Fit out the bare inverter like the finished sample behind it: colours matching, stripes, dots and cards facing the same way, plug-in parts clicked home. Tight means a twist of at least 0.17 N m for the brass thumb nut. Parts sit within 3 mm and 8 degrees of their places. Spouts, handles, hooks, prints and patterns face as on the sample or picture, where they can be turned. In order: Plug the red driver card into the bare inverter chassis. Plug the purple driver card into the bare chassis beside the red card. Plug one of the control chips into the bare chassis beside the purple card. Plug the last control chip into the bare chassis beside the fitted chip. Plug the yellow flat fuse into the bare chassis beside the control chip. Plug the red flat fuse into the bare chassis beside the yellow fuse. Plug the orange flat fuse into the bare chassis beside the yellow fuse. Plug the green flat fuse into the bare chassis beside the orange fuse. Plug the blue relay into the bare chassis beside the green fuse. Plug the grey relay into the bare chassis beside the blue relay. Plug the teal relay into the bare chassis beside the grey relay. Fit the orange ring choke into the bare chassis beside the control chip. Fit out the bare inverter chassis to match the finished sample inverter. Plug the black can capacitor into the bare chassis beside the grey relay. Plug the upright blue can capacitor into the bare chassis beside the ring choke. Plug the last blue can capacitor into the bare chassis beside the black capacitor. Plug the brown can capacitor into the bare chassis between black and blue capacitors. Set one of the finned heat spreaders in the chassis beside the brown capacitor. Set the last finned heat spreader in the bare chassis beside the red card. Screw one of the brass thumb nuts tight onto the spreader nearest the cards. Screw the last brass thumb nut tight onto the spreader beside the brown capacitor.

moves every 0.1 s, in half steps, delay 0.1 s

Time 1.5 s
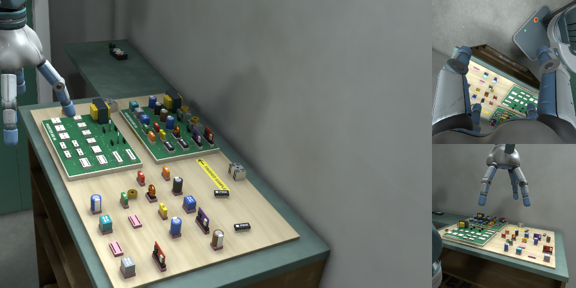C531 R425617456500600500476500597161t500407658i593500658m500593658r407500658e356572458

hold
B505500504
B516500516
B531501532
R506502504 B545502546
B553503552
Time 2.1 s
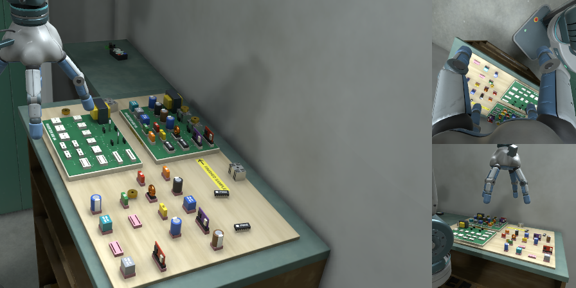C531 R436616466500600500470500596161t500407658i593500658m500593658r407500658e364572462

B555503553
R500500502 B553502550
B545502542
R498500500 B533501531
B517500516
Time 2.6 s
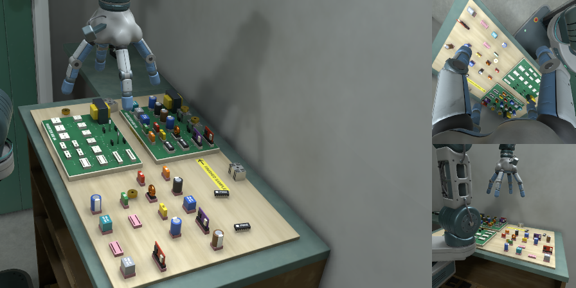C531 R465617499500600500452500588161t500407658i593500658m500593658r407500658e397572483

R495496493
hold
hold
hold
hold
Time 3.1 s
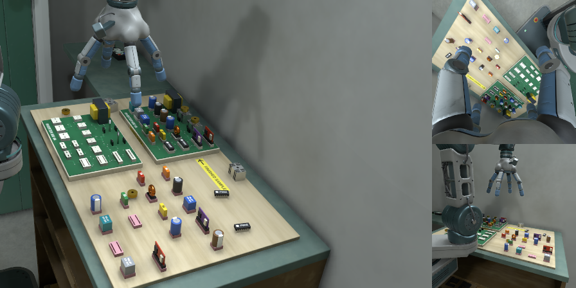C531 R465617500500600500452500588161t500407658i593500658m500593658r407500658e398572484

hold
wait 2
Ri506500497r494500497
Ri517500491r483500491
Ri519500490r481500490
Ri521500487r479500487
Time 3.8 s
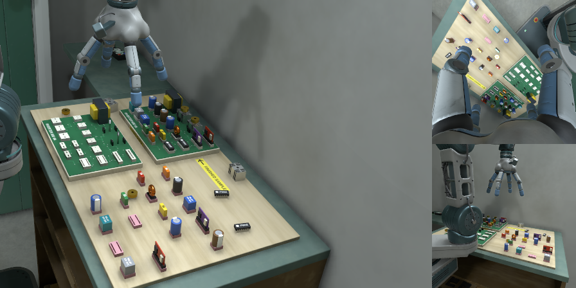C531 R465616500500600500452500588161t500407658i599500655m500593658r401500655e398572484

Ri517500488r483500488
Ri512500490r488500490
hold
hold
R507510485500512500500t500507500m500493500
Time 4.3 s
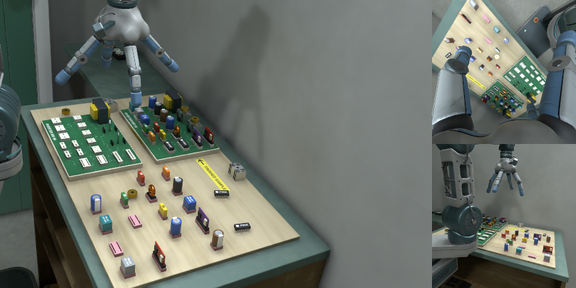C531 R465616500500600500452500588161t500407658i623500639m500593658r377500639e398572484

R516520471500524500500t500512500m500488500
R524530456500534500500t500511500m500489500
R529536447500542500500t500511499m500489499
R533540439500550500500t500511500m500489500
R536544434500554500500t500511500m500489500
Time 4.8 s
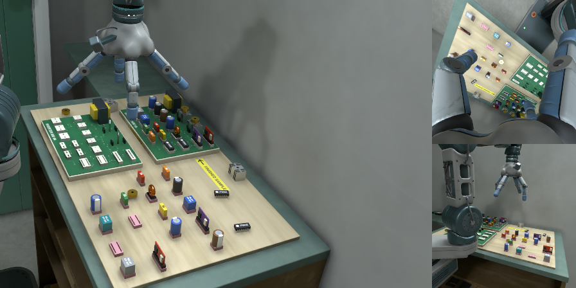C531 R470622491500600500473500596141t500420658i624500638m500580658r376500638e400572483

R539548431500556500500t500512500m500488500
R540550427498558498500t500511500m500489500
R540550427500558498500t500511500m500489500
R539548429500558498500t500512500m500489500
R540548427500558500500t500512500m500489500
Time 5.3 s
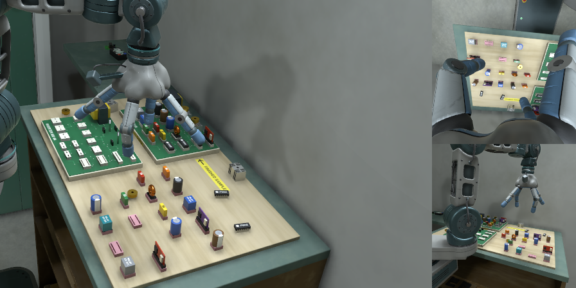C531 R480635473500600500524500597106t500439658i624500638m500564658r376500638e408573480

R539548429498558500500t500512500m500488500
R539548431498558500500t500512500m500488500
R539550432498556498500t500512500m500488500
R536550436498556498500t500513500m500487500
R533550441498552498500t500513500m500487500
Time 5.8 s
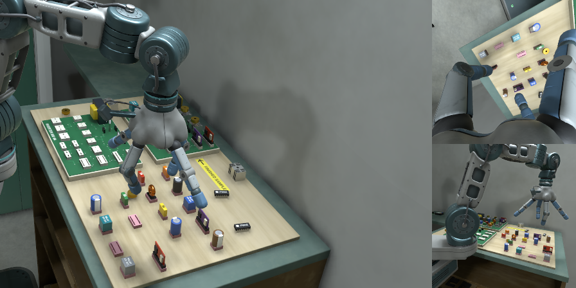C531 R490648454499600500570500571070t500458658i624500638m500547658r376500638e422576475

R523550458498536500500t500513500m500487500
R516552475500518500500t500513500m500487500
R509552488500506498500t500506500m500487500
R504552493498504498500t500505500m500494500
R501548496m500494499
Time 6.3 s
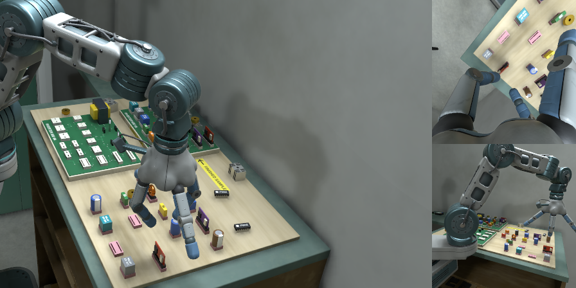C531 R496661444500600501587500549032t500477658i624500638m500528658r376500638e430581469

R500546500t500504499m500495498
R500538500t500508496i497500502m500488495r503500502
R500530500t500503499i499500500m500497499r501500500
R500518500t500504498i497500502m500494497r503500502
Rt500506498i494500505m500491496r506500505
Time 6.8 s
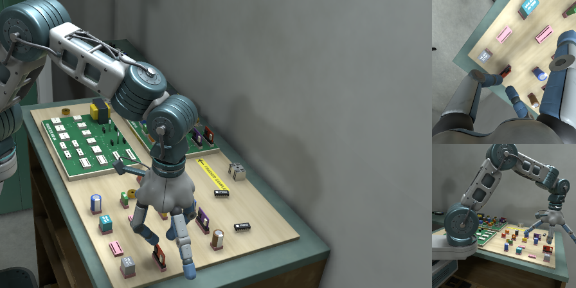C531 R496673444500600500588500548015t500483656i622500639m500517655r378500639e433583468

Rt500496502i501500499m500503503r499500499
Rm500506504
Ri504500497r496500497
R500508502
R498522502i502500499r498500499
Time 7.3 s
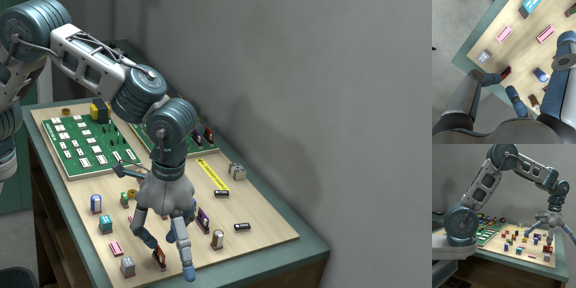C531 R496673444500600500588500548021t500480658i623500639m500519657r377500639e433583468

R495532503
R498534502
R500524500t500505500m500495500
R500512500
Rt500506500m500495500
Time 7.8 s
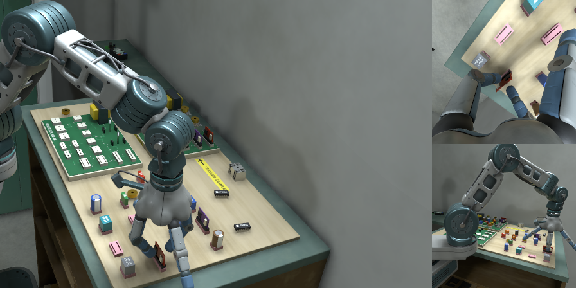C531 R496680444500600500588500548020t500481658i624500638m500519658r376500638e435584468

Rt500506500m500495500
Rt500506500m500495500
Rt500506500m500494500
Rt500506500m500494500
Rm500494500
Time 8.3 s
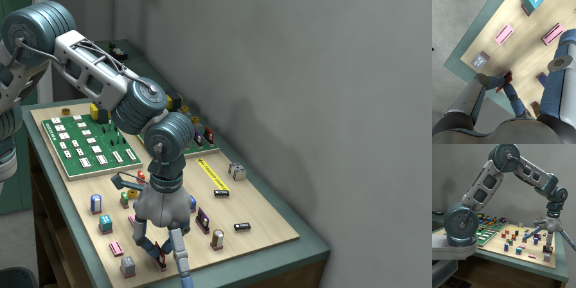C531 R496680444500600500588500548002t500490658i624500638m500511658r376500638e435584468

R500494500t500506496i499500501m500491494r501500501
R500482500t500517488i496500503m500474481r504500503
R499466506t500527479i493500506m500462466r507500506
R494454517t500528478i493500506m500460464r507500506
R486452546i493500505m500460464r507500505e469480520
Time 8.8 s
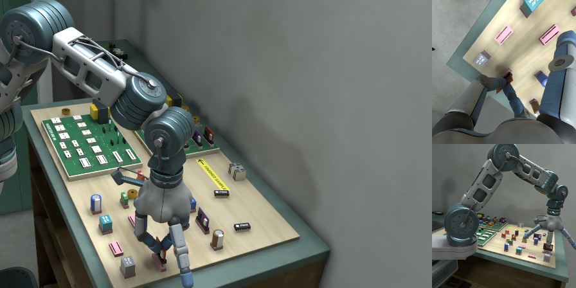C531 R495677444501600500588500548000t500494657i621500641m500508657r379500641e433583468

R475460583i493500505r507500505
R465474609t500526480i493500505r507500505
R464488623i493500505r507500505
R463498627502498502500i493500505r507500505
R461500627i493500504r507500504
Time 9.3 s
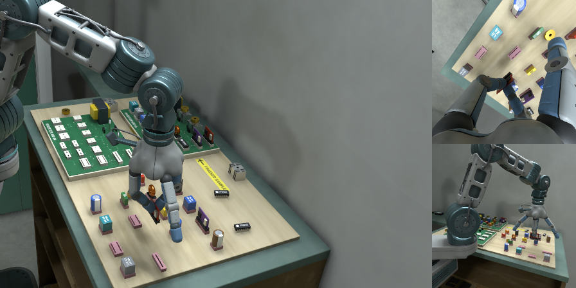C531 R488668469501600499588500548000t500495656i609500650m500508657r391500650e420575482

R461500627i493500504r507500504
R461500629
R461500627i495500502m500459463r505500503
R461500627
R461500627i496500502
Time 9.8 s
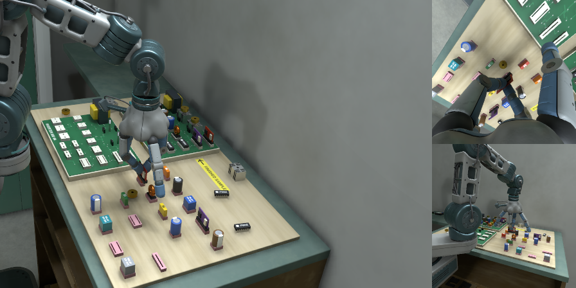C531 R478668503500600500588500548000t500495656i600500654m500508657r399500655e412573494

R462502625
R466506612
R473512590
R481520559
R492526527
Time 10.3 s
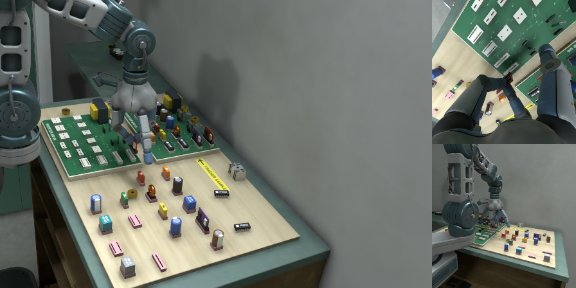C531 R469669529500600499588500548000t500495656i598500656m500508657r401500656e411572502

R499522506
R500512498
hold
hold
hold
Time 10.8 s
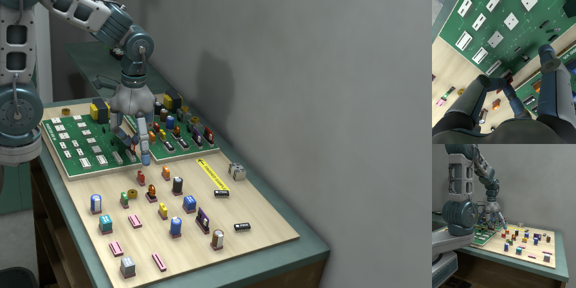C531 R468674533500600500587500549000t500495656i597500656m500508657r401500656e413572505

hold
hold
R502500500500502500500t500525481m500459462r499500499
R502502498500504500500
R502506498
R500510500r502500501
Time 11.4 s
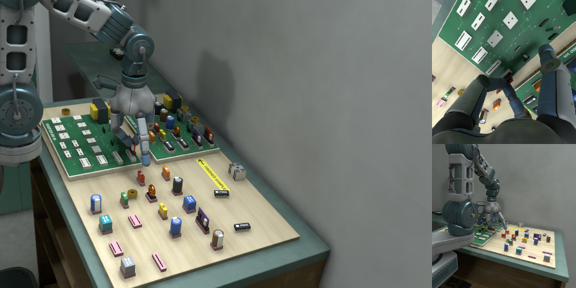C531 R469674533500600500588500547000t500494656i597500656m500508657r400500655e413573505

R498510500
R498510500
R500512500
R500514500
R498516500
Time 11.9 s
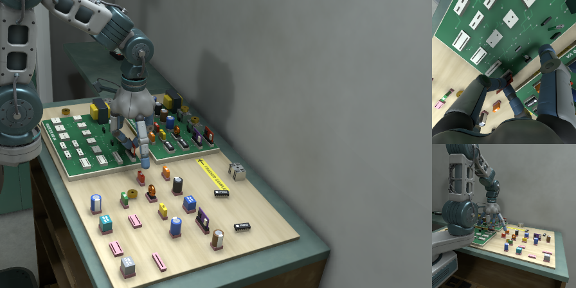C531 R469676533500600500588500547000t500495656i597500656m500508657r402500656e414573505

R498518500
R498518500
R500522500t500527480m500460464
R500526500
R502500500
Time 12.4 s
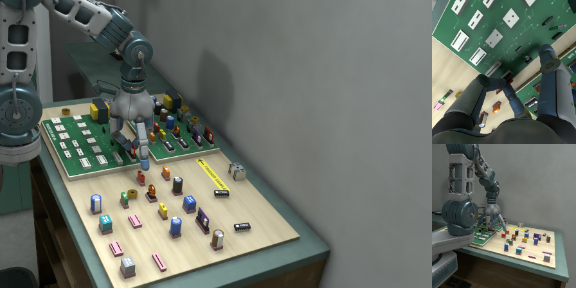C531 R469677533501600500588499547000t500495655i597500656m500508656r402500656e414573506

hold
R500502500500500500500
hold
hold
hold
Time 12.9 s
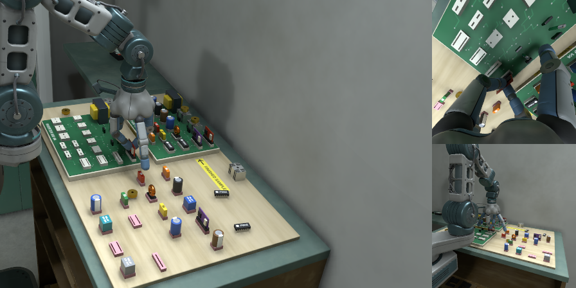C531 R469677533500600500588499547000t500494655i597500656m500508657r402500656e414573505

R500500500
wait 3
Rt500520487m500469477
Rt500506497m500490495
Rt500499500m500501500
Rt500496500m500504500
Rt500494499i502500499m500505499r498500499
Rt500492500i514500492m500506499r486500492
Rt500494501i517500490m500504500r482500489
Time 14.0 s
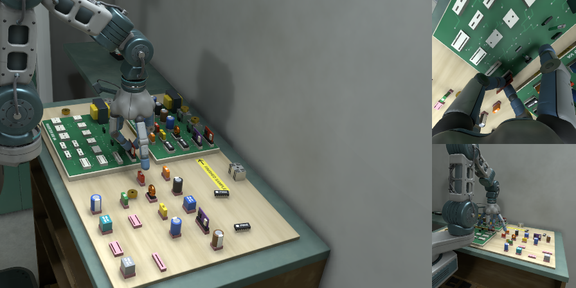C531 R469677533500600500588500547005t500489655i598500656m500513657r401500656e414573505

Ri517500489r482500488
R500496500t500499501i514500490r487500490
R503480496i510500492r490500492
R511464486t500499501i507500494m500501501
R533460460
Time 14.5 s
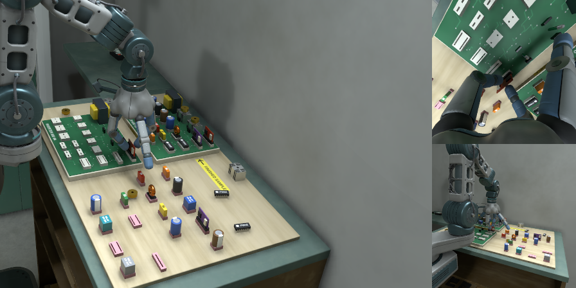C531 R469674532500600500588500547013t500484657i621500641m500516657r378500640e412572504

R554466436t500499500i502500498m500502500
R571480417t500499500m500501500r499500499
R576492410t500498500i501500499m500501500
R579500406t500499500m500501500
R579500406t500499500m500502500
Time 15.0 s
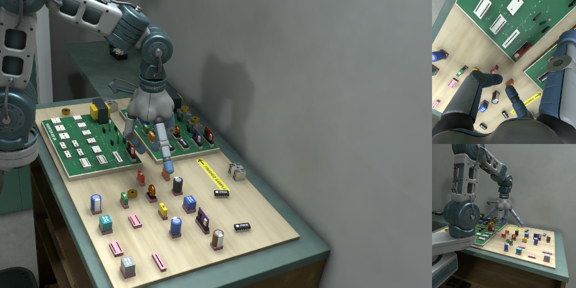C531 R485668513500600501588500547017t500482658i624500639m500517657r376500638e422574498

R579500406498498500500t500499500
R577500408t500498500
R578502408m500501500
R577504408m500501500
R571508417m500501500
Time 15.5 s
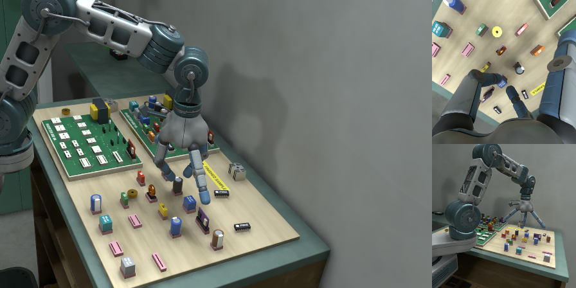C531 R505668488499600500588501548020t500480657i624500638m500519657r376500638e439582490

R560514429
R540520453
R521522476
R509514494
hold
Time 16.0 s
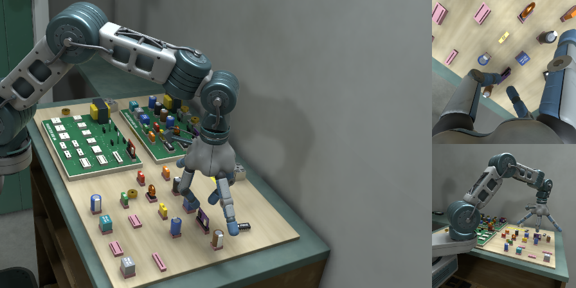C531 R517672475499600500588501548021t500480657i624500638m500520657r376500638e448589485

hold
hold
hold
R500502500
R500510500
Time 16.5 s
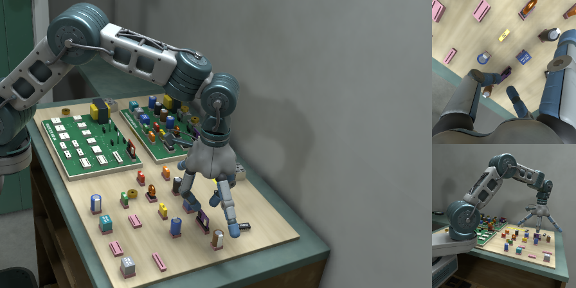C531 R517673475500600500588500548021t500480657i624500638m500520657r376500638e448589485

R500520500
R500526502
R500528502
R500524500
R500520500t500505500m500495500
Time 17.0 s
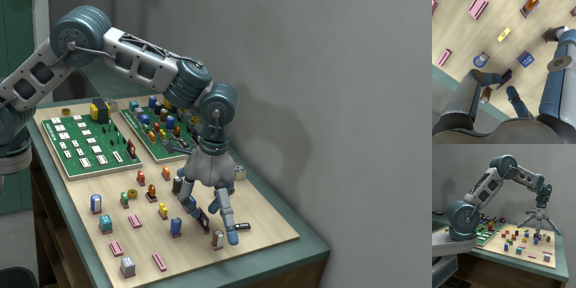C531 R517679475500600500588500548021t500480657i624500638m500520657r376500638e449590485

R500512500
Rt500505500m500495500
Rt500505500m500495500
Rt500505500m500495500
Rt500505500m500495500
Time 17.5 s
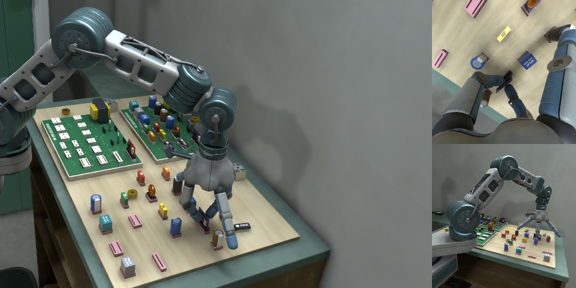C531 R517680475500600500588500548006t500488658i624500638m500513658r376500638e450590485

Rt500505500m500495500
Rt500505500m500495500
R500498500t500505497m500492496
R500488500t500516489i497500502m500476483r503500503
R498474502t500525481i494500505m500462468r506500505
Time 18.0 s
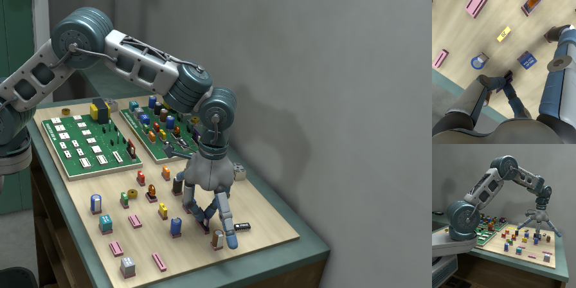C531 R517680475500600500588500548000t500493657i623500639m500508657r376500639e450590485

R492456507t500527479i493500506m500460464r507500506
R482446517i493500505r507500506
R456448542i493500505r507500505
R429456567i493500505r507500505e430452524
R413474584i493500505r507500505
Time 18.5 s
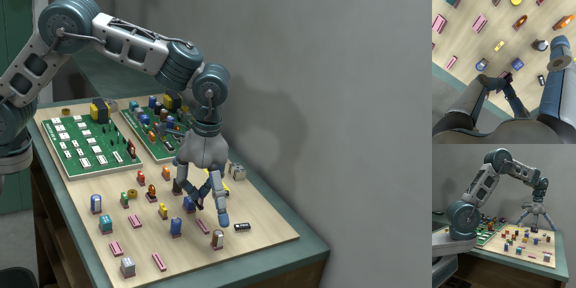C531 R511669481500600500588500548000t500494656i614500646m500507657r386500646e443585487

R404490588i493500505r507500505
R403500594i493500504r507500505
R403500594i493500504r504500503
R403500592i493500504r501500500
R401500592i493500503m500460464r497500498
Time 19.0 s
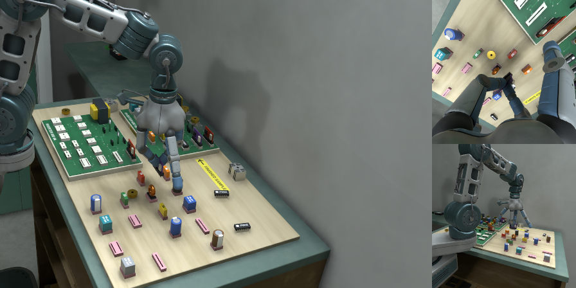C531 R483666507501600499588500548000t500494656i603500653m500507657r394500652e417573496

R403502594
R406506589
R423518574
R444528554
R469534530
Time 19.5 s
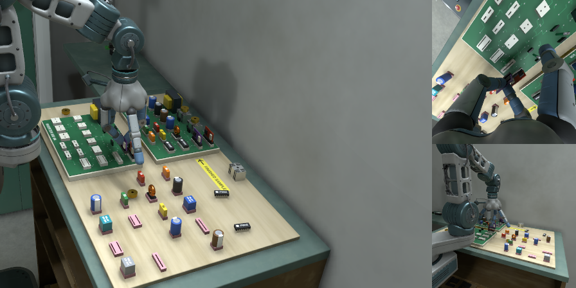C531 R462670527501600499588500548000t500494656i597500655m500507657r392500651e403572500

R489530512
R500518502
R500506498
hold
R500500500
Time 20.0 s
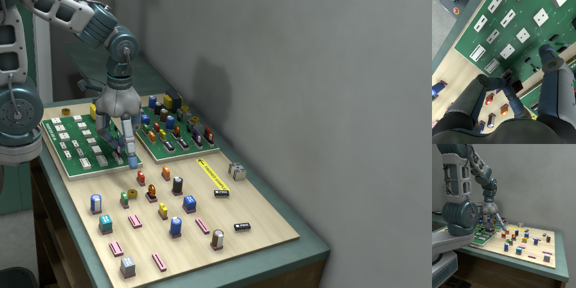C531 R461674528500600500588500548000t500494656i597500655m500507657r392500651e405572501

hold
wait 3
R502502500
R502506502
R502510500
R500510500
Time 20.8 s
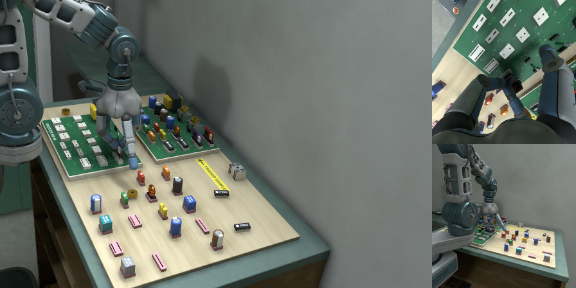C531 R461675529500600500588500548000t500494656i597500655m500507657r392500651e406572502

R498510500
R498512500
R500514500
R500514500
R498516500t500525481m500460463r499500499
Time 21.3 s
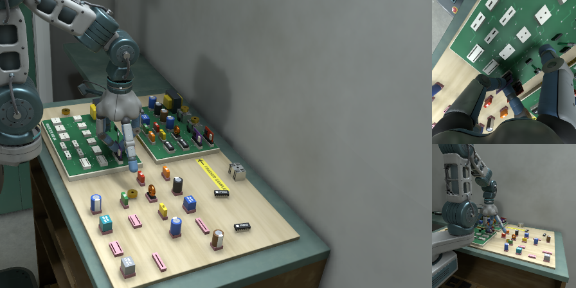C531 R461677529500600500588500548000t500494656i597500655m500507656r392500651e407572502

R498518500
R498522500
R498524500t500527480m500461465r502500501
R500500500m500462466r504500502
hold
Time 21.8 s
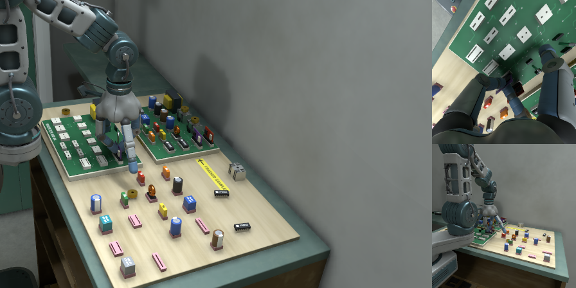C531 R461677529501600500588499548000t500493655i597500655m500507656r392500651e407572502

Rr505500503
Rr505500503
hold
hold
R500500500
hold
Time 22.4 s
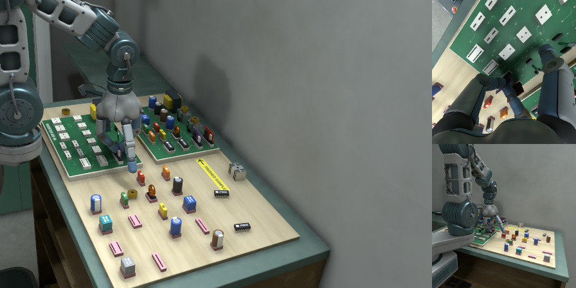C531 R461677529500600500588500548000t500493655i597500655m500507656r399500655e407572502

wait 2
Rt500518488m500472479
Rt500505498m500493496
Rt500498500m500502500
Rt500496500m500504500
Rt500494500i503500498m500506500r497500498
Rt500493501i513500493m500507500r488500492
Ri520500488m500506501r486500491
Rt500497501i518500489m500503501r486500490
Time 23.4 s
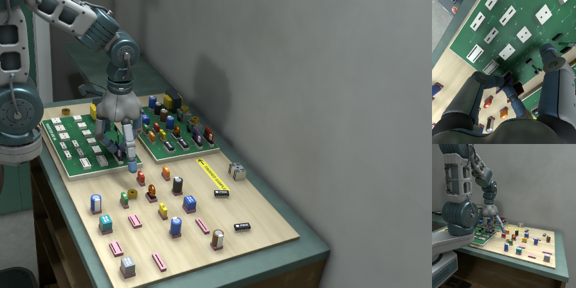C531 R461677529500600500588500548008t500486656i601500653m500513656r396500652e407572502

R500496500r488500491
R500482500i508500494m500501501r491500492
R498464500i506500495r494500495
R498448500r496500497
R500444500i502500498
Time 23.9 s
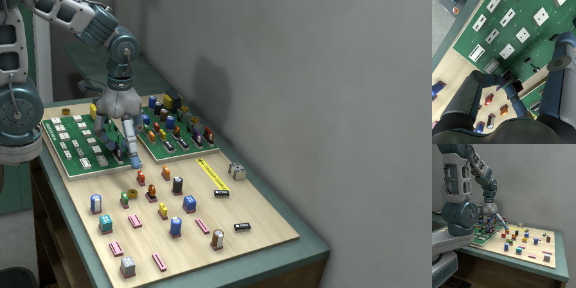C531 R461673529500600500588500548014t500484657i622500640m500517658r378500640e404572501

R500454500
R500468500i501500499
hold
hold
hold
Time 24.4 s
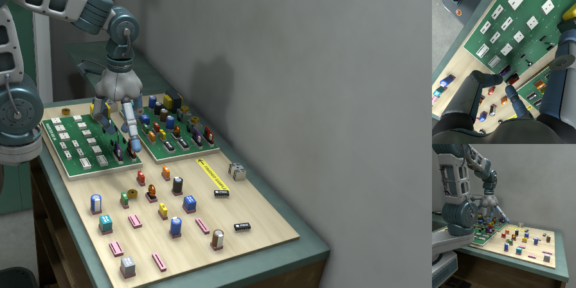C531 R461663528500600500588500548015t500484657i624500638m500517658r376500638e400573499

hold
hold
Rt500493503i498500502m500506502r502500502
Rt500472508i489500509m500527507r510500509
Rt500449506i479500515m500554506r521500515
Rt500446500i474500516m500566498r526500516
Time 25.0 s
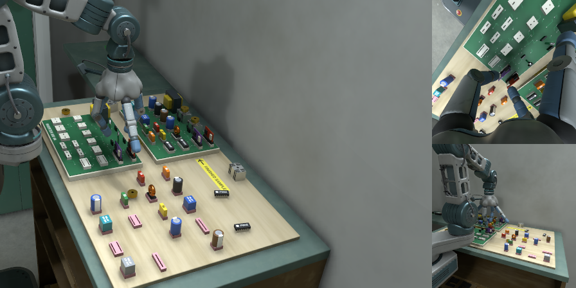C531 R461663529500600500588500548047t500466663i619500643m500531663r381500643e400573499

Rt500451493i479500512m500553493r522500512
hold
hold
hold
R518500493500484500500t500501499i496500500m500499499r503500500
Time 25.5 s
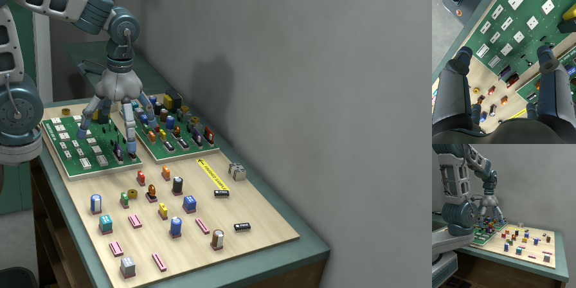C531 R461663529500600500588500548161t500407658i594500657m500593658r406500657e400573499

R535500487500470500500t500511500i487500500m500488500r512500500
R551502480500458500500t500511500r512500500
R558502477500450500500t500511500i489500500m500489500r511500500
R565502475500444500500t500510499i490500499m500490499r511500499
R571502474500440498500t500510500i489500500m500490500r511500500
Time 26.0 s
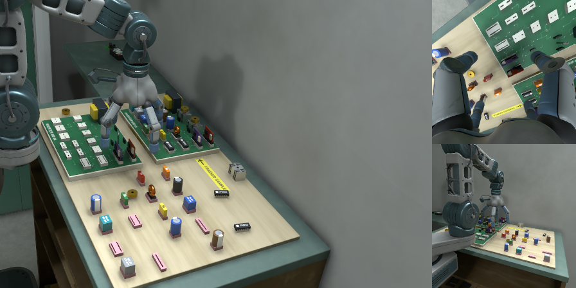C531 R474663524499600500563501578137t500422658i579500658m500579658r421500658e411572500

R573502472500436498500t500511500i489500500m500489500r511500500
R573502472500436498500t500512500i488500500m500489500r512500500
R573502472500436498500t500511500i489500500m500489500r511500500
R573502472500436498500t500511500i489500500m500489500r511500500
R573502472500436498500t500511500i489500500m500489500r512500500
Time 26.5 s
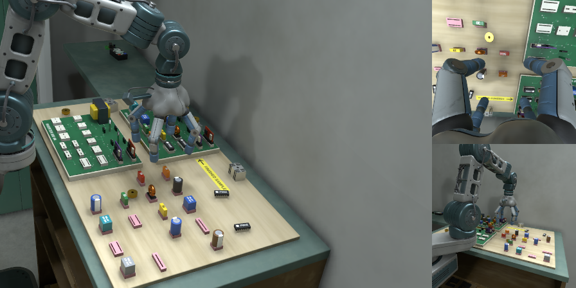C531 R491664517499600501515500599107t500438658i563500658m500564658r437500658e424575499

R571502472498438498500t500512500i489500500m500489500r512500500
R573502472498438498500t500512500i488500500m500489500r512500500
R573502472500436498500t500512500i488500500m500488500r512500500
R574504470500436498500t500513500i488500500m500488500r512500500
R571504472500436498500t500513500i487500500m500487500r513500500
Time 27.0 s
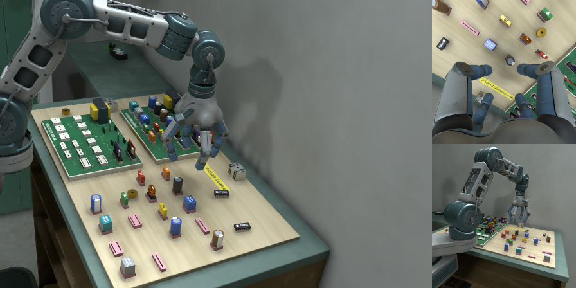C531 R510664510499600500459499591072t500457658i547500658m500548658r454500658e440582498

R567508475500436498500t500513500i487500500m500487500r513500500
R560516478500440498500t500506500i487500500m500487500r512500500
R546526483498454498500t500504500i494500500m500494500r506500500
R535534487498470498500i495500499m500494499r505500499
R524538493500484498500t500505498i495500498m500495498r505500498
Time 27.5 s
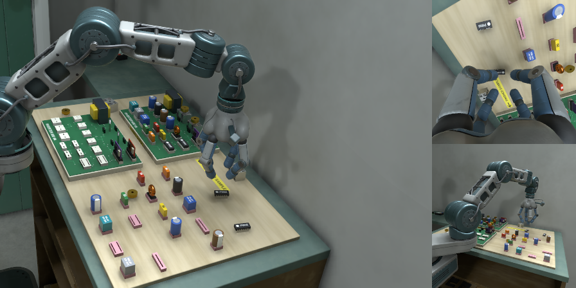C531 R525669504500600500420500560042t500470658i531500658m500532658r470500658e454593497

R515540495500494500500t500501500i498500500m500497500r502500500
R507536497m500499500
R502528500
R500516500
hold
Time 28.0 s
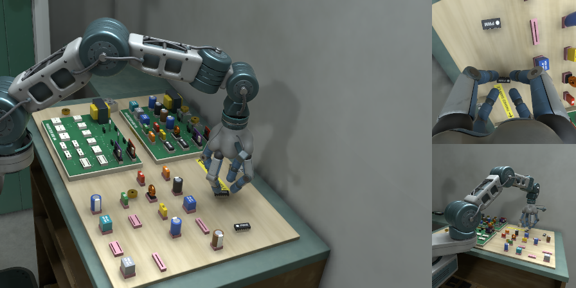C531 R528678503499600500417499556038t500472658i529500658m500528657r472500658e458599497

hold
hold
R498510508500502500500
R499520514500504500500
R499526516
R498526510500502498500
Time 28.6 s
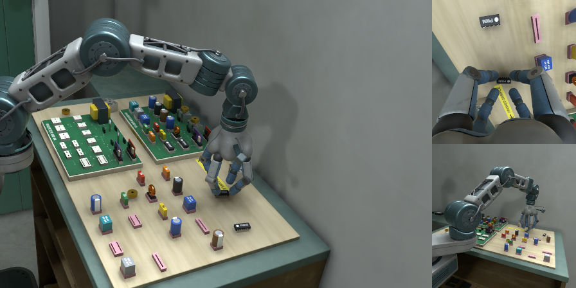C531 R528681504500600500418500558038t500472658i529500658m500528657r472500658e459599498

R499526504
R500522500
hold
R500504500t500506500i494500500m500495500r506500500
hold
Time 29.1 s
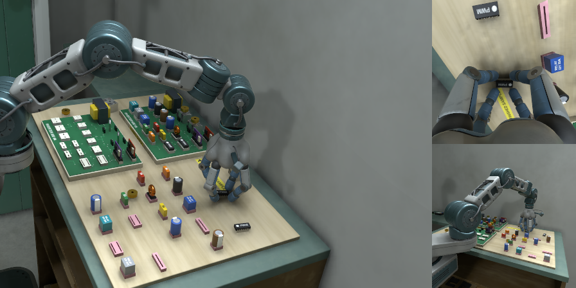C531 R528686505500600500419500558038t500472658i529500658m500528657r472500658e459600498

Rt500506499i494500499r506500499
Rt500506499i494500499m500495500r506500499
Rt500501500i494500500m500495500r501500500
Ri499500500m500499500
Rt500512494i484500491m500483491r518500491
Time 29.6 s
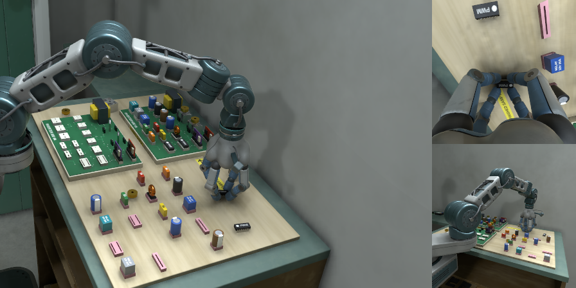C531 R528686505500600500419500558026t500479658i522500658m500523658r477500658e459600498

Rt500523486i468500479m500468479r534500478
R500498500t500530480i459500468m500458468r543500467
R500488500t500527482i461500470m500460470r541500469
R498474500
R496456501i462500471
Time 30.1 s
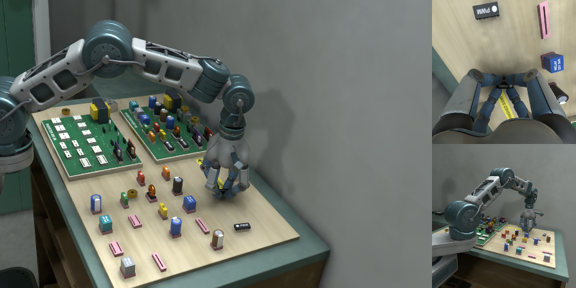C531 R528685505500600500419500558019t500482655i518500656m500520656r480500656e459600498

R491442502500502500500
R467428510500512502500
R437422516500526502500
R406442521500544500500
R384470525500558500500e402432490
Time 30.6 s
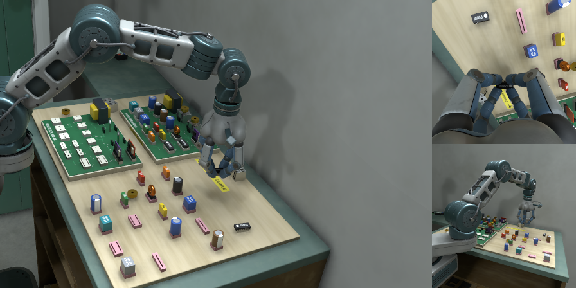C531 R521669507500600500424500565019t500482655i518500656m500520656r480500656e451591498

R375490529500562502500
R371498530500560502500
R371500530502560502500
R371500530502560502500
R373500531502558502500
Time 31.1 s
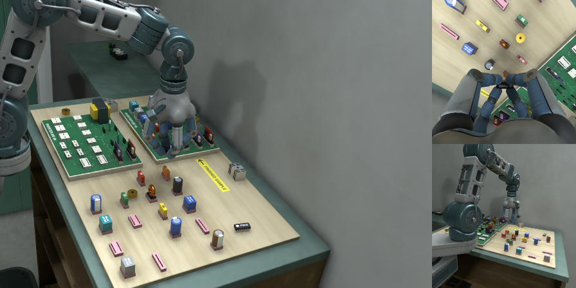C531 R490665515502600500467501595019t500482655i518500656m500520656r480500656e424576496

R373504531501560504500
R375516529501562504500
R386530527499562504500
R418546520500540502500e467502483
R452556513e504498489
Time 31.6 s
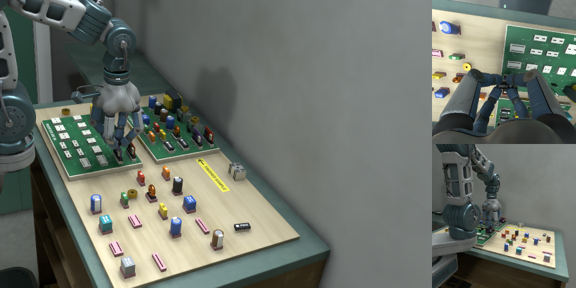C531 R456670523501600500525500597019t500482655i518500656m500520656r480500656e398573490

R479550504e525496497
R494536501t500525484m499461470e526498501
R498518500
R500506500
hold
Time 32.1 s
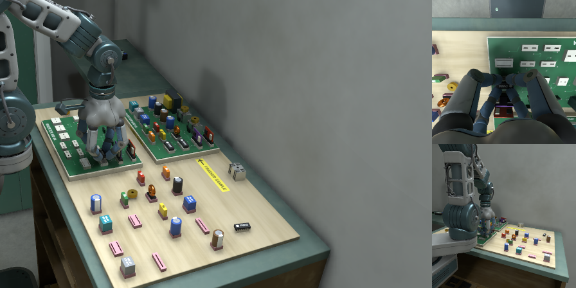C531 R452679523500600500527500596019t500482655i518500656m500520656r480500656e403572490

hold
Rm499461470r541500469
R500500498500502500500m499461470
R503500496m499461470
R503502496500502500500m499461470
R500506498m499461470e509500494
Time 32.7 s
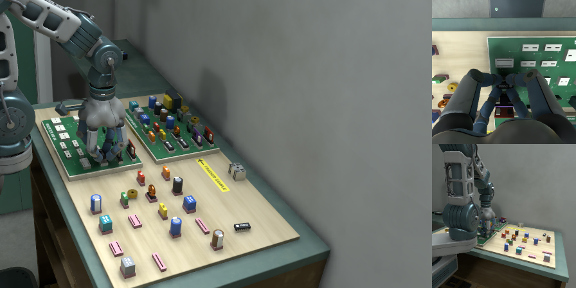C531 R452679523500600500528500596019t500482655i518500656m500520656r481500656e403572490

R500510500m499461470e513500495
R500510500m499461470e511500498
R500512500m498461470e508500500
R498514500m498461470e510502500
R498516500m498461471
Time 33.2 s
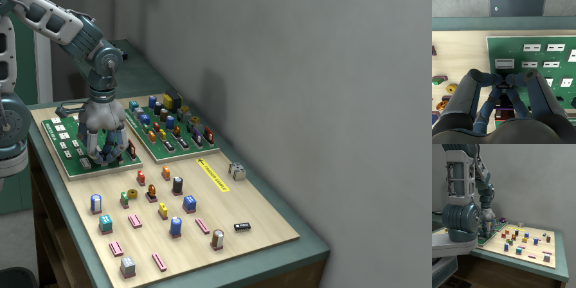C531 R452681523501600500529500596019t500482655i518500655m500520656r481500656e405572489

R500520500t500526483r540500469
R502500500
R500500500
hold
hold
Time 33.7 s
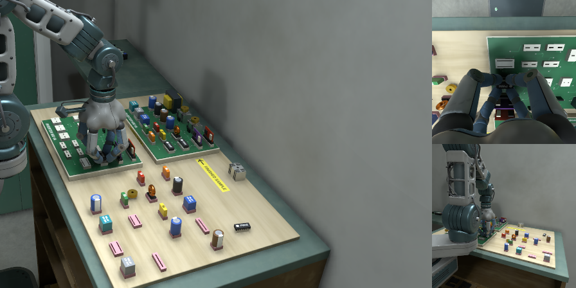C531 R452681523500600500529500596019t500482655i518500655m500520656r480500656e405573489

hold
hold
R500500500
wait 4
Rt500514493i479500488m500478488r523500488
Rt500499500i501500500m500499500r501500500
Rt500498500i502500500m500502500r498500500
Rt500497500i503500500m500504500r496500500
Rt500497499i503500499m500504499r496500499
Rt500497500
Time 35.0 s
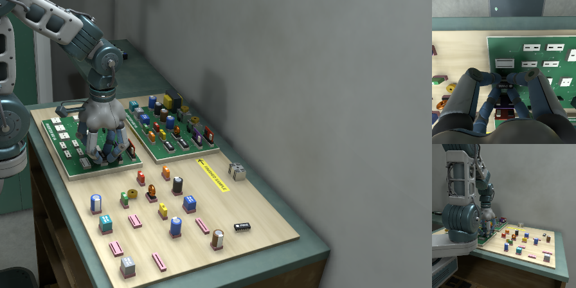C531 R452680523500600500529500596027t500478655i522500656m500524656r476500657e405572489

Ri502500500
Ri502500500r499500500
Rt500497501i503500501m500502501r498500501
Rt500496501i504500501m500502501r497500501
Ri504500502m500503502
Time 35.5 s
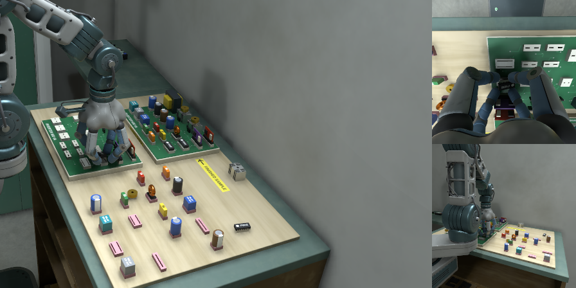C531 R452681523500600500529500596035t500473656i527500656m500527657r473500657e405572489

Rt500498501m500502501
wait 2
R500492500t500499500
R498484498
R498476498
R500472500500496500500t500504500i495500500m500495500r504500500e491500484
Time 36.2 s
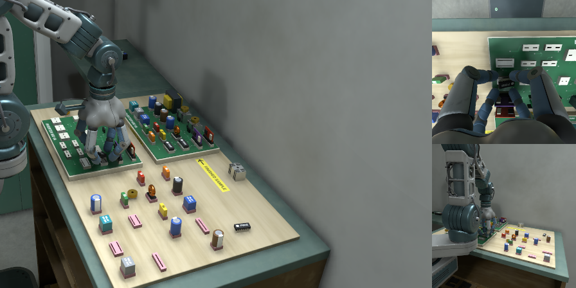C531 R452678523500600500529500596038t500471657i528500657m500528657r472500657e403572487

R502480502500466500500
R500492502500434500500t500504500i495500500m500495500r504500500
R499500504500416500500t500504500i495500500m500495500r504500500
R500502502500416500500t500504500i495500500m500495500r504500500
R500504500500432500500t500504500i495500500m500495500r504500500
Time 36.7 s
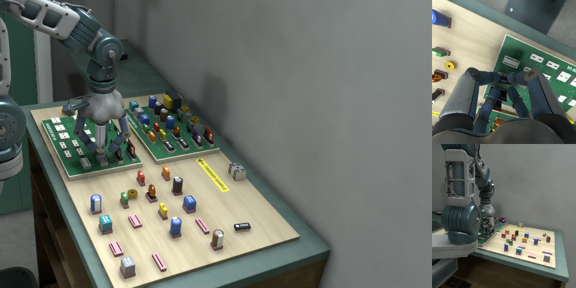C531 R452675524500600500482500598026t500477657i522500658m500522657r477500657e403572485

R500504500500450500500t500504500i495500500m500495500r504500500
R500504500500472500500t500504500i495500500m500495500r504500500
R500504500t500504500i495500500m500495500r504500500
Rt500504500i495500500m500495500r504500500
Rt500504500i495500500m500495500r504500500
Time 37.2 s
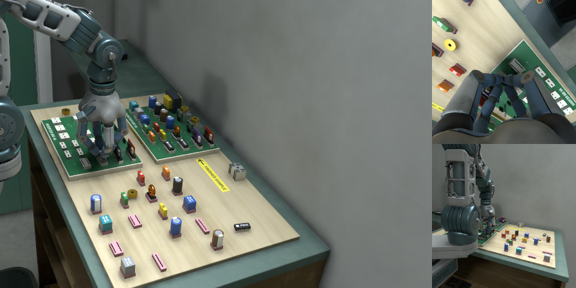C531 R452676523500600500453500588013t500483657i515500658m500515658r483500657e403572486

Rt500499500i495500500m500495500r504500500
Rt500499500i495500500m500495500r504500500
Ri494500499m500494499r504500500
Ri494500499m500494499r505500500
R500504500r505500500
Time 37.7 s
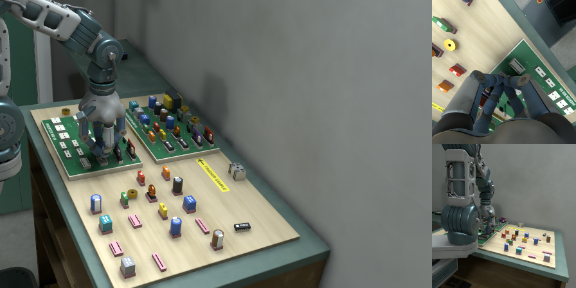C531 R452676523500600500453500588009t500483657i511500659m500511659r487500658e403572486

R500506500r506500499
R500510500t500502499i492500496m500492496r505500497
R500512500t500505497i488500493m500487493r509500494
R500514500
R500516502t500505498i488500494r509500495
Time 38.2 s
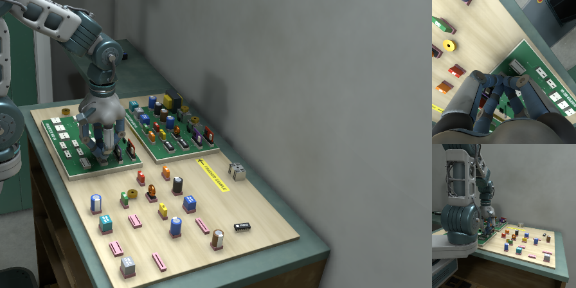C531 R452677523500600500453500588007t500484657i510500659m500510659r490500657e404572486

R500520500
R500524500r508500496
R498528500
R498530500t500506498i487500494m500487494r509500496
R502502500500500500500t500507497i486500493m500486493r511500495
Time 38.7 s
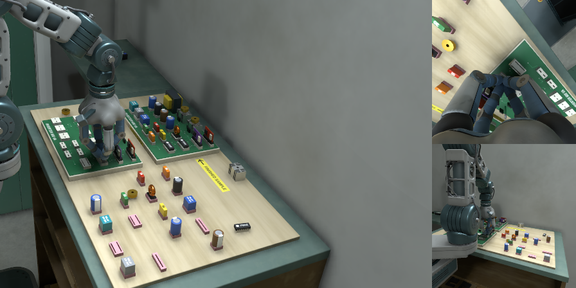C531 R452678523501600501453499588007t500484657i509500659m500510658r490500657e404572486

R500500502498500502500t500508497i485500492m500485493r512500494
Rt500507497i484500491m500483491r513500493
R498504502t500507497i483500490m500481490r514500492
Rt500507496i482500489m500480489r515500491
Rt500508496i480500488m500479488r516500491
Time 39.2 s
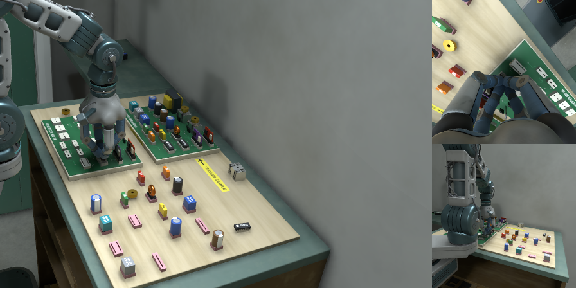C531 R452677523500600500453500588005t500487656i509500659m500510659r491500657e404573486

Ri479500488m500478487r517500490
R498500502t500509495i478500487m500477486r518500489
R498494502t500510495i477500486m500476485r519500488
R498492500t500511494i476500484m500475484r520500487
R501494496i475500484m500473483r521500487
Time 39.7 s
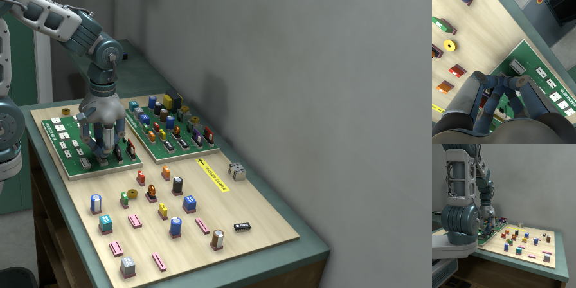C531 R452676523500600500453500588003t500488655i508500659m500510659r491500657e404572486

R503498495t500497502i496500498m500495498r502500500
Rt500507497i480500488m500479488r516500491
Rt500518489i465500474m500464473r531500477
Rt500501501i497500499m500495498r504500500
Rt500501502
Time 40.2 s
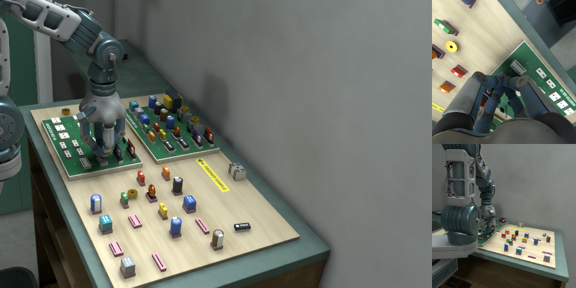C531 R452676523500600500453500588004t500488656i508500659m500511659r491500657e403572485

Ri497500499m500495498
Rt500505500i496500498
R500498500t500497499i506500498m500504497r494500498
R500494500t500485499i518500498m500516497r482500498
R500490500t500483499i519500498m500517497r481500498
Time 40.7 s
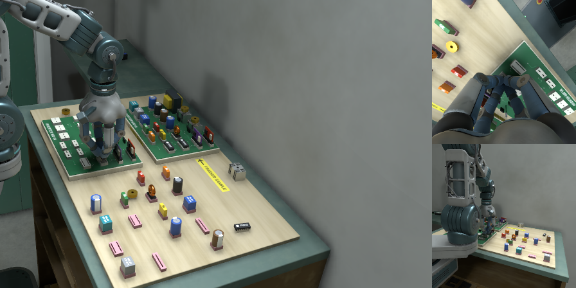C531 R452676522500600500453500588009t500486658i512500659m500514659r488500659e403572485

R500492500i514500499m500513499
Rt500495500
hold
hold
Rt500502500i499500500m500499500r501500500
R499500504t500505500i495500500m500495500r505500500
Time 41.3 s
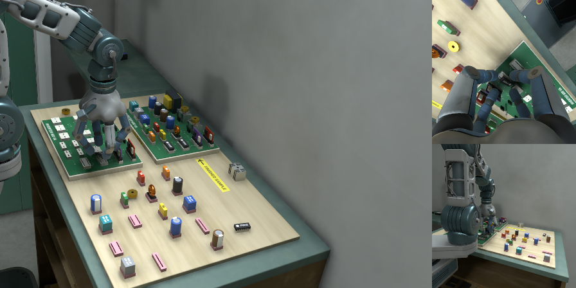C531 R452674522500600500453500588039t500471658i529500658m500529657r471500657e403572485

R496498507500498500500t500505500
R496496509500496500500t500505500i495500500m500495500r505500500
R496498509t500505500i495500500m500495500r505500500
R496500509t500505500i495500500m500495500r505500500
R496504507t500506500i495500500m500495500r505500500
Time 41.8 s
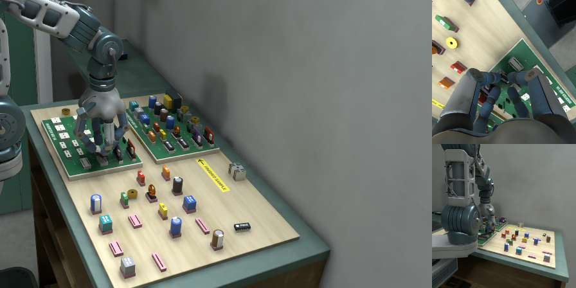C531 R451674525500600500451500587024t500479658i522500658m500522657r478500657e403572485

R497506504t500506500i495500500m500495500r505500500
R500506500t500506500i495500500m500495500r505500500
R500504500t500506500i495500500m500495500r505500500
R500504498t500506500i495500500m500495500r505500500
R503504496t500506500i495500500m500495500r505500500
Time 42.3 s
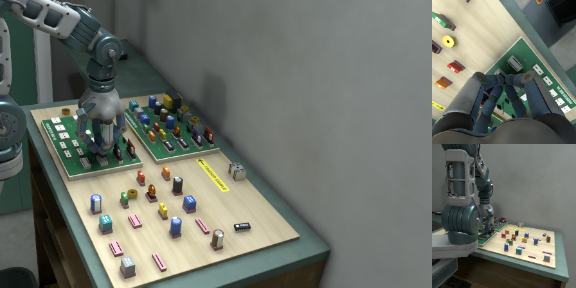C531 R451675525500600500451500587007t500488658i515500658m500515658r485500657e403572486

R503504495t500506500i494500500m500495500r505500500
R503504495i494500500m500495500r505500500
R501506494i493500499m500494500r506500500
R501506496t500504498m500494499r507500499
R500508498t500513492i481500489m500484490r517500490
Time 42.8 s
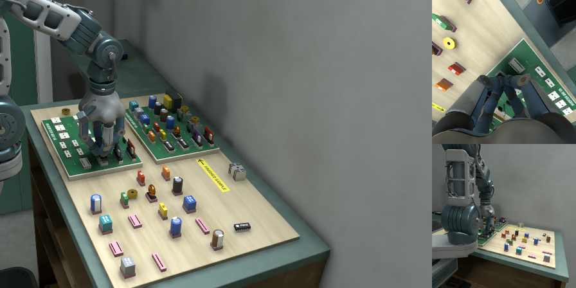C531 R452676524500600500452500587001t500491659i512500660m500511659r488500660e404572486

R500508498t500520488i470500481m500473482r528500481
Rt500532476i454500460m500457462r544500461
Rt500532475i454500459m500457461r544500460
Rm500458462r544500461
Rt500531476
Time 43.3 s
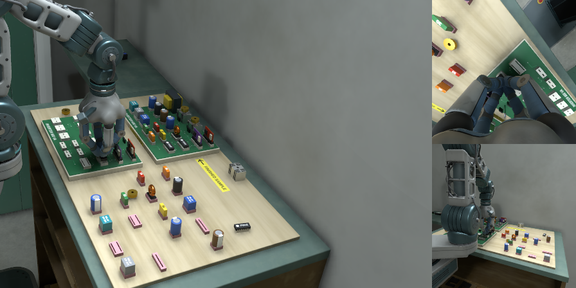C531 R452677524500600500452500588000t500493658i510500659m500508657r490500658e404572486

Ri455500460
R500506502
R498510502
R498514502
R498516502
R498520500
R498524500
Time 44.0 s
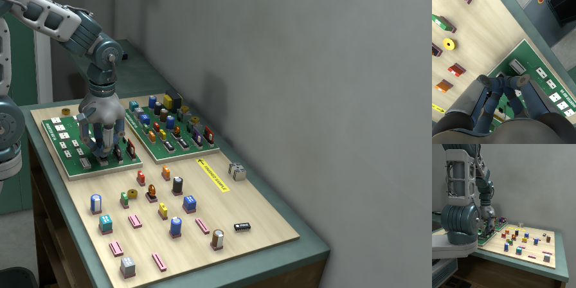C531 R452677524501600500452500588000t500493657i510500659m500508657r490500658e404572486

R498526500
R498530500t500531477
R498528500
R498530500
R498536500
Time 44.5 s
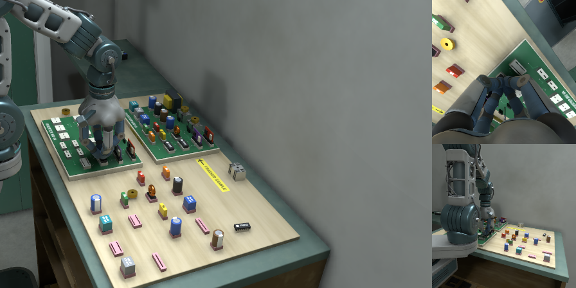C531 R452679524501600501452500588000t500493657i510500659m500508657r490500658e405572487

R498540500m500459463
R502502500500500502500
R504502501500500500500
hold
Rt500532477
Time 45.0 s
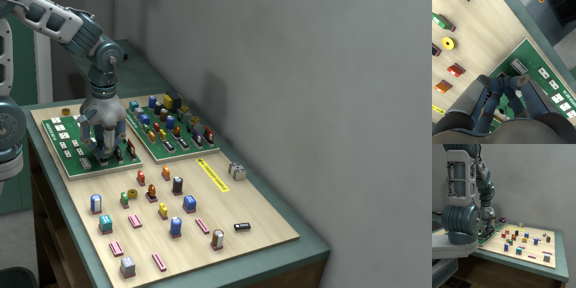C531 R452678524501600501452500588000t500493657i510500659m500508657r490500658e405573487

R500504500t500531477
Rt500532477
R500498500t500531478i457500462m500461465r542500464
R500478500t500516488i472500478m500476480r527500479
R502450498t500493497i500500494m500503496r499500495
R507420495t500481500i517500499m500519500r483500499
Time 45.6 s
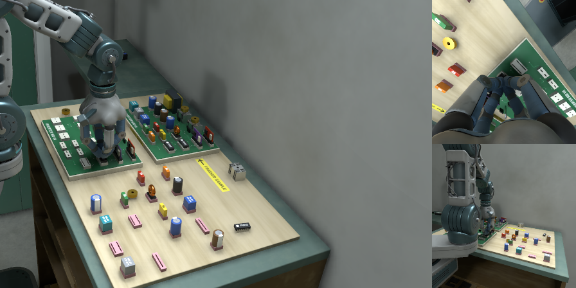C531 R452675524501600501452500588000t500492657i510500658m500508657r489500658e402572485

R521408488500498502500t500482501i517500500m500519502r483500501
R551414472500492502500t500486502r486500502
R579434455500488502500
R597464445500484500500t500497500i503500500m500503500
R605488438498484500500
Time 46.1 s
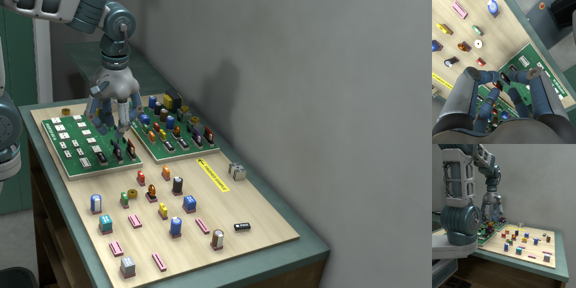C531 R462656518501600501448499585035t500473658i527500657m500527658r473500658e401572483

R609498437498482500500
R611502437498482500500
R610502435500484500500
R609502437500484498500
R611502437498484498500
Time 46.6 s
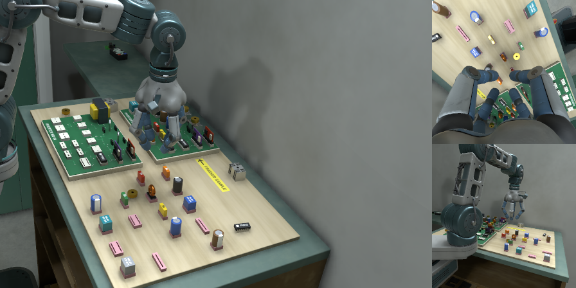C531 R492654501499600501434499575038t500471657i528500657m500528657r472500658e425577486

R611502437498482498500
R611504437498482498500
R607504439498484498500
R597506445500486498500
R588508451500486500500
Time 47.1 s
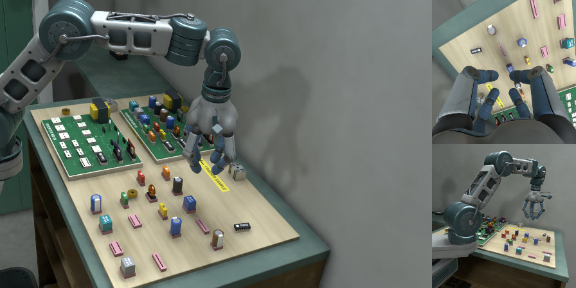C531 R520654485499600500424499565038t500471657i528500657m500528657r472500658e451593485

R570514459498488500500e580590500
R550522474500492498500e557578502
R537526481500494498500e545572499
R530530482e542576507
R520526490498496500500e538586512
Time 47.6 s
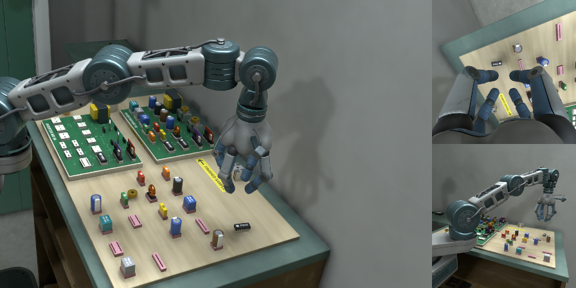C531 R534658476499600501419499558038t500471657i528500657m500528657r472500658e464610485

R509514498e523562509
hold
hold
hold
R502502500
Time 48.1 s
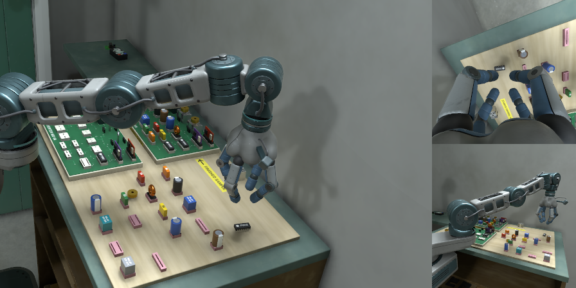C531 R536662475500600500418500557038t500471657i528500657m500528657r472500658e470621487

R504510501500498500500e483456503
R504522501500496500500e479444504
R502530500500494500500
R506534501500494498500
R508536502500494498500e499498487
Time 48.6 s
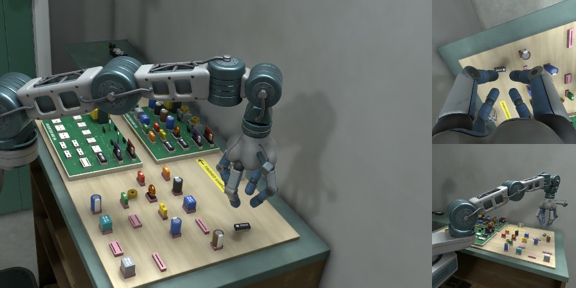C531 R537667475499600500416499554038t500471657i528500657m500528657r472500658e467613487

R507536504500492498500e505524478
R508540502500492500500e509538475
R505542503500492500500e508536481
R504536503500494500500
R502532500500496498500
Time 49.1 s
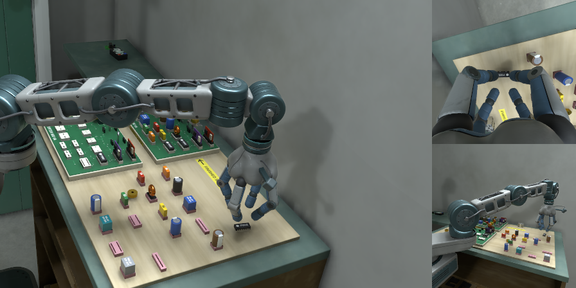C531 R539677476500600500413500549038t500471657i528500657m500528657r472500658e469622483

R502526502502496498500
R500518498502498500500
R502512500
R502512502
R500512498
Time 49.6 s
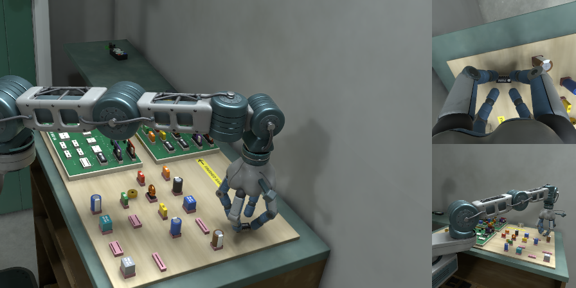C531 R539682476500600500412500547038t500471657i528500657m500528657r472500658e470626481

R498512498
R500508502
R500504500
Rt500505500i495500500m500495500r506500500
hold
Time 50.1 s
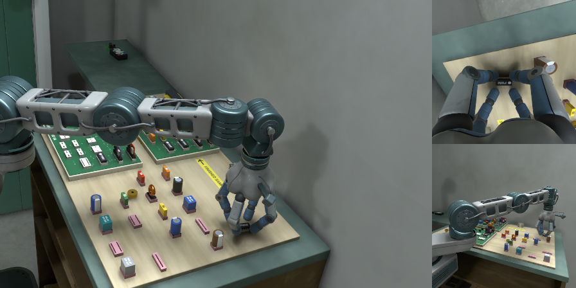C531 R539685476500600500412500547038t500471657i528500657m500528657r472500658e470628481

Rt500505500m500495500r506500500
Rt500505500i495500500m500495500r506500500
Rt500505500i495500500m500495500r506500500
Rt500505500i495500500m500495500r506500500
Rt500499500i498500500m500495500r500500499
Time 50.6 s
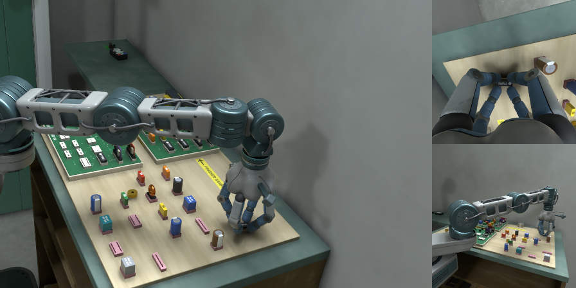C531 R539684476500600500412500547022t500479658i521500658m500521658r480500659e470628481

Rt500506497i492500496m500492496r510500495
hold
Re503504507
Ri495500498m500495498e505504517
Rt500504499i494500498m500495498r507500497e503502525
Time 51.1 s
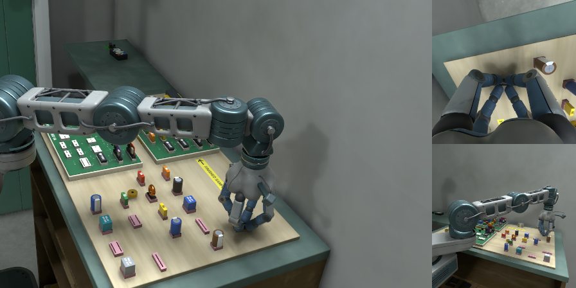C531 R539684476500600500412500547014t500483656i517500656m500516656r485500656e470628481

Rt500505498i493500497m500494497r508500496e500502529
Ri492500496m500492496r509500495e499504533
Rt500506497i491500496m500491496r511500495e499506533
Rt500507497i490500495m500490495r512500494e500508531
Rt500508496i488500494m500489494r513500493
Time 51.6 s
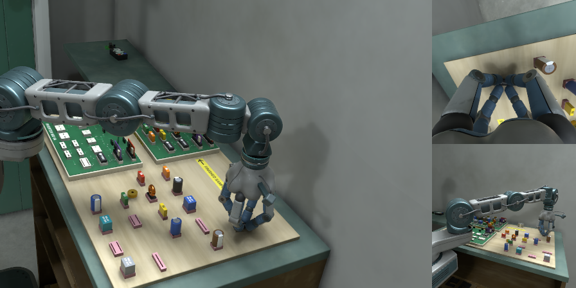C531 R539684476500600500412500547014t500483656i517500656m500516656r485500656e470627490

Ri487500493m500488493r514500492e499506522
Rt500509495i486500493m500487493r515500492
Rt500510495i485500492m500485492r516500491
Rt500511494i484500491m500484491r517500490e499486514
Rt500512494i483500490m500483490r519500489e496464509
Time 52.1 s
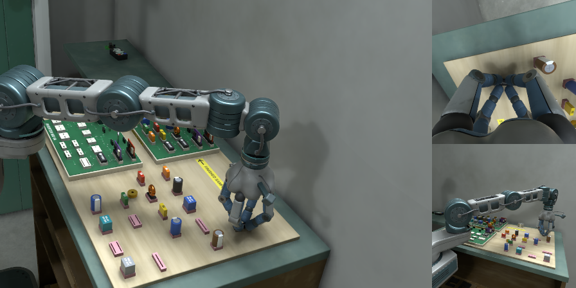C531 R539684476500600500412500547014t500483656i517500656m500516656r485500656e470627492

Ri482500490m500482490r520500489e496462497
Rt500513493i480500489m500481489r521500488e494466489
Rt500514493i479500488m500480488r522500487e493468482
Rt500515492i478500487m500479487r523500486e495478476
Ri477500486m500478486r524500485e493488474
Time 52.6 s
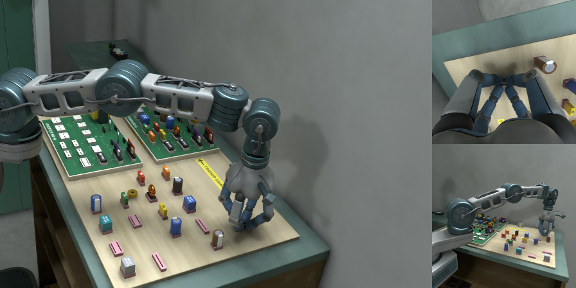C531 R539684476500600500412500547014t500483656i517500656m500516656r485500656e469618491

Rt500516491i476500485m500477485r525500484e494498472
Rt500517490i475500484m500476484r526500483e495508474
R500500500e495516476
R500488500t500518490i473500483m500474483r528500482e495510487
R498474500t500519489i472500482m500473482r529500481e497498495
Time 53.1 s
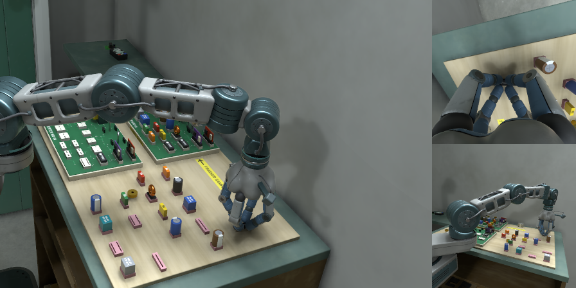C531 R539684476500600500412500547014t500483656i517500656m500516656r485500656e468618484

R495456503i471500481m500472481r530500479e494488499
R486450507500502500500t500520488i470500480m500471480r531500479e486478491
R467452513500512500500t500521487i469500479m500470479r532500477e465456482
R449454520500520500500i469500478m500469478e446436483
R433462529500528500500t500522486i468500477m500468477r533500475
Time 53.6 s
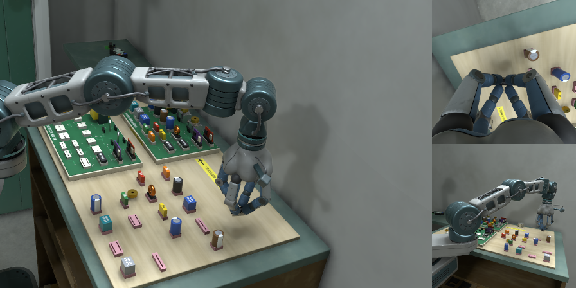C531 R535673478500600500414500552014t500483656i517500656m500516656r485500656e464613483

R412478541500536500500t500523485i467500476m500467476r534500474
R392490549502544502500i466500475m500466475r535500473
R385496552502546502500t500524484i465500474m500466474r536500472
R387500552502546502500t500525484i464500473m500465473r537500471
R387500552502546502500t500525483i463500472m500464472r538500470
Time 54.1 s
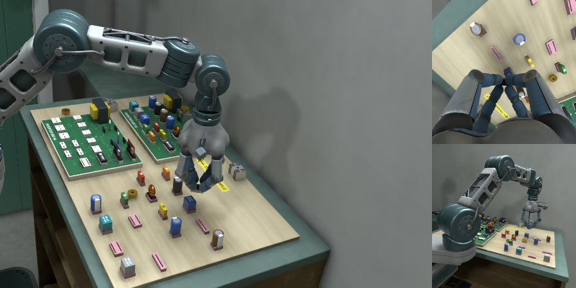C531 R510669489501600500438501578014t500483656i517500656m500516656r485500656e441591481

R385498552502546500500t500526483i463500471m500463471r538500469
R385500552502546502500t500527482i462500470m500462470r539500468
R387502552502546502500
R389500552500546502500
R387500552500544502500
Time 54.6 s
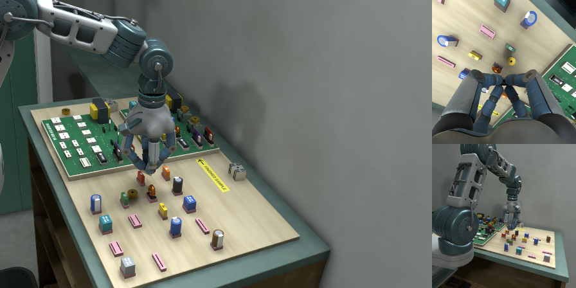C531 R480669503501600500476500597014t500483656i517500656m500516656r485500656e417578481

R387500552502544502500
R389500550502546502500
R391502551502550502500
R402506547501544504500
R423514537501530504500
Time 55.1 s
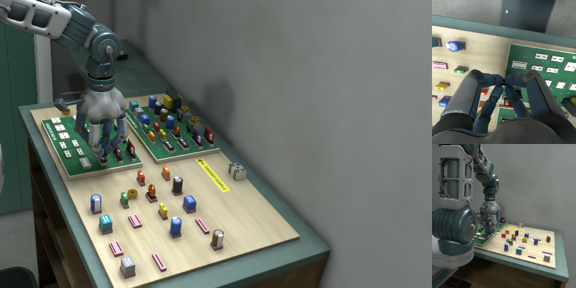C531 R451669515502600500518500598013t500483656i517500656m500515656r485500656e398573478

R450520526502516502500
R477524514
R495522505
hold
hold
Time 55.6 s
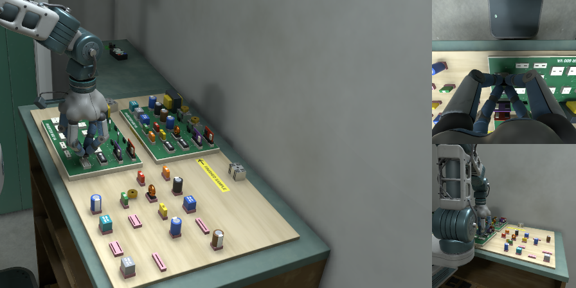C531 R442674520501600500528500596014t500483656i517500656m500515656r485500656e396573477

hold
R503504496
R506508493500498502500
R506508493
R505508495
hold
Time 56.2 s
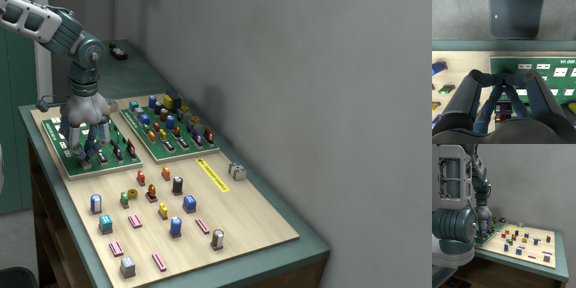C531 R442676519499600500527500596014t500483656i517500656m500516656r485500656e397573478

hold
hold
R500502500
R500504500
R500506500
R500508500
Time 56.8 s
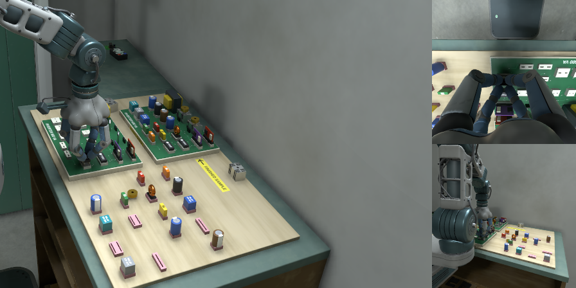C531 R443677518500600500527500596014t500483656i517500656m500516656r485500656e397573478

R500510500
R500512500
R500514500
R500516500
R500520500
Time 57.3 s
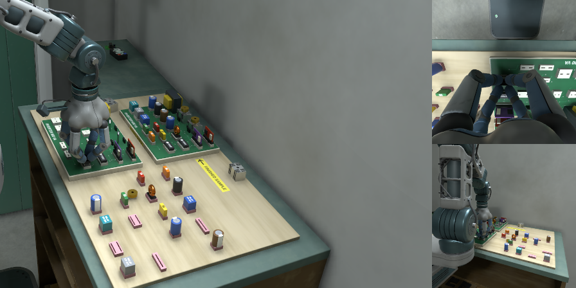C531 R443678518500600500527500596013t500483656i517500656m500515656r485500656e398573478

R500524500
R500526500
R500530500
R500528500
R500532500
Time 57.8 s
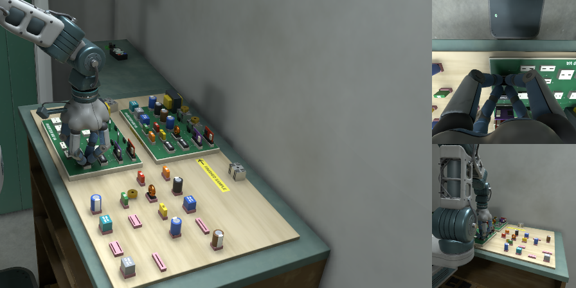C531 R443679518500600501527499596013t500483656i517500656m500515655r485500656e399573479

R504502501500500500500
R502502500498500500500
hold
R500502502
hold
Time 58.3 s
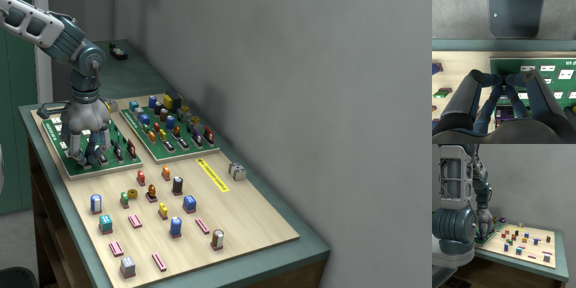C531 R443679518500600502527499596013t500483656i517500656m500515655r485500656e398573479

hold
hold
R498502500496500499500t500523485i466500475m500467475r535500473
Rt500510493i482500489m500484489r517500488
Rt500496500i502500500m500504500r496500499
Rt500491502i509500502m500510502r489500501
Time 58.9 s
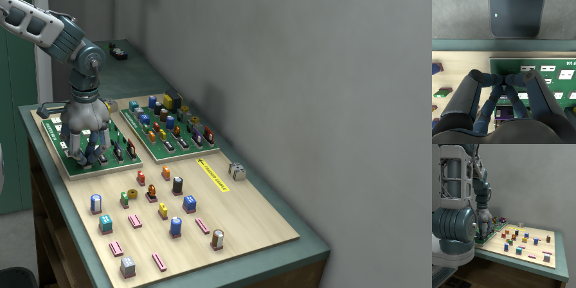C531 R443679518500600501527499596014t500483655i517500655m500516655r485500656e398573479

Rt500490502i511500502m500512503r488500502
Rt500494502i508500502m500509503
Ri503500501m500504501r497500501
Rm500501500
R504488499
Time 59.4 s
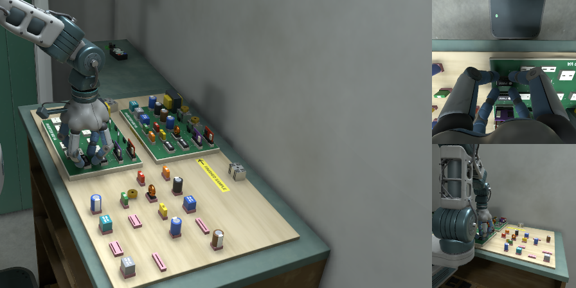C531 R442680518500600500527500596034t500474658i526500658m500526658r474500657e398573479

R509472494m500499500
R531466478
R558474457
R582484441
R594494434m500501500
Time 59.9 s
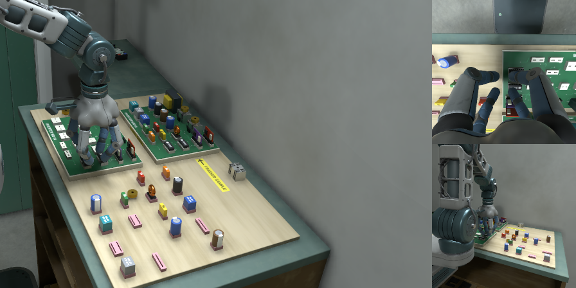C531 R451673512500600500527500596033t500474658i526500658m500526658r474500657e398573477

R598498433
R598500431
R598502431
R598502431
R593504436
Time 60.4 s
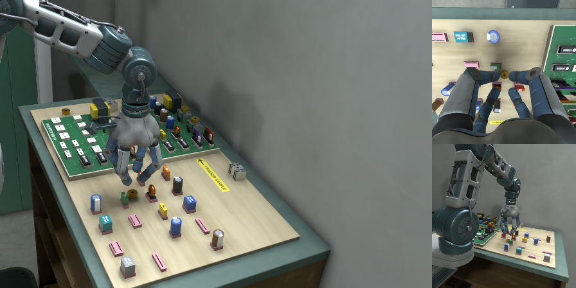C531 R477673494499600500527500596034t500474658i526500658m500526658r474500657e412576478

R584506442
R564510456
R543514472
R523510486
R509504496
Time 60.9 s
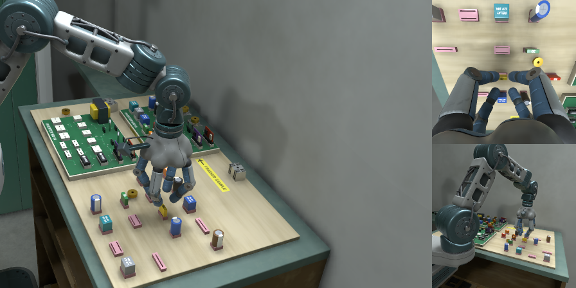C531 R494675482499600500527500596034t500474658i526500658m500526658r474500657e427582477

hold
hold
hold
R500512500e503508495
R498524500
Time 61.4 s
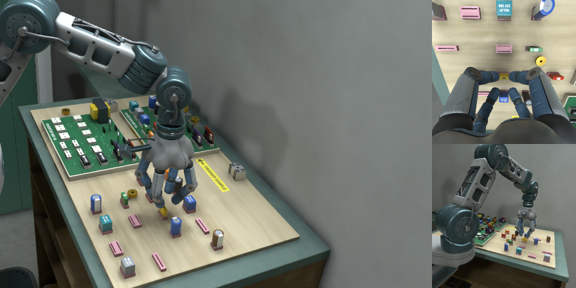C531 R494675482500600500527500596034t500474658i526500658m500526658r474500657e428582477

R498528498
R500526500
R502524502
R500520500t500506500i494500500m500495500r505500500
R500512500
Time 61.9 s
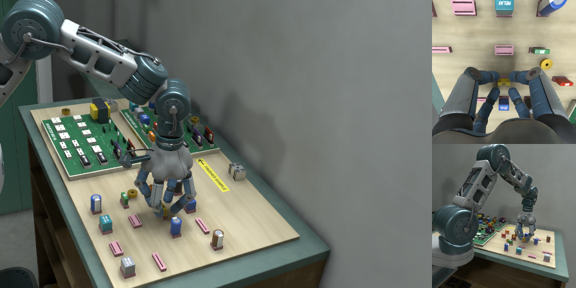C531 R494683482500600500527500596032t500475658i525500658m500526658r475500657e430585476

Rt500506500i494500500m500495500r505500500
Rt500506500i494500500m500495500r505500500
Rt500506500i494500500m500495500r505500500
Rt500506500i494500500m500495500r505500500
Rt500501500i497500500m500497500r500500499
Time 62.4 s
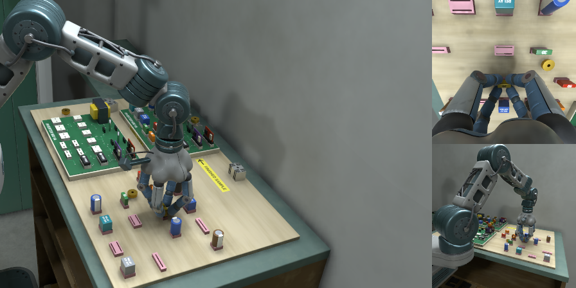C531 R494683482500600500527500596016t500484659i517500658m500519658r481500658e430585476

Rt500512493i483500490m500483490r517500490
Rt500523485i467500477m500467478r533500478
Rt500530479i458500465m500458466r542500467
R500498500t500527481i461500467
R500488502i462500468m500460468r540500469
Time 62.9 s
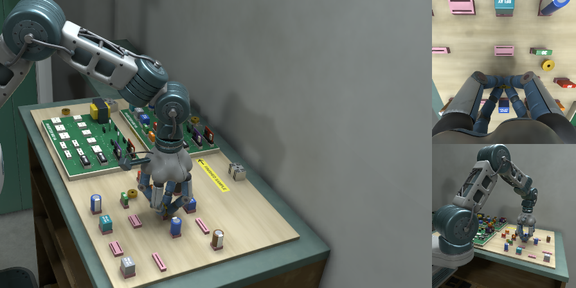C531 R494683482500600500527500596009t500488656i513500656m500516656r484500656e430585476

R500474502
R492462507
R481454514
R453456539
R428464563
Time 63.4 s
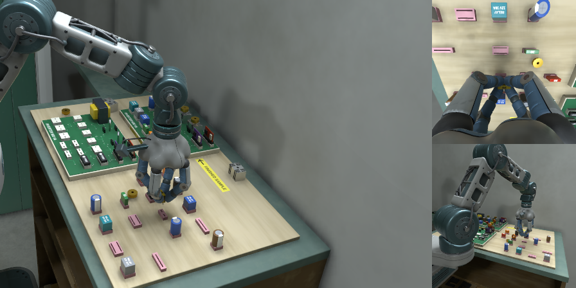C531 R489674486500600500527500596009t500488656i513500656m500516656r484500656e423580477

R411480575
R404494580
R401500582
R401500583
R401500583
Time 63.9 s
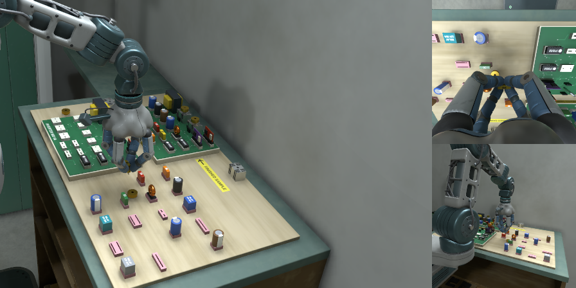C531 R465671506501600500528500596009t500488656i513500656m500516656r484500656e406574480

R401502583
R401502582
R406504578
R423510568
R442518551
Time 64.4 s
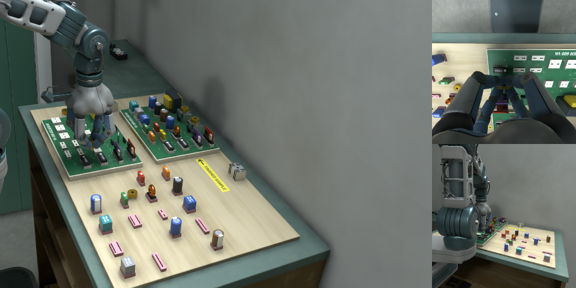C531 R442672525501600499527500596009t500488656i513500656m500516656r484500656e398572479

R468524528
R488526510t500525483m499460468
R498516502m499460467
R500506500
hold
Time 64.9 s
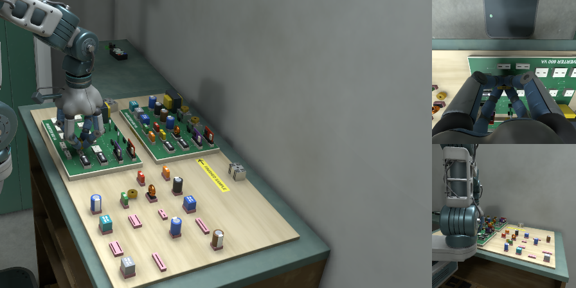C531 R437677530500600500527500596009t500488656i513500656m500515656r484500656e400572482

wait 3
R498500498500502500500m499460467
R498502498500504500500m499460467
R498506498m499460467r540501468
R500510500m499460466
R500510500m498460466
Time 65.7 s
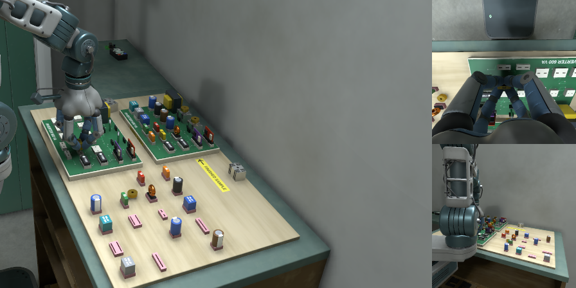C531 R436677529500600500529500596009t500488656i513500656m500515656r484500656e400572482

R500510500m498460466
R496512499m498460467r540501468
R498514500m498460467r540501468
R498516498t499525483m498460467r540501468
R498518498t499525483m498460467r540501468
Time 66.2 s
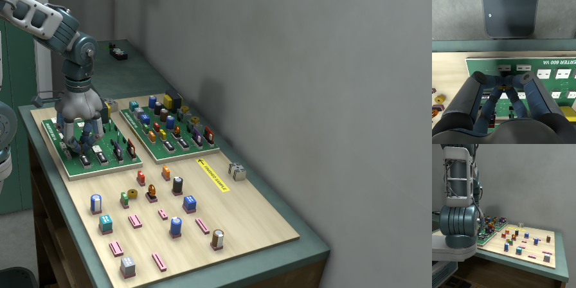C531 R436679530500600500529500596009t500488656i513500656m500515656r485500656e401572483

R498522498i462501469m498460467
R498524498t500526482i462500468m500461469
R496522497
R498526498
R502500500500500500500
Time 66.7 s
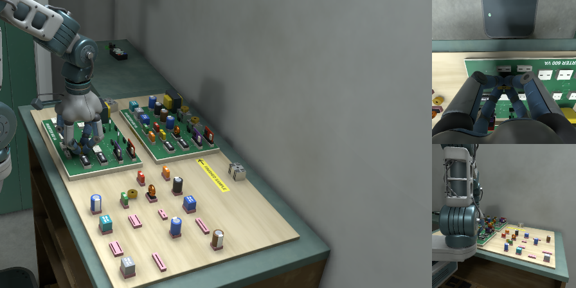C531 R436680530501600501529499596009t500488656i512500656m500515656r484500656e401572483

R500500500498500502500
hold
hold
hold
hold
R498502500t500520487i469500478m500469478r532500478
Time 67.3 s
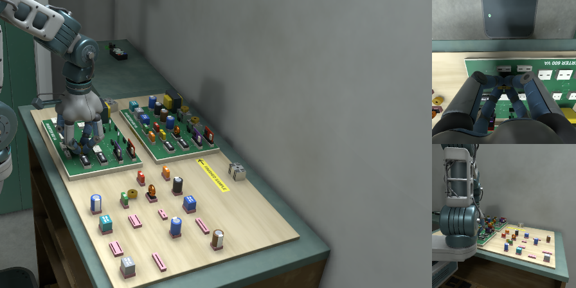C531 R437680530500600501529500596009t500488656i513500656m500515656r484500656e401572483

R496502497t500507496i489500494m500488494r512500494
Rt500499500i501500500m500501500r499500500
Rt500497500i503500500m500503500r497500500
Rt500495500i505500500m500505500r495500500
Rt500493500i508500500m500506500r494500500
Rt500492502i508500501m500506501r494500501
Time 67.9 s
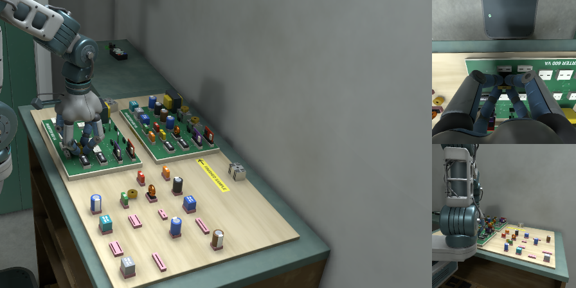C531 R436680529500600500529500596016t500484656i516500656m500519656r480500657e401572483

Rt500495501m500505501
R500496500t500498501i502500501m500501501r500500501
R502478500m500499500
R509456498m500499500r501500500
R533442487
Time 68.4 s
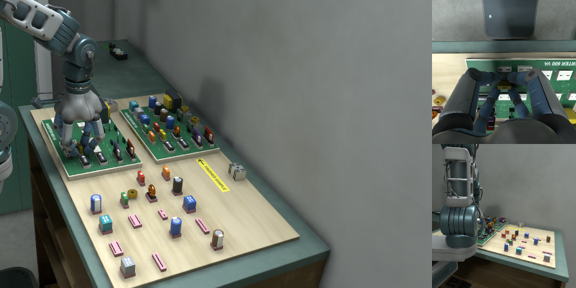C531 R436679529500600500529500596029t500477657i523500657m500524657r476500658e400572482

R563440474t500499500i501500500m500501500r499500500
R590458462
R606480455t500498500i502500500m500502500r498500500
R615496450498498500500t500498500i502500500
R613506450t500498500i502500500r498500500
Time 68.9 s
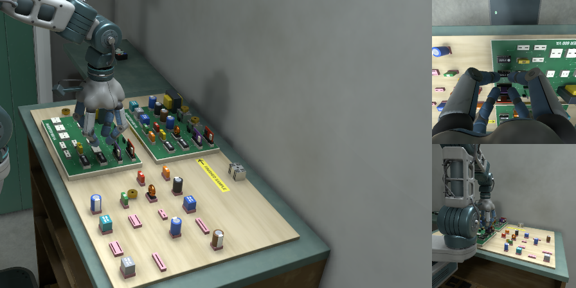C531 R456667521499600500529500596031t500475657i525500657m500525657r475500658e405573483

R601520456m500501500
R585534463500500498500
R556540477
R527536489
R506522499
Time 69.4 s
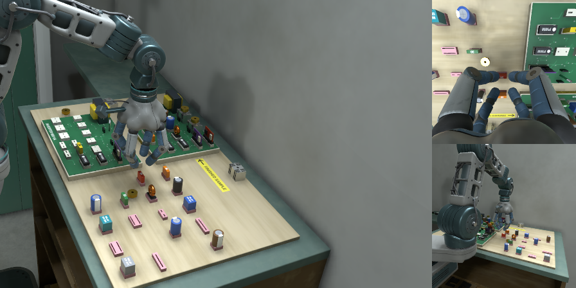C531 R477674511499600500528500596034t500474657i526500657m500526657r474500658e419576487

hold
hold
R500500500
hold
R500508500
R500518500
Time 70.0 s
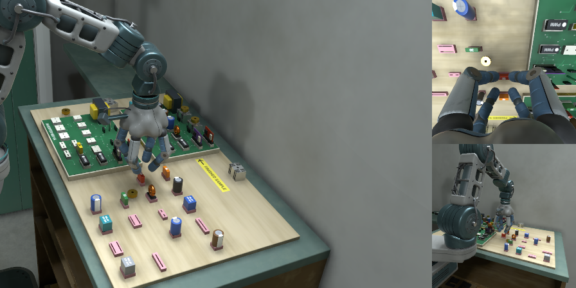C531 R478675511500600500528500596034t500474657i526500657m500526657r474500658e419576487

R500526500
R500526500
R500524500
R500522500
R502516500t500505500i495500500m500495500r506500500
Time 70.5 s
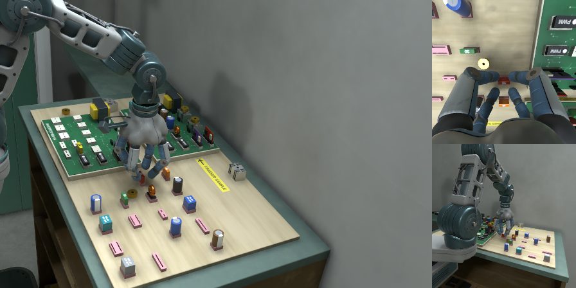C531 R478681511500600500528500596034t500474657i526500657m500526657r474500658e421578488

R500508500
Rt500505500i495500500m500495500
Rt500505500i495500500m500495500r506500500
Rt500505500i495500500m500495500r506500500
Rt500505500i495500500m500495500r506500500
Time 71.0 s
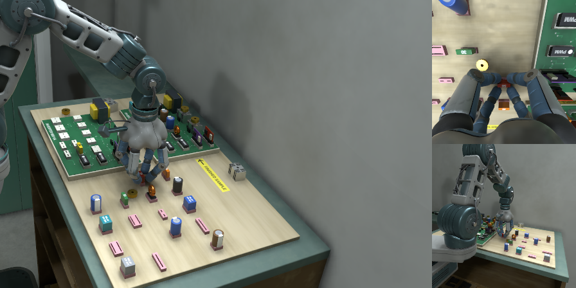C531 R478683511500600500528500596022t500480658i521500658m500521657r480500658e422578488

Rt500501500i495500500m500495500r501500500
Rt500505497i492500496m500492496r509500495
Rt500517490i476500485m500476485r526500484
Rt500526482i462500471m500463471r539500470
R500494500t500528481i460500467m500460467r542500466
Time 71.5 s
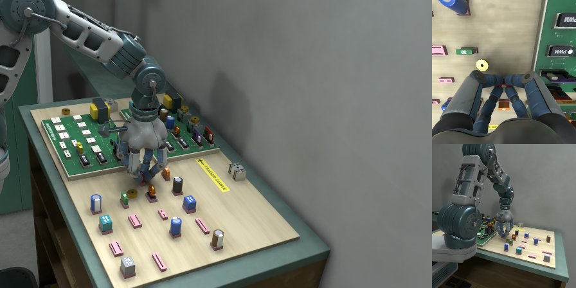C531 R478683511500600500528500596012t500485656i515500657m500515657r485500657e422578488

R500482500m500461468r541500467
R498466502
R495452503
R479440514t500526483
R453430529
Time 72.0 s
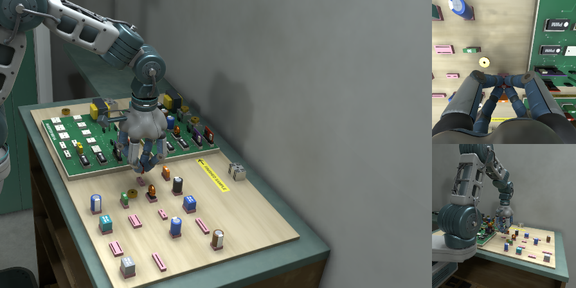C531 R476674512500600500528500596010t500486655i514500656m500514656r486500656e417576487

R423442547
R402468559
R392488565
R388496566
R388504566
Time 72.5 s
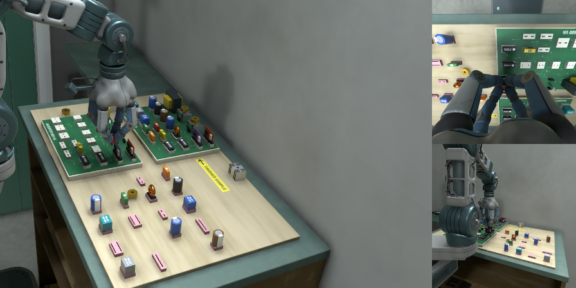C531 R455665525501600500528500596010t500486655i514500656m500514656r486500656e404572484

R392516565
R409530555
R437544538
R465548521
R486542509
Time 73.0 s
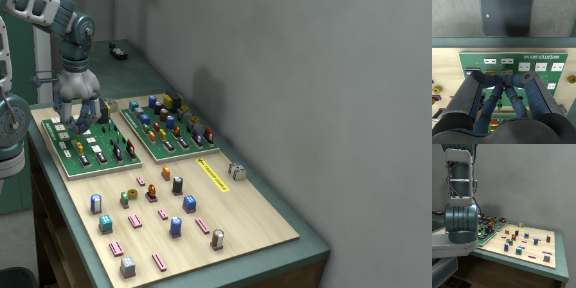C531 R432673539500600500528500596010t500486655i514500656m500514656r486500656e402572484

R496528501
hold
hold
R500500500
hold
hold
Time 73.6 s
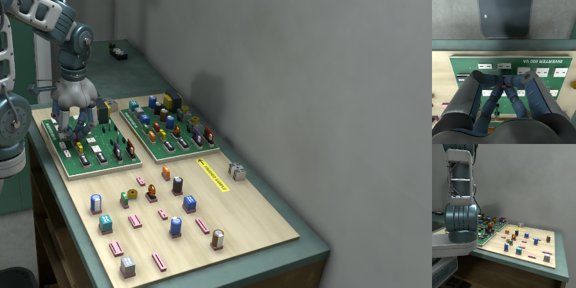C531 R431677539500600500528500596010t500486655i514500656m500514656r486500656e403572486

R500500502
R497502504
R498506502500502500500
R500508500
R500510500
R500512500
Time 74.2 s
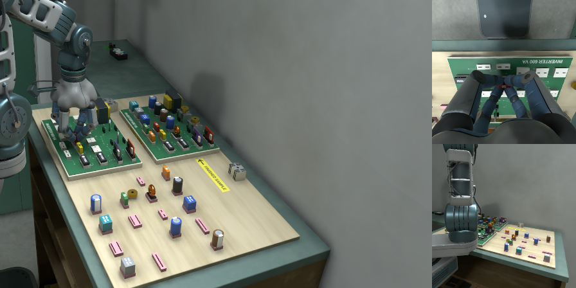C531 R431678539500600500529500596010t500486655i514500656m500514656r486500656e403572487

R500514500
R500516500
R498520500
R498522500
R500524500
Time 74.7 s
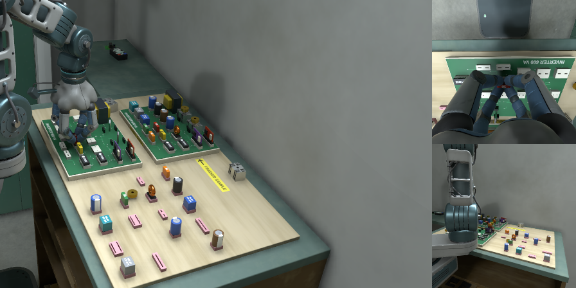C531 R431679539500600500529500596010t500486655i514500656m500514656r486500656e403572488

R500500500500500500500
hold
hold
hold
hold
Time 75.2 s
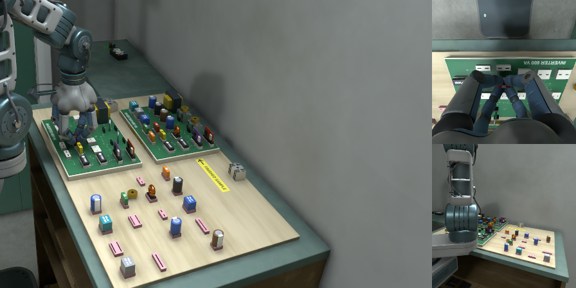C531 R431680539500600500528500596010t500486655i514500656m500514656r486500656e403572488

hold
Rt500524484i464500472m500464472r537500471
Rt500511494i482500490m500482490r519500490
Rt500499500i501500500m500501500r499500500
Rt500497500i503500500m500503500r497500500
Rt500496500i504500500m500504500r496500500
Rt500494500i506500500m500506500r493500500
Rt500493501i507500500m500507500r492500500
Ri506500501m500506501
Rt500498502i503500501m500503501r498500501
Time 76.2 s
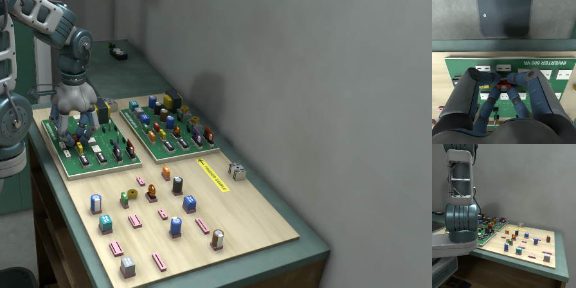C531 R431680539500600500529500596027t500477656i522500657m500523656r477500657e404572488

R502484498t500500501
R505460497
R531444490
R566440479t500499500r499500500
R598456469
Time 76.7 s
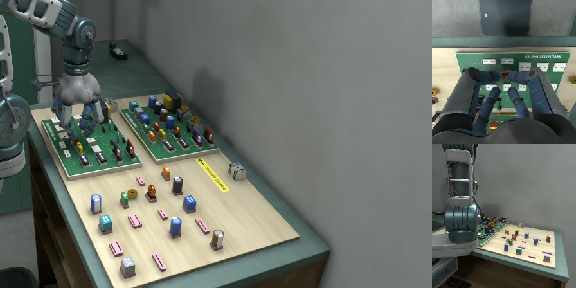C531 R438670537500600501529499596030t500476657i525500657m500525657r476500658e401572484

R616478463i501500500m500501500
R625494461
R627500459498498500500t500499500r499500500
R627502457i501500500m500501500e573518523
R627504459t500499500i501500500r499500500
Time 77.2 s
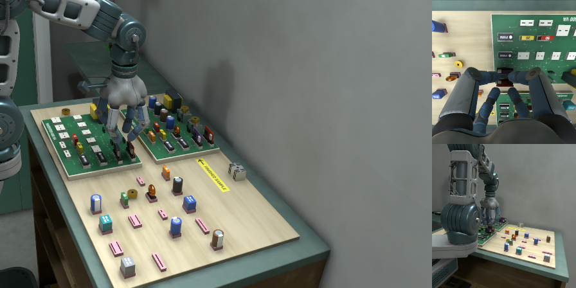C531 R469666527499600500528501596032t500474658i525500658m500526657r475500658e414574491

R619516459
R607530467
R576540477
R539542488
R515530497
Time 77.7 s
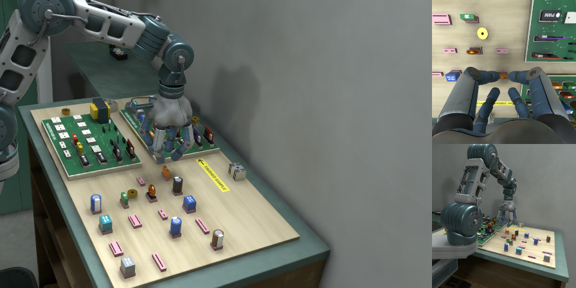C531 R492674519499600500528500596033t500474658i526500658m500526657r474500658e431581495

hold
hold
hold
R498512500
R498524500
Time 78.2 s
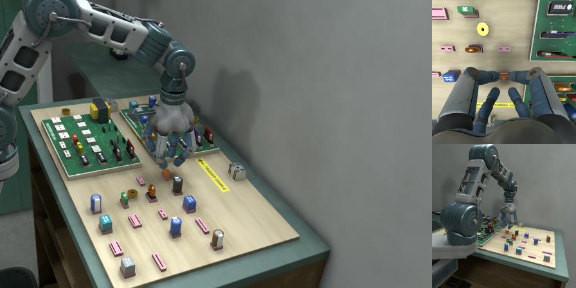C531 R493675519500600500528500596033t500474658i526500658m500526657r474500658e432581495

R500528500
R500526502
R500524502
R500520500t500505500i495500500m500495500r506500500
R500512500
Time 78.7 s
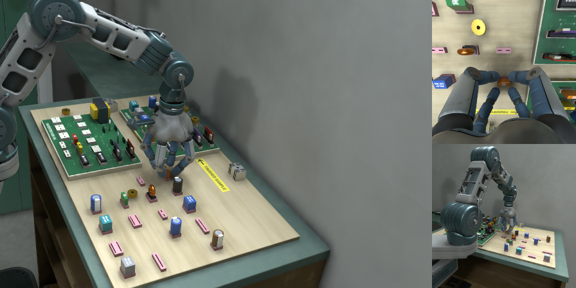C531 R493682519500600500528501596033t500474658i526500658m500526657r474500658e434583496

Rt500505500i495500500m500495500r506500500
Rt500505500i495500500m500495500r506500500
Rt500505500i495500500m500495500r506500500
Rt500505500i495500500m500495500r506500500
Rt500501500i495500500m500495500r501500500
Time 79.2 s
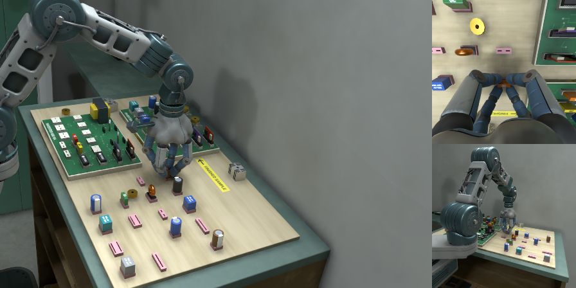C531 R493683519500600500528500596018t500482658i519500658m500518658r483500658e434583496

Rt500506497i491500496m500492496r510500495
R500500500t500518490i475500485m500475485r527500484
Rt500527482i462500471m500462471r540500470
R500498500t500528480i460500466m500460467r542500465
R500488500t500527481i461500467m500461468
R500474500i462500469
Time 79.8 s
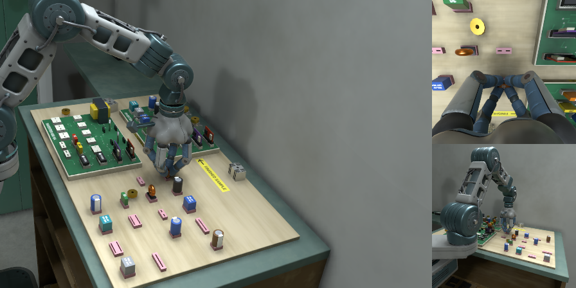C531 R493683519500600500528500596009t500486656i514500656m500514656r486500657e434583496

R498460500t500526483
R489448502
R464438505
R435434507
R406450509
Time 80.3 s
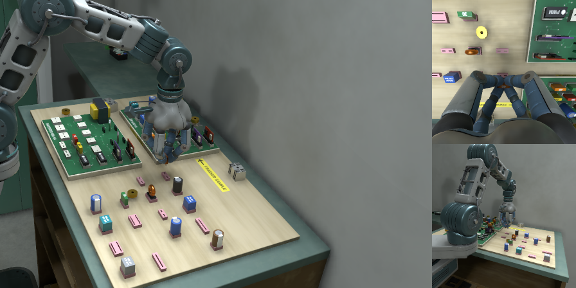C531 R489672520500600500528500596009t500486656i514500656m500514656r486500657e428579494

R385474511
R377492513
R374498515
R375502513
R375504513
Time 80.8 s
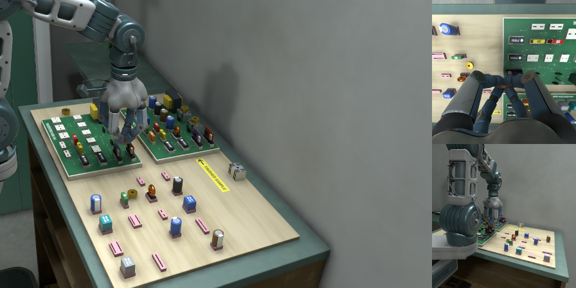C531 R461665523501600500528500596009t500486656i514500656m500514656r486500657e405572485

R379512513
R387522511
R417538507
R450548506
R477544503
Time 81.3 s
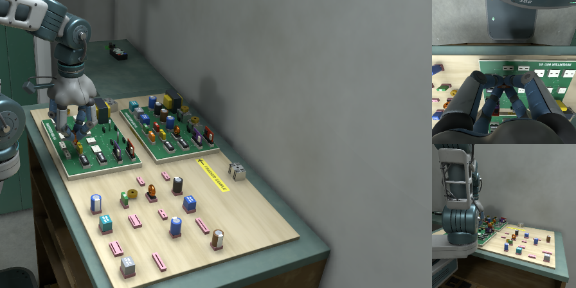C531 R432669525501600500528500596009t500486656i514500656m500514656r486500657e394573473

R492532500e504494519
R498518500e501494516
Re498496510
hold
hold
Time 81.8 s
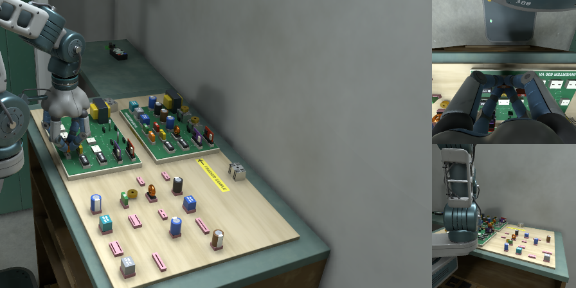C531 R429677526500600500528500596009t500486656i514500656m500514656r486500657e396572476

R500500500500502500500
R500502502500504500500
R500504502
R500506502500502500500
R500508500
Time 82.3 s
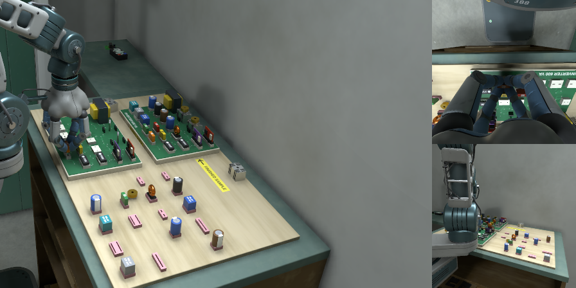C531 R429677526500600500530500596009t500486656i514500656m500514656r486500657e396572476

R500510500
R498512500t500525484m499462468r541500465
R498514500
R498516500
R498518500
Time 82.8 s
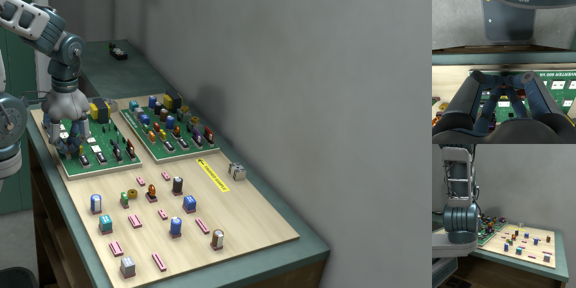C531 R429679526500600500530500595009t500486656i514500656m500514656r486500657e397572477

R498520498t500526482i461500468r541500466
R498522498
R500522498
R500528498
R500500500
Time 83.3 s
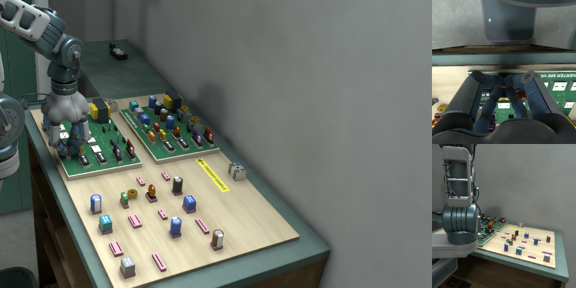C531 R429680526500600500530500595008t500486655i514500656m500514656r486500657e398571478

hold
R500502500500500500500
hold
hold
hold
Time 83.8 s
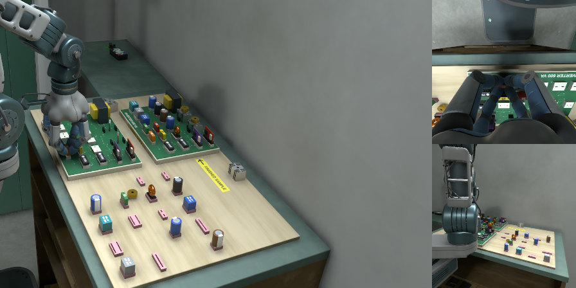C531 R429680526500600500530500596009t500486655i514500656m500514656r486500657e397572478

R500500500
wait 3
Rt500517490i475500483m500475483r527500482
Rt500503499i495500498m500495498r505500498
Rt500498500i502500500m500502500r498500500
Rt500496500i504500500m500504500r496500500
Rt500494500i506500500m500505500r493500500
Rt500493501i506500501m500506501r492500500
Rt500493501i507500501m500507501r493500500
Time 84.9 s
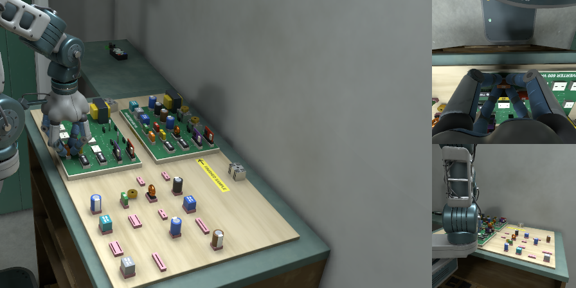C531 R429680526500600500530500595020t500480656i519500656m500519656r480500657e397572478

Rt500497501i503500501m500504501r497500500
R500492500
R502474498r501500500
R511454488
R531442470
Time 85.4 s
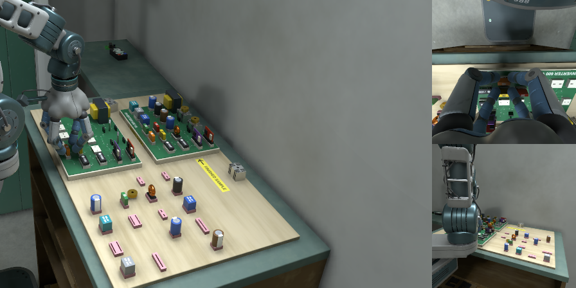C531 R430676526500600500530500596029t500476657i524500658m500524657r476500657e396572476

R553446452t500499500i501500500m500501500r499500500
R575464434
R586484422i502500500
R591496419498498500500i501500500m500501500r499500500e524496513
R591500417t500499500i501500500m500501500r499500500
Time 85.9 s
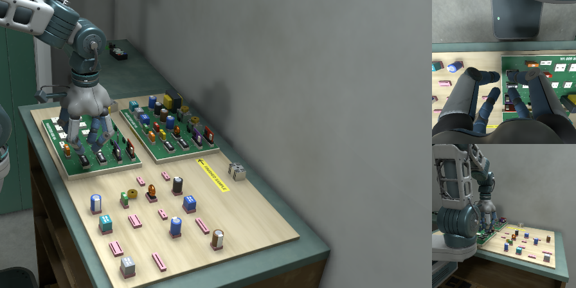C531 R449666509500600500529500596031t500475657i525500658m500525657r475500657e393571474

R591504417i501500500m500501500r499500500
R588512422t500499500m500501500r499500500
R577528432500498498500i501500500m500501500r499500500
R558536447
R535538470
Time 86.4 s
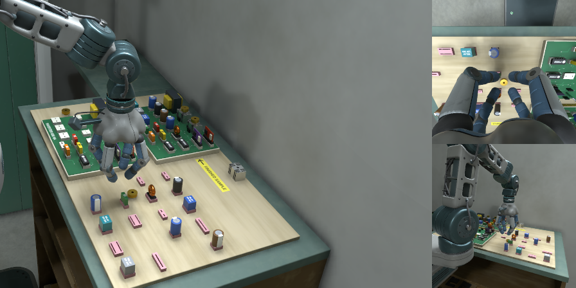C531 R468670491499600501528499596033t500474657i526500658m500526657r474500657e404573476

R515532489
hold
hold
R500500502498500500500
hold
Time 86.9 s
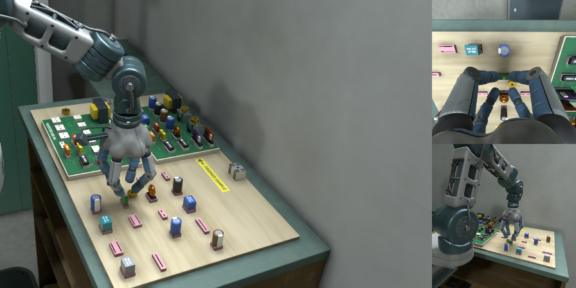C531 R471675488500600500528500596033t500474657i526500658m500526657r474500657e409574476

hold
R500512500i499500500m500499500
R502524500t500503499i494500498m500495498r505500498
R502528500t500499500i499500500m500499500r501500500
R500526500t500500501
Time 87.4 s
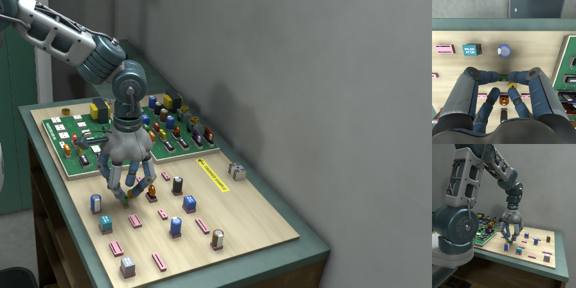C531 R471678488500600500528500596030t500475657i524500657m500524657r476500657e411575476

R500522500t500499501
R500520500t500504500i496500500m500496500r504500500
R500512500t500506500i495500500r504500500
Ri495500500m500495500r504500500
Rt500505500i495500500m500496500r504500500
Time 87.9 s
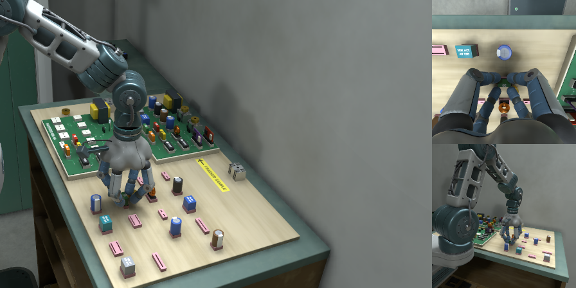C531 R471683488500600500528500596024t500479658i521500657m500521657r478500657e414576477

Rt500505500i495500500m500496500r504500500
Rt500505500i495500500m500496500r504500500
Ri499500500m500501500r504500500
Rt500506497i490500495m500491496r509500496
Rt500517489i474500483m500474484r525500484
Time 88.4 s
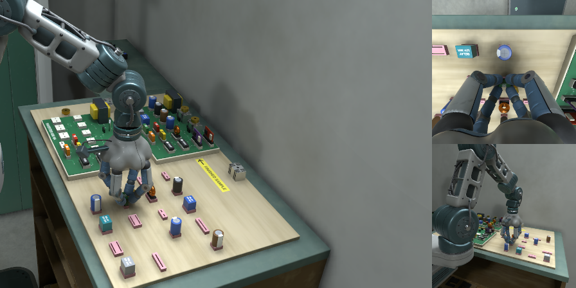C531 R471683488500600500528500596016t500484658i516500658m500518657r482500658e414576477

Rt500526481i461500470m500460470r538500470
R500498502t500527480i460500467m500459467r540500467
R500488500t500526482i461500468m500460468r539500469
R500476500i462500469
R497460504
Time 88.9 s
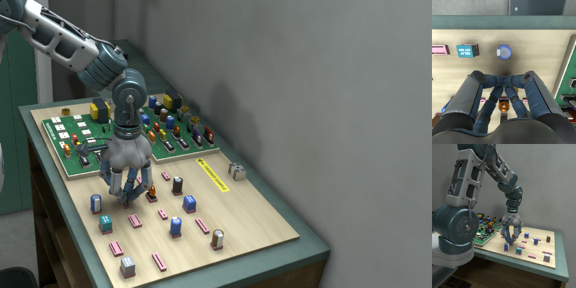C531 R471680488500600500528500596010t500486655i514500656m500515656r485500656e412575477

R490450510
R469444530
R446444554
R428462573
R417482585
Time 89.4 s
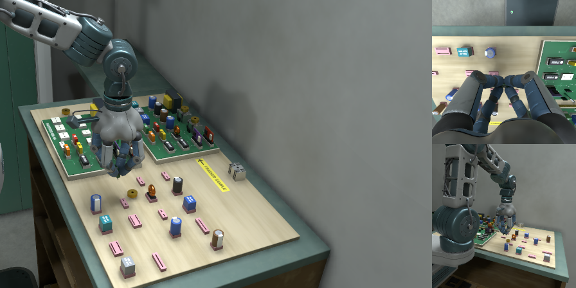C531 R461667498501600500528500596010t500487655i514500656m500515656r485500656e399572476

R412496588
R410500589502502502500
R410502589
R412502590
R414508588
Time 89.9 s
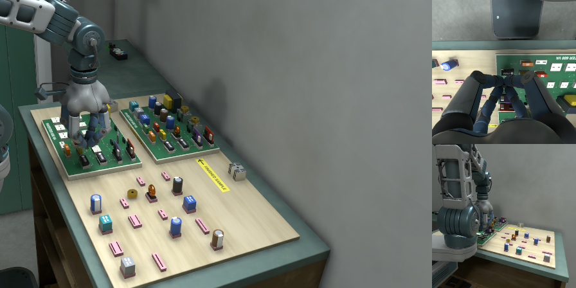C531 R438667521501600500529500596010t500487655i514500656m500515656r485500656e393572474

R417516583
R436528562
R459538540e519494535
R479540520t500525484i462501469e509494535
R491534506
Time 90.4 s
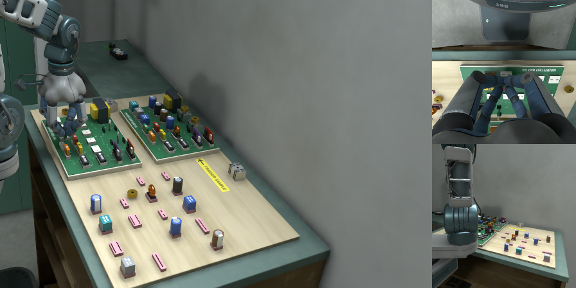C531 R425673535500600499529501596010t500487655i514500656m500515656r485500656e398572478

hold
R500506500
hold
hold
hold
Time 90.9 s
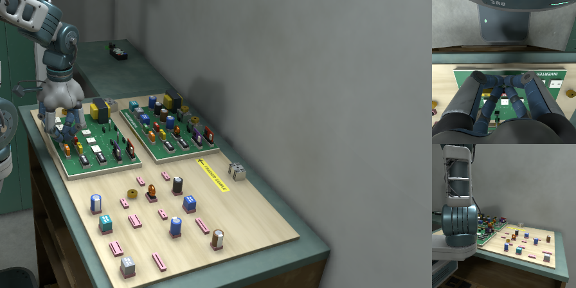C531 R424676535500600500529500596010t500486656i514500656m500515656r485500656e399571481

R502502500
R502504500500502500500
R502506502
R500508500
R500508500
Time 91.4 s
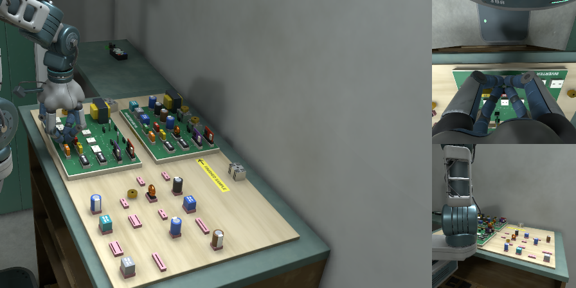C531 R424677536500600500529500596010t500486656i514500656m500515656r485500656e399571482

R500512500i462501469m500460467r539501468
R500514500
R500518500
R500520500
R500522500t500526482i461500468m500461469r538500469
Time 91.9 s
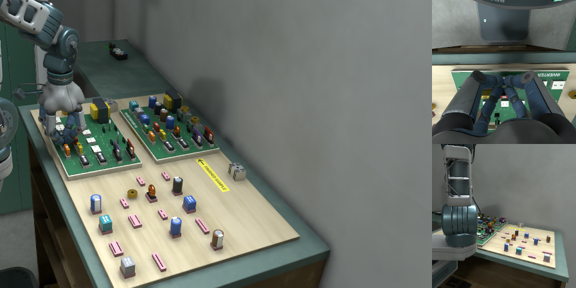C531 R424679536500600500529500596010t500486655i513500656m500515656r485500656e400571482

R500524500
R502500500
hold
hold
R500502500
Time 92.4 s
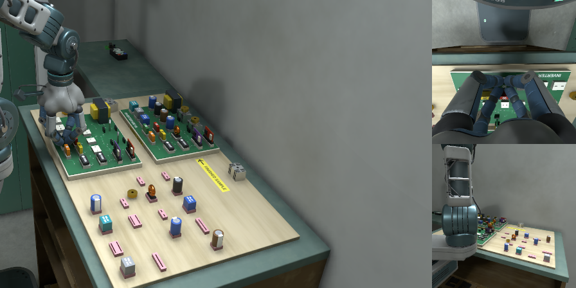C531 R424679535500600500529500596010t500487655i513500656m500515656r485500656e400572483

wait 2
Rt500521486i468500476m500467476r532500477
Rt500508496i487500493m500486493r513500493
Rt500499500i501500500m500501500r499500500
Rt500497500i503500500m500503500r497500500
Rt500496500i504500500m500504500r496500500
Ri504500500m500504500
Rt500497500r497500500
hold
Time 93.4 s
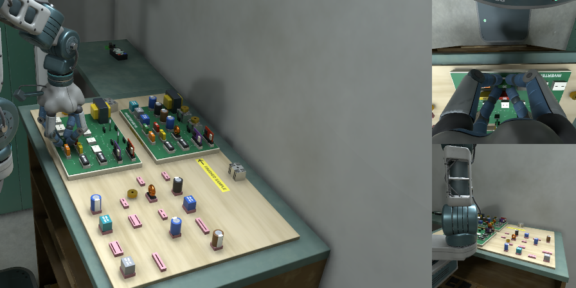C531 R424680535500600500530500596019t500482656i518500656m500520656r480500656e400571483

R500496500t500498500i503500500m500501500
R500480500t500497501i503500501m500502501r498500501
R505460497t500496501i504500501m500503501r498500501
R528446485t500497501i503500501r498500501
R555442471t500497501i504500501m500503501r497500501
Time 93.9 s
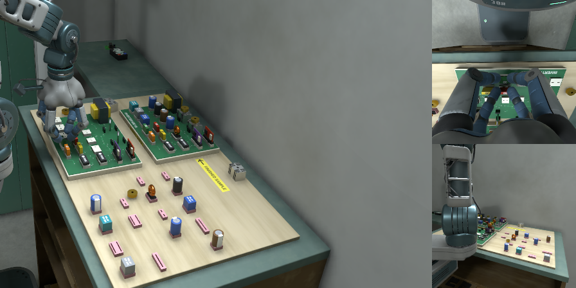C531 R425674535500600500529500596027t500477657i522500657m500523657r477500657e399571480

R583456456
R599478447t500497500i503500500m500503500r497500500
R606494442t500498500i502500500
R608498441t500498500i502500500m500502500r497500500
R608500441498498498500r498500500
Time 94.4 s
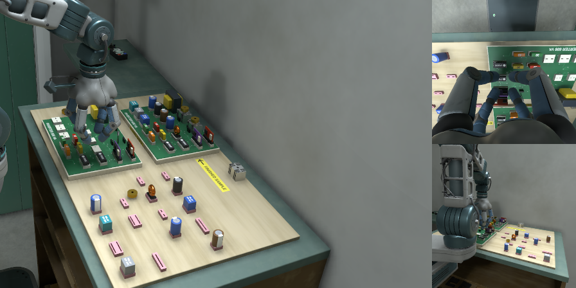C531 R451666521499600501530500596034t500473657i527500657m500527657r474500657e400572480

R610502441t500498500i502500500m500502500r498500500
R610502441
R610502441t500498500i502500500m500502500r498500500
R608502441
R608502443t500498500i502500500m500502500r498500500
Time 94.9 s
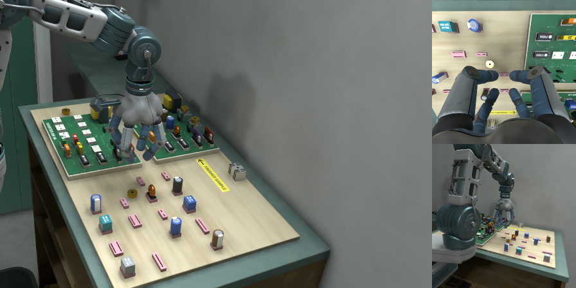C531 R477666507499600500529500596039t500471657i529500657m500529658r471500657e413574483

R610504443m500502500e578536496
R610508443t500498500i502500500m500502500r498500500
R597520449500498498500
R582534458
R552540474
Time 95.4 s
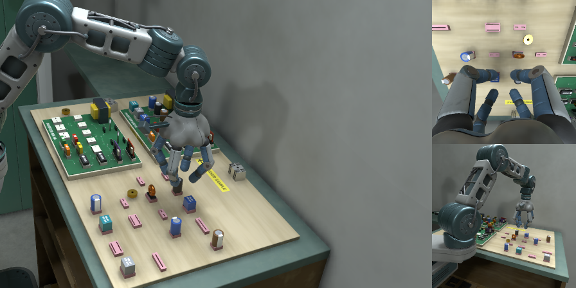C531 R505669491499600501528500596044t500469657i531500658m500531658r469500657e437585482

R527538487498500498500
R508524500
hold
hold
hold
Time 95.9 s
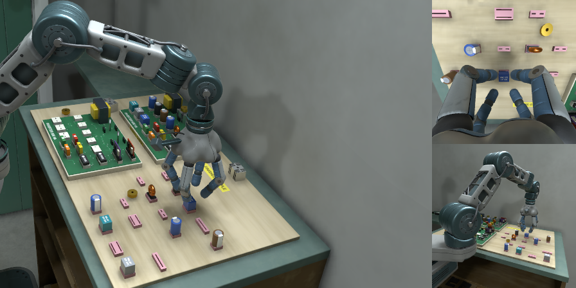C531 R509675490500600500528500596044t500469657i531500658m500531658r469500657e440588482

R500512500
R500524500
R500528500
R500526500
R500524500
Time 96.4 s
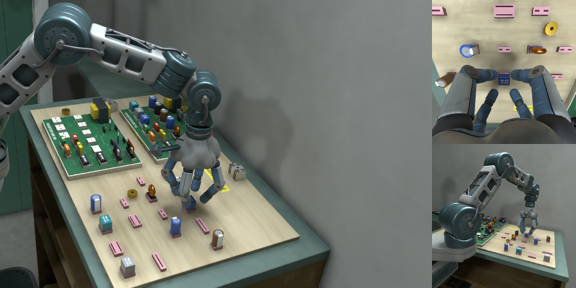C531 R509679490500600500528500596044t500469657i531500658m500531658r469500657e441589482

R500522500t500504500i495500500m500495500r505500500
hold
Rt500505500i495500500m500495500r505500500
R500500500t500505500i495500500m500495500r505500500
Rt500505500i495500500m500495500r505500500
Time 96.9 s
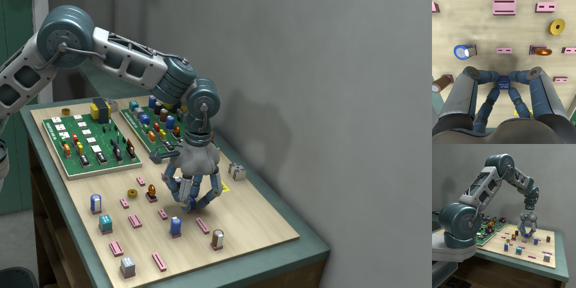C531 R509683490500600500528500596033t500474657i526500658m500526658r474500657e442590483

Rt500505500i495500500m500495500r505500500
Rt500505498i492500497m500492497r508500497
Rt500516492i475500486m500474486r525500486
Rt500526484i461500473m500460472r539500473
Rt500528482i457500468m500457467r542500468
R500498500t500525484i461500472m500460471r539500472
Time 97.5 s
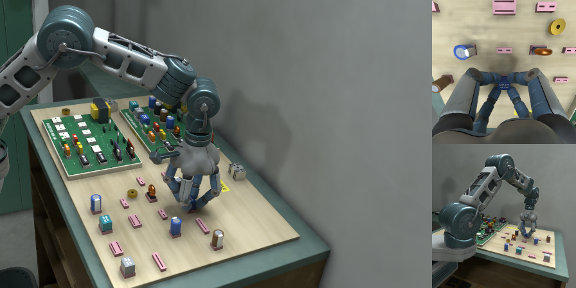C531 R509683490500600500528500596026t500478656i522500657m500522657r478500657e443590483

R500488500t500520489i468500480m500467479r532500480
R498474502t500519490i469500481m500468480r530500481
R495460503
R491448506
R471436521
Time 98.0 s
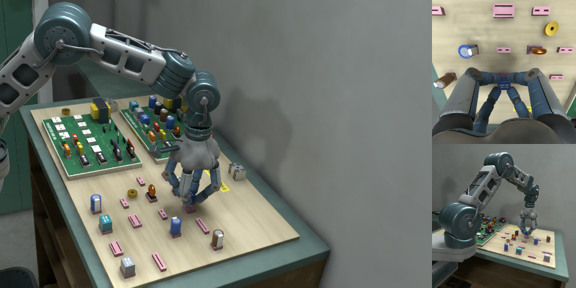C531 R508678490500600500528500596026t500478656i522500657m500523657r478500657e441588483

R446430536
R420448553t500520489i467500479m500466478r533500479
R403474563t500523487i463500475m500462474r536500475
R397494571t500526485i460500471m500459470r540500471
R395498570t500527484i458500469m500458468r541500470
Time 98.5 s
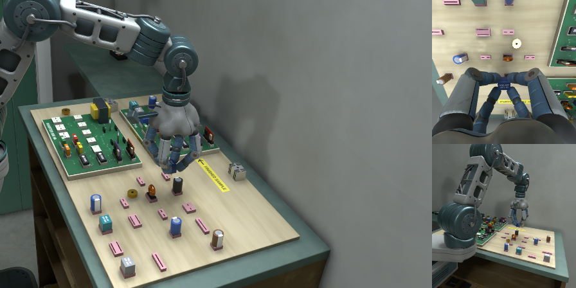C531 R490664502501600500528500596026t500478656i522500657m500522657r478500657e421577485

R393500570
R393500570
R395502572502502502500
R395502572
R395500572
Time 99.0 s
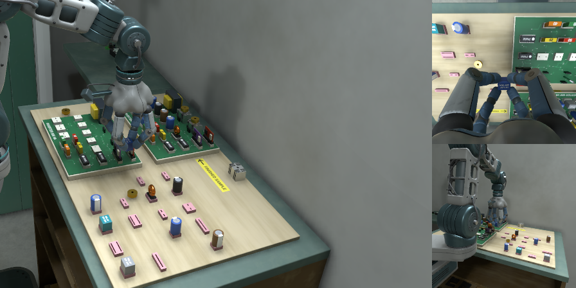C531 R465664519501600500529500596025t500478656i522500657m500522657r478500657e407572484

R393500572
R393502572
R395502570
R398510569
R405522566
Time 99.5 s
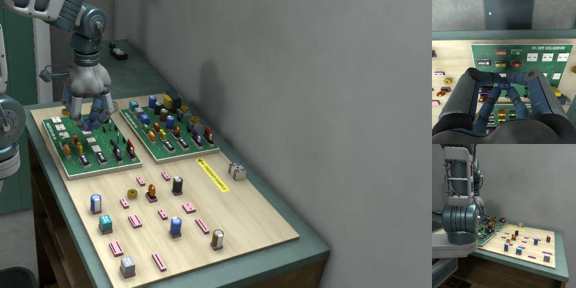C531 R435665538501600500529500596025t500478656i522500657m500522657r478500657e400571482

R429538548500500502500
R457548530e509500537
R481544512
R491532502
R499518504
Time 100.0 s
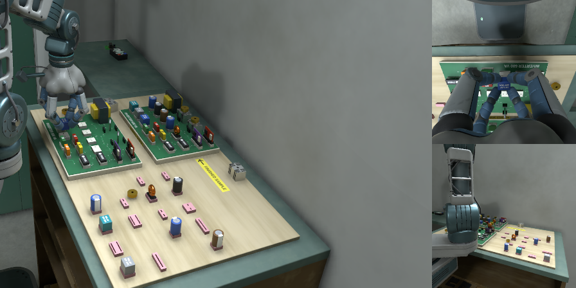C531 R422674547501600499529501596025t500478656i522500657m500522657r478500657e403572489

Rt500522488i464501475m500463474r535501476
Rt500518491i469501481m500468480r530501481
hold
hold
R502500500
R504500501
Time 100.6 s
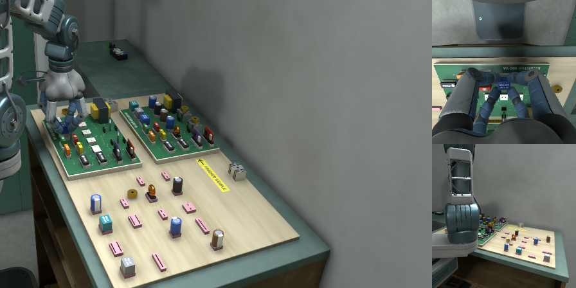C531 R422676547500600500529500596026t500478656i522500657m500522657r478500657e403572490

R504502503500502500500
R502506500
R500510500
R498512500
R500512500t500520490i467501478m500466477r533501479
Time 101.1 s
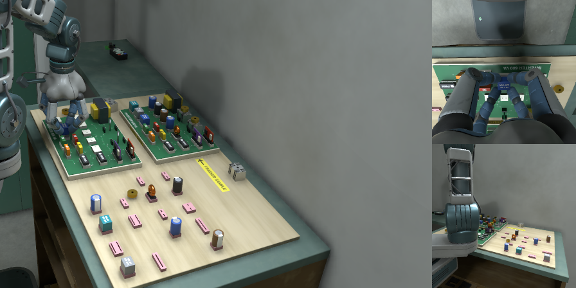C531 R422677547500600500530500595026t500478656i522500657m500522657r478500657e404572491

R500512500t500522488i463501475m500462474r536501476
R500514500t500525486i460501471m500459470r540501472
R500518500t500526485i458501469m500457468r541501470
R500520500
R500520500t500527483m500458468
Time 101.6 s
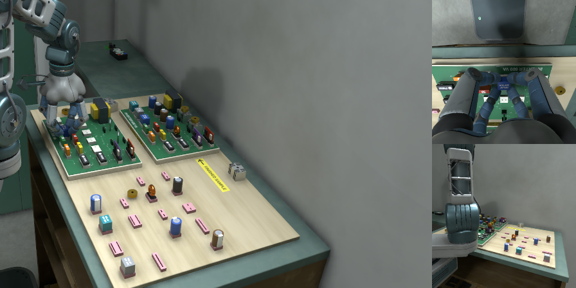C531 R422679547500600500530500595025t500478656i522500657m500522657r478500657e404572492

R502524500
R502528500
R502532500
R502502502500500500500
R502500500
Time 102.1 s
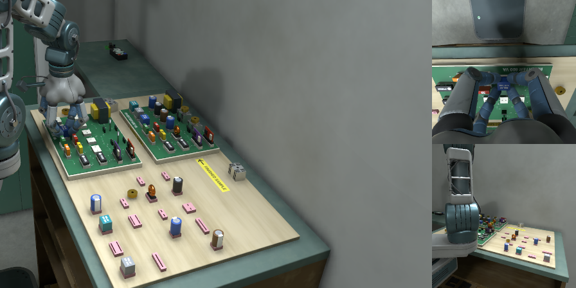C531 R422679548501600501530499595025t500478655i522500656m500522656r478500656e404572492

hold
R500502500498500500500
hold
hold
Rt500522488i465500477m500465477r534500477
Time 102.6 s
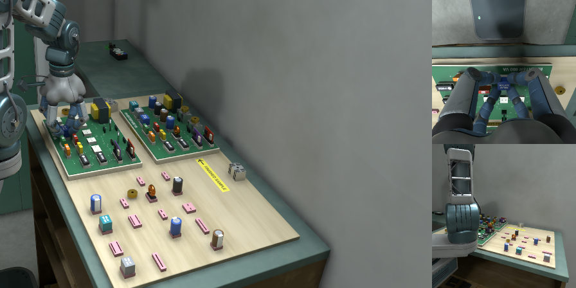C531 R422679548500600501530499596025t500478655i522500656m500522657r478500656e404572491

Rt500509496i486500493m500485493r514500493
Rt500499500i501500500m500501500r499500500
Rt500497500i503500500m500503500r497500500
Rt500495500i504500500m500504500r496500500
Rt500493501i507500500m500507500r493500500
Ri507500500m500507500
Rt500497501i504500500m500505500r494500501
R500498498i502500501
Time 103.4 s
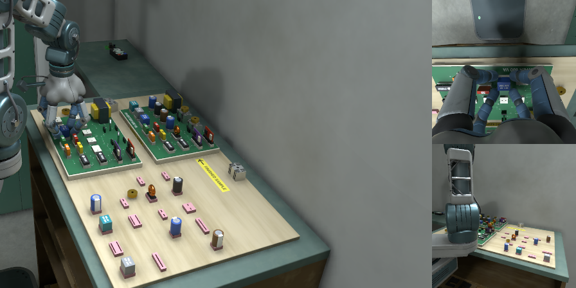C531 R422679548501600500530500596041t500470657i530500657m500530657r472500656e404572492

R501482496r494500502
R504460491
R517444467r495500501
R533442439r499500501
R547460414r501500500
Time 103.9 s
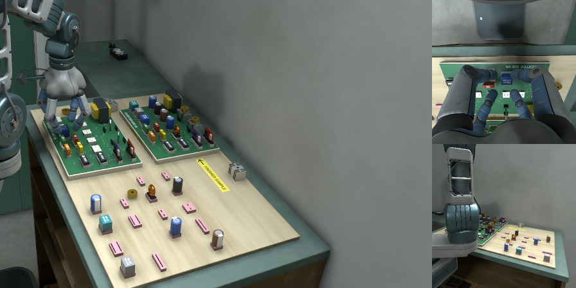C531 R425670543501600500529499596044t500469657i532500658m500532657r466500658e400571481

R554480399r502500500
R558494389498500502500r502500499
R558500388
R558502389
R558500389
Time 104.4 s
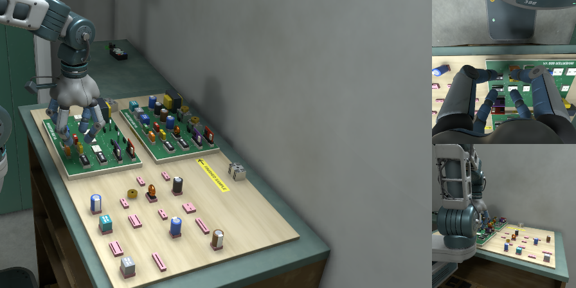C531 R438666519499600500529500596044t500469657i532500658m500532657r468500658e391572472

R558500389
R558500388498498498500
R560500390
R560502390
R560502388
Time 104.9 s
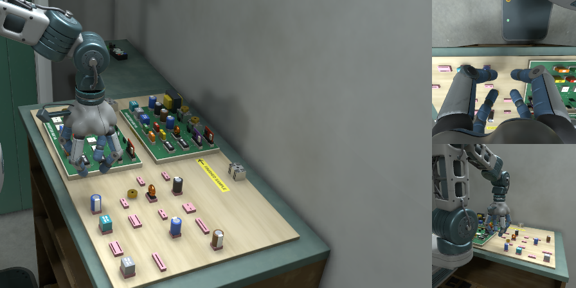C531 R454666487500600501528499596044t500469657i532500658m500532657r468500657e391571471

R560502388
R560500390e552512474
R562500390
R560502388
R562508390
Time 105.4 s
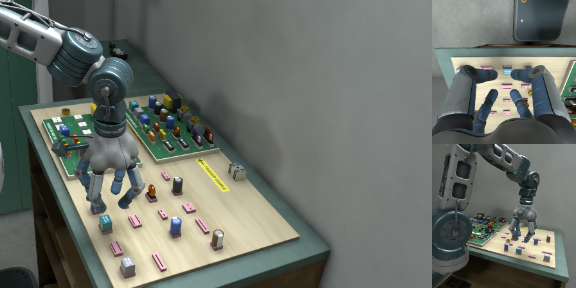C531 R468666460500600501528500596044t500469657i532500658m500532657r468500657e402574466

R555520401
R546532416498498500500
R531540447
R517538475
R507524495
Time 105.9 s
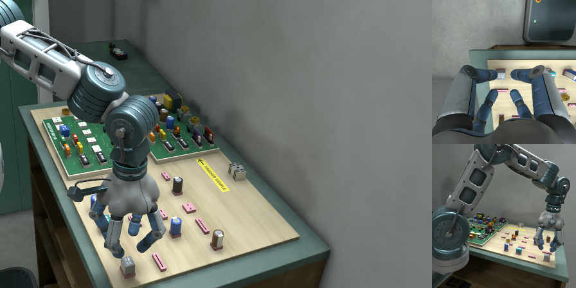C531 R480672437499600501528500596044t500469657i532500658m500532657r468500657e416580458

hold
R502502502
hold
hold
R502512500
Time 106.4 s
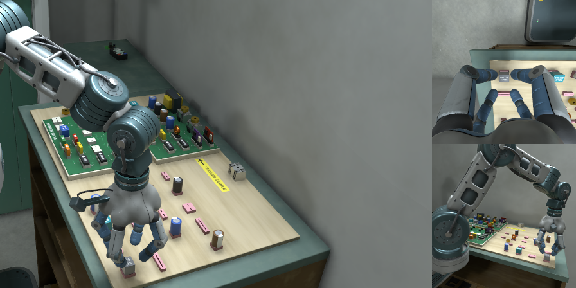C531 R481675436500600500528500596044t500469657i532500658m500532657r468500657e418581457

R502524500
R500528500
R500526500
R500524502
R500520502t500504500i494500499m500496500r504500500
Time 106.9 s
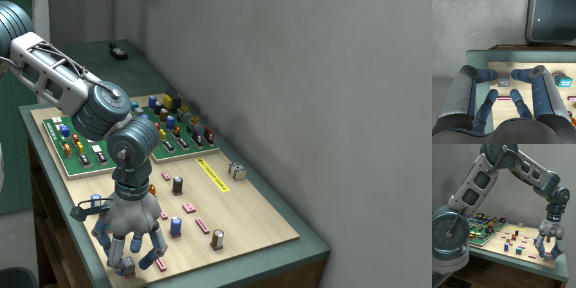C531 R481681436500600500528500596044t500469657i532500658m500532657r468500657e420583456

R500512500
R500504500t500504500i495500500r504500500
Rt500504500i496500500m500496500r504500500
Rt500504500i496500500m500496500r504500500
Rt500504500i495500500m500496500r504500500
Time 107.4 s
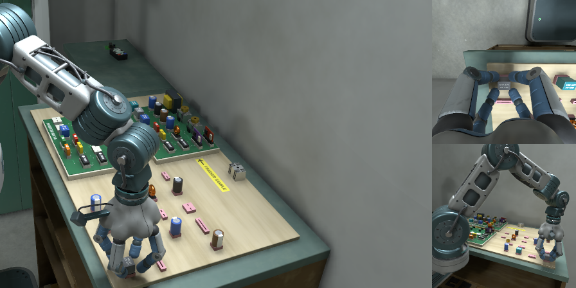C531 R481683436500600500528500596034t500474657i526500657m500527657r473500657e421583456

Rt500502500i495500500m500496500r504500500
Rt500499500i501500500m500499500r499500500
R500500500t500511495i483500492m500484493r517500492
Rt500522488i467500479m500468481r533500480
R500498500t500526485i462500474m500463475r537500475
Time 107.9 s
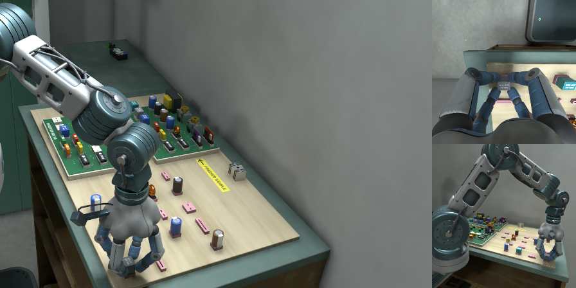C531 R481683436500600500528500596027t500478656i522500657m500523657r477500657e421583456

R500488500t500520490i469500481m500470482r530500482
R500474500t500519490r530500482
R497456504
R493444513
R480434539
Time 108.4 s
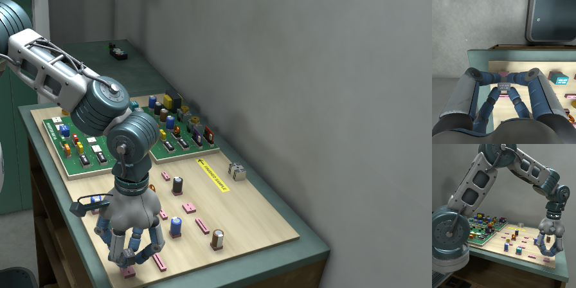C531 R480676436500600500528500596026t500478656i522500657m500523657r477500656e419582457

R466432566e441470529
R452452592t500521489i467500479m500468480r532500480
R443478607502502500500t500523487i464500476m500464477r536500477
R441494616t500526485i460500472m500461473r539500473
R439498616t500527483i459500469m500459470r541500470
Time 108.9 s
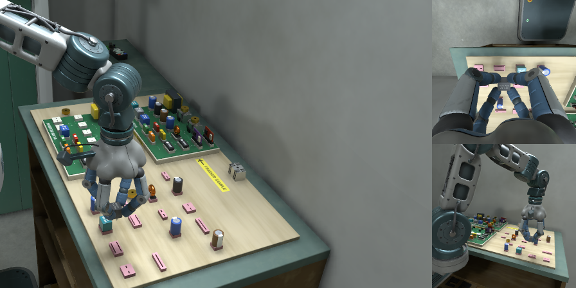C531 R468664461501600500528500596026t500478656i522500657m500523656r477500656e401573467

R437500616t500527484i459500470
R439502616
R441502618
R439502616
R439500616
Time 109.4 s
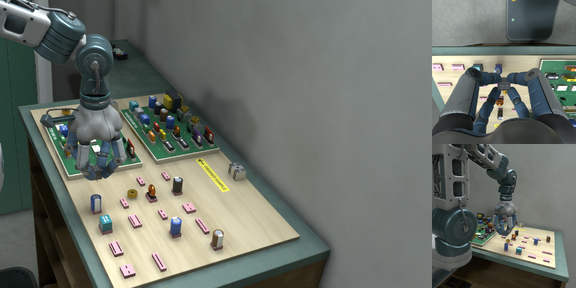C531 R454665488501600500529500596026t500478656i522500656m500523656r477500656e390571471

R439500616
R439500618
R439500618
R441500618
R441502618
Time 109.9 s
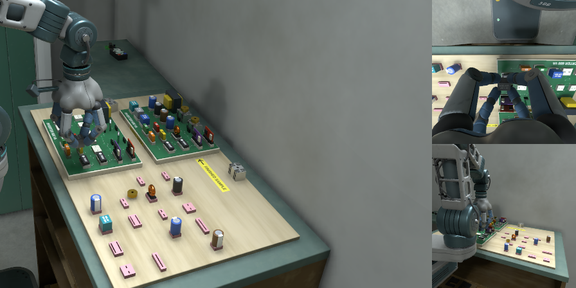C531 R436664521501600500529500596026t500478656i522500656m500523656r477500656e391572471

R439502618
R439502618
R439508616
R443518609
R458536583e522500580
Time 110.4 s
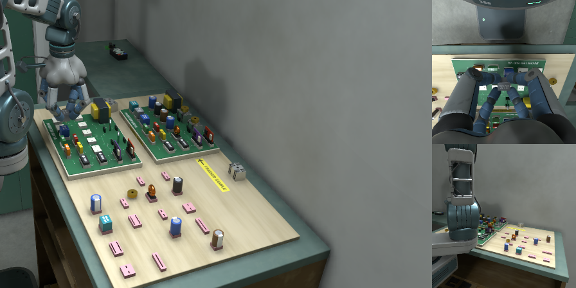C531 R422666547501600500529500596026t500478656i522500656m500523656r477500656e402571482

R473548552e511504566
R487546522502502500500e506506542
R496536509
R500520502t500523486i467500475r533500475
Rt500519488i477500482m500470477r523500483
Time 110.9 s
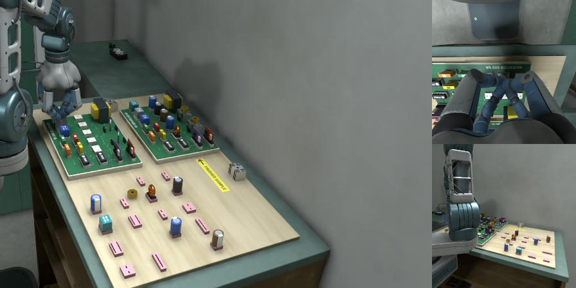C531 R417675557500600500529500596009t500486652i506500649m500514652r493500649e405572497

R504510499
hold
hold
hold
R504510499
R506512499
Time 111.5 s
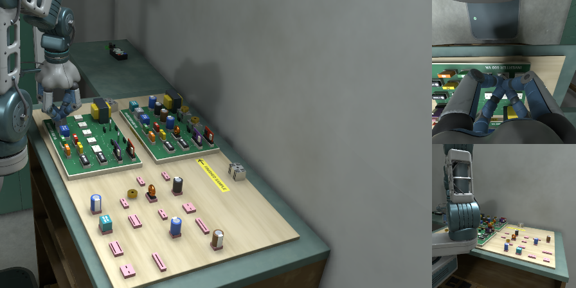C531 R417675557500600500529499596009t500486652i506500649m500514652r493500649e405572497

R506514499
R504518499
R504524499
R504528499
R504532499
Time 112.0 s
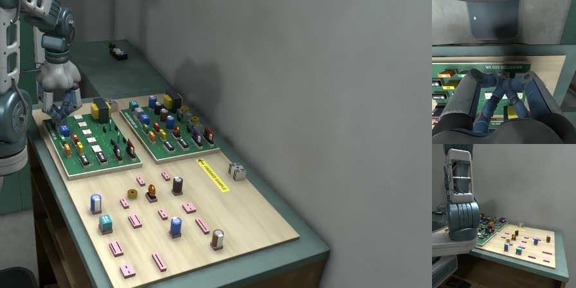C531 R417675557500600501529499596009t500486652i506500649m500514652r493500649e405572497

R504536499
R504540499
R504544499
R504502501
R504502503500500500500
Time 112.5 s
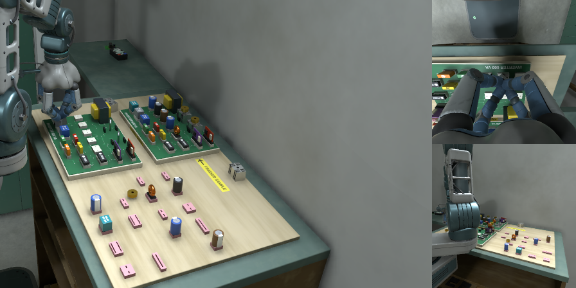C531 R417675557501600501529499596009t500485651i506500649m500514652r494500649e405572497

hold
hold
hold
hold
hold
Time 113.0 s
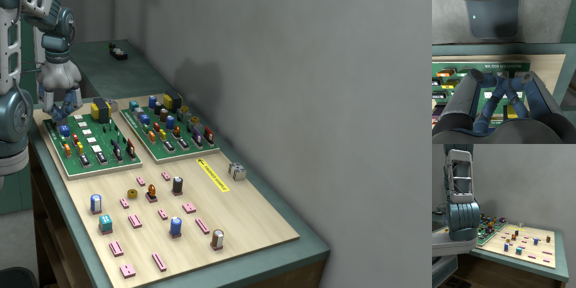C531 R418675558501600501529498596009t500486652i506500649m500514652r493500649e405572497

R501504496498500502500
R501506494497500504500
R501510494
R501514494
R499518494
R501522494
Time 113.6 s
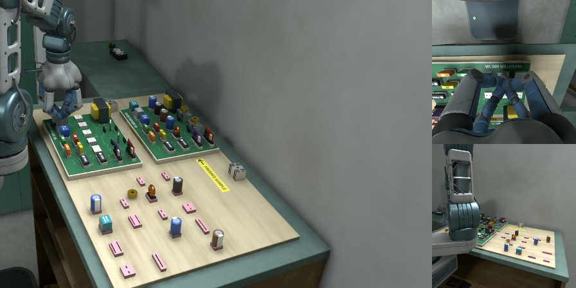C531 R418675557500600501529499596009t500486652i506500649m500514652r493500649e405572497

R501526494
R501530494496500501500
R501536494
R501540494
R502500502500500500500
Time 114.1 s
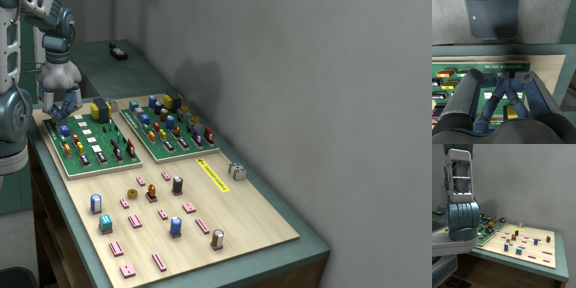C531 R418675558500600501529499596009t500486652i506500649m500514652r494500649e406572497

hold
R502502502
hold
hold
hold
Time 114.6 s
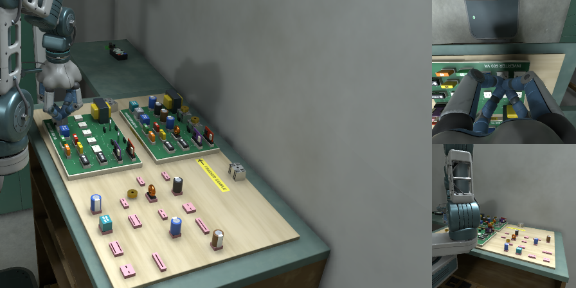C531 R418675558500600501529499596009t500486652i506500649m500514652r493500649e406572497

R502500498500498502500
R502498500500492502500
R502498500500482502500
R500498500500470502500t500517490i479500484m500472480r520500485
R498498498499464504500t500512494i486500490m500479486r514500491
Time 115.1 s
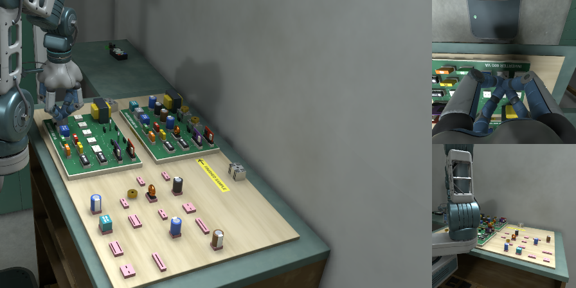C531 R418675558499600501521499598009t500486652i506500649m500514652r493500649e406572497

R498498498499462504500t500510495i489500493m500482489r510500493
R500500498502462502500t500513493i485500490m500478486r514500490
R500500498502462502500t500515491i481500486m500474482r518500486
R500500498500462502500t500518489i478500482m500471478r522500483
R500500498500462502500t500519487i476500480m500469476r523500481
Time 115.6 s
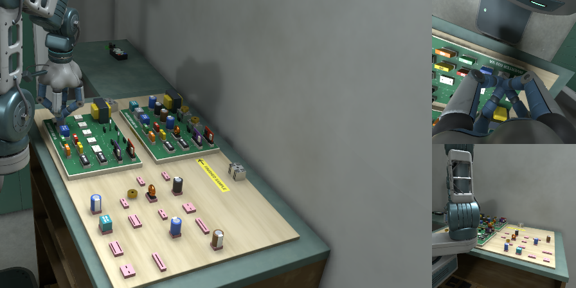C531 R418674557496600500486499599009t500486653i507500650m500514653r493500649e406572497

R498500500500464502500i476500481
R498500500500466502500
R500500500500470502500t500519488
R500500500500478502500
R500500498500488500500
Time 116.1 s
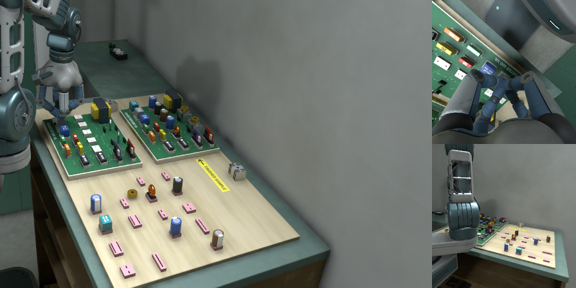C531 R417674557494600498458499591009t500486653i506500649m500514653r493500649e407572498

R500502500500496500500
Rt500517489i479500483m500472479r520500484
R500500500t500512493i486500490m500478486r514500490
Rt500507497i493500496m500486492r507500496
Rt500504498i497500498m500490494r503500498
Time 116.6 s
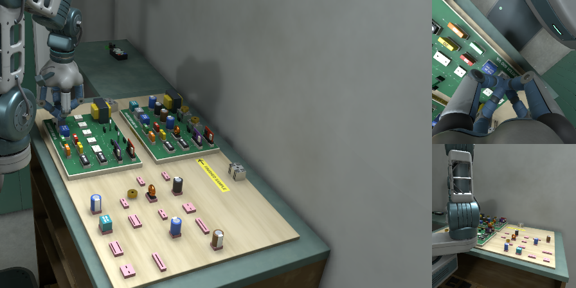C531 R417674557494600498454499589009t500486653i506500649m500514653r493500649e407572498

R498504498r503500498
R498506498
R500510500
R500512500t500507496i491500495m500486492r508500495
R500514500t500510495i487500492m500482489r512500493
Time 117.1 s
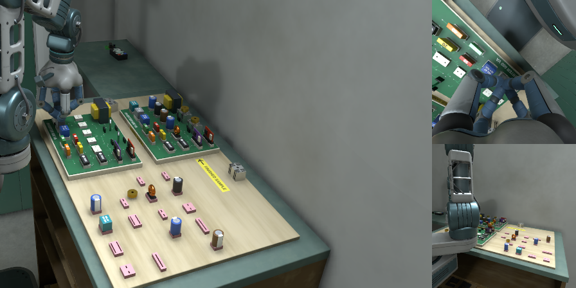C531 R417675557494600498454499589009t500486653i507500650m500514653r492500650e407572499

R498518498t500513493i484500489m500478486r516500490
R500520498t500515491i481500486m500475482r519500486
R500520498t500518488i477500482m500471478r522500482
R498522498t500519488i476500480m500469476r523500481
R498526498
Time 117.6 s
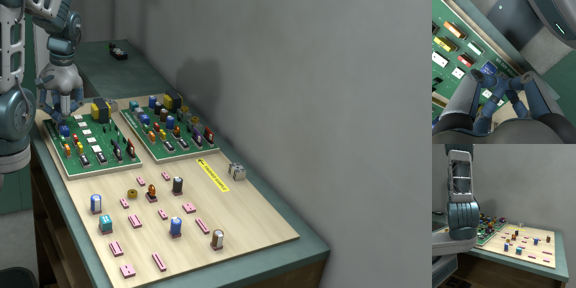C531 R417676557494600499454498589009t500486652i506500650m500514653r493500649e407572500

R498530498
R498536498
R502500502500500500500
R500500500
hold
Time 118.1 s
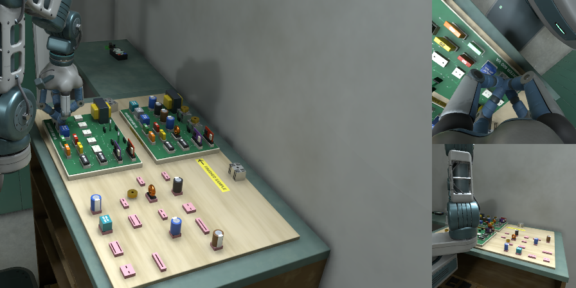C531 R417676557494600498454499589009t500486652i506500649m500514653r493500649e407572499

hold
hold
hold
R498498498500500502500i477500481m500470477r522500482
R498492498t500512493i486500489m500478485r514500490
R498484498t500498501i505500502m500497498r495500502
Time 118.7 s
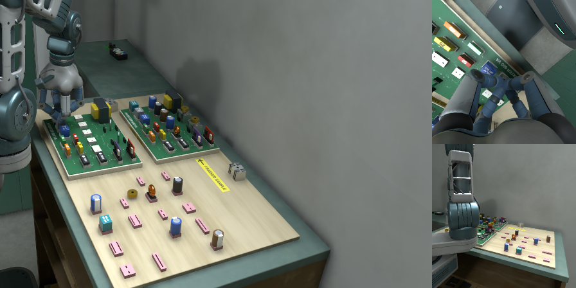C531 R417676557494600499454498589009t500486652i506500650m500514653r493500649e407572499

R499476496t500488504i519500507m500512504r481500507
R506474489t500486505i520500508m500515505r480500508
R513472478498502500500t500489504i517500506r484500506
R527478448500512500500
R542488419500522498500m500503501r496500501
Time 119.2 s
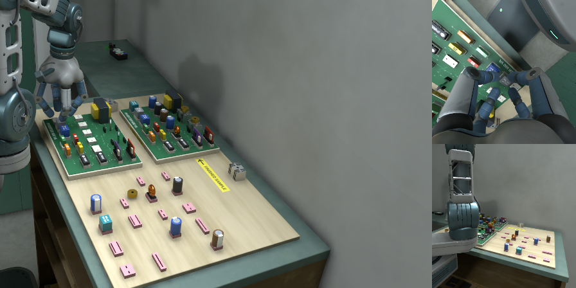C531 R419670553494600498455499589034t500473657i526500657m500526657r474500657e406571494

R552496398500526498500t500499500
R555498393498526498500t500499500i501500500m500502500
R555500391498526498500i501500500
R555500391498526498500t500499500i501500500r499500500
R555500393498526498500i501500500
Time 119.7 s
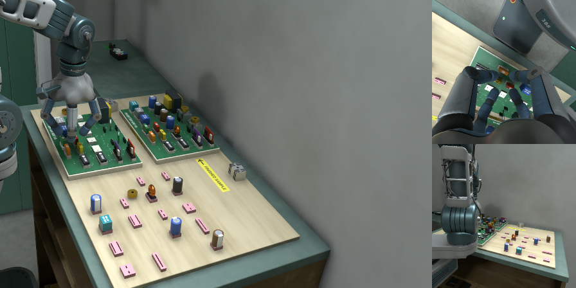C531 R433669527495600500477498597039t500471658i529500657m500529657r472500658e397571477

R557500393498528498500t500499500i501500500m500501500r499500500
R557502391498528498500r499500500
R557502391496526497500t500499500i501500500r499500500
R557500391496526497500m500501500r499500500
R557500393496526497500t500499500i501500500r499500500
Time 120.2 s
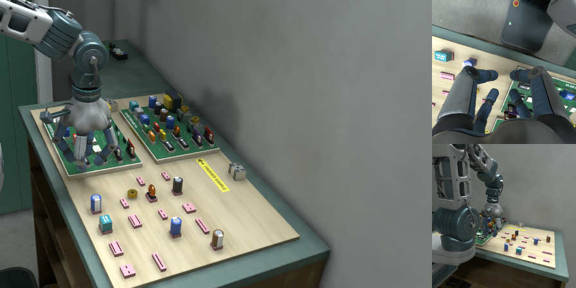C531 R447669498496600501501499600041t500470658i530500657m500530657r470500658e390571473

R557500391499526496500i501500500r499500500
R557504393499526496500t500499500i501500500m500501500r499500500e534502485
R553512403496526497500i501500500e541506482
R546520418496522497500
R531526447498514498500
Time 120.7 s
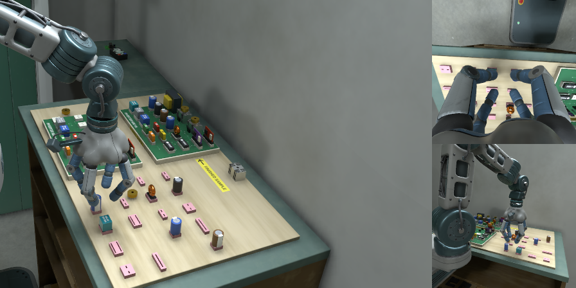C531 R462671469498600501526500597043t500469658i531500658m500531657r469500658e400572469

R518528473
R508518493
R502508500
hold
hold
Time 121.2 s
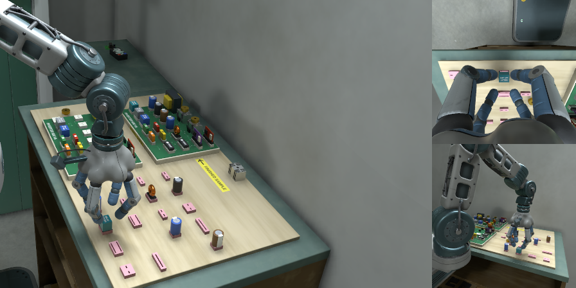C531 R464675465499600500528500596044t500469658i531500658m500531657r469500658e403573468

hold
R502510502
R502522502
R502526500498500500500
R500524500
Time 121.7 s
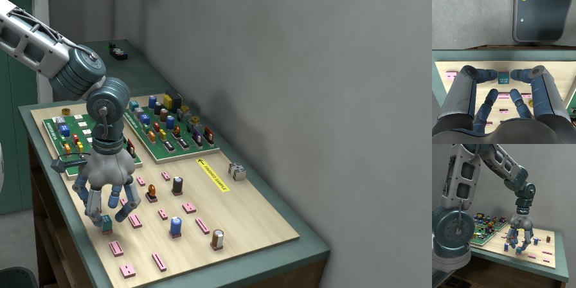C531 R465678466499600500528500596044t500469658i531500658m500531657r469500658e404574469

R500522500
R500520500t500505500i495500500m500495500r505500500
R500512500
Rt500505500i495500500r505500500
Rt500506500i495500500m500495500r506500500
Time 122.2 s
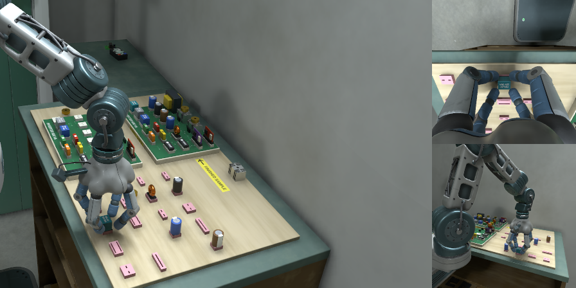C531 R465683465499600499528501596035t500474658i527500658m500527657r473500658e407574469

R500500500t500505500i495500500m500495500r505500500
Rt500503500i495500500m500495500r506500500
Rt500506497i491500496m500492496r509500496
Rt500518490i474500485m500475486r526500485
Rt500528483i460500472m500461473r540500472
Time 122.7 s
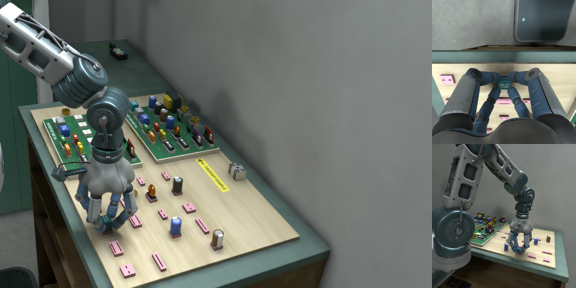C531 R465683465499600499528501596027t500478657i523500657m500523657r477500658e407574469

Rt500530481i457500468m500458469r543500468
R500498500t500528482i458500469
R500488500
R500472502t500526484i461500472m500461472r539500471
R497454505t500521489i468500480m500468480r532500479
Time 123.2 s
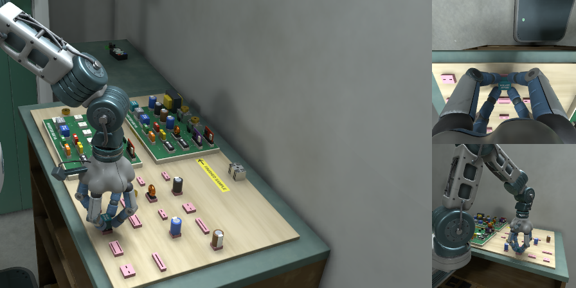C531 R465681465499600499528501596025t500479656i523500657m500523657r478500657e407574469

R493442515t500520490i469500481m500469481r531500481
R479434543t500521489i467500479m500467479r533500479
R464436572t500524486i463500475m500463475r537500475
R449456600t500527484i460500471m500460471r540500471
R442482612t500528483i458500469m500458469r542500469
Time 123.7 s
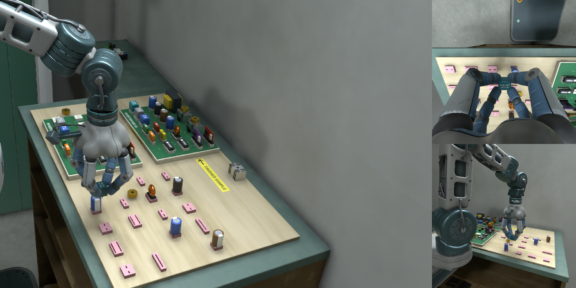C531 R459666476500600499528501596026t500479656i523500657m500523657r478500657e395571471

R439496618
R438500620
R438502620
R438502620
R438502620e530498502
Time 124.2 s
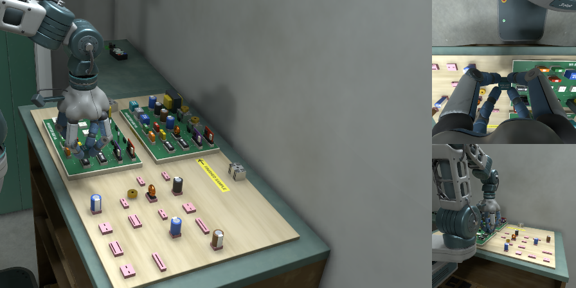C531 R442665510500600499528501596025t500479656i523500657m500523657r479500657e388572471

R438500620502502502500
R438500620
R438502622
R438502622
R438502620
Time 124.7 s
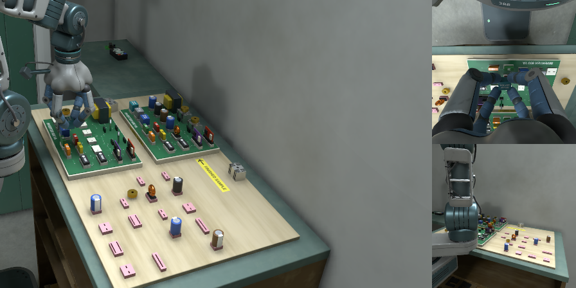C531 R427665538500600499529501596025t500479656i523500657m500523657r479500657e398572477

R438508620502500500500
R441518614
R455536587
R470550555
R487548524
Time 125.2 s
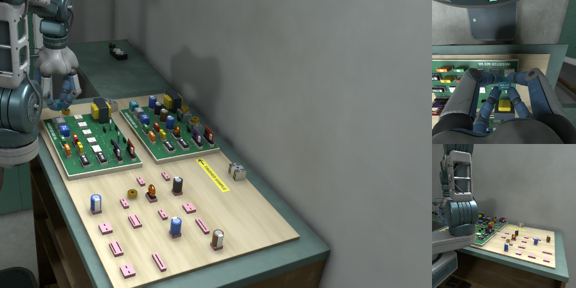C531 R413671566500600499529501596025t500479656i523500657m500523657r479500657e407571503

R496536507
R500520500
Rt500525485i461501472m500461472r539501472
Rt500520489i467501479m500467479r532501479
Rt500519490i469501480m500469480r531501480
Rr531501480
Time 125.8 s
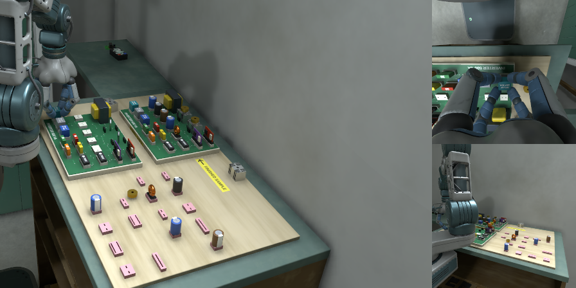C531 R412676567500600500529501596026t500478656i523500657m500523657r478500657e408571507

Ri468501480r531501480
R502502500
R502504498
R500508498
R500510500
R500510500
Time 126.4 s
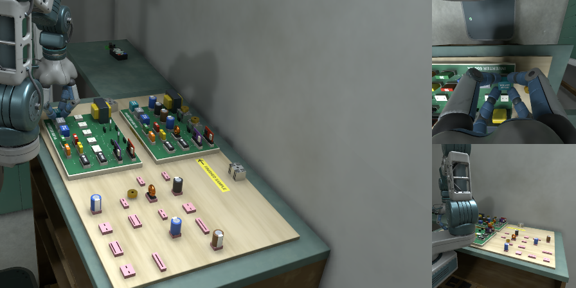C531 R413677566500600500529500596026t500478656i523500657m500523657r478500657e408571507

R500512500t500520490i466501479m500467479r533501479
R500514500t500523487i463501475m500463475r537501475
R500518500t500526485i459501471m500460471r540501471
R500518500t500527484i458501469m500458469r542501469
R500518500t500528482m500459470
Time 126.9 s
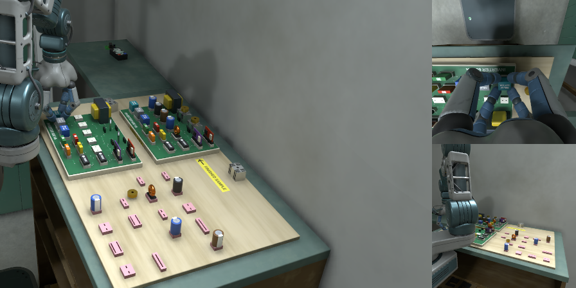C531 R413679566500600500529500596025t500479656i523500657m500523656r479500657e408571508

R500522500
R500526500
R500530500
R500536500
R502500500
hold
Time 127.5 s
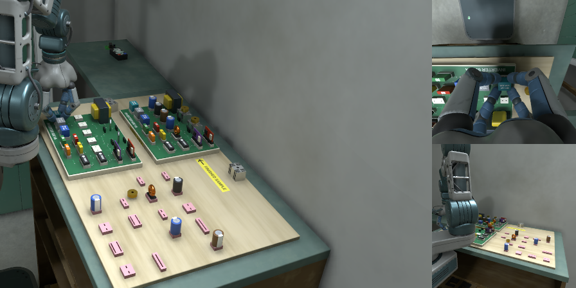C531 R413679566500600501529499596025t500479656i522500656m500522656r479500656e408571508

R500502502
hold
R500502502500500500500
hold
R500500500
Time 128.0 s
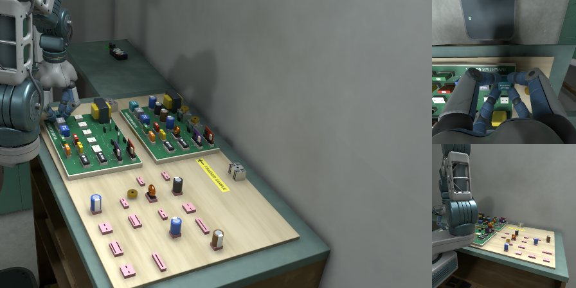C531 R413679566500600500529500596025t500479656i523500656m500523656r479500657e408572508

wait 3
Rt500518491i473500484m500473485r527500484
Rt500503499i495500498m500495498r505500498
Rt500498500i502500500m500502500r498500500
Rt500496500i503500500m500503500r496500500
Rt500495500i505500500m500505500r493500500
Rt500493501i506500500m500506500r492500500
Rt500495501r495500500
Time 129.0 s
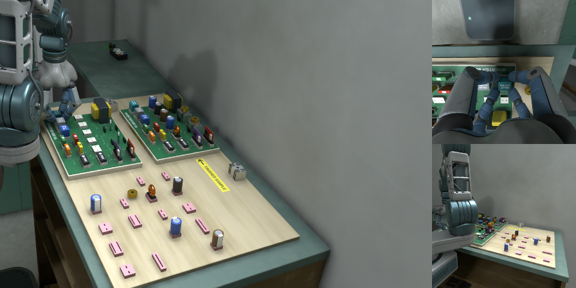C531 R413679566500600500529500596038t500472656i529500657m500529657r471500657e408571508

Rm500502501
R500492500t500501500i498500500m500498500r502500500
R503474496t500507498i487500496m500488496r512500496
R515458485t500501500i499500500m500498500r502500500
R541452462t500508497i489500495m500487495r512500495
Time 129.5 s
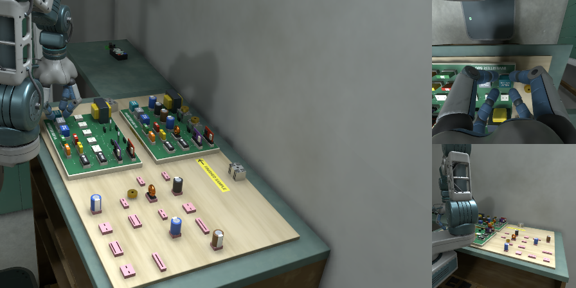C531 R413675566500600500529500596033t500473656i525500656m500525656r475500656e408571506

R564458440t500498501i504500502m500504502r496500502
R580476423
R587492416
R589500414t500498501
R591500415
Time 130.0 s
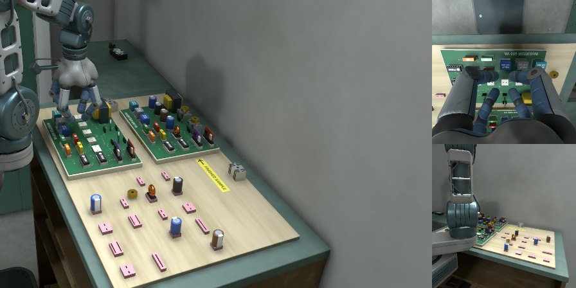C531 R432668548499600500529500596036t500472657i527500657m500527657r473500657e405571491

R591500415
R591502415
R589502414
R589500414
R591500415498498498500
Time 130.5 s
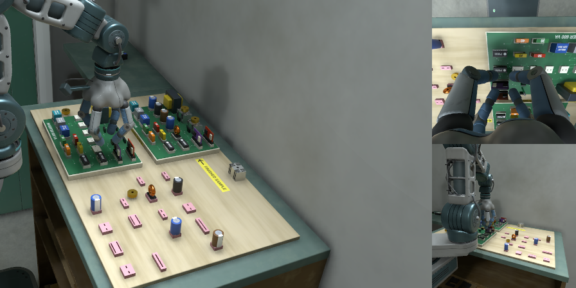C531 R458668523499600500529500596038t500471657i528500657m500528657r472500657e405571486

R591502415
R591502415
R587506418
R581516425e556520487
R566526440
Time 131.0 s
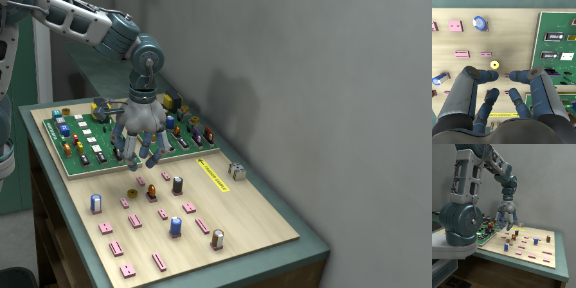C531 R480670501499600500528500596038t500471657i528500657m500528657r472500657e418574484

R540532463
R519528488
R506516499
hold
hold
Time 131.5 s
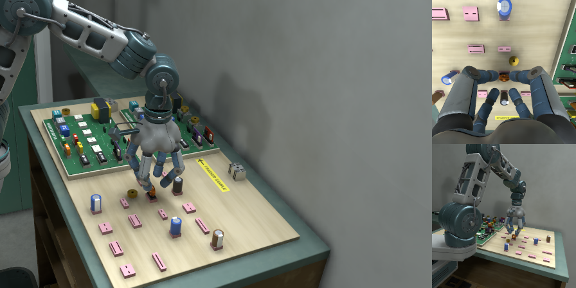C531 R486675496500600500528500596038t500471657i528500657m500528657r472500657e424577484

hold
hold
R500510502
R498520502
R500526502
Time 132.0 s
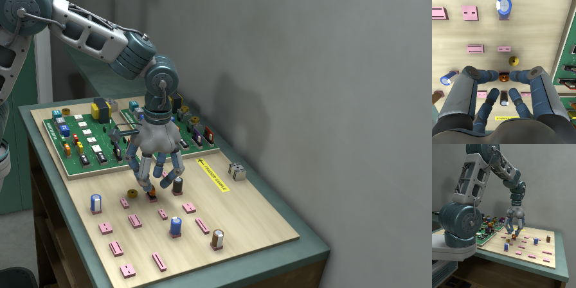C531 R486676496500600500528500596038t500471657i528500657m500528657r472500657e424577484

R500526500
R500524500
R500520500t500505500i496500500m500496500r504500500
R500512500
Rt500505500i496500500m500495500r505500500
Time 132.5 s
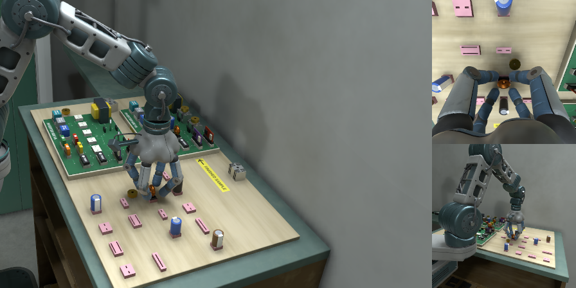C531 R486683496500600500528500596032t500475657i525500657m500526657r475500657e427578484

R500500500t500505500i496500500m500495500r505500500
Rt500505500i496500500m500495500r504500500
Rt500505500i496500500m500495500r505500500
Rt500505500i495500500m500495500r505500500
Rt500505500i495500500m500495500r505500500
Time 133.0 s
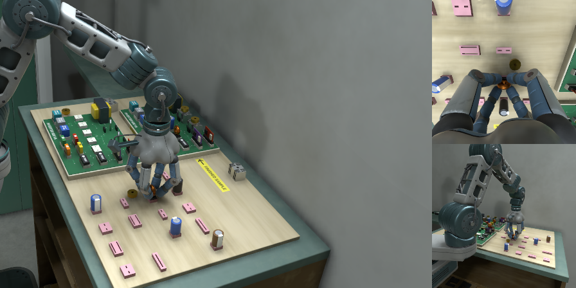C531 R486683496500600500528500596019t500481658i520500657m500519657r480500657e427578484

Rt500500499i495500500m500495500r499500500
Rt500506497i492500496m500491496r509500496
Rt500518490i475500485m500475484r527500484
Rt500527482i462500471m500462470r540500470
R500498500t500528480i460500467m500459466r541500466
R500488500i461500469m500461468r540500468
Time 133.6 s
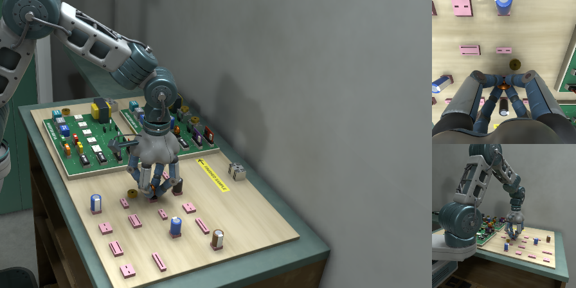C531 R486683496500600500528500596011t500485656i516500656m500515657r484500657e427578484

R500474500t500526482
R497458504
R490444510
R469434530
R444434554
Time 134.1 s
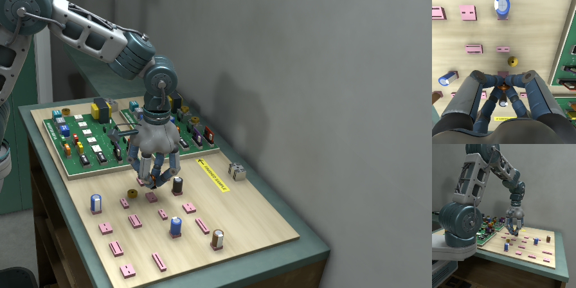C531 R485673498500600500528500596010t500486656i515500656m500515656r484500656e420575484

R423454576
R413480586
R407496591500502502500
R405502593
R405508591
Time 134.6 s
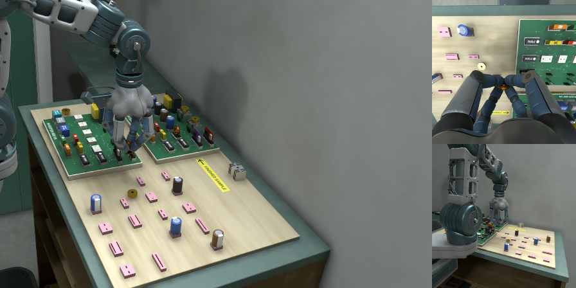C531 R466665516501600499529500596010t500486656i515500656m500515656r484500656e407571486

R413518586502500502500
R434536564
R456550542
R479548520
R492536507
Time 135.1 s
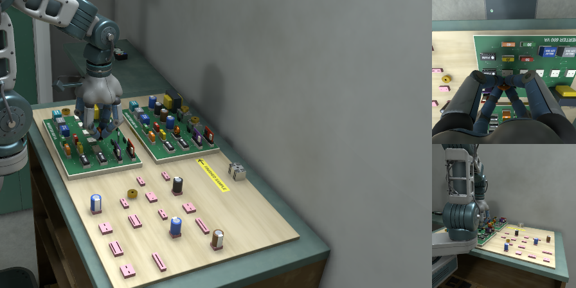C531 R446673535500600499529501596010t500486656i515500656m500515656r484500656e405571490

R498518500
R500506498t500526483m500461467
hold
hold
hold
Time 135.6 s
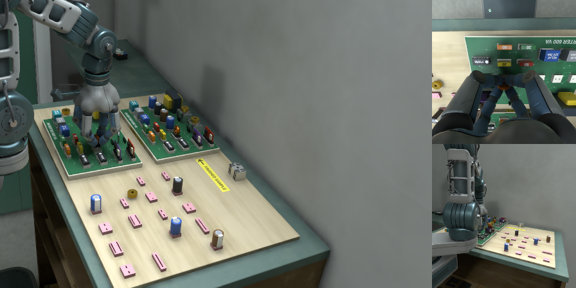C531 R446676535500600500529500596010t500486656i515500656m500515656r485500656e406571491

R500500502
R500502502
R500504502
R500508500
R500510500
R500510500
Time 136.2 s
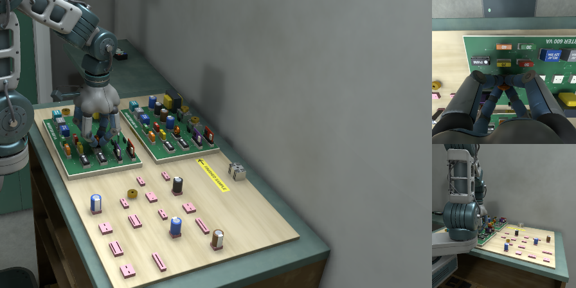C531 R446678535500600500529500596010t500486656i515500656m500515656r485500656e407571492

R500510500
R500510500
R498510500
R500514500
R500518500
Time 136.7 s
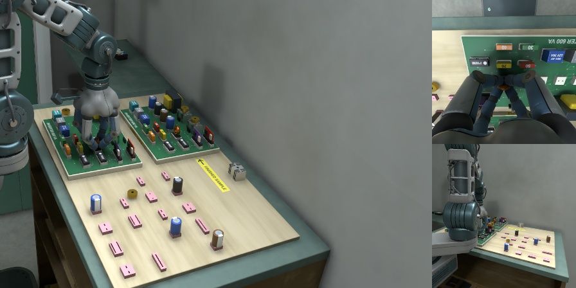C531 R446679535500600500529500596010t500486656i515500656m500515656r485500656e407571492

R500522500
R500526500
R500530500
R500534500
R502502502
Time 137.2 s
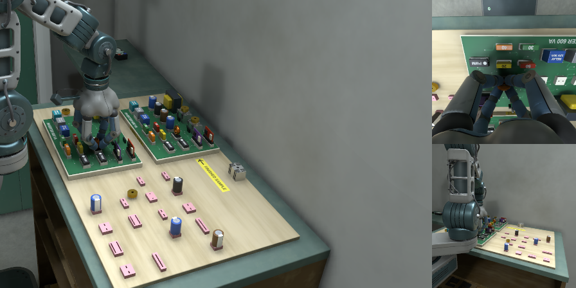C531 R446679535500600500529499596010t500486655i515500656m500514656r485500656e407571493

hold
hold
Rt500527482i462500469m500461469
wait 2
R500500500
hold
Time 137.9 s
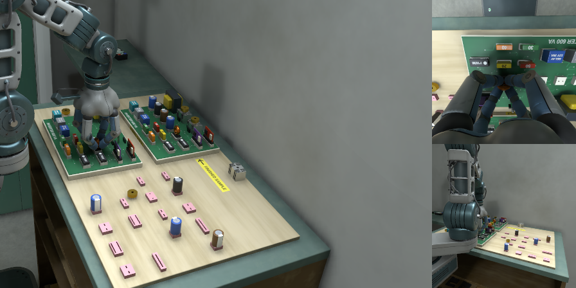C531 R446679535500600500529500596010t500486656i515500656m500515656r485500656e407571492

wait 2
Rt500517490i475500483m500474483r526500483
Rt500503499i495500498m500495498r505500498
Rt500498500i502500500m500502500r498500500
Rt500497500i503500500m500504500r497500500
Rt500495500i505500500m500505500r495500500
Rt500493500i507500500m500507500r494500500
Rt500493501i507500501m500507501r493500501
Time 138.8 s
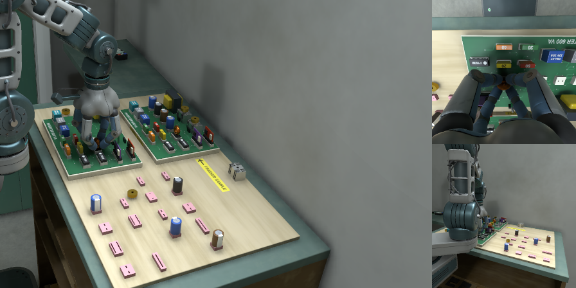C531 R446679535500600500529500596021t500480656i520500656m500520656r480500656e407571492

Rt500496501i504500501m500504501r496500501
R500492500t500499501i501500501m500501501r499500501
R500472498
R511452488
R530436465
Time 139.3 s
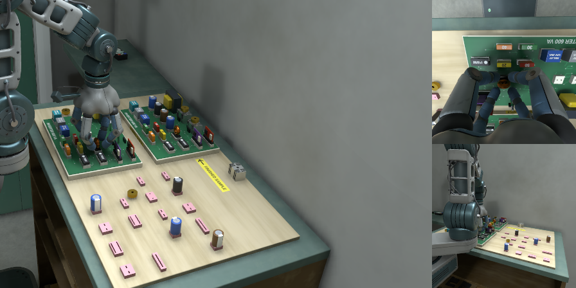C531 R446677535500600500529500596030t500475657i525500657m500525658r475500658e406571491

R550440439t500499500i501500500m500501500r499500500
R569462416
R579484404t500498500m500502500r498500500
R582496401t500499500m500501500r499500500
R582500401t500499500i501500500m500501500r499500500
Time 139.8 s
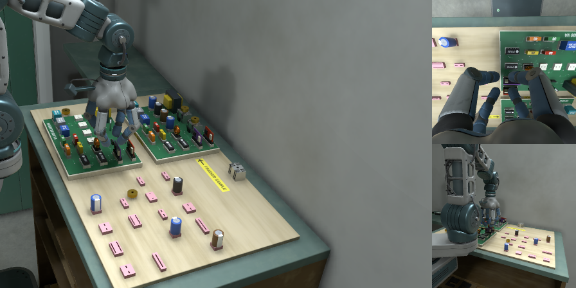C531 R460665519499600500529500596032t500474657i526500657m500525658r475500658e403571485

R582502399r499500500
R582502399t500499500i501500500m500501500
R582502399i501500500r499500500
R584502401498498498500t500499500i502500500m500502500r499500500
R584504401t500499500r499500500
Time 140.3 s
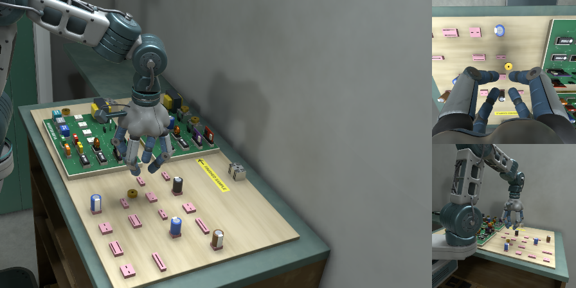C531 R481665492499600500529500596035t500473657i527500658m500527658r473500658e416573482

R579510404t500499500r499500500
R571524413t500499500r499500500e564538466
R557536432
R535540460
R517534485
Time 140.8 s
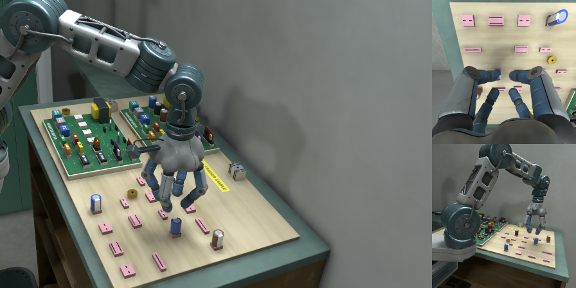C531 R501670468499600500528500596038t500472657i528500658m500528658r472500658e434583474

R506518499
hold
R500500502
hold
hold
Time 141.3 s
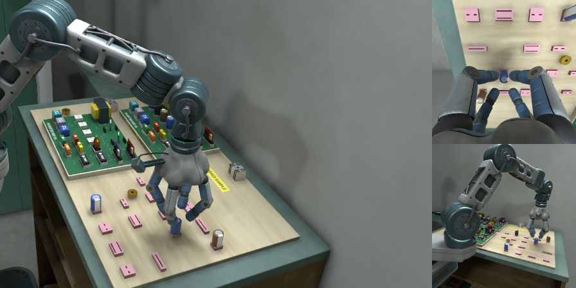C531 R502673467500600500528500596038t500472657i528500658m500528658r472500658e435584474

R500510500
R500520502
R500526502
R500526500
R500526500
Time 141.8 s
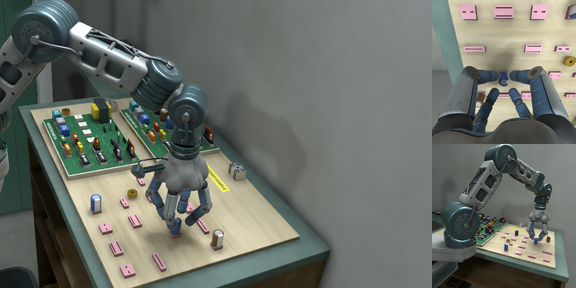C531 R502678467500600500528500596038t500472657i528500658m500528658r472500658e436585474

R500522500t500503500i496500500m500496500r504500500
R500514500t500505500i495500500m500494500r506500500
Rt500505500i495500500
Rt500505500i495500500m500494500r506500500
Rt500505500i495500500m500494500r506500500
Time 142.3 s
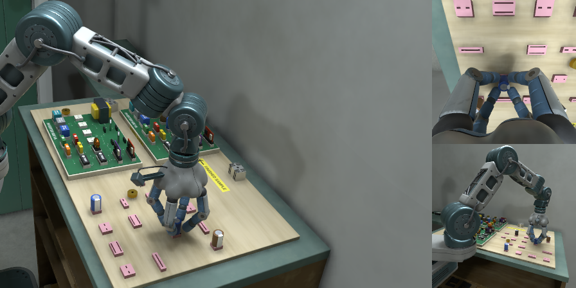C531 R502681467500600500528500596028t500477657i524500658m500523658r477500658e437585473

Rt500505500i495500500m500494500r506500500
Rt500505500i495500500m500494500r506500500
Rt500504498i494500497m500493497r507500497
Rt500515491i477500486m500476485r524500485
Rt500525483i463500472m500462471r538500471
Rt500529481i458500467m500457465r542500465
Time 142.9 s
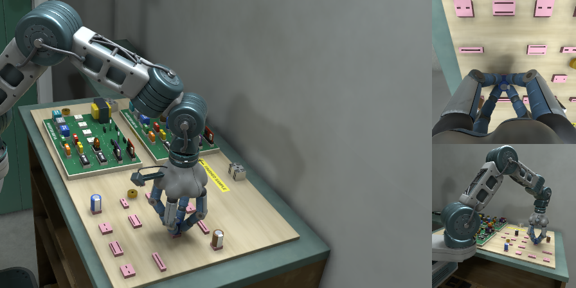C531 R502681467500600500528500596017t500482657i519500657m500518658r483500658e437585473

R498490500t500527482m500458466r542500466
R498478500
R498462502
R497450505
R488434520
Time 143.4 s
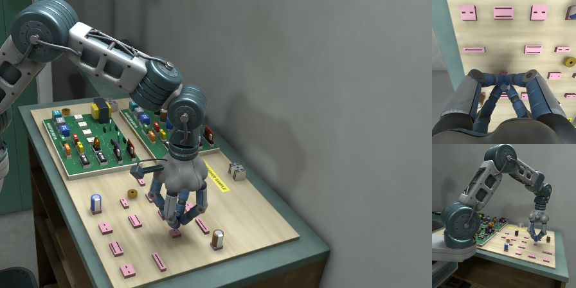C531 R502676467500600500528500596016t500482656i518500657m500517657r483500657e436584474

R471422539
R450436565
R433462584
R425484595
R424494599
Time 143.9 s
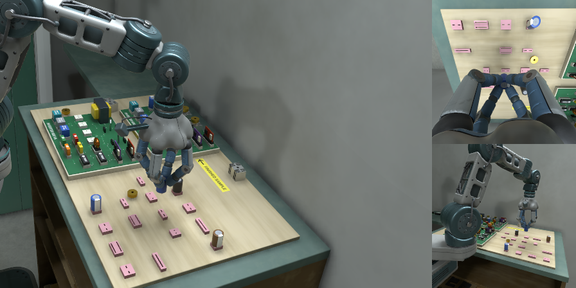C531 R488661484500600499528500596000t500490652i509500652m500509653r492500653e419575481

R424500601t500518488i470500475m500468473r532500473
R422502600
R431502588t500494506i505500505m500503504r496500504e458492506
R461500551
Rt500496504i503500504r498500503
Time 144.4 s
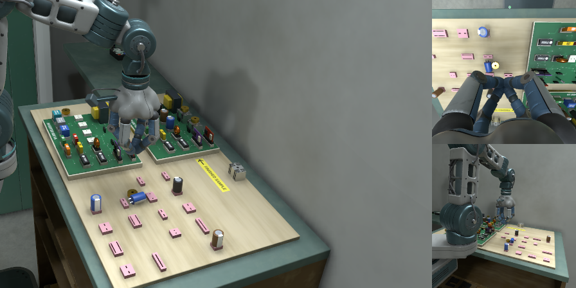C531 R471661506501600499528501596007t500486656i513500656m500512656r488500656e407572484

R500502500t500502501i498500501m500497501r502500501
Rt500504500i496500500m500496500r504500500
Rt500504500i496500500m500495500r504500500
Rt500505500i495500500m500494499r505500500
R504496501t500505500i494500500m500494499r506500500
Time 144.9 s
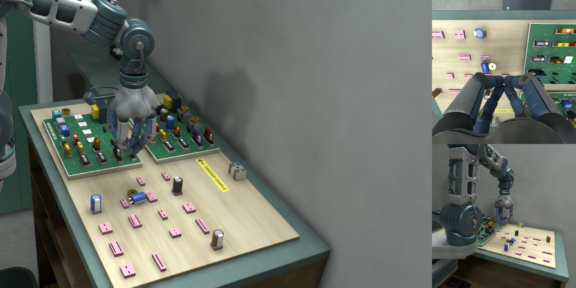C531 R471661506500600500528500596005t500488658i512500658m500511659r489500659e407572484

R512482500t500506499i494500499r506500499
R531474498t500504497i495500496m500493496r506500496
R564478495t500501498i499500497m500497497r502500497
R593494495t500498498i502500497m500501497r498500497
R609516494t500485499i515500499m500515498r484500498
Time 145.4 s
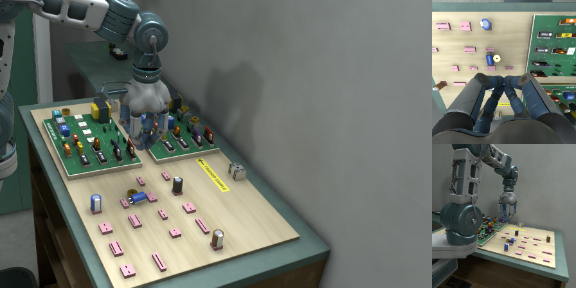C531 R484657505499600500528500596005t500488658i512500658m500512659r488500658e417573487

R601538495t500484500i516500500m500516499r484500499
R575562495
R546572497t500495500
R520560500
R506540501
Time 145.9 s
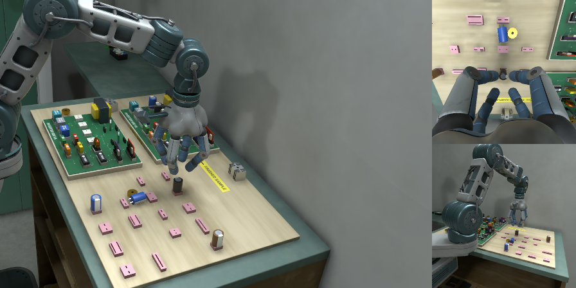C531 R500670504499600500528501596036t500472658i528500658m500527658r473500657e434580491

R500520500
R498506500500500498500
hold
hold
R502512500
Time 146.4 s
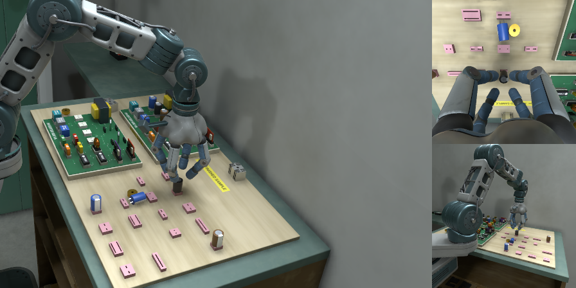C531 R500673505500600500528500596037t500472657i528500658m500528658r472500657e435581491

R502522500
R500528500
R500526500
R500524500
R500522500t500505500i494500500m500495500r505500500
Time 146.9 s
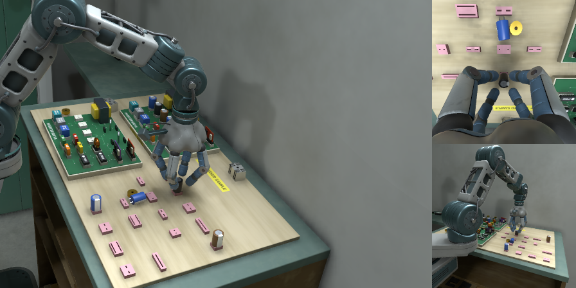C531 R501680505500600500528500596037t500472657i528500658m500528658r472500657e438582492

hold
R500504500t500505500i494500500m500495500
Rt500505500i494500500m500495500r505500500
Rt500505500i494500500m500495500r505500500
Rt500505500i494500500m500495500r505500500
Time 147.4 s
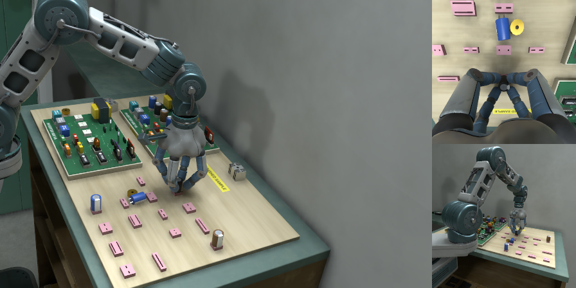C531 R501681505500600500528500596024t500479658i521500658m500521658r478500657e438583492

Rt500501500i499500500m500495500r505500500
Rt500506497i489500495m500490496r509500496
Rt500518490i472500483m500474484r526500484
Rt500526483i461500471m500462472r538500472
R500498500t500521488i467500478m500469479r531500479
R500488500
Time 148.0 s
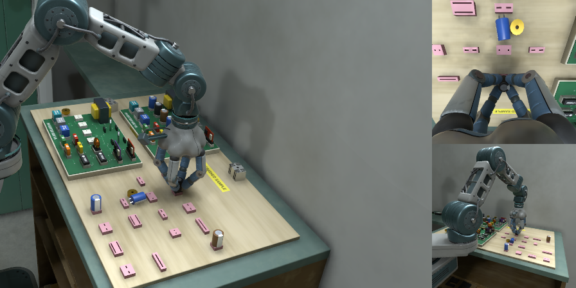C531 R501681505500600500528500596016t500482656i517500657m500518657r482500657e438583492

R500474500
R498458502
R491446506
R470434524
R447432546
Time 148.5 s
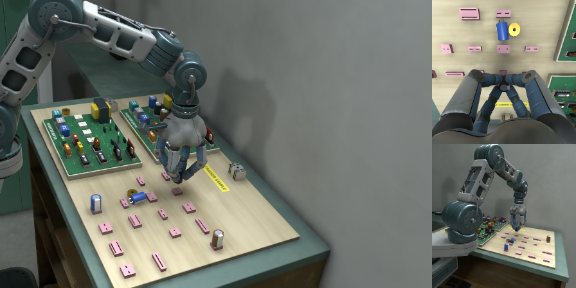C531 R500673505500600500528500596017t500482656i517500657m500518657r482500657e435580491

R425452564t500521488i466500477m500467477r532500478
R410476577t500524486i463500473m500464473r536500474e438478505
R405492582t500526483i459500468m500460469r539500470
R403498582t500527482i458500466m500459467r541500468
R403502584
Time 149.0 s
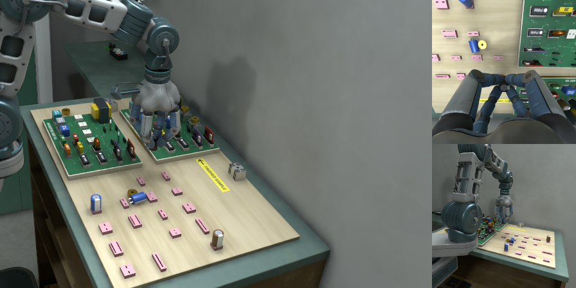C531 R478663523501600500528500596016t500482656i517500657m500517657r482500657e416573494

R401502583
R401500582
R403500584
R403500584502502502500
R403502584
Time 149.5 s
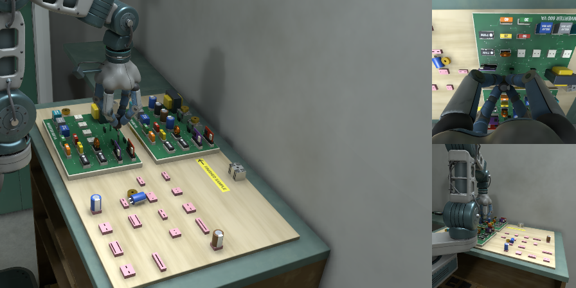C531 R455663543501600500528500596016t500483656i517500657m500517657r482500657e408571495

R406510580
R413522576
R435538556
R460548535
R483544515
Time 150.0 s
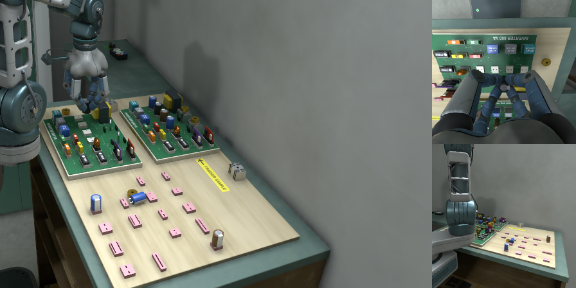C531 R433667562500600500529500596016t500483656i517500657m500517657r482500657e408571502

R495532503
R500516498
R500506498500500500500
hold
hold
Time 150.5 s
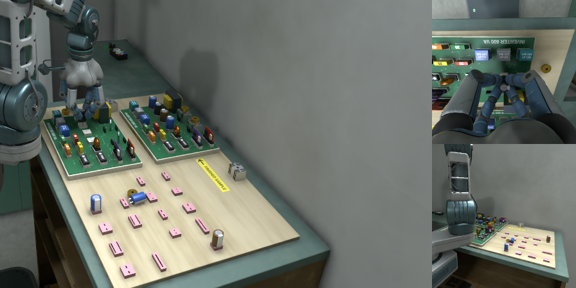C531 R430675564500600500529500596016t500483656i517500657m500517657r482500657e409571507

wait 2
R502502500
R502506500
R500508500
R500510500t500526483m500459466r541500467
R498510500
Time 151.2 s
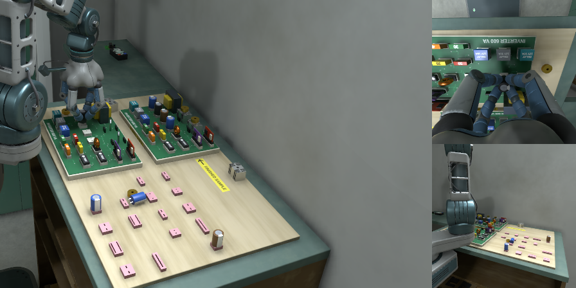C531 R431676564500600500529500596016t500483656i517500657m500517657r482500657e409571508

R498512500
R498516500
R498518500
R498522498t500528482m500460467r540500468
R500524498
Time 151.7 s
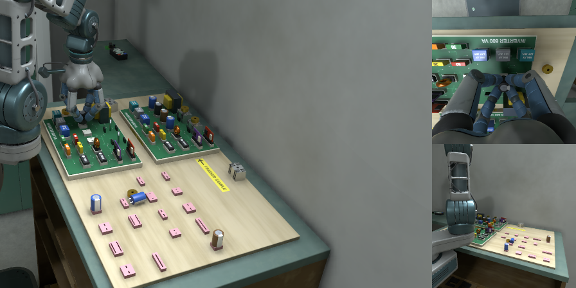C531 R431677564500600500529499596016t500483656i517500657m500517657r482500657e410571508

R500528498
R502500500500500500500
R500494500500500500500
hold
hold
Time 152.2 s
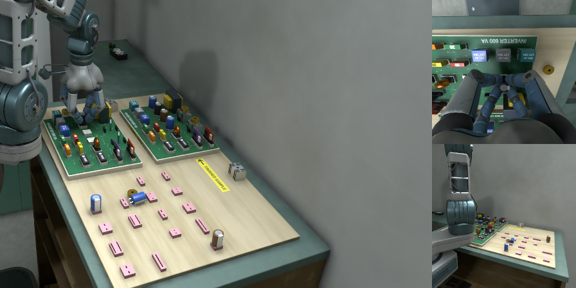C531 R431678564500600500529499596016t500483656i517500657m500517657r482500656e410572508

hold
hold
R500500500
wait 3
Rt500524485i463500473m500464474r536500474
Rt500511495i483500491m500484491r516500491
Rt500499500i501500500m500501500r499500500
Rt500497500i503500500m500503500r497500500
Rt500496500i504500500m500504500r496500500
Rt500496500i503500500r497500500
hold
Ri504500500m500503500r498500500
R500498500t500498500r498500500
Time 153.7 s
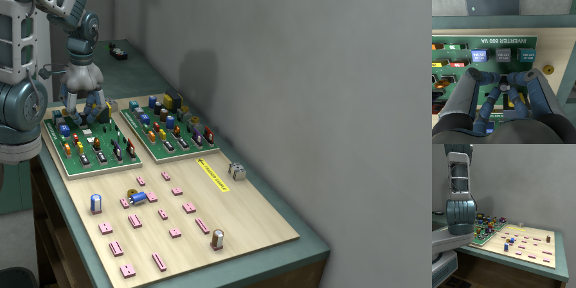C531 R431678564500600500529499596028t500476657i523500658m500523657r477500657e410571509

R501480496t500498501
R502458492m500502501r498500501
R509444467i501500500
R520442435t500499500i501500500m500502500r498500500
R528458404i501500500m500501500
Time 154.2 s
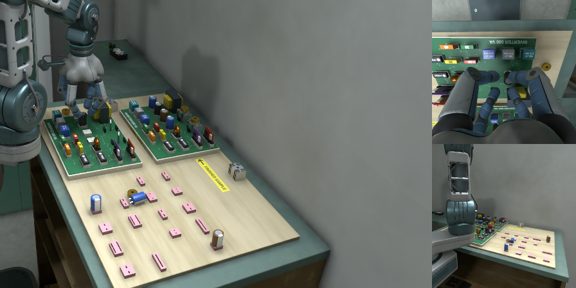C531 R432669560500600501529499596032t500474658i526500657m500526658r475500658e408571502

R534480387498498502500r499500500
R537496381
R537500379t500499500i501500500m500501500r499500500
R538500377
R538500377
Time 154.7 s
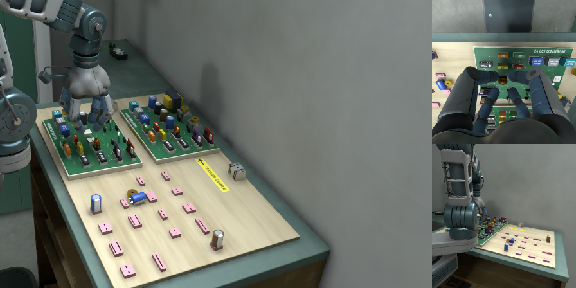C531 R441665530500600500528500596035t500473657i527500657m500527657r473500657e397572482

R538500379
R538500379t500499500i501500500m500501500r499500500
R538502379
R537504381
R535516391
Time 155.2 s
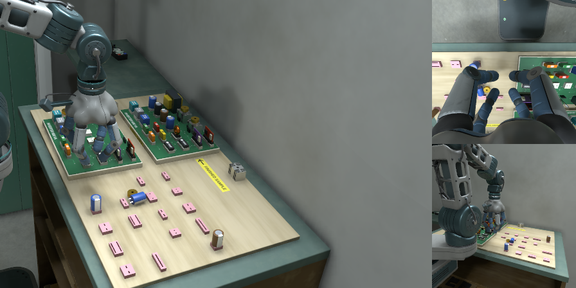C531 R451665498499600500528500596037t500472657i528500658m500528657r472500657e389572475

R532530405
R521538437
R510538469
R504524493
R502510498
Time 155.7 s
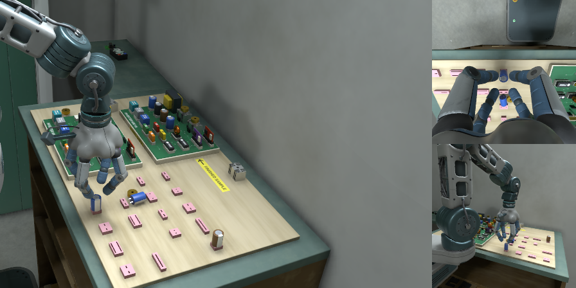C531 R456673480499600500528500596037t500472657i528500658m500528657r472500657e394571475

hold
hold
hold
hold
R500512502
R502522502
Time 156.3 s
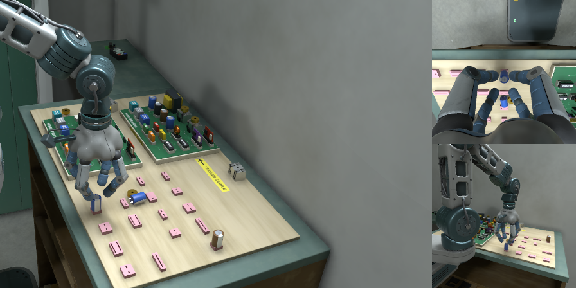C531 R456674480500600500528500596037t500472657i528500658m500528657r472500657e395571475

R502528500
R500526500
R500524500
R500520500t500505500i495500500m500495500r505500500
R500512500
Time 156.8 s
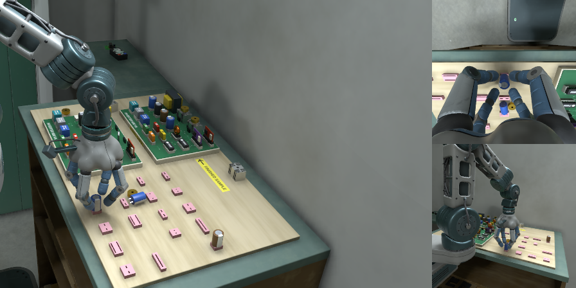C531 R457681480500600500528500596035t500473657i527500658m500527658r473500657e400571475

Rt500505500i495500500m500495500
R500500502t500505500i495500500m500495500r505500500
Rt500505500i495500500m500495500r505500500
R500500500t500505500i495500500m500495500r505500500
Rt500505500i495500500m500495500r505500500
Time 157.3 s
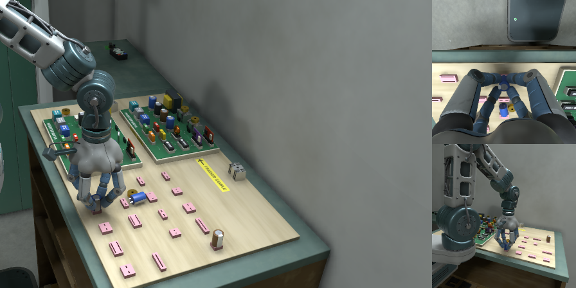C531 R456681480500600500528500596021t500480658i520500658m500520658r480500658e400571475

Rt500505497i491500496m500491496r508500496
Rt500516490i474500484m500474484r525500485
Rt500526482i461500470m500461470r538500471
R500498500t500529481i458500466m500458466r541500467
R500488500t500528482i459500467r540500468
R500474500
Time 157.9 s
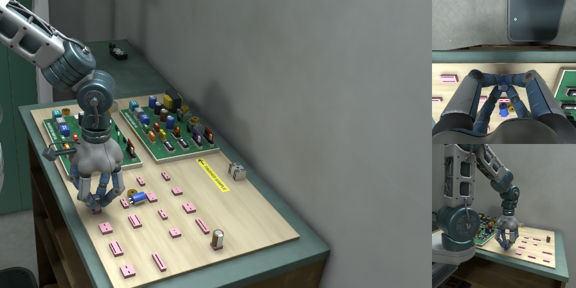C531 R456681480500600500528500596016t500483656i517500657m500518657r482500657e400571475

R499460504t500527482
R498450508e467500491
R495444522500506500500
R491444533502520500500
R491456541502546500500
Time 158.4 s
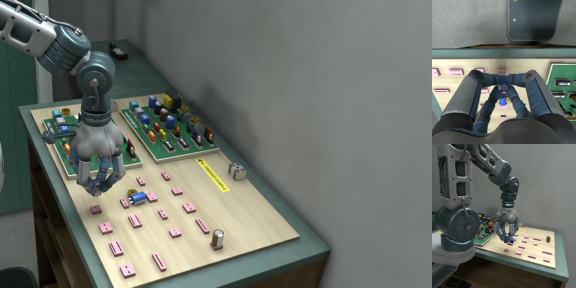C531 R456669483500600500532500595016t500483656i517500657m500518657r482500657e391571474

R491474541500572500500
R489486543500584502500
R488490549500586502500
R487494554502586500500
R486498558502586500500
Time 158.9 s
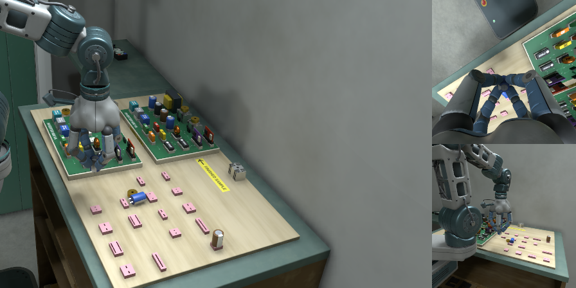C531 R453663495500600500583500555016t500483656i517500657m500518657r482500657e388572477

R485500560500586500500
R485500562500586500500e504504511
R485500562500588500500
R483500560502588500500
R485500562502586500500
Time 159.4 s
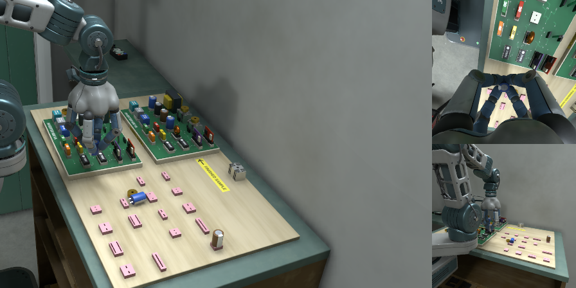C531 R449663509500600499599500488016t500483656i517500657m500518657r482500657e388573480

R485500562502586500500
R485500560500586500500
R485500560500586500500
R486500558502586500500e507502526
R486500556502586500500
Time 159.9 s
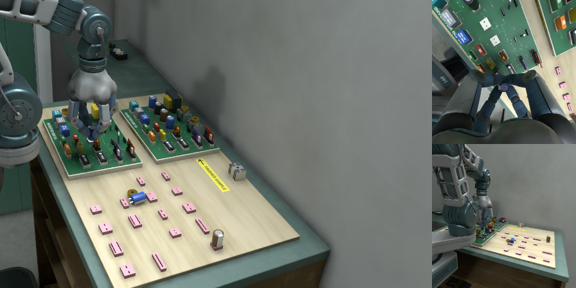C531 R445663527500600500556500417016t500483656i517500657m500518657r482500657e389575489

R487504552502586500500
R488508549500586500500
R489510545500580500500
R490516539500570500500
R491532535500544500500e517494526
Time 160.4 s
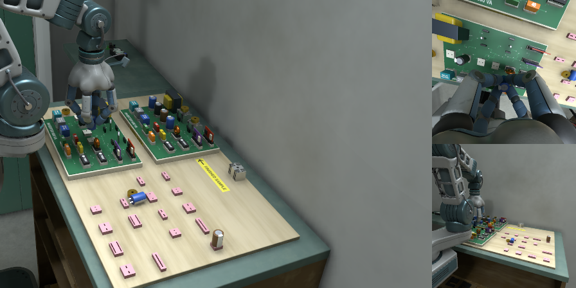C531 R442665540500600500484500401016t500483656i517500657m500518657r482500657e390575498

R493544531e540488513
R496542518t500526483m500458466e547486500
R499532504e538490494
R498516500e520494494
R500506500
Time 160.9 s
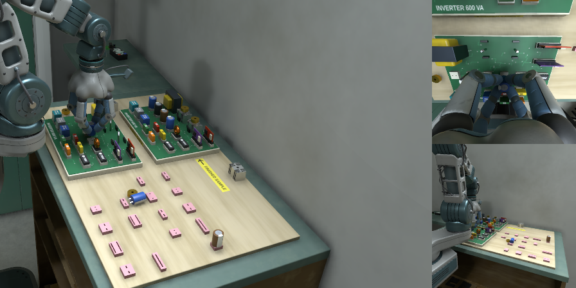C531 R441674545500600500471499404016t500483656i517500657m500518657r482500657e398573500

R500500500
hold
hold
hold
hold
R502500500500502500500
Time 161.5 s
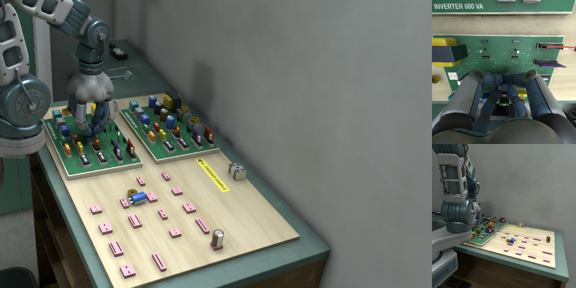C531 R440674545500600500472500404016t500483656i517500657m500518657r482500657e399572499

R504502501500504500500
R502504500
R500508500
R500510500
R500510500e510498500
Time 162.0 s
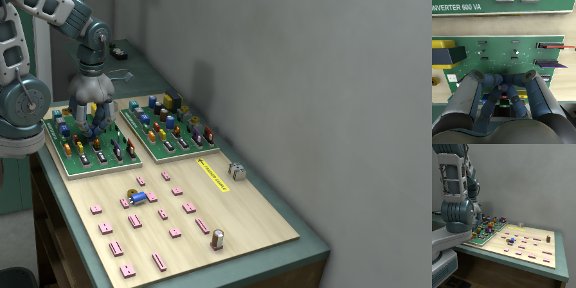C531 R441676545500600500470500405016t500483656i517500657m500518657r483500657e400572500

R500512500e513498499
R500514500e514498501
R500518500e514498503
R500522500e513498507
R500524500t500527482m500459467e512498509
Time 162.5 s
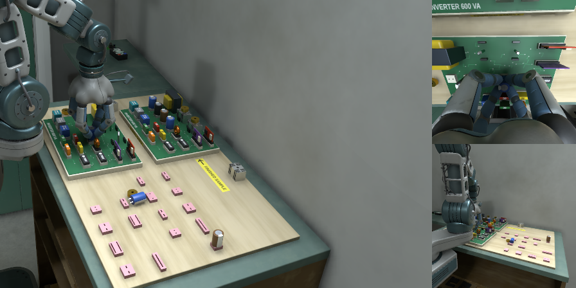C531 R441677545500600500470500405016t500483656i517500657m500518657r483500656e402572500

R500526500e514498509
R502498500e496500497
hold
R500496500
hold
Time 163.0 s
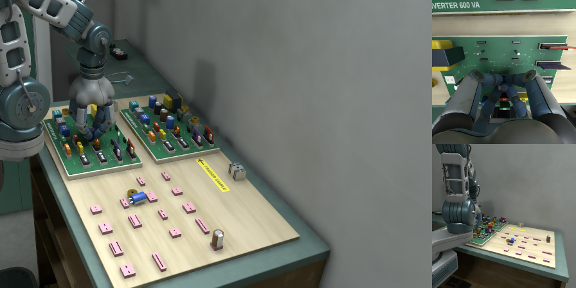C531 R441677545500600500470500405016t500483656i517500657m500518657r483500656e402572500

hold
hold
R500500500
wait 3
Rt500520488i469500479m500469479r530500480
Rt500506497i490500495m500490495r510500495
Rt500499500i501500500m500501500r499500500
Rt500497500i503500500m500503500r497500500
Rt500495500i506500500m500505500r495500500
Rt500494500i506500500m500506500r494500500
Rt500495501i505500500
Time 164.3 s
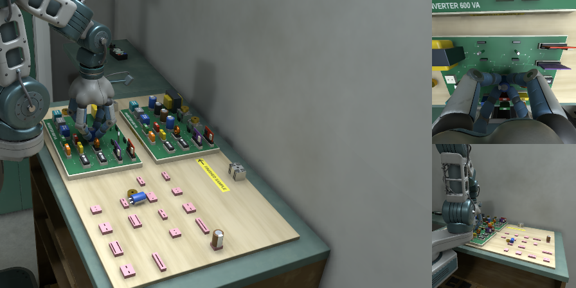C531 R441677545500600500470500405023t500479656i521500657m500521657r479500657e402572500

hold
R500494498r499500501
R501474496
R506458491500496500500
R517454477500484500500
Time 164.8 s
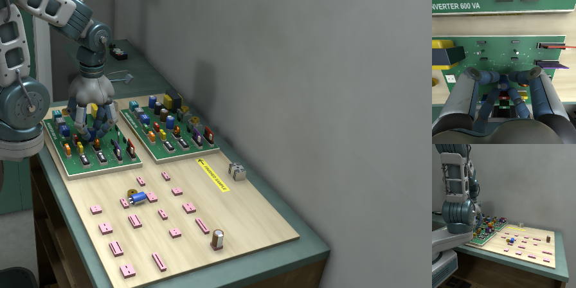C531 R441675545500600500470500405033t500474657i526500657m500526657r474500657e401572498

R529462461500468500500t500499500r499500500
R535474448500446500500
R539486441500426500500i501500500m500501500
R546494434500418500500
R550498429498416500500t500499500i501500500m500501500r499500500
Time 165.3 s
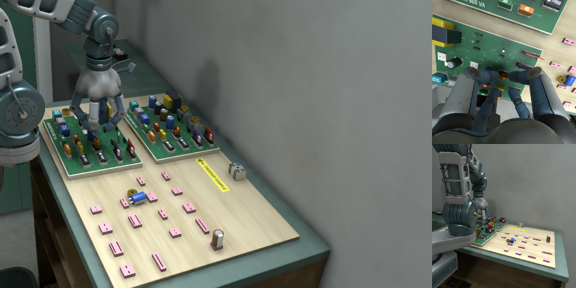C531 R449666533500600501515501401034t500473657i526500657m500527657r473500658e399572490

R552500425498416500500
R553500423500416500500
R553502423500416498500
R552504427500416498500t500499500i501500500m500501500r499500500
R546508436498416498500
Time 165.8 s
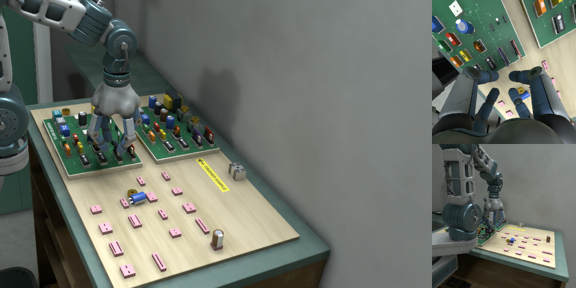C531 R463667513500600501579501438036t500472657i527500657m500527657r472500658e404571486

R540516443498422500500
R533530452498442500500
R527540461500466500500
R517542477500486498500
R508534489
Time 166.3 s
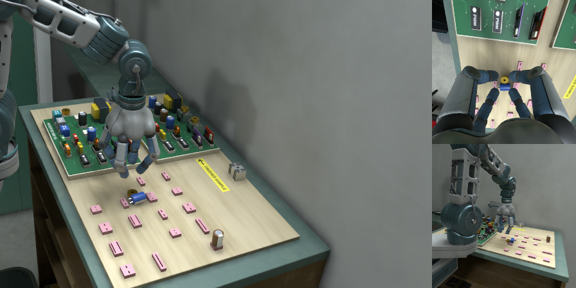C531 R472674500499600500599501485038t500472657i528500657m500528657r472500658e413573485

R503520496
R500506500
hold
hold
R500500500i499500500m500499500r502500500
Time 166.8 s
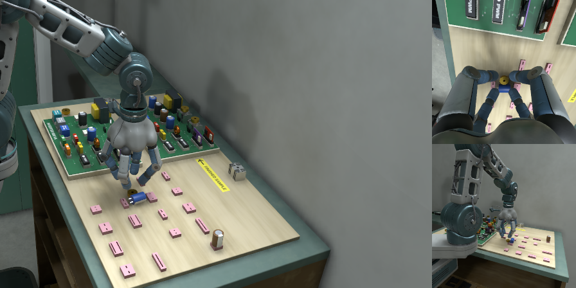C531 R473677499500600500599500485038t500472657i528500657m500528657r472500658e414573485

R503504495t500504500i496500500m500495500r506500500
R506508491
R508512493t500504500i496500500m500495500r506500500
R507514495t500504500i495500500m500495500r506500500
R503514496t500504500m500495500r506500500
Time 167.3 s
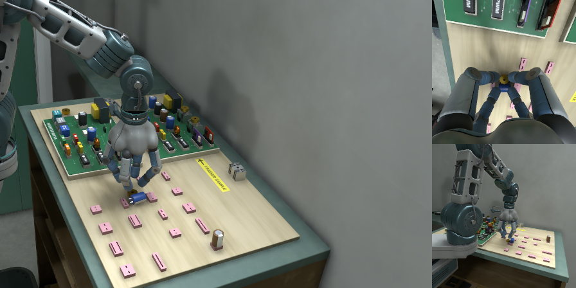C531 R474679498500600500599500485029t500475657i524500657m500524657r477500658e415573485

R500514498t500504500i495500500m500495500r506500500
R500514498t500504500i495500500m500495500r506500500
R500514500t500504500i495500500m500495500r506500499
R500510500t500504500i495500500m500495500r506500499
Rt500505500i495500500m500495500r506500500
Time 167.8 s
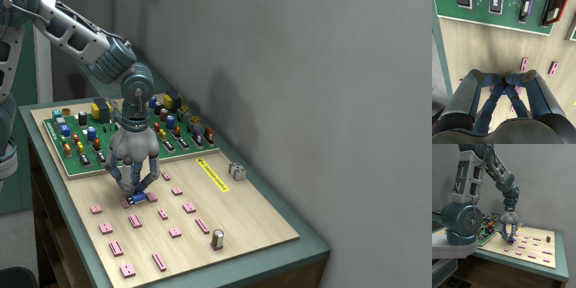C531 R474683497500600500599500485015t500482657i517500657m500515658r487500657e418574485

Rt500505500i495500500m500495500
Rt500505500i495500500m500495500r505500500
Rt500505500i495500500m500494499
Rt500506500i495500500m500497499
Rt500507499i494500499
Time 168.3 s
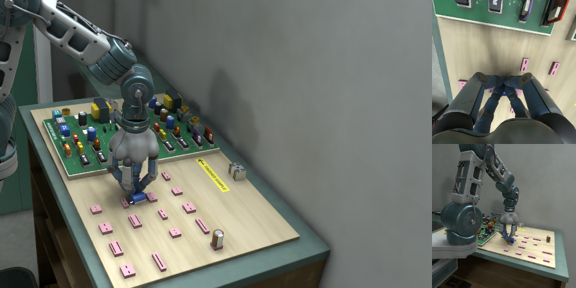C531 R474683497500600500599500485007t500487658i512500658m500513659r490500659e418574485

R500502500t500503498i496500498m500494497r506500497
Rt500506497i492500496m500489496r509500496
R500504502r510500496
R494502509t500506497
R489502514
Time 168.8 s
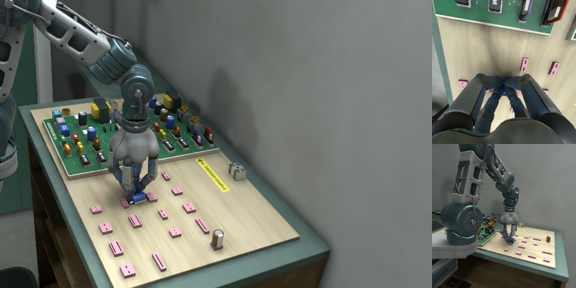C531 R474683497501600500599499485005t500488659i510500659m500512660r491500659e418574486

R486504518
R486504519m500491495r509500495
R486502519t500505497
R486502518
R488502516
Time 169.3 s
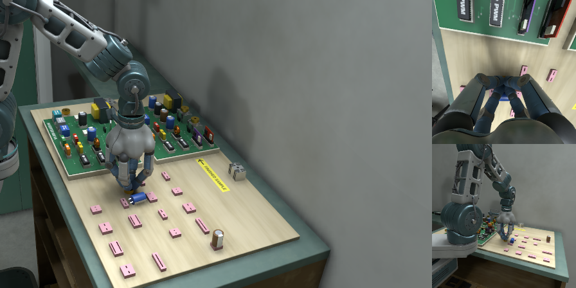C531 R471683502501600500599499485005t500488658i510500659m500512659r491500659e416573487

R491502514r508500496
R494502511
Rm500492496
Rt500504498
hold
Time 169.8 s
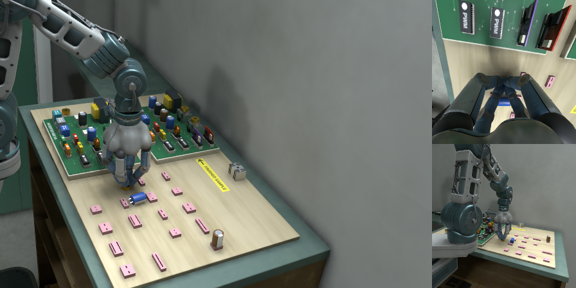C531 R470683504500600500599500485005t500488658i510500659m500512659r491500659e415573488

Rr507500496
R500500500
R500496500
R500490500m500493496
R500482498500498500500i494500497r506500496
R503476495500482500500t500504497i494500496
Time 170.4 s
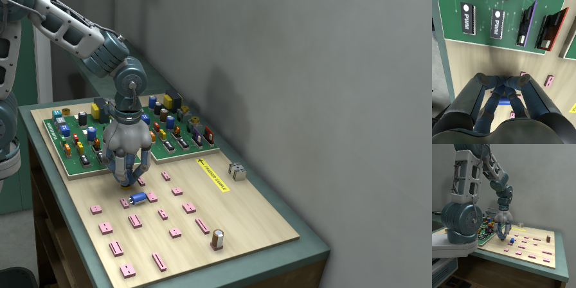C531 R469681504500600500599500485005t500488658i510500659m500512659r491500659e415573487

R507470487500458500500m500493496
R512464482500440500500
R513460478500430500500t500503498i494500497
R513460478500428502500
R513460478500426502500t500498500i499500500m500500499r499500499
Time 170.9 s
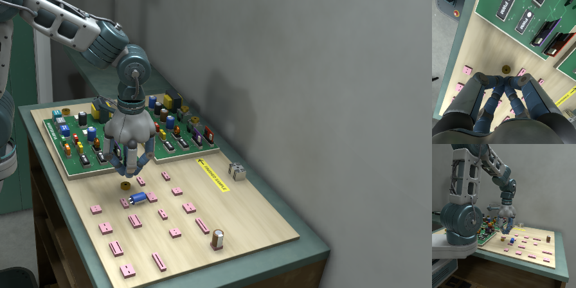C531 R472673500500600500595500531005t500488657i510500658m500512658r491500658e411572484

R512464482500436500500t500501500i497500500m500497499r501500500
R509472486500448500500r501500499
R506482491498468500500
Rt500503499r502500499
hold
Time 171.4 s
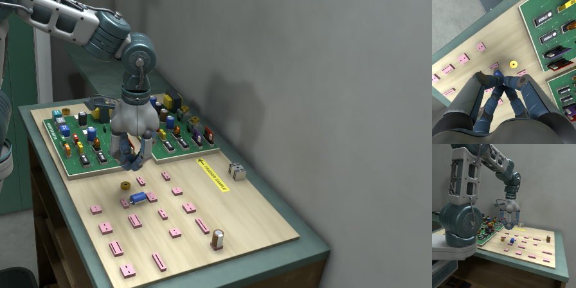C531 R474665496500600500572500569007t500487658i510500659m500513659r489500658e409572482

Rm500500498r499500499
Rt500503499
Rt500501500i499500499m500501499r497500500
Rt500487505i513500504m500515505r477500507
Rt500459508i563500506m500541508r443500508
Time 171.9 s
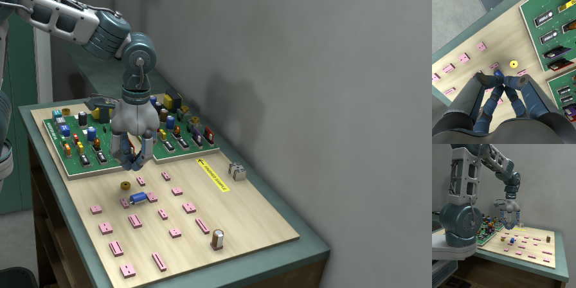C531 R474665496500600500572500569013t500485659i512500660m500517659r483500659e409572482

Rt500431502i590500495m500556505r410500492
Rt500439496i594500476m500561496r412500476
Rt500460492m500547492r440500473
Rt500481494i531500480r472500482
Rt500492497r488500490
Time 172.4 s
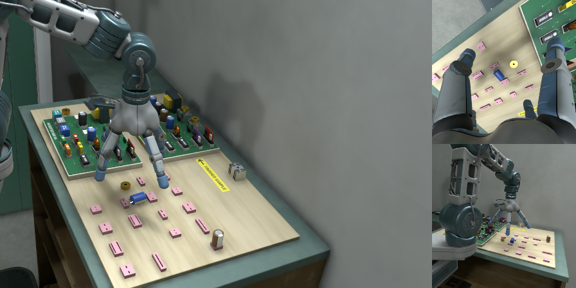C531 R474665496500600500573500569157t500411660i615500646m500587661r384500645e409572482

Ri506500495r494500495
R500500500500494500500t500508499m500493499
R500502498500480500500t500512499m500488499
R503504496500468500500t500510499
R503504495500464500500t500511500i501500499m500490499
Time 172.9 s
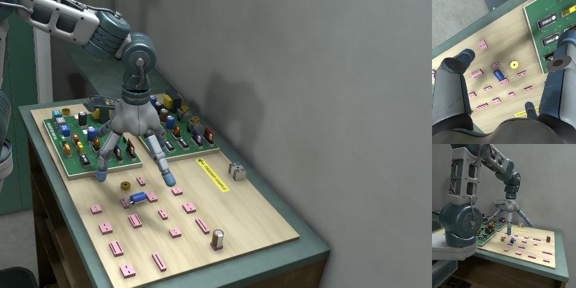C531 R474666496500600500563500578148t500417657i623500639m500583658r375500638e410572482

R503504495500462500500t500513500m500489499
R503504495500458498500t500512500m500488500
R503506496500456498500t500512500m500488500
R501506494500456500500t500512500m500488500
R501506494500456500500t500512500m500488500
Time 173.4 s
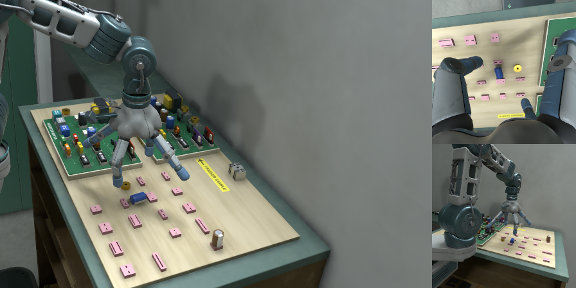C531 R475667495501600500533500594116t500433657i624500638m500569658r375500638e410573481

R503504495500456500500t500512500m500488500
R503504495500456500500t500512500m500488500
R503504495500456498500t500512500m500488500
R503504495500456498500t500512500m500488500
R503504495498456500500t500512500m500488500
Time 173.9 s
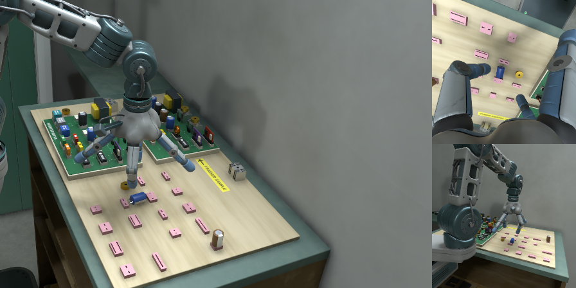C531 R476668493501600501489499599076t500454658i624500638m500549658r375500638e411573480

R503506495498456500500t500512500m500488500
R503506495500456500500t500512500m500488500
R501504494500458498500t500511500m500488500
R503504495500464498500t500505500m500488500
R503504496500470500500t500504500m500494500
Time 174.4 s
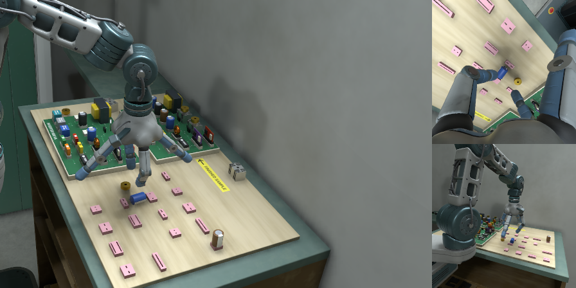C531 R477670492502600501452500588041t500472658i624500638m500532658r375500638e412573479

R503502496500474500500m500495500
R501502496500476500500t500505499i499500500m500495498r501500501
Rt500501500i500500499m500498500
R500500500500496500500i500500499
hold
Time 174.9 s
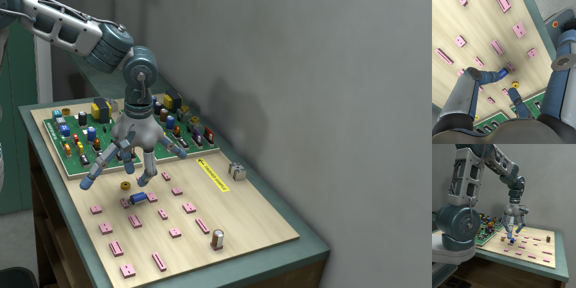C531 R477670491501600501439500579032t500475657i623500638m500526657r376500638e412574478

Ri499500501
R500502500i499500502r500500499
R502514500
R502532500500504500500i501500499
R500544500e517510497
R500546500500504500500r499500500
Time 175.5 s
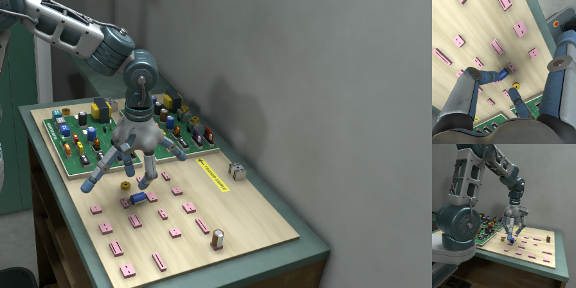C531 R477673491501600501440500580034t500474658i623500639m500527658r377500638e414574479

R500538500
R502528502500502500500r500500501
R500522502
R500520500
R500520500
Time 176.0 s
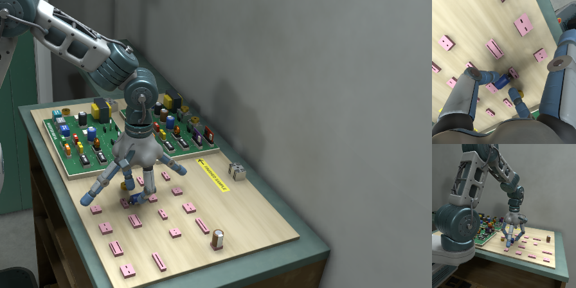C531 R477682491501600501442500581034t500474658i624500638m500527658r376500638e418576479

R500518500
R498512500
hold
Rr500500499
R500500500
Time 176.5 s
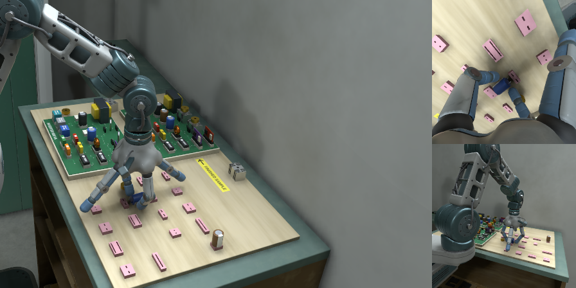C531 R477686491501600501442500581034t500474658i624500638m500527658r376500638e420577479

hold
Rt500505500m500495500
hold
Rt500505500m500495500
Rt500505500m500494500
Rt500505500m500495500
Rt500503500m500494500
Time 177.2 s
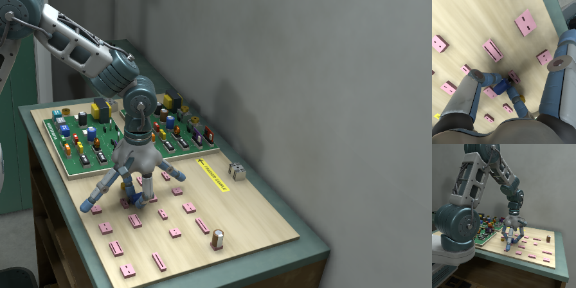C531 R477686491501600501442500581021t500481658i624500638m500520658r376500638e420577479

Rt500503498i499500501m500495497r501500501
Ri497500503r503500503
Ri495500504r505500504
Ri495500504r505500504
Ri496500503r504500503
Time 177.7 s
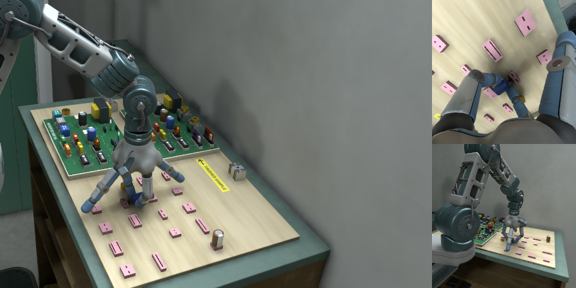C531 R477686491501600501442500581020t500481657i620500642m500520657r380500642e420577479

Ri494500505r506500505
Ri494500505r506500505
hold
Ri499500500r501500500
Ri502500498r498500498
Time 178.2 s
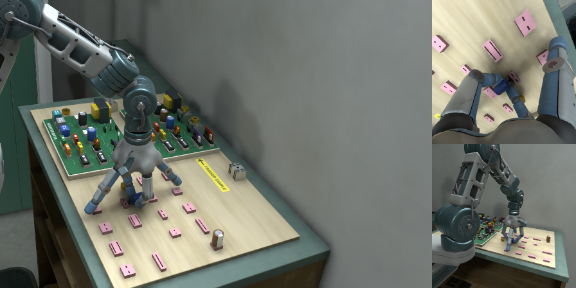C531 R477686491501600501442500581020t500481657i613500647m500520657r387500648e420577479

Ri501500499r498500499
Ri498500501r502500501
R500488500
R500472500r501500501
R500462500r501500501
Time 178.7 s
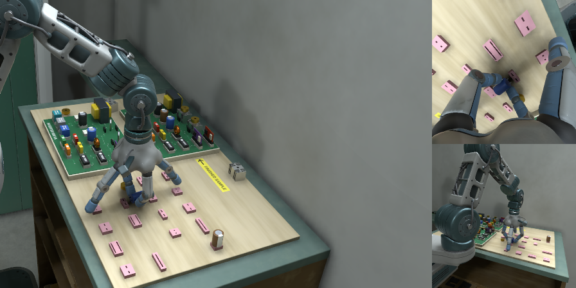C531 R477685491501600501442500581020t500481657i612500648m500520657r388500648e420577479

R500460500
R500458500r499500499
R502458500
R502462500r500500499
R500466500
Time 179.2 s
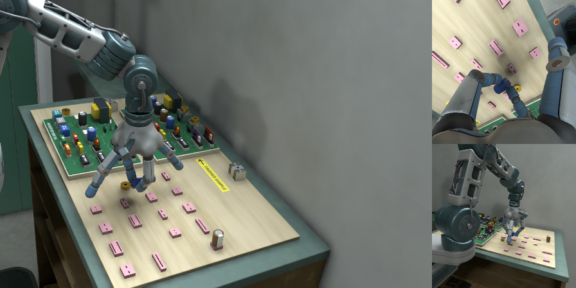C531 R477674491501600501442500581020t500481657i611500648m500520657r387500647e414575479

R500476500
hold
hold
hold
hold
R494478511
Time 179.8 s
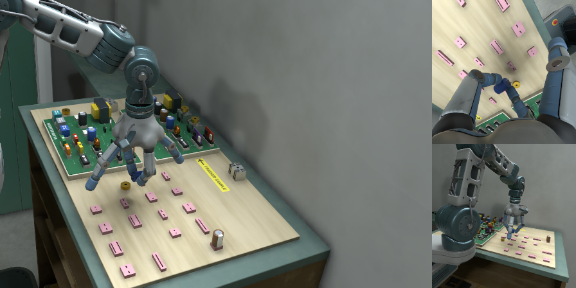C531 R477670491501600501442500581020t500481657i611500648m500520657r388500647e412574478

R486460526500504502500
R472462557498518502500
R459478588498532502500
R447490607500538502500
R443496615502538500500
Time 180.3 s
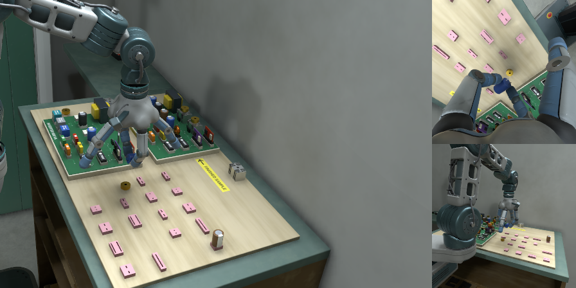C531 R472663502501600500452501588020t500481657i611500648m500520657r388500647e407572481

R443500615502538500500
R443502615500538502500
R443502615500538502500
R443500617502538500500
R443500615502538500500
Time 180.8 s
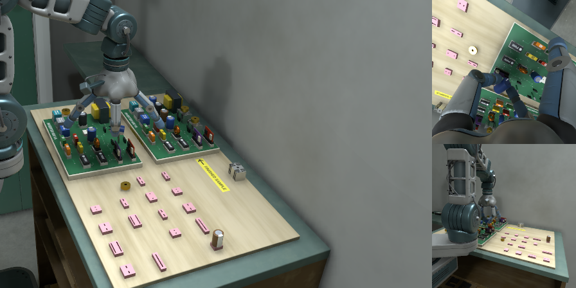C531 R457663532501600499485501599020t500481657i611500648m500520657r388500647e406571489

R443500615502538502500
R443500617502538502500e523504556
R443500615502538500500
R444500611502538500500
R446500611502536500500
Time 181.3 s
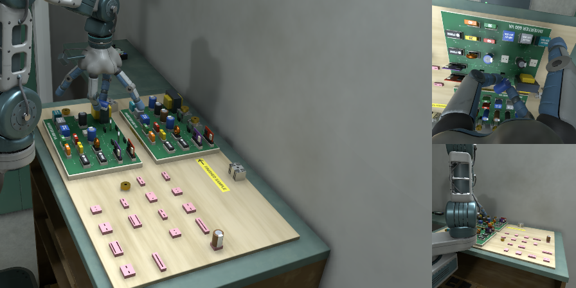C531 R442663562500600499519501598020t500481657i611500648m500520657r388500647e410572503

R454506595502532500500
R463510572502528500500
R478518545502516500500
R489524524
R496518509
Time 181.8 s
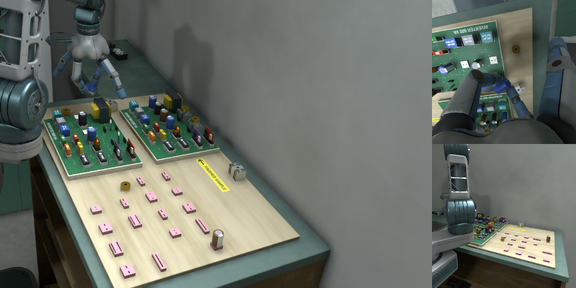C531 R431666585500600500544500590020t500481657i611500648m500520657r388500647e412574521

hold
hold
hold
hold
R500504500
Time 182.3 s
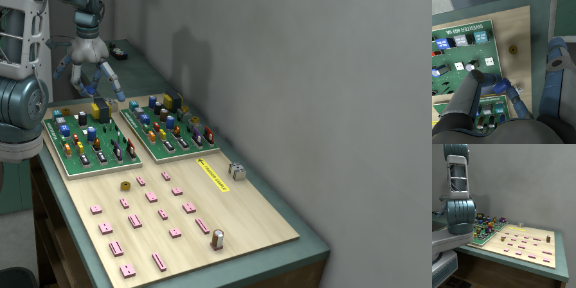C531 R430667586500600500544500590020t500481657i611500648m500520657r388500647e412574522

R500508500
R498510500502502502500
R498510500503502507500
R498510500503500507500
R500510502503500507500
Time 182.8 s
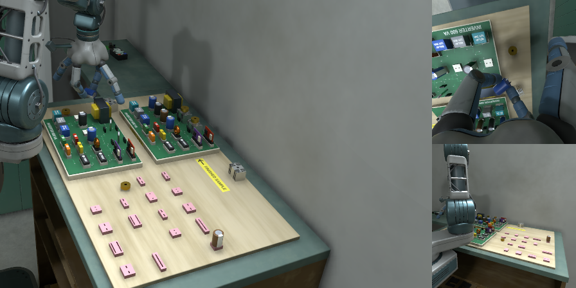C531 R430669586498600501545500590020t500481657i611500648m500520657r388500647e413574522

R500510500503500507500
R500510500505500507500
R500510498505500507500
R502510498503500507500
R504512499503500507500
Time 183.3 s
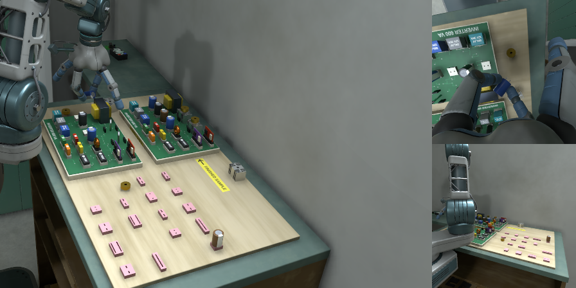C531 R429672586492600504544500590020t500481657i611500648m500520657r388500647e414575522

R504512499505500507500
R505510497505500507500
R505508497503500507500
R507508497503500507500
R507508497505500507500
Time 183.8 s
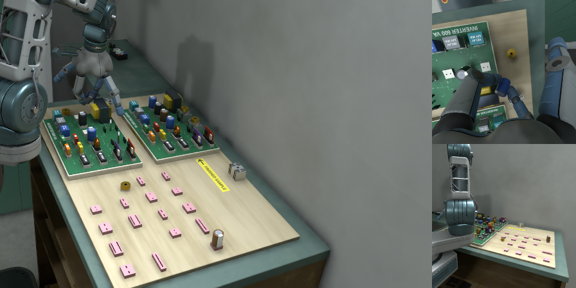C531 R430675586486599507544500590020t500481657i611500648m500520657r388500647e417576522

R507508495505500507500
R507508495503500507500
R509508496503500507500
R509506498503500507500
hold
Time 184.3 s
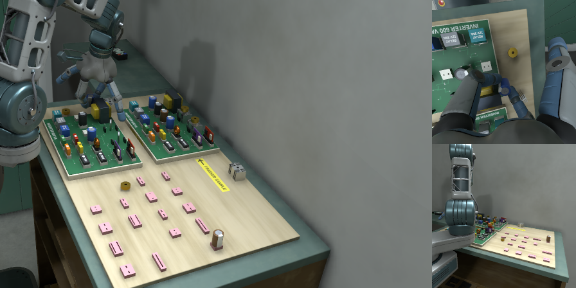C531 R432677585480598510544500590020t500481657i611500648m500520657r388500647e420577522

hold
hold
R500500498
hold
R495500503
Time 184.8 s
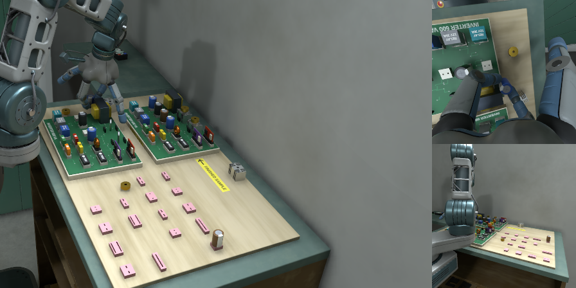C531 R433677584479597511544500590020t500481657i611500648m500520657r388500647e421577522

R486500507
R480496510
R478490510499500496500
R482472507495500487500
R489446502487498475500
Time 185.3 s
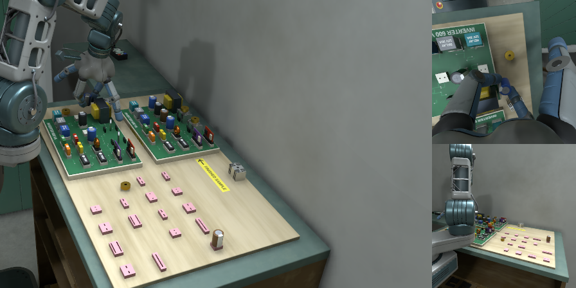C531 R429676586481598510545500589020t500481657i611500648m500520657r388500647e417576522

R501434478486496470500
R513442435489492475500
R525462399493486484500
R531484382495484493500
R534498378496484499500
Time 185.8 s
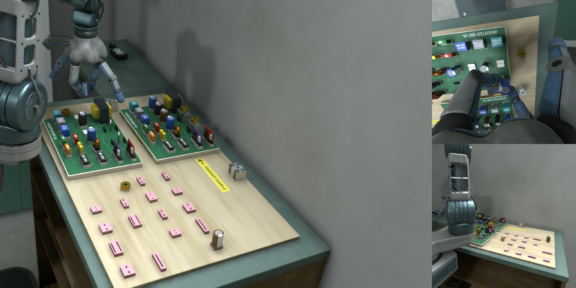C531 R432663572500600501538499593020t500481657i611500648m500520657r388500647e409572505

R534500378498484502500
R534500376498484500500
R532500378498484500500
R531500380498484500500
R532500378498484500500
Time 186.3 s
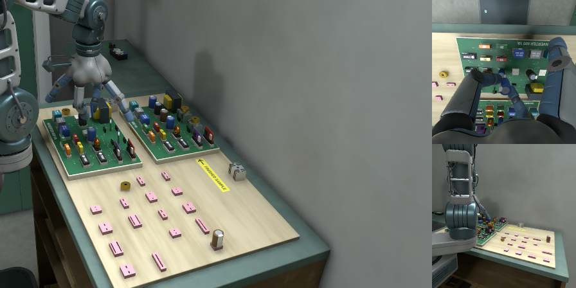C531 R440663543500600501525499597020t500481657i611500648m500520657r388500647e402572487

R532500378498484500500
R532500378500484500500e463498460
R533500380500482500500
R533500380498482500500
R533500382498484500500
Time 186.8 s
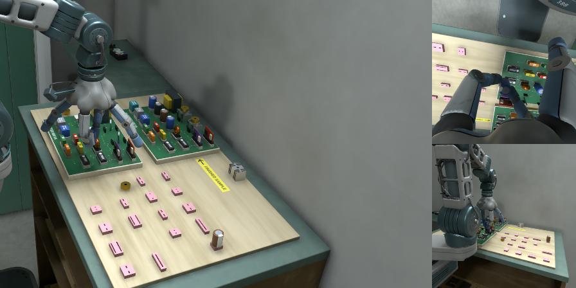C531 R449663507500600501508499600020t500481657i611500648m500520657r388500647e390572474

R530502386498486500500
R527510399498486498500
R521522427498488498500
R513532456
R507540475498498500500
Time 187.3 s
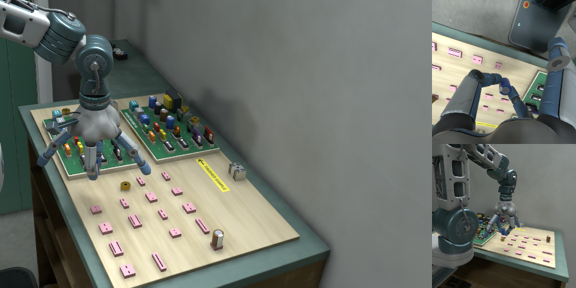C531 R456666482500600501496499600020t500481657i611500648m500520657r388500647e391571472

R504546489
R503548496
R502546500
R500540502
R500528502
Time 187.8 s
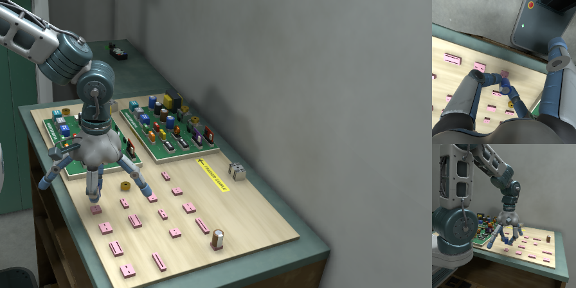C531 R456678480500600500495500600020t500481657i611500648m500520657r388500647e398572473

hold
R500502500
hold
hold
R504506501500500510500
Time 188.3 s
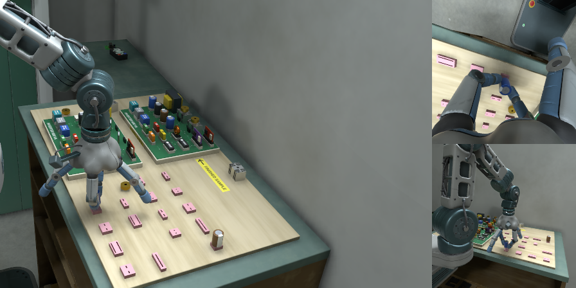C531 R456681480500600500495500600020t500481657i611500648m500520657r388500647e399572473

R506510499500500520500
R506510499498500518500
R502504500
hold
hold
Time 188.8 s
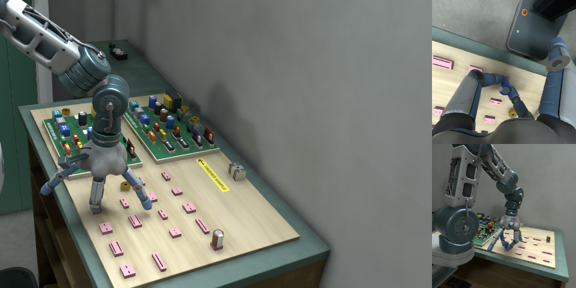C531 R457682480490599500495500600020t500481657i611500648m500520657r388500647e407573474

hold
R500500500
R500502500
R500504500
R500506500
hold
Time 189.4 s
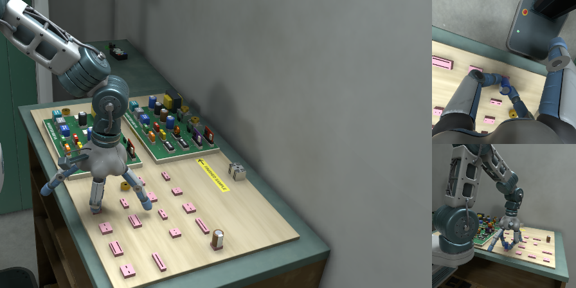C531 R457683480490599499495500600020t500481657i611500648m500520657r388500647e407573474

R500504500
R498504500
R498504500
R498504500
R500506500
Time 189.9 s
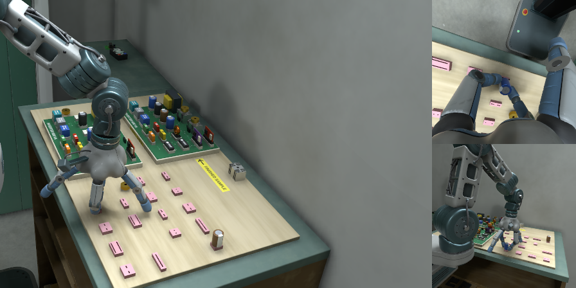C531 R457684480490599499495500600020t500481657i611500648m500520657r388500647e408573474

hold
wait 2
Rm500497499r500500501
Rt500501500m500499500r500500501
Rt500499500m500501500r501500500
Rt500497500m500503500r500500499
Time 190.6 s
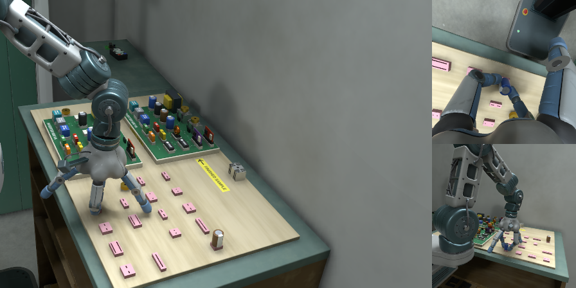C531 R457685480490599499495500600020t500481657i611500648m500520657r388500648e408574475

Rt500495500m500505500r500500499
Rt500493500i506500496m500507500r494500496
Ri509500494m500504500r493500495
Ri509500493r493500495
Ri507500494r494500495
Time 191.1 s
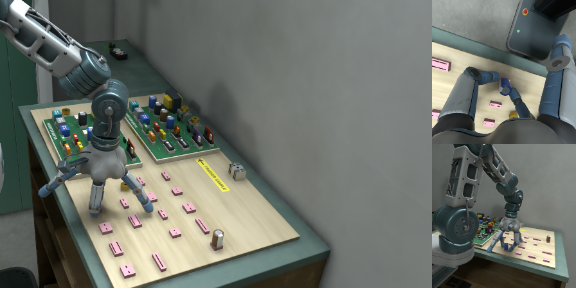C531 R457685480490599499495500600034t500474657i618500643m500527657r383500644e409574475

Rr495500496
R500498500i503500497r496500497
R500486500
R500470500r498500499
R500456502500500498500
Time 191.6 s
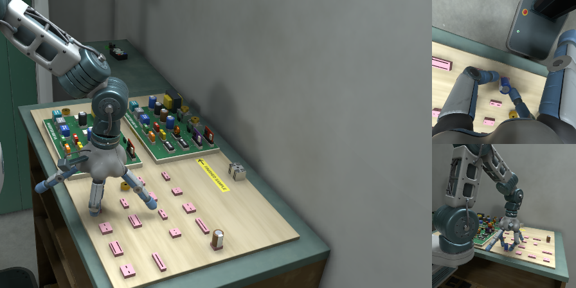C531 R457683480490599499495500600035t500473657i624500639m500527657r377500639e408573474

R498448502501500494500
R498436500500500490500
R498428500500500488500
R500438500500500490500
R500456500501500494500
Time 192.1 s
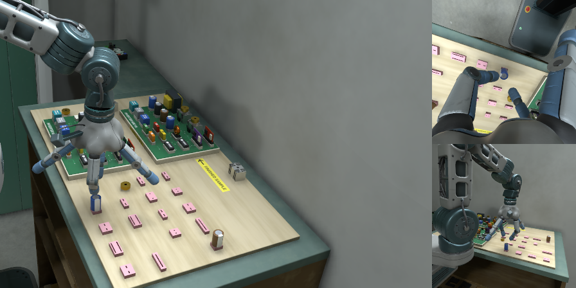C531 R457666480499600500495500600035t500473657i624500638m500527657r376500638e392571473

R500480500501500496500
R500494500
R500500500
hold
hold
Rt500497501i499500501m500504501r501500501
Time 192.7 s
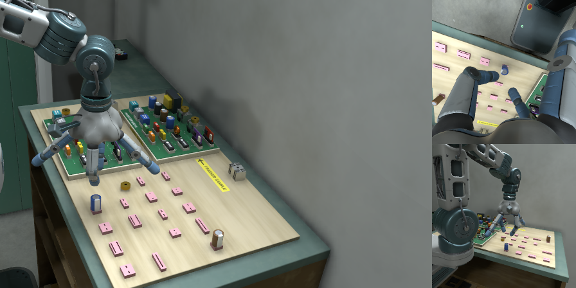C531 R457663480500600500495500600035t500473657i624500638m500527657r376500638e390571472

Rt500481506i492500507m500520506r508500507
Rt500460506i481500514m500543506r519500514
Rt500446500i474500516m500557500r526500516
Rt500453494i477500513m500549494r523500513
Rm500530493
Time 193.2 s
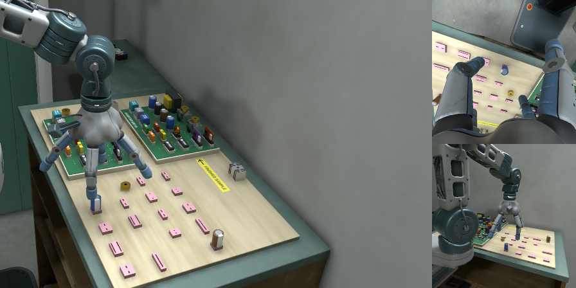C531 R457663480500600500495500600129t500425663i604500653m500573663r396500653e390571472

Rm500513496
hold
hold
R500502500500506500500t500512500i487500500m500488500r513500500
R500504500500512500500m500488500
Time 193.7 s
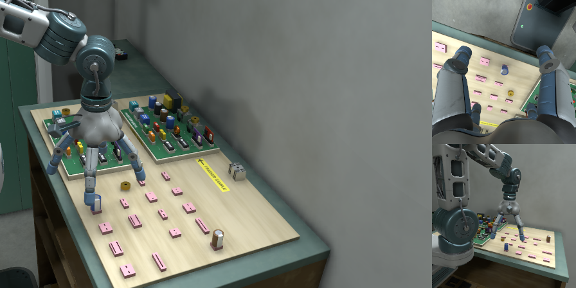C531 R457663480500600500497500600161t500410658i591500658m500591658r409500658e390571472

R500504500500514502500t500511500i489500500m500489500r511500500
R500504500500514502500t500511499i490500499m500490499r510500499e503500495
R500506500500516500500t500511500i489500500m500490500r511500500
R498504500500516500500t500511500i489500500m500490500r511500500
R500504502500514500500t500512500i489500500m500489500r512500500
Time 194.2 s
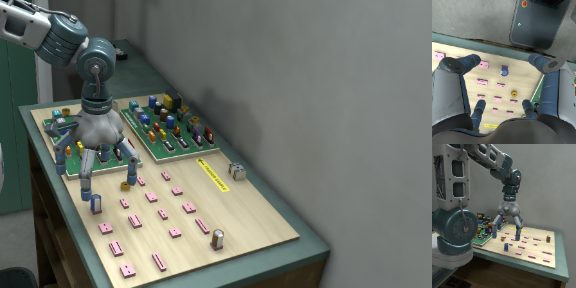C531 R457664480500600500511500599125t500429658i573500658m500573658r427500658e391571472

R500506502500514500500t500512500i489500500m500489500r511500500
R500508500500512500500t500512500i489500500m500489500r511500500
R500510500500508500500t500512500i489500500m500489500r511500500
R500512500500508500500t500512500i489500500m500489500r512500500
R498512500500508500500t500512500i488500500m500489500r512500500
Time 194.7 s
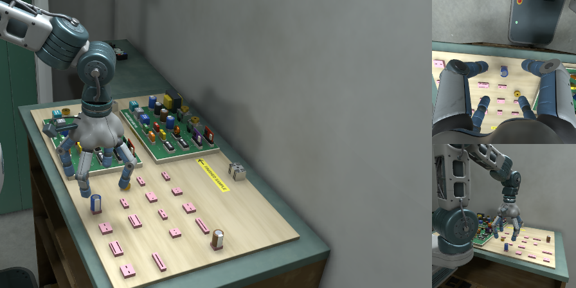C531 R457667480500600500521500598090t500449658i557500658m500557658r444500658e392571472

R498512500500508500500t500512500i488500500m500488500r512500500
R500512500500506500500t500512500i488500500m500488500r512500500
R500512500500508500500t500512500i487500500m500487500r513500500
R500512500500508500500t500512500i487500500m500487500r513500500
R500510500t500506500i487500500m500487500r513500500
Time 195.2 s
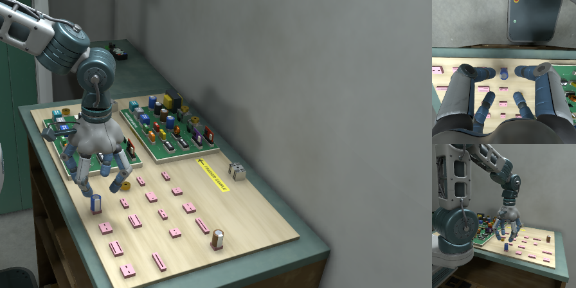C531 R456670480500600500527500596053t500467658i538500658m500539658r462500658e393571472

R500508500i497500499m500497499r503500499
R500508500t500509496i487500495m500487495r513500495
R500508500t500502500i496500500m500495500r504500500
R500506500t500506498i489500497m500488497r511500497
R500506500t500511495i482500492m500482492r518500492
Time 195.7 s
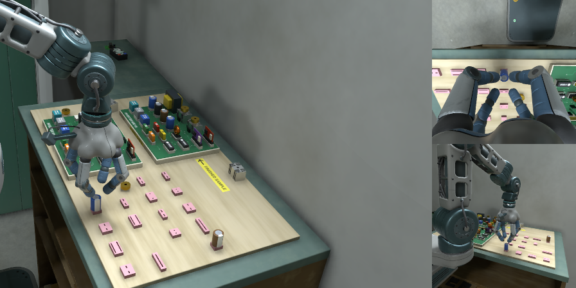C531 R456672480500600500528500596033t500474656i526500656m500526656r474500656e394571473

R500508500t500497501i502500501m500502501r497500501
R500508500
hold
hold
Ri502500501r498500501
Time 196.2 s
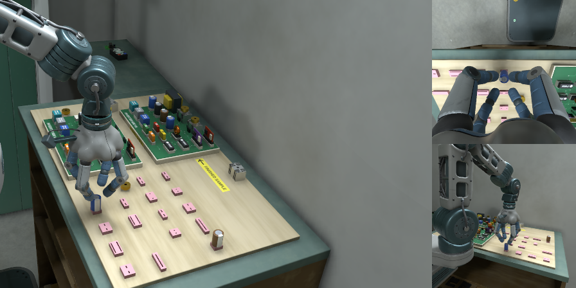C531 R456673480500600500528500596037t500472657i528500657m500528657r471500657e395572473

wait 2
R500510500
R500522500
R498528500
R500526500
R500524500
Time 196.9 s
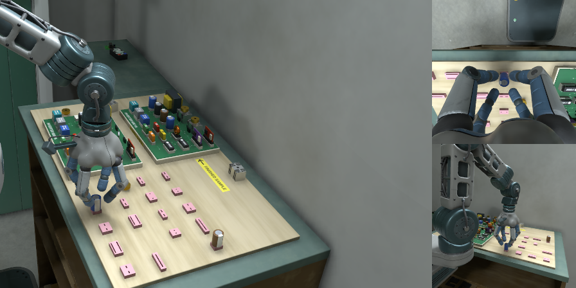C531 R456678480499600500528500596037t500472657i528500657m500528657r471500657e397572473

R500522502t500505500i495500500m500496500r505500500
hold
Rt500505500i495500500m500496500
R500500500t500505500i495500500m500496500r505500500
Rt500505500i495500500m500496500r505500500
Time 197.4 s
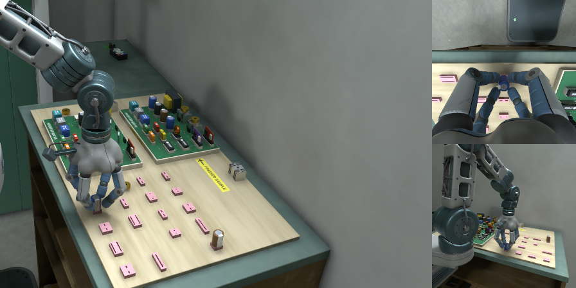C531 R456681480499600500528500596028t500477657i523500657m500524657r476500657e400572473

Rt500505500i495500500m500496500r505500500
Rt500505500i495500500m500496500r505500500
Rt500500499i499500500m500496500r501500500
Rt500511494i484500491m500484492r516500491
R500500500t500522487i468500479m500469480r532500479
R500498500t500529481i458500467m500459467r542500467
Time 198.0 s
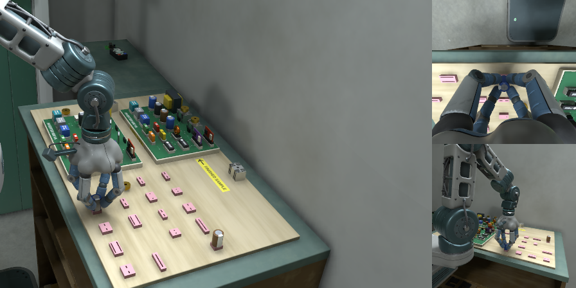C531 R456681480500600500528500596018t500482657i518500657m500519657r481500657e400572473

R500488500
R500474500m500460469
R500458502
R498446508
R494436521500506500500
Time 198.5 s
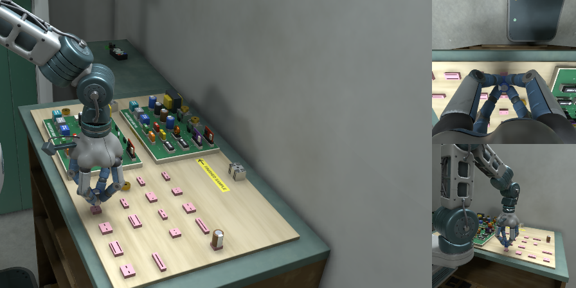C531 R456675480500600500528500596016t500483656i517500657m500518657r482500656e395571473

R488434536500518500500
R483448550500546500500
R481466559500572500500
R477482571500584502500e491502502
R473492580502586502500
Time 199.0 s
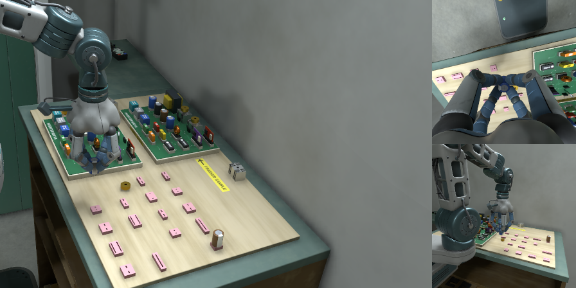C531 R453662490501600500556500583016t500483656i517500657m500518657r482500656e387572474

R472498586502588500500
R471500590502588500500
R471500592500588500500
R471500590502588500500
R471500590502588500500
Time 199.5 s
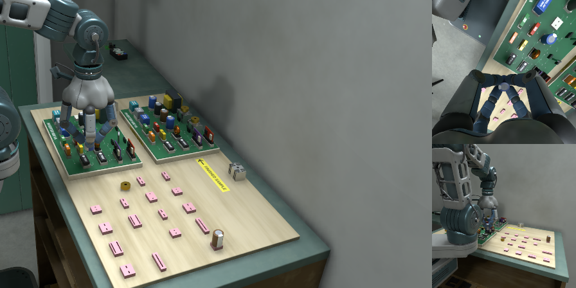C531 R446661513501600499598500519016t500484656i517500657m500518657r482500656e388573475

R471500590502588500500
R471500592502588500500
R471500590502590500500e533498538
R471500590502590500500e534494542
R471500590502588500500t500526483m500460468
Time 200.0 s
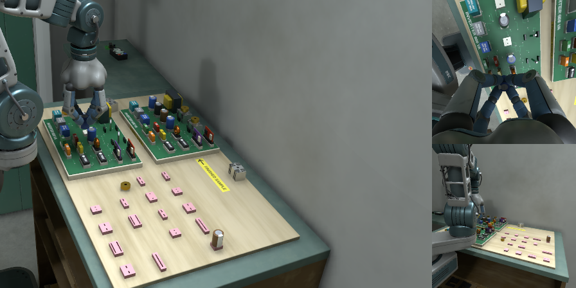C531 R438661537501600499582499443016t500484656i517500657m500518657r482500656e395574483

R471500590502588500500
R471500588502588500500
R473504582502588500500
R474506574500584500500
R483510554500564500500
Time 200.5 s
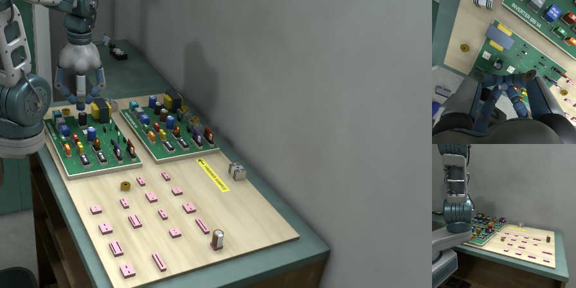C531 R430662562500600500509500400016t500483656i517500657m500518657r482500656e402572501

R489510534502540500500
R493510523502528500500
R494510521500526500500e491502525
R493516523500524498500e470504535
R491534523500514498500e475502544
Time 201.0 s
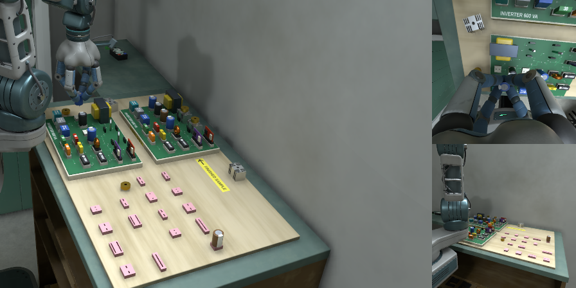C531 R427664570500600500477500403016t500484656i517500657m500518657r482500656e402572508

R492548521e492496547
R498546512e505496536
R499532504
R498516500502500500500
hold
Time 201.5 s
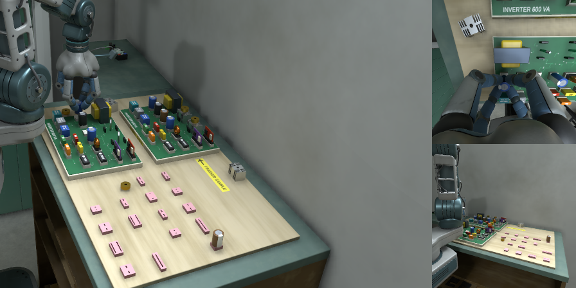C531 R426674574500600500471500404016t500484656i517500657m500518657r482500656e400572518

hold
hold
Rt500526484m500459467
R500502498
R500506498
R500508498
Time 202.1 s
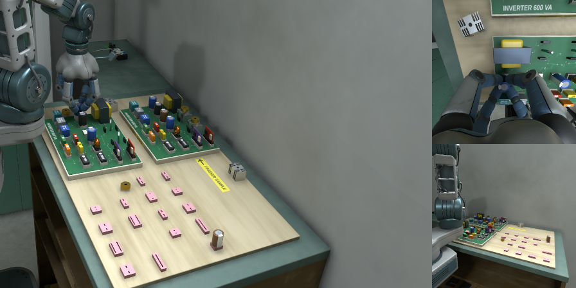C531 R426675574500600500470500404016t500483656i517500657m500518657r482500656e400572518

R498510498
R498514498
R498516498
R498520498
R498522498t500527482m500460469
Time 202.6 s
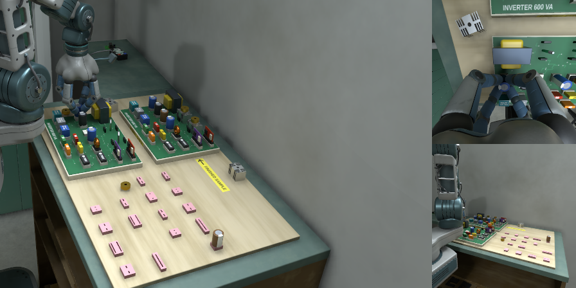C531 R426676574500600501470501404016t500484656i517500656m500518656r482500656e400571519

R498524498
R498528498
R500498500
hold
hold
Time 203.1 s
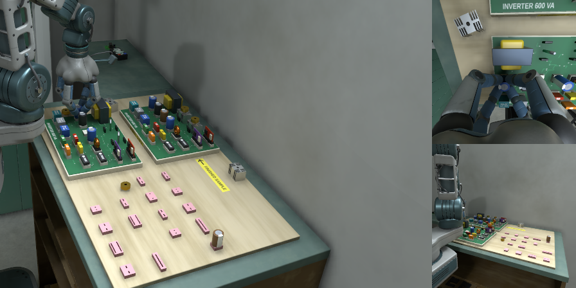C531 R426677574500600500471500404016t500484656i517500656m500518657r482500656e400572519

hold
hold
hold
R500500500
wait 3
Rt500521487i468500478m500468478r532500478
Rt500507496i488500494m500488494r512500494
Rt500499500i501500500m500501500r499500500
Rt500497500i503500500m500503500r497500500
Rt500496500i505500500m500505500r495500500
Rt500494501i506500500m500505500r494500500
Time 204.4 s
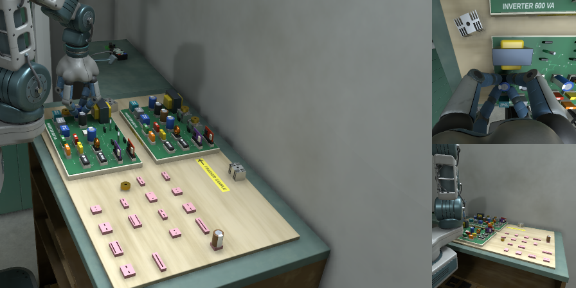C531 R426677574500600500471500404023t500480656i521500657m500522657r479500657e400572519

Rt500494501i506500500
hold
R500496498r499500501
R501474496
R509452488
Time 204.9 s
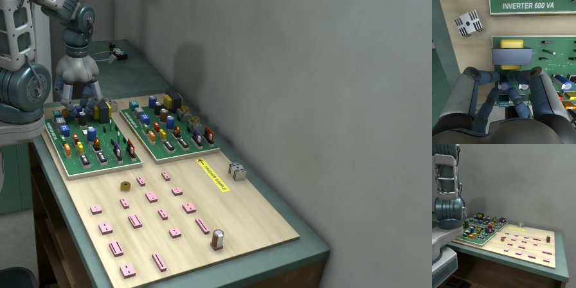C531 R426676573500600500470500404033t500474657i526500657m500526657r474500657e400572519

R532444462
R557452434i500500501
R575470414
R586488403t500499500m500501500r499500499
R588498400498498500500r499500500
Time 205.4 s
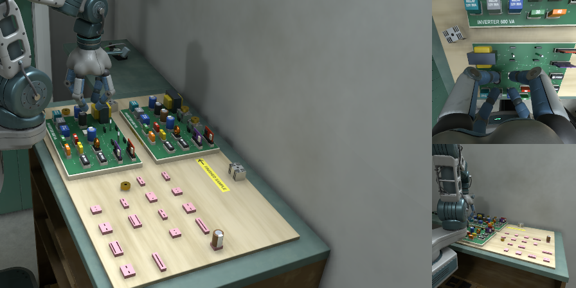C531 R438665559500600501471501404033t500474657i527500658m500526657r474500658e397573507

R589500398e519496477
R588500400e526494481
R588500400e532494484
R586500400i501500500
R586500400
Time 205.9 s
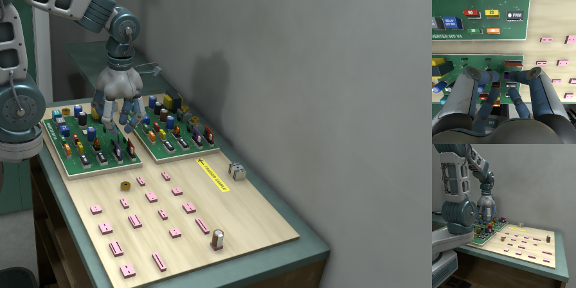C531 R464665530500600500471500404035t500473657i527500658m500527657r473500658e404571501

R588500400
R588500402
R588500402
R588500402t500499501m500501501r499500500
R588500400
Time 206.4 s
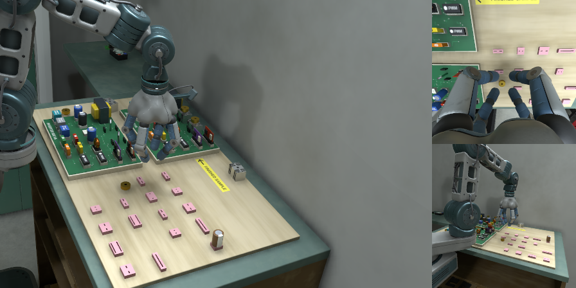C531 R487665503499600500471500404035t500473657i528500658m500527657r473500658e421573496

R588500400t500499500m500501500
R588500402e574532458
R588502402
R588502402
R588504404
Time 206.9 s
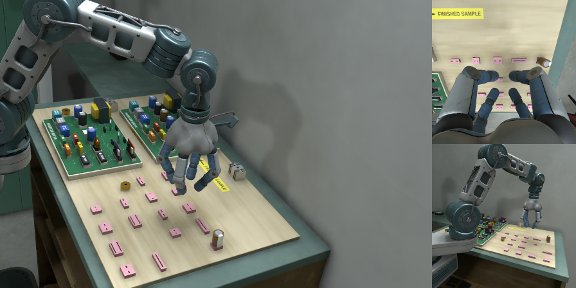C531 R510665477499600500471500404037t500472657i528500658m500528657r472500658e441582485

R582516413498498498500
R569532424
R547540453
R524538481
R509522498
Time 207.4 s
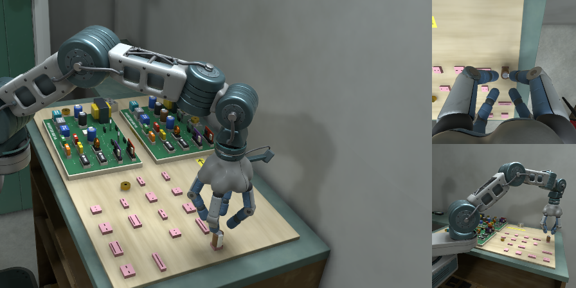C531 R524671460499600500472500404037t500472657i528500658m500528657r472500658e455596478

hold
hold
R502498502500500500500
hold
hold
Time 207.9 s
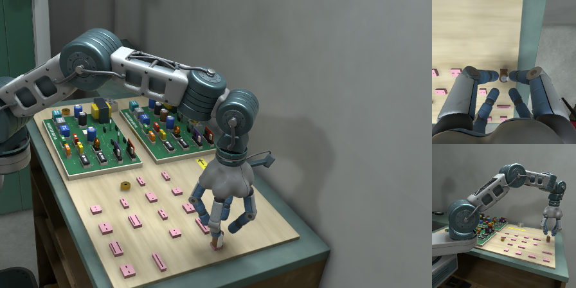C531 R525673460500600500472500404037t500472657i528500658m500528657r472500658e456598477

hold
R500512502
R500524502
R500528502
R500528502
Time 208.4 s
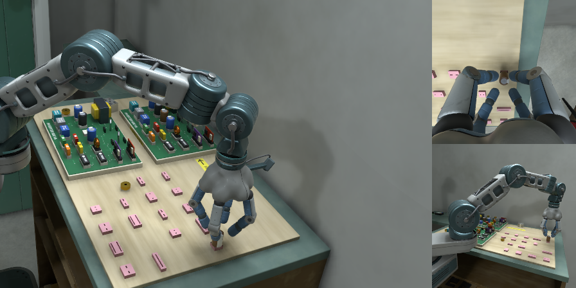C531 R525676460500600500472500404037t500472657i528500658m500528657r472500658e456598477

R500526500
R500522500t500504500i494500500m500495500r506500500
hold
Rt500504500i494500499
R500500500t500505500i494500499m500495500r506500499
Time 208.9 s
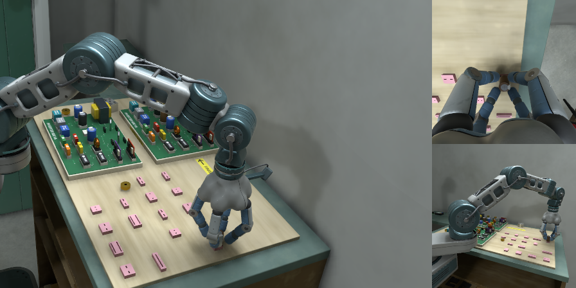C531 R525681460500600500472500404030t500475657i523500658m500524657r477500658e457599477

Ri494500500m500495500r506500500
Rt500505500m500495500r505500500
Rt500505500i501500500m500499500r499500500
Rt500505500i501500499m500500499r499500499
Rt500505497i488500495m500489495r512500495
Rt500515490i471500484m500472484r529500484
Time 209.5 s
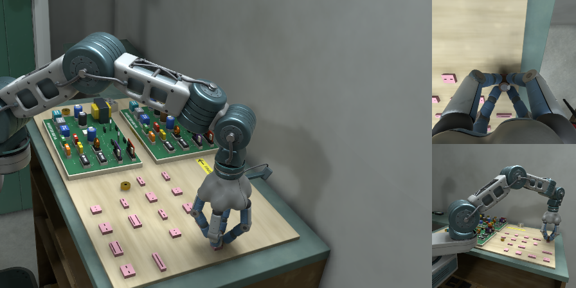C531 R525681460500600500472500404020t500482658i520500658m500521658r479500658e457599477

Rt500525483i459500471m500458470r541500471
Rt500527481i456500466m500456466r543500466
R500498500t500526482i457500466
R500488500t500526483
R500474500
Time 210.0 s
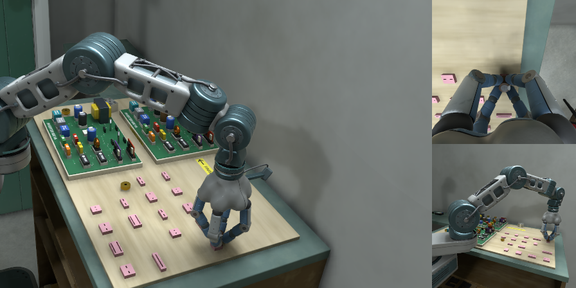C531 R525681460500600500472500404016t500484656i517500657m500519657r482500657e457599477

R498458502
R494446507
R482434519500492500500
R469428532500480500500e461456510
R453440549500454500500
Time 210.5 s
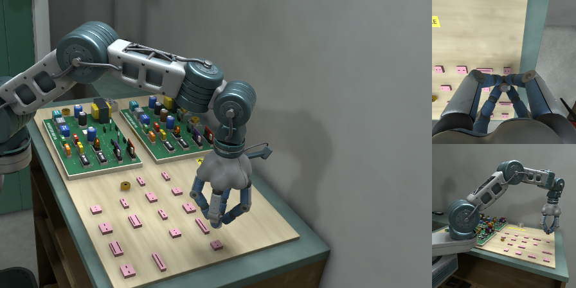C531 R522666464501600500479500402016t500484656i517500657m500519657r482500657e451592480

R440462563500430502500
R428482579500416502500
R418494587502414502500
R414500588502414502500
R414500590502414502500
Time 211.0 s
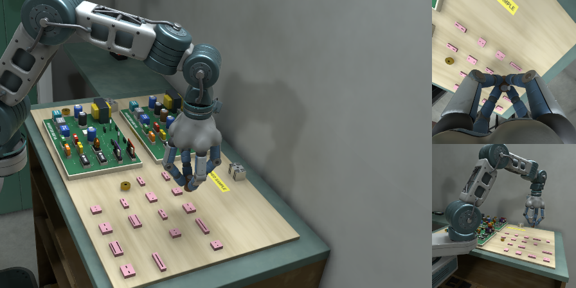C531 R505661482501600500541499409016t500484656i517500657m500519657r482500657e436580485

R415500593500414502500
R413500592500414500500
R413500592502412502500e436484503
R414500590502414502500t500525484i457501465r543501466
R416500589502414502500
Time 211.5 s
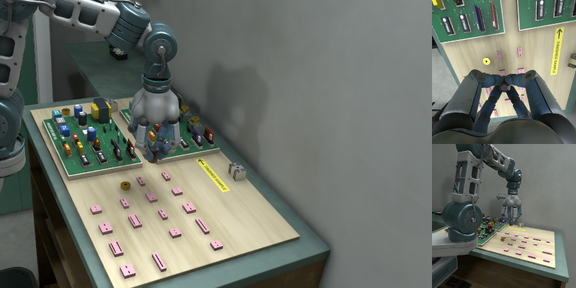C531 R482661505501600499593499465016t500484656i517500657m500519657r482500657e417573489

R415500593502414502500i457501465r543501466
R415500595500414502500i457501465r543501466
R415500593500414502500i457501465r543501466
R415500593500412502500i457501465r543501466
R416500591502414502500i457501465r543501466
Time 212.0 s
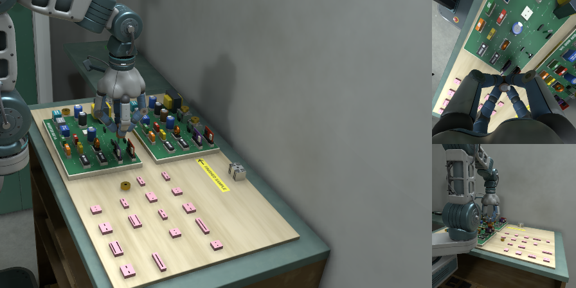C531 R458661532501600499588499548016t500484656i517500657m500519657r482500657e404571490

R416502589502414502500i457502465r543502466
R421506584500416502500i457502465r543502466
R433516574500424502500i457502465r543502466
R445528558500436502500i457502465r543502466
R463542539502462502500i457502465r543502466
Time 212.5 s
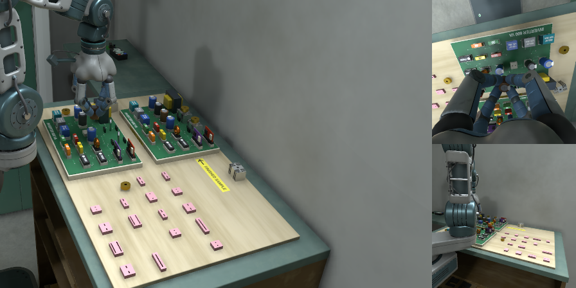C531 R440663550501600499540500592016t500484656i517500657m500519657r482500657e404571493

R477552524i457502465r543502466
R489548512i457502465r543502466
R497534504t500524485i457502465r543502466
R500516500i457502465r543502466
Ri457502465r543502466
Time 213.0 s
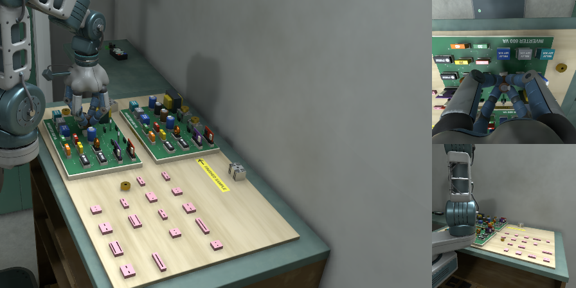C531 R436674555500600500529500596016t500484656i517500657m500519657r482500657e408571500

R500500498i457502465r543502466
Ri457502465r543502466
Ri457502465r543502466
Ri457502465r543502466
R500502500i457502465r543502466
R500504500500498500500i457502465r543502466
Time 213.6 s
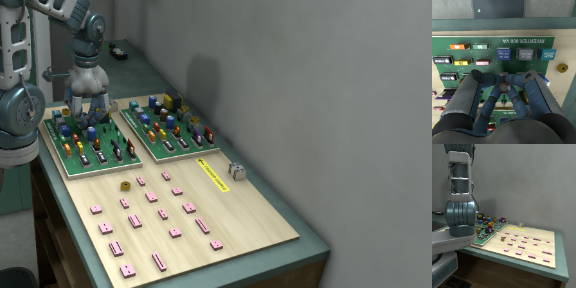C531 R436674555500600500530500596016t500484656i517500657m500519657r482500657e408571500

R500508500i457502465r543502466
R500510500i457502465r543502466
R500510498i457503464r543503465
R500512498i457503464r543503465
R500516498i457503465r543503465
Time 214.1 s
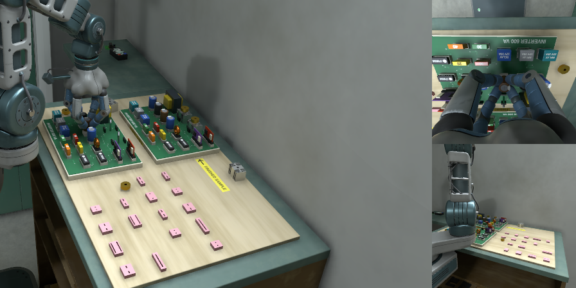C531 R436676555500600500529500596016t500484656i517500657m500519657r482500657e408571501

R498518498i457503465m500457466r543503465
R500522498t500526482i457500466m500458467r543500466
R500524498
R500528498
R502500500500500500500
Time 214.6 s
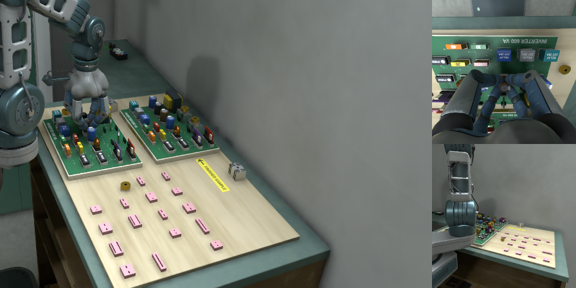C531 R436678555500600501529499596016t500484655i517500657m500518657r482500657e409571502

hold
hold
R500496500
hold
hold
R500500500
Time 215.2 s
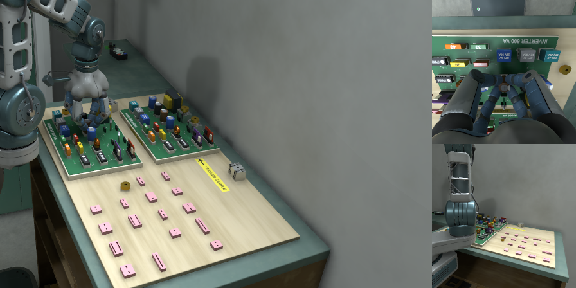C531 R436677555500600501529499596016t500484655i517500657m500519657r482500657e408571501

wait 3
Rt500524485i460500470m500461471r539500471
Rt500511494i480500489m500480489r520500489
Rt500499500i501500500m500501500r499500500
Rt500497500i503500500m500503500r497500500
Rt500496500i504500500m500504500r496500500
Rt500494501i507500500m500505500r494500500
Rt500494501
Rt500496501
Rt500498501
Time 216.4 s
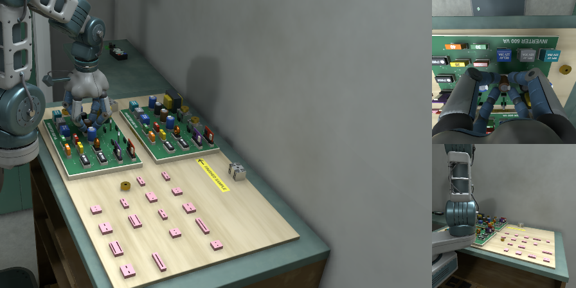C531 R436677555500600501529499596031t500475657i525500658m500525657r475500657e408571501

R500484500
R500462500498500500500t500499501m500501500r499500500
R501440516498498500500t500499500
R504428538500496500500t500498500i502500500m500502500r498500500
R510438570500484500500t500496500i504500500m500504500r496500500
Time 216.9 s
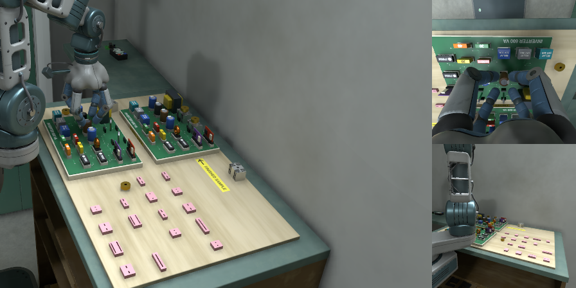C531 R436668557500600500528500596034t500473657i526500658m500527658r474500657e407571499

R515458595500472500500t500498500i502500500m500502500r498500500
R519480614498466500500t500494500i506500500m500506500r494500500
R520494619498466500500t500498500i502500500m500502500r498500500
R519510616500466500500t500492500i508500500m500508500r492500500
R517524614502464500500
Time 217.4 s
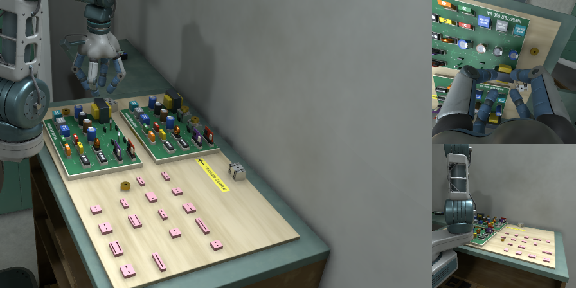C531 R440660580500600499506501600045t500468658i532500658m500532658r469500658e412572518

R515546593502472498500
R511564566502486498500
R507564534
R503550515
R500528502
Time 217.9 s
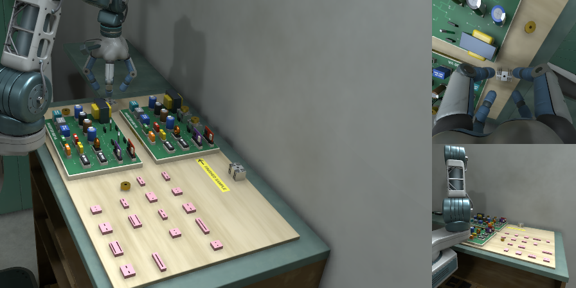C531 R443673601500600499487501599057t500462658i538500658m500538658r462500658e419579541

R498510500
hold
R500500500
hold
R500504498
R502516498500498500500
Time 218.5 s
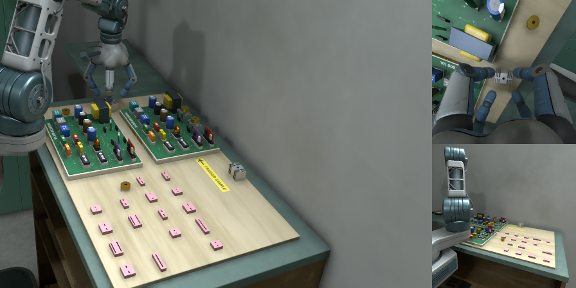C531 R443676601500600500487500599057t500462658i538500658m500538658r462500658e419579541

R504524499500496500500
R504524501
R502520498
R500516500
R500512500
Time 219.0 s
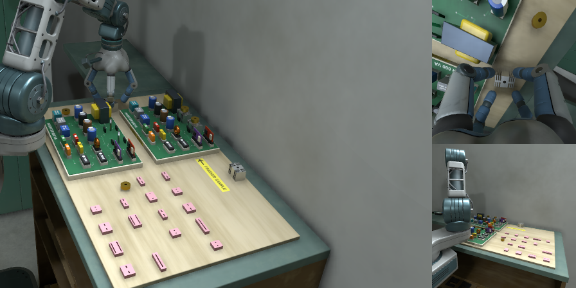C531 R444681601500600500485500599057t500462658i538500658m500538658r462500658e420581543

R500510500
R500510498t500505500i494500500m500494500r505500500
hold
R498502500t500505500i494500500r505500500
Rt500505500i494500500m500494500r505500500
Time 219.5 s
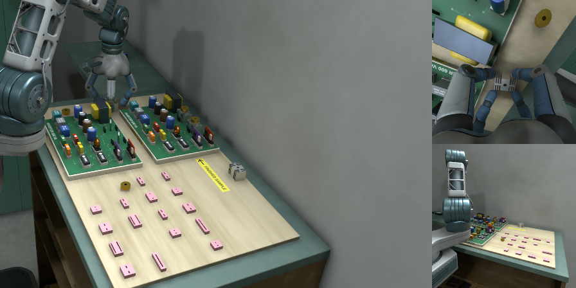C531 R444683601500600500485500599049t500466657i534500658m500534658r466500658e420581544

Rt500499500i494500500m500499500r505500500
R500500500t500499500i499500500r505500500
Ri500500499m500500499r505500500
Rt500502499i495500498m500495498r503500499
Rt500514495i476500490m500477491r520500491
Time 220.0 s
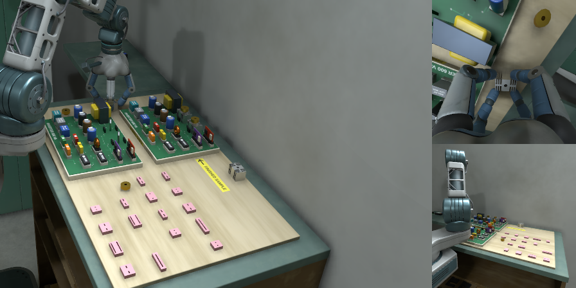C531 R444683601500600500485500599047t500467658i531500658m500533658r472500658e420581544

Rt500525488i461500478m500462479r535500479
R500496500t500530484i454500469m500455471r541500471
R500484500r538500473
R500472500t500522488i452500467m500460473r527500481
R500456498t500518491i448500465m501468478r520500486
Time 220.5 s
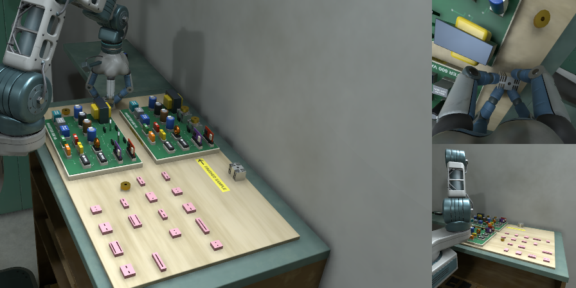C531 R444682601500600500485500599023t500478652i534500659m500520654r489500650e420581543

R502440490t500514494i446500464m502472481r515500491
R505422468500506500500m503472481r514500492
R511418439500512500500t501514493i446500463m504472481r514500491
R515440407500522500500t501514493m504472481
R520470386498530500500t501514493m505472481r514500491
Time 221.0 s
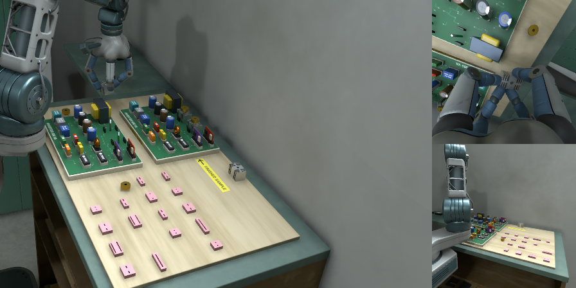C531 R445664592501600501491499600018t500481652i536500660m500518653r492500650e416574527

R521492378498536502500t501514492i446500462m506472480r513500491
R518506385500532502500t501514493i445500462m506472481r512500492
R515520409500522502500t501514492i445500461m507472480
R511530439498512500500t501514493m508472481r511500494
R506532473498504500500t501514492i445500460m508472480r510500494
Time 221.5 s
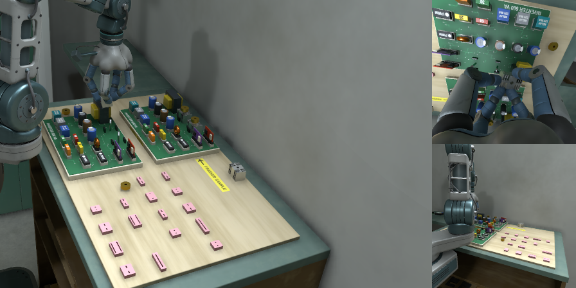C531 R450664566500600501515499599018t500481652i536500660m500518653r491500650e412572510

R502526492t502514493m508472481r509500495e510504500
R500514500t502514493m509472481
Rt502514493i445500459m509472481r508500496
Rt502514493m510472481r507500497
Rt502513493m510472481r506500497
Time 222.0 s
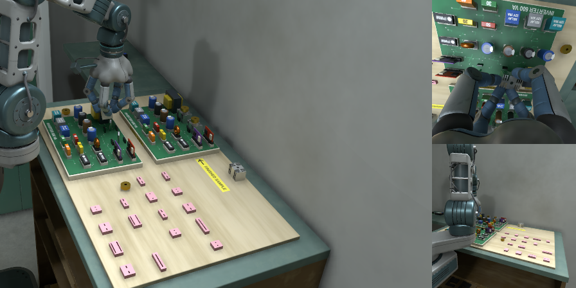C531 R450669562500600500517500599018t500481652i535500659m500518653r491500650e413572509

Rt502513493i444500458m511472481r505500497
R502500498503496505500t502513493m511472481
R509502498506488511500t502513493m512472481r504500498
R515504495509482516500t502513493m512472481r503500499
R517504495512480519500t502513493m512472481r502500500
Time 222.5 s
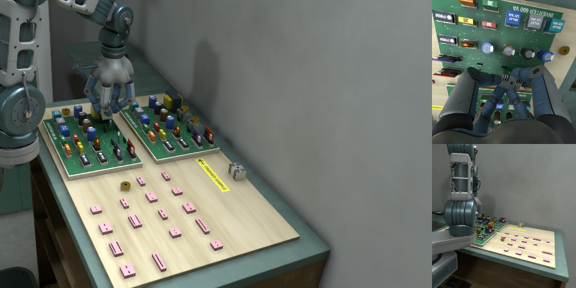C531 R451669562495600503512498599018t500481652i535500659m500518653r490500651e416573509

R515504495513480517500t502513493m513472481r501500500
R515504497511482517500t502513493m513472481
R511502498508488512500t502510495i448500464m513476484r499500501
Rt502505498i455500473m511483490r495500503
Rt502507496i452500469m511480487r497500501
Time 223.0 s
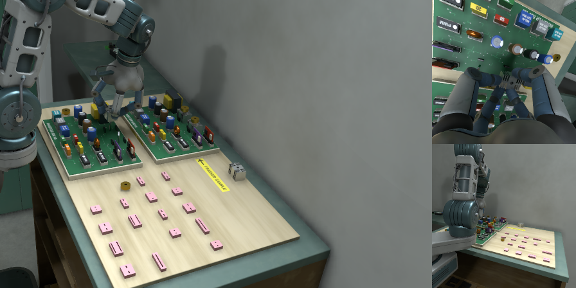C531 R454670562481598509498490600018t500481652i535500659m500518653r489500652e422575509

Rt502510495i448500464m511476484r504500498
Rt502511495i444500458m509474484r527500477
Rt502511495m511473482r519500485
R498502500500504502500t502510495i445500458m512473482r515500489
R498504500502506502500t502510495m512473482r512500491
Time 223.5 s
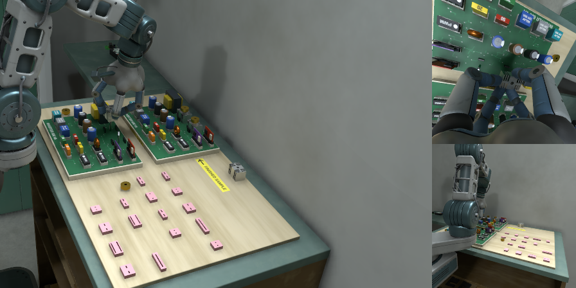C531 R454670561481598510498490599018t500482652i535500659m500518653r491500650e423575509

R500508498t502510495m512473482
R500510498t502510496m513474483
R500512500t502510496m513474483r512500492
R500512500t502510496m513474483
R500510500t502510495m513474483
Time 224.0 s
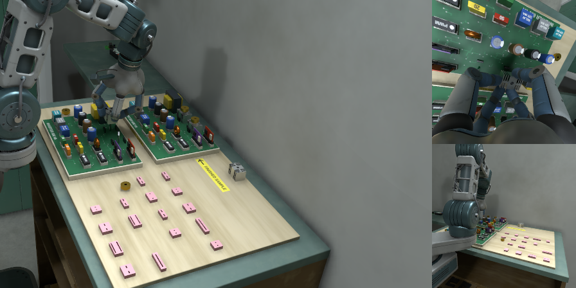C531 R454673561480597511501489599018t500482652i535500659m500518653r490500650e423575509

R500510500t502510495m513474483
R500510500t502510495m513474483r513500491
R500512500t502510495m513474483
R500512500t502510495m513474483
R500512500t502510495m513474483
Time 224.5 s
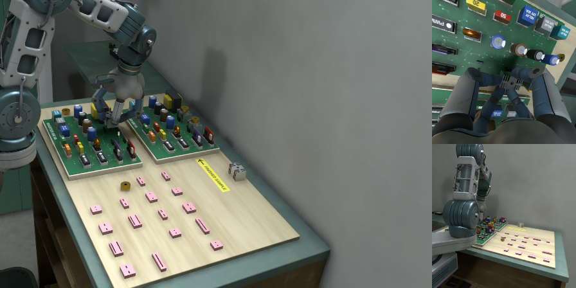C531 R454676561480597511501489599018t500482652i535500659m500518653r490500650e424576510

R500510500t502509495m513474483
R500510500t502509496m513474483
R500512500t502509496m513474483
R500512500t502509496m513474483
R500512500t502509496m513474483
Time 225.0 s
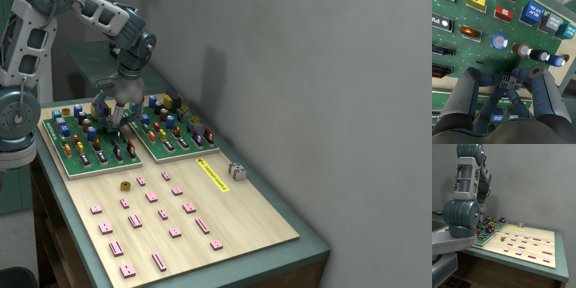C531 R454679561480597511501489599018t500482652i535500659m500518653r490500650e426576511

R500510500t502509496m513474483
R500510500t502509495m513474483
R500508500t502509495m513474483
R500500500t502510496m513474484
Rt502509496m513474484
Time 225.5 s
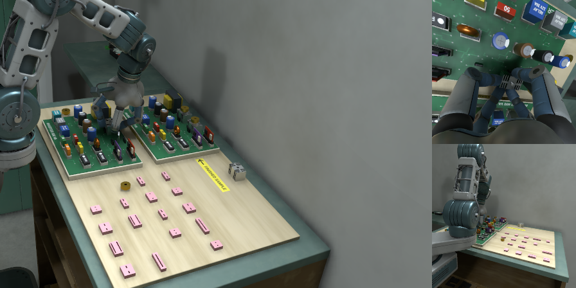C531 R454681561480597511501489599018t500482652i535500659m500518653r490500650e426577512

Rt502509496m513474484
Rt502509495m513474483
Rt502509495m513474483
Rt502509495m513474483r513501490
Rt502508497i449500468m509475485r512500492
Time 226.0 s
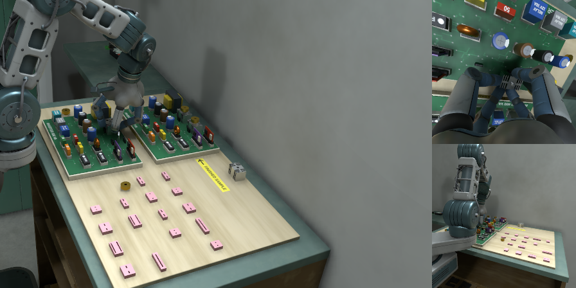C531 R454681561480597511501489599018t500482652i535500659m500518653r490500650e426577512

Rt501504499i473500489m503489495r506500497
R500498500t500499500i501500500m500501500r499500500
R498496500t500498500i502500500m500503500r497500500
R498492502t500496500i504500499m500505500r495500500
R496484501t500487502i505500498m500513502r480500504
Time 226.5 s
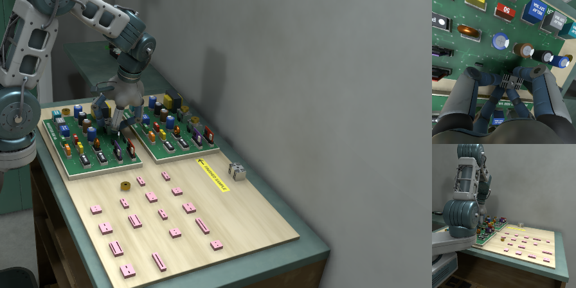C531 R454680561480597511501489599022t500480652i539500660m500520653r488500650e426577512

R498474502t500482504m500518503r479500505
R502462498t500487503i500500498m500515503r481500505
R509452496t500494502i497500499m500508502r489500503
R533450487498488500500t500499501r493500502
R569454474497472495500i497500500m500500501
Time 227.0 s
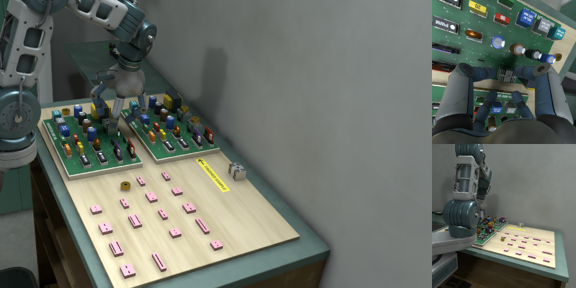C531 R455671561481598511500489599057t500462656i541500657m500538657r465500656e423575509

R598470463497458493500
R613486456498452491500t500499501
R618496453498450491500r499500501
R620500452498452489500
R622502452498452489500
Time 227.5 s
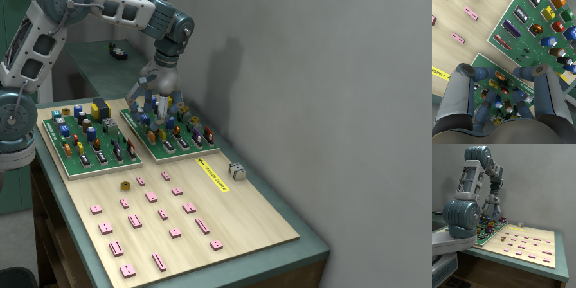C531 R485665549485599501457493590058t500461658i538500657m500538657r462500657e437581511

R620502452500450490500
R620502454500450488500
R620502452502452488500
R620502454502450488500
R622506454502450488500
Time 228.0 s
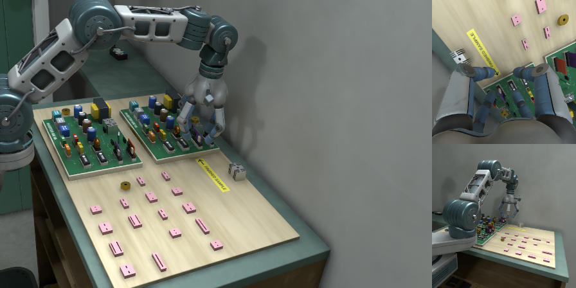C531 R517665536494600498422496563058t500461658i538500657m500538657r462500658e453595512

R611520458504454489500
R593540464504460491500
R565548475501474494500
R533546489501488496500
R513530499
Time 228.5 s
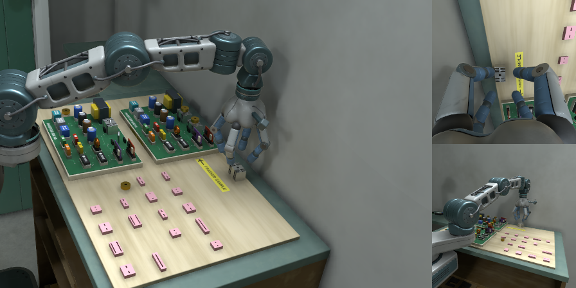C531 R537673528499600500408499538058t500461658i538500657m500538657r462500658e466611513

hold
R502504502
hold
hold
R504510503500498500500
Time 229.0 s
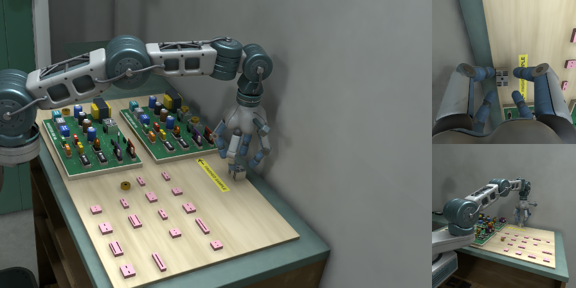C531 R537676528500600500407500538058t500461658i538500657m500538657r462500658e467612513

R507522506500494500500
R505530505
R502528500
R500524498
R500520500t500506500i495500500m500495500r505500500
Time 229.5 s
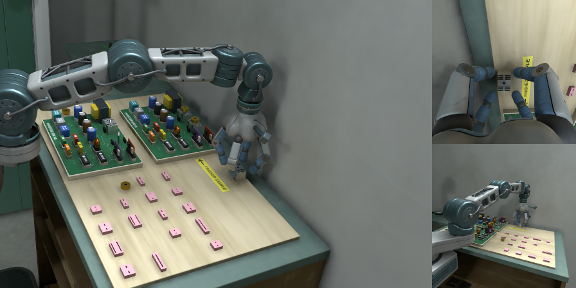C531 R538681529500600500406500535058t500461658i538500657m500538657r462500658e468615513

R500512502
Rt500506500i495500500m500495500r506500500
R500500500t500506500i495500500m500495500r506500500
Rt500506500i495500500m500495500r505500500
Rt500501500i499500500m500499500r502500500
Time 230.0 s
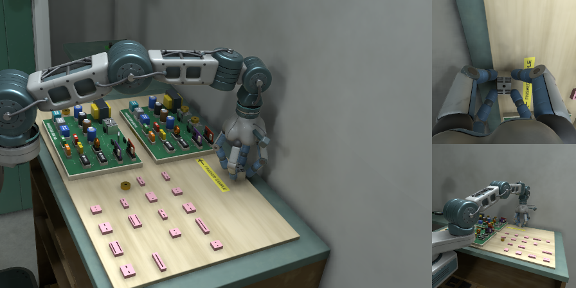C531 R538684529500600500406500535044t500469658i533500658m500532658r468500658e468615513

Rt500511495i482500493m500483493r518500493
Rt500522488i466500482m500466482r534500481
R500498500t500530482i455500470m500456471r544500470
R500488500t500528484i457500472
R500474500r541500472
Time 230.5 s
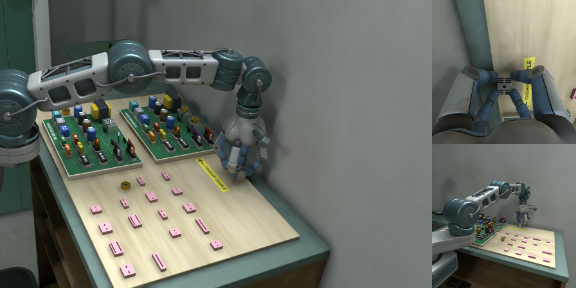C531 R538683529500600500406500535037t500473656i530500657m500529657r472500656e468615513

R498458502r541500473
R491444502
R466430507e471448490
R436422513e447420479
R406442521500498500500e422408471
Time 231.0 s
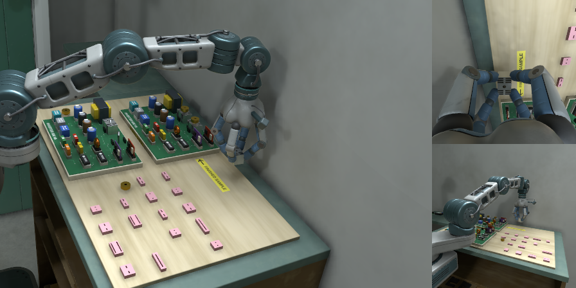C531 R532668530500600500406500535037t500473656i529500657m500529657r472500656e462605512

R386470527500496500500
R375490529500496502500
R373496529
R373500529500496502500
R373500531
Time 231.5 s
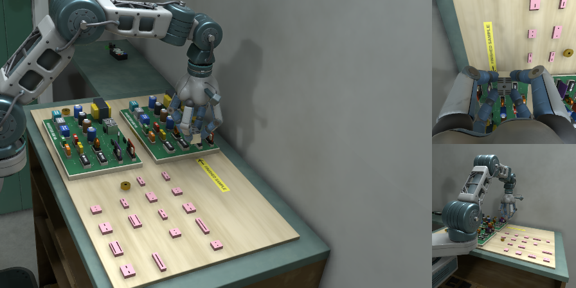C531 R501664538501600499405501532037t500473656i529500657m500529657r472500656e437585505

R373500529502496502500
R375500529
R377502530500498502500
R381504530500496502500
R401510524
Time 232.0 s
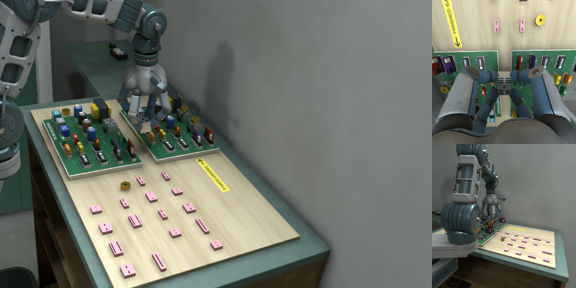C531 R468664545501600500404501529037t500473656i529500657m500529657r472500656e417575499

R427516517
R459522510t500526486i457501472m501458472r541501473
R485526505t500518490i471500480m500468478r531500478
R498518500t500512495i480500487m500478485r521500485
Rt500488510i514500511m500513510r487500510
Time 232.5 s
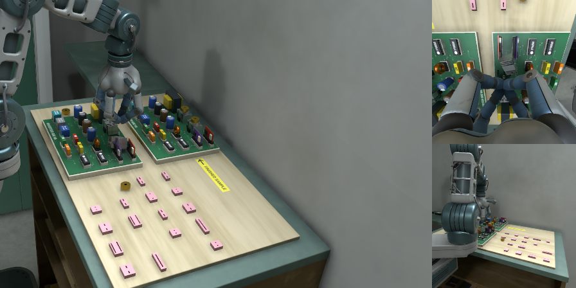C531 R458669547501600500404501529002t500489648i508500647m500510648r491500648e414574498

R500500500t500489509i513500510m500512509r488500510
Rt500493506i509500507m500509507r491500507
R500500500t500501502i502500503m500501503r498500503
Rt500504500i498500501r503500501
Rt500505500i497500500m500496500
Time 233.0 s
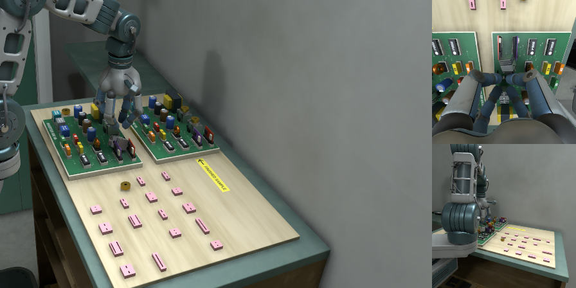C531 R458669547500600500404500529018t500482658i518500657m500519657r482500657e414575498

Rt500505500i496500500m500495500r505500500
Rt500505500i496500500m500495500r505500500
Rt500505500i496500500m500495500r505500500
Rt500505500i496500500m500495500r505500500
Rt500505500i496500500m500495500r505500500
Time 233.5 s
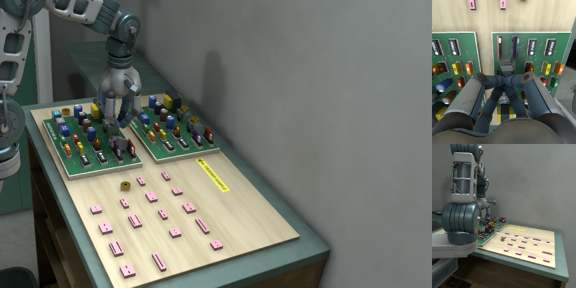C531 R458669547500600500404500529005t500489658i513500657m500513658r488500658e414575498

R499498496503506495500t500488499i510500500m500510500r489500499
R493496486512518484500t500480500i521500500m500522500r478500499
R488496477519528475500t500478499m500521499
R487496473522532472500
R489500473523532470500
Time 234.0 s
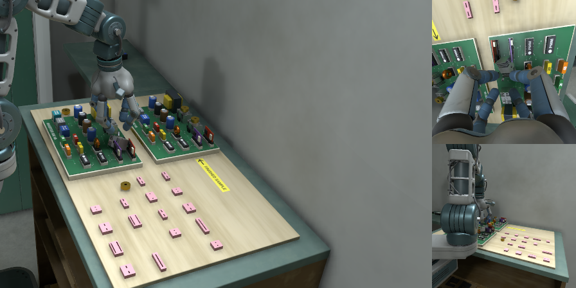C531 R457669544516598510412510546046t500467658i532500658m500532658r468500658e405572488

R488504471523532470500
R486506470522530472500
R487508473519528475500e462500459
R490508480516522481500e472500476
Re486500491
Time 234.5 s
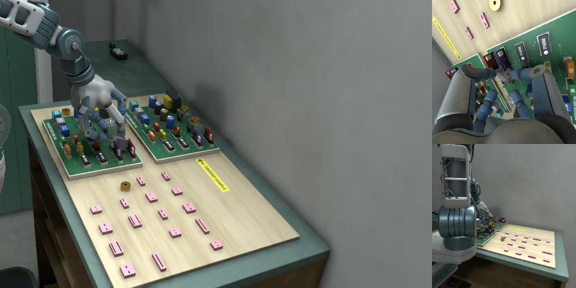C531 R454670537543588520430518569050t500466657i534500658m500534657r466500658e394571476

hold
hold
hold
hold
R502504500
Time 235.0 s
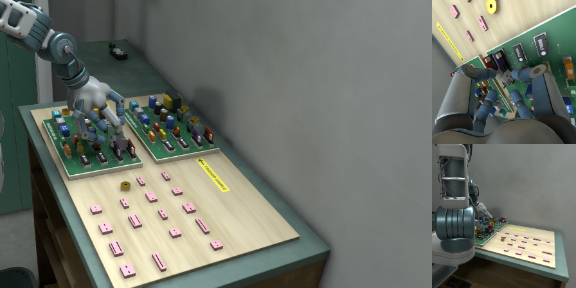C531 R454670537543588520431518570050t500466657i534500658m500534657r466500658e394571475

R504510501
R504512501
R504510501
R504510501e500502512
R505510503e499504514
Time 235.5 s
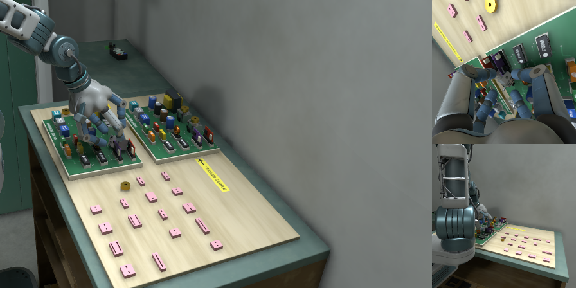C531 R455673537543588520431518570050t500466657i534500658m500534657r466500658e395571477

R504510503
R504508503
R506508501
R506508501
R505510503
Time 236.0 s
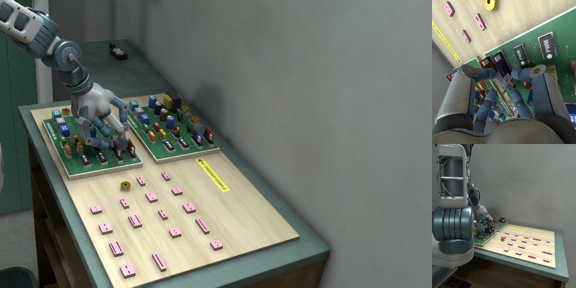C531 R456675538543588520431518570050t500466657i534500658m500534657r466500658e396572480

R504510503
R504508503
R504506501
R504506501
hold
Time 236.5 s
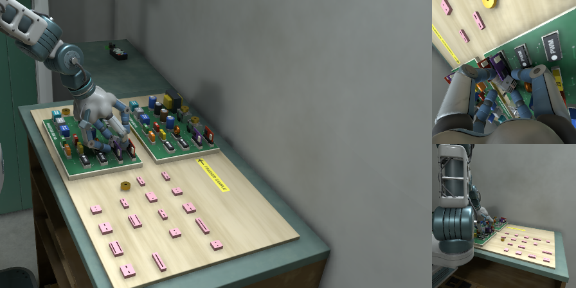C531 R458677538543588520431518570050t500466657i534500658m500534657r466500658e397572482

R500502500
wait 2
Rt500505500i494500500m500495500r506500500
hold
Rt500505500i494500500
Rt500505500i494500500m500501500r506500500
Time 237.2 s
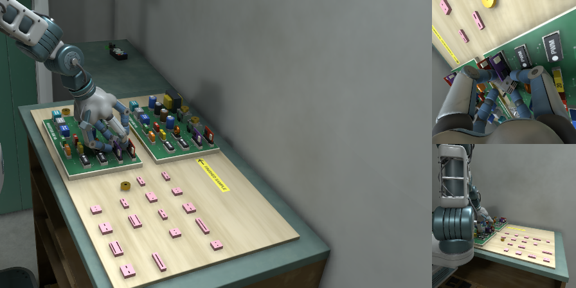C531 R457678538543588520431518570042t500470657i529500658m500531658r471500658e397573483

Rt500505500i494500500m500501500r506500500
Rt500499500i494500500r506500500
Rt500498500i494500500r506500500
Ri493500500r506500500
Rt500502499i496500498m500497499r502500499
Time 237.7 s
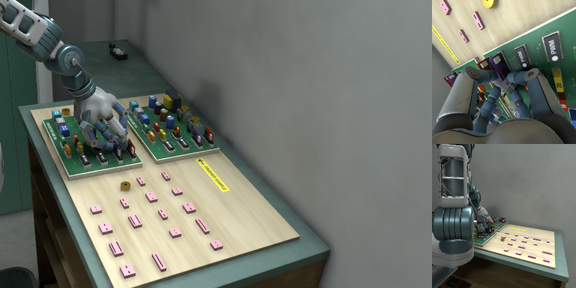C531 R457677538543588520431518570043t500471658i523500659m500533658r478500658e397572482

Rt500507498i491500495m500491497r508500496
Ri491500495
hold
Rt500505498m500490497r508500496
Rt500506497i493500497m500489496r509500496
Rt500507497i492500497m500488496r509500496
Rt500508497i491500496m500487495r510500496
Rt500509497i490500496m500485494r511500495
Rt500510496i489500495m500484493r512500494
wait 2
R500498500
R500494500
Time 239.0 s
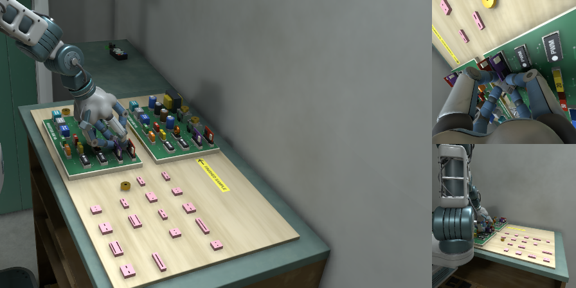C531 R457677538543588520431518570038t500474657i518500656m500531657r481500656e397572482

R502490502
R502488502
R500486502
R500486500i490500495r510500495
R500488502
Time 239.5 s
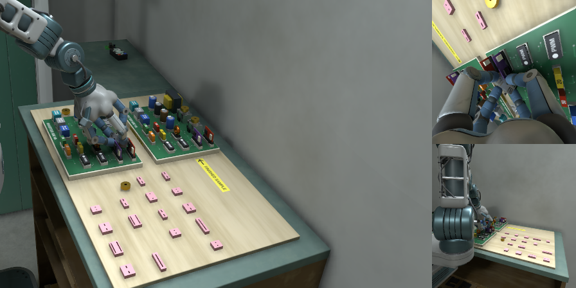C531 R458675538543588520431518570038t500474657i518500656m500530657r482500656e396572481

R500488502
R498488502
R498488502
R500488502
R500488502t500510495i491500496m500483493r509500496
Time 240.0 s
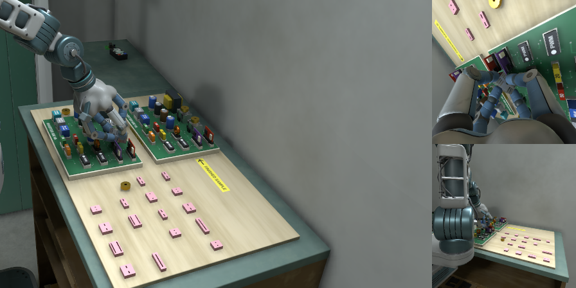C531 R457672539543588520431518570038t500474657i518500656m500530657r482500656e395572479

hold
hold
hold
R500484500
R500470498500502500500
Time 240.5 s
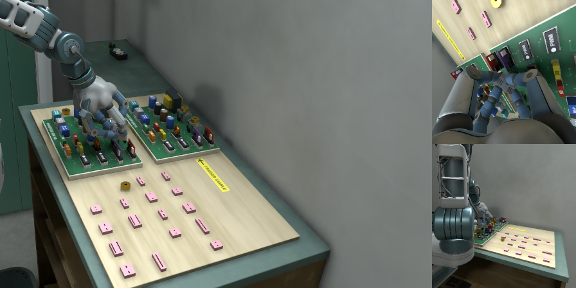C531 R457670539543588520431518570038t500474656i518500656m500530657r482500656e395572478

R499466487501508506500
R499474477501516513500
R501484465505528524500
R502494460508540530500
R504498454507544534500
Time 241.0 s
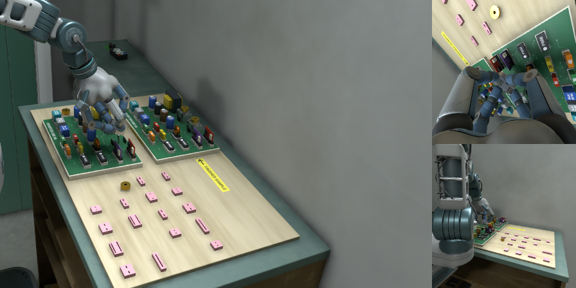C531 R457664534535592517441508580038t500474656i518500656m500530657r482500656e392572474

R502500451507546536500
R500502449507546536500
R503502447507546536500
R503502447509544537500t500511496i492501497m499482492r508501497
R503502447509544535500
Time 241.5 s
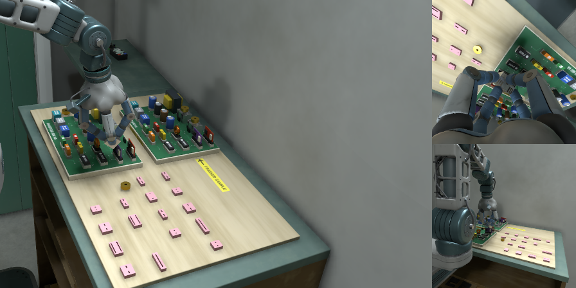C531 R457664520510599513479489597038t500474656i518500656m500530657r482500656e396572475

R501502447507544534500
R501504447507546536500
R500506449509546537500
R502506449509544537500
R502510453509544537500
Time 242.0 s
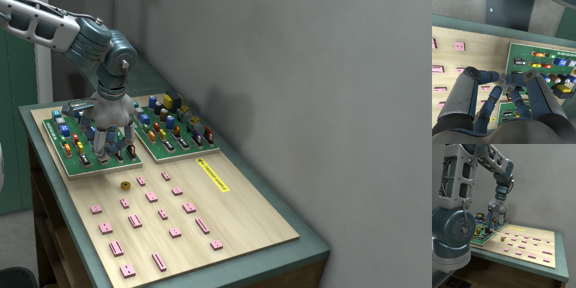C531 R456665507485597522525482595038t500474657i518500656m500530657r481500656e406574472

R502516460507544536500
R501524465507546536500
R500530469507546536500
R501538476509546535500
R500544482510544533500e557536463
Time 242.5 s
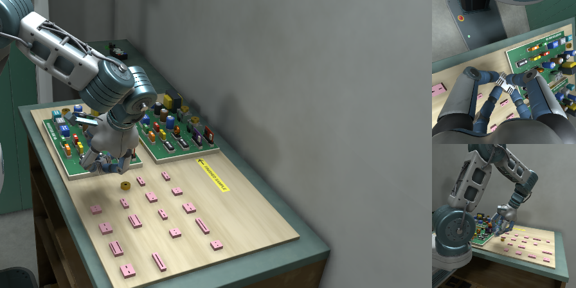C531 R456671497467587538565492575038t500474657i518500656m500530657r481500656e422580465

R498546489506536528500e548538467
R499544494504526521500
R500536498502514511500
R502528500
R500516500500500500500
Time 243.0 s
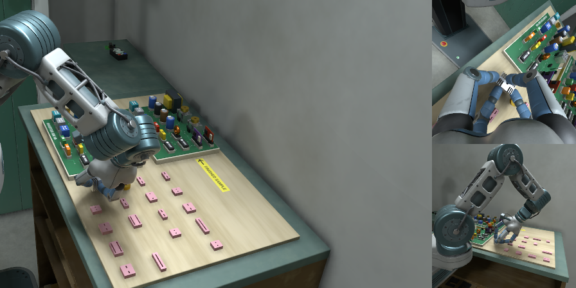C531 R456681496463578551582503557038t500474657i518500656m500530657r481500656e430587460

hold
Rt500512495m499482492r508501497
hold
hold
R500502500
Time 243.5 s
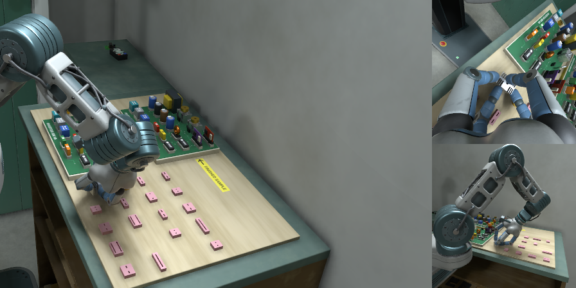C531 R456683496462578551582503557038t500474657i518500656m500530657r481500656e431588460

R500504500
R500506500
R500506500
R500504500
R500504500
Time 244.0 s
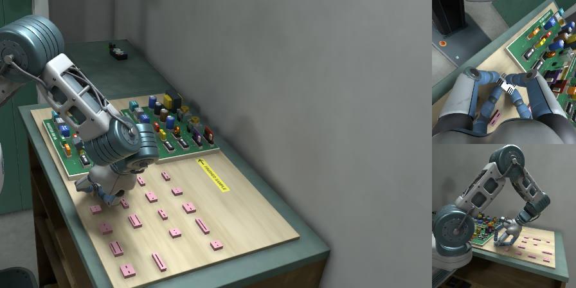C531 R456684496462578551582503557038t500474657i518500656m500530657r481500656e431588460

R500506500
R500500500
hold
hold
hold
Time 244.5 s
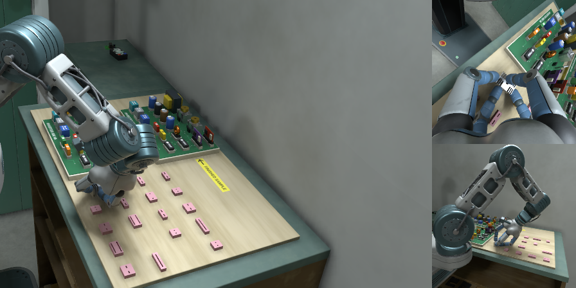C531 R456684496463578551582502557038t500474657i518500656m500530657r481500656e431588460

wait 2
R500498502496500497500t500510495i494500497m499485493r507501497
R499494504491500494500t500504498i497500499m500494498r503500499
R497488505482500488500t500499500i501500500m500501500r499500500
R497482505473500480500t500497500i503500500m500503500r497500500
R494478507470498477500t500495500i505500500m500504500r495500500
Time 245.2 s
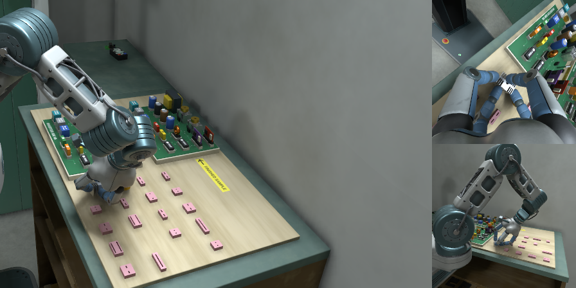C531 R456683496468584544582502557041t500472657i519500657m500532657r480500657e423582464

R494478507468498477500t500491500i515500500m500509500r485500500
R496480507468500477500t500494500m500506500
R496482509468500475500i511500500m500501500
R496488509468498477500m500497500
R496492507470498479500i502500501r498500501
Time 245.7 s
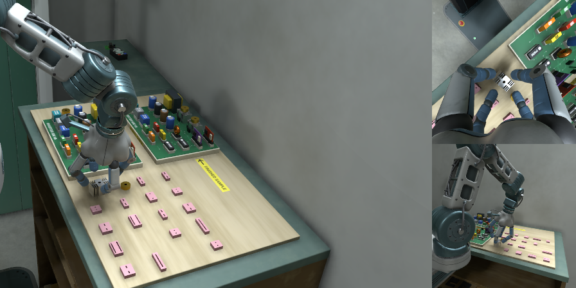C531 R455678497485597520582501557056t500464657i533500657m500539657r466500657e407575471

R497496505473500480500
R497498504479500483500
hold
R500500502
hold
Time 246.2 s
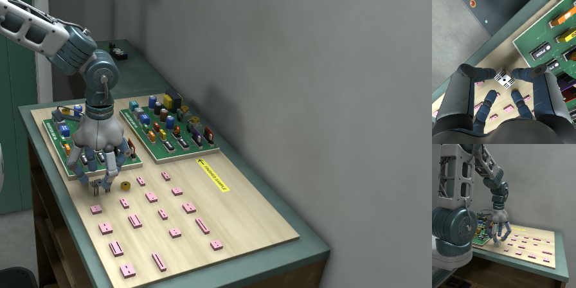C531 R455677498500600500582500557053t500464657i535500658m500536657r464500658e399572475

hold
R499514504
R499526504500502500500
R497530504
R498526500t500504501i495500500m500495500r506500500
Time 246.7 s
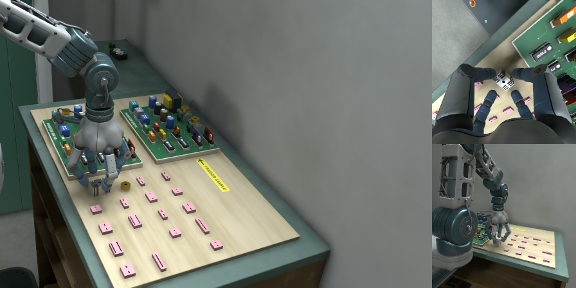C531 R455680499500600500582500557052t500464657i535500658m500536657r464500658e401573476

R500516500
Rt500504500i495500500r506500500
R500500500t500506500i495500500m500495500r506500500
Rt500506500i495500500m500495500r506500500
Rt500502500i495500500r506500500
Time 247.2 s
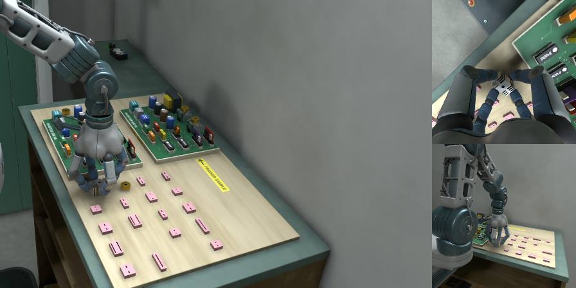C531 R455684499500600500582500557042t500470658i530500658m500531657r471500658e403573477

Rt500499500i495500500m500501500r506500500
Ri495500500r506500500
Rt500500499i495500500m500500499r501500499
Ri495500500
Rt500504498i496500498m500495498r506500497
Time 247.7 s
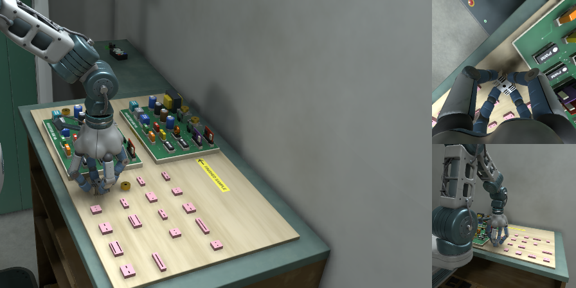C531 R455683499500600500582500557042t500470658i523500658m500531658r477500658e403573477

Rt500509497i489500494m500487495r515500494
Rt500513495i483500490m500481492r521500490
Rt500510496i486500493m500484494r517500493
R500498500
R500488500
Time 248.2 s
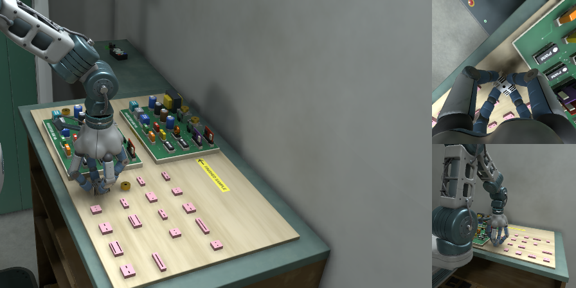C531 R455684499500600500582500557038t500472657i520500657m500529657r479500657e403573477

R500474500
R499456504
R502442511500498500500
R503436525498490500500t500511496i485500493m500483493r519500491
R504436542498478502500t500512495i483500491m500481492r521500489
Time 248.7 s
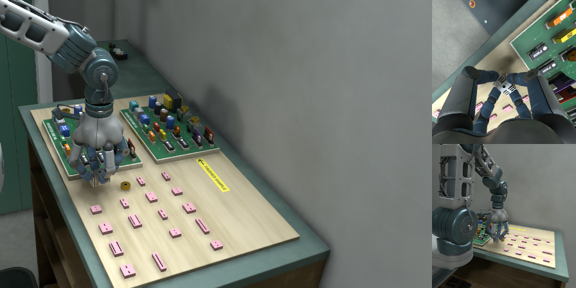C531 R455675499500600500582499557038t500472657i520500657m500529657r479500658e398572475

R504448560500452502500t500514495i481500490m500479491r523500488
R505466573500426500500
R505484585500412500500m501479491
R507494595500410502500
R508500600500412502500
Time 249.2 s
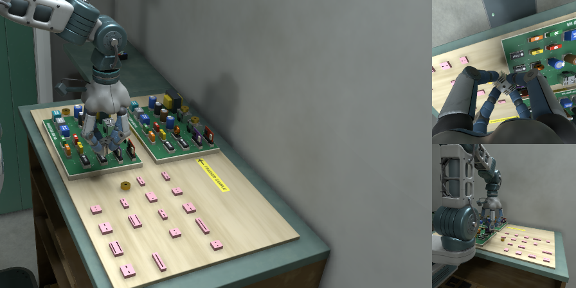C531 R456664515500600500545500589037t500473657i520500657m500529657r479500658e400572479

R506502599500412500500
R505502591502412498500
R506502579502416500500
R505508566500438500500
R503516556500464500500
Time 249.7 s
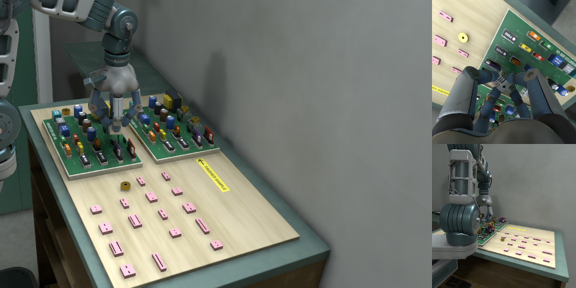C531 R458664541499600499462500593037t500473657i520500657m500529657r479500658e412574494

R501522533
R502524511502496498500m501479490
R500518500t500509496i488500494m501485494r517500491
Rm501485494
Rm501485494
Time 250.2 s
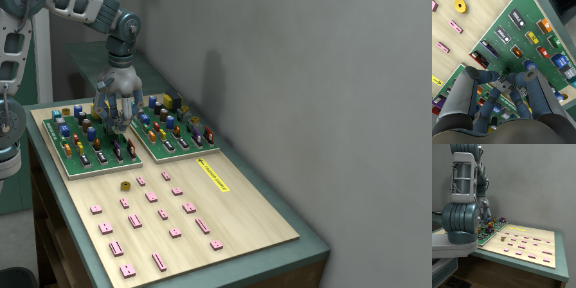C531 R458669547500600500452500588038t500472657i521500657m500529657r479500658e414574498

Rm502485494
Rm502485494
Ri488501495m502485494e501508496
R502500498m502485494
R502504498m502485494
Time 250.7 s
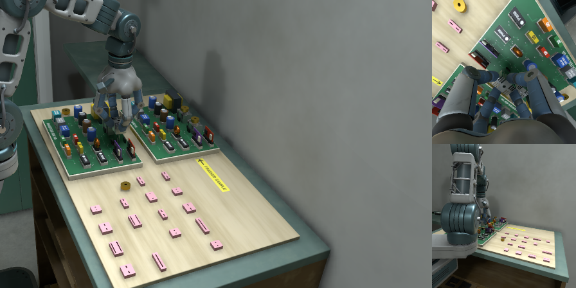C531 R458669547500600500453500588038t500472657i521500657m500529657r479500657e414575498

R502508500m502485494
R500510500m502485494
R498510498m502485494
R500512500i488501494m502485494
R500512500i488501494m502485494
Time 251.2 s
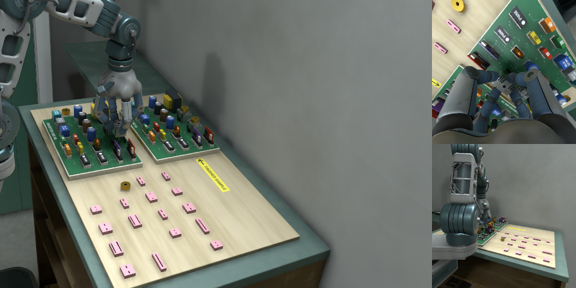C531 R458672547500600500453500588038t500472657i521500657m500529657r479500657e415576498

R500512500i488501494m502485494
R500510500i488501495m503485494
R500510500i488501495m503485494
R500510500i488501495m503485494
R500512500m503485494
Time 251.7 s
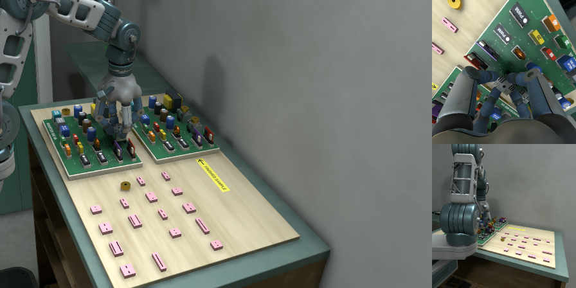C531 R458675547500600500453500588038t500472657i521500657m500529657r479500657e415576499

R500512500m503485494r517501492
R500512500m503485494r517501492
R500512500m503485494r517501492
R500512500m503485494
R500510500m503485494
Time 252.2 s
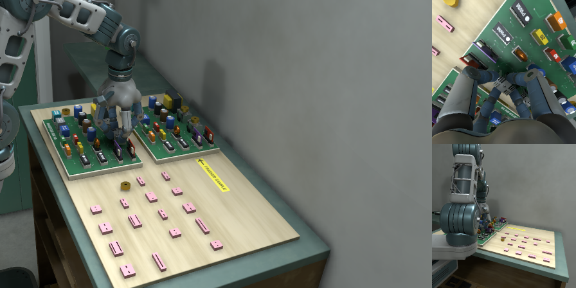C531 R458678547500600500453500588038t500472657i521500657m500529657r479500658e417577500

R500510500m503485494
R500510500m503485494
R500510500m503485494
Rt500510496i486501494m503484493r518501491
R500500500t500512495i484501492m503480491r521501488
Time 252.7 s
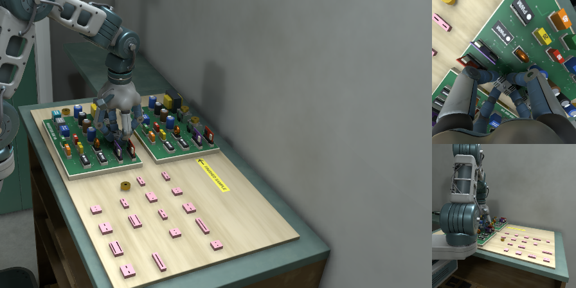C531 R458680547500600500453500588038t500472657i521500657m500529657r479500657e417577501

Ri484501492m503481492r521501489
Ri484501492m503481492r521501489
Ri484501492m504481492r521501489
Ri484501492m504481492r521501489
Ri484501492m504481492r521501489
Rt500507498i490500496m502488496r513500494
Rt500501499i498500499m500498499r502500499
Rt500498500i502500500m500502500r498500500
Rt500496500i504500500m500504500r496500500
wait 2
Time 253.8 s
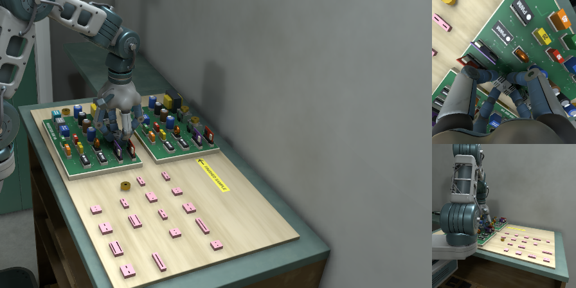C531 R458680547500600500453500588044t500469657i524500657m500532657r476500658e417577501

Rm500498500
hold
R500494500
R500482500
R501466496t500499500i502500500r498500499
R504452491t500504499i496500497m500494498r504500497
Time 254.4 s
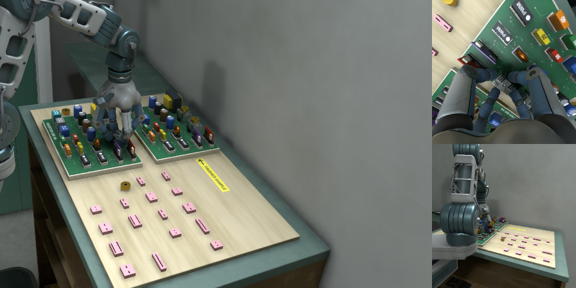C531 R458678547500600500453500588044t500468657i525500657m500531657r475500658e417577500

R508446471500490500500t500509497i488500494m500486495r512500494
R517450436500468502500t500501501i503500501m500499501r497500501
R526462403500448502500t500499501i502500501m500500501r498500501
R533480382500438500500t500498502i509500503m500506503r491500503
R534496376498436500500
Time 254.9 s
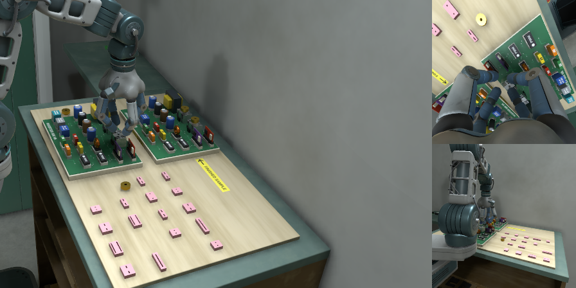C531 R462666535500600500436500577035t500471657i523500656m500525656r477500656e411574491

R534508376498432500500
R532522388498436500500i502500501
R525544411500454500500
R517556440500474500500
R508552469
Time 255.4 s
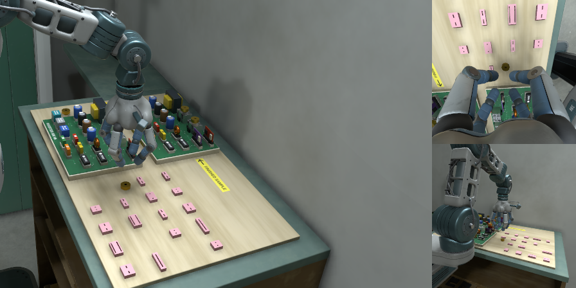C531 R470672504499600500405499531038t500471657i528500657m500528658r472500657e411575480

R502538490
R500520500498500498500
hold
hold
R496510507
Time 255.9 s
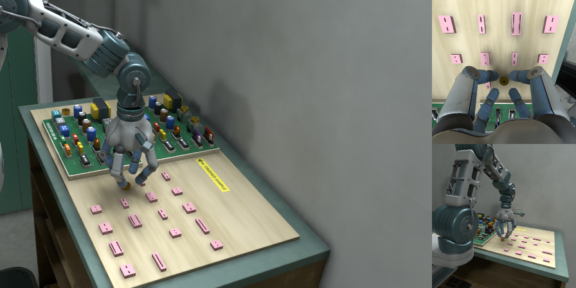C531 R471678501500600500404500528038t500471657i528500658m500528658r472500657e413576480

R493520515
R493526513
R494526507
R497526504
R500522502
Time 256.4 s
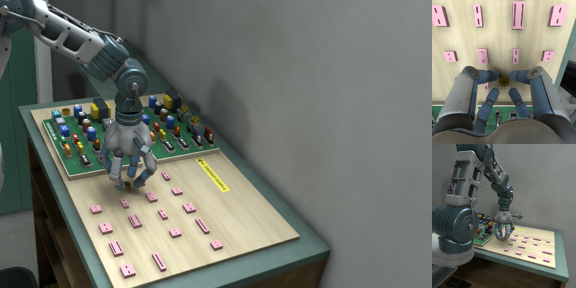C531 R470684504500600500404500528038t500471657i528500658m500528658r472500657e416577482

R500512500
R500504500t500505500i495500500m500495500r504500501
hold
Rt500505500i495500500m500495500r504500500
Rt500505500i495500500m500495500r506500500
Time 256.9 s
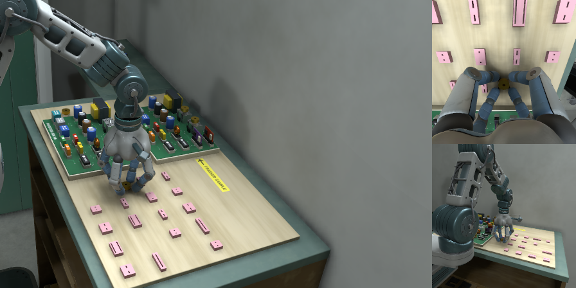C531 R470686504500600500404500528031t500475657i525500658m500525658r474500658e416577483

Rt500505500i495500500m500495500r506500500
Rt500505500i495500500m500495500r505500500
Rt500505500i495500500m500495500r506500500
Rt500501499i498500499m500498499r502500499
Rt500512494i482500490m500481490r518500490
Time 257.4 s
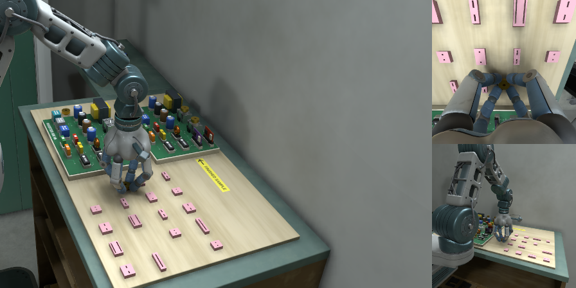C531 R470686504500600500404500528020t500481658i520500658m500520658r480500658e416577483

Rt500522486i466500477m500466477r534500477
R500498500t500529480i458500466m500457466r542500466
R500486500i459500467r541500467
R500472500t500527482i459500468
R499456504
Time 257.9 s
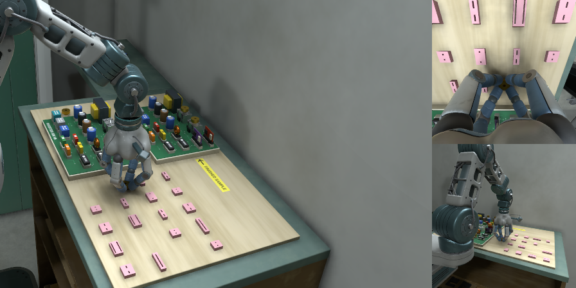C531 R470685504500600500404500528016t500484656i517500657m500518657r483500657e415576482

R498442512500498500500
R490428539500490500500
R481426570500480502500
R475448601500468502500
R471476619500460502500
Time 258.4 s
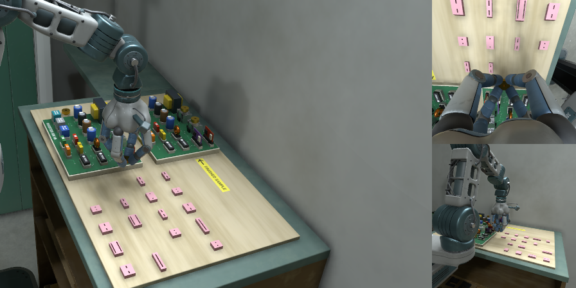C531 R467670511500600500402500521016t500484656i517500657m500518657r483500657e409574482

R468494626500458500500
R466502624500458500500e520510551
R472510604500466500500
R478516577502478500500
R489524543502490500500
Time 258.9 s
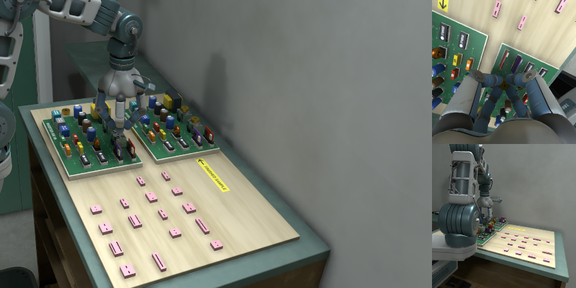C531 R460667542500600499401500486016t500484656i517500657m500518657r483500657e413575495

R497526516
R500518500
hold
hold
hold
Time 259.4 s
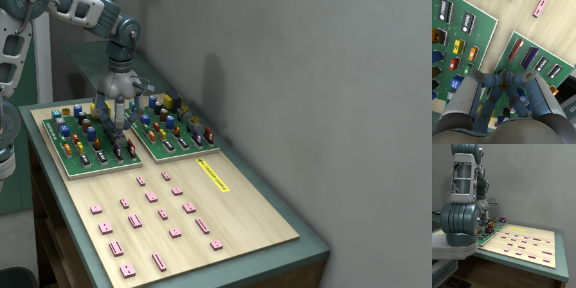C531 R458672548500600500402500482016t500484656i517500657m500518657r483500657e415576499

Rt500526483m500458465
R502502500
R502504500
R502506500
R500508500
R500508500
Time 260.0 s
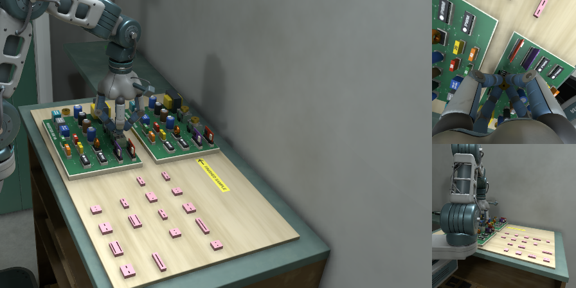C531 R458673548500600500402500482015t500483656i517500657m500518657r483500657e415576499

R500508500
R500508500
R500508500
R502508500
R500500500
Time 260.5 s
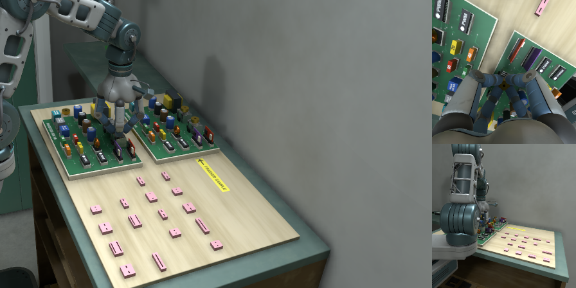C531 R458675548500600500402500482015t500483656i517500657m500517657r483500657e416576500

hold
hold
hold
hold
hold
R502500500500508500500
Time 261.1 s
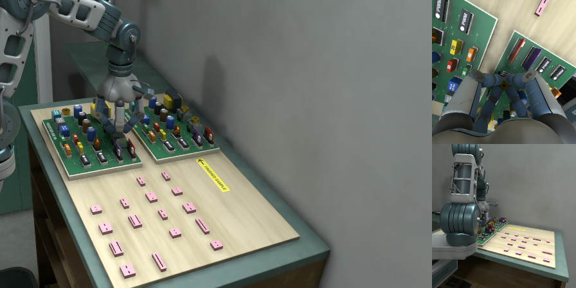C531 R458675548500600500402500482015t500483656i517500657m500517657r483500657e416576500

R502500500500546500500
R502500500500588500500
R502500500500610500500
R502500500500616500500
R502500502500618498500
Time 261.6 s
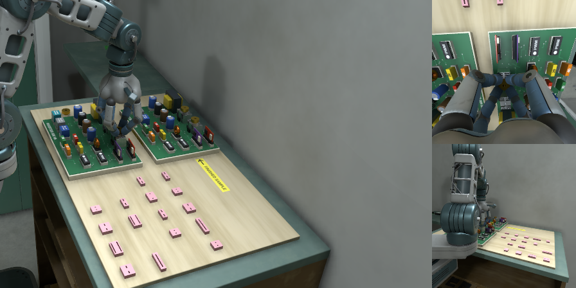C531 R458675548499600500409499542015t500483656i517500657m500517657r483500656e416576500

R502500502500618498500
R502500502500616500500
R502500502500616500500
R502500502500618500500e500506498
R502500502500618500500
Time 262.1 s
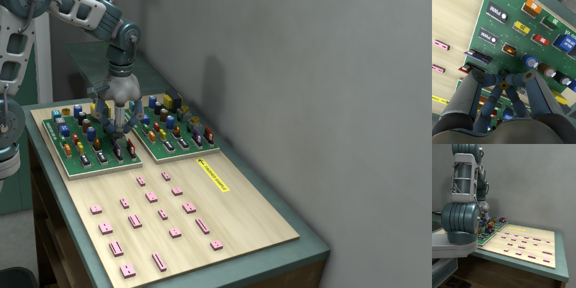C531 R458675548500600500492500600015t500483656i517500657m500517657r483500656e416575500

R504500503500616500500
R504502503500616500500
R504500503500616498500
R504500503500616500500
R504500503500616500500
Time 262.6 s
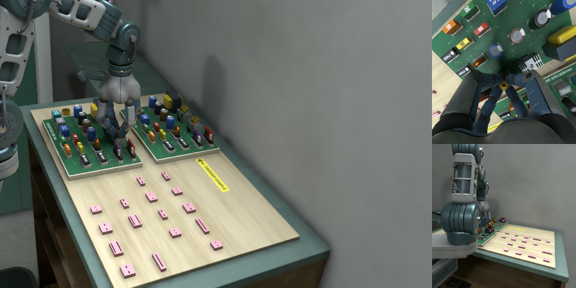C531 R458675548500600500588500548015t500483656i517500657m500517656r483500657e416576500

R504500501500616500500
R504500501500616498500
R504500501500616498500
R504500501500616500500
R504500501500616500500e502504498
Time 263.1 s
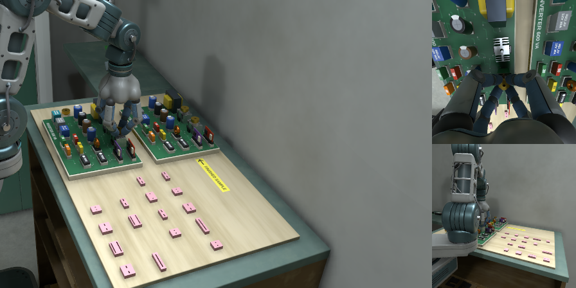C531 R458675548500600500590500457015t500483656i517500657m500517656r483500657e416575501

R504500501500616498500
R504500501500616498500
R504500501500616500500
R504500499502616500500
R502500498500616498500t500526484r541501468
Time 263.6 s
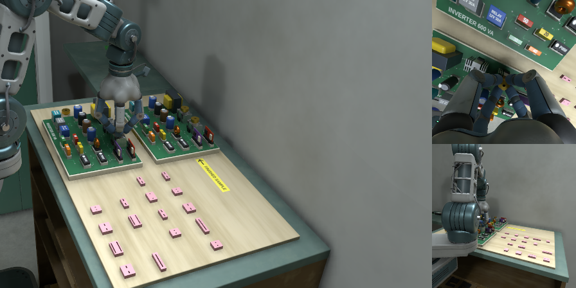C531 R458675548499600499508500400015t500483656i517500656m500517656r483500657e416575501

R502500500500610498500t500520489i468501478m500467477r533501478
R502500500500570500500t500507497i488500494m500488494r512500494
R502500498500528500500t500499500i501500500m500501500r499500500
Rt500497500i503500500m500503500r497500500
Rt500495500i505500500m500504500r496500500
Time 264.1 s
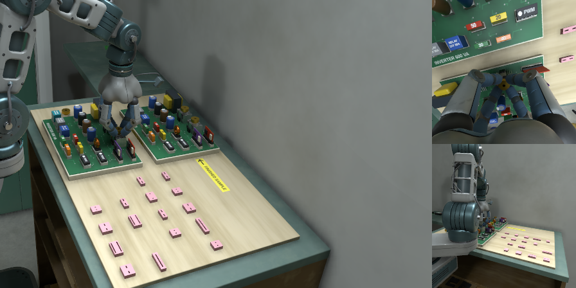C531 R458675548500600500448500415021t500481657i519500657m500520657r480500657e416574501

R502502500t500493500i508500500m500507500r493500500
Rr493500499
Rt500496501r495500500
R500498500500492500500r498500500
R500494500500452500500
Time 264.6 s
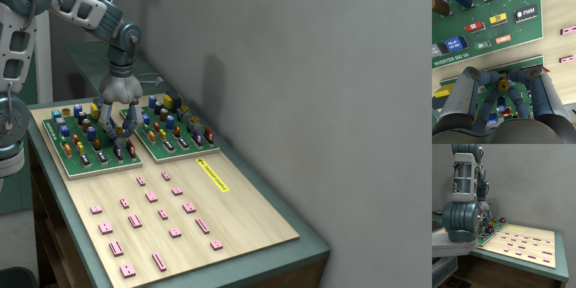C531 R459675548500600500448500414034t500473657i527500657m500527657r473500657e416574501

R500490500500410500500
R500490500500388500500
R500492500500384500500
R500496500500384500500e499508494
R500498500500384500500
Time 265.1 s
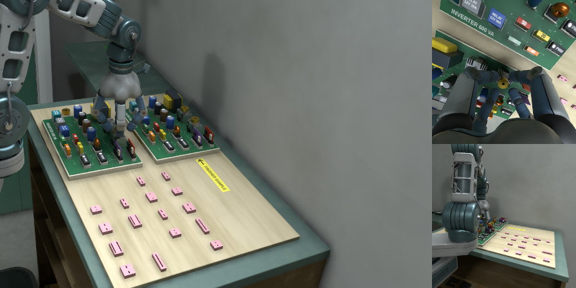C531 R459673548500600500540500408035t500473658i527500657m500527657r473500657e416575500

R498500500500384500500
R500500502500382502500
R500500502500382502500
R500500500500384500500
R500500500500384500500
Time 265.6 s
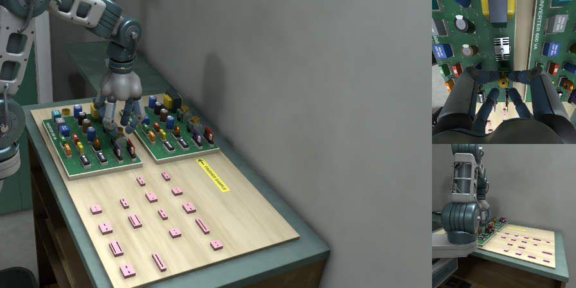C531 R458673548500600500598500479035t500473658i527500657m500527657r473500657e416575500

R500500500500384500500
R500500500500384500500
R500500500500384500500
R500498500500384500500
R500500500500384500500
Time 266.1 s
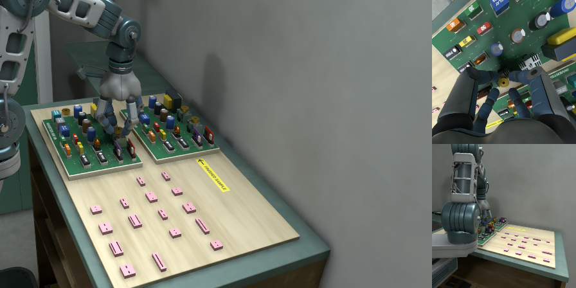C531 R458673548500600500566500575035t500473658i527500657m500527657r473500657e415575500

R500500500500382500500
R500500500500382500500
R500500500498384500500e498506498
R500500500498384500500
R500498500500384500500
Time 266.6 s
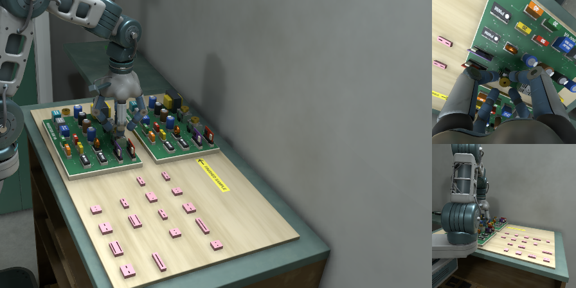C531 R458673548500600500458500591035t500473658i527500657m500527657r473500657e415576499

R500498500500384500500
R500500500500384500500
R500500500500382500500
R500502500500382500500
R500506500500384500500
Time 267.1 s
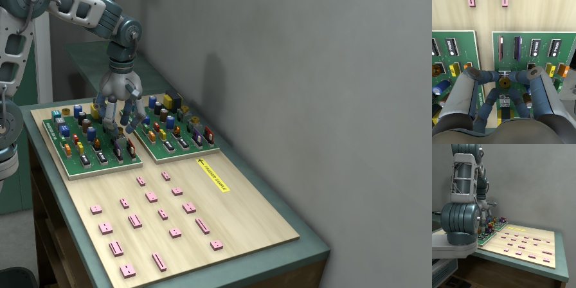C531 R459672548500600500402500518035t500473658i527500657m500527657r473500657e416576499

R500508500500384500500
R500510500500392500500
R500506500500430500500
hold
hold
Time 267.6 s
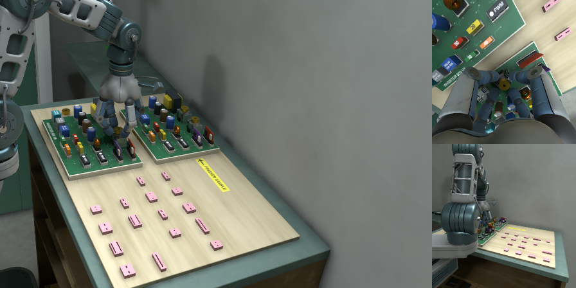C531 R458674548500600500421500439035t500473658i527500657m500527657r473500657e416576500

hold
Rt500505500i496500500m500496500r504500500
hold
Rt500505500m500496500r504500500
Rt500505500i496500500m500496500r504500500
Rt500505500i496500500m500496500r504500500
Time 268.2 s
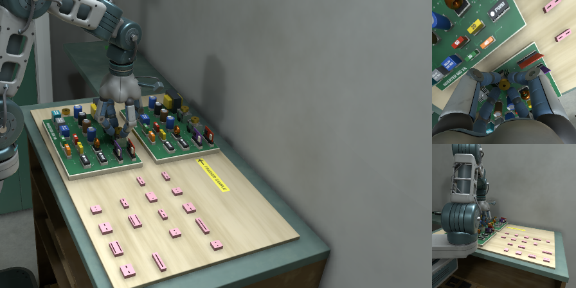C531 R458674548500600500421500439026t500478658i524500657m500523657r476500657e416576500

Rt500505500i496500500m500495500r504500500
Rt500501500i496500500m500501500r504500500
Ri496500500r499500500
R500502500t500502499i499500500m500497499r501500500
Rt500514493i484500491m500479490r518500491
Rt500522488i471500482m500467481r532500481
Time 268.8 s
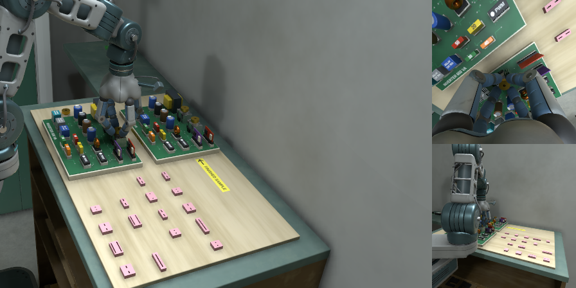C531 R459674548500600500421500439021t500482658i519500658m500522658r479500658e416576500

Rt500523487i470500480m500467479r532500479
R500500500500524500500
R500500500500570500500t500521488e497506493
R500498500500604500500t500522486i469500479m500466477r532500478
R498498500500614498500t500525484i466500475m500462473r536500474
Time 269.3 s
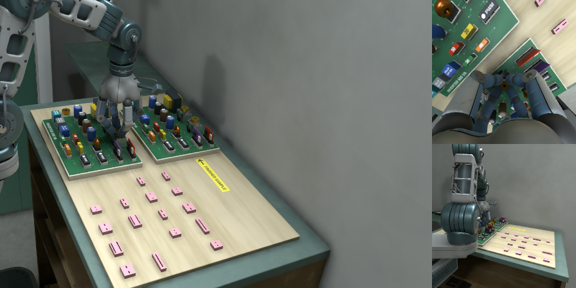C531 R459675548500600500409499458017t500484657i517500656m500520657r482500657e416576500

R500500500500616500500t500527482i462500471m500459470r539500470
R500498502500618500500t500528481i461500469m500458468r540500469
R500498502500618500500
R500498502500616500500
R500498502500616500500
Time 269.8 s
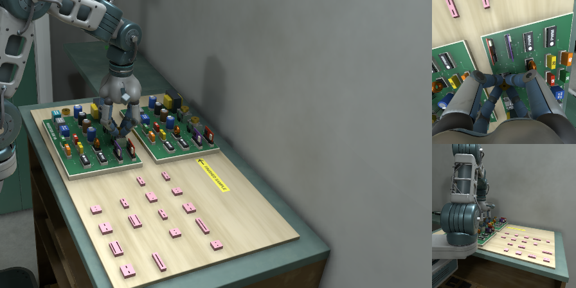C531 R458675547500600500419500558016t500484657i517500656m500519657r482500656e416576500

R501498504500616500500
R501498504500616500500
R501498504500618498500
R503498505500618498500e498504498
R503498505500616500500
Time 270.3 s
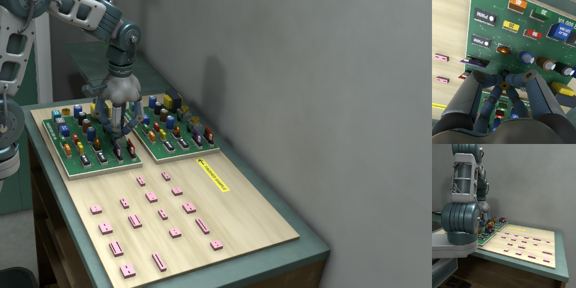C531 R458675547500600500510500599016t500484657i517500656m500519657r482500656e416575500

R504498503500616500500
R505498503500618500500
R505498503500618498500
R505498503500618498500
R506498501500618498500
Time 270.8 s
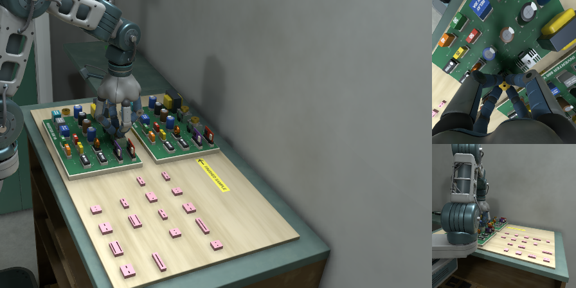C531 R458675547500600499595500530016t500484657i517500656m500519657r482500656e416575500

R506498501502616498500
R506498501502616498500
R506498499500618500500
R506498499500618500500e500502498
R504498499500618498500
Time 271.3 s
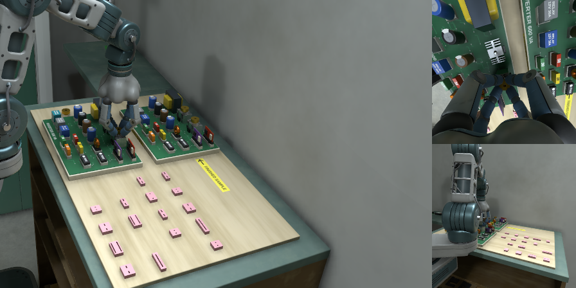C531 R458675548499600500573500432016t500484657i517500656m500519657r482500656e416575501

R504498499500618498500
R504498499500618500500
R502498498500618500500
R502498498500618500500
R502498498500592500500t500515492i478500487m500476486r523500487
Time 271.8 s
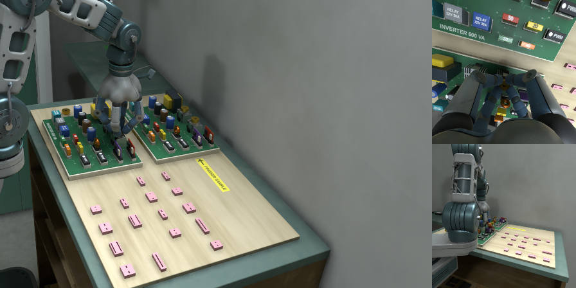C531 R458675548500600500476500403016t500484657i517500656m500519657r482500656e416575501

R500498498500546498500t500499500i499500500m500499500r499500500
Rt500498500i502500500m500502500r498500500
Rt500496500i504500500m500504500r496500500
Rt500492499i507500499m500507499r494500499
Rt500491500i508500500m500507500r493500500
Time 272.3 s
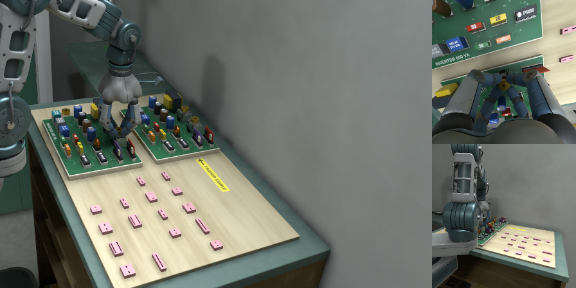C531 R458675548500600500447500415024t500480657i520500656m500523657r478500657e416574501

R500500500t500494500i505500501m500503500r496500500
hold
R500498500500476500500i501500501e501504496
R500492500500430500500
R500490500500396500500
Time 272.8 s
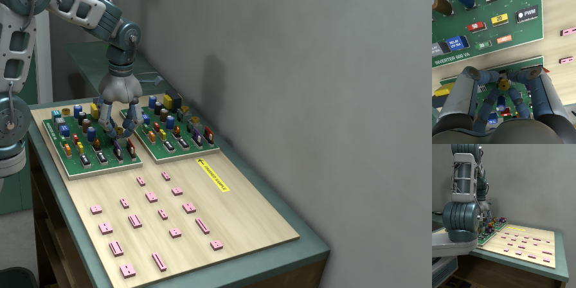C531 R458674548500600500459500409035t500473657i527500657m500527657r473500657e416575500

R500490502500386500500
R500494500500384500500
R500498500500384500500
R500500500500384500500
R500500500500382500500
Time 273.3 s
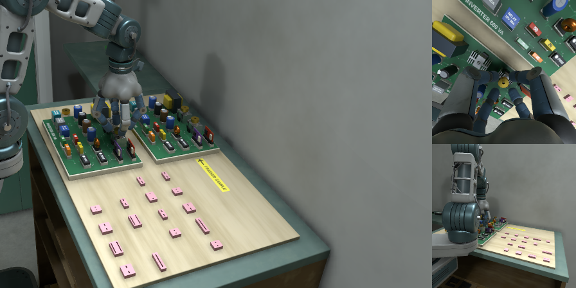C531 R458673548500600500548500412035t500473657i527500657m500527657r473500657e415574500

R500500500500382500500
R500500500498384500500
R500500500498384500500e499506496
R500500500500384500500
R500500498500384500500
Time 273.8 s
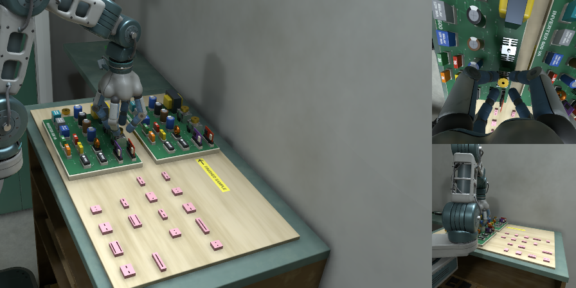C531 R458673548500600500600500510035t500473657i527500657m500527657r473500657e415575499

R502500502500384500500
R500500502500384500500
R500500498500384500500
R500500498500382500500
R500500500498382500500
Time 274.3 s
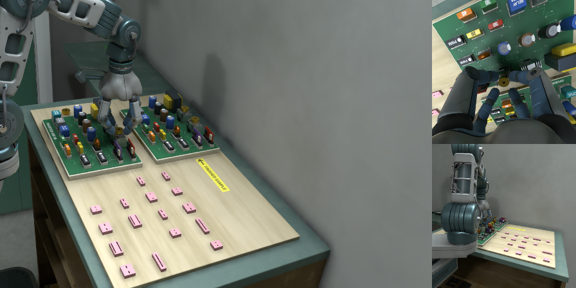C531 R459673548500600501550499587035t500473657i527500657m500527657r473500657e415575499

R500500502498384500500
R500500502500384500500
R500500500500384500500
R500500500500384500500
R500500500500384500500e499506496
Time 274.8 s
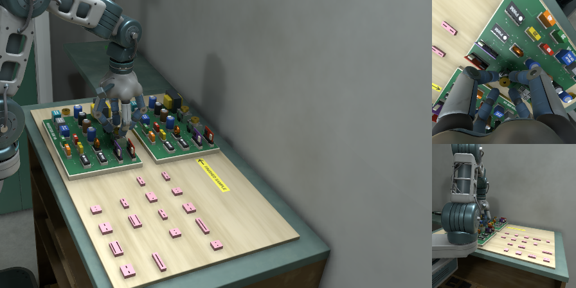C531 R459673548500600500440500580035t500473657i527500657m500527657r473500657e416575500

R500500500500382500500
R498500498500382500500
R500502502500384500500
R500506502500384500500
R500510498500384500500
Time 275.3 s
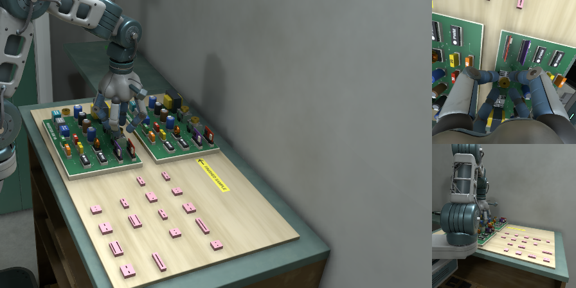C531 R458673548500600500400500498035t500473657i527500657m500527657r473500657e416576499

R500510498500408500500
R500506500500454500500
hold
hold
Rt500503500i495500500m500496500r504500500
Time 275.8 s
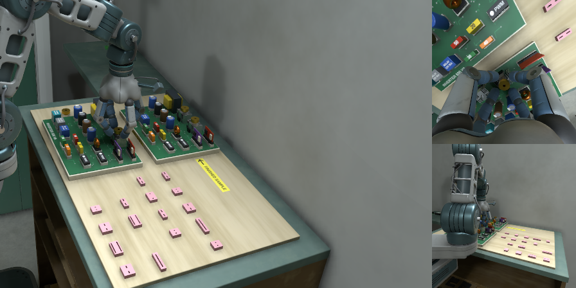C531 R458675548500600499420499440035t500473657i527500657m500527657r473500657e416576500

hold
Rt500503500i495500500m500496500
Rt500504500i495500500m500496500r504500500
Ri495500500m500496500r504500500
Rt500504500i495500500m500496500r504500500
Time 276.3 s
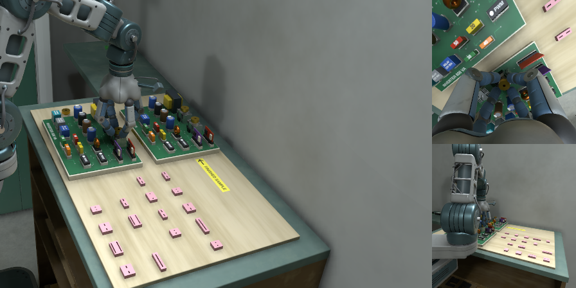C531 R458675548500600499420499440025t500478657i520500658m500522657r479500657e416576500

Rt500504501i499500500m500501500r504500501
Rm500501500r499500501
Rt500504500i500500499r499500500
Rt500505497i488500495m500489496r511500495
Rt500515491i472500484m500473485r527500485
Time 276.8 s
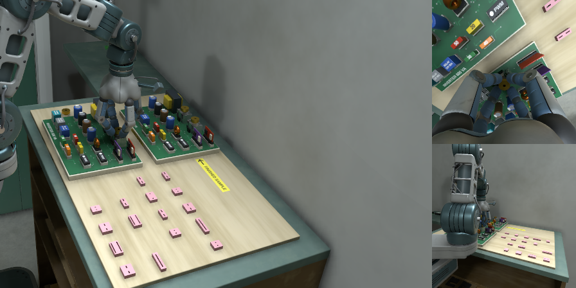C531 R458675548500600500420500440020t500482658i519500658m500521658r480500658e416576500

Rt500520487i465500478m500466479r533500479
R500498500500506500500i467500478m500468480
R500498500500546500500i467500478m500468480r532500479
R500498500500590498500t500519488i466500477m500468479r533500478
R500498500500612498500t500521487i464500475m500465476r535500476
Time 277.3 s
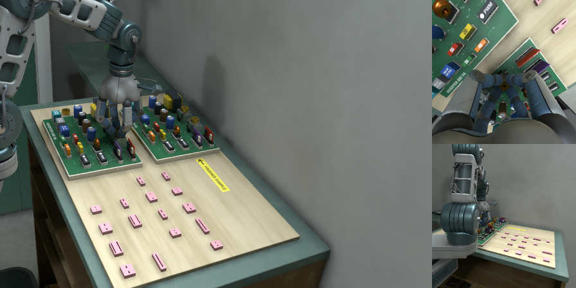C531 R458675548500600499409499459016t500484656i517500657m500519657r482500657e416576500

R500498502500616500500t500523485i461500471m500462472r538500472e499506496
R500498502500616500500t500526482i458500466m500459468r541500467
R500498502500616498500t500526483r541500468
R502498502500616500500
R502498502502618500500
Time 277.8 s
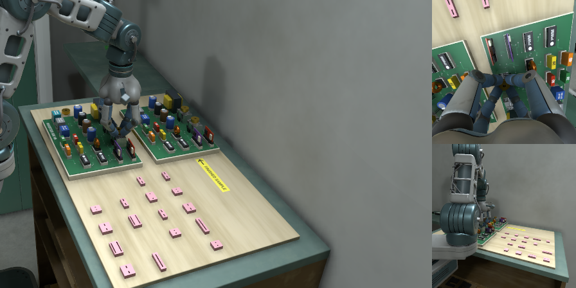C531 R458675547500600500425500566016t500484656i517500657m500519657r482500657e416576500

R502498502500618498500
R502498502500616498500
R504498503500616500500
R504498503500616500500
R504498503500618500500
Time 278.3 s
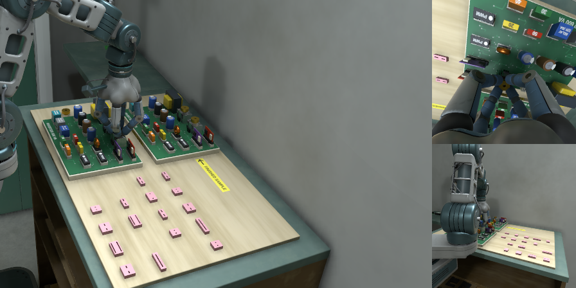C531 R458675547500600500511500599016t500484656i517500657m500519657r483500657e416576500

R504498503500618498500
R504498503500616498500
R505498503500616500500e500504498
R506498501500618500500
R506498501500618498500
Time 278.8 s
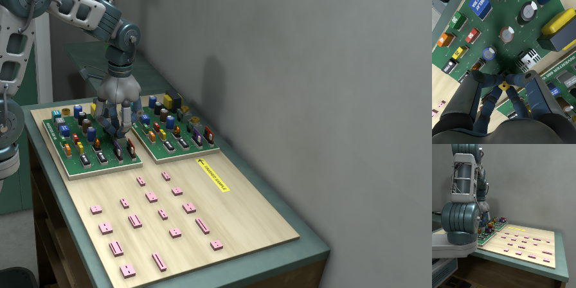C531 R458675548500600500595500530016t500484656i517500657m500518656r482500657e416576500

R506498501500618498500
R504498501500618498500
R504498499502616500500
R504498499502616500500
R504498499500618500500
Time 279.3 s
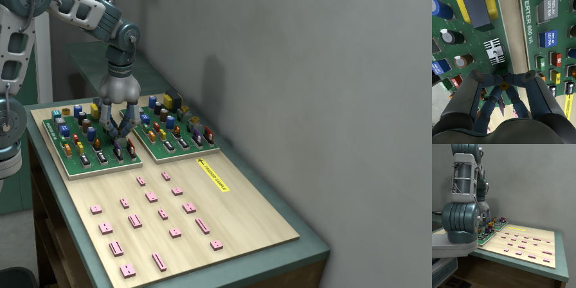C531 R458675548500600500573500432016t500484656i517500657m500519656r482500657e416575501

R504498499500618500500t500525483m501459468e501506496
R502498498500618500500m501459468
R502498498500618498500m501459468r541500467
R502498498500616500500m501459468
R502498498500608500500t500520488i466500477m501467478r533500477
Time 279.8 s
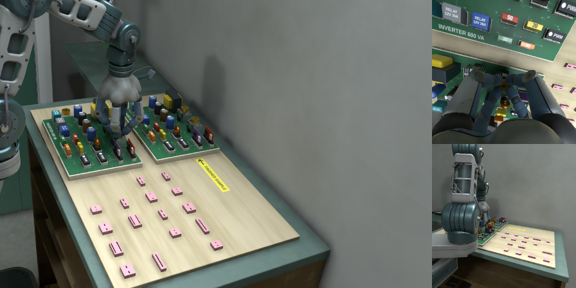C531 R458675548500600500476500403016t500484655i517500657m500519657r482500657e416575500

R502498498500570500500t500507497i488500494m500488494r512500494
R500498500500528500500t500499500i501500500m500501500r499500500
Rt500497500i503500500m500503500r497500500
Rt500495500i505500500m500504500r495500500
Rt500492501i508500500m500506500r493500500
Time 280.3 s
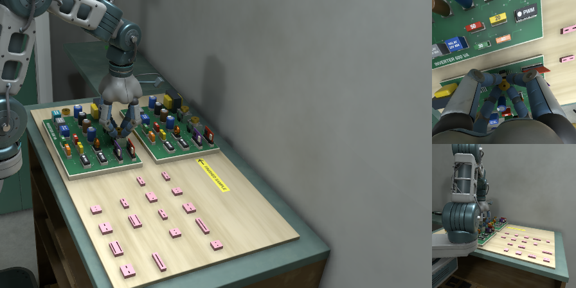C531 R458675548500600500447500415023t500480656i520500657m500522657r478500657e416575501

Ri507500500
Ri504500500m500503500r497500500
R500498500500492500500
R500494500500454500500
R500490500500410500500
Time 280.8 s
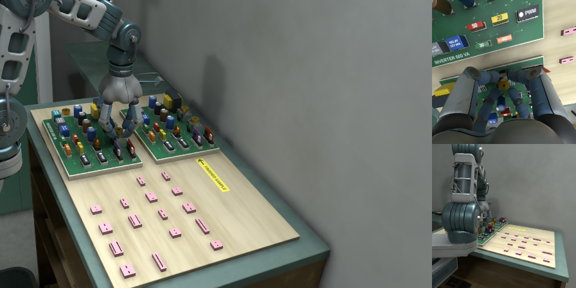C531 R458675548500600500452500412034t500474657i527500657m500527657r473500657e416575501

R500490500500388500500
R500494500500384500500
R500496500500384500500
R500498500500384500500
R500500498500384500500
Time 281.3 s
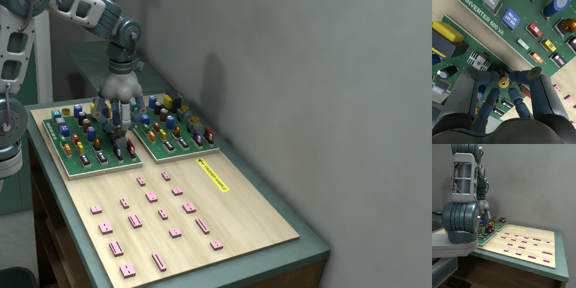C531 R458673548500600500549500413034t500474657i527500657m500527657r473500657e416575500

R500500498500382500500
R500500500500382500500
R500500500500384500500
R500500500500384500500
R500500500500384500500e501506496
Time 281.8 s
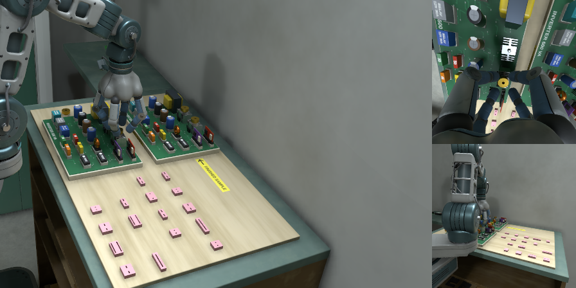C531 R458673548500600500599500510034t500474657i527500657m500527657r473500657e415575500

R500500500500384500500
R500500500500384500500
R502500502500384500500
R500500502500382500500
R498500500500382500500
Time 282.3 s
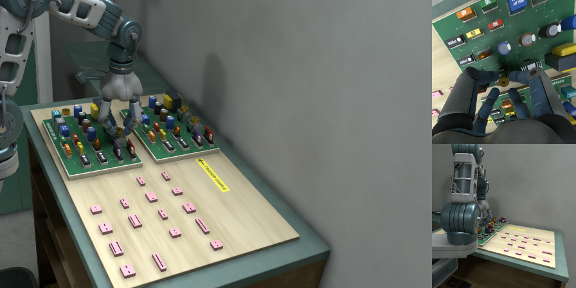C531 R459673548500600500550500587034t500474657i527500657m500527657r473500657e416575499

R500500500500384500500
R500500500500384500500
R500500500500384498500
R500500500500384498500
R500498500500384500500
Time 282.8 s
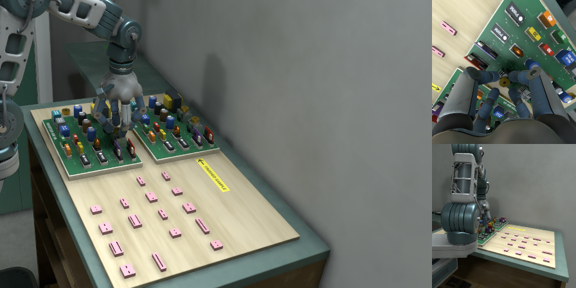C531 R458673548500600501449499586034t500474657i527500657m500527657r473500657e416575499

R500500500498384500500e498506498
R500500500500382500500
R498502500500382500500
R500506500500384500500
R500510500500384500500
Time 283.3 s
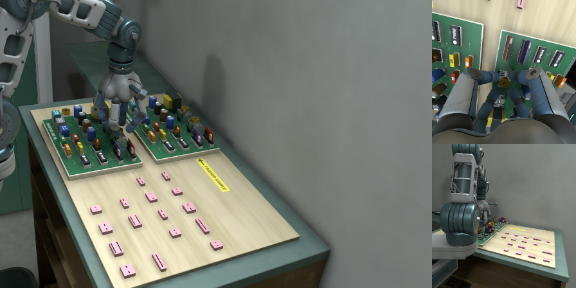C531 R458673548499600500401499487034t500474657i527500657m500527657r473500657e416576499

R500510500500392498500
R500506500500430498500
R500502500500472500500
hold
hold
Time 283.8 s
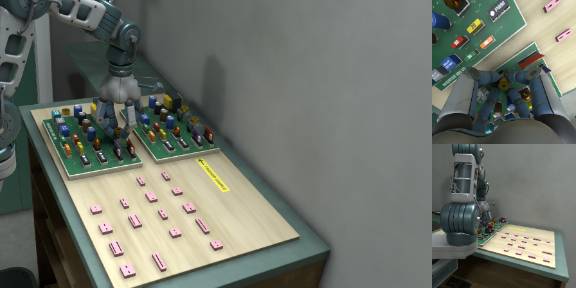C531 R459675548500600500421500439034t500474657i527500657m500527657r473500657e416576500

hold
Rt500504500i495500500m500496500r505500500
hold
Rt500504500i495500500m500496500
Rt500504500i495500500m500496500r505500500
Rt500504500i495500500m500496500r505500500
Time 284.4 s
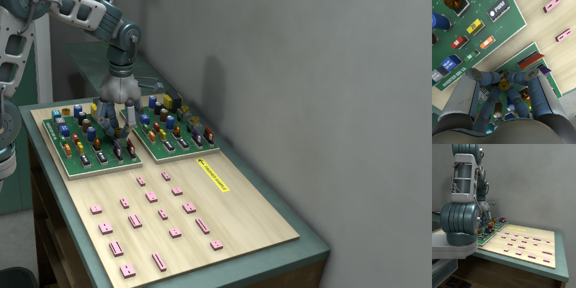C531 R459675548500600500421500439026t500478657i522500657m500523657r478500657e416576500

Rt500504500i495500500m500496500r502500500
Rt500505500i499500500m500501500r499500500
Rt500501500i498500499m500499499r503500499
Rt500510494i481500490m500481491r520500490
Rt500521486i466500477m500465478r536500477
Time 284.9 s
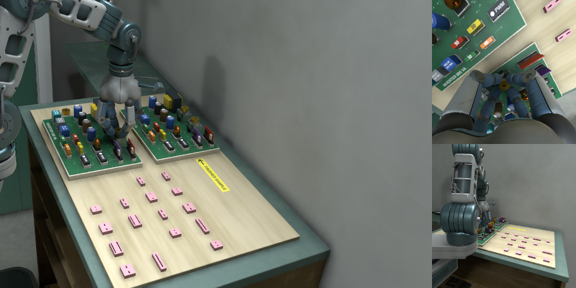C531 R459675548500600500421500439019t500482657i518500657m500521657r480500658e416576500

Rt500528481i457500466m500457467r544500466
Rt500526482m500458468
R500498500500526500500m500459468
R500498500500570500500
R500498500500604500500t500525483
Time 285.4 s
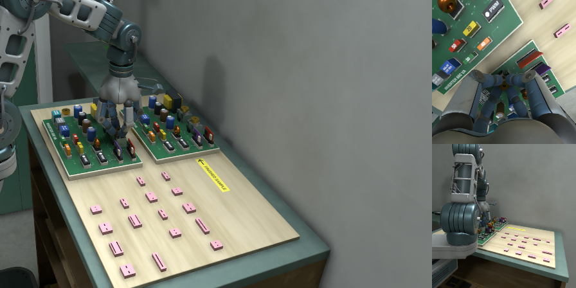C531 R458675548500600500409499458016t500484655i517500657m500519657r482500657e416576500

R500498500500616500500e497502495
R500498502500616498500
R500498502500616498500
R500498502500618500500
R500498502500618500500
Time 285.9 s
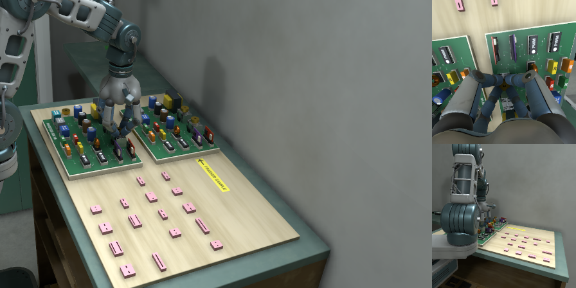C531 R458675547500600500419500559016t500484655i517500657m500519657r482500657e416576500

R502498502500616500500
R501498504500616500500
R501498504500616500500
R503498505500616500500e500504498
R504498503500618500500
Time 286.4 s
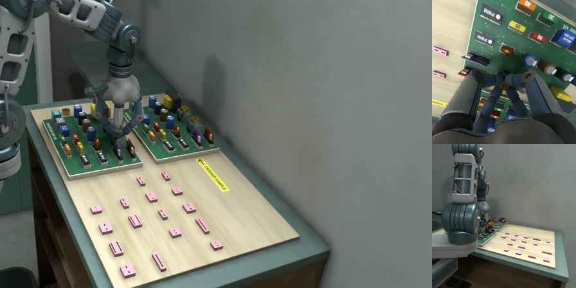C531 R458675547499600500500500600016t500484656i517500657m500519656r482500657e416575500

R504498503500618498500
R504498503500618498500
R504498503500616500500
R505498503500616500500
R505498503500618500500
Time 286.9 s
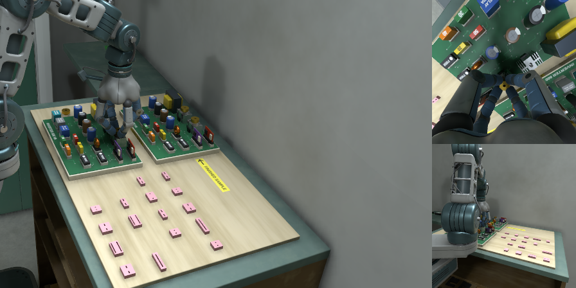C531 R458675548500600500592501540016t500484656i517500657m500518656r482500657e416575500

R506498501500618498500
R506498501500618498500e499504496
R504498501500618498500
R504498499502618498500
R504498499502616500500
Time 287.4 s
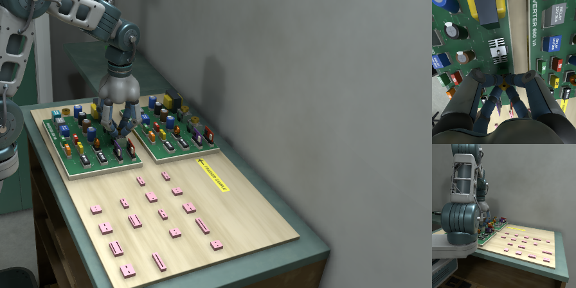C531 R458675548500600500585499448016t500484656i517500657m500519656r482500657e416576500

R504498499500616500500
R504498499500618500500
R502498498500618500500
R502498498500618498500
R502498498500618500500
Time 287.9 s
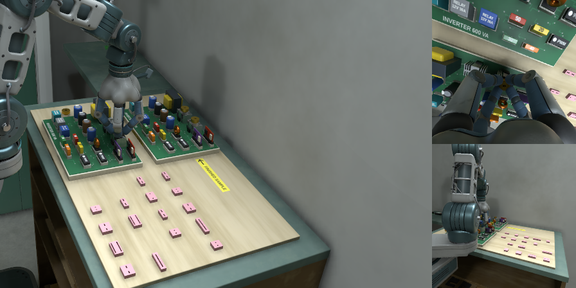C531 R458675548500600500497500400016t500484655i517500657m500519656r482500657e416575501

R502498498500592500500t500513493i476500486m500477487r524500486
R500498498500546500500t500499500i501500500m500499500r501500500
Rt500498500i502500500m500502500r498500500
Rt500496500i504500500m500504500r496500500
R500500500t500494500i508500499m500506499r493500499
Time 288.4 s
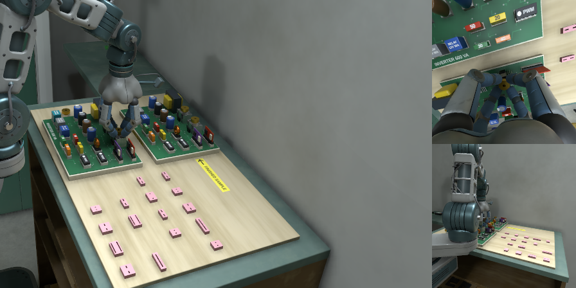C531 R458675548500600500447500415022t500481656i520500657m500522657r479500658e416575501

Rt500492501i508500500m500507500r493500499
Rt500495501i505500500m500504500r496500500
Rm500501501
R500498500500476500500
R500492500500430500500
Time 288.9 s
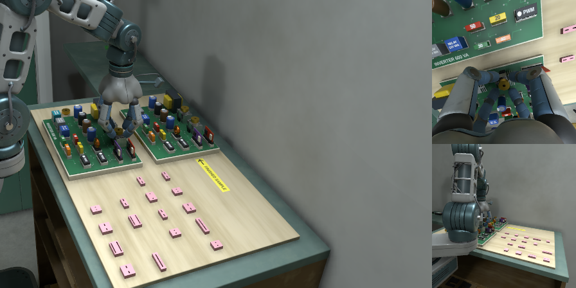C531 R458675548500600500452500412034t500474657i526500657m500527657r473500657e416575501

R500490500500396500500
R500490500500384500500e498506491
R500494500500384500500
R500498498500384500500t500499501
R500500502500384500500
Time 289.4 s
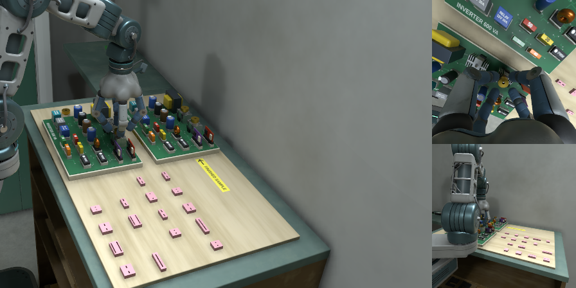C531 R458673547500600500539500408034t500474657i526500657m500527658r473500657e416575500

R500500502500384500500
R500500500500382500500
R500500500500382500500
R500500500500384500500
R500500500500384500500
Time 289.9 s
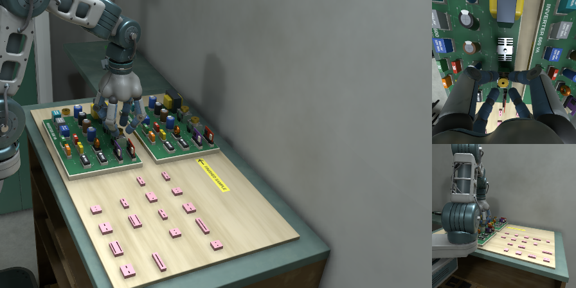C531 R458673548501600500599499489035t500473658i526500657m500527658r473500657e415575500

R500500500500384500500
R500500500500384500500
R500500500500384500500
R500500500498384500500
R500500500498384500500e500508498
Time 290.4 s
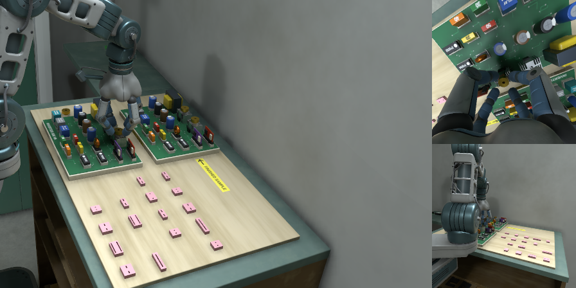C531 R458673548500600501559499581035t500473658i526500657m500526658r473500657e415575499

R500500500500382500500
R500500498500382500500
R502500502500384500500
R500500502500384500500
R498498500500384500500
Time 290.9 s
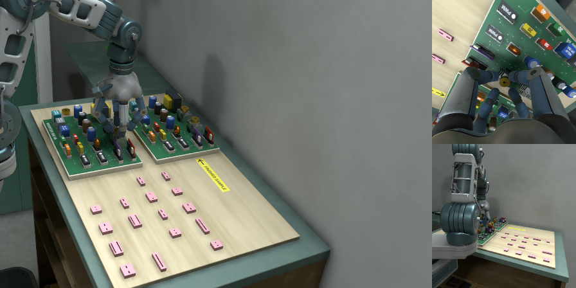C531 R459673548500600500459500591035t500473658i526500657m500526658r473500657e416576499

R500498500500384500500
R500500500500384500500
R500502498500384500500
R500504498500382498500
R500508500500382498500
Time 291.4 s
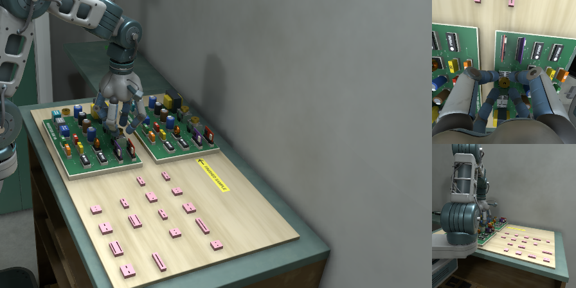C531 R458673548499600500400499509035t500473658i526500657m500526658r473500657e416576500

R500510502500384500500
R500508500500410500500e502508500
R500504500500454500500
hold
hold
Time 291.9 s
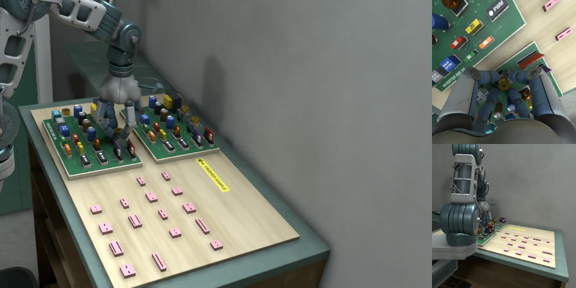C531 R458675548500600500420500440035t500473658i526500657m500526658r473500657e416577500

R500500500500500500500
R500500500
hold
Rt500506500i496500501m500495500r505500500
hold
Rt500506500i495500500m500495500r505500500
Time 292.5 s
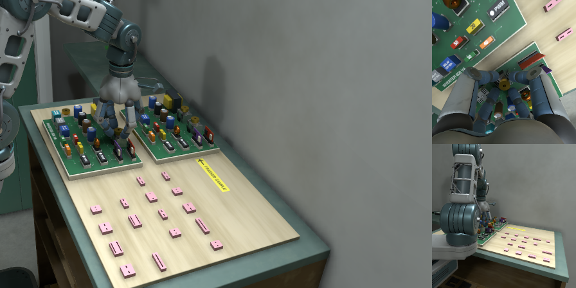C531 R458675548500600500420500440030t500476658i525500658m500524658r475500658e416577500

Rt500506500i494500500m500495500r505500500
Rt500506500i494500500m500499500r505500500
Rt500506500i494500500r505500500
Rt500506497i491500496m500490496r508500497
Rt500517489i474500484m500472484r525500485
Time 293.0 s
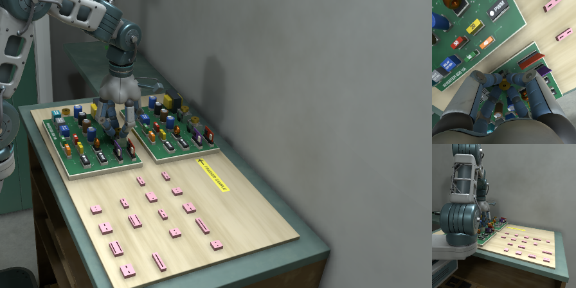C531 R459675548500600500420500440021t500482659i520500659m500522658r480500658e416577500

Rt500527481i461500470m500458470r538500471
Rt500529480i458500466m500456466r542500467
R500498500500508500500
R500498500500546500500r540500468
R500498500500590500500t500523485i464500474m500463474r535500475
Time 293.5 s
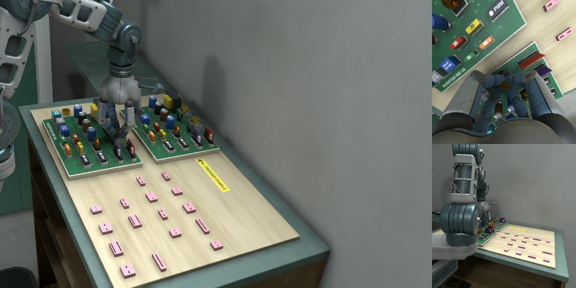C531 R459675548500600500417499444016t500485656i517500657m500519657r483500657e416577500

R500498500500612498500t500521487i467500477m500466477r532500478
R500498500500616498500t500524485i464500473m500462473r536500474
R500498502500616500500t500526483i460500469m500459469r539500470
R500498502500616500500t500528482i459500467m500457467r540500468
R500498502500616500500
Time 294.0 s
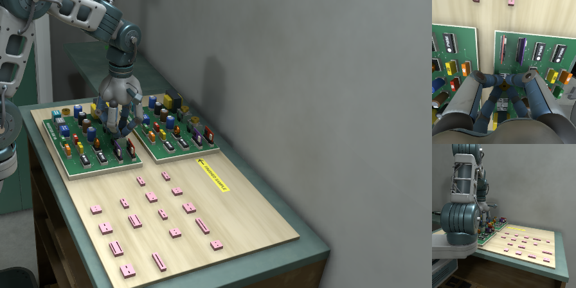C531 R458675547500600500408500540016t500484656i517500657m500519657r483500657e416576500

R499498504500616500500e498502498
R501498504500618500500
R501498504500618498500
R501498504500616498500
R503498505500616498500
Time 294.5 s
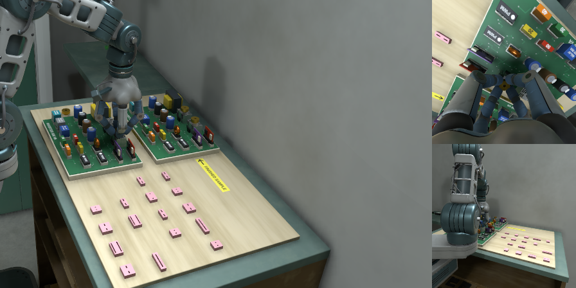C531 R458675547500600500480500598016t500484657i517500657m500519657r483500657e416576500

R503498505502616500500
R503498505502616500500
R505498503500616498500e498502498
R505496503500618498500
R505496503500618498500
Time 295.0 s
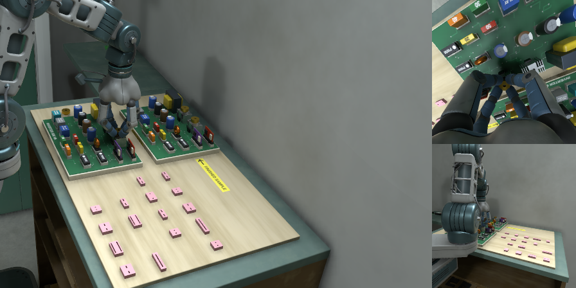C531 R458675547500600500581500558016t500484657i517500657m500519657r483500657e416576500

R505498503500616500500
R506498501500616500500
R506496501500618498500
R506496501500618498500
R504496499500618498500e499504496
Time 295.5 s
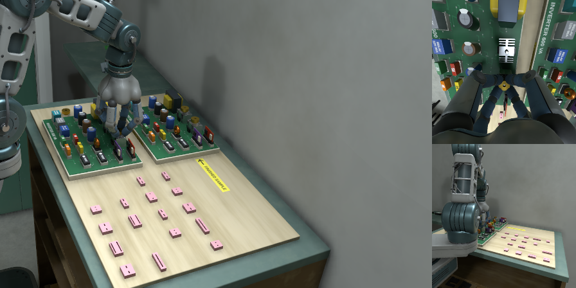C531 R458675548500600500595500468016t500484657i517500657m500519657r482500657e416575501

R504496499500618500500
R504496499500618500500
R504496499500616500500
R502496498500616498500
R502496498500618498500
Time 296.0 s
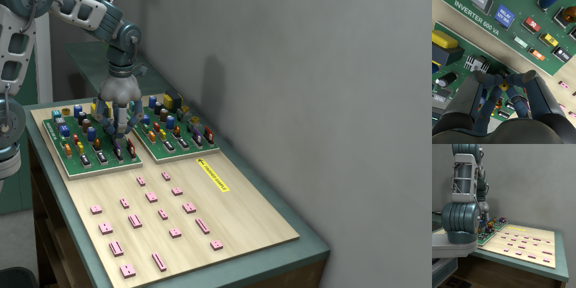C531 R458675548500600500519500402016t500484657i517500657m500519657r482500657e416575501

R502496498500610500500t500521487i467501476m500466477r533501477
R500496498500570500500t500507496i488500494m500488494r512500494
R500496498500528500500t500499500i501500500m500501500r499500500
Rt500497500i503500500m500503500r497500500
R500498500t500496500i505500500m500505500r496500500
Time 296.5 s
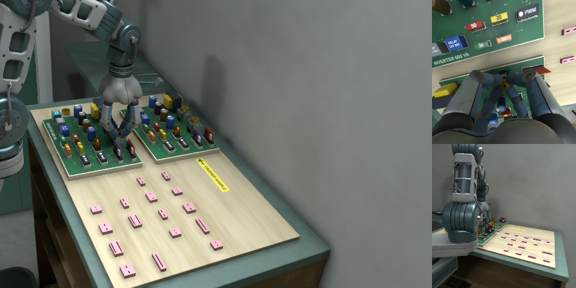C531 R458675548500600500448500415018t500483657i518500657m500520657r481500657e416575501

Rt500491500i509500500m500508500r492500500
Ri507500500m500506500r493500500
Rt500495500m500502500r496500500
R500500500500492500500
R500496500500454500500
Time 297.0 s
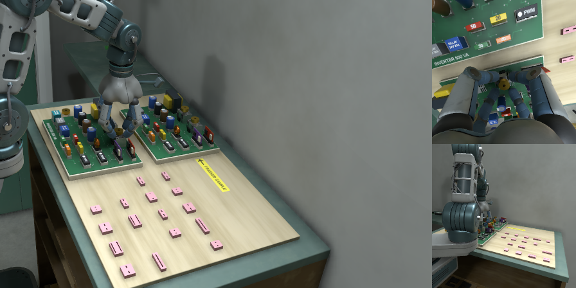C531 R458675548500600500448500414035t500473657i527500657m500527657r473500657e416575501

R500490500500414500500
R500490500500390500500
R500492500500386500500
R500496500500386500500
R500498500500386500500e499506494
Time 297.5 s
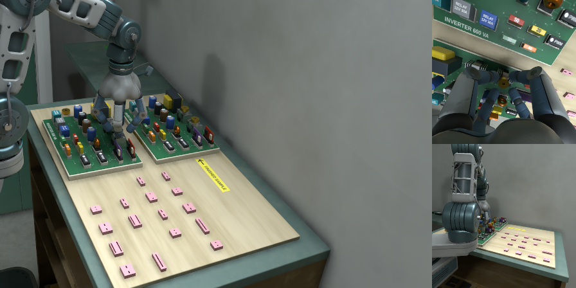C531 R458673548500600500518500402035t500473657i527500657m500527657r473500657e416575500

R500500500500386500500
R498500498500386500500
R500500502500386500500
R500500500500386500500
R500500498500386500500
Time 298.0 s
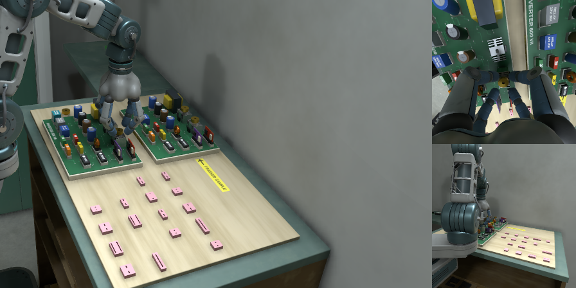C531 R458673548501600500594499465035t500473657i527500657m500527657r473500657e415575500

R500500500500386500500
R500500500500386500500
R500500500500386500500
R500500500500386500500
R500500500498384500500
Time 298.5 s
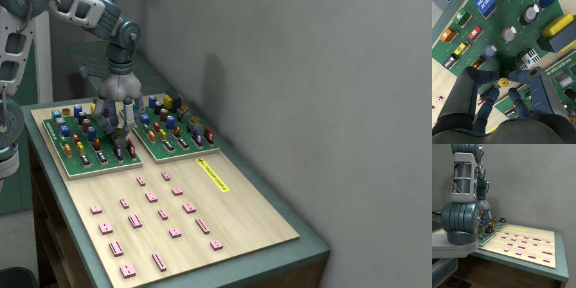C531 R458673548500600501571499570035t500473657i527500657m500527657r473500657e416575499

R500500500498384500500e500506500
R500500500500386500500
R500500500500386500500
R502500502500386500500
R500504502500386500500
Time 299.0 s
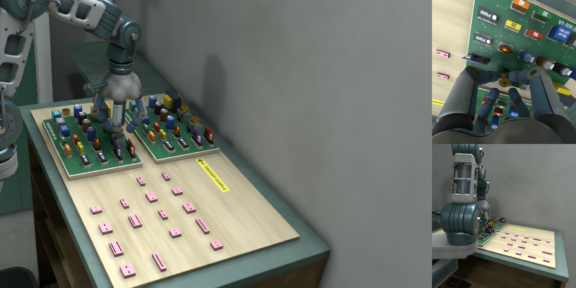C531 R458673548500600501485499599035t500473657i527500657m500527657r473500657e416576499

R500506500500386500500
R500508500500386500500
R500510500500394498500
R500508500500432498500
R500502498500474500500
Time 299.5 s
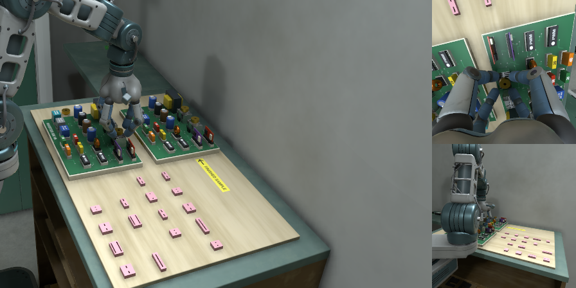C531 R459675548500600500408500540035t500473657i527500657m500527657r473500657e416576500

R500500500
R500500500
hold
Rt500504500i495500500m500495500r505500500
hold
Rt500504500m500495500r505500500
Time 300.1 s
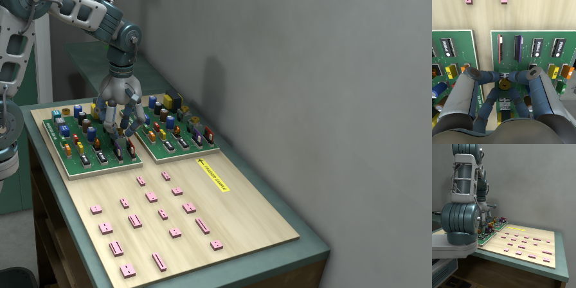C531 R458675548500600500404500529029t500476657i524500657m500523657r476500657e416576500

Rt500504500i495500500m500495500r505500500
Rt500504500i495500500m500495500r505500500
Rt500504500i498500500m500499500r505500500
Rt500504501i501500500m500501500r505500500
Rt500504498i490500496m500490496r508500496
Rt500515491i472500484m500471484r525500485
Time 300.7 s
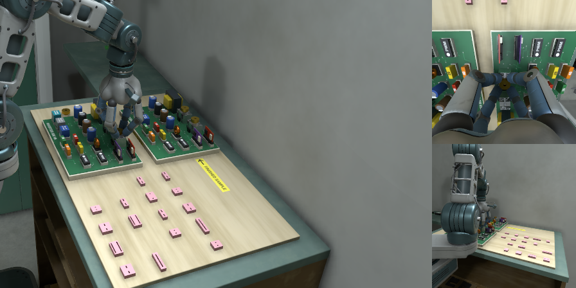C531 R459675548500600500404500529021t500481658i521500658m500521658r482500658e416576500

Rt500520487i465500478m500465478r531500479
R500500500500522500500t500520487i465500476m500465476r532500477
R500500500500562500500t500522486i462500473m500462472r535500474
R500498500500594500500t500524484i459500469m500459468r538500470e497506493
R500498500500604500500t500523485i461500471m500460471r537500472
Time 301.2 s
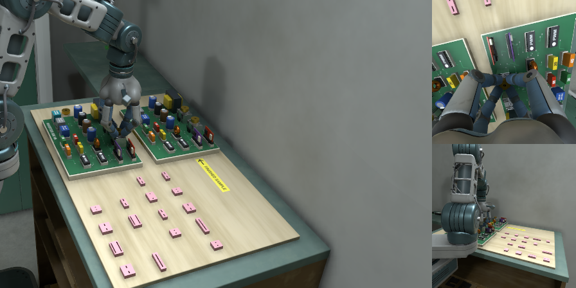C531 R458676548499600500422499563016t500483655i519500657m500518657r484500656e416576500

R500498500500606498500t500524485i460500470m500460470r537500471
R500498500498608500500t500525484i458500468m500458468r539500469
R500498500500608500500
R500498500500608500500
R500498502500592500500
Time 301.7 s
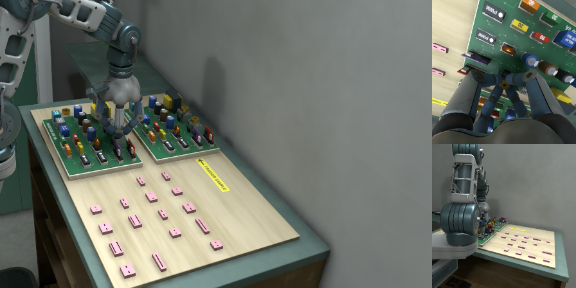C531 R458675547500600500496500600016t500483655i518500657m500518657r484500656e416576500

R500498502500564500500
R500500500500478500500
hold
hold
hold
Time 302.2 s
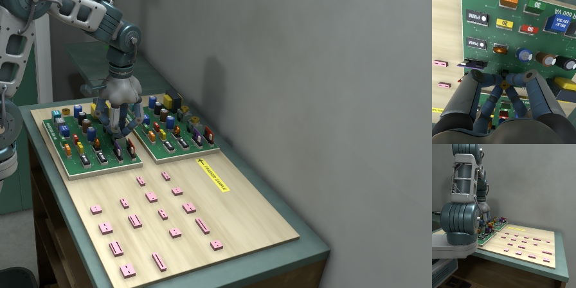C531 R458676547500600500510500600016t500483655i518500657m500517657r484500656e416576500

hold
Rt500516491i472500483m501473483r526500483
Rt500503499i495500498m500495498r505500498
Rt500498500i502500500m500502500r498500500
Rt500497500i504500500m500504500r496500500
Rt500495500i505500500m500506500r493500500
Rt500493501i506500500m500507500r492500500
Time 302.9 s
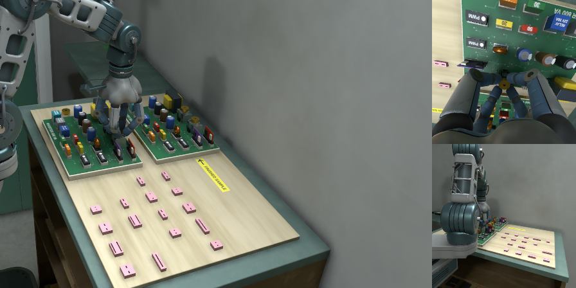C531 R458675547500600500510500599022t500480656i522500657m500521657r480500657e416576500

Rt500495501i504500500m500507500
Rm500506500
R500492502m500503501r499500501
R497472504m500500501
R488458510500496500500m500498500
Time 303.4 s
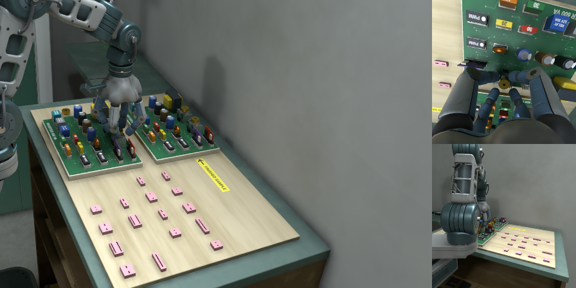C531 R458674548500600500510500599036t500474657i526500657m500529657r473500657e416576500

R471456522500482500500m500498500
R453464539500462500500t500499501m500499500
R438476554500440500500i501500500
R425488564500424500500t500499500m500501500r499500500
R418496571498418500500
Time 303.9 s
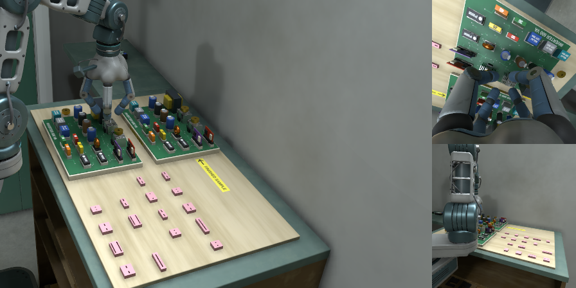C531 R447665557500600500477500597035t500473658i527500657m500527658r473500658e412574499

R413500574498416500500t500499500i501500500
R411502575500416502500
R413504572500418502500t500499500m500501500r499500500
R423514566500418500500
R435528556502428500500
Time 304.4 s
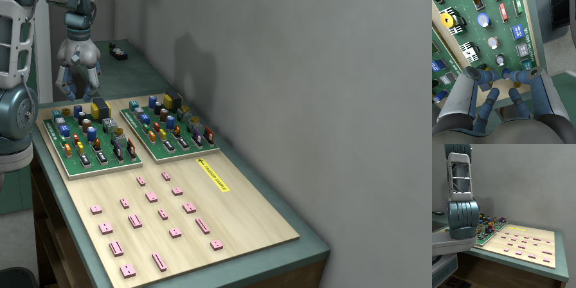C531 R423666578501600499412501548037t500472657i528500657m500528658r472500658e409574512

R450546543502454500500
R466554528502480500500e495518542
R483550515500494500500e496518528
R495534505
R500516500
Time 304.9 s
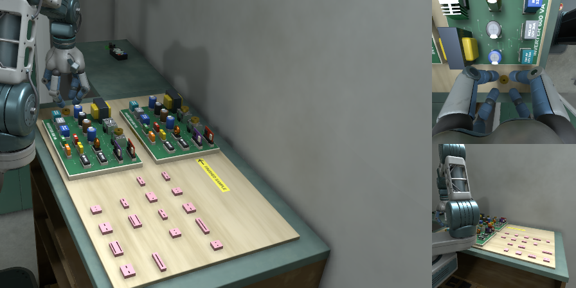C531 R415677584501600499404501528038t500472657i528500657m500528658r472500658e408577521

hold
hold
hold
R496510507
R493520515
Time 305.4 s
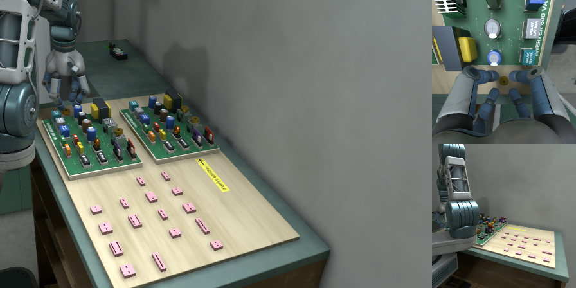C531 R415679584501600500404501528038t500472657i528500657m500528658r472500658e408578522

R495526515
R496528509
R500526502502500500500
R500522500
R500512500
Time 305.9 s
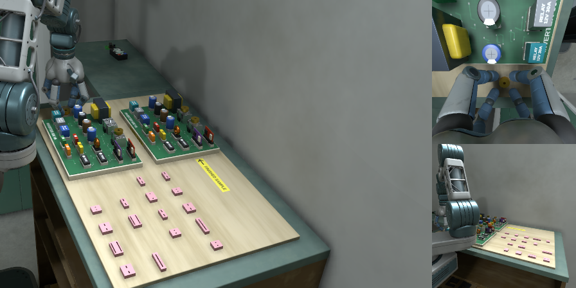C531 R414686587500600500404500528038t500472657i528500657m500528658r472500658e409580527

Rt500504500i496500500m500495500r506500500
hold
Rt500504500i496500500m500495500r506500500
Rt500505500i496500500m500495500r506500500
Ri496500500m500495500r506500500
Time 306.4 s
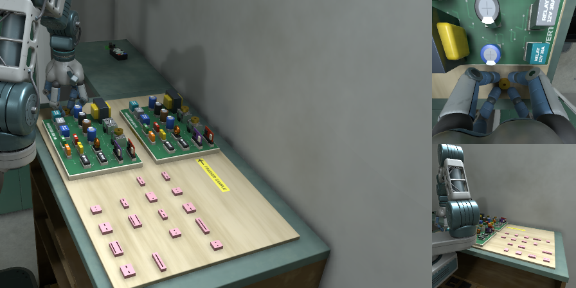C531 R414686587500600500404500528029t500476657i524500657m500524658r478500658e409580528

Rt500505500i496500500m500495500r506500500
Rt500505500i495500500m500495500r506500500
Rt500501500i499500500m500499500r502500499
Rt500510494i483500491m500482490r519500489
Rt500521487i467500478m500466477r534500476
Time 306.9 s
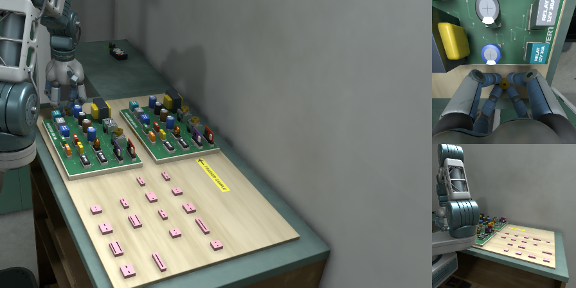C531 R414686587500600500404500528019t500481657i521500658m500519658r483500658e409580528

R500498500t500528481i457500467m500457466r543500465
R500488500
R500476500i459500468
R500462500
R502450498
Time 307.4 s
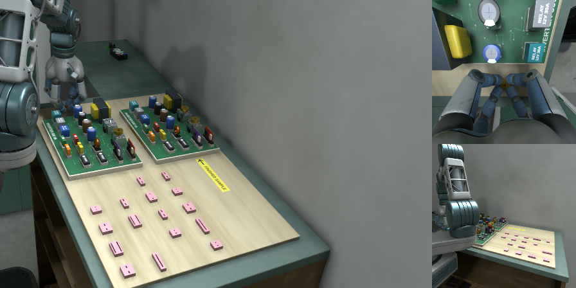C531 R414682587500600500404500528016t500483656i519500657m500518657r484500657e408579525

R512428492
R528414481500496500500
R554424464500476502500
R579446447498454502500
R595472438498446500500
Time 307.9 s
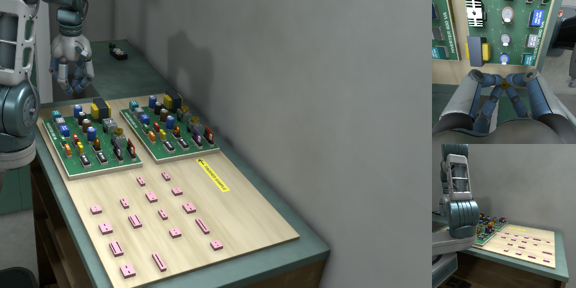C531 R424664580500600500401500512016t500483656i519500657m500518657r484500657e410574513

R599490435498446500500
R597506435500444500500
R590516439500444498500t500525484
R567528453500462498500
R543538470
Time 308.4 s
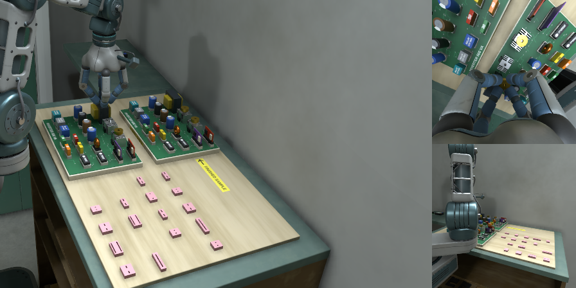C531 R448666564500600500406500467016t500483656i519500657m500518657r484500657e414575506

R521538488
R507530497
R498516500
hold
R500500500
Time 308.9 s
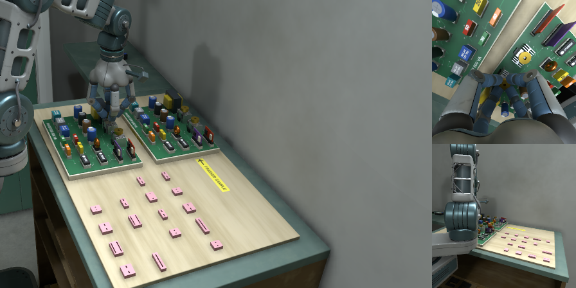C531 R450672562500600500406500466016t500483656i519500657m500518657r484500657e416576507

hold
hold
hold
R498500502
R497502504
R498506502
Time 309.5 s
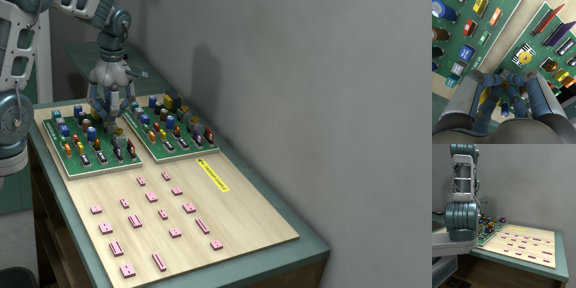C531 R450672563500600500406500466016t500483656i519500657m500518657r484500657e416576508

R500508500
R500508500
R500508500
R500508500
R500508500
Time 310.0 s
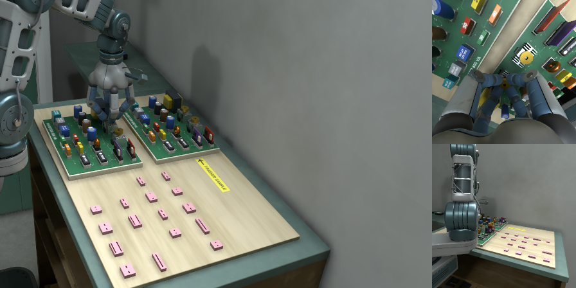C531 R450674563500600500406500466016t500483656i519500657m500518657r484500657e416576508

R500508500
R500510500
R500500500
hold
hold
hold
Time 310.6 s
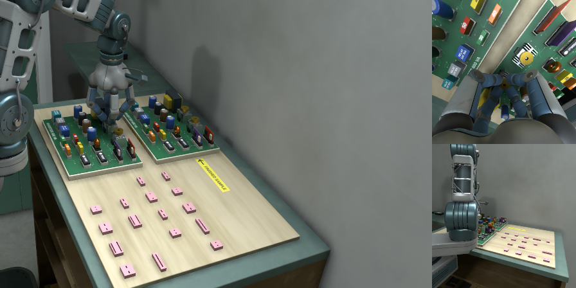C531 R450674563500600500406500466016t500483656i519500656m500517657r484500657e416576508

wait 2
R502500500500546500500
R502500502500592500500
R502500502500614500500
R502500500500616500500
R502500500500616500500
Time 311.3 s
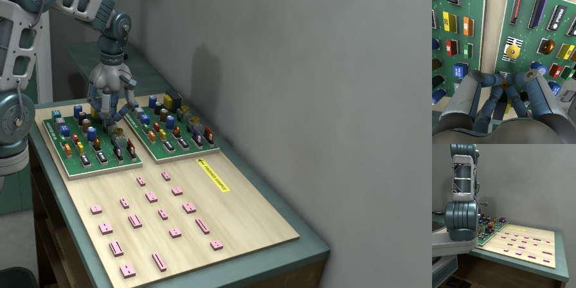C531 R450674563500600500402500518016t500483656i519500656m500517657r484500657e416576509

R502500500500616500500
R502500500498616500500i459501468r541501467
R502500500498614500500
R502500500500616500500
R502500500500616498500
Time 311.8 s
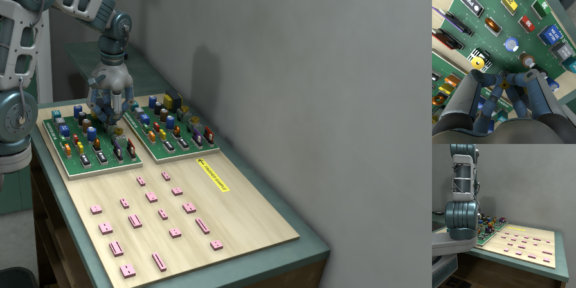C531 R450675563500600500476500597016t500483656i519500656m500517657r484500657e416575509

R502500500500616500500e501504496
R502500500500616500500t500525485i459501467m501459467r541501467
R500500500500614500500
R500500500500616500500
R500500500500616500500
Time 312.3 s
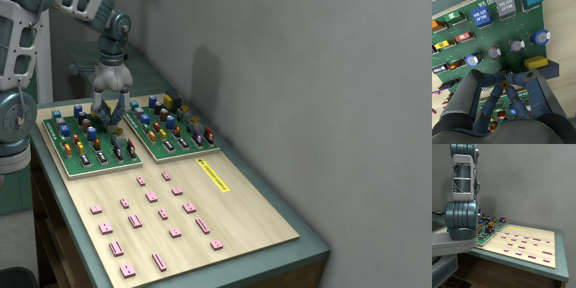C531 R450675562500600500572500569016t500483656i519500656m500517657r484500657e416575509

R500500500500616500500
R500500500500616500500
R500500500500616500500
R500500502500614500500
R500500502502616500500
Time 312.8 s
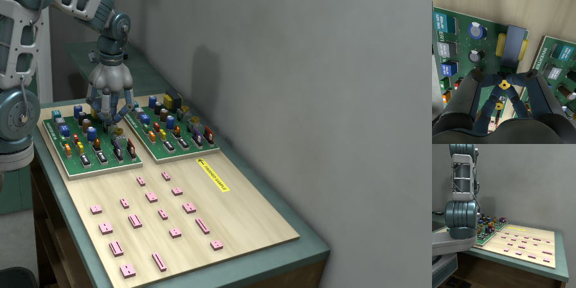C531 R450675562500600500598500482016t500483656i519500656m500517657r484500657e416574509

R500500502502616500500
R500500502500616500500e500502498
R500500502500616500500
R500500502500614498500
R502500502500614500500
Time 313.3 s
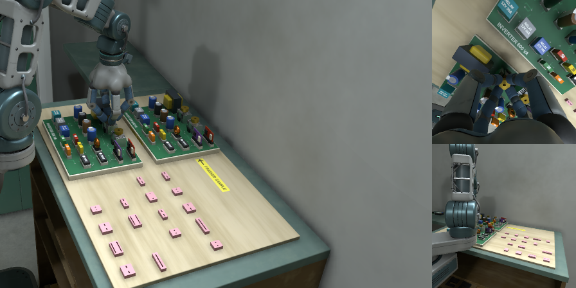C531 R450675562500600500524500403016t500483656i519500656m500517657r484500657e416574510

R502500502500608500500t500519489i467501478m501467477r533501477
R502500502500570500500t500507497i488500494m500488494r512500494
Rt500499500i501500500m500501500r499500500
R500502500500504500500t500497500i503500500m500503500r497500500
R500502500t500495500i505500500m500504500r495500500
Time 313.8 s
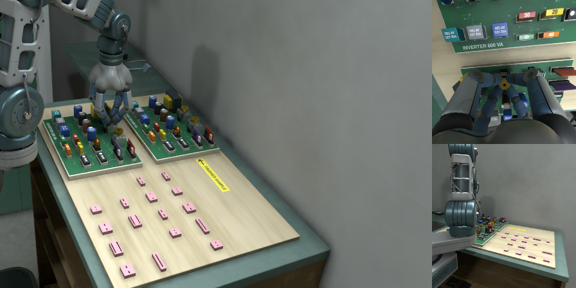C531 R450675563500600500463500407018t500482656i520500657m500519657r483500657e416574510

Rt500492501i507500500m500507500r490500500
Rt500494501m500507500r491500500
Ri502500501m500504500r495500500
R500498500500492500500
R502494500500454500500
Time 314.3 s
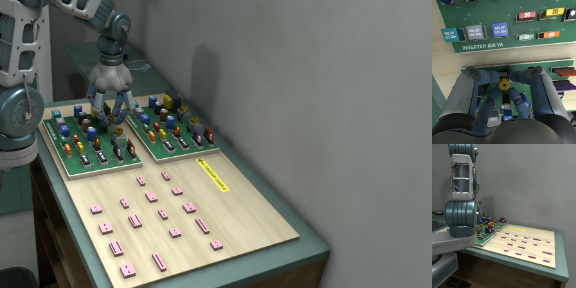C531 R450675563500600500463500407034t500473657i527500657m500527657r473500657e416574511

R504490499500410500500
R502490498500388500500
R500492500500384500500
R500496500500384500500
R500498500500384500500
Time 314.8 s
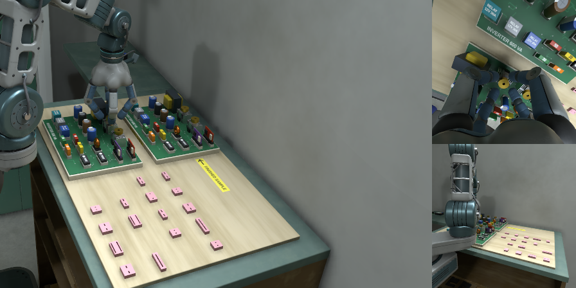C531 R450673563500600500546500411035t500473657i527500658m500527657r473500657e415574509

R500500500500384500500
R500500500500382500500
R500500500500382500500
R500500500500384502500e503506495
R500500500500384502500
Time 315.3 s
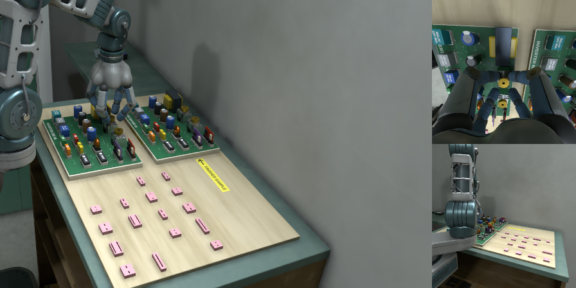C531 R450673562500600500599500486035t500473657i527500658m500527657r473500657e415574509

R500500500500384500500
R500498502500384500500
R500500500500384500500
R500500498500384500500
R500500500500384500500
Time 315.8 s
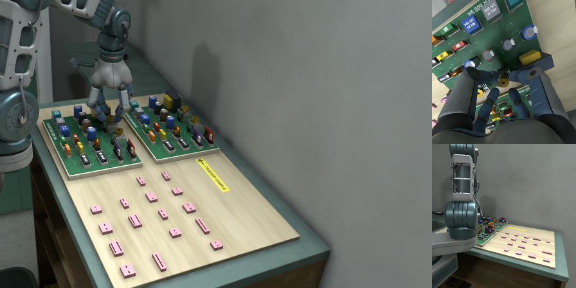C531 R450673563500600500553500585035t500473657i527500658m500527657r473500657e416575508

R500500500500384500500
R500500500500382500500
R500498500500382500500
R500498500500384500500
R500500500500384498500
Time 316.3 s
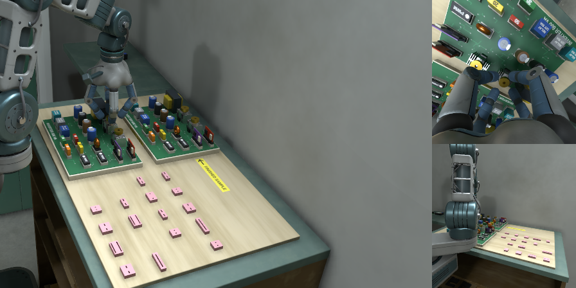C531 R450672563500600500452500588035t500473657i527500658m500527657r473500657e416575508

R500500500500384498500
R498500500500384500500
R500500500498384500500
R500502500500382500500
R500504502500382500500
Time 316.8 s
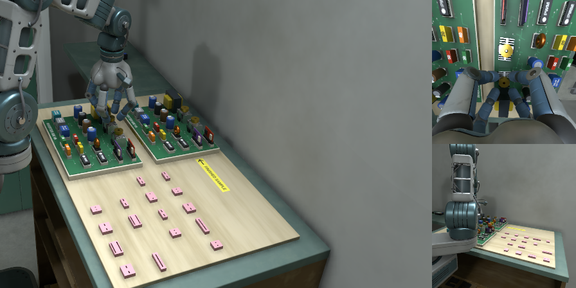C531 R450672562500600500401500512035t500473657i527500658m500527657r473500657e416575508

R500508500500384500500
R500510500500392500500
R500508498500430500500
hold
R500500500
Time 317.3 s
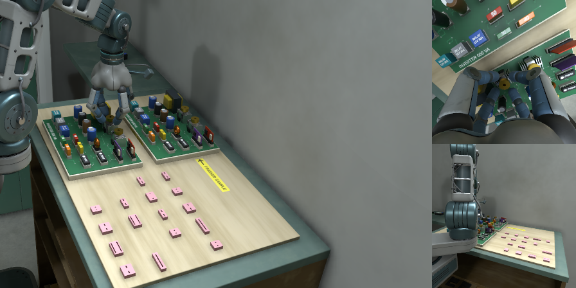C531 R450674563500600500432500427035t500473657i527500658m500527657r473500657e416575509

hold
hold
Rt500504500i494500500m500496500r505500500
hold
Rt500504500i494500500m500496500r505500500
Rt500504500i494500499m500496500r505500500
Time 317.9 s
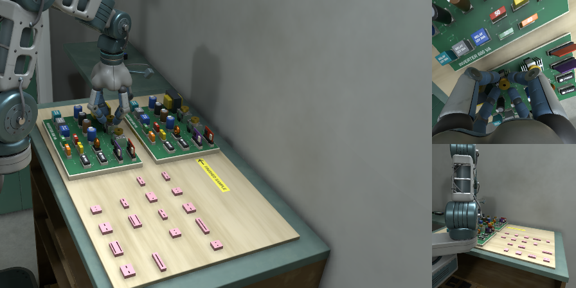C531 R450674563500600500432500427029t500476657i523500658m500524657r477500657e416575509

Rt500504500i494500499m500496500r505500500
Rt500504500i499500499m500496500r505500500
Rt500504500m500501500r500500499
Rt500505497i490500495m500491496r510500495
Rt500515491i472500485m500475486r526500485
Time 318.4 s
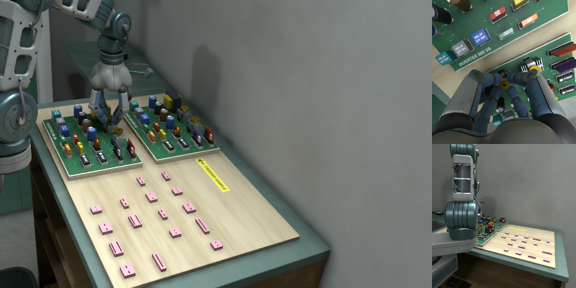C531 R450674563500600500432500427021t500482657i520500657m500521657r480500657e416575509

Rt500520488i465500478m500467479r533500479
R500500500500524500500m500468479r533500478e500508492
R500500500500570500500t500519489i466500478m500468479
R500498500502604498500t500521488i464500476m500466477r535500476
R500498500500614500500t500523485i461500471m500463473r538500471
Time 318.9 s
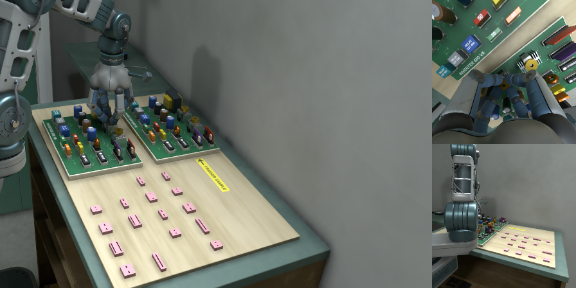C531 R450674562500600500408500462017t500483656i518500657m500519656r482500657e416576508

R500498500500616500500t500526483i458500467m500460469r541500468
R500498502500618500500
R500498502500618500500
R500498502500616500500m500460469
R500498502500616500500
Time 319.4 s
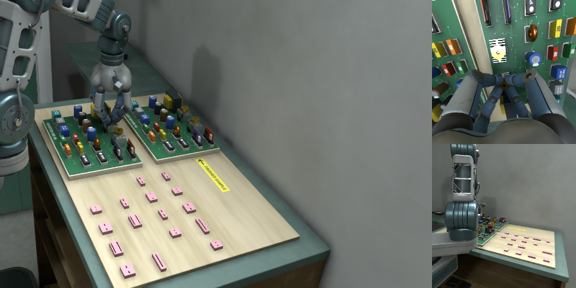C531 R450675562500600500421500561016t500483656i518500657m500518656r483500657e416576508

R500498502500616500500
R500498502500618500500
R500498502500618498500
R502498502500616498500
R502498502500616500500
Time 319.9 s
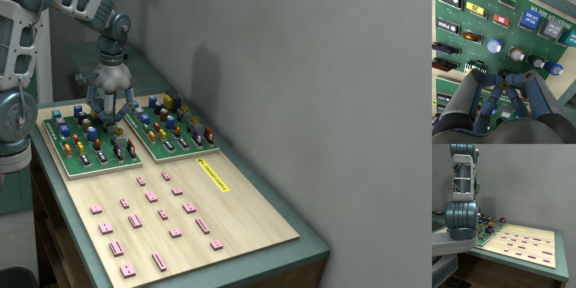C531 R450675562500600500515500599016t500483656i518500657m500518656r483500657e416575509

R502498502500618500500
R502498502500618500500e500504498
R502498502500616500500
R502498502502616500500
R502498502500618500500
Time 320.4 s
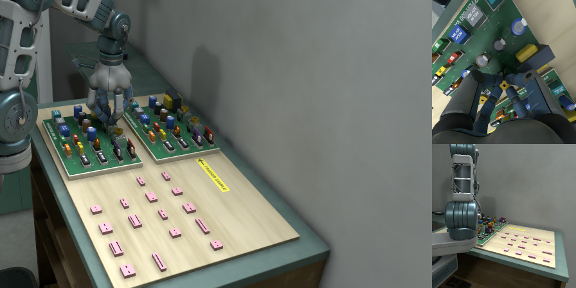C531 R450675562500600500589500545016t500483656i517500657m500518656r483500657e416575509

R502498502500618498500
R502498500500618498500
R502498500500616500500
R502498500502616500500
R502498500500618500500
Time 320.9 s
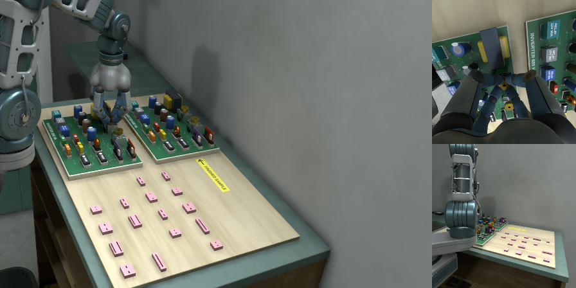C531 R450675563500600500583500445016t500483656i517500657m500518656r483500657e416574510

R502498500500618500500
R502498500500618500500e503502496
R502498500500616498500
R500498500500616498500
R500498500500592500500t500513493i476500486m500477487r523500486
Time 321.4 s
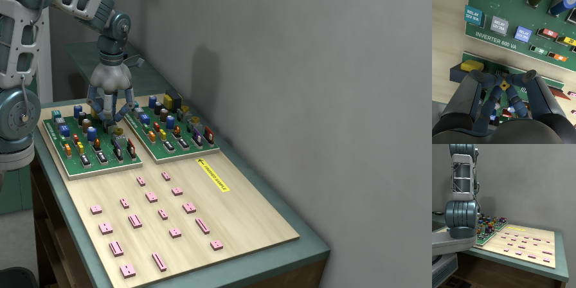C531 R450675563500600500482500402016t500484656i517500657m500518656r483500657e416574510

R500498500502548500500t500499500i499500500m500499500r499500500
Rt500498500i502500500m500502500r498500500
R500500500500500500500t500496500i504500500m500504500r496500500
Rt500494500i507500499m500506499r494500499
R500500500t500493501i507500500m500507500r493500500
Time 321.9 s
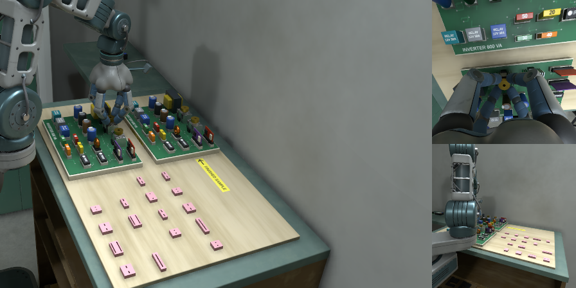C531 R450675563500600500462500408026t500479656i522500657m500523657r478500657e416574510

Ri505500500m500504500r495500500
hold
R500498500500474500500
R500492500500430500500
R500490500500398500500
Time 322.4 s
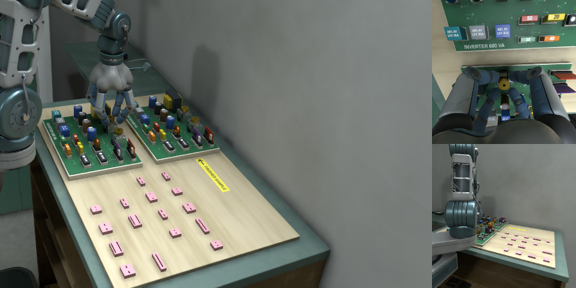C531 R450674563500600500474500403035t500474657i527500657m500527657r473500657e416574510

R500490500500386500500
R500494500500382500500
R500498498500382500500
R500500498500384500500
R500500500500384500500
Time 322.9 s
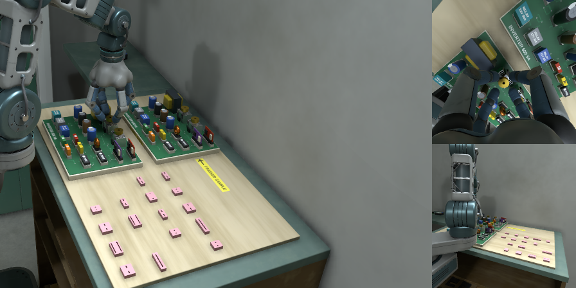C531 R450673562500600500577500436035t500474657i527500657m500527657r473500657e415574509

R500500502500384500500
R500500500500384500500
R500500500500384500500
R500500500500382500500
R500500500500382500500
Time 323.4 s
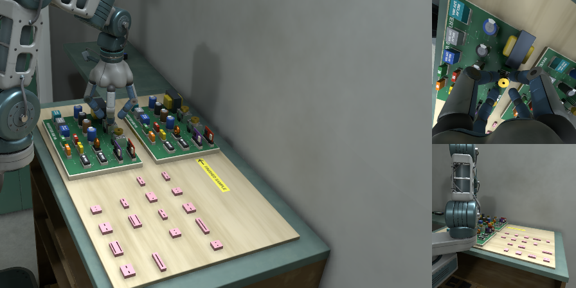C531 R450673563500600500597500526035t500474657i527500657m500527657r473500657e416574509

R500500500500384500500
R500500500500384500500e501506496
R500500500500384498500
R500500500500384498500
R500498500498384500500
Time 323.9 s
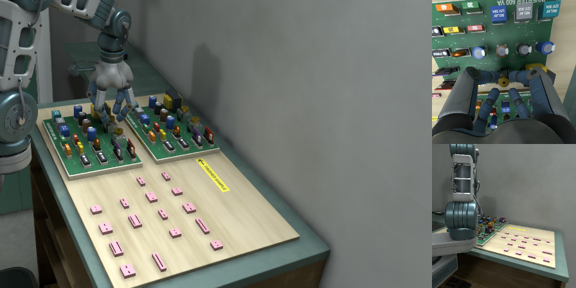C531 R450673563500600501525499597035t500474657i527500657m500527657r473500657e416575508

R500500500498384500500
R500500500500384500500
R500500500500382500500
R500500500500382500500
R500500500500384500500
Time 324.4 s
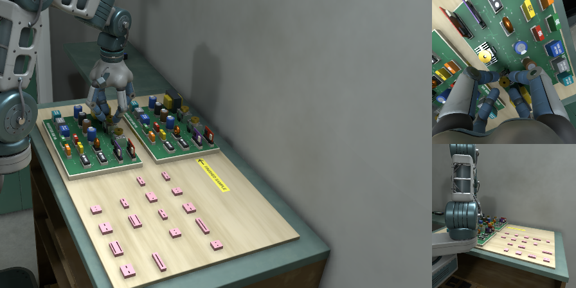C531 R450673563500600500428500569035t500474657i527500657m500527657r473500657e416575508

R500500500500384500500
R500500500500384498500
R500504500500384498500
R500506500500384500500
R500510500500384500500
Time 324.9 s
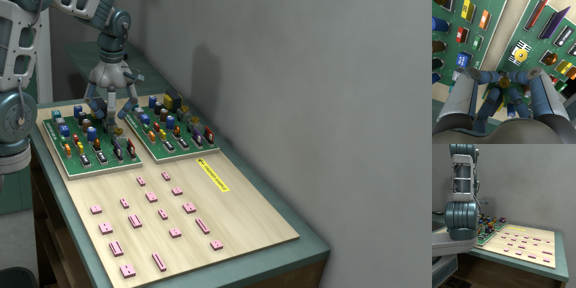C531 R450673563500600500404500472035t500474657i527500657m500527657r473500657e416575508

R500510500500408500500
R498506500500452500500m500500501r500500501
hold
R500500500r499500501
hold
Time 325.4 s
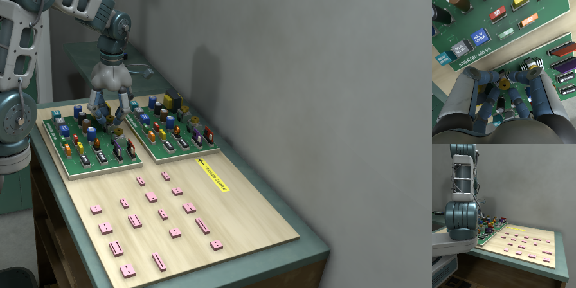C531 R450674563500600500432500427035t500474657i527500657m500527658r474500657e416575509

Rt500504500i495500500m500494499r504500500
Rr505500500
Rm500494500r505500500
Rt500504500i495500500m500496500r505500500
Ri495500500m500496500r505500500
Rt500504501i495500500m500501500r505500500
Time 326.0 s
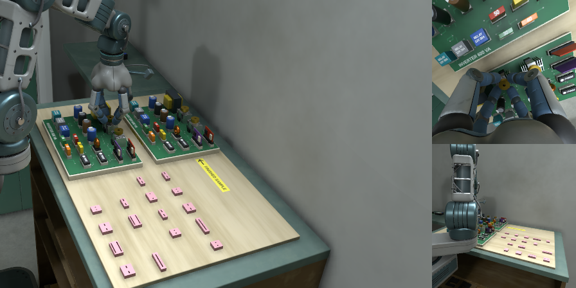C531 R450675563500600500431500427023t500479657i521500657m500521658r480500658e416575509

Rt500504501i499500500m500501500r500500499
Rt500505500i500500499r500500499
Rt500510494i482500491m500481491r519500490
Rt500520487i466500478m500466479r535500478
R498500500500508500500t500527480i456500466m500456467r544500466
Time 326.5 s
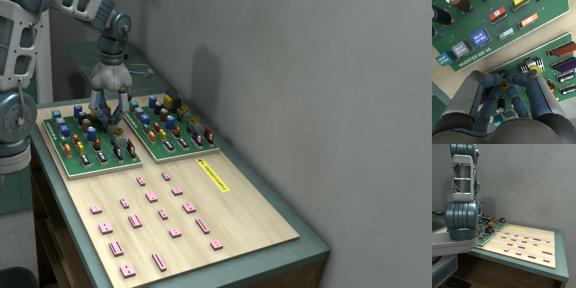C531 R450675563500600500431500427018t500483657i518500657m500520657r482500657e416575509

R500498500500548500500i458500467e501506496
R500498500500590500500t500526482r542500467
R500498500500612500500
R500498500500616500500m500459468
R498498500500616498500
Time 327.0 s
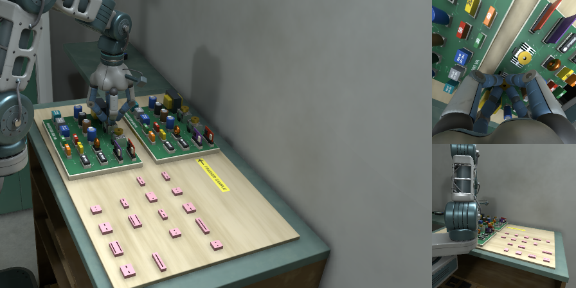C531 R450675563500600500401500483016t500484656i517500657m500519657r483500657e417576509

R498498500500616498500
R500498502500616500500
R500498502500616500500
R500498502500618500500
R500498502500618500500
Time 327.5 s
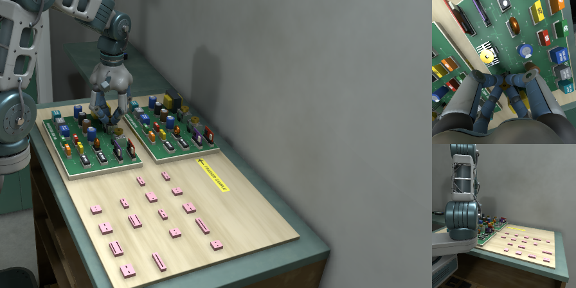C531 R450675562500600500445500584016t500484656i517500657m500519657r483500657e416575509

R500498502500616500500
R500498502500616500500e500504498
R500498502500616500500
R502498502500616498500
R501498504500618500500
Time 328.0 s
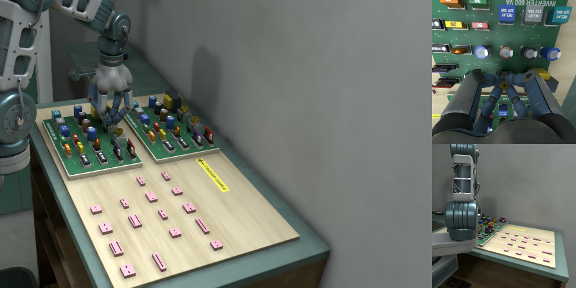C531 R450675562500600500536500593016t500484656i517500657m500519657r483500657e416575509

R502498502500618500500
R502498502500616500500
R502498502500616500500
R504498503500618500500
R504498503500618498500
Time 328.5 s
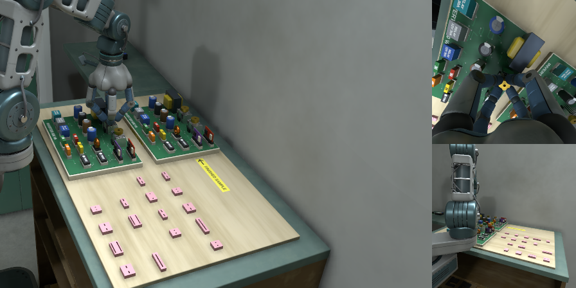C531 R450675562500600500599500515016t500484656i517500657m500519657r483500657e416575509

R504498501500618498500
R504498501502616500500e501502494
R504498501502616500500
R502498500500618500500
R502498500500618500500
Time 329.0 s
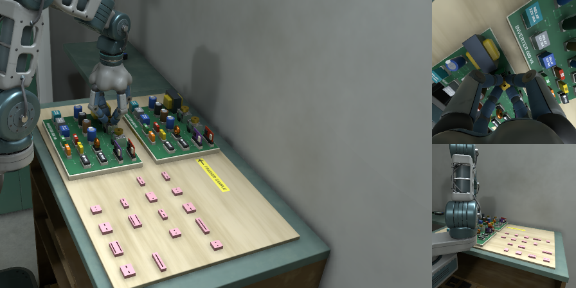C531 R450675563500600500562500421016t500484656i517500657m500519657r483500657e416575510

R502498498500616500500
R502498498500616498500
R502498498500610500500t500520488i467500477m500467477r534500477
R500498498500572500500t500507497i488500494m500488494r512500494
Rt500499500i501500500m500501500r499500500
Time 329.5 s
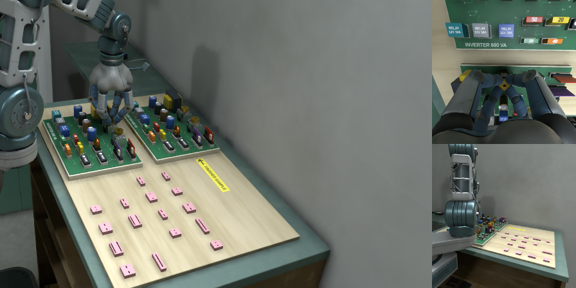C531 R450675563500600500466500406016t500484656i517500657m500519657r483500657e416574511

Rt500497500i503500500m500503500r497500500
Rt500496500i505500500m500505500r496500500
R500500500t500493500i507500500m500507500r493500500
Rt500492501m500505500r493500500
Rt500495501r496500500
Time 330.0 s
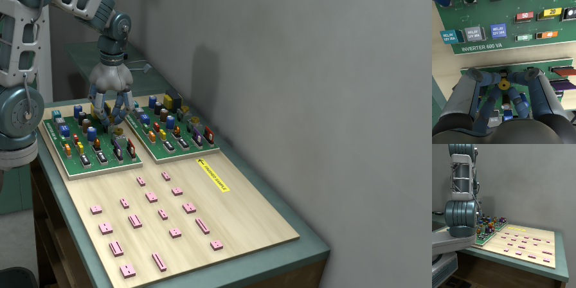C531 R450675562500600500462500408030t500477656i524500657m500525657r476500657e416574511

R500498500500492500500
R500494500500454500500
R500490500500412500500
R500490500500388500500
R500492500500384500500
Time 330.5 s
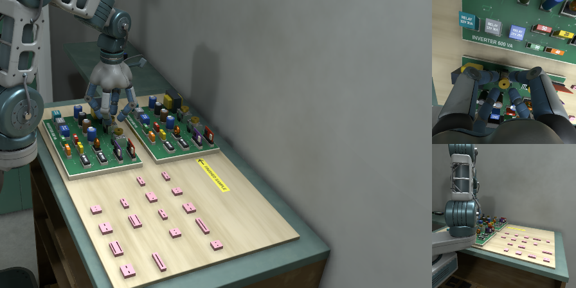C531 R450673563500600500503500400035t500473657i527500657m500527657r473500657e415574510

R500496500500382500500e502506490
R500500500500382500500
R500500498500384500500
R500500500500384502500
R500500500500384502500
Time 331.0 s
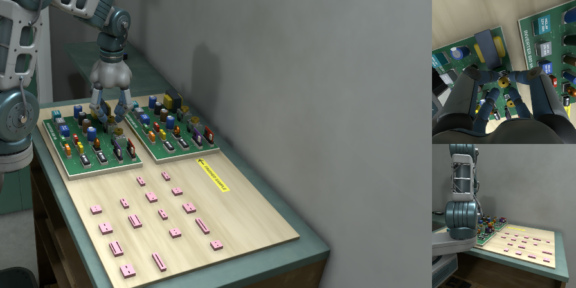C531 R450673563500600500593500463035t500473657i527500657m500527657r473500657e416574509

R500500498500384500500
R500500500500384500500
R500500500500384500500
R500500500500384500500
R500500500500382500500
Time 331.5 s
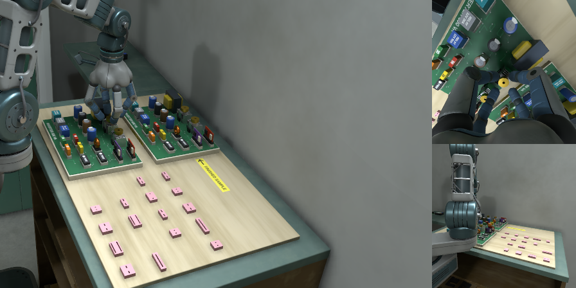C531 R450673562500600500584500554035t500473657i527500657m500527657r473500657e416574508

R500500500500382500500
R500500500500384500500
R500500500500384500500
R500500502498384500500
R500500502498384500500
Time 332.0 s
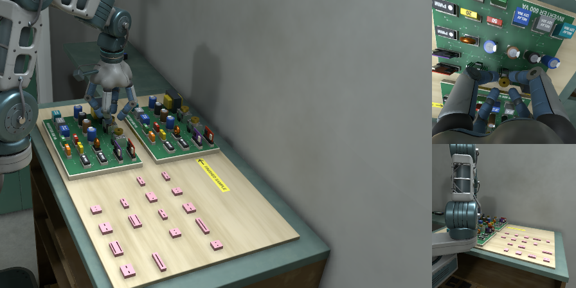C531 R450673562500600500494500600035t500473657i527500657m500527657r473500657e416575508

R500500500500384500500
R500500500500382500500
R500500500500382500500
R500500500500384500500
R500500500500384500500e498504491
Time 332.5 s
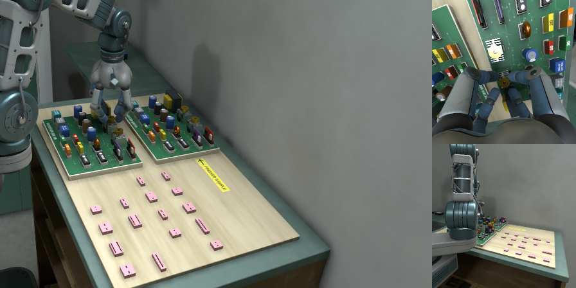C531 R450673563500600500410500543035t500473657i527500657m500527657r473500657e416575509

R500502500500384500500
R500504500500384500500
R500508500502384500500
R500510500502392500500
R500508498500430500500
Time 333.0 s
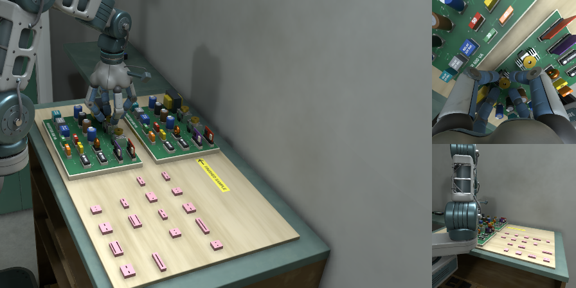C531 R450674563500600500417500444035t500473657i527500657m500527657r474500657e416576508

R500504500500472500500
hold
hold
hold
Rt500505500i495500500m500496500r504500500
hold
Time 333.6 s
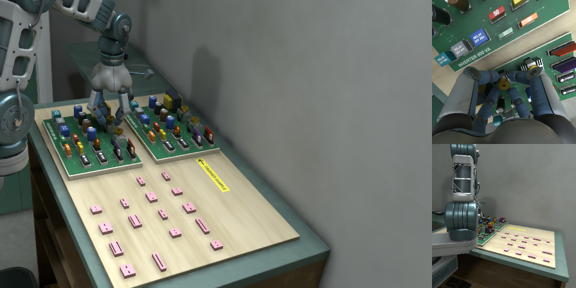C531 R450675562500600500431500427035t500473657i527500657m500527657r474500657e416576508

Rt500505500i495500500m500496500r504500500
Rt500505500i495500500m500496500r504500500
Rt500505500i495500500m500496500r504500500
Rt500505500i495500500m500496500r504500500
Rt500501499i498500499m500499499r501500499
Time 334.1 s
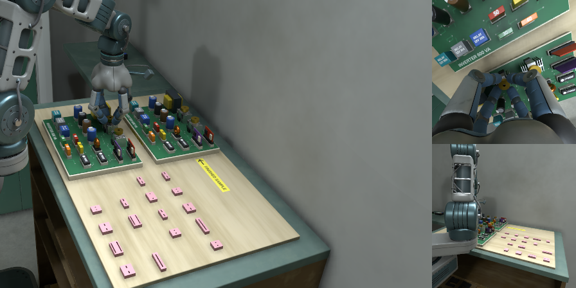C531 R450675563500600500431500428021t500481658i520500658m500521658r480500658e416576508

Rt500512494i482500490m500482491r517500491
Rt500522486i466500477m500467478r533500478
Rt500529480i458500467m500458468r542500468
R500498500500526500500m500460469r540500469
R500498500500570500500t500522486i465500475m500466476r534500476
R498498500500602498500t500520489i468500479m500469480r531500480
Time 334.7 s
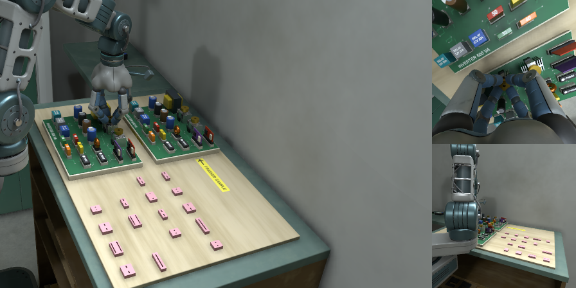C531 R450675563500600500426500432016t500484656i517500656m500519656r482500656e417576509

R498498500500614498500t500522486i465500475m500465476r534500476
R500498502500616500500t500525483i461500470m500462471r538500471
R500498502500618500500t500527482i460500468m500460469r539500469e500506498
R500498502500618500500
R500498502502616500500t500526483m500461470r539500470
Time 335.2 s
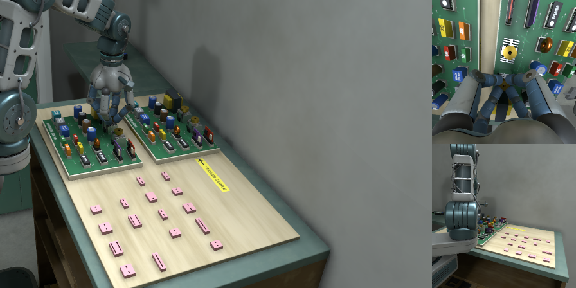C531 R450675562500600500406500535016t500484656i517500656m500519656r482500656e416576508

R500498502500616500500
R500498502500616500500
R500498502500616500500
R502498502500616500500
R502498502500618498500
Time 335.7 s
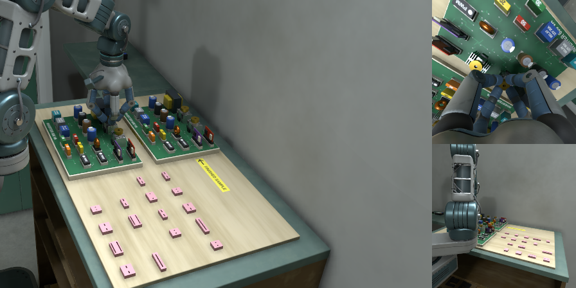C531 R450675562500600500474500596016t500484656i517500656m500518656r482500656e416575509

R502498502500618498500
R502498502500616500500
R502498502502616500500
R502498502500618498500
R502498502500618498500
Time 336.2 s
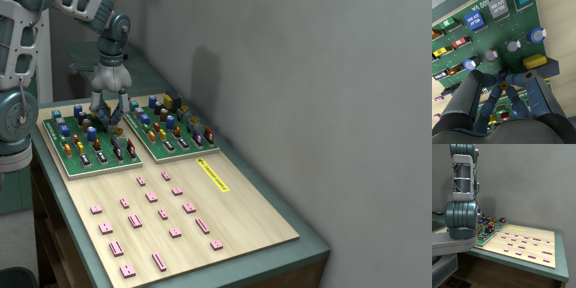C531 R450675562500600500571500570016t500484656i517500656m500518656r482500656e416575509

R504498503500616500500e502504498
R504498501502616500500
R502498500502616500500
R502498500500618500500
R502498500500618500500
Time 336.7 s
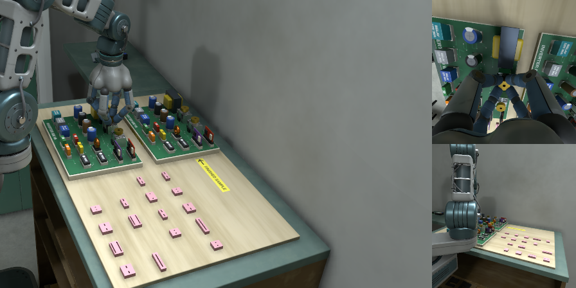C531 R450675563500600500596500473016t500484656i517500656m500518656r482500656e416575509

R502498498500618498500
R502498498500616498500
R502498498500616500500
R502498498500616500500
R500498498500618500500
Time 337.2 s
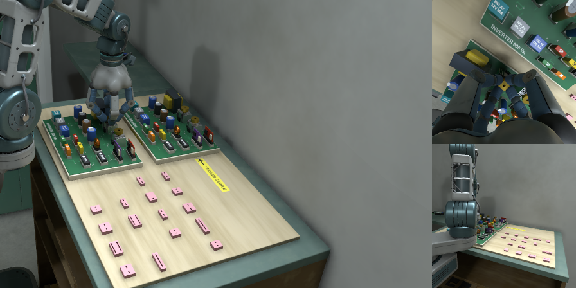C531 R450675563500600500524500403016t500484656i517500656m500519656r482500656e416574510

R500498500500592500500t500514492i477500486m500478487r522500487
R500498500500546500500t500499500i499500500m500499500r499500500
Rt500498500i502500500m500502500r498500500
Rt500496500i504500500m500504500r496500500
R500500500500500500500t500494500i506500500m500506500r495500500
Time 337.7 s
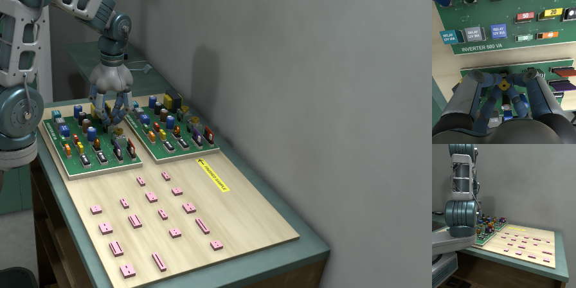C531 R450675563500600500462500408020t500481656i519500657m500521657r480500657e416574511

Rt500493500i507500500m500507500r493500500
Rt500495501m500504501r496500501
hold
R500496500500474500500r499500501
R500492500500430500500e500504490
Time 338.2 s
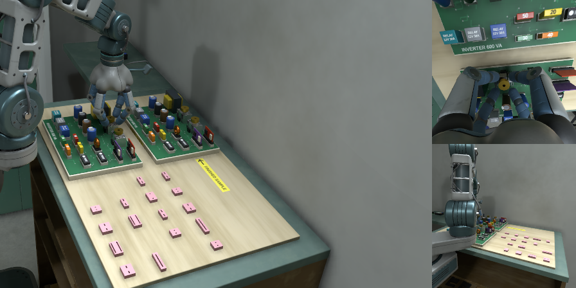C531 R450675563500600500463500407035t500474657i527500657m500527657r474500657e416574511

R500490500500396500500
R498492498500384500500
R500494502500384500500
R500496500500384500500
R500498498500384500500
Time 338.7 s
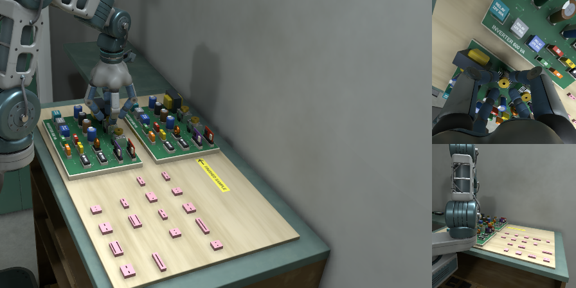C531 R450673563500600500553500415035t500474657i527500657m500527657r473500658e416574509

R500500500500384500500
R500500500500384500500
R500500500500382500500
R500500500500382500500
R500500502498384500500
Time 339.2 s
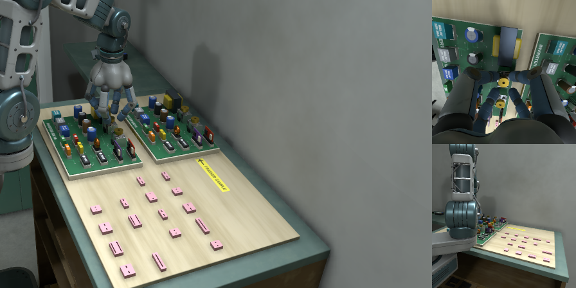C531 R450673562500600500600499505035t500474657i527500657m500527657r473500658e415574508

R500500500498384500500
R500500500500384500500
R500500500500384500500
R500500500498384500500
R500500500498382500500
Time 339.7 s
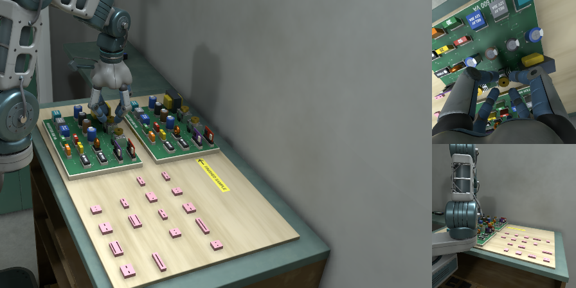C531 R450673563501600501554499584035t500474657i527500657m500527657r473500658e416574508

R500500500500382500500e503508496
R500500500500384500500
R498500498500384500500
R500500500498384500500
R500500500498384500500
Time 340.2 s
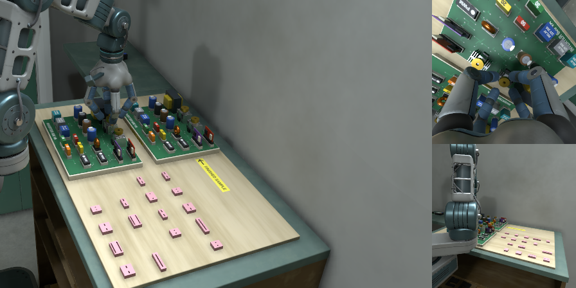C531 R450673563500600500444500583035t500474657i527500657m500527657r473500658e416575508

R500500500500384500500
R500500500500384500500
R500502500500384500500
R500504500500382500500
R500506500500382500500
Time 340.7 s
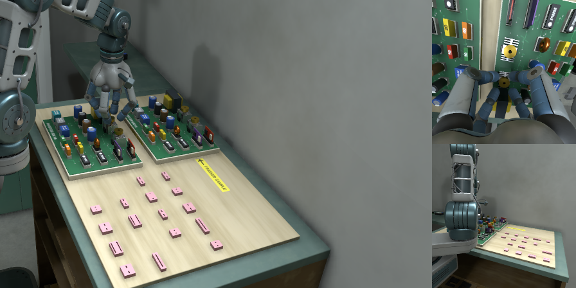C531 R450673563500600500400500503035t500474657i527500657m500527657r473500658e416575508

R500510500500384500500
R500508500500410500500
R500506500500454500500
R500502500
hold
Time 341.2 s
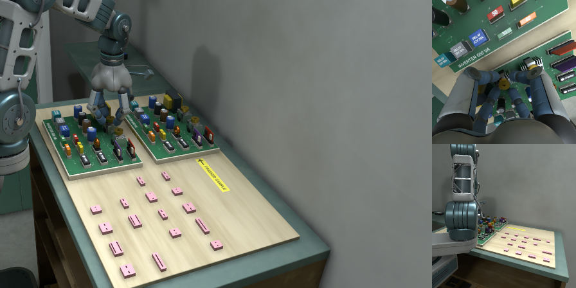C531 R450675563500600500431500428035t500474657i527500657m500527657r475500657e416576509

Rr497500501
Rt500504500i496500500m500495500r503500500
Rr504500500
Rt500504500m500495500
Rt500504500i496500500m500495500r504500500
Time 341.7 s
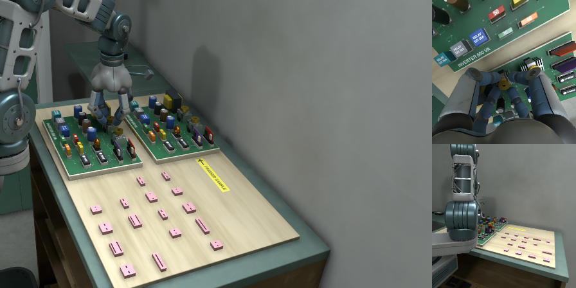C531 R450675562500600500431500428028t500477657i524500657m500523658r477500657e416576509

Rt500504500i496500500m500495500r504500500
Rt500505500i496500500m500495500r504500500
Rt500505500i496500500m500500499r499500500
Rt500499500i496500500m500500499r499500500
Rt500506497i492500496m500488495r510500496
Rt500517490i477500486m500471484r526500485
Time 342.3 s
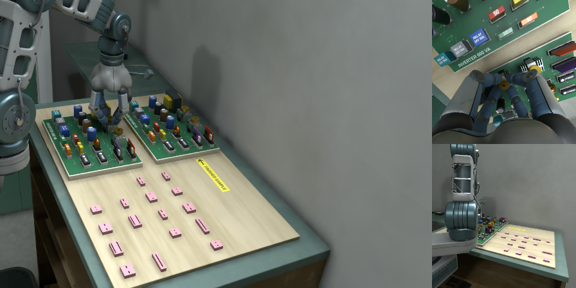C531 R450675563500600500431500428021t500481658i520500658m500521658r479500658e416576509

R500500500500506500500t500522487i469500480m500465478r533500479
R500498500500544500500i471500481m500467479r531500480
R500498500500588500500e499502496
R500498500500610498500t500522487i469500479m500466477r532500479
R500498500500614498500t500524485i466500475m500462473r536500475
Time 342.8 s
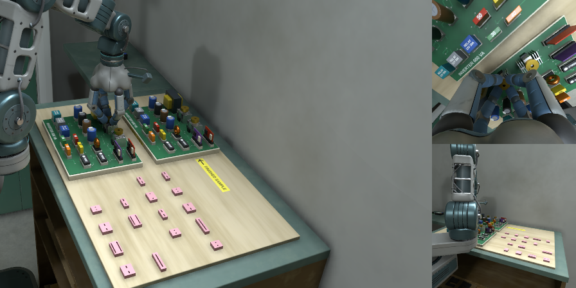C531 R450675562500600500412500452016t500483656i518500656m500518657r482500657e416576509

R500498502500614500500t500527483i462500471m500459469r539500471
R500498502500614500500t500528481i461500469m500457466r541500468
R500498502500614500500r540500469
R500498502500614500500
R500498502500614500500
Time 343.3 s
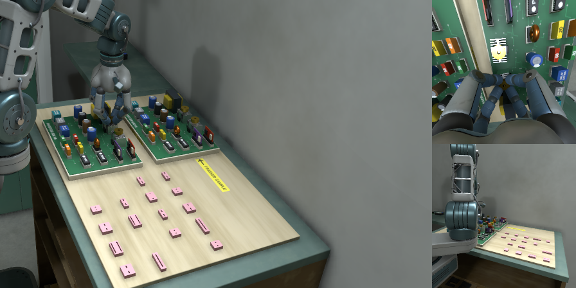C531 R450675562500600500414500551016t500483656i517500656m500518657r483500656e416575509

R500498502500614498500e498502498
R500498502500614498500
R502498502500614500500
R502498502500614500500
R502496502500614500500
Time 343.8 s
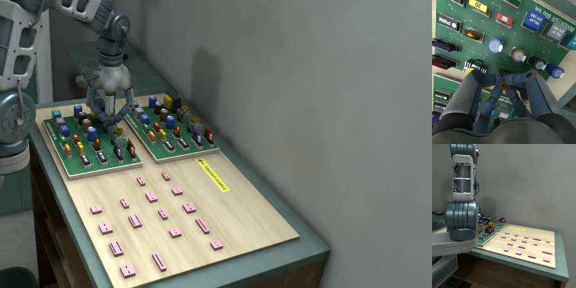C531 R450675562500600500500500600016t500483656i517500656m500518657r483500656e416575509

R502496502502614500500
R502498502502614500500
R502496502500614500500
R502496502500614500500e500504498
R502496500500616500500
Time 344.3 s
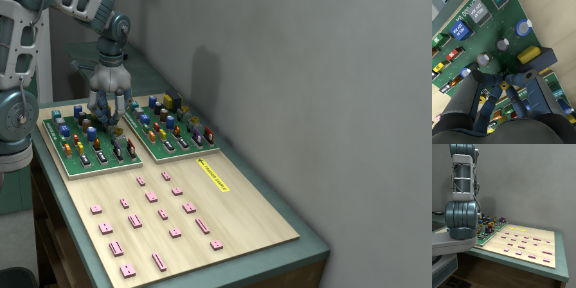C531 R450675562500600500590500543016t500483656i517500656m500518657r483500656e416575509

R502496500500616498500
R502498500500614500500
R502496500502614500500
R502496500502614500500
R502496500500614500500
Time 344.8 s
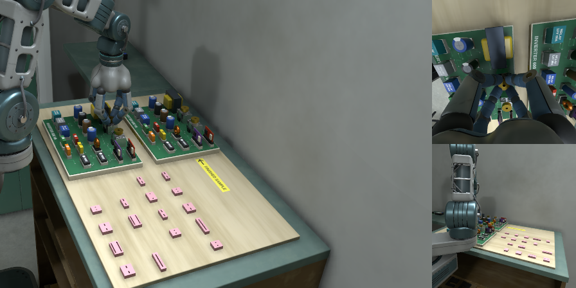C531 R450675562500600500588500453016t500483656i517500656m500518657r483500656e416575510

R502496500500614500500
R502496500500608500500t500521487i469500478m500466477r532500478
R502496500500570498500t500508496i488500494m500487494r512500494
Rt500499500i501500500m500501500r499500500
Rt500497500i503500500m500503500r497500500
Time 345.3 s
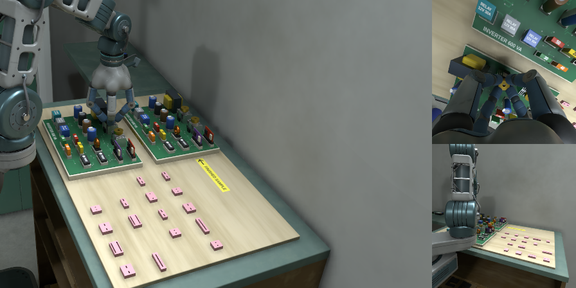C531 R450675563500600500517500401017t500483656i517500656m500518657r482500657e416574510

R500498500t500495500i505500500m500505500r496500500
Rt500493500i508500500m500507499r494500499
Ri506500501r494500500
Rt500496501r496500500
R500500500500492502500
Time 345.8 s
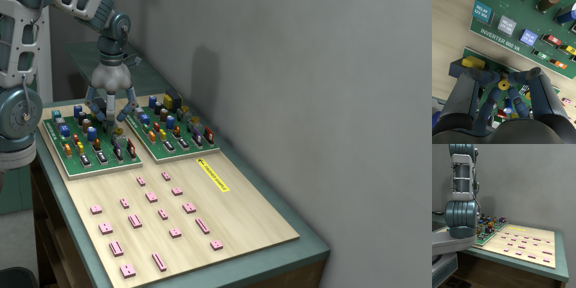C531 R450675563501600500515500401033t500474657i526500657m500526657r474500657e416574510

R500496500500452502500
R500490500500410500500i501500500
R498490500500386500500
R498492500500382500500
R500496500500382500500
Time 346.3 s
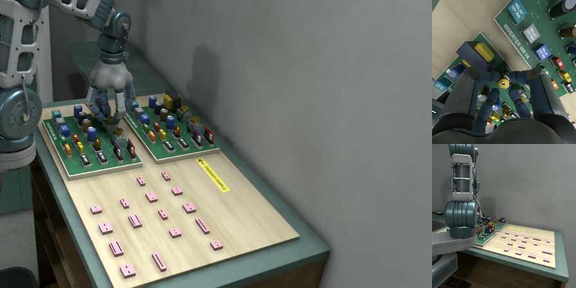C531 R450673562500600500564500423035t500473657i527500657m500527657r473500657e416574509

R500498500500382500500e502506492
R500500500500382500500
R500500498500382500500
R500500500500382500500
R500502500500384500500
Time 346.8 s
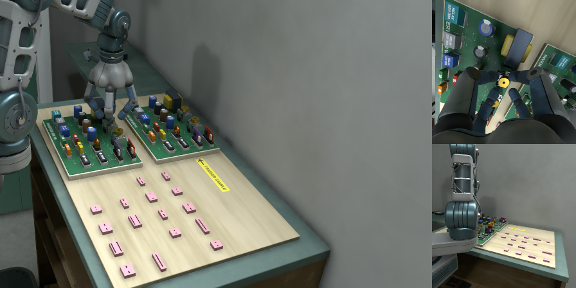C531 R450673563500600500596500529035t500473657i527500657m500527657r473500657e416575508

R500500500500384500500
R500500500498382500500
R500500500498382500500
R500500500500382500500
R500500500500382500500
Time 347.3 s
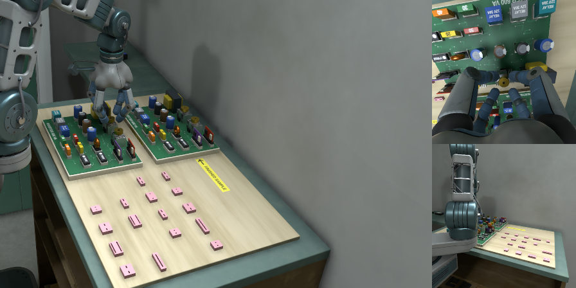C531 R450673562500600500531500595035t500473657i527500657m500527657r473500657e416575508

R500500500500382500500
R500502500500382500500
R500506500500382500500
R500510500500382500500
R500510500500390500500
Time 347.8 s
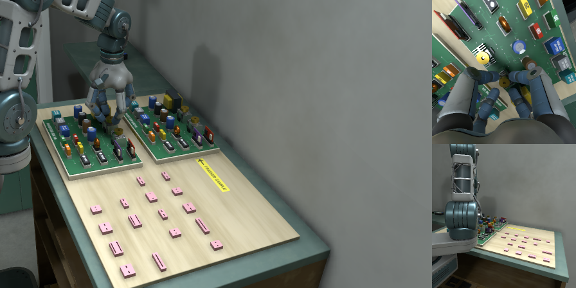C531 R450674562500600500424500565035t500473657i527500657m500527657r473500657e416575509

R500506500500430498500
R500502500500474498500
hold
hold
Rt500505500i496500500m500496500r504500500
hold
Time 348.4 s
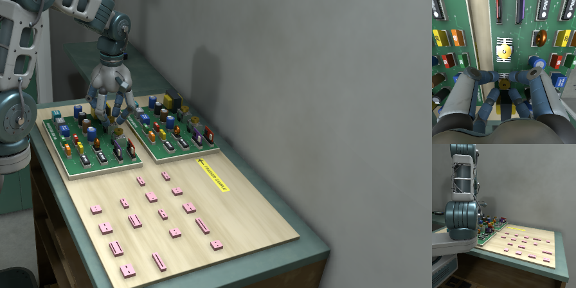C531 R450675563500600500404500529035t500473657i527500657m500527657r473500657e416575509

Rt500505500i496500500
Rt500505500i495500500m500496500r504500500
Rt500505500r504500500
Rt500505500i495500500m500496500r504500500
Rt500500499i501500500m500496501r504500501
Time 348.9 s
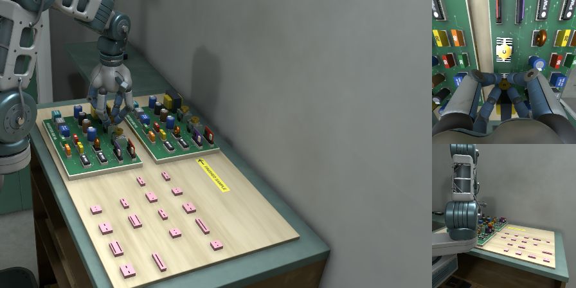C531 R450675562500600500404500529022t500481658i521500658m500522657r479500657e416575509

Rt500499499m500499500r504500500
Rt500503499i498500499r501500500
Rt500514494i481500491m500484491r515500491
Rt500521489i470500483m500472483r526500483
Rt500523487i467500480m500468480r530500480
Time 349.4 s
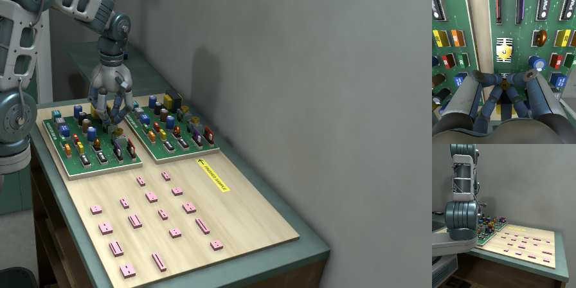C531 R450675562500600500404500529018t500483657i519500657m500519657r482500657e416575509

R498500500500522500500
R500500500500562500500t500522487i468500479m500469480r530500480e501508496
R500500500500586500500t500524486i466500477m500467478r532500478
R500498500500586500500t500526483i462500472m500463473r536500473
R500500502500572500500t500529481i459500468m500460469r539500469
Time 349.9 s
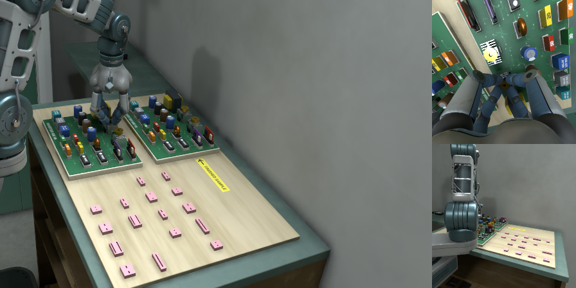C531 R450675562501600500426500567016t500484657i518500657m500518656r483500656e416576508

R500498502502556500500
R500498502502546500500
R500500502500540500500
R500498502500538500500
R500498502500538500500
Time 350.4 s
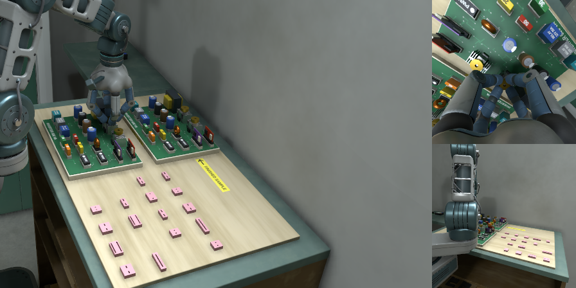C531 R450675562500600500464500593016t500484657i518500657m500518656r483500656e416576509

R500498502500540500500
R500498502500540500500
R500498502500534498500
R500498502500524498500
R500498502502518500500
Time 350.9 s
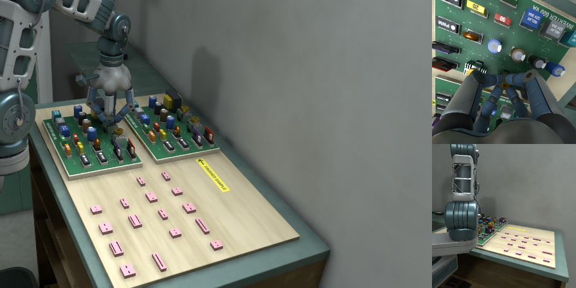C531 R450675562501600499495501600016t500484657i518500657m500518656r483500656e416576509

R500498502502514500500
R500498502500514500500
R499498504500514500500
R500498502500514500500
R500498502500514498500
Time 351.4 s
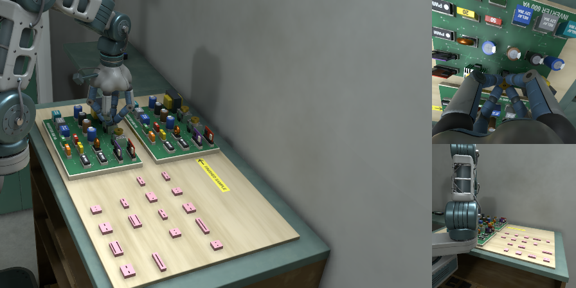C531 R450675562500600500507500600016t500484657i518500657m500518656r483500656e416576509

R500498502500516500500
R500498502500516500500
R500500500500496500500
hold
hold
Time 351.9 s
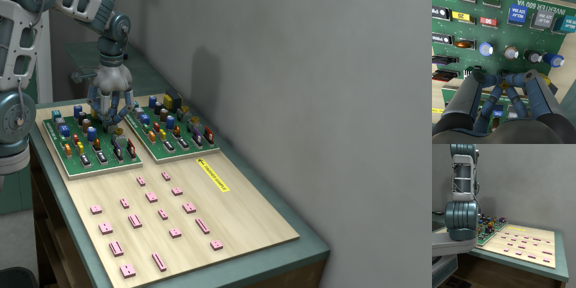C531 R450675562500600500510500599016t500484656i518500657m500518656r483500656e416575509

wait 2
Rt500520488i469500479m500470480r530500480
Rt500506497i490500495m500490495r509500495
Rt500499500i501500500m500501500r499500500
Rt500497500i503500500m500503500r497500500
Rt500496500i505500500m500505500r496500500
hold
Rt500497500i502500500m500502500
Rt500497500i501500500r498500500
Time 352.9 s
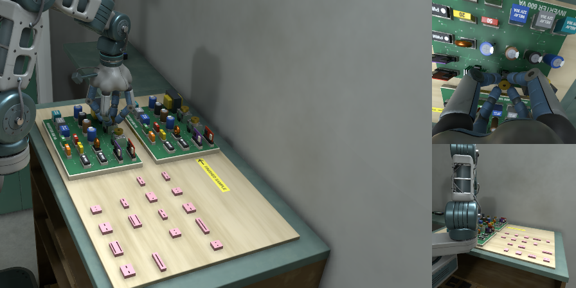C531 R450675562500600500511500599027t500478657i523500657m500524657r478500657e416575509

R500496500t500497500i501500500r498500500
R500478500m500501501r498500501
R498456498r498500501
R496430491
R490414478t500492500i508500500m500508500r492500500
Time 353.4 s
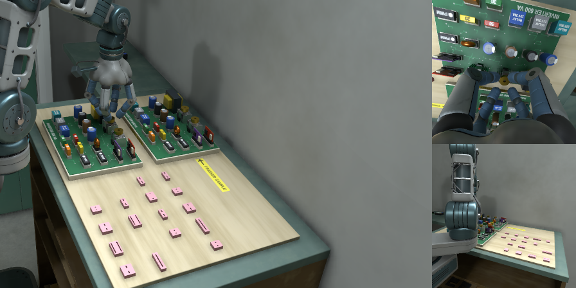C531 R450667561500600500511500599031t500475657i524500657m500525657r476500657e414574505

R480416449t500486500i515500500m500514500r485500500
R471430424t500494500i507500500m500507500r493500500
R467454411t500487500i514500500m500514500r486500500
R468474418t500493500i507500500m500507500r493500500
R476486438t500483500i518500500m500517500r482500500
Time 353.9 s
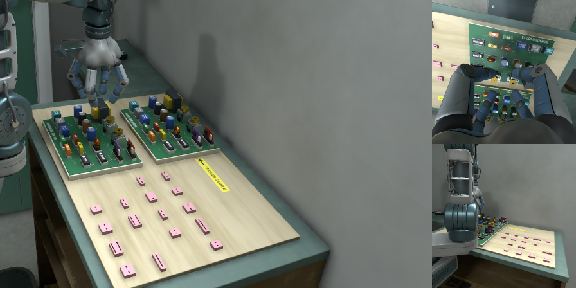C531 R444652546501600500511500599059t500461657i538500657m500539658r462500658e405571489

R484492460t500487500i514500500m500514500r486500500
R492498480i511500500
R497500493
hold
hold
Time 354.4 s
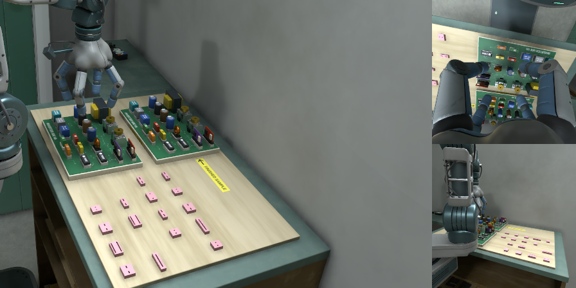C531 R441650538500600500511500599089t500446657i554500657m500554658r446500658e399571481

hold
hold
hold
hold
hold
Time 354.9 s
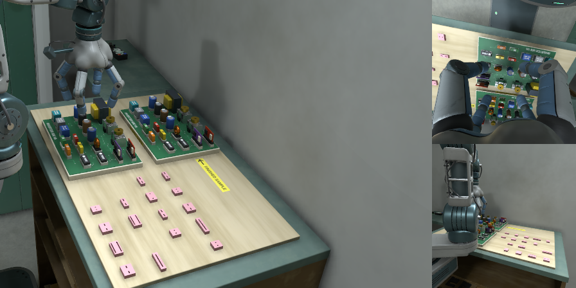C531 R441650538500600500511500599089t500446657i554500657m500554658r446500658e399571481

hold
hold
hold
hold
hold
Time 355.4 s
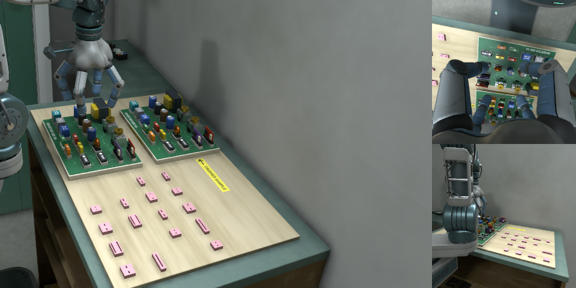C531 R441650538500600500511500599089t500446657i554500657m500554658r446500658e399571481

done
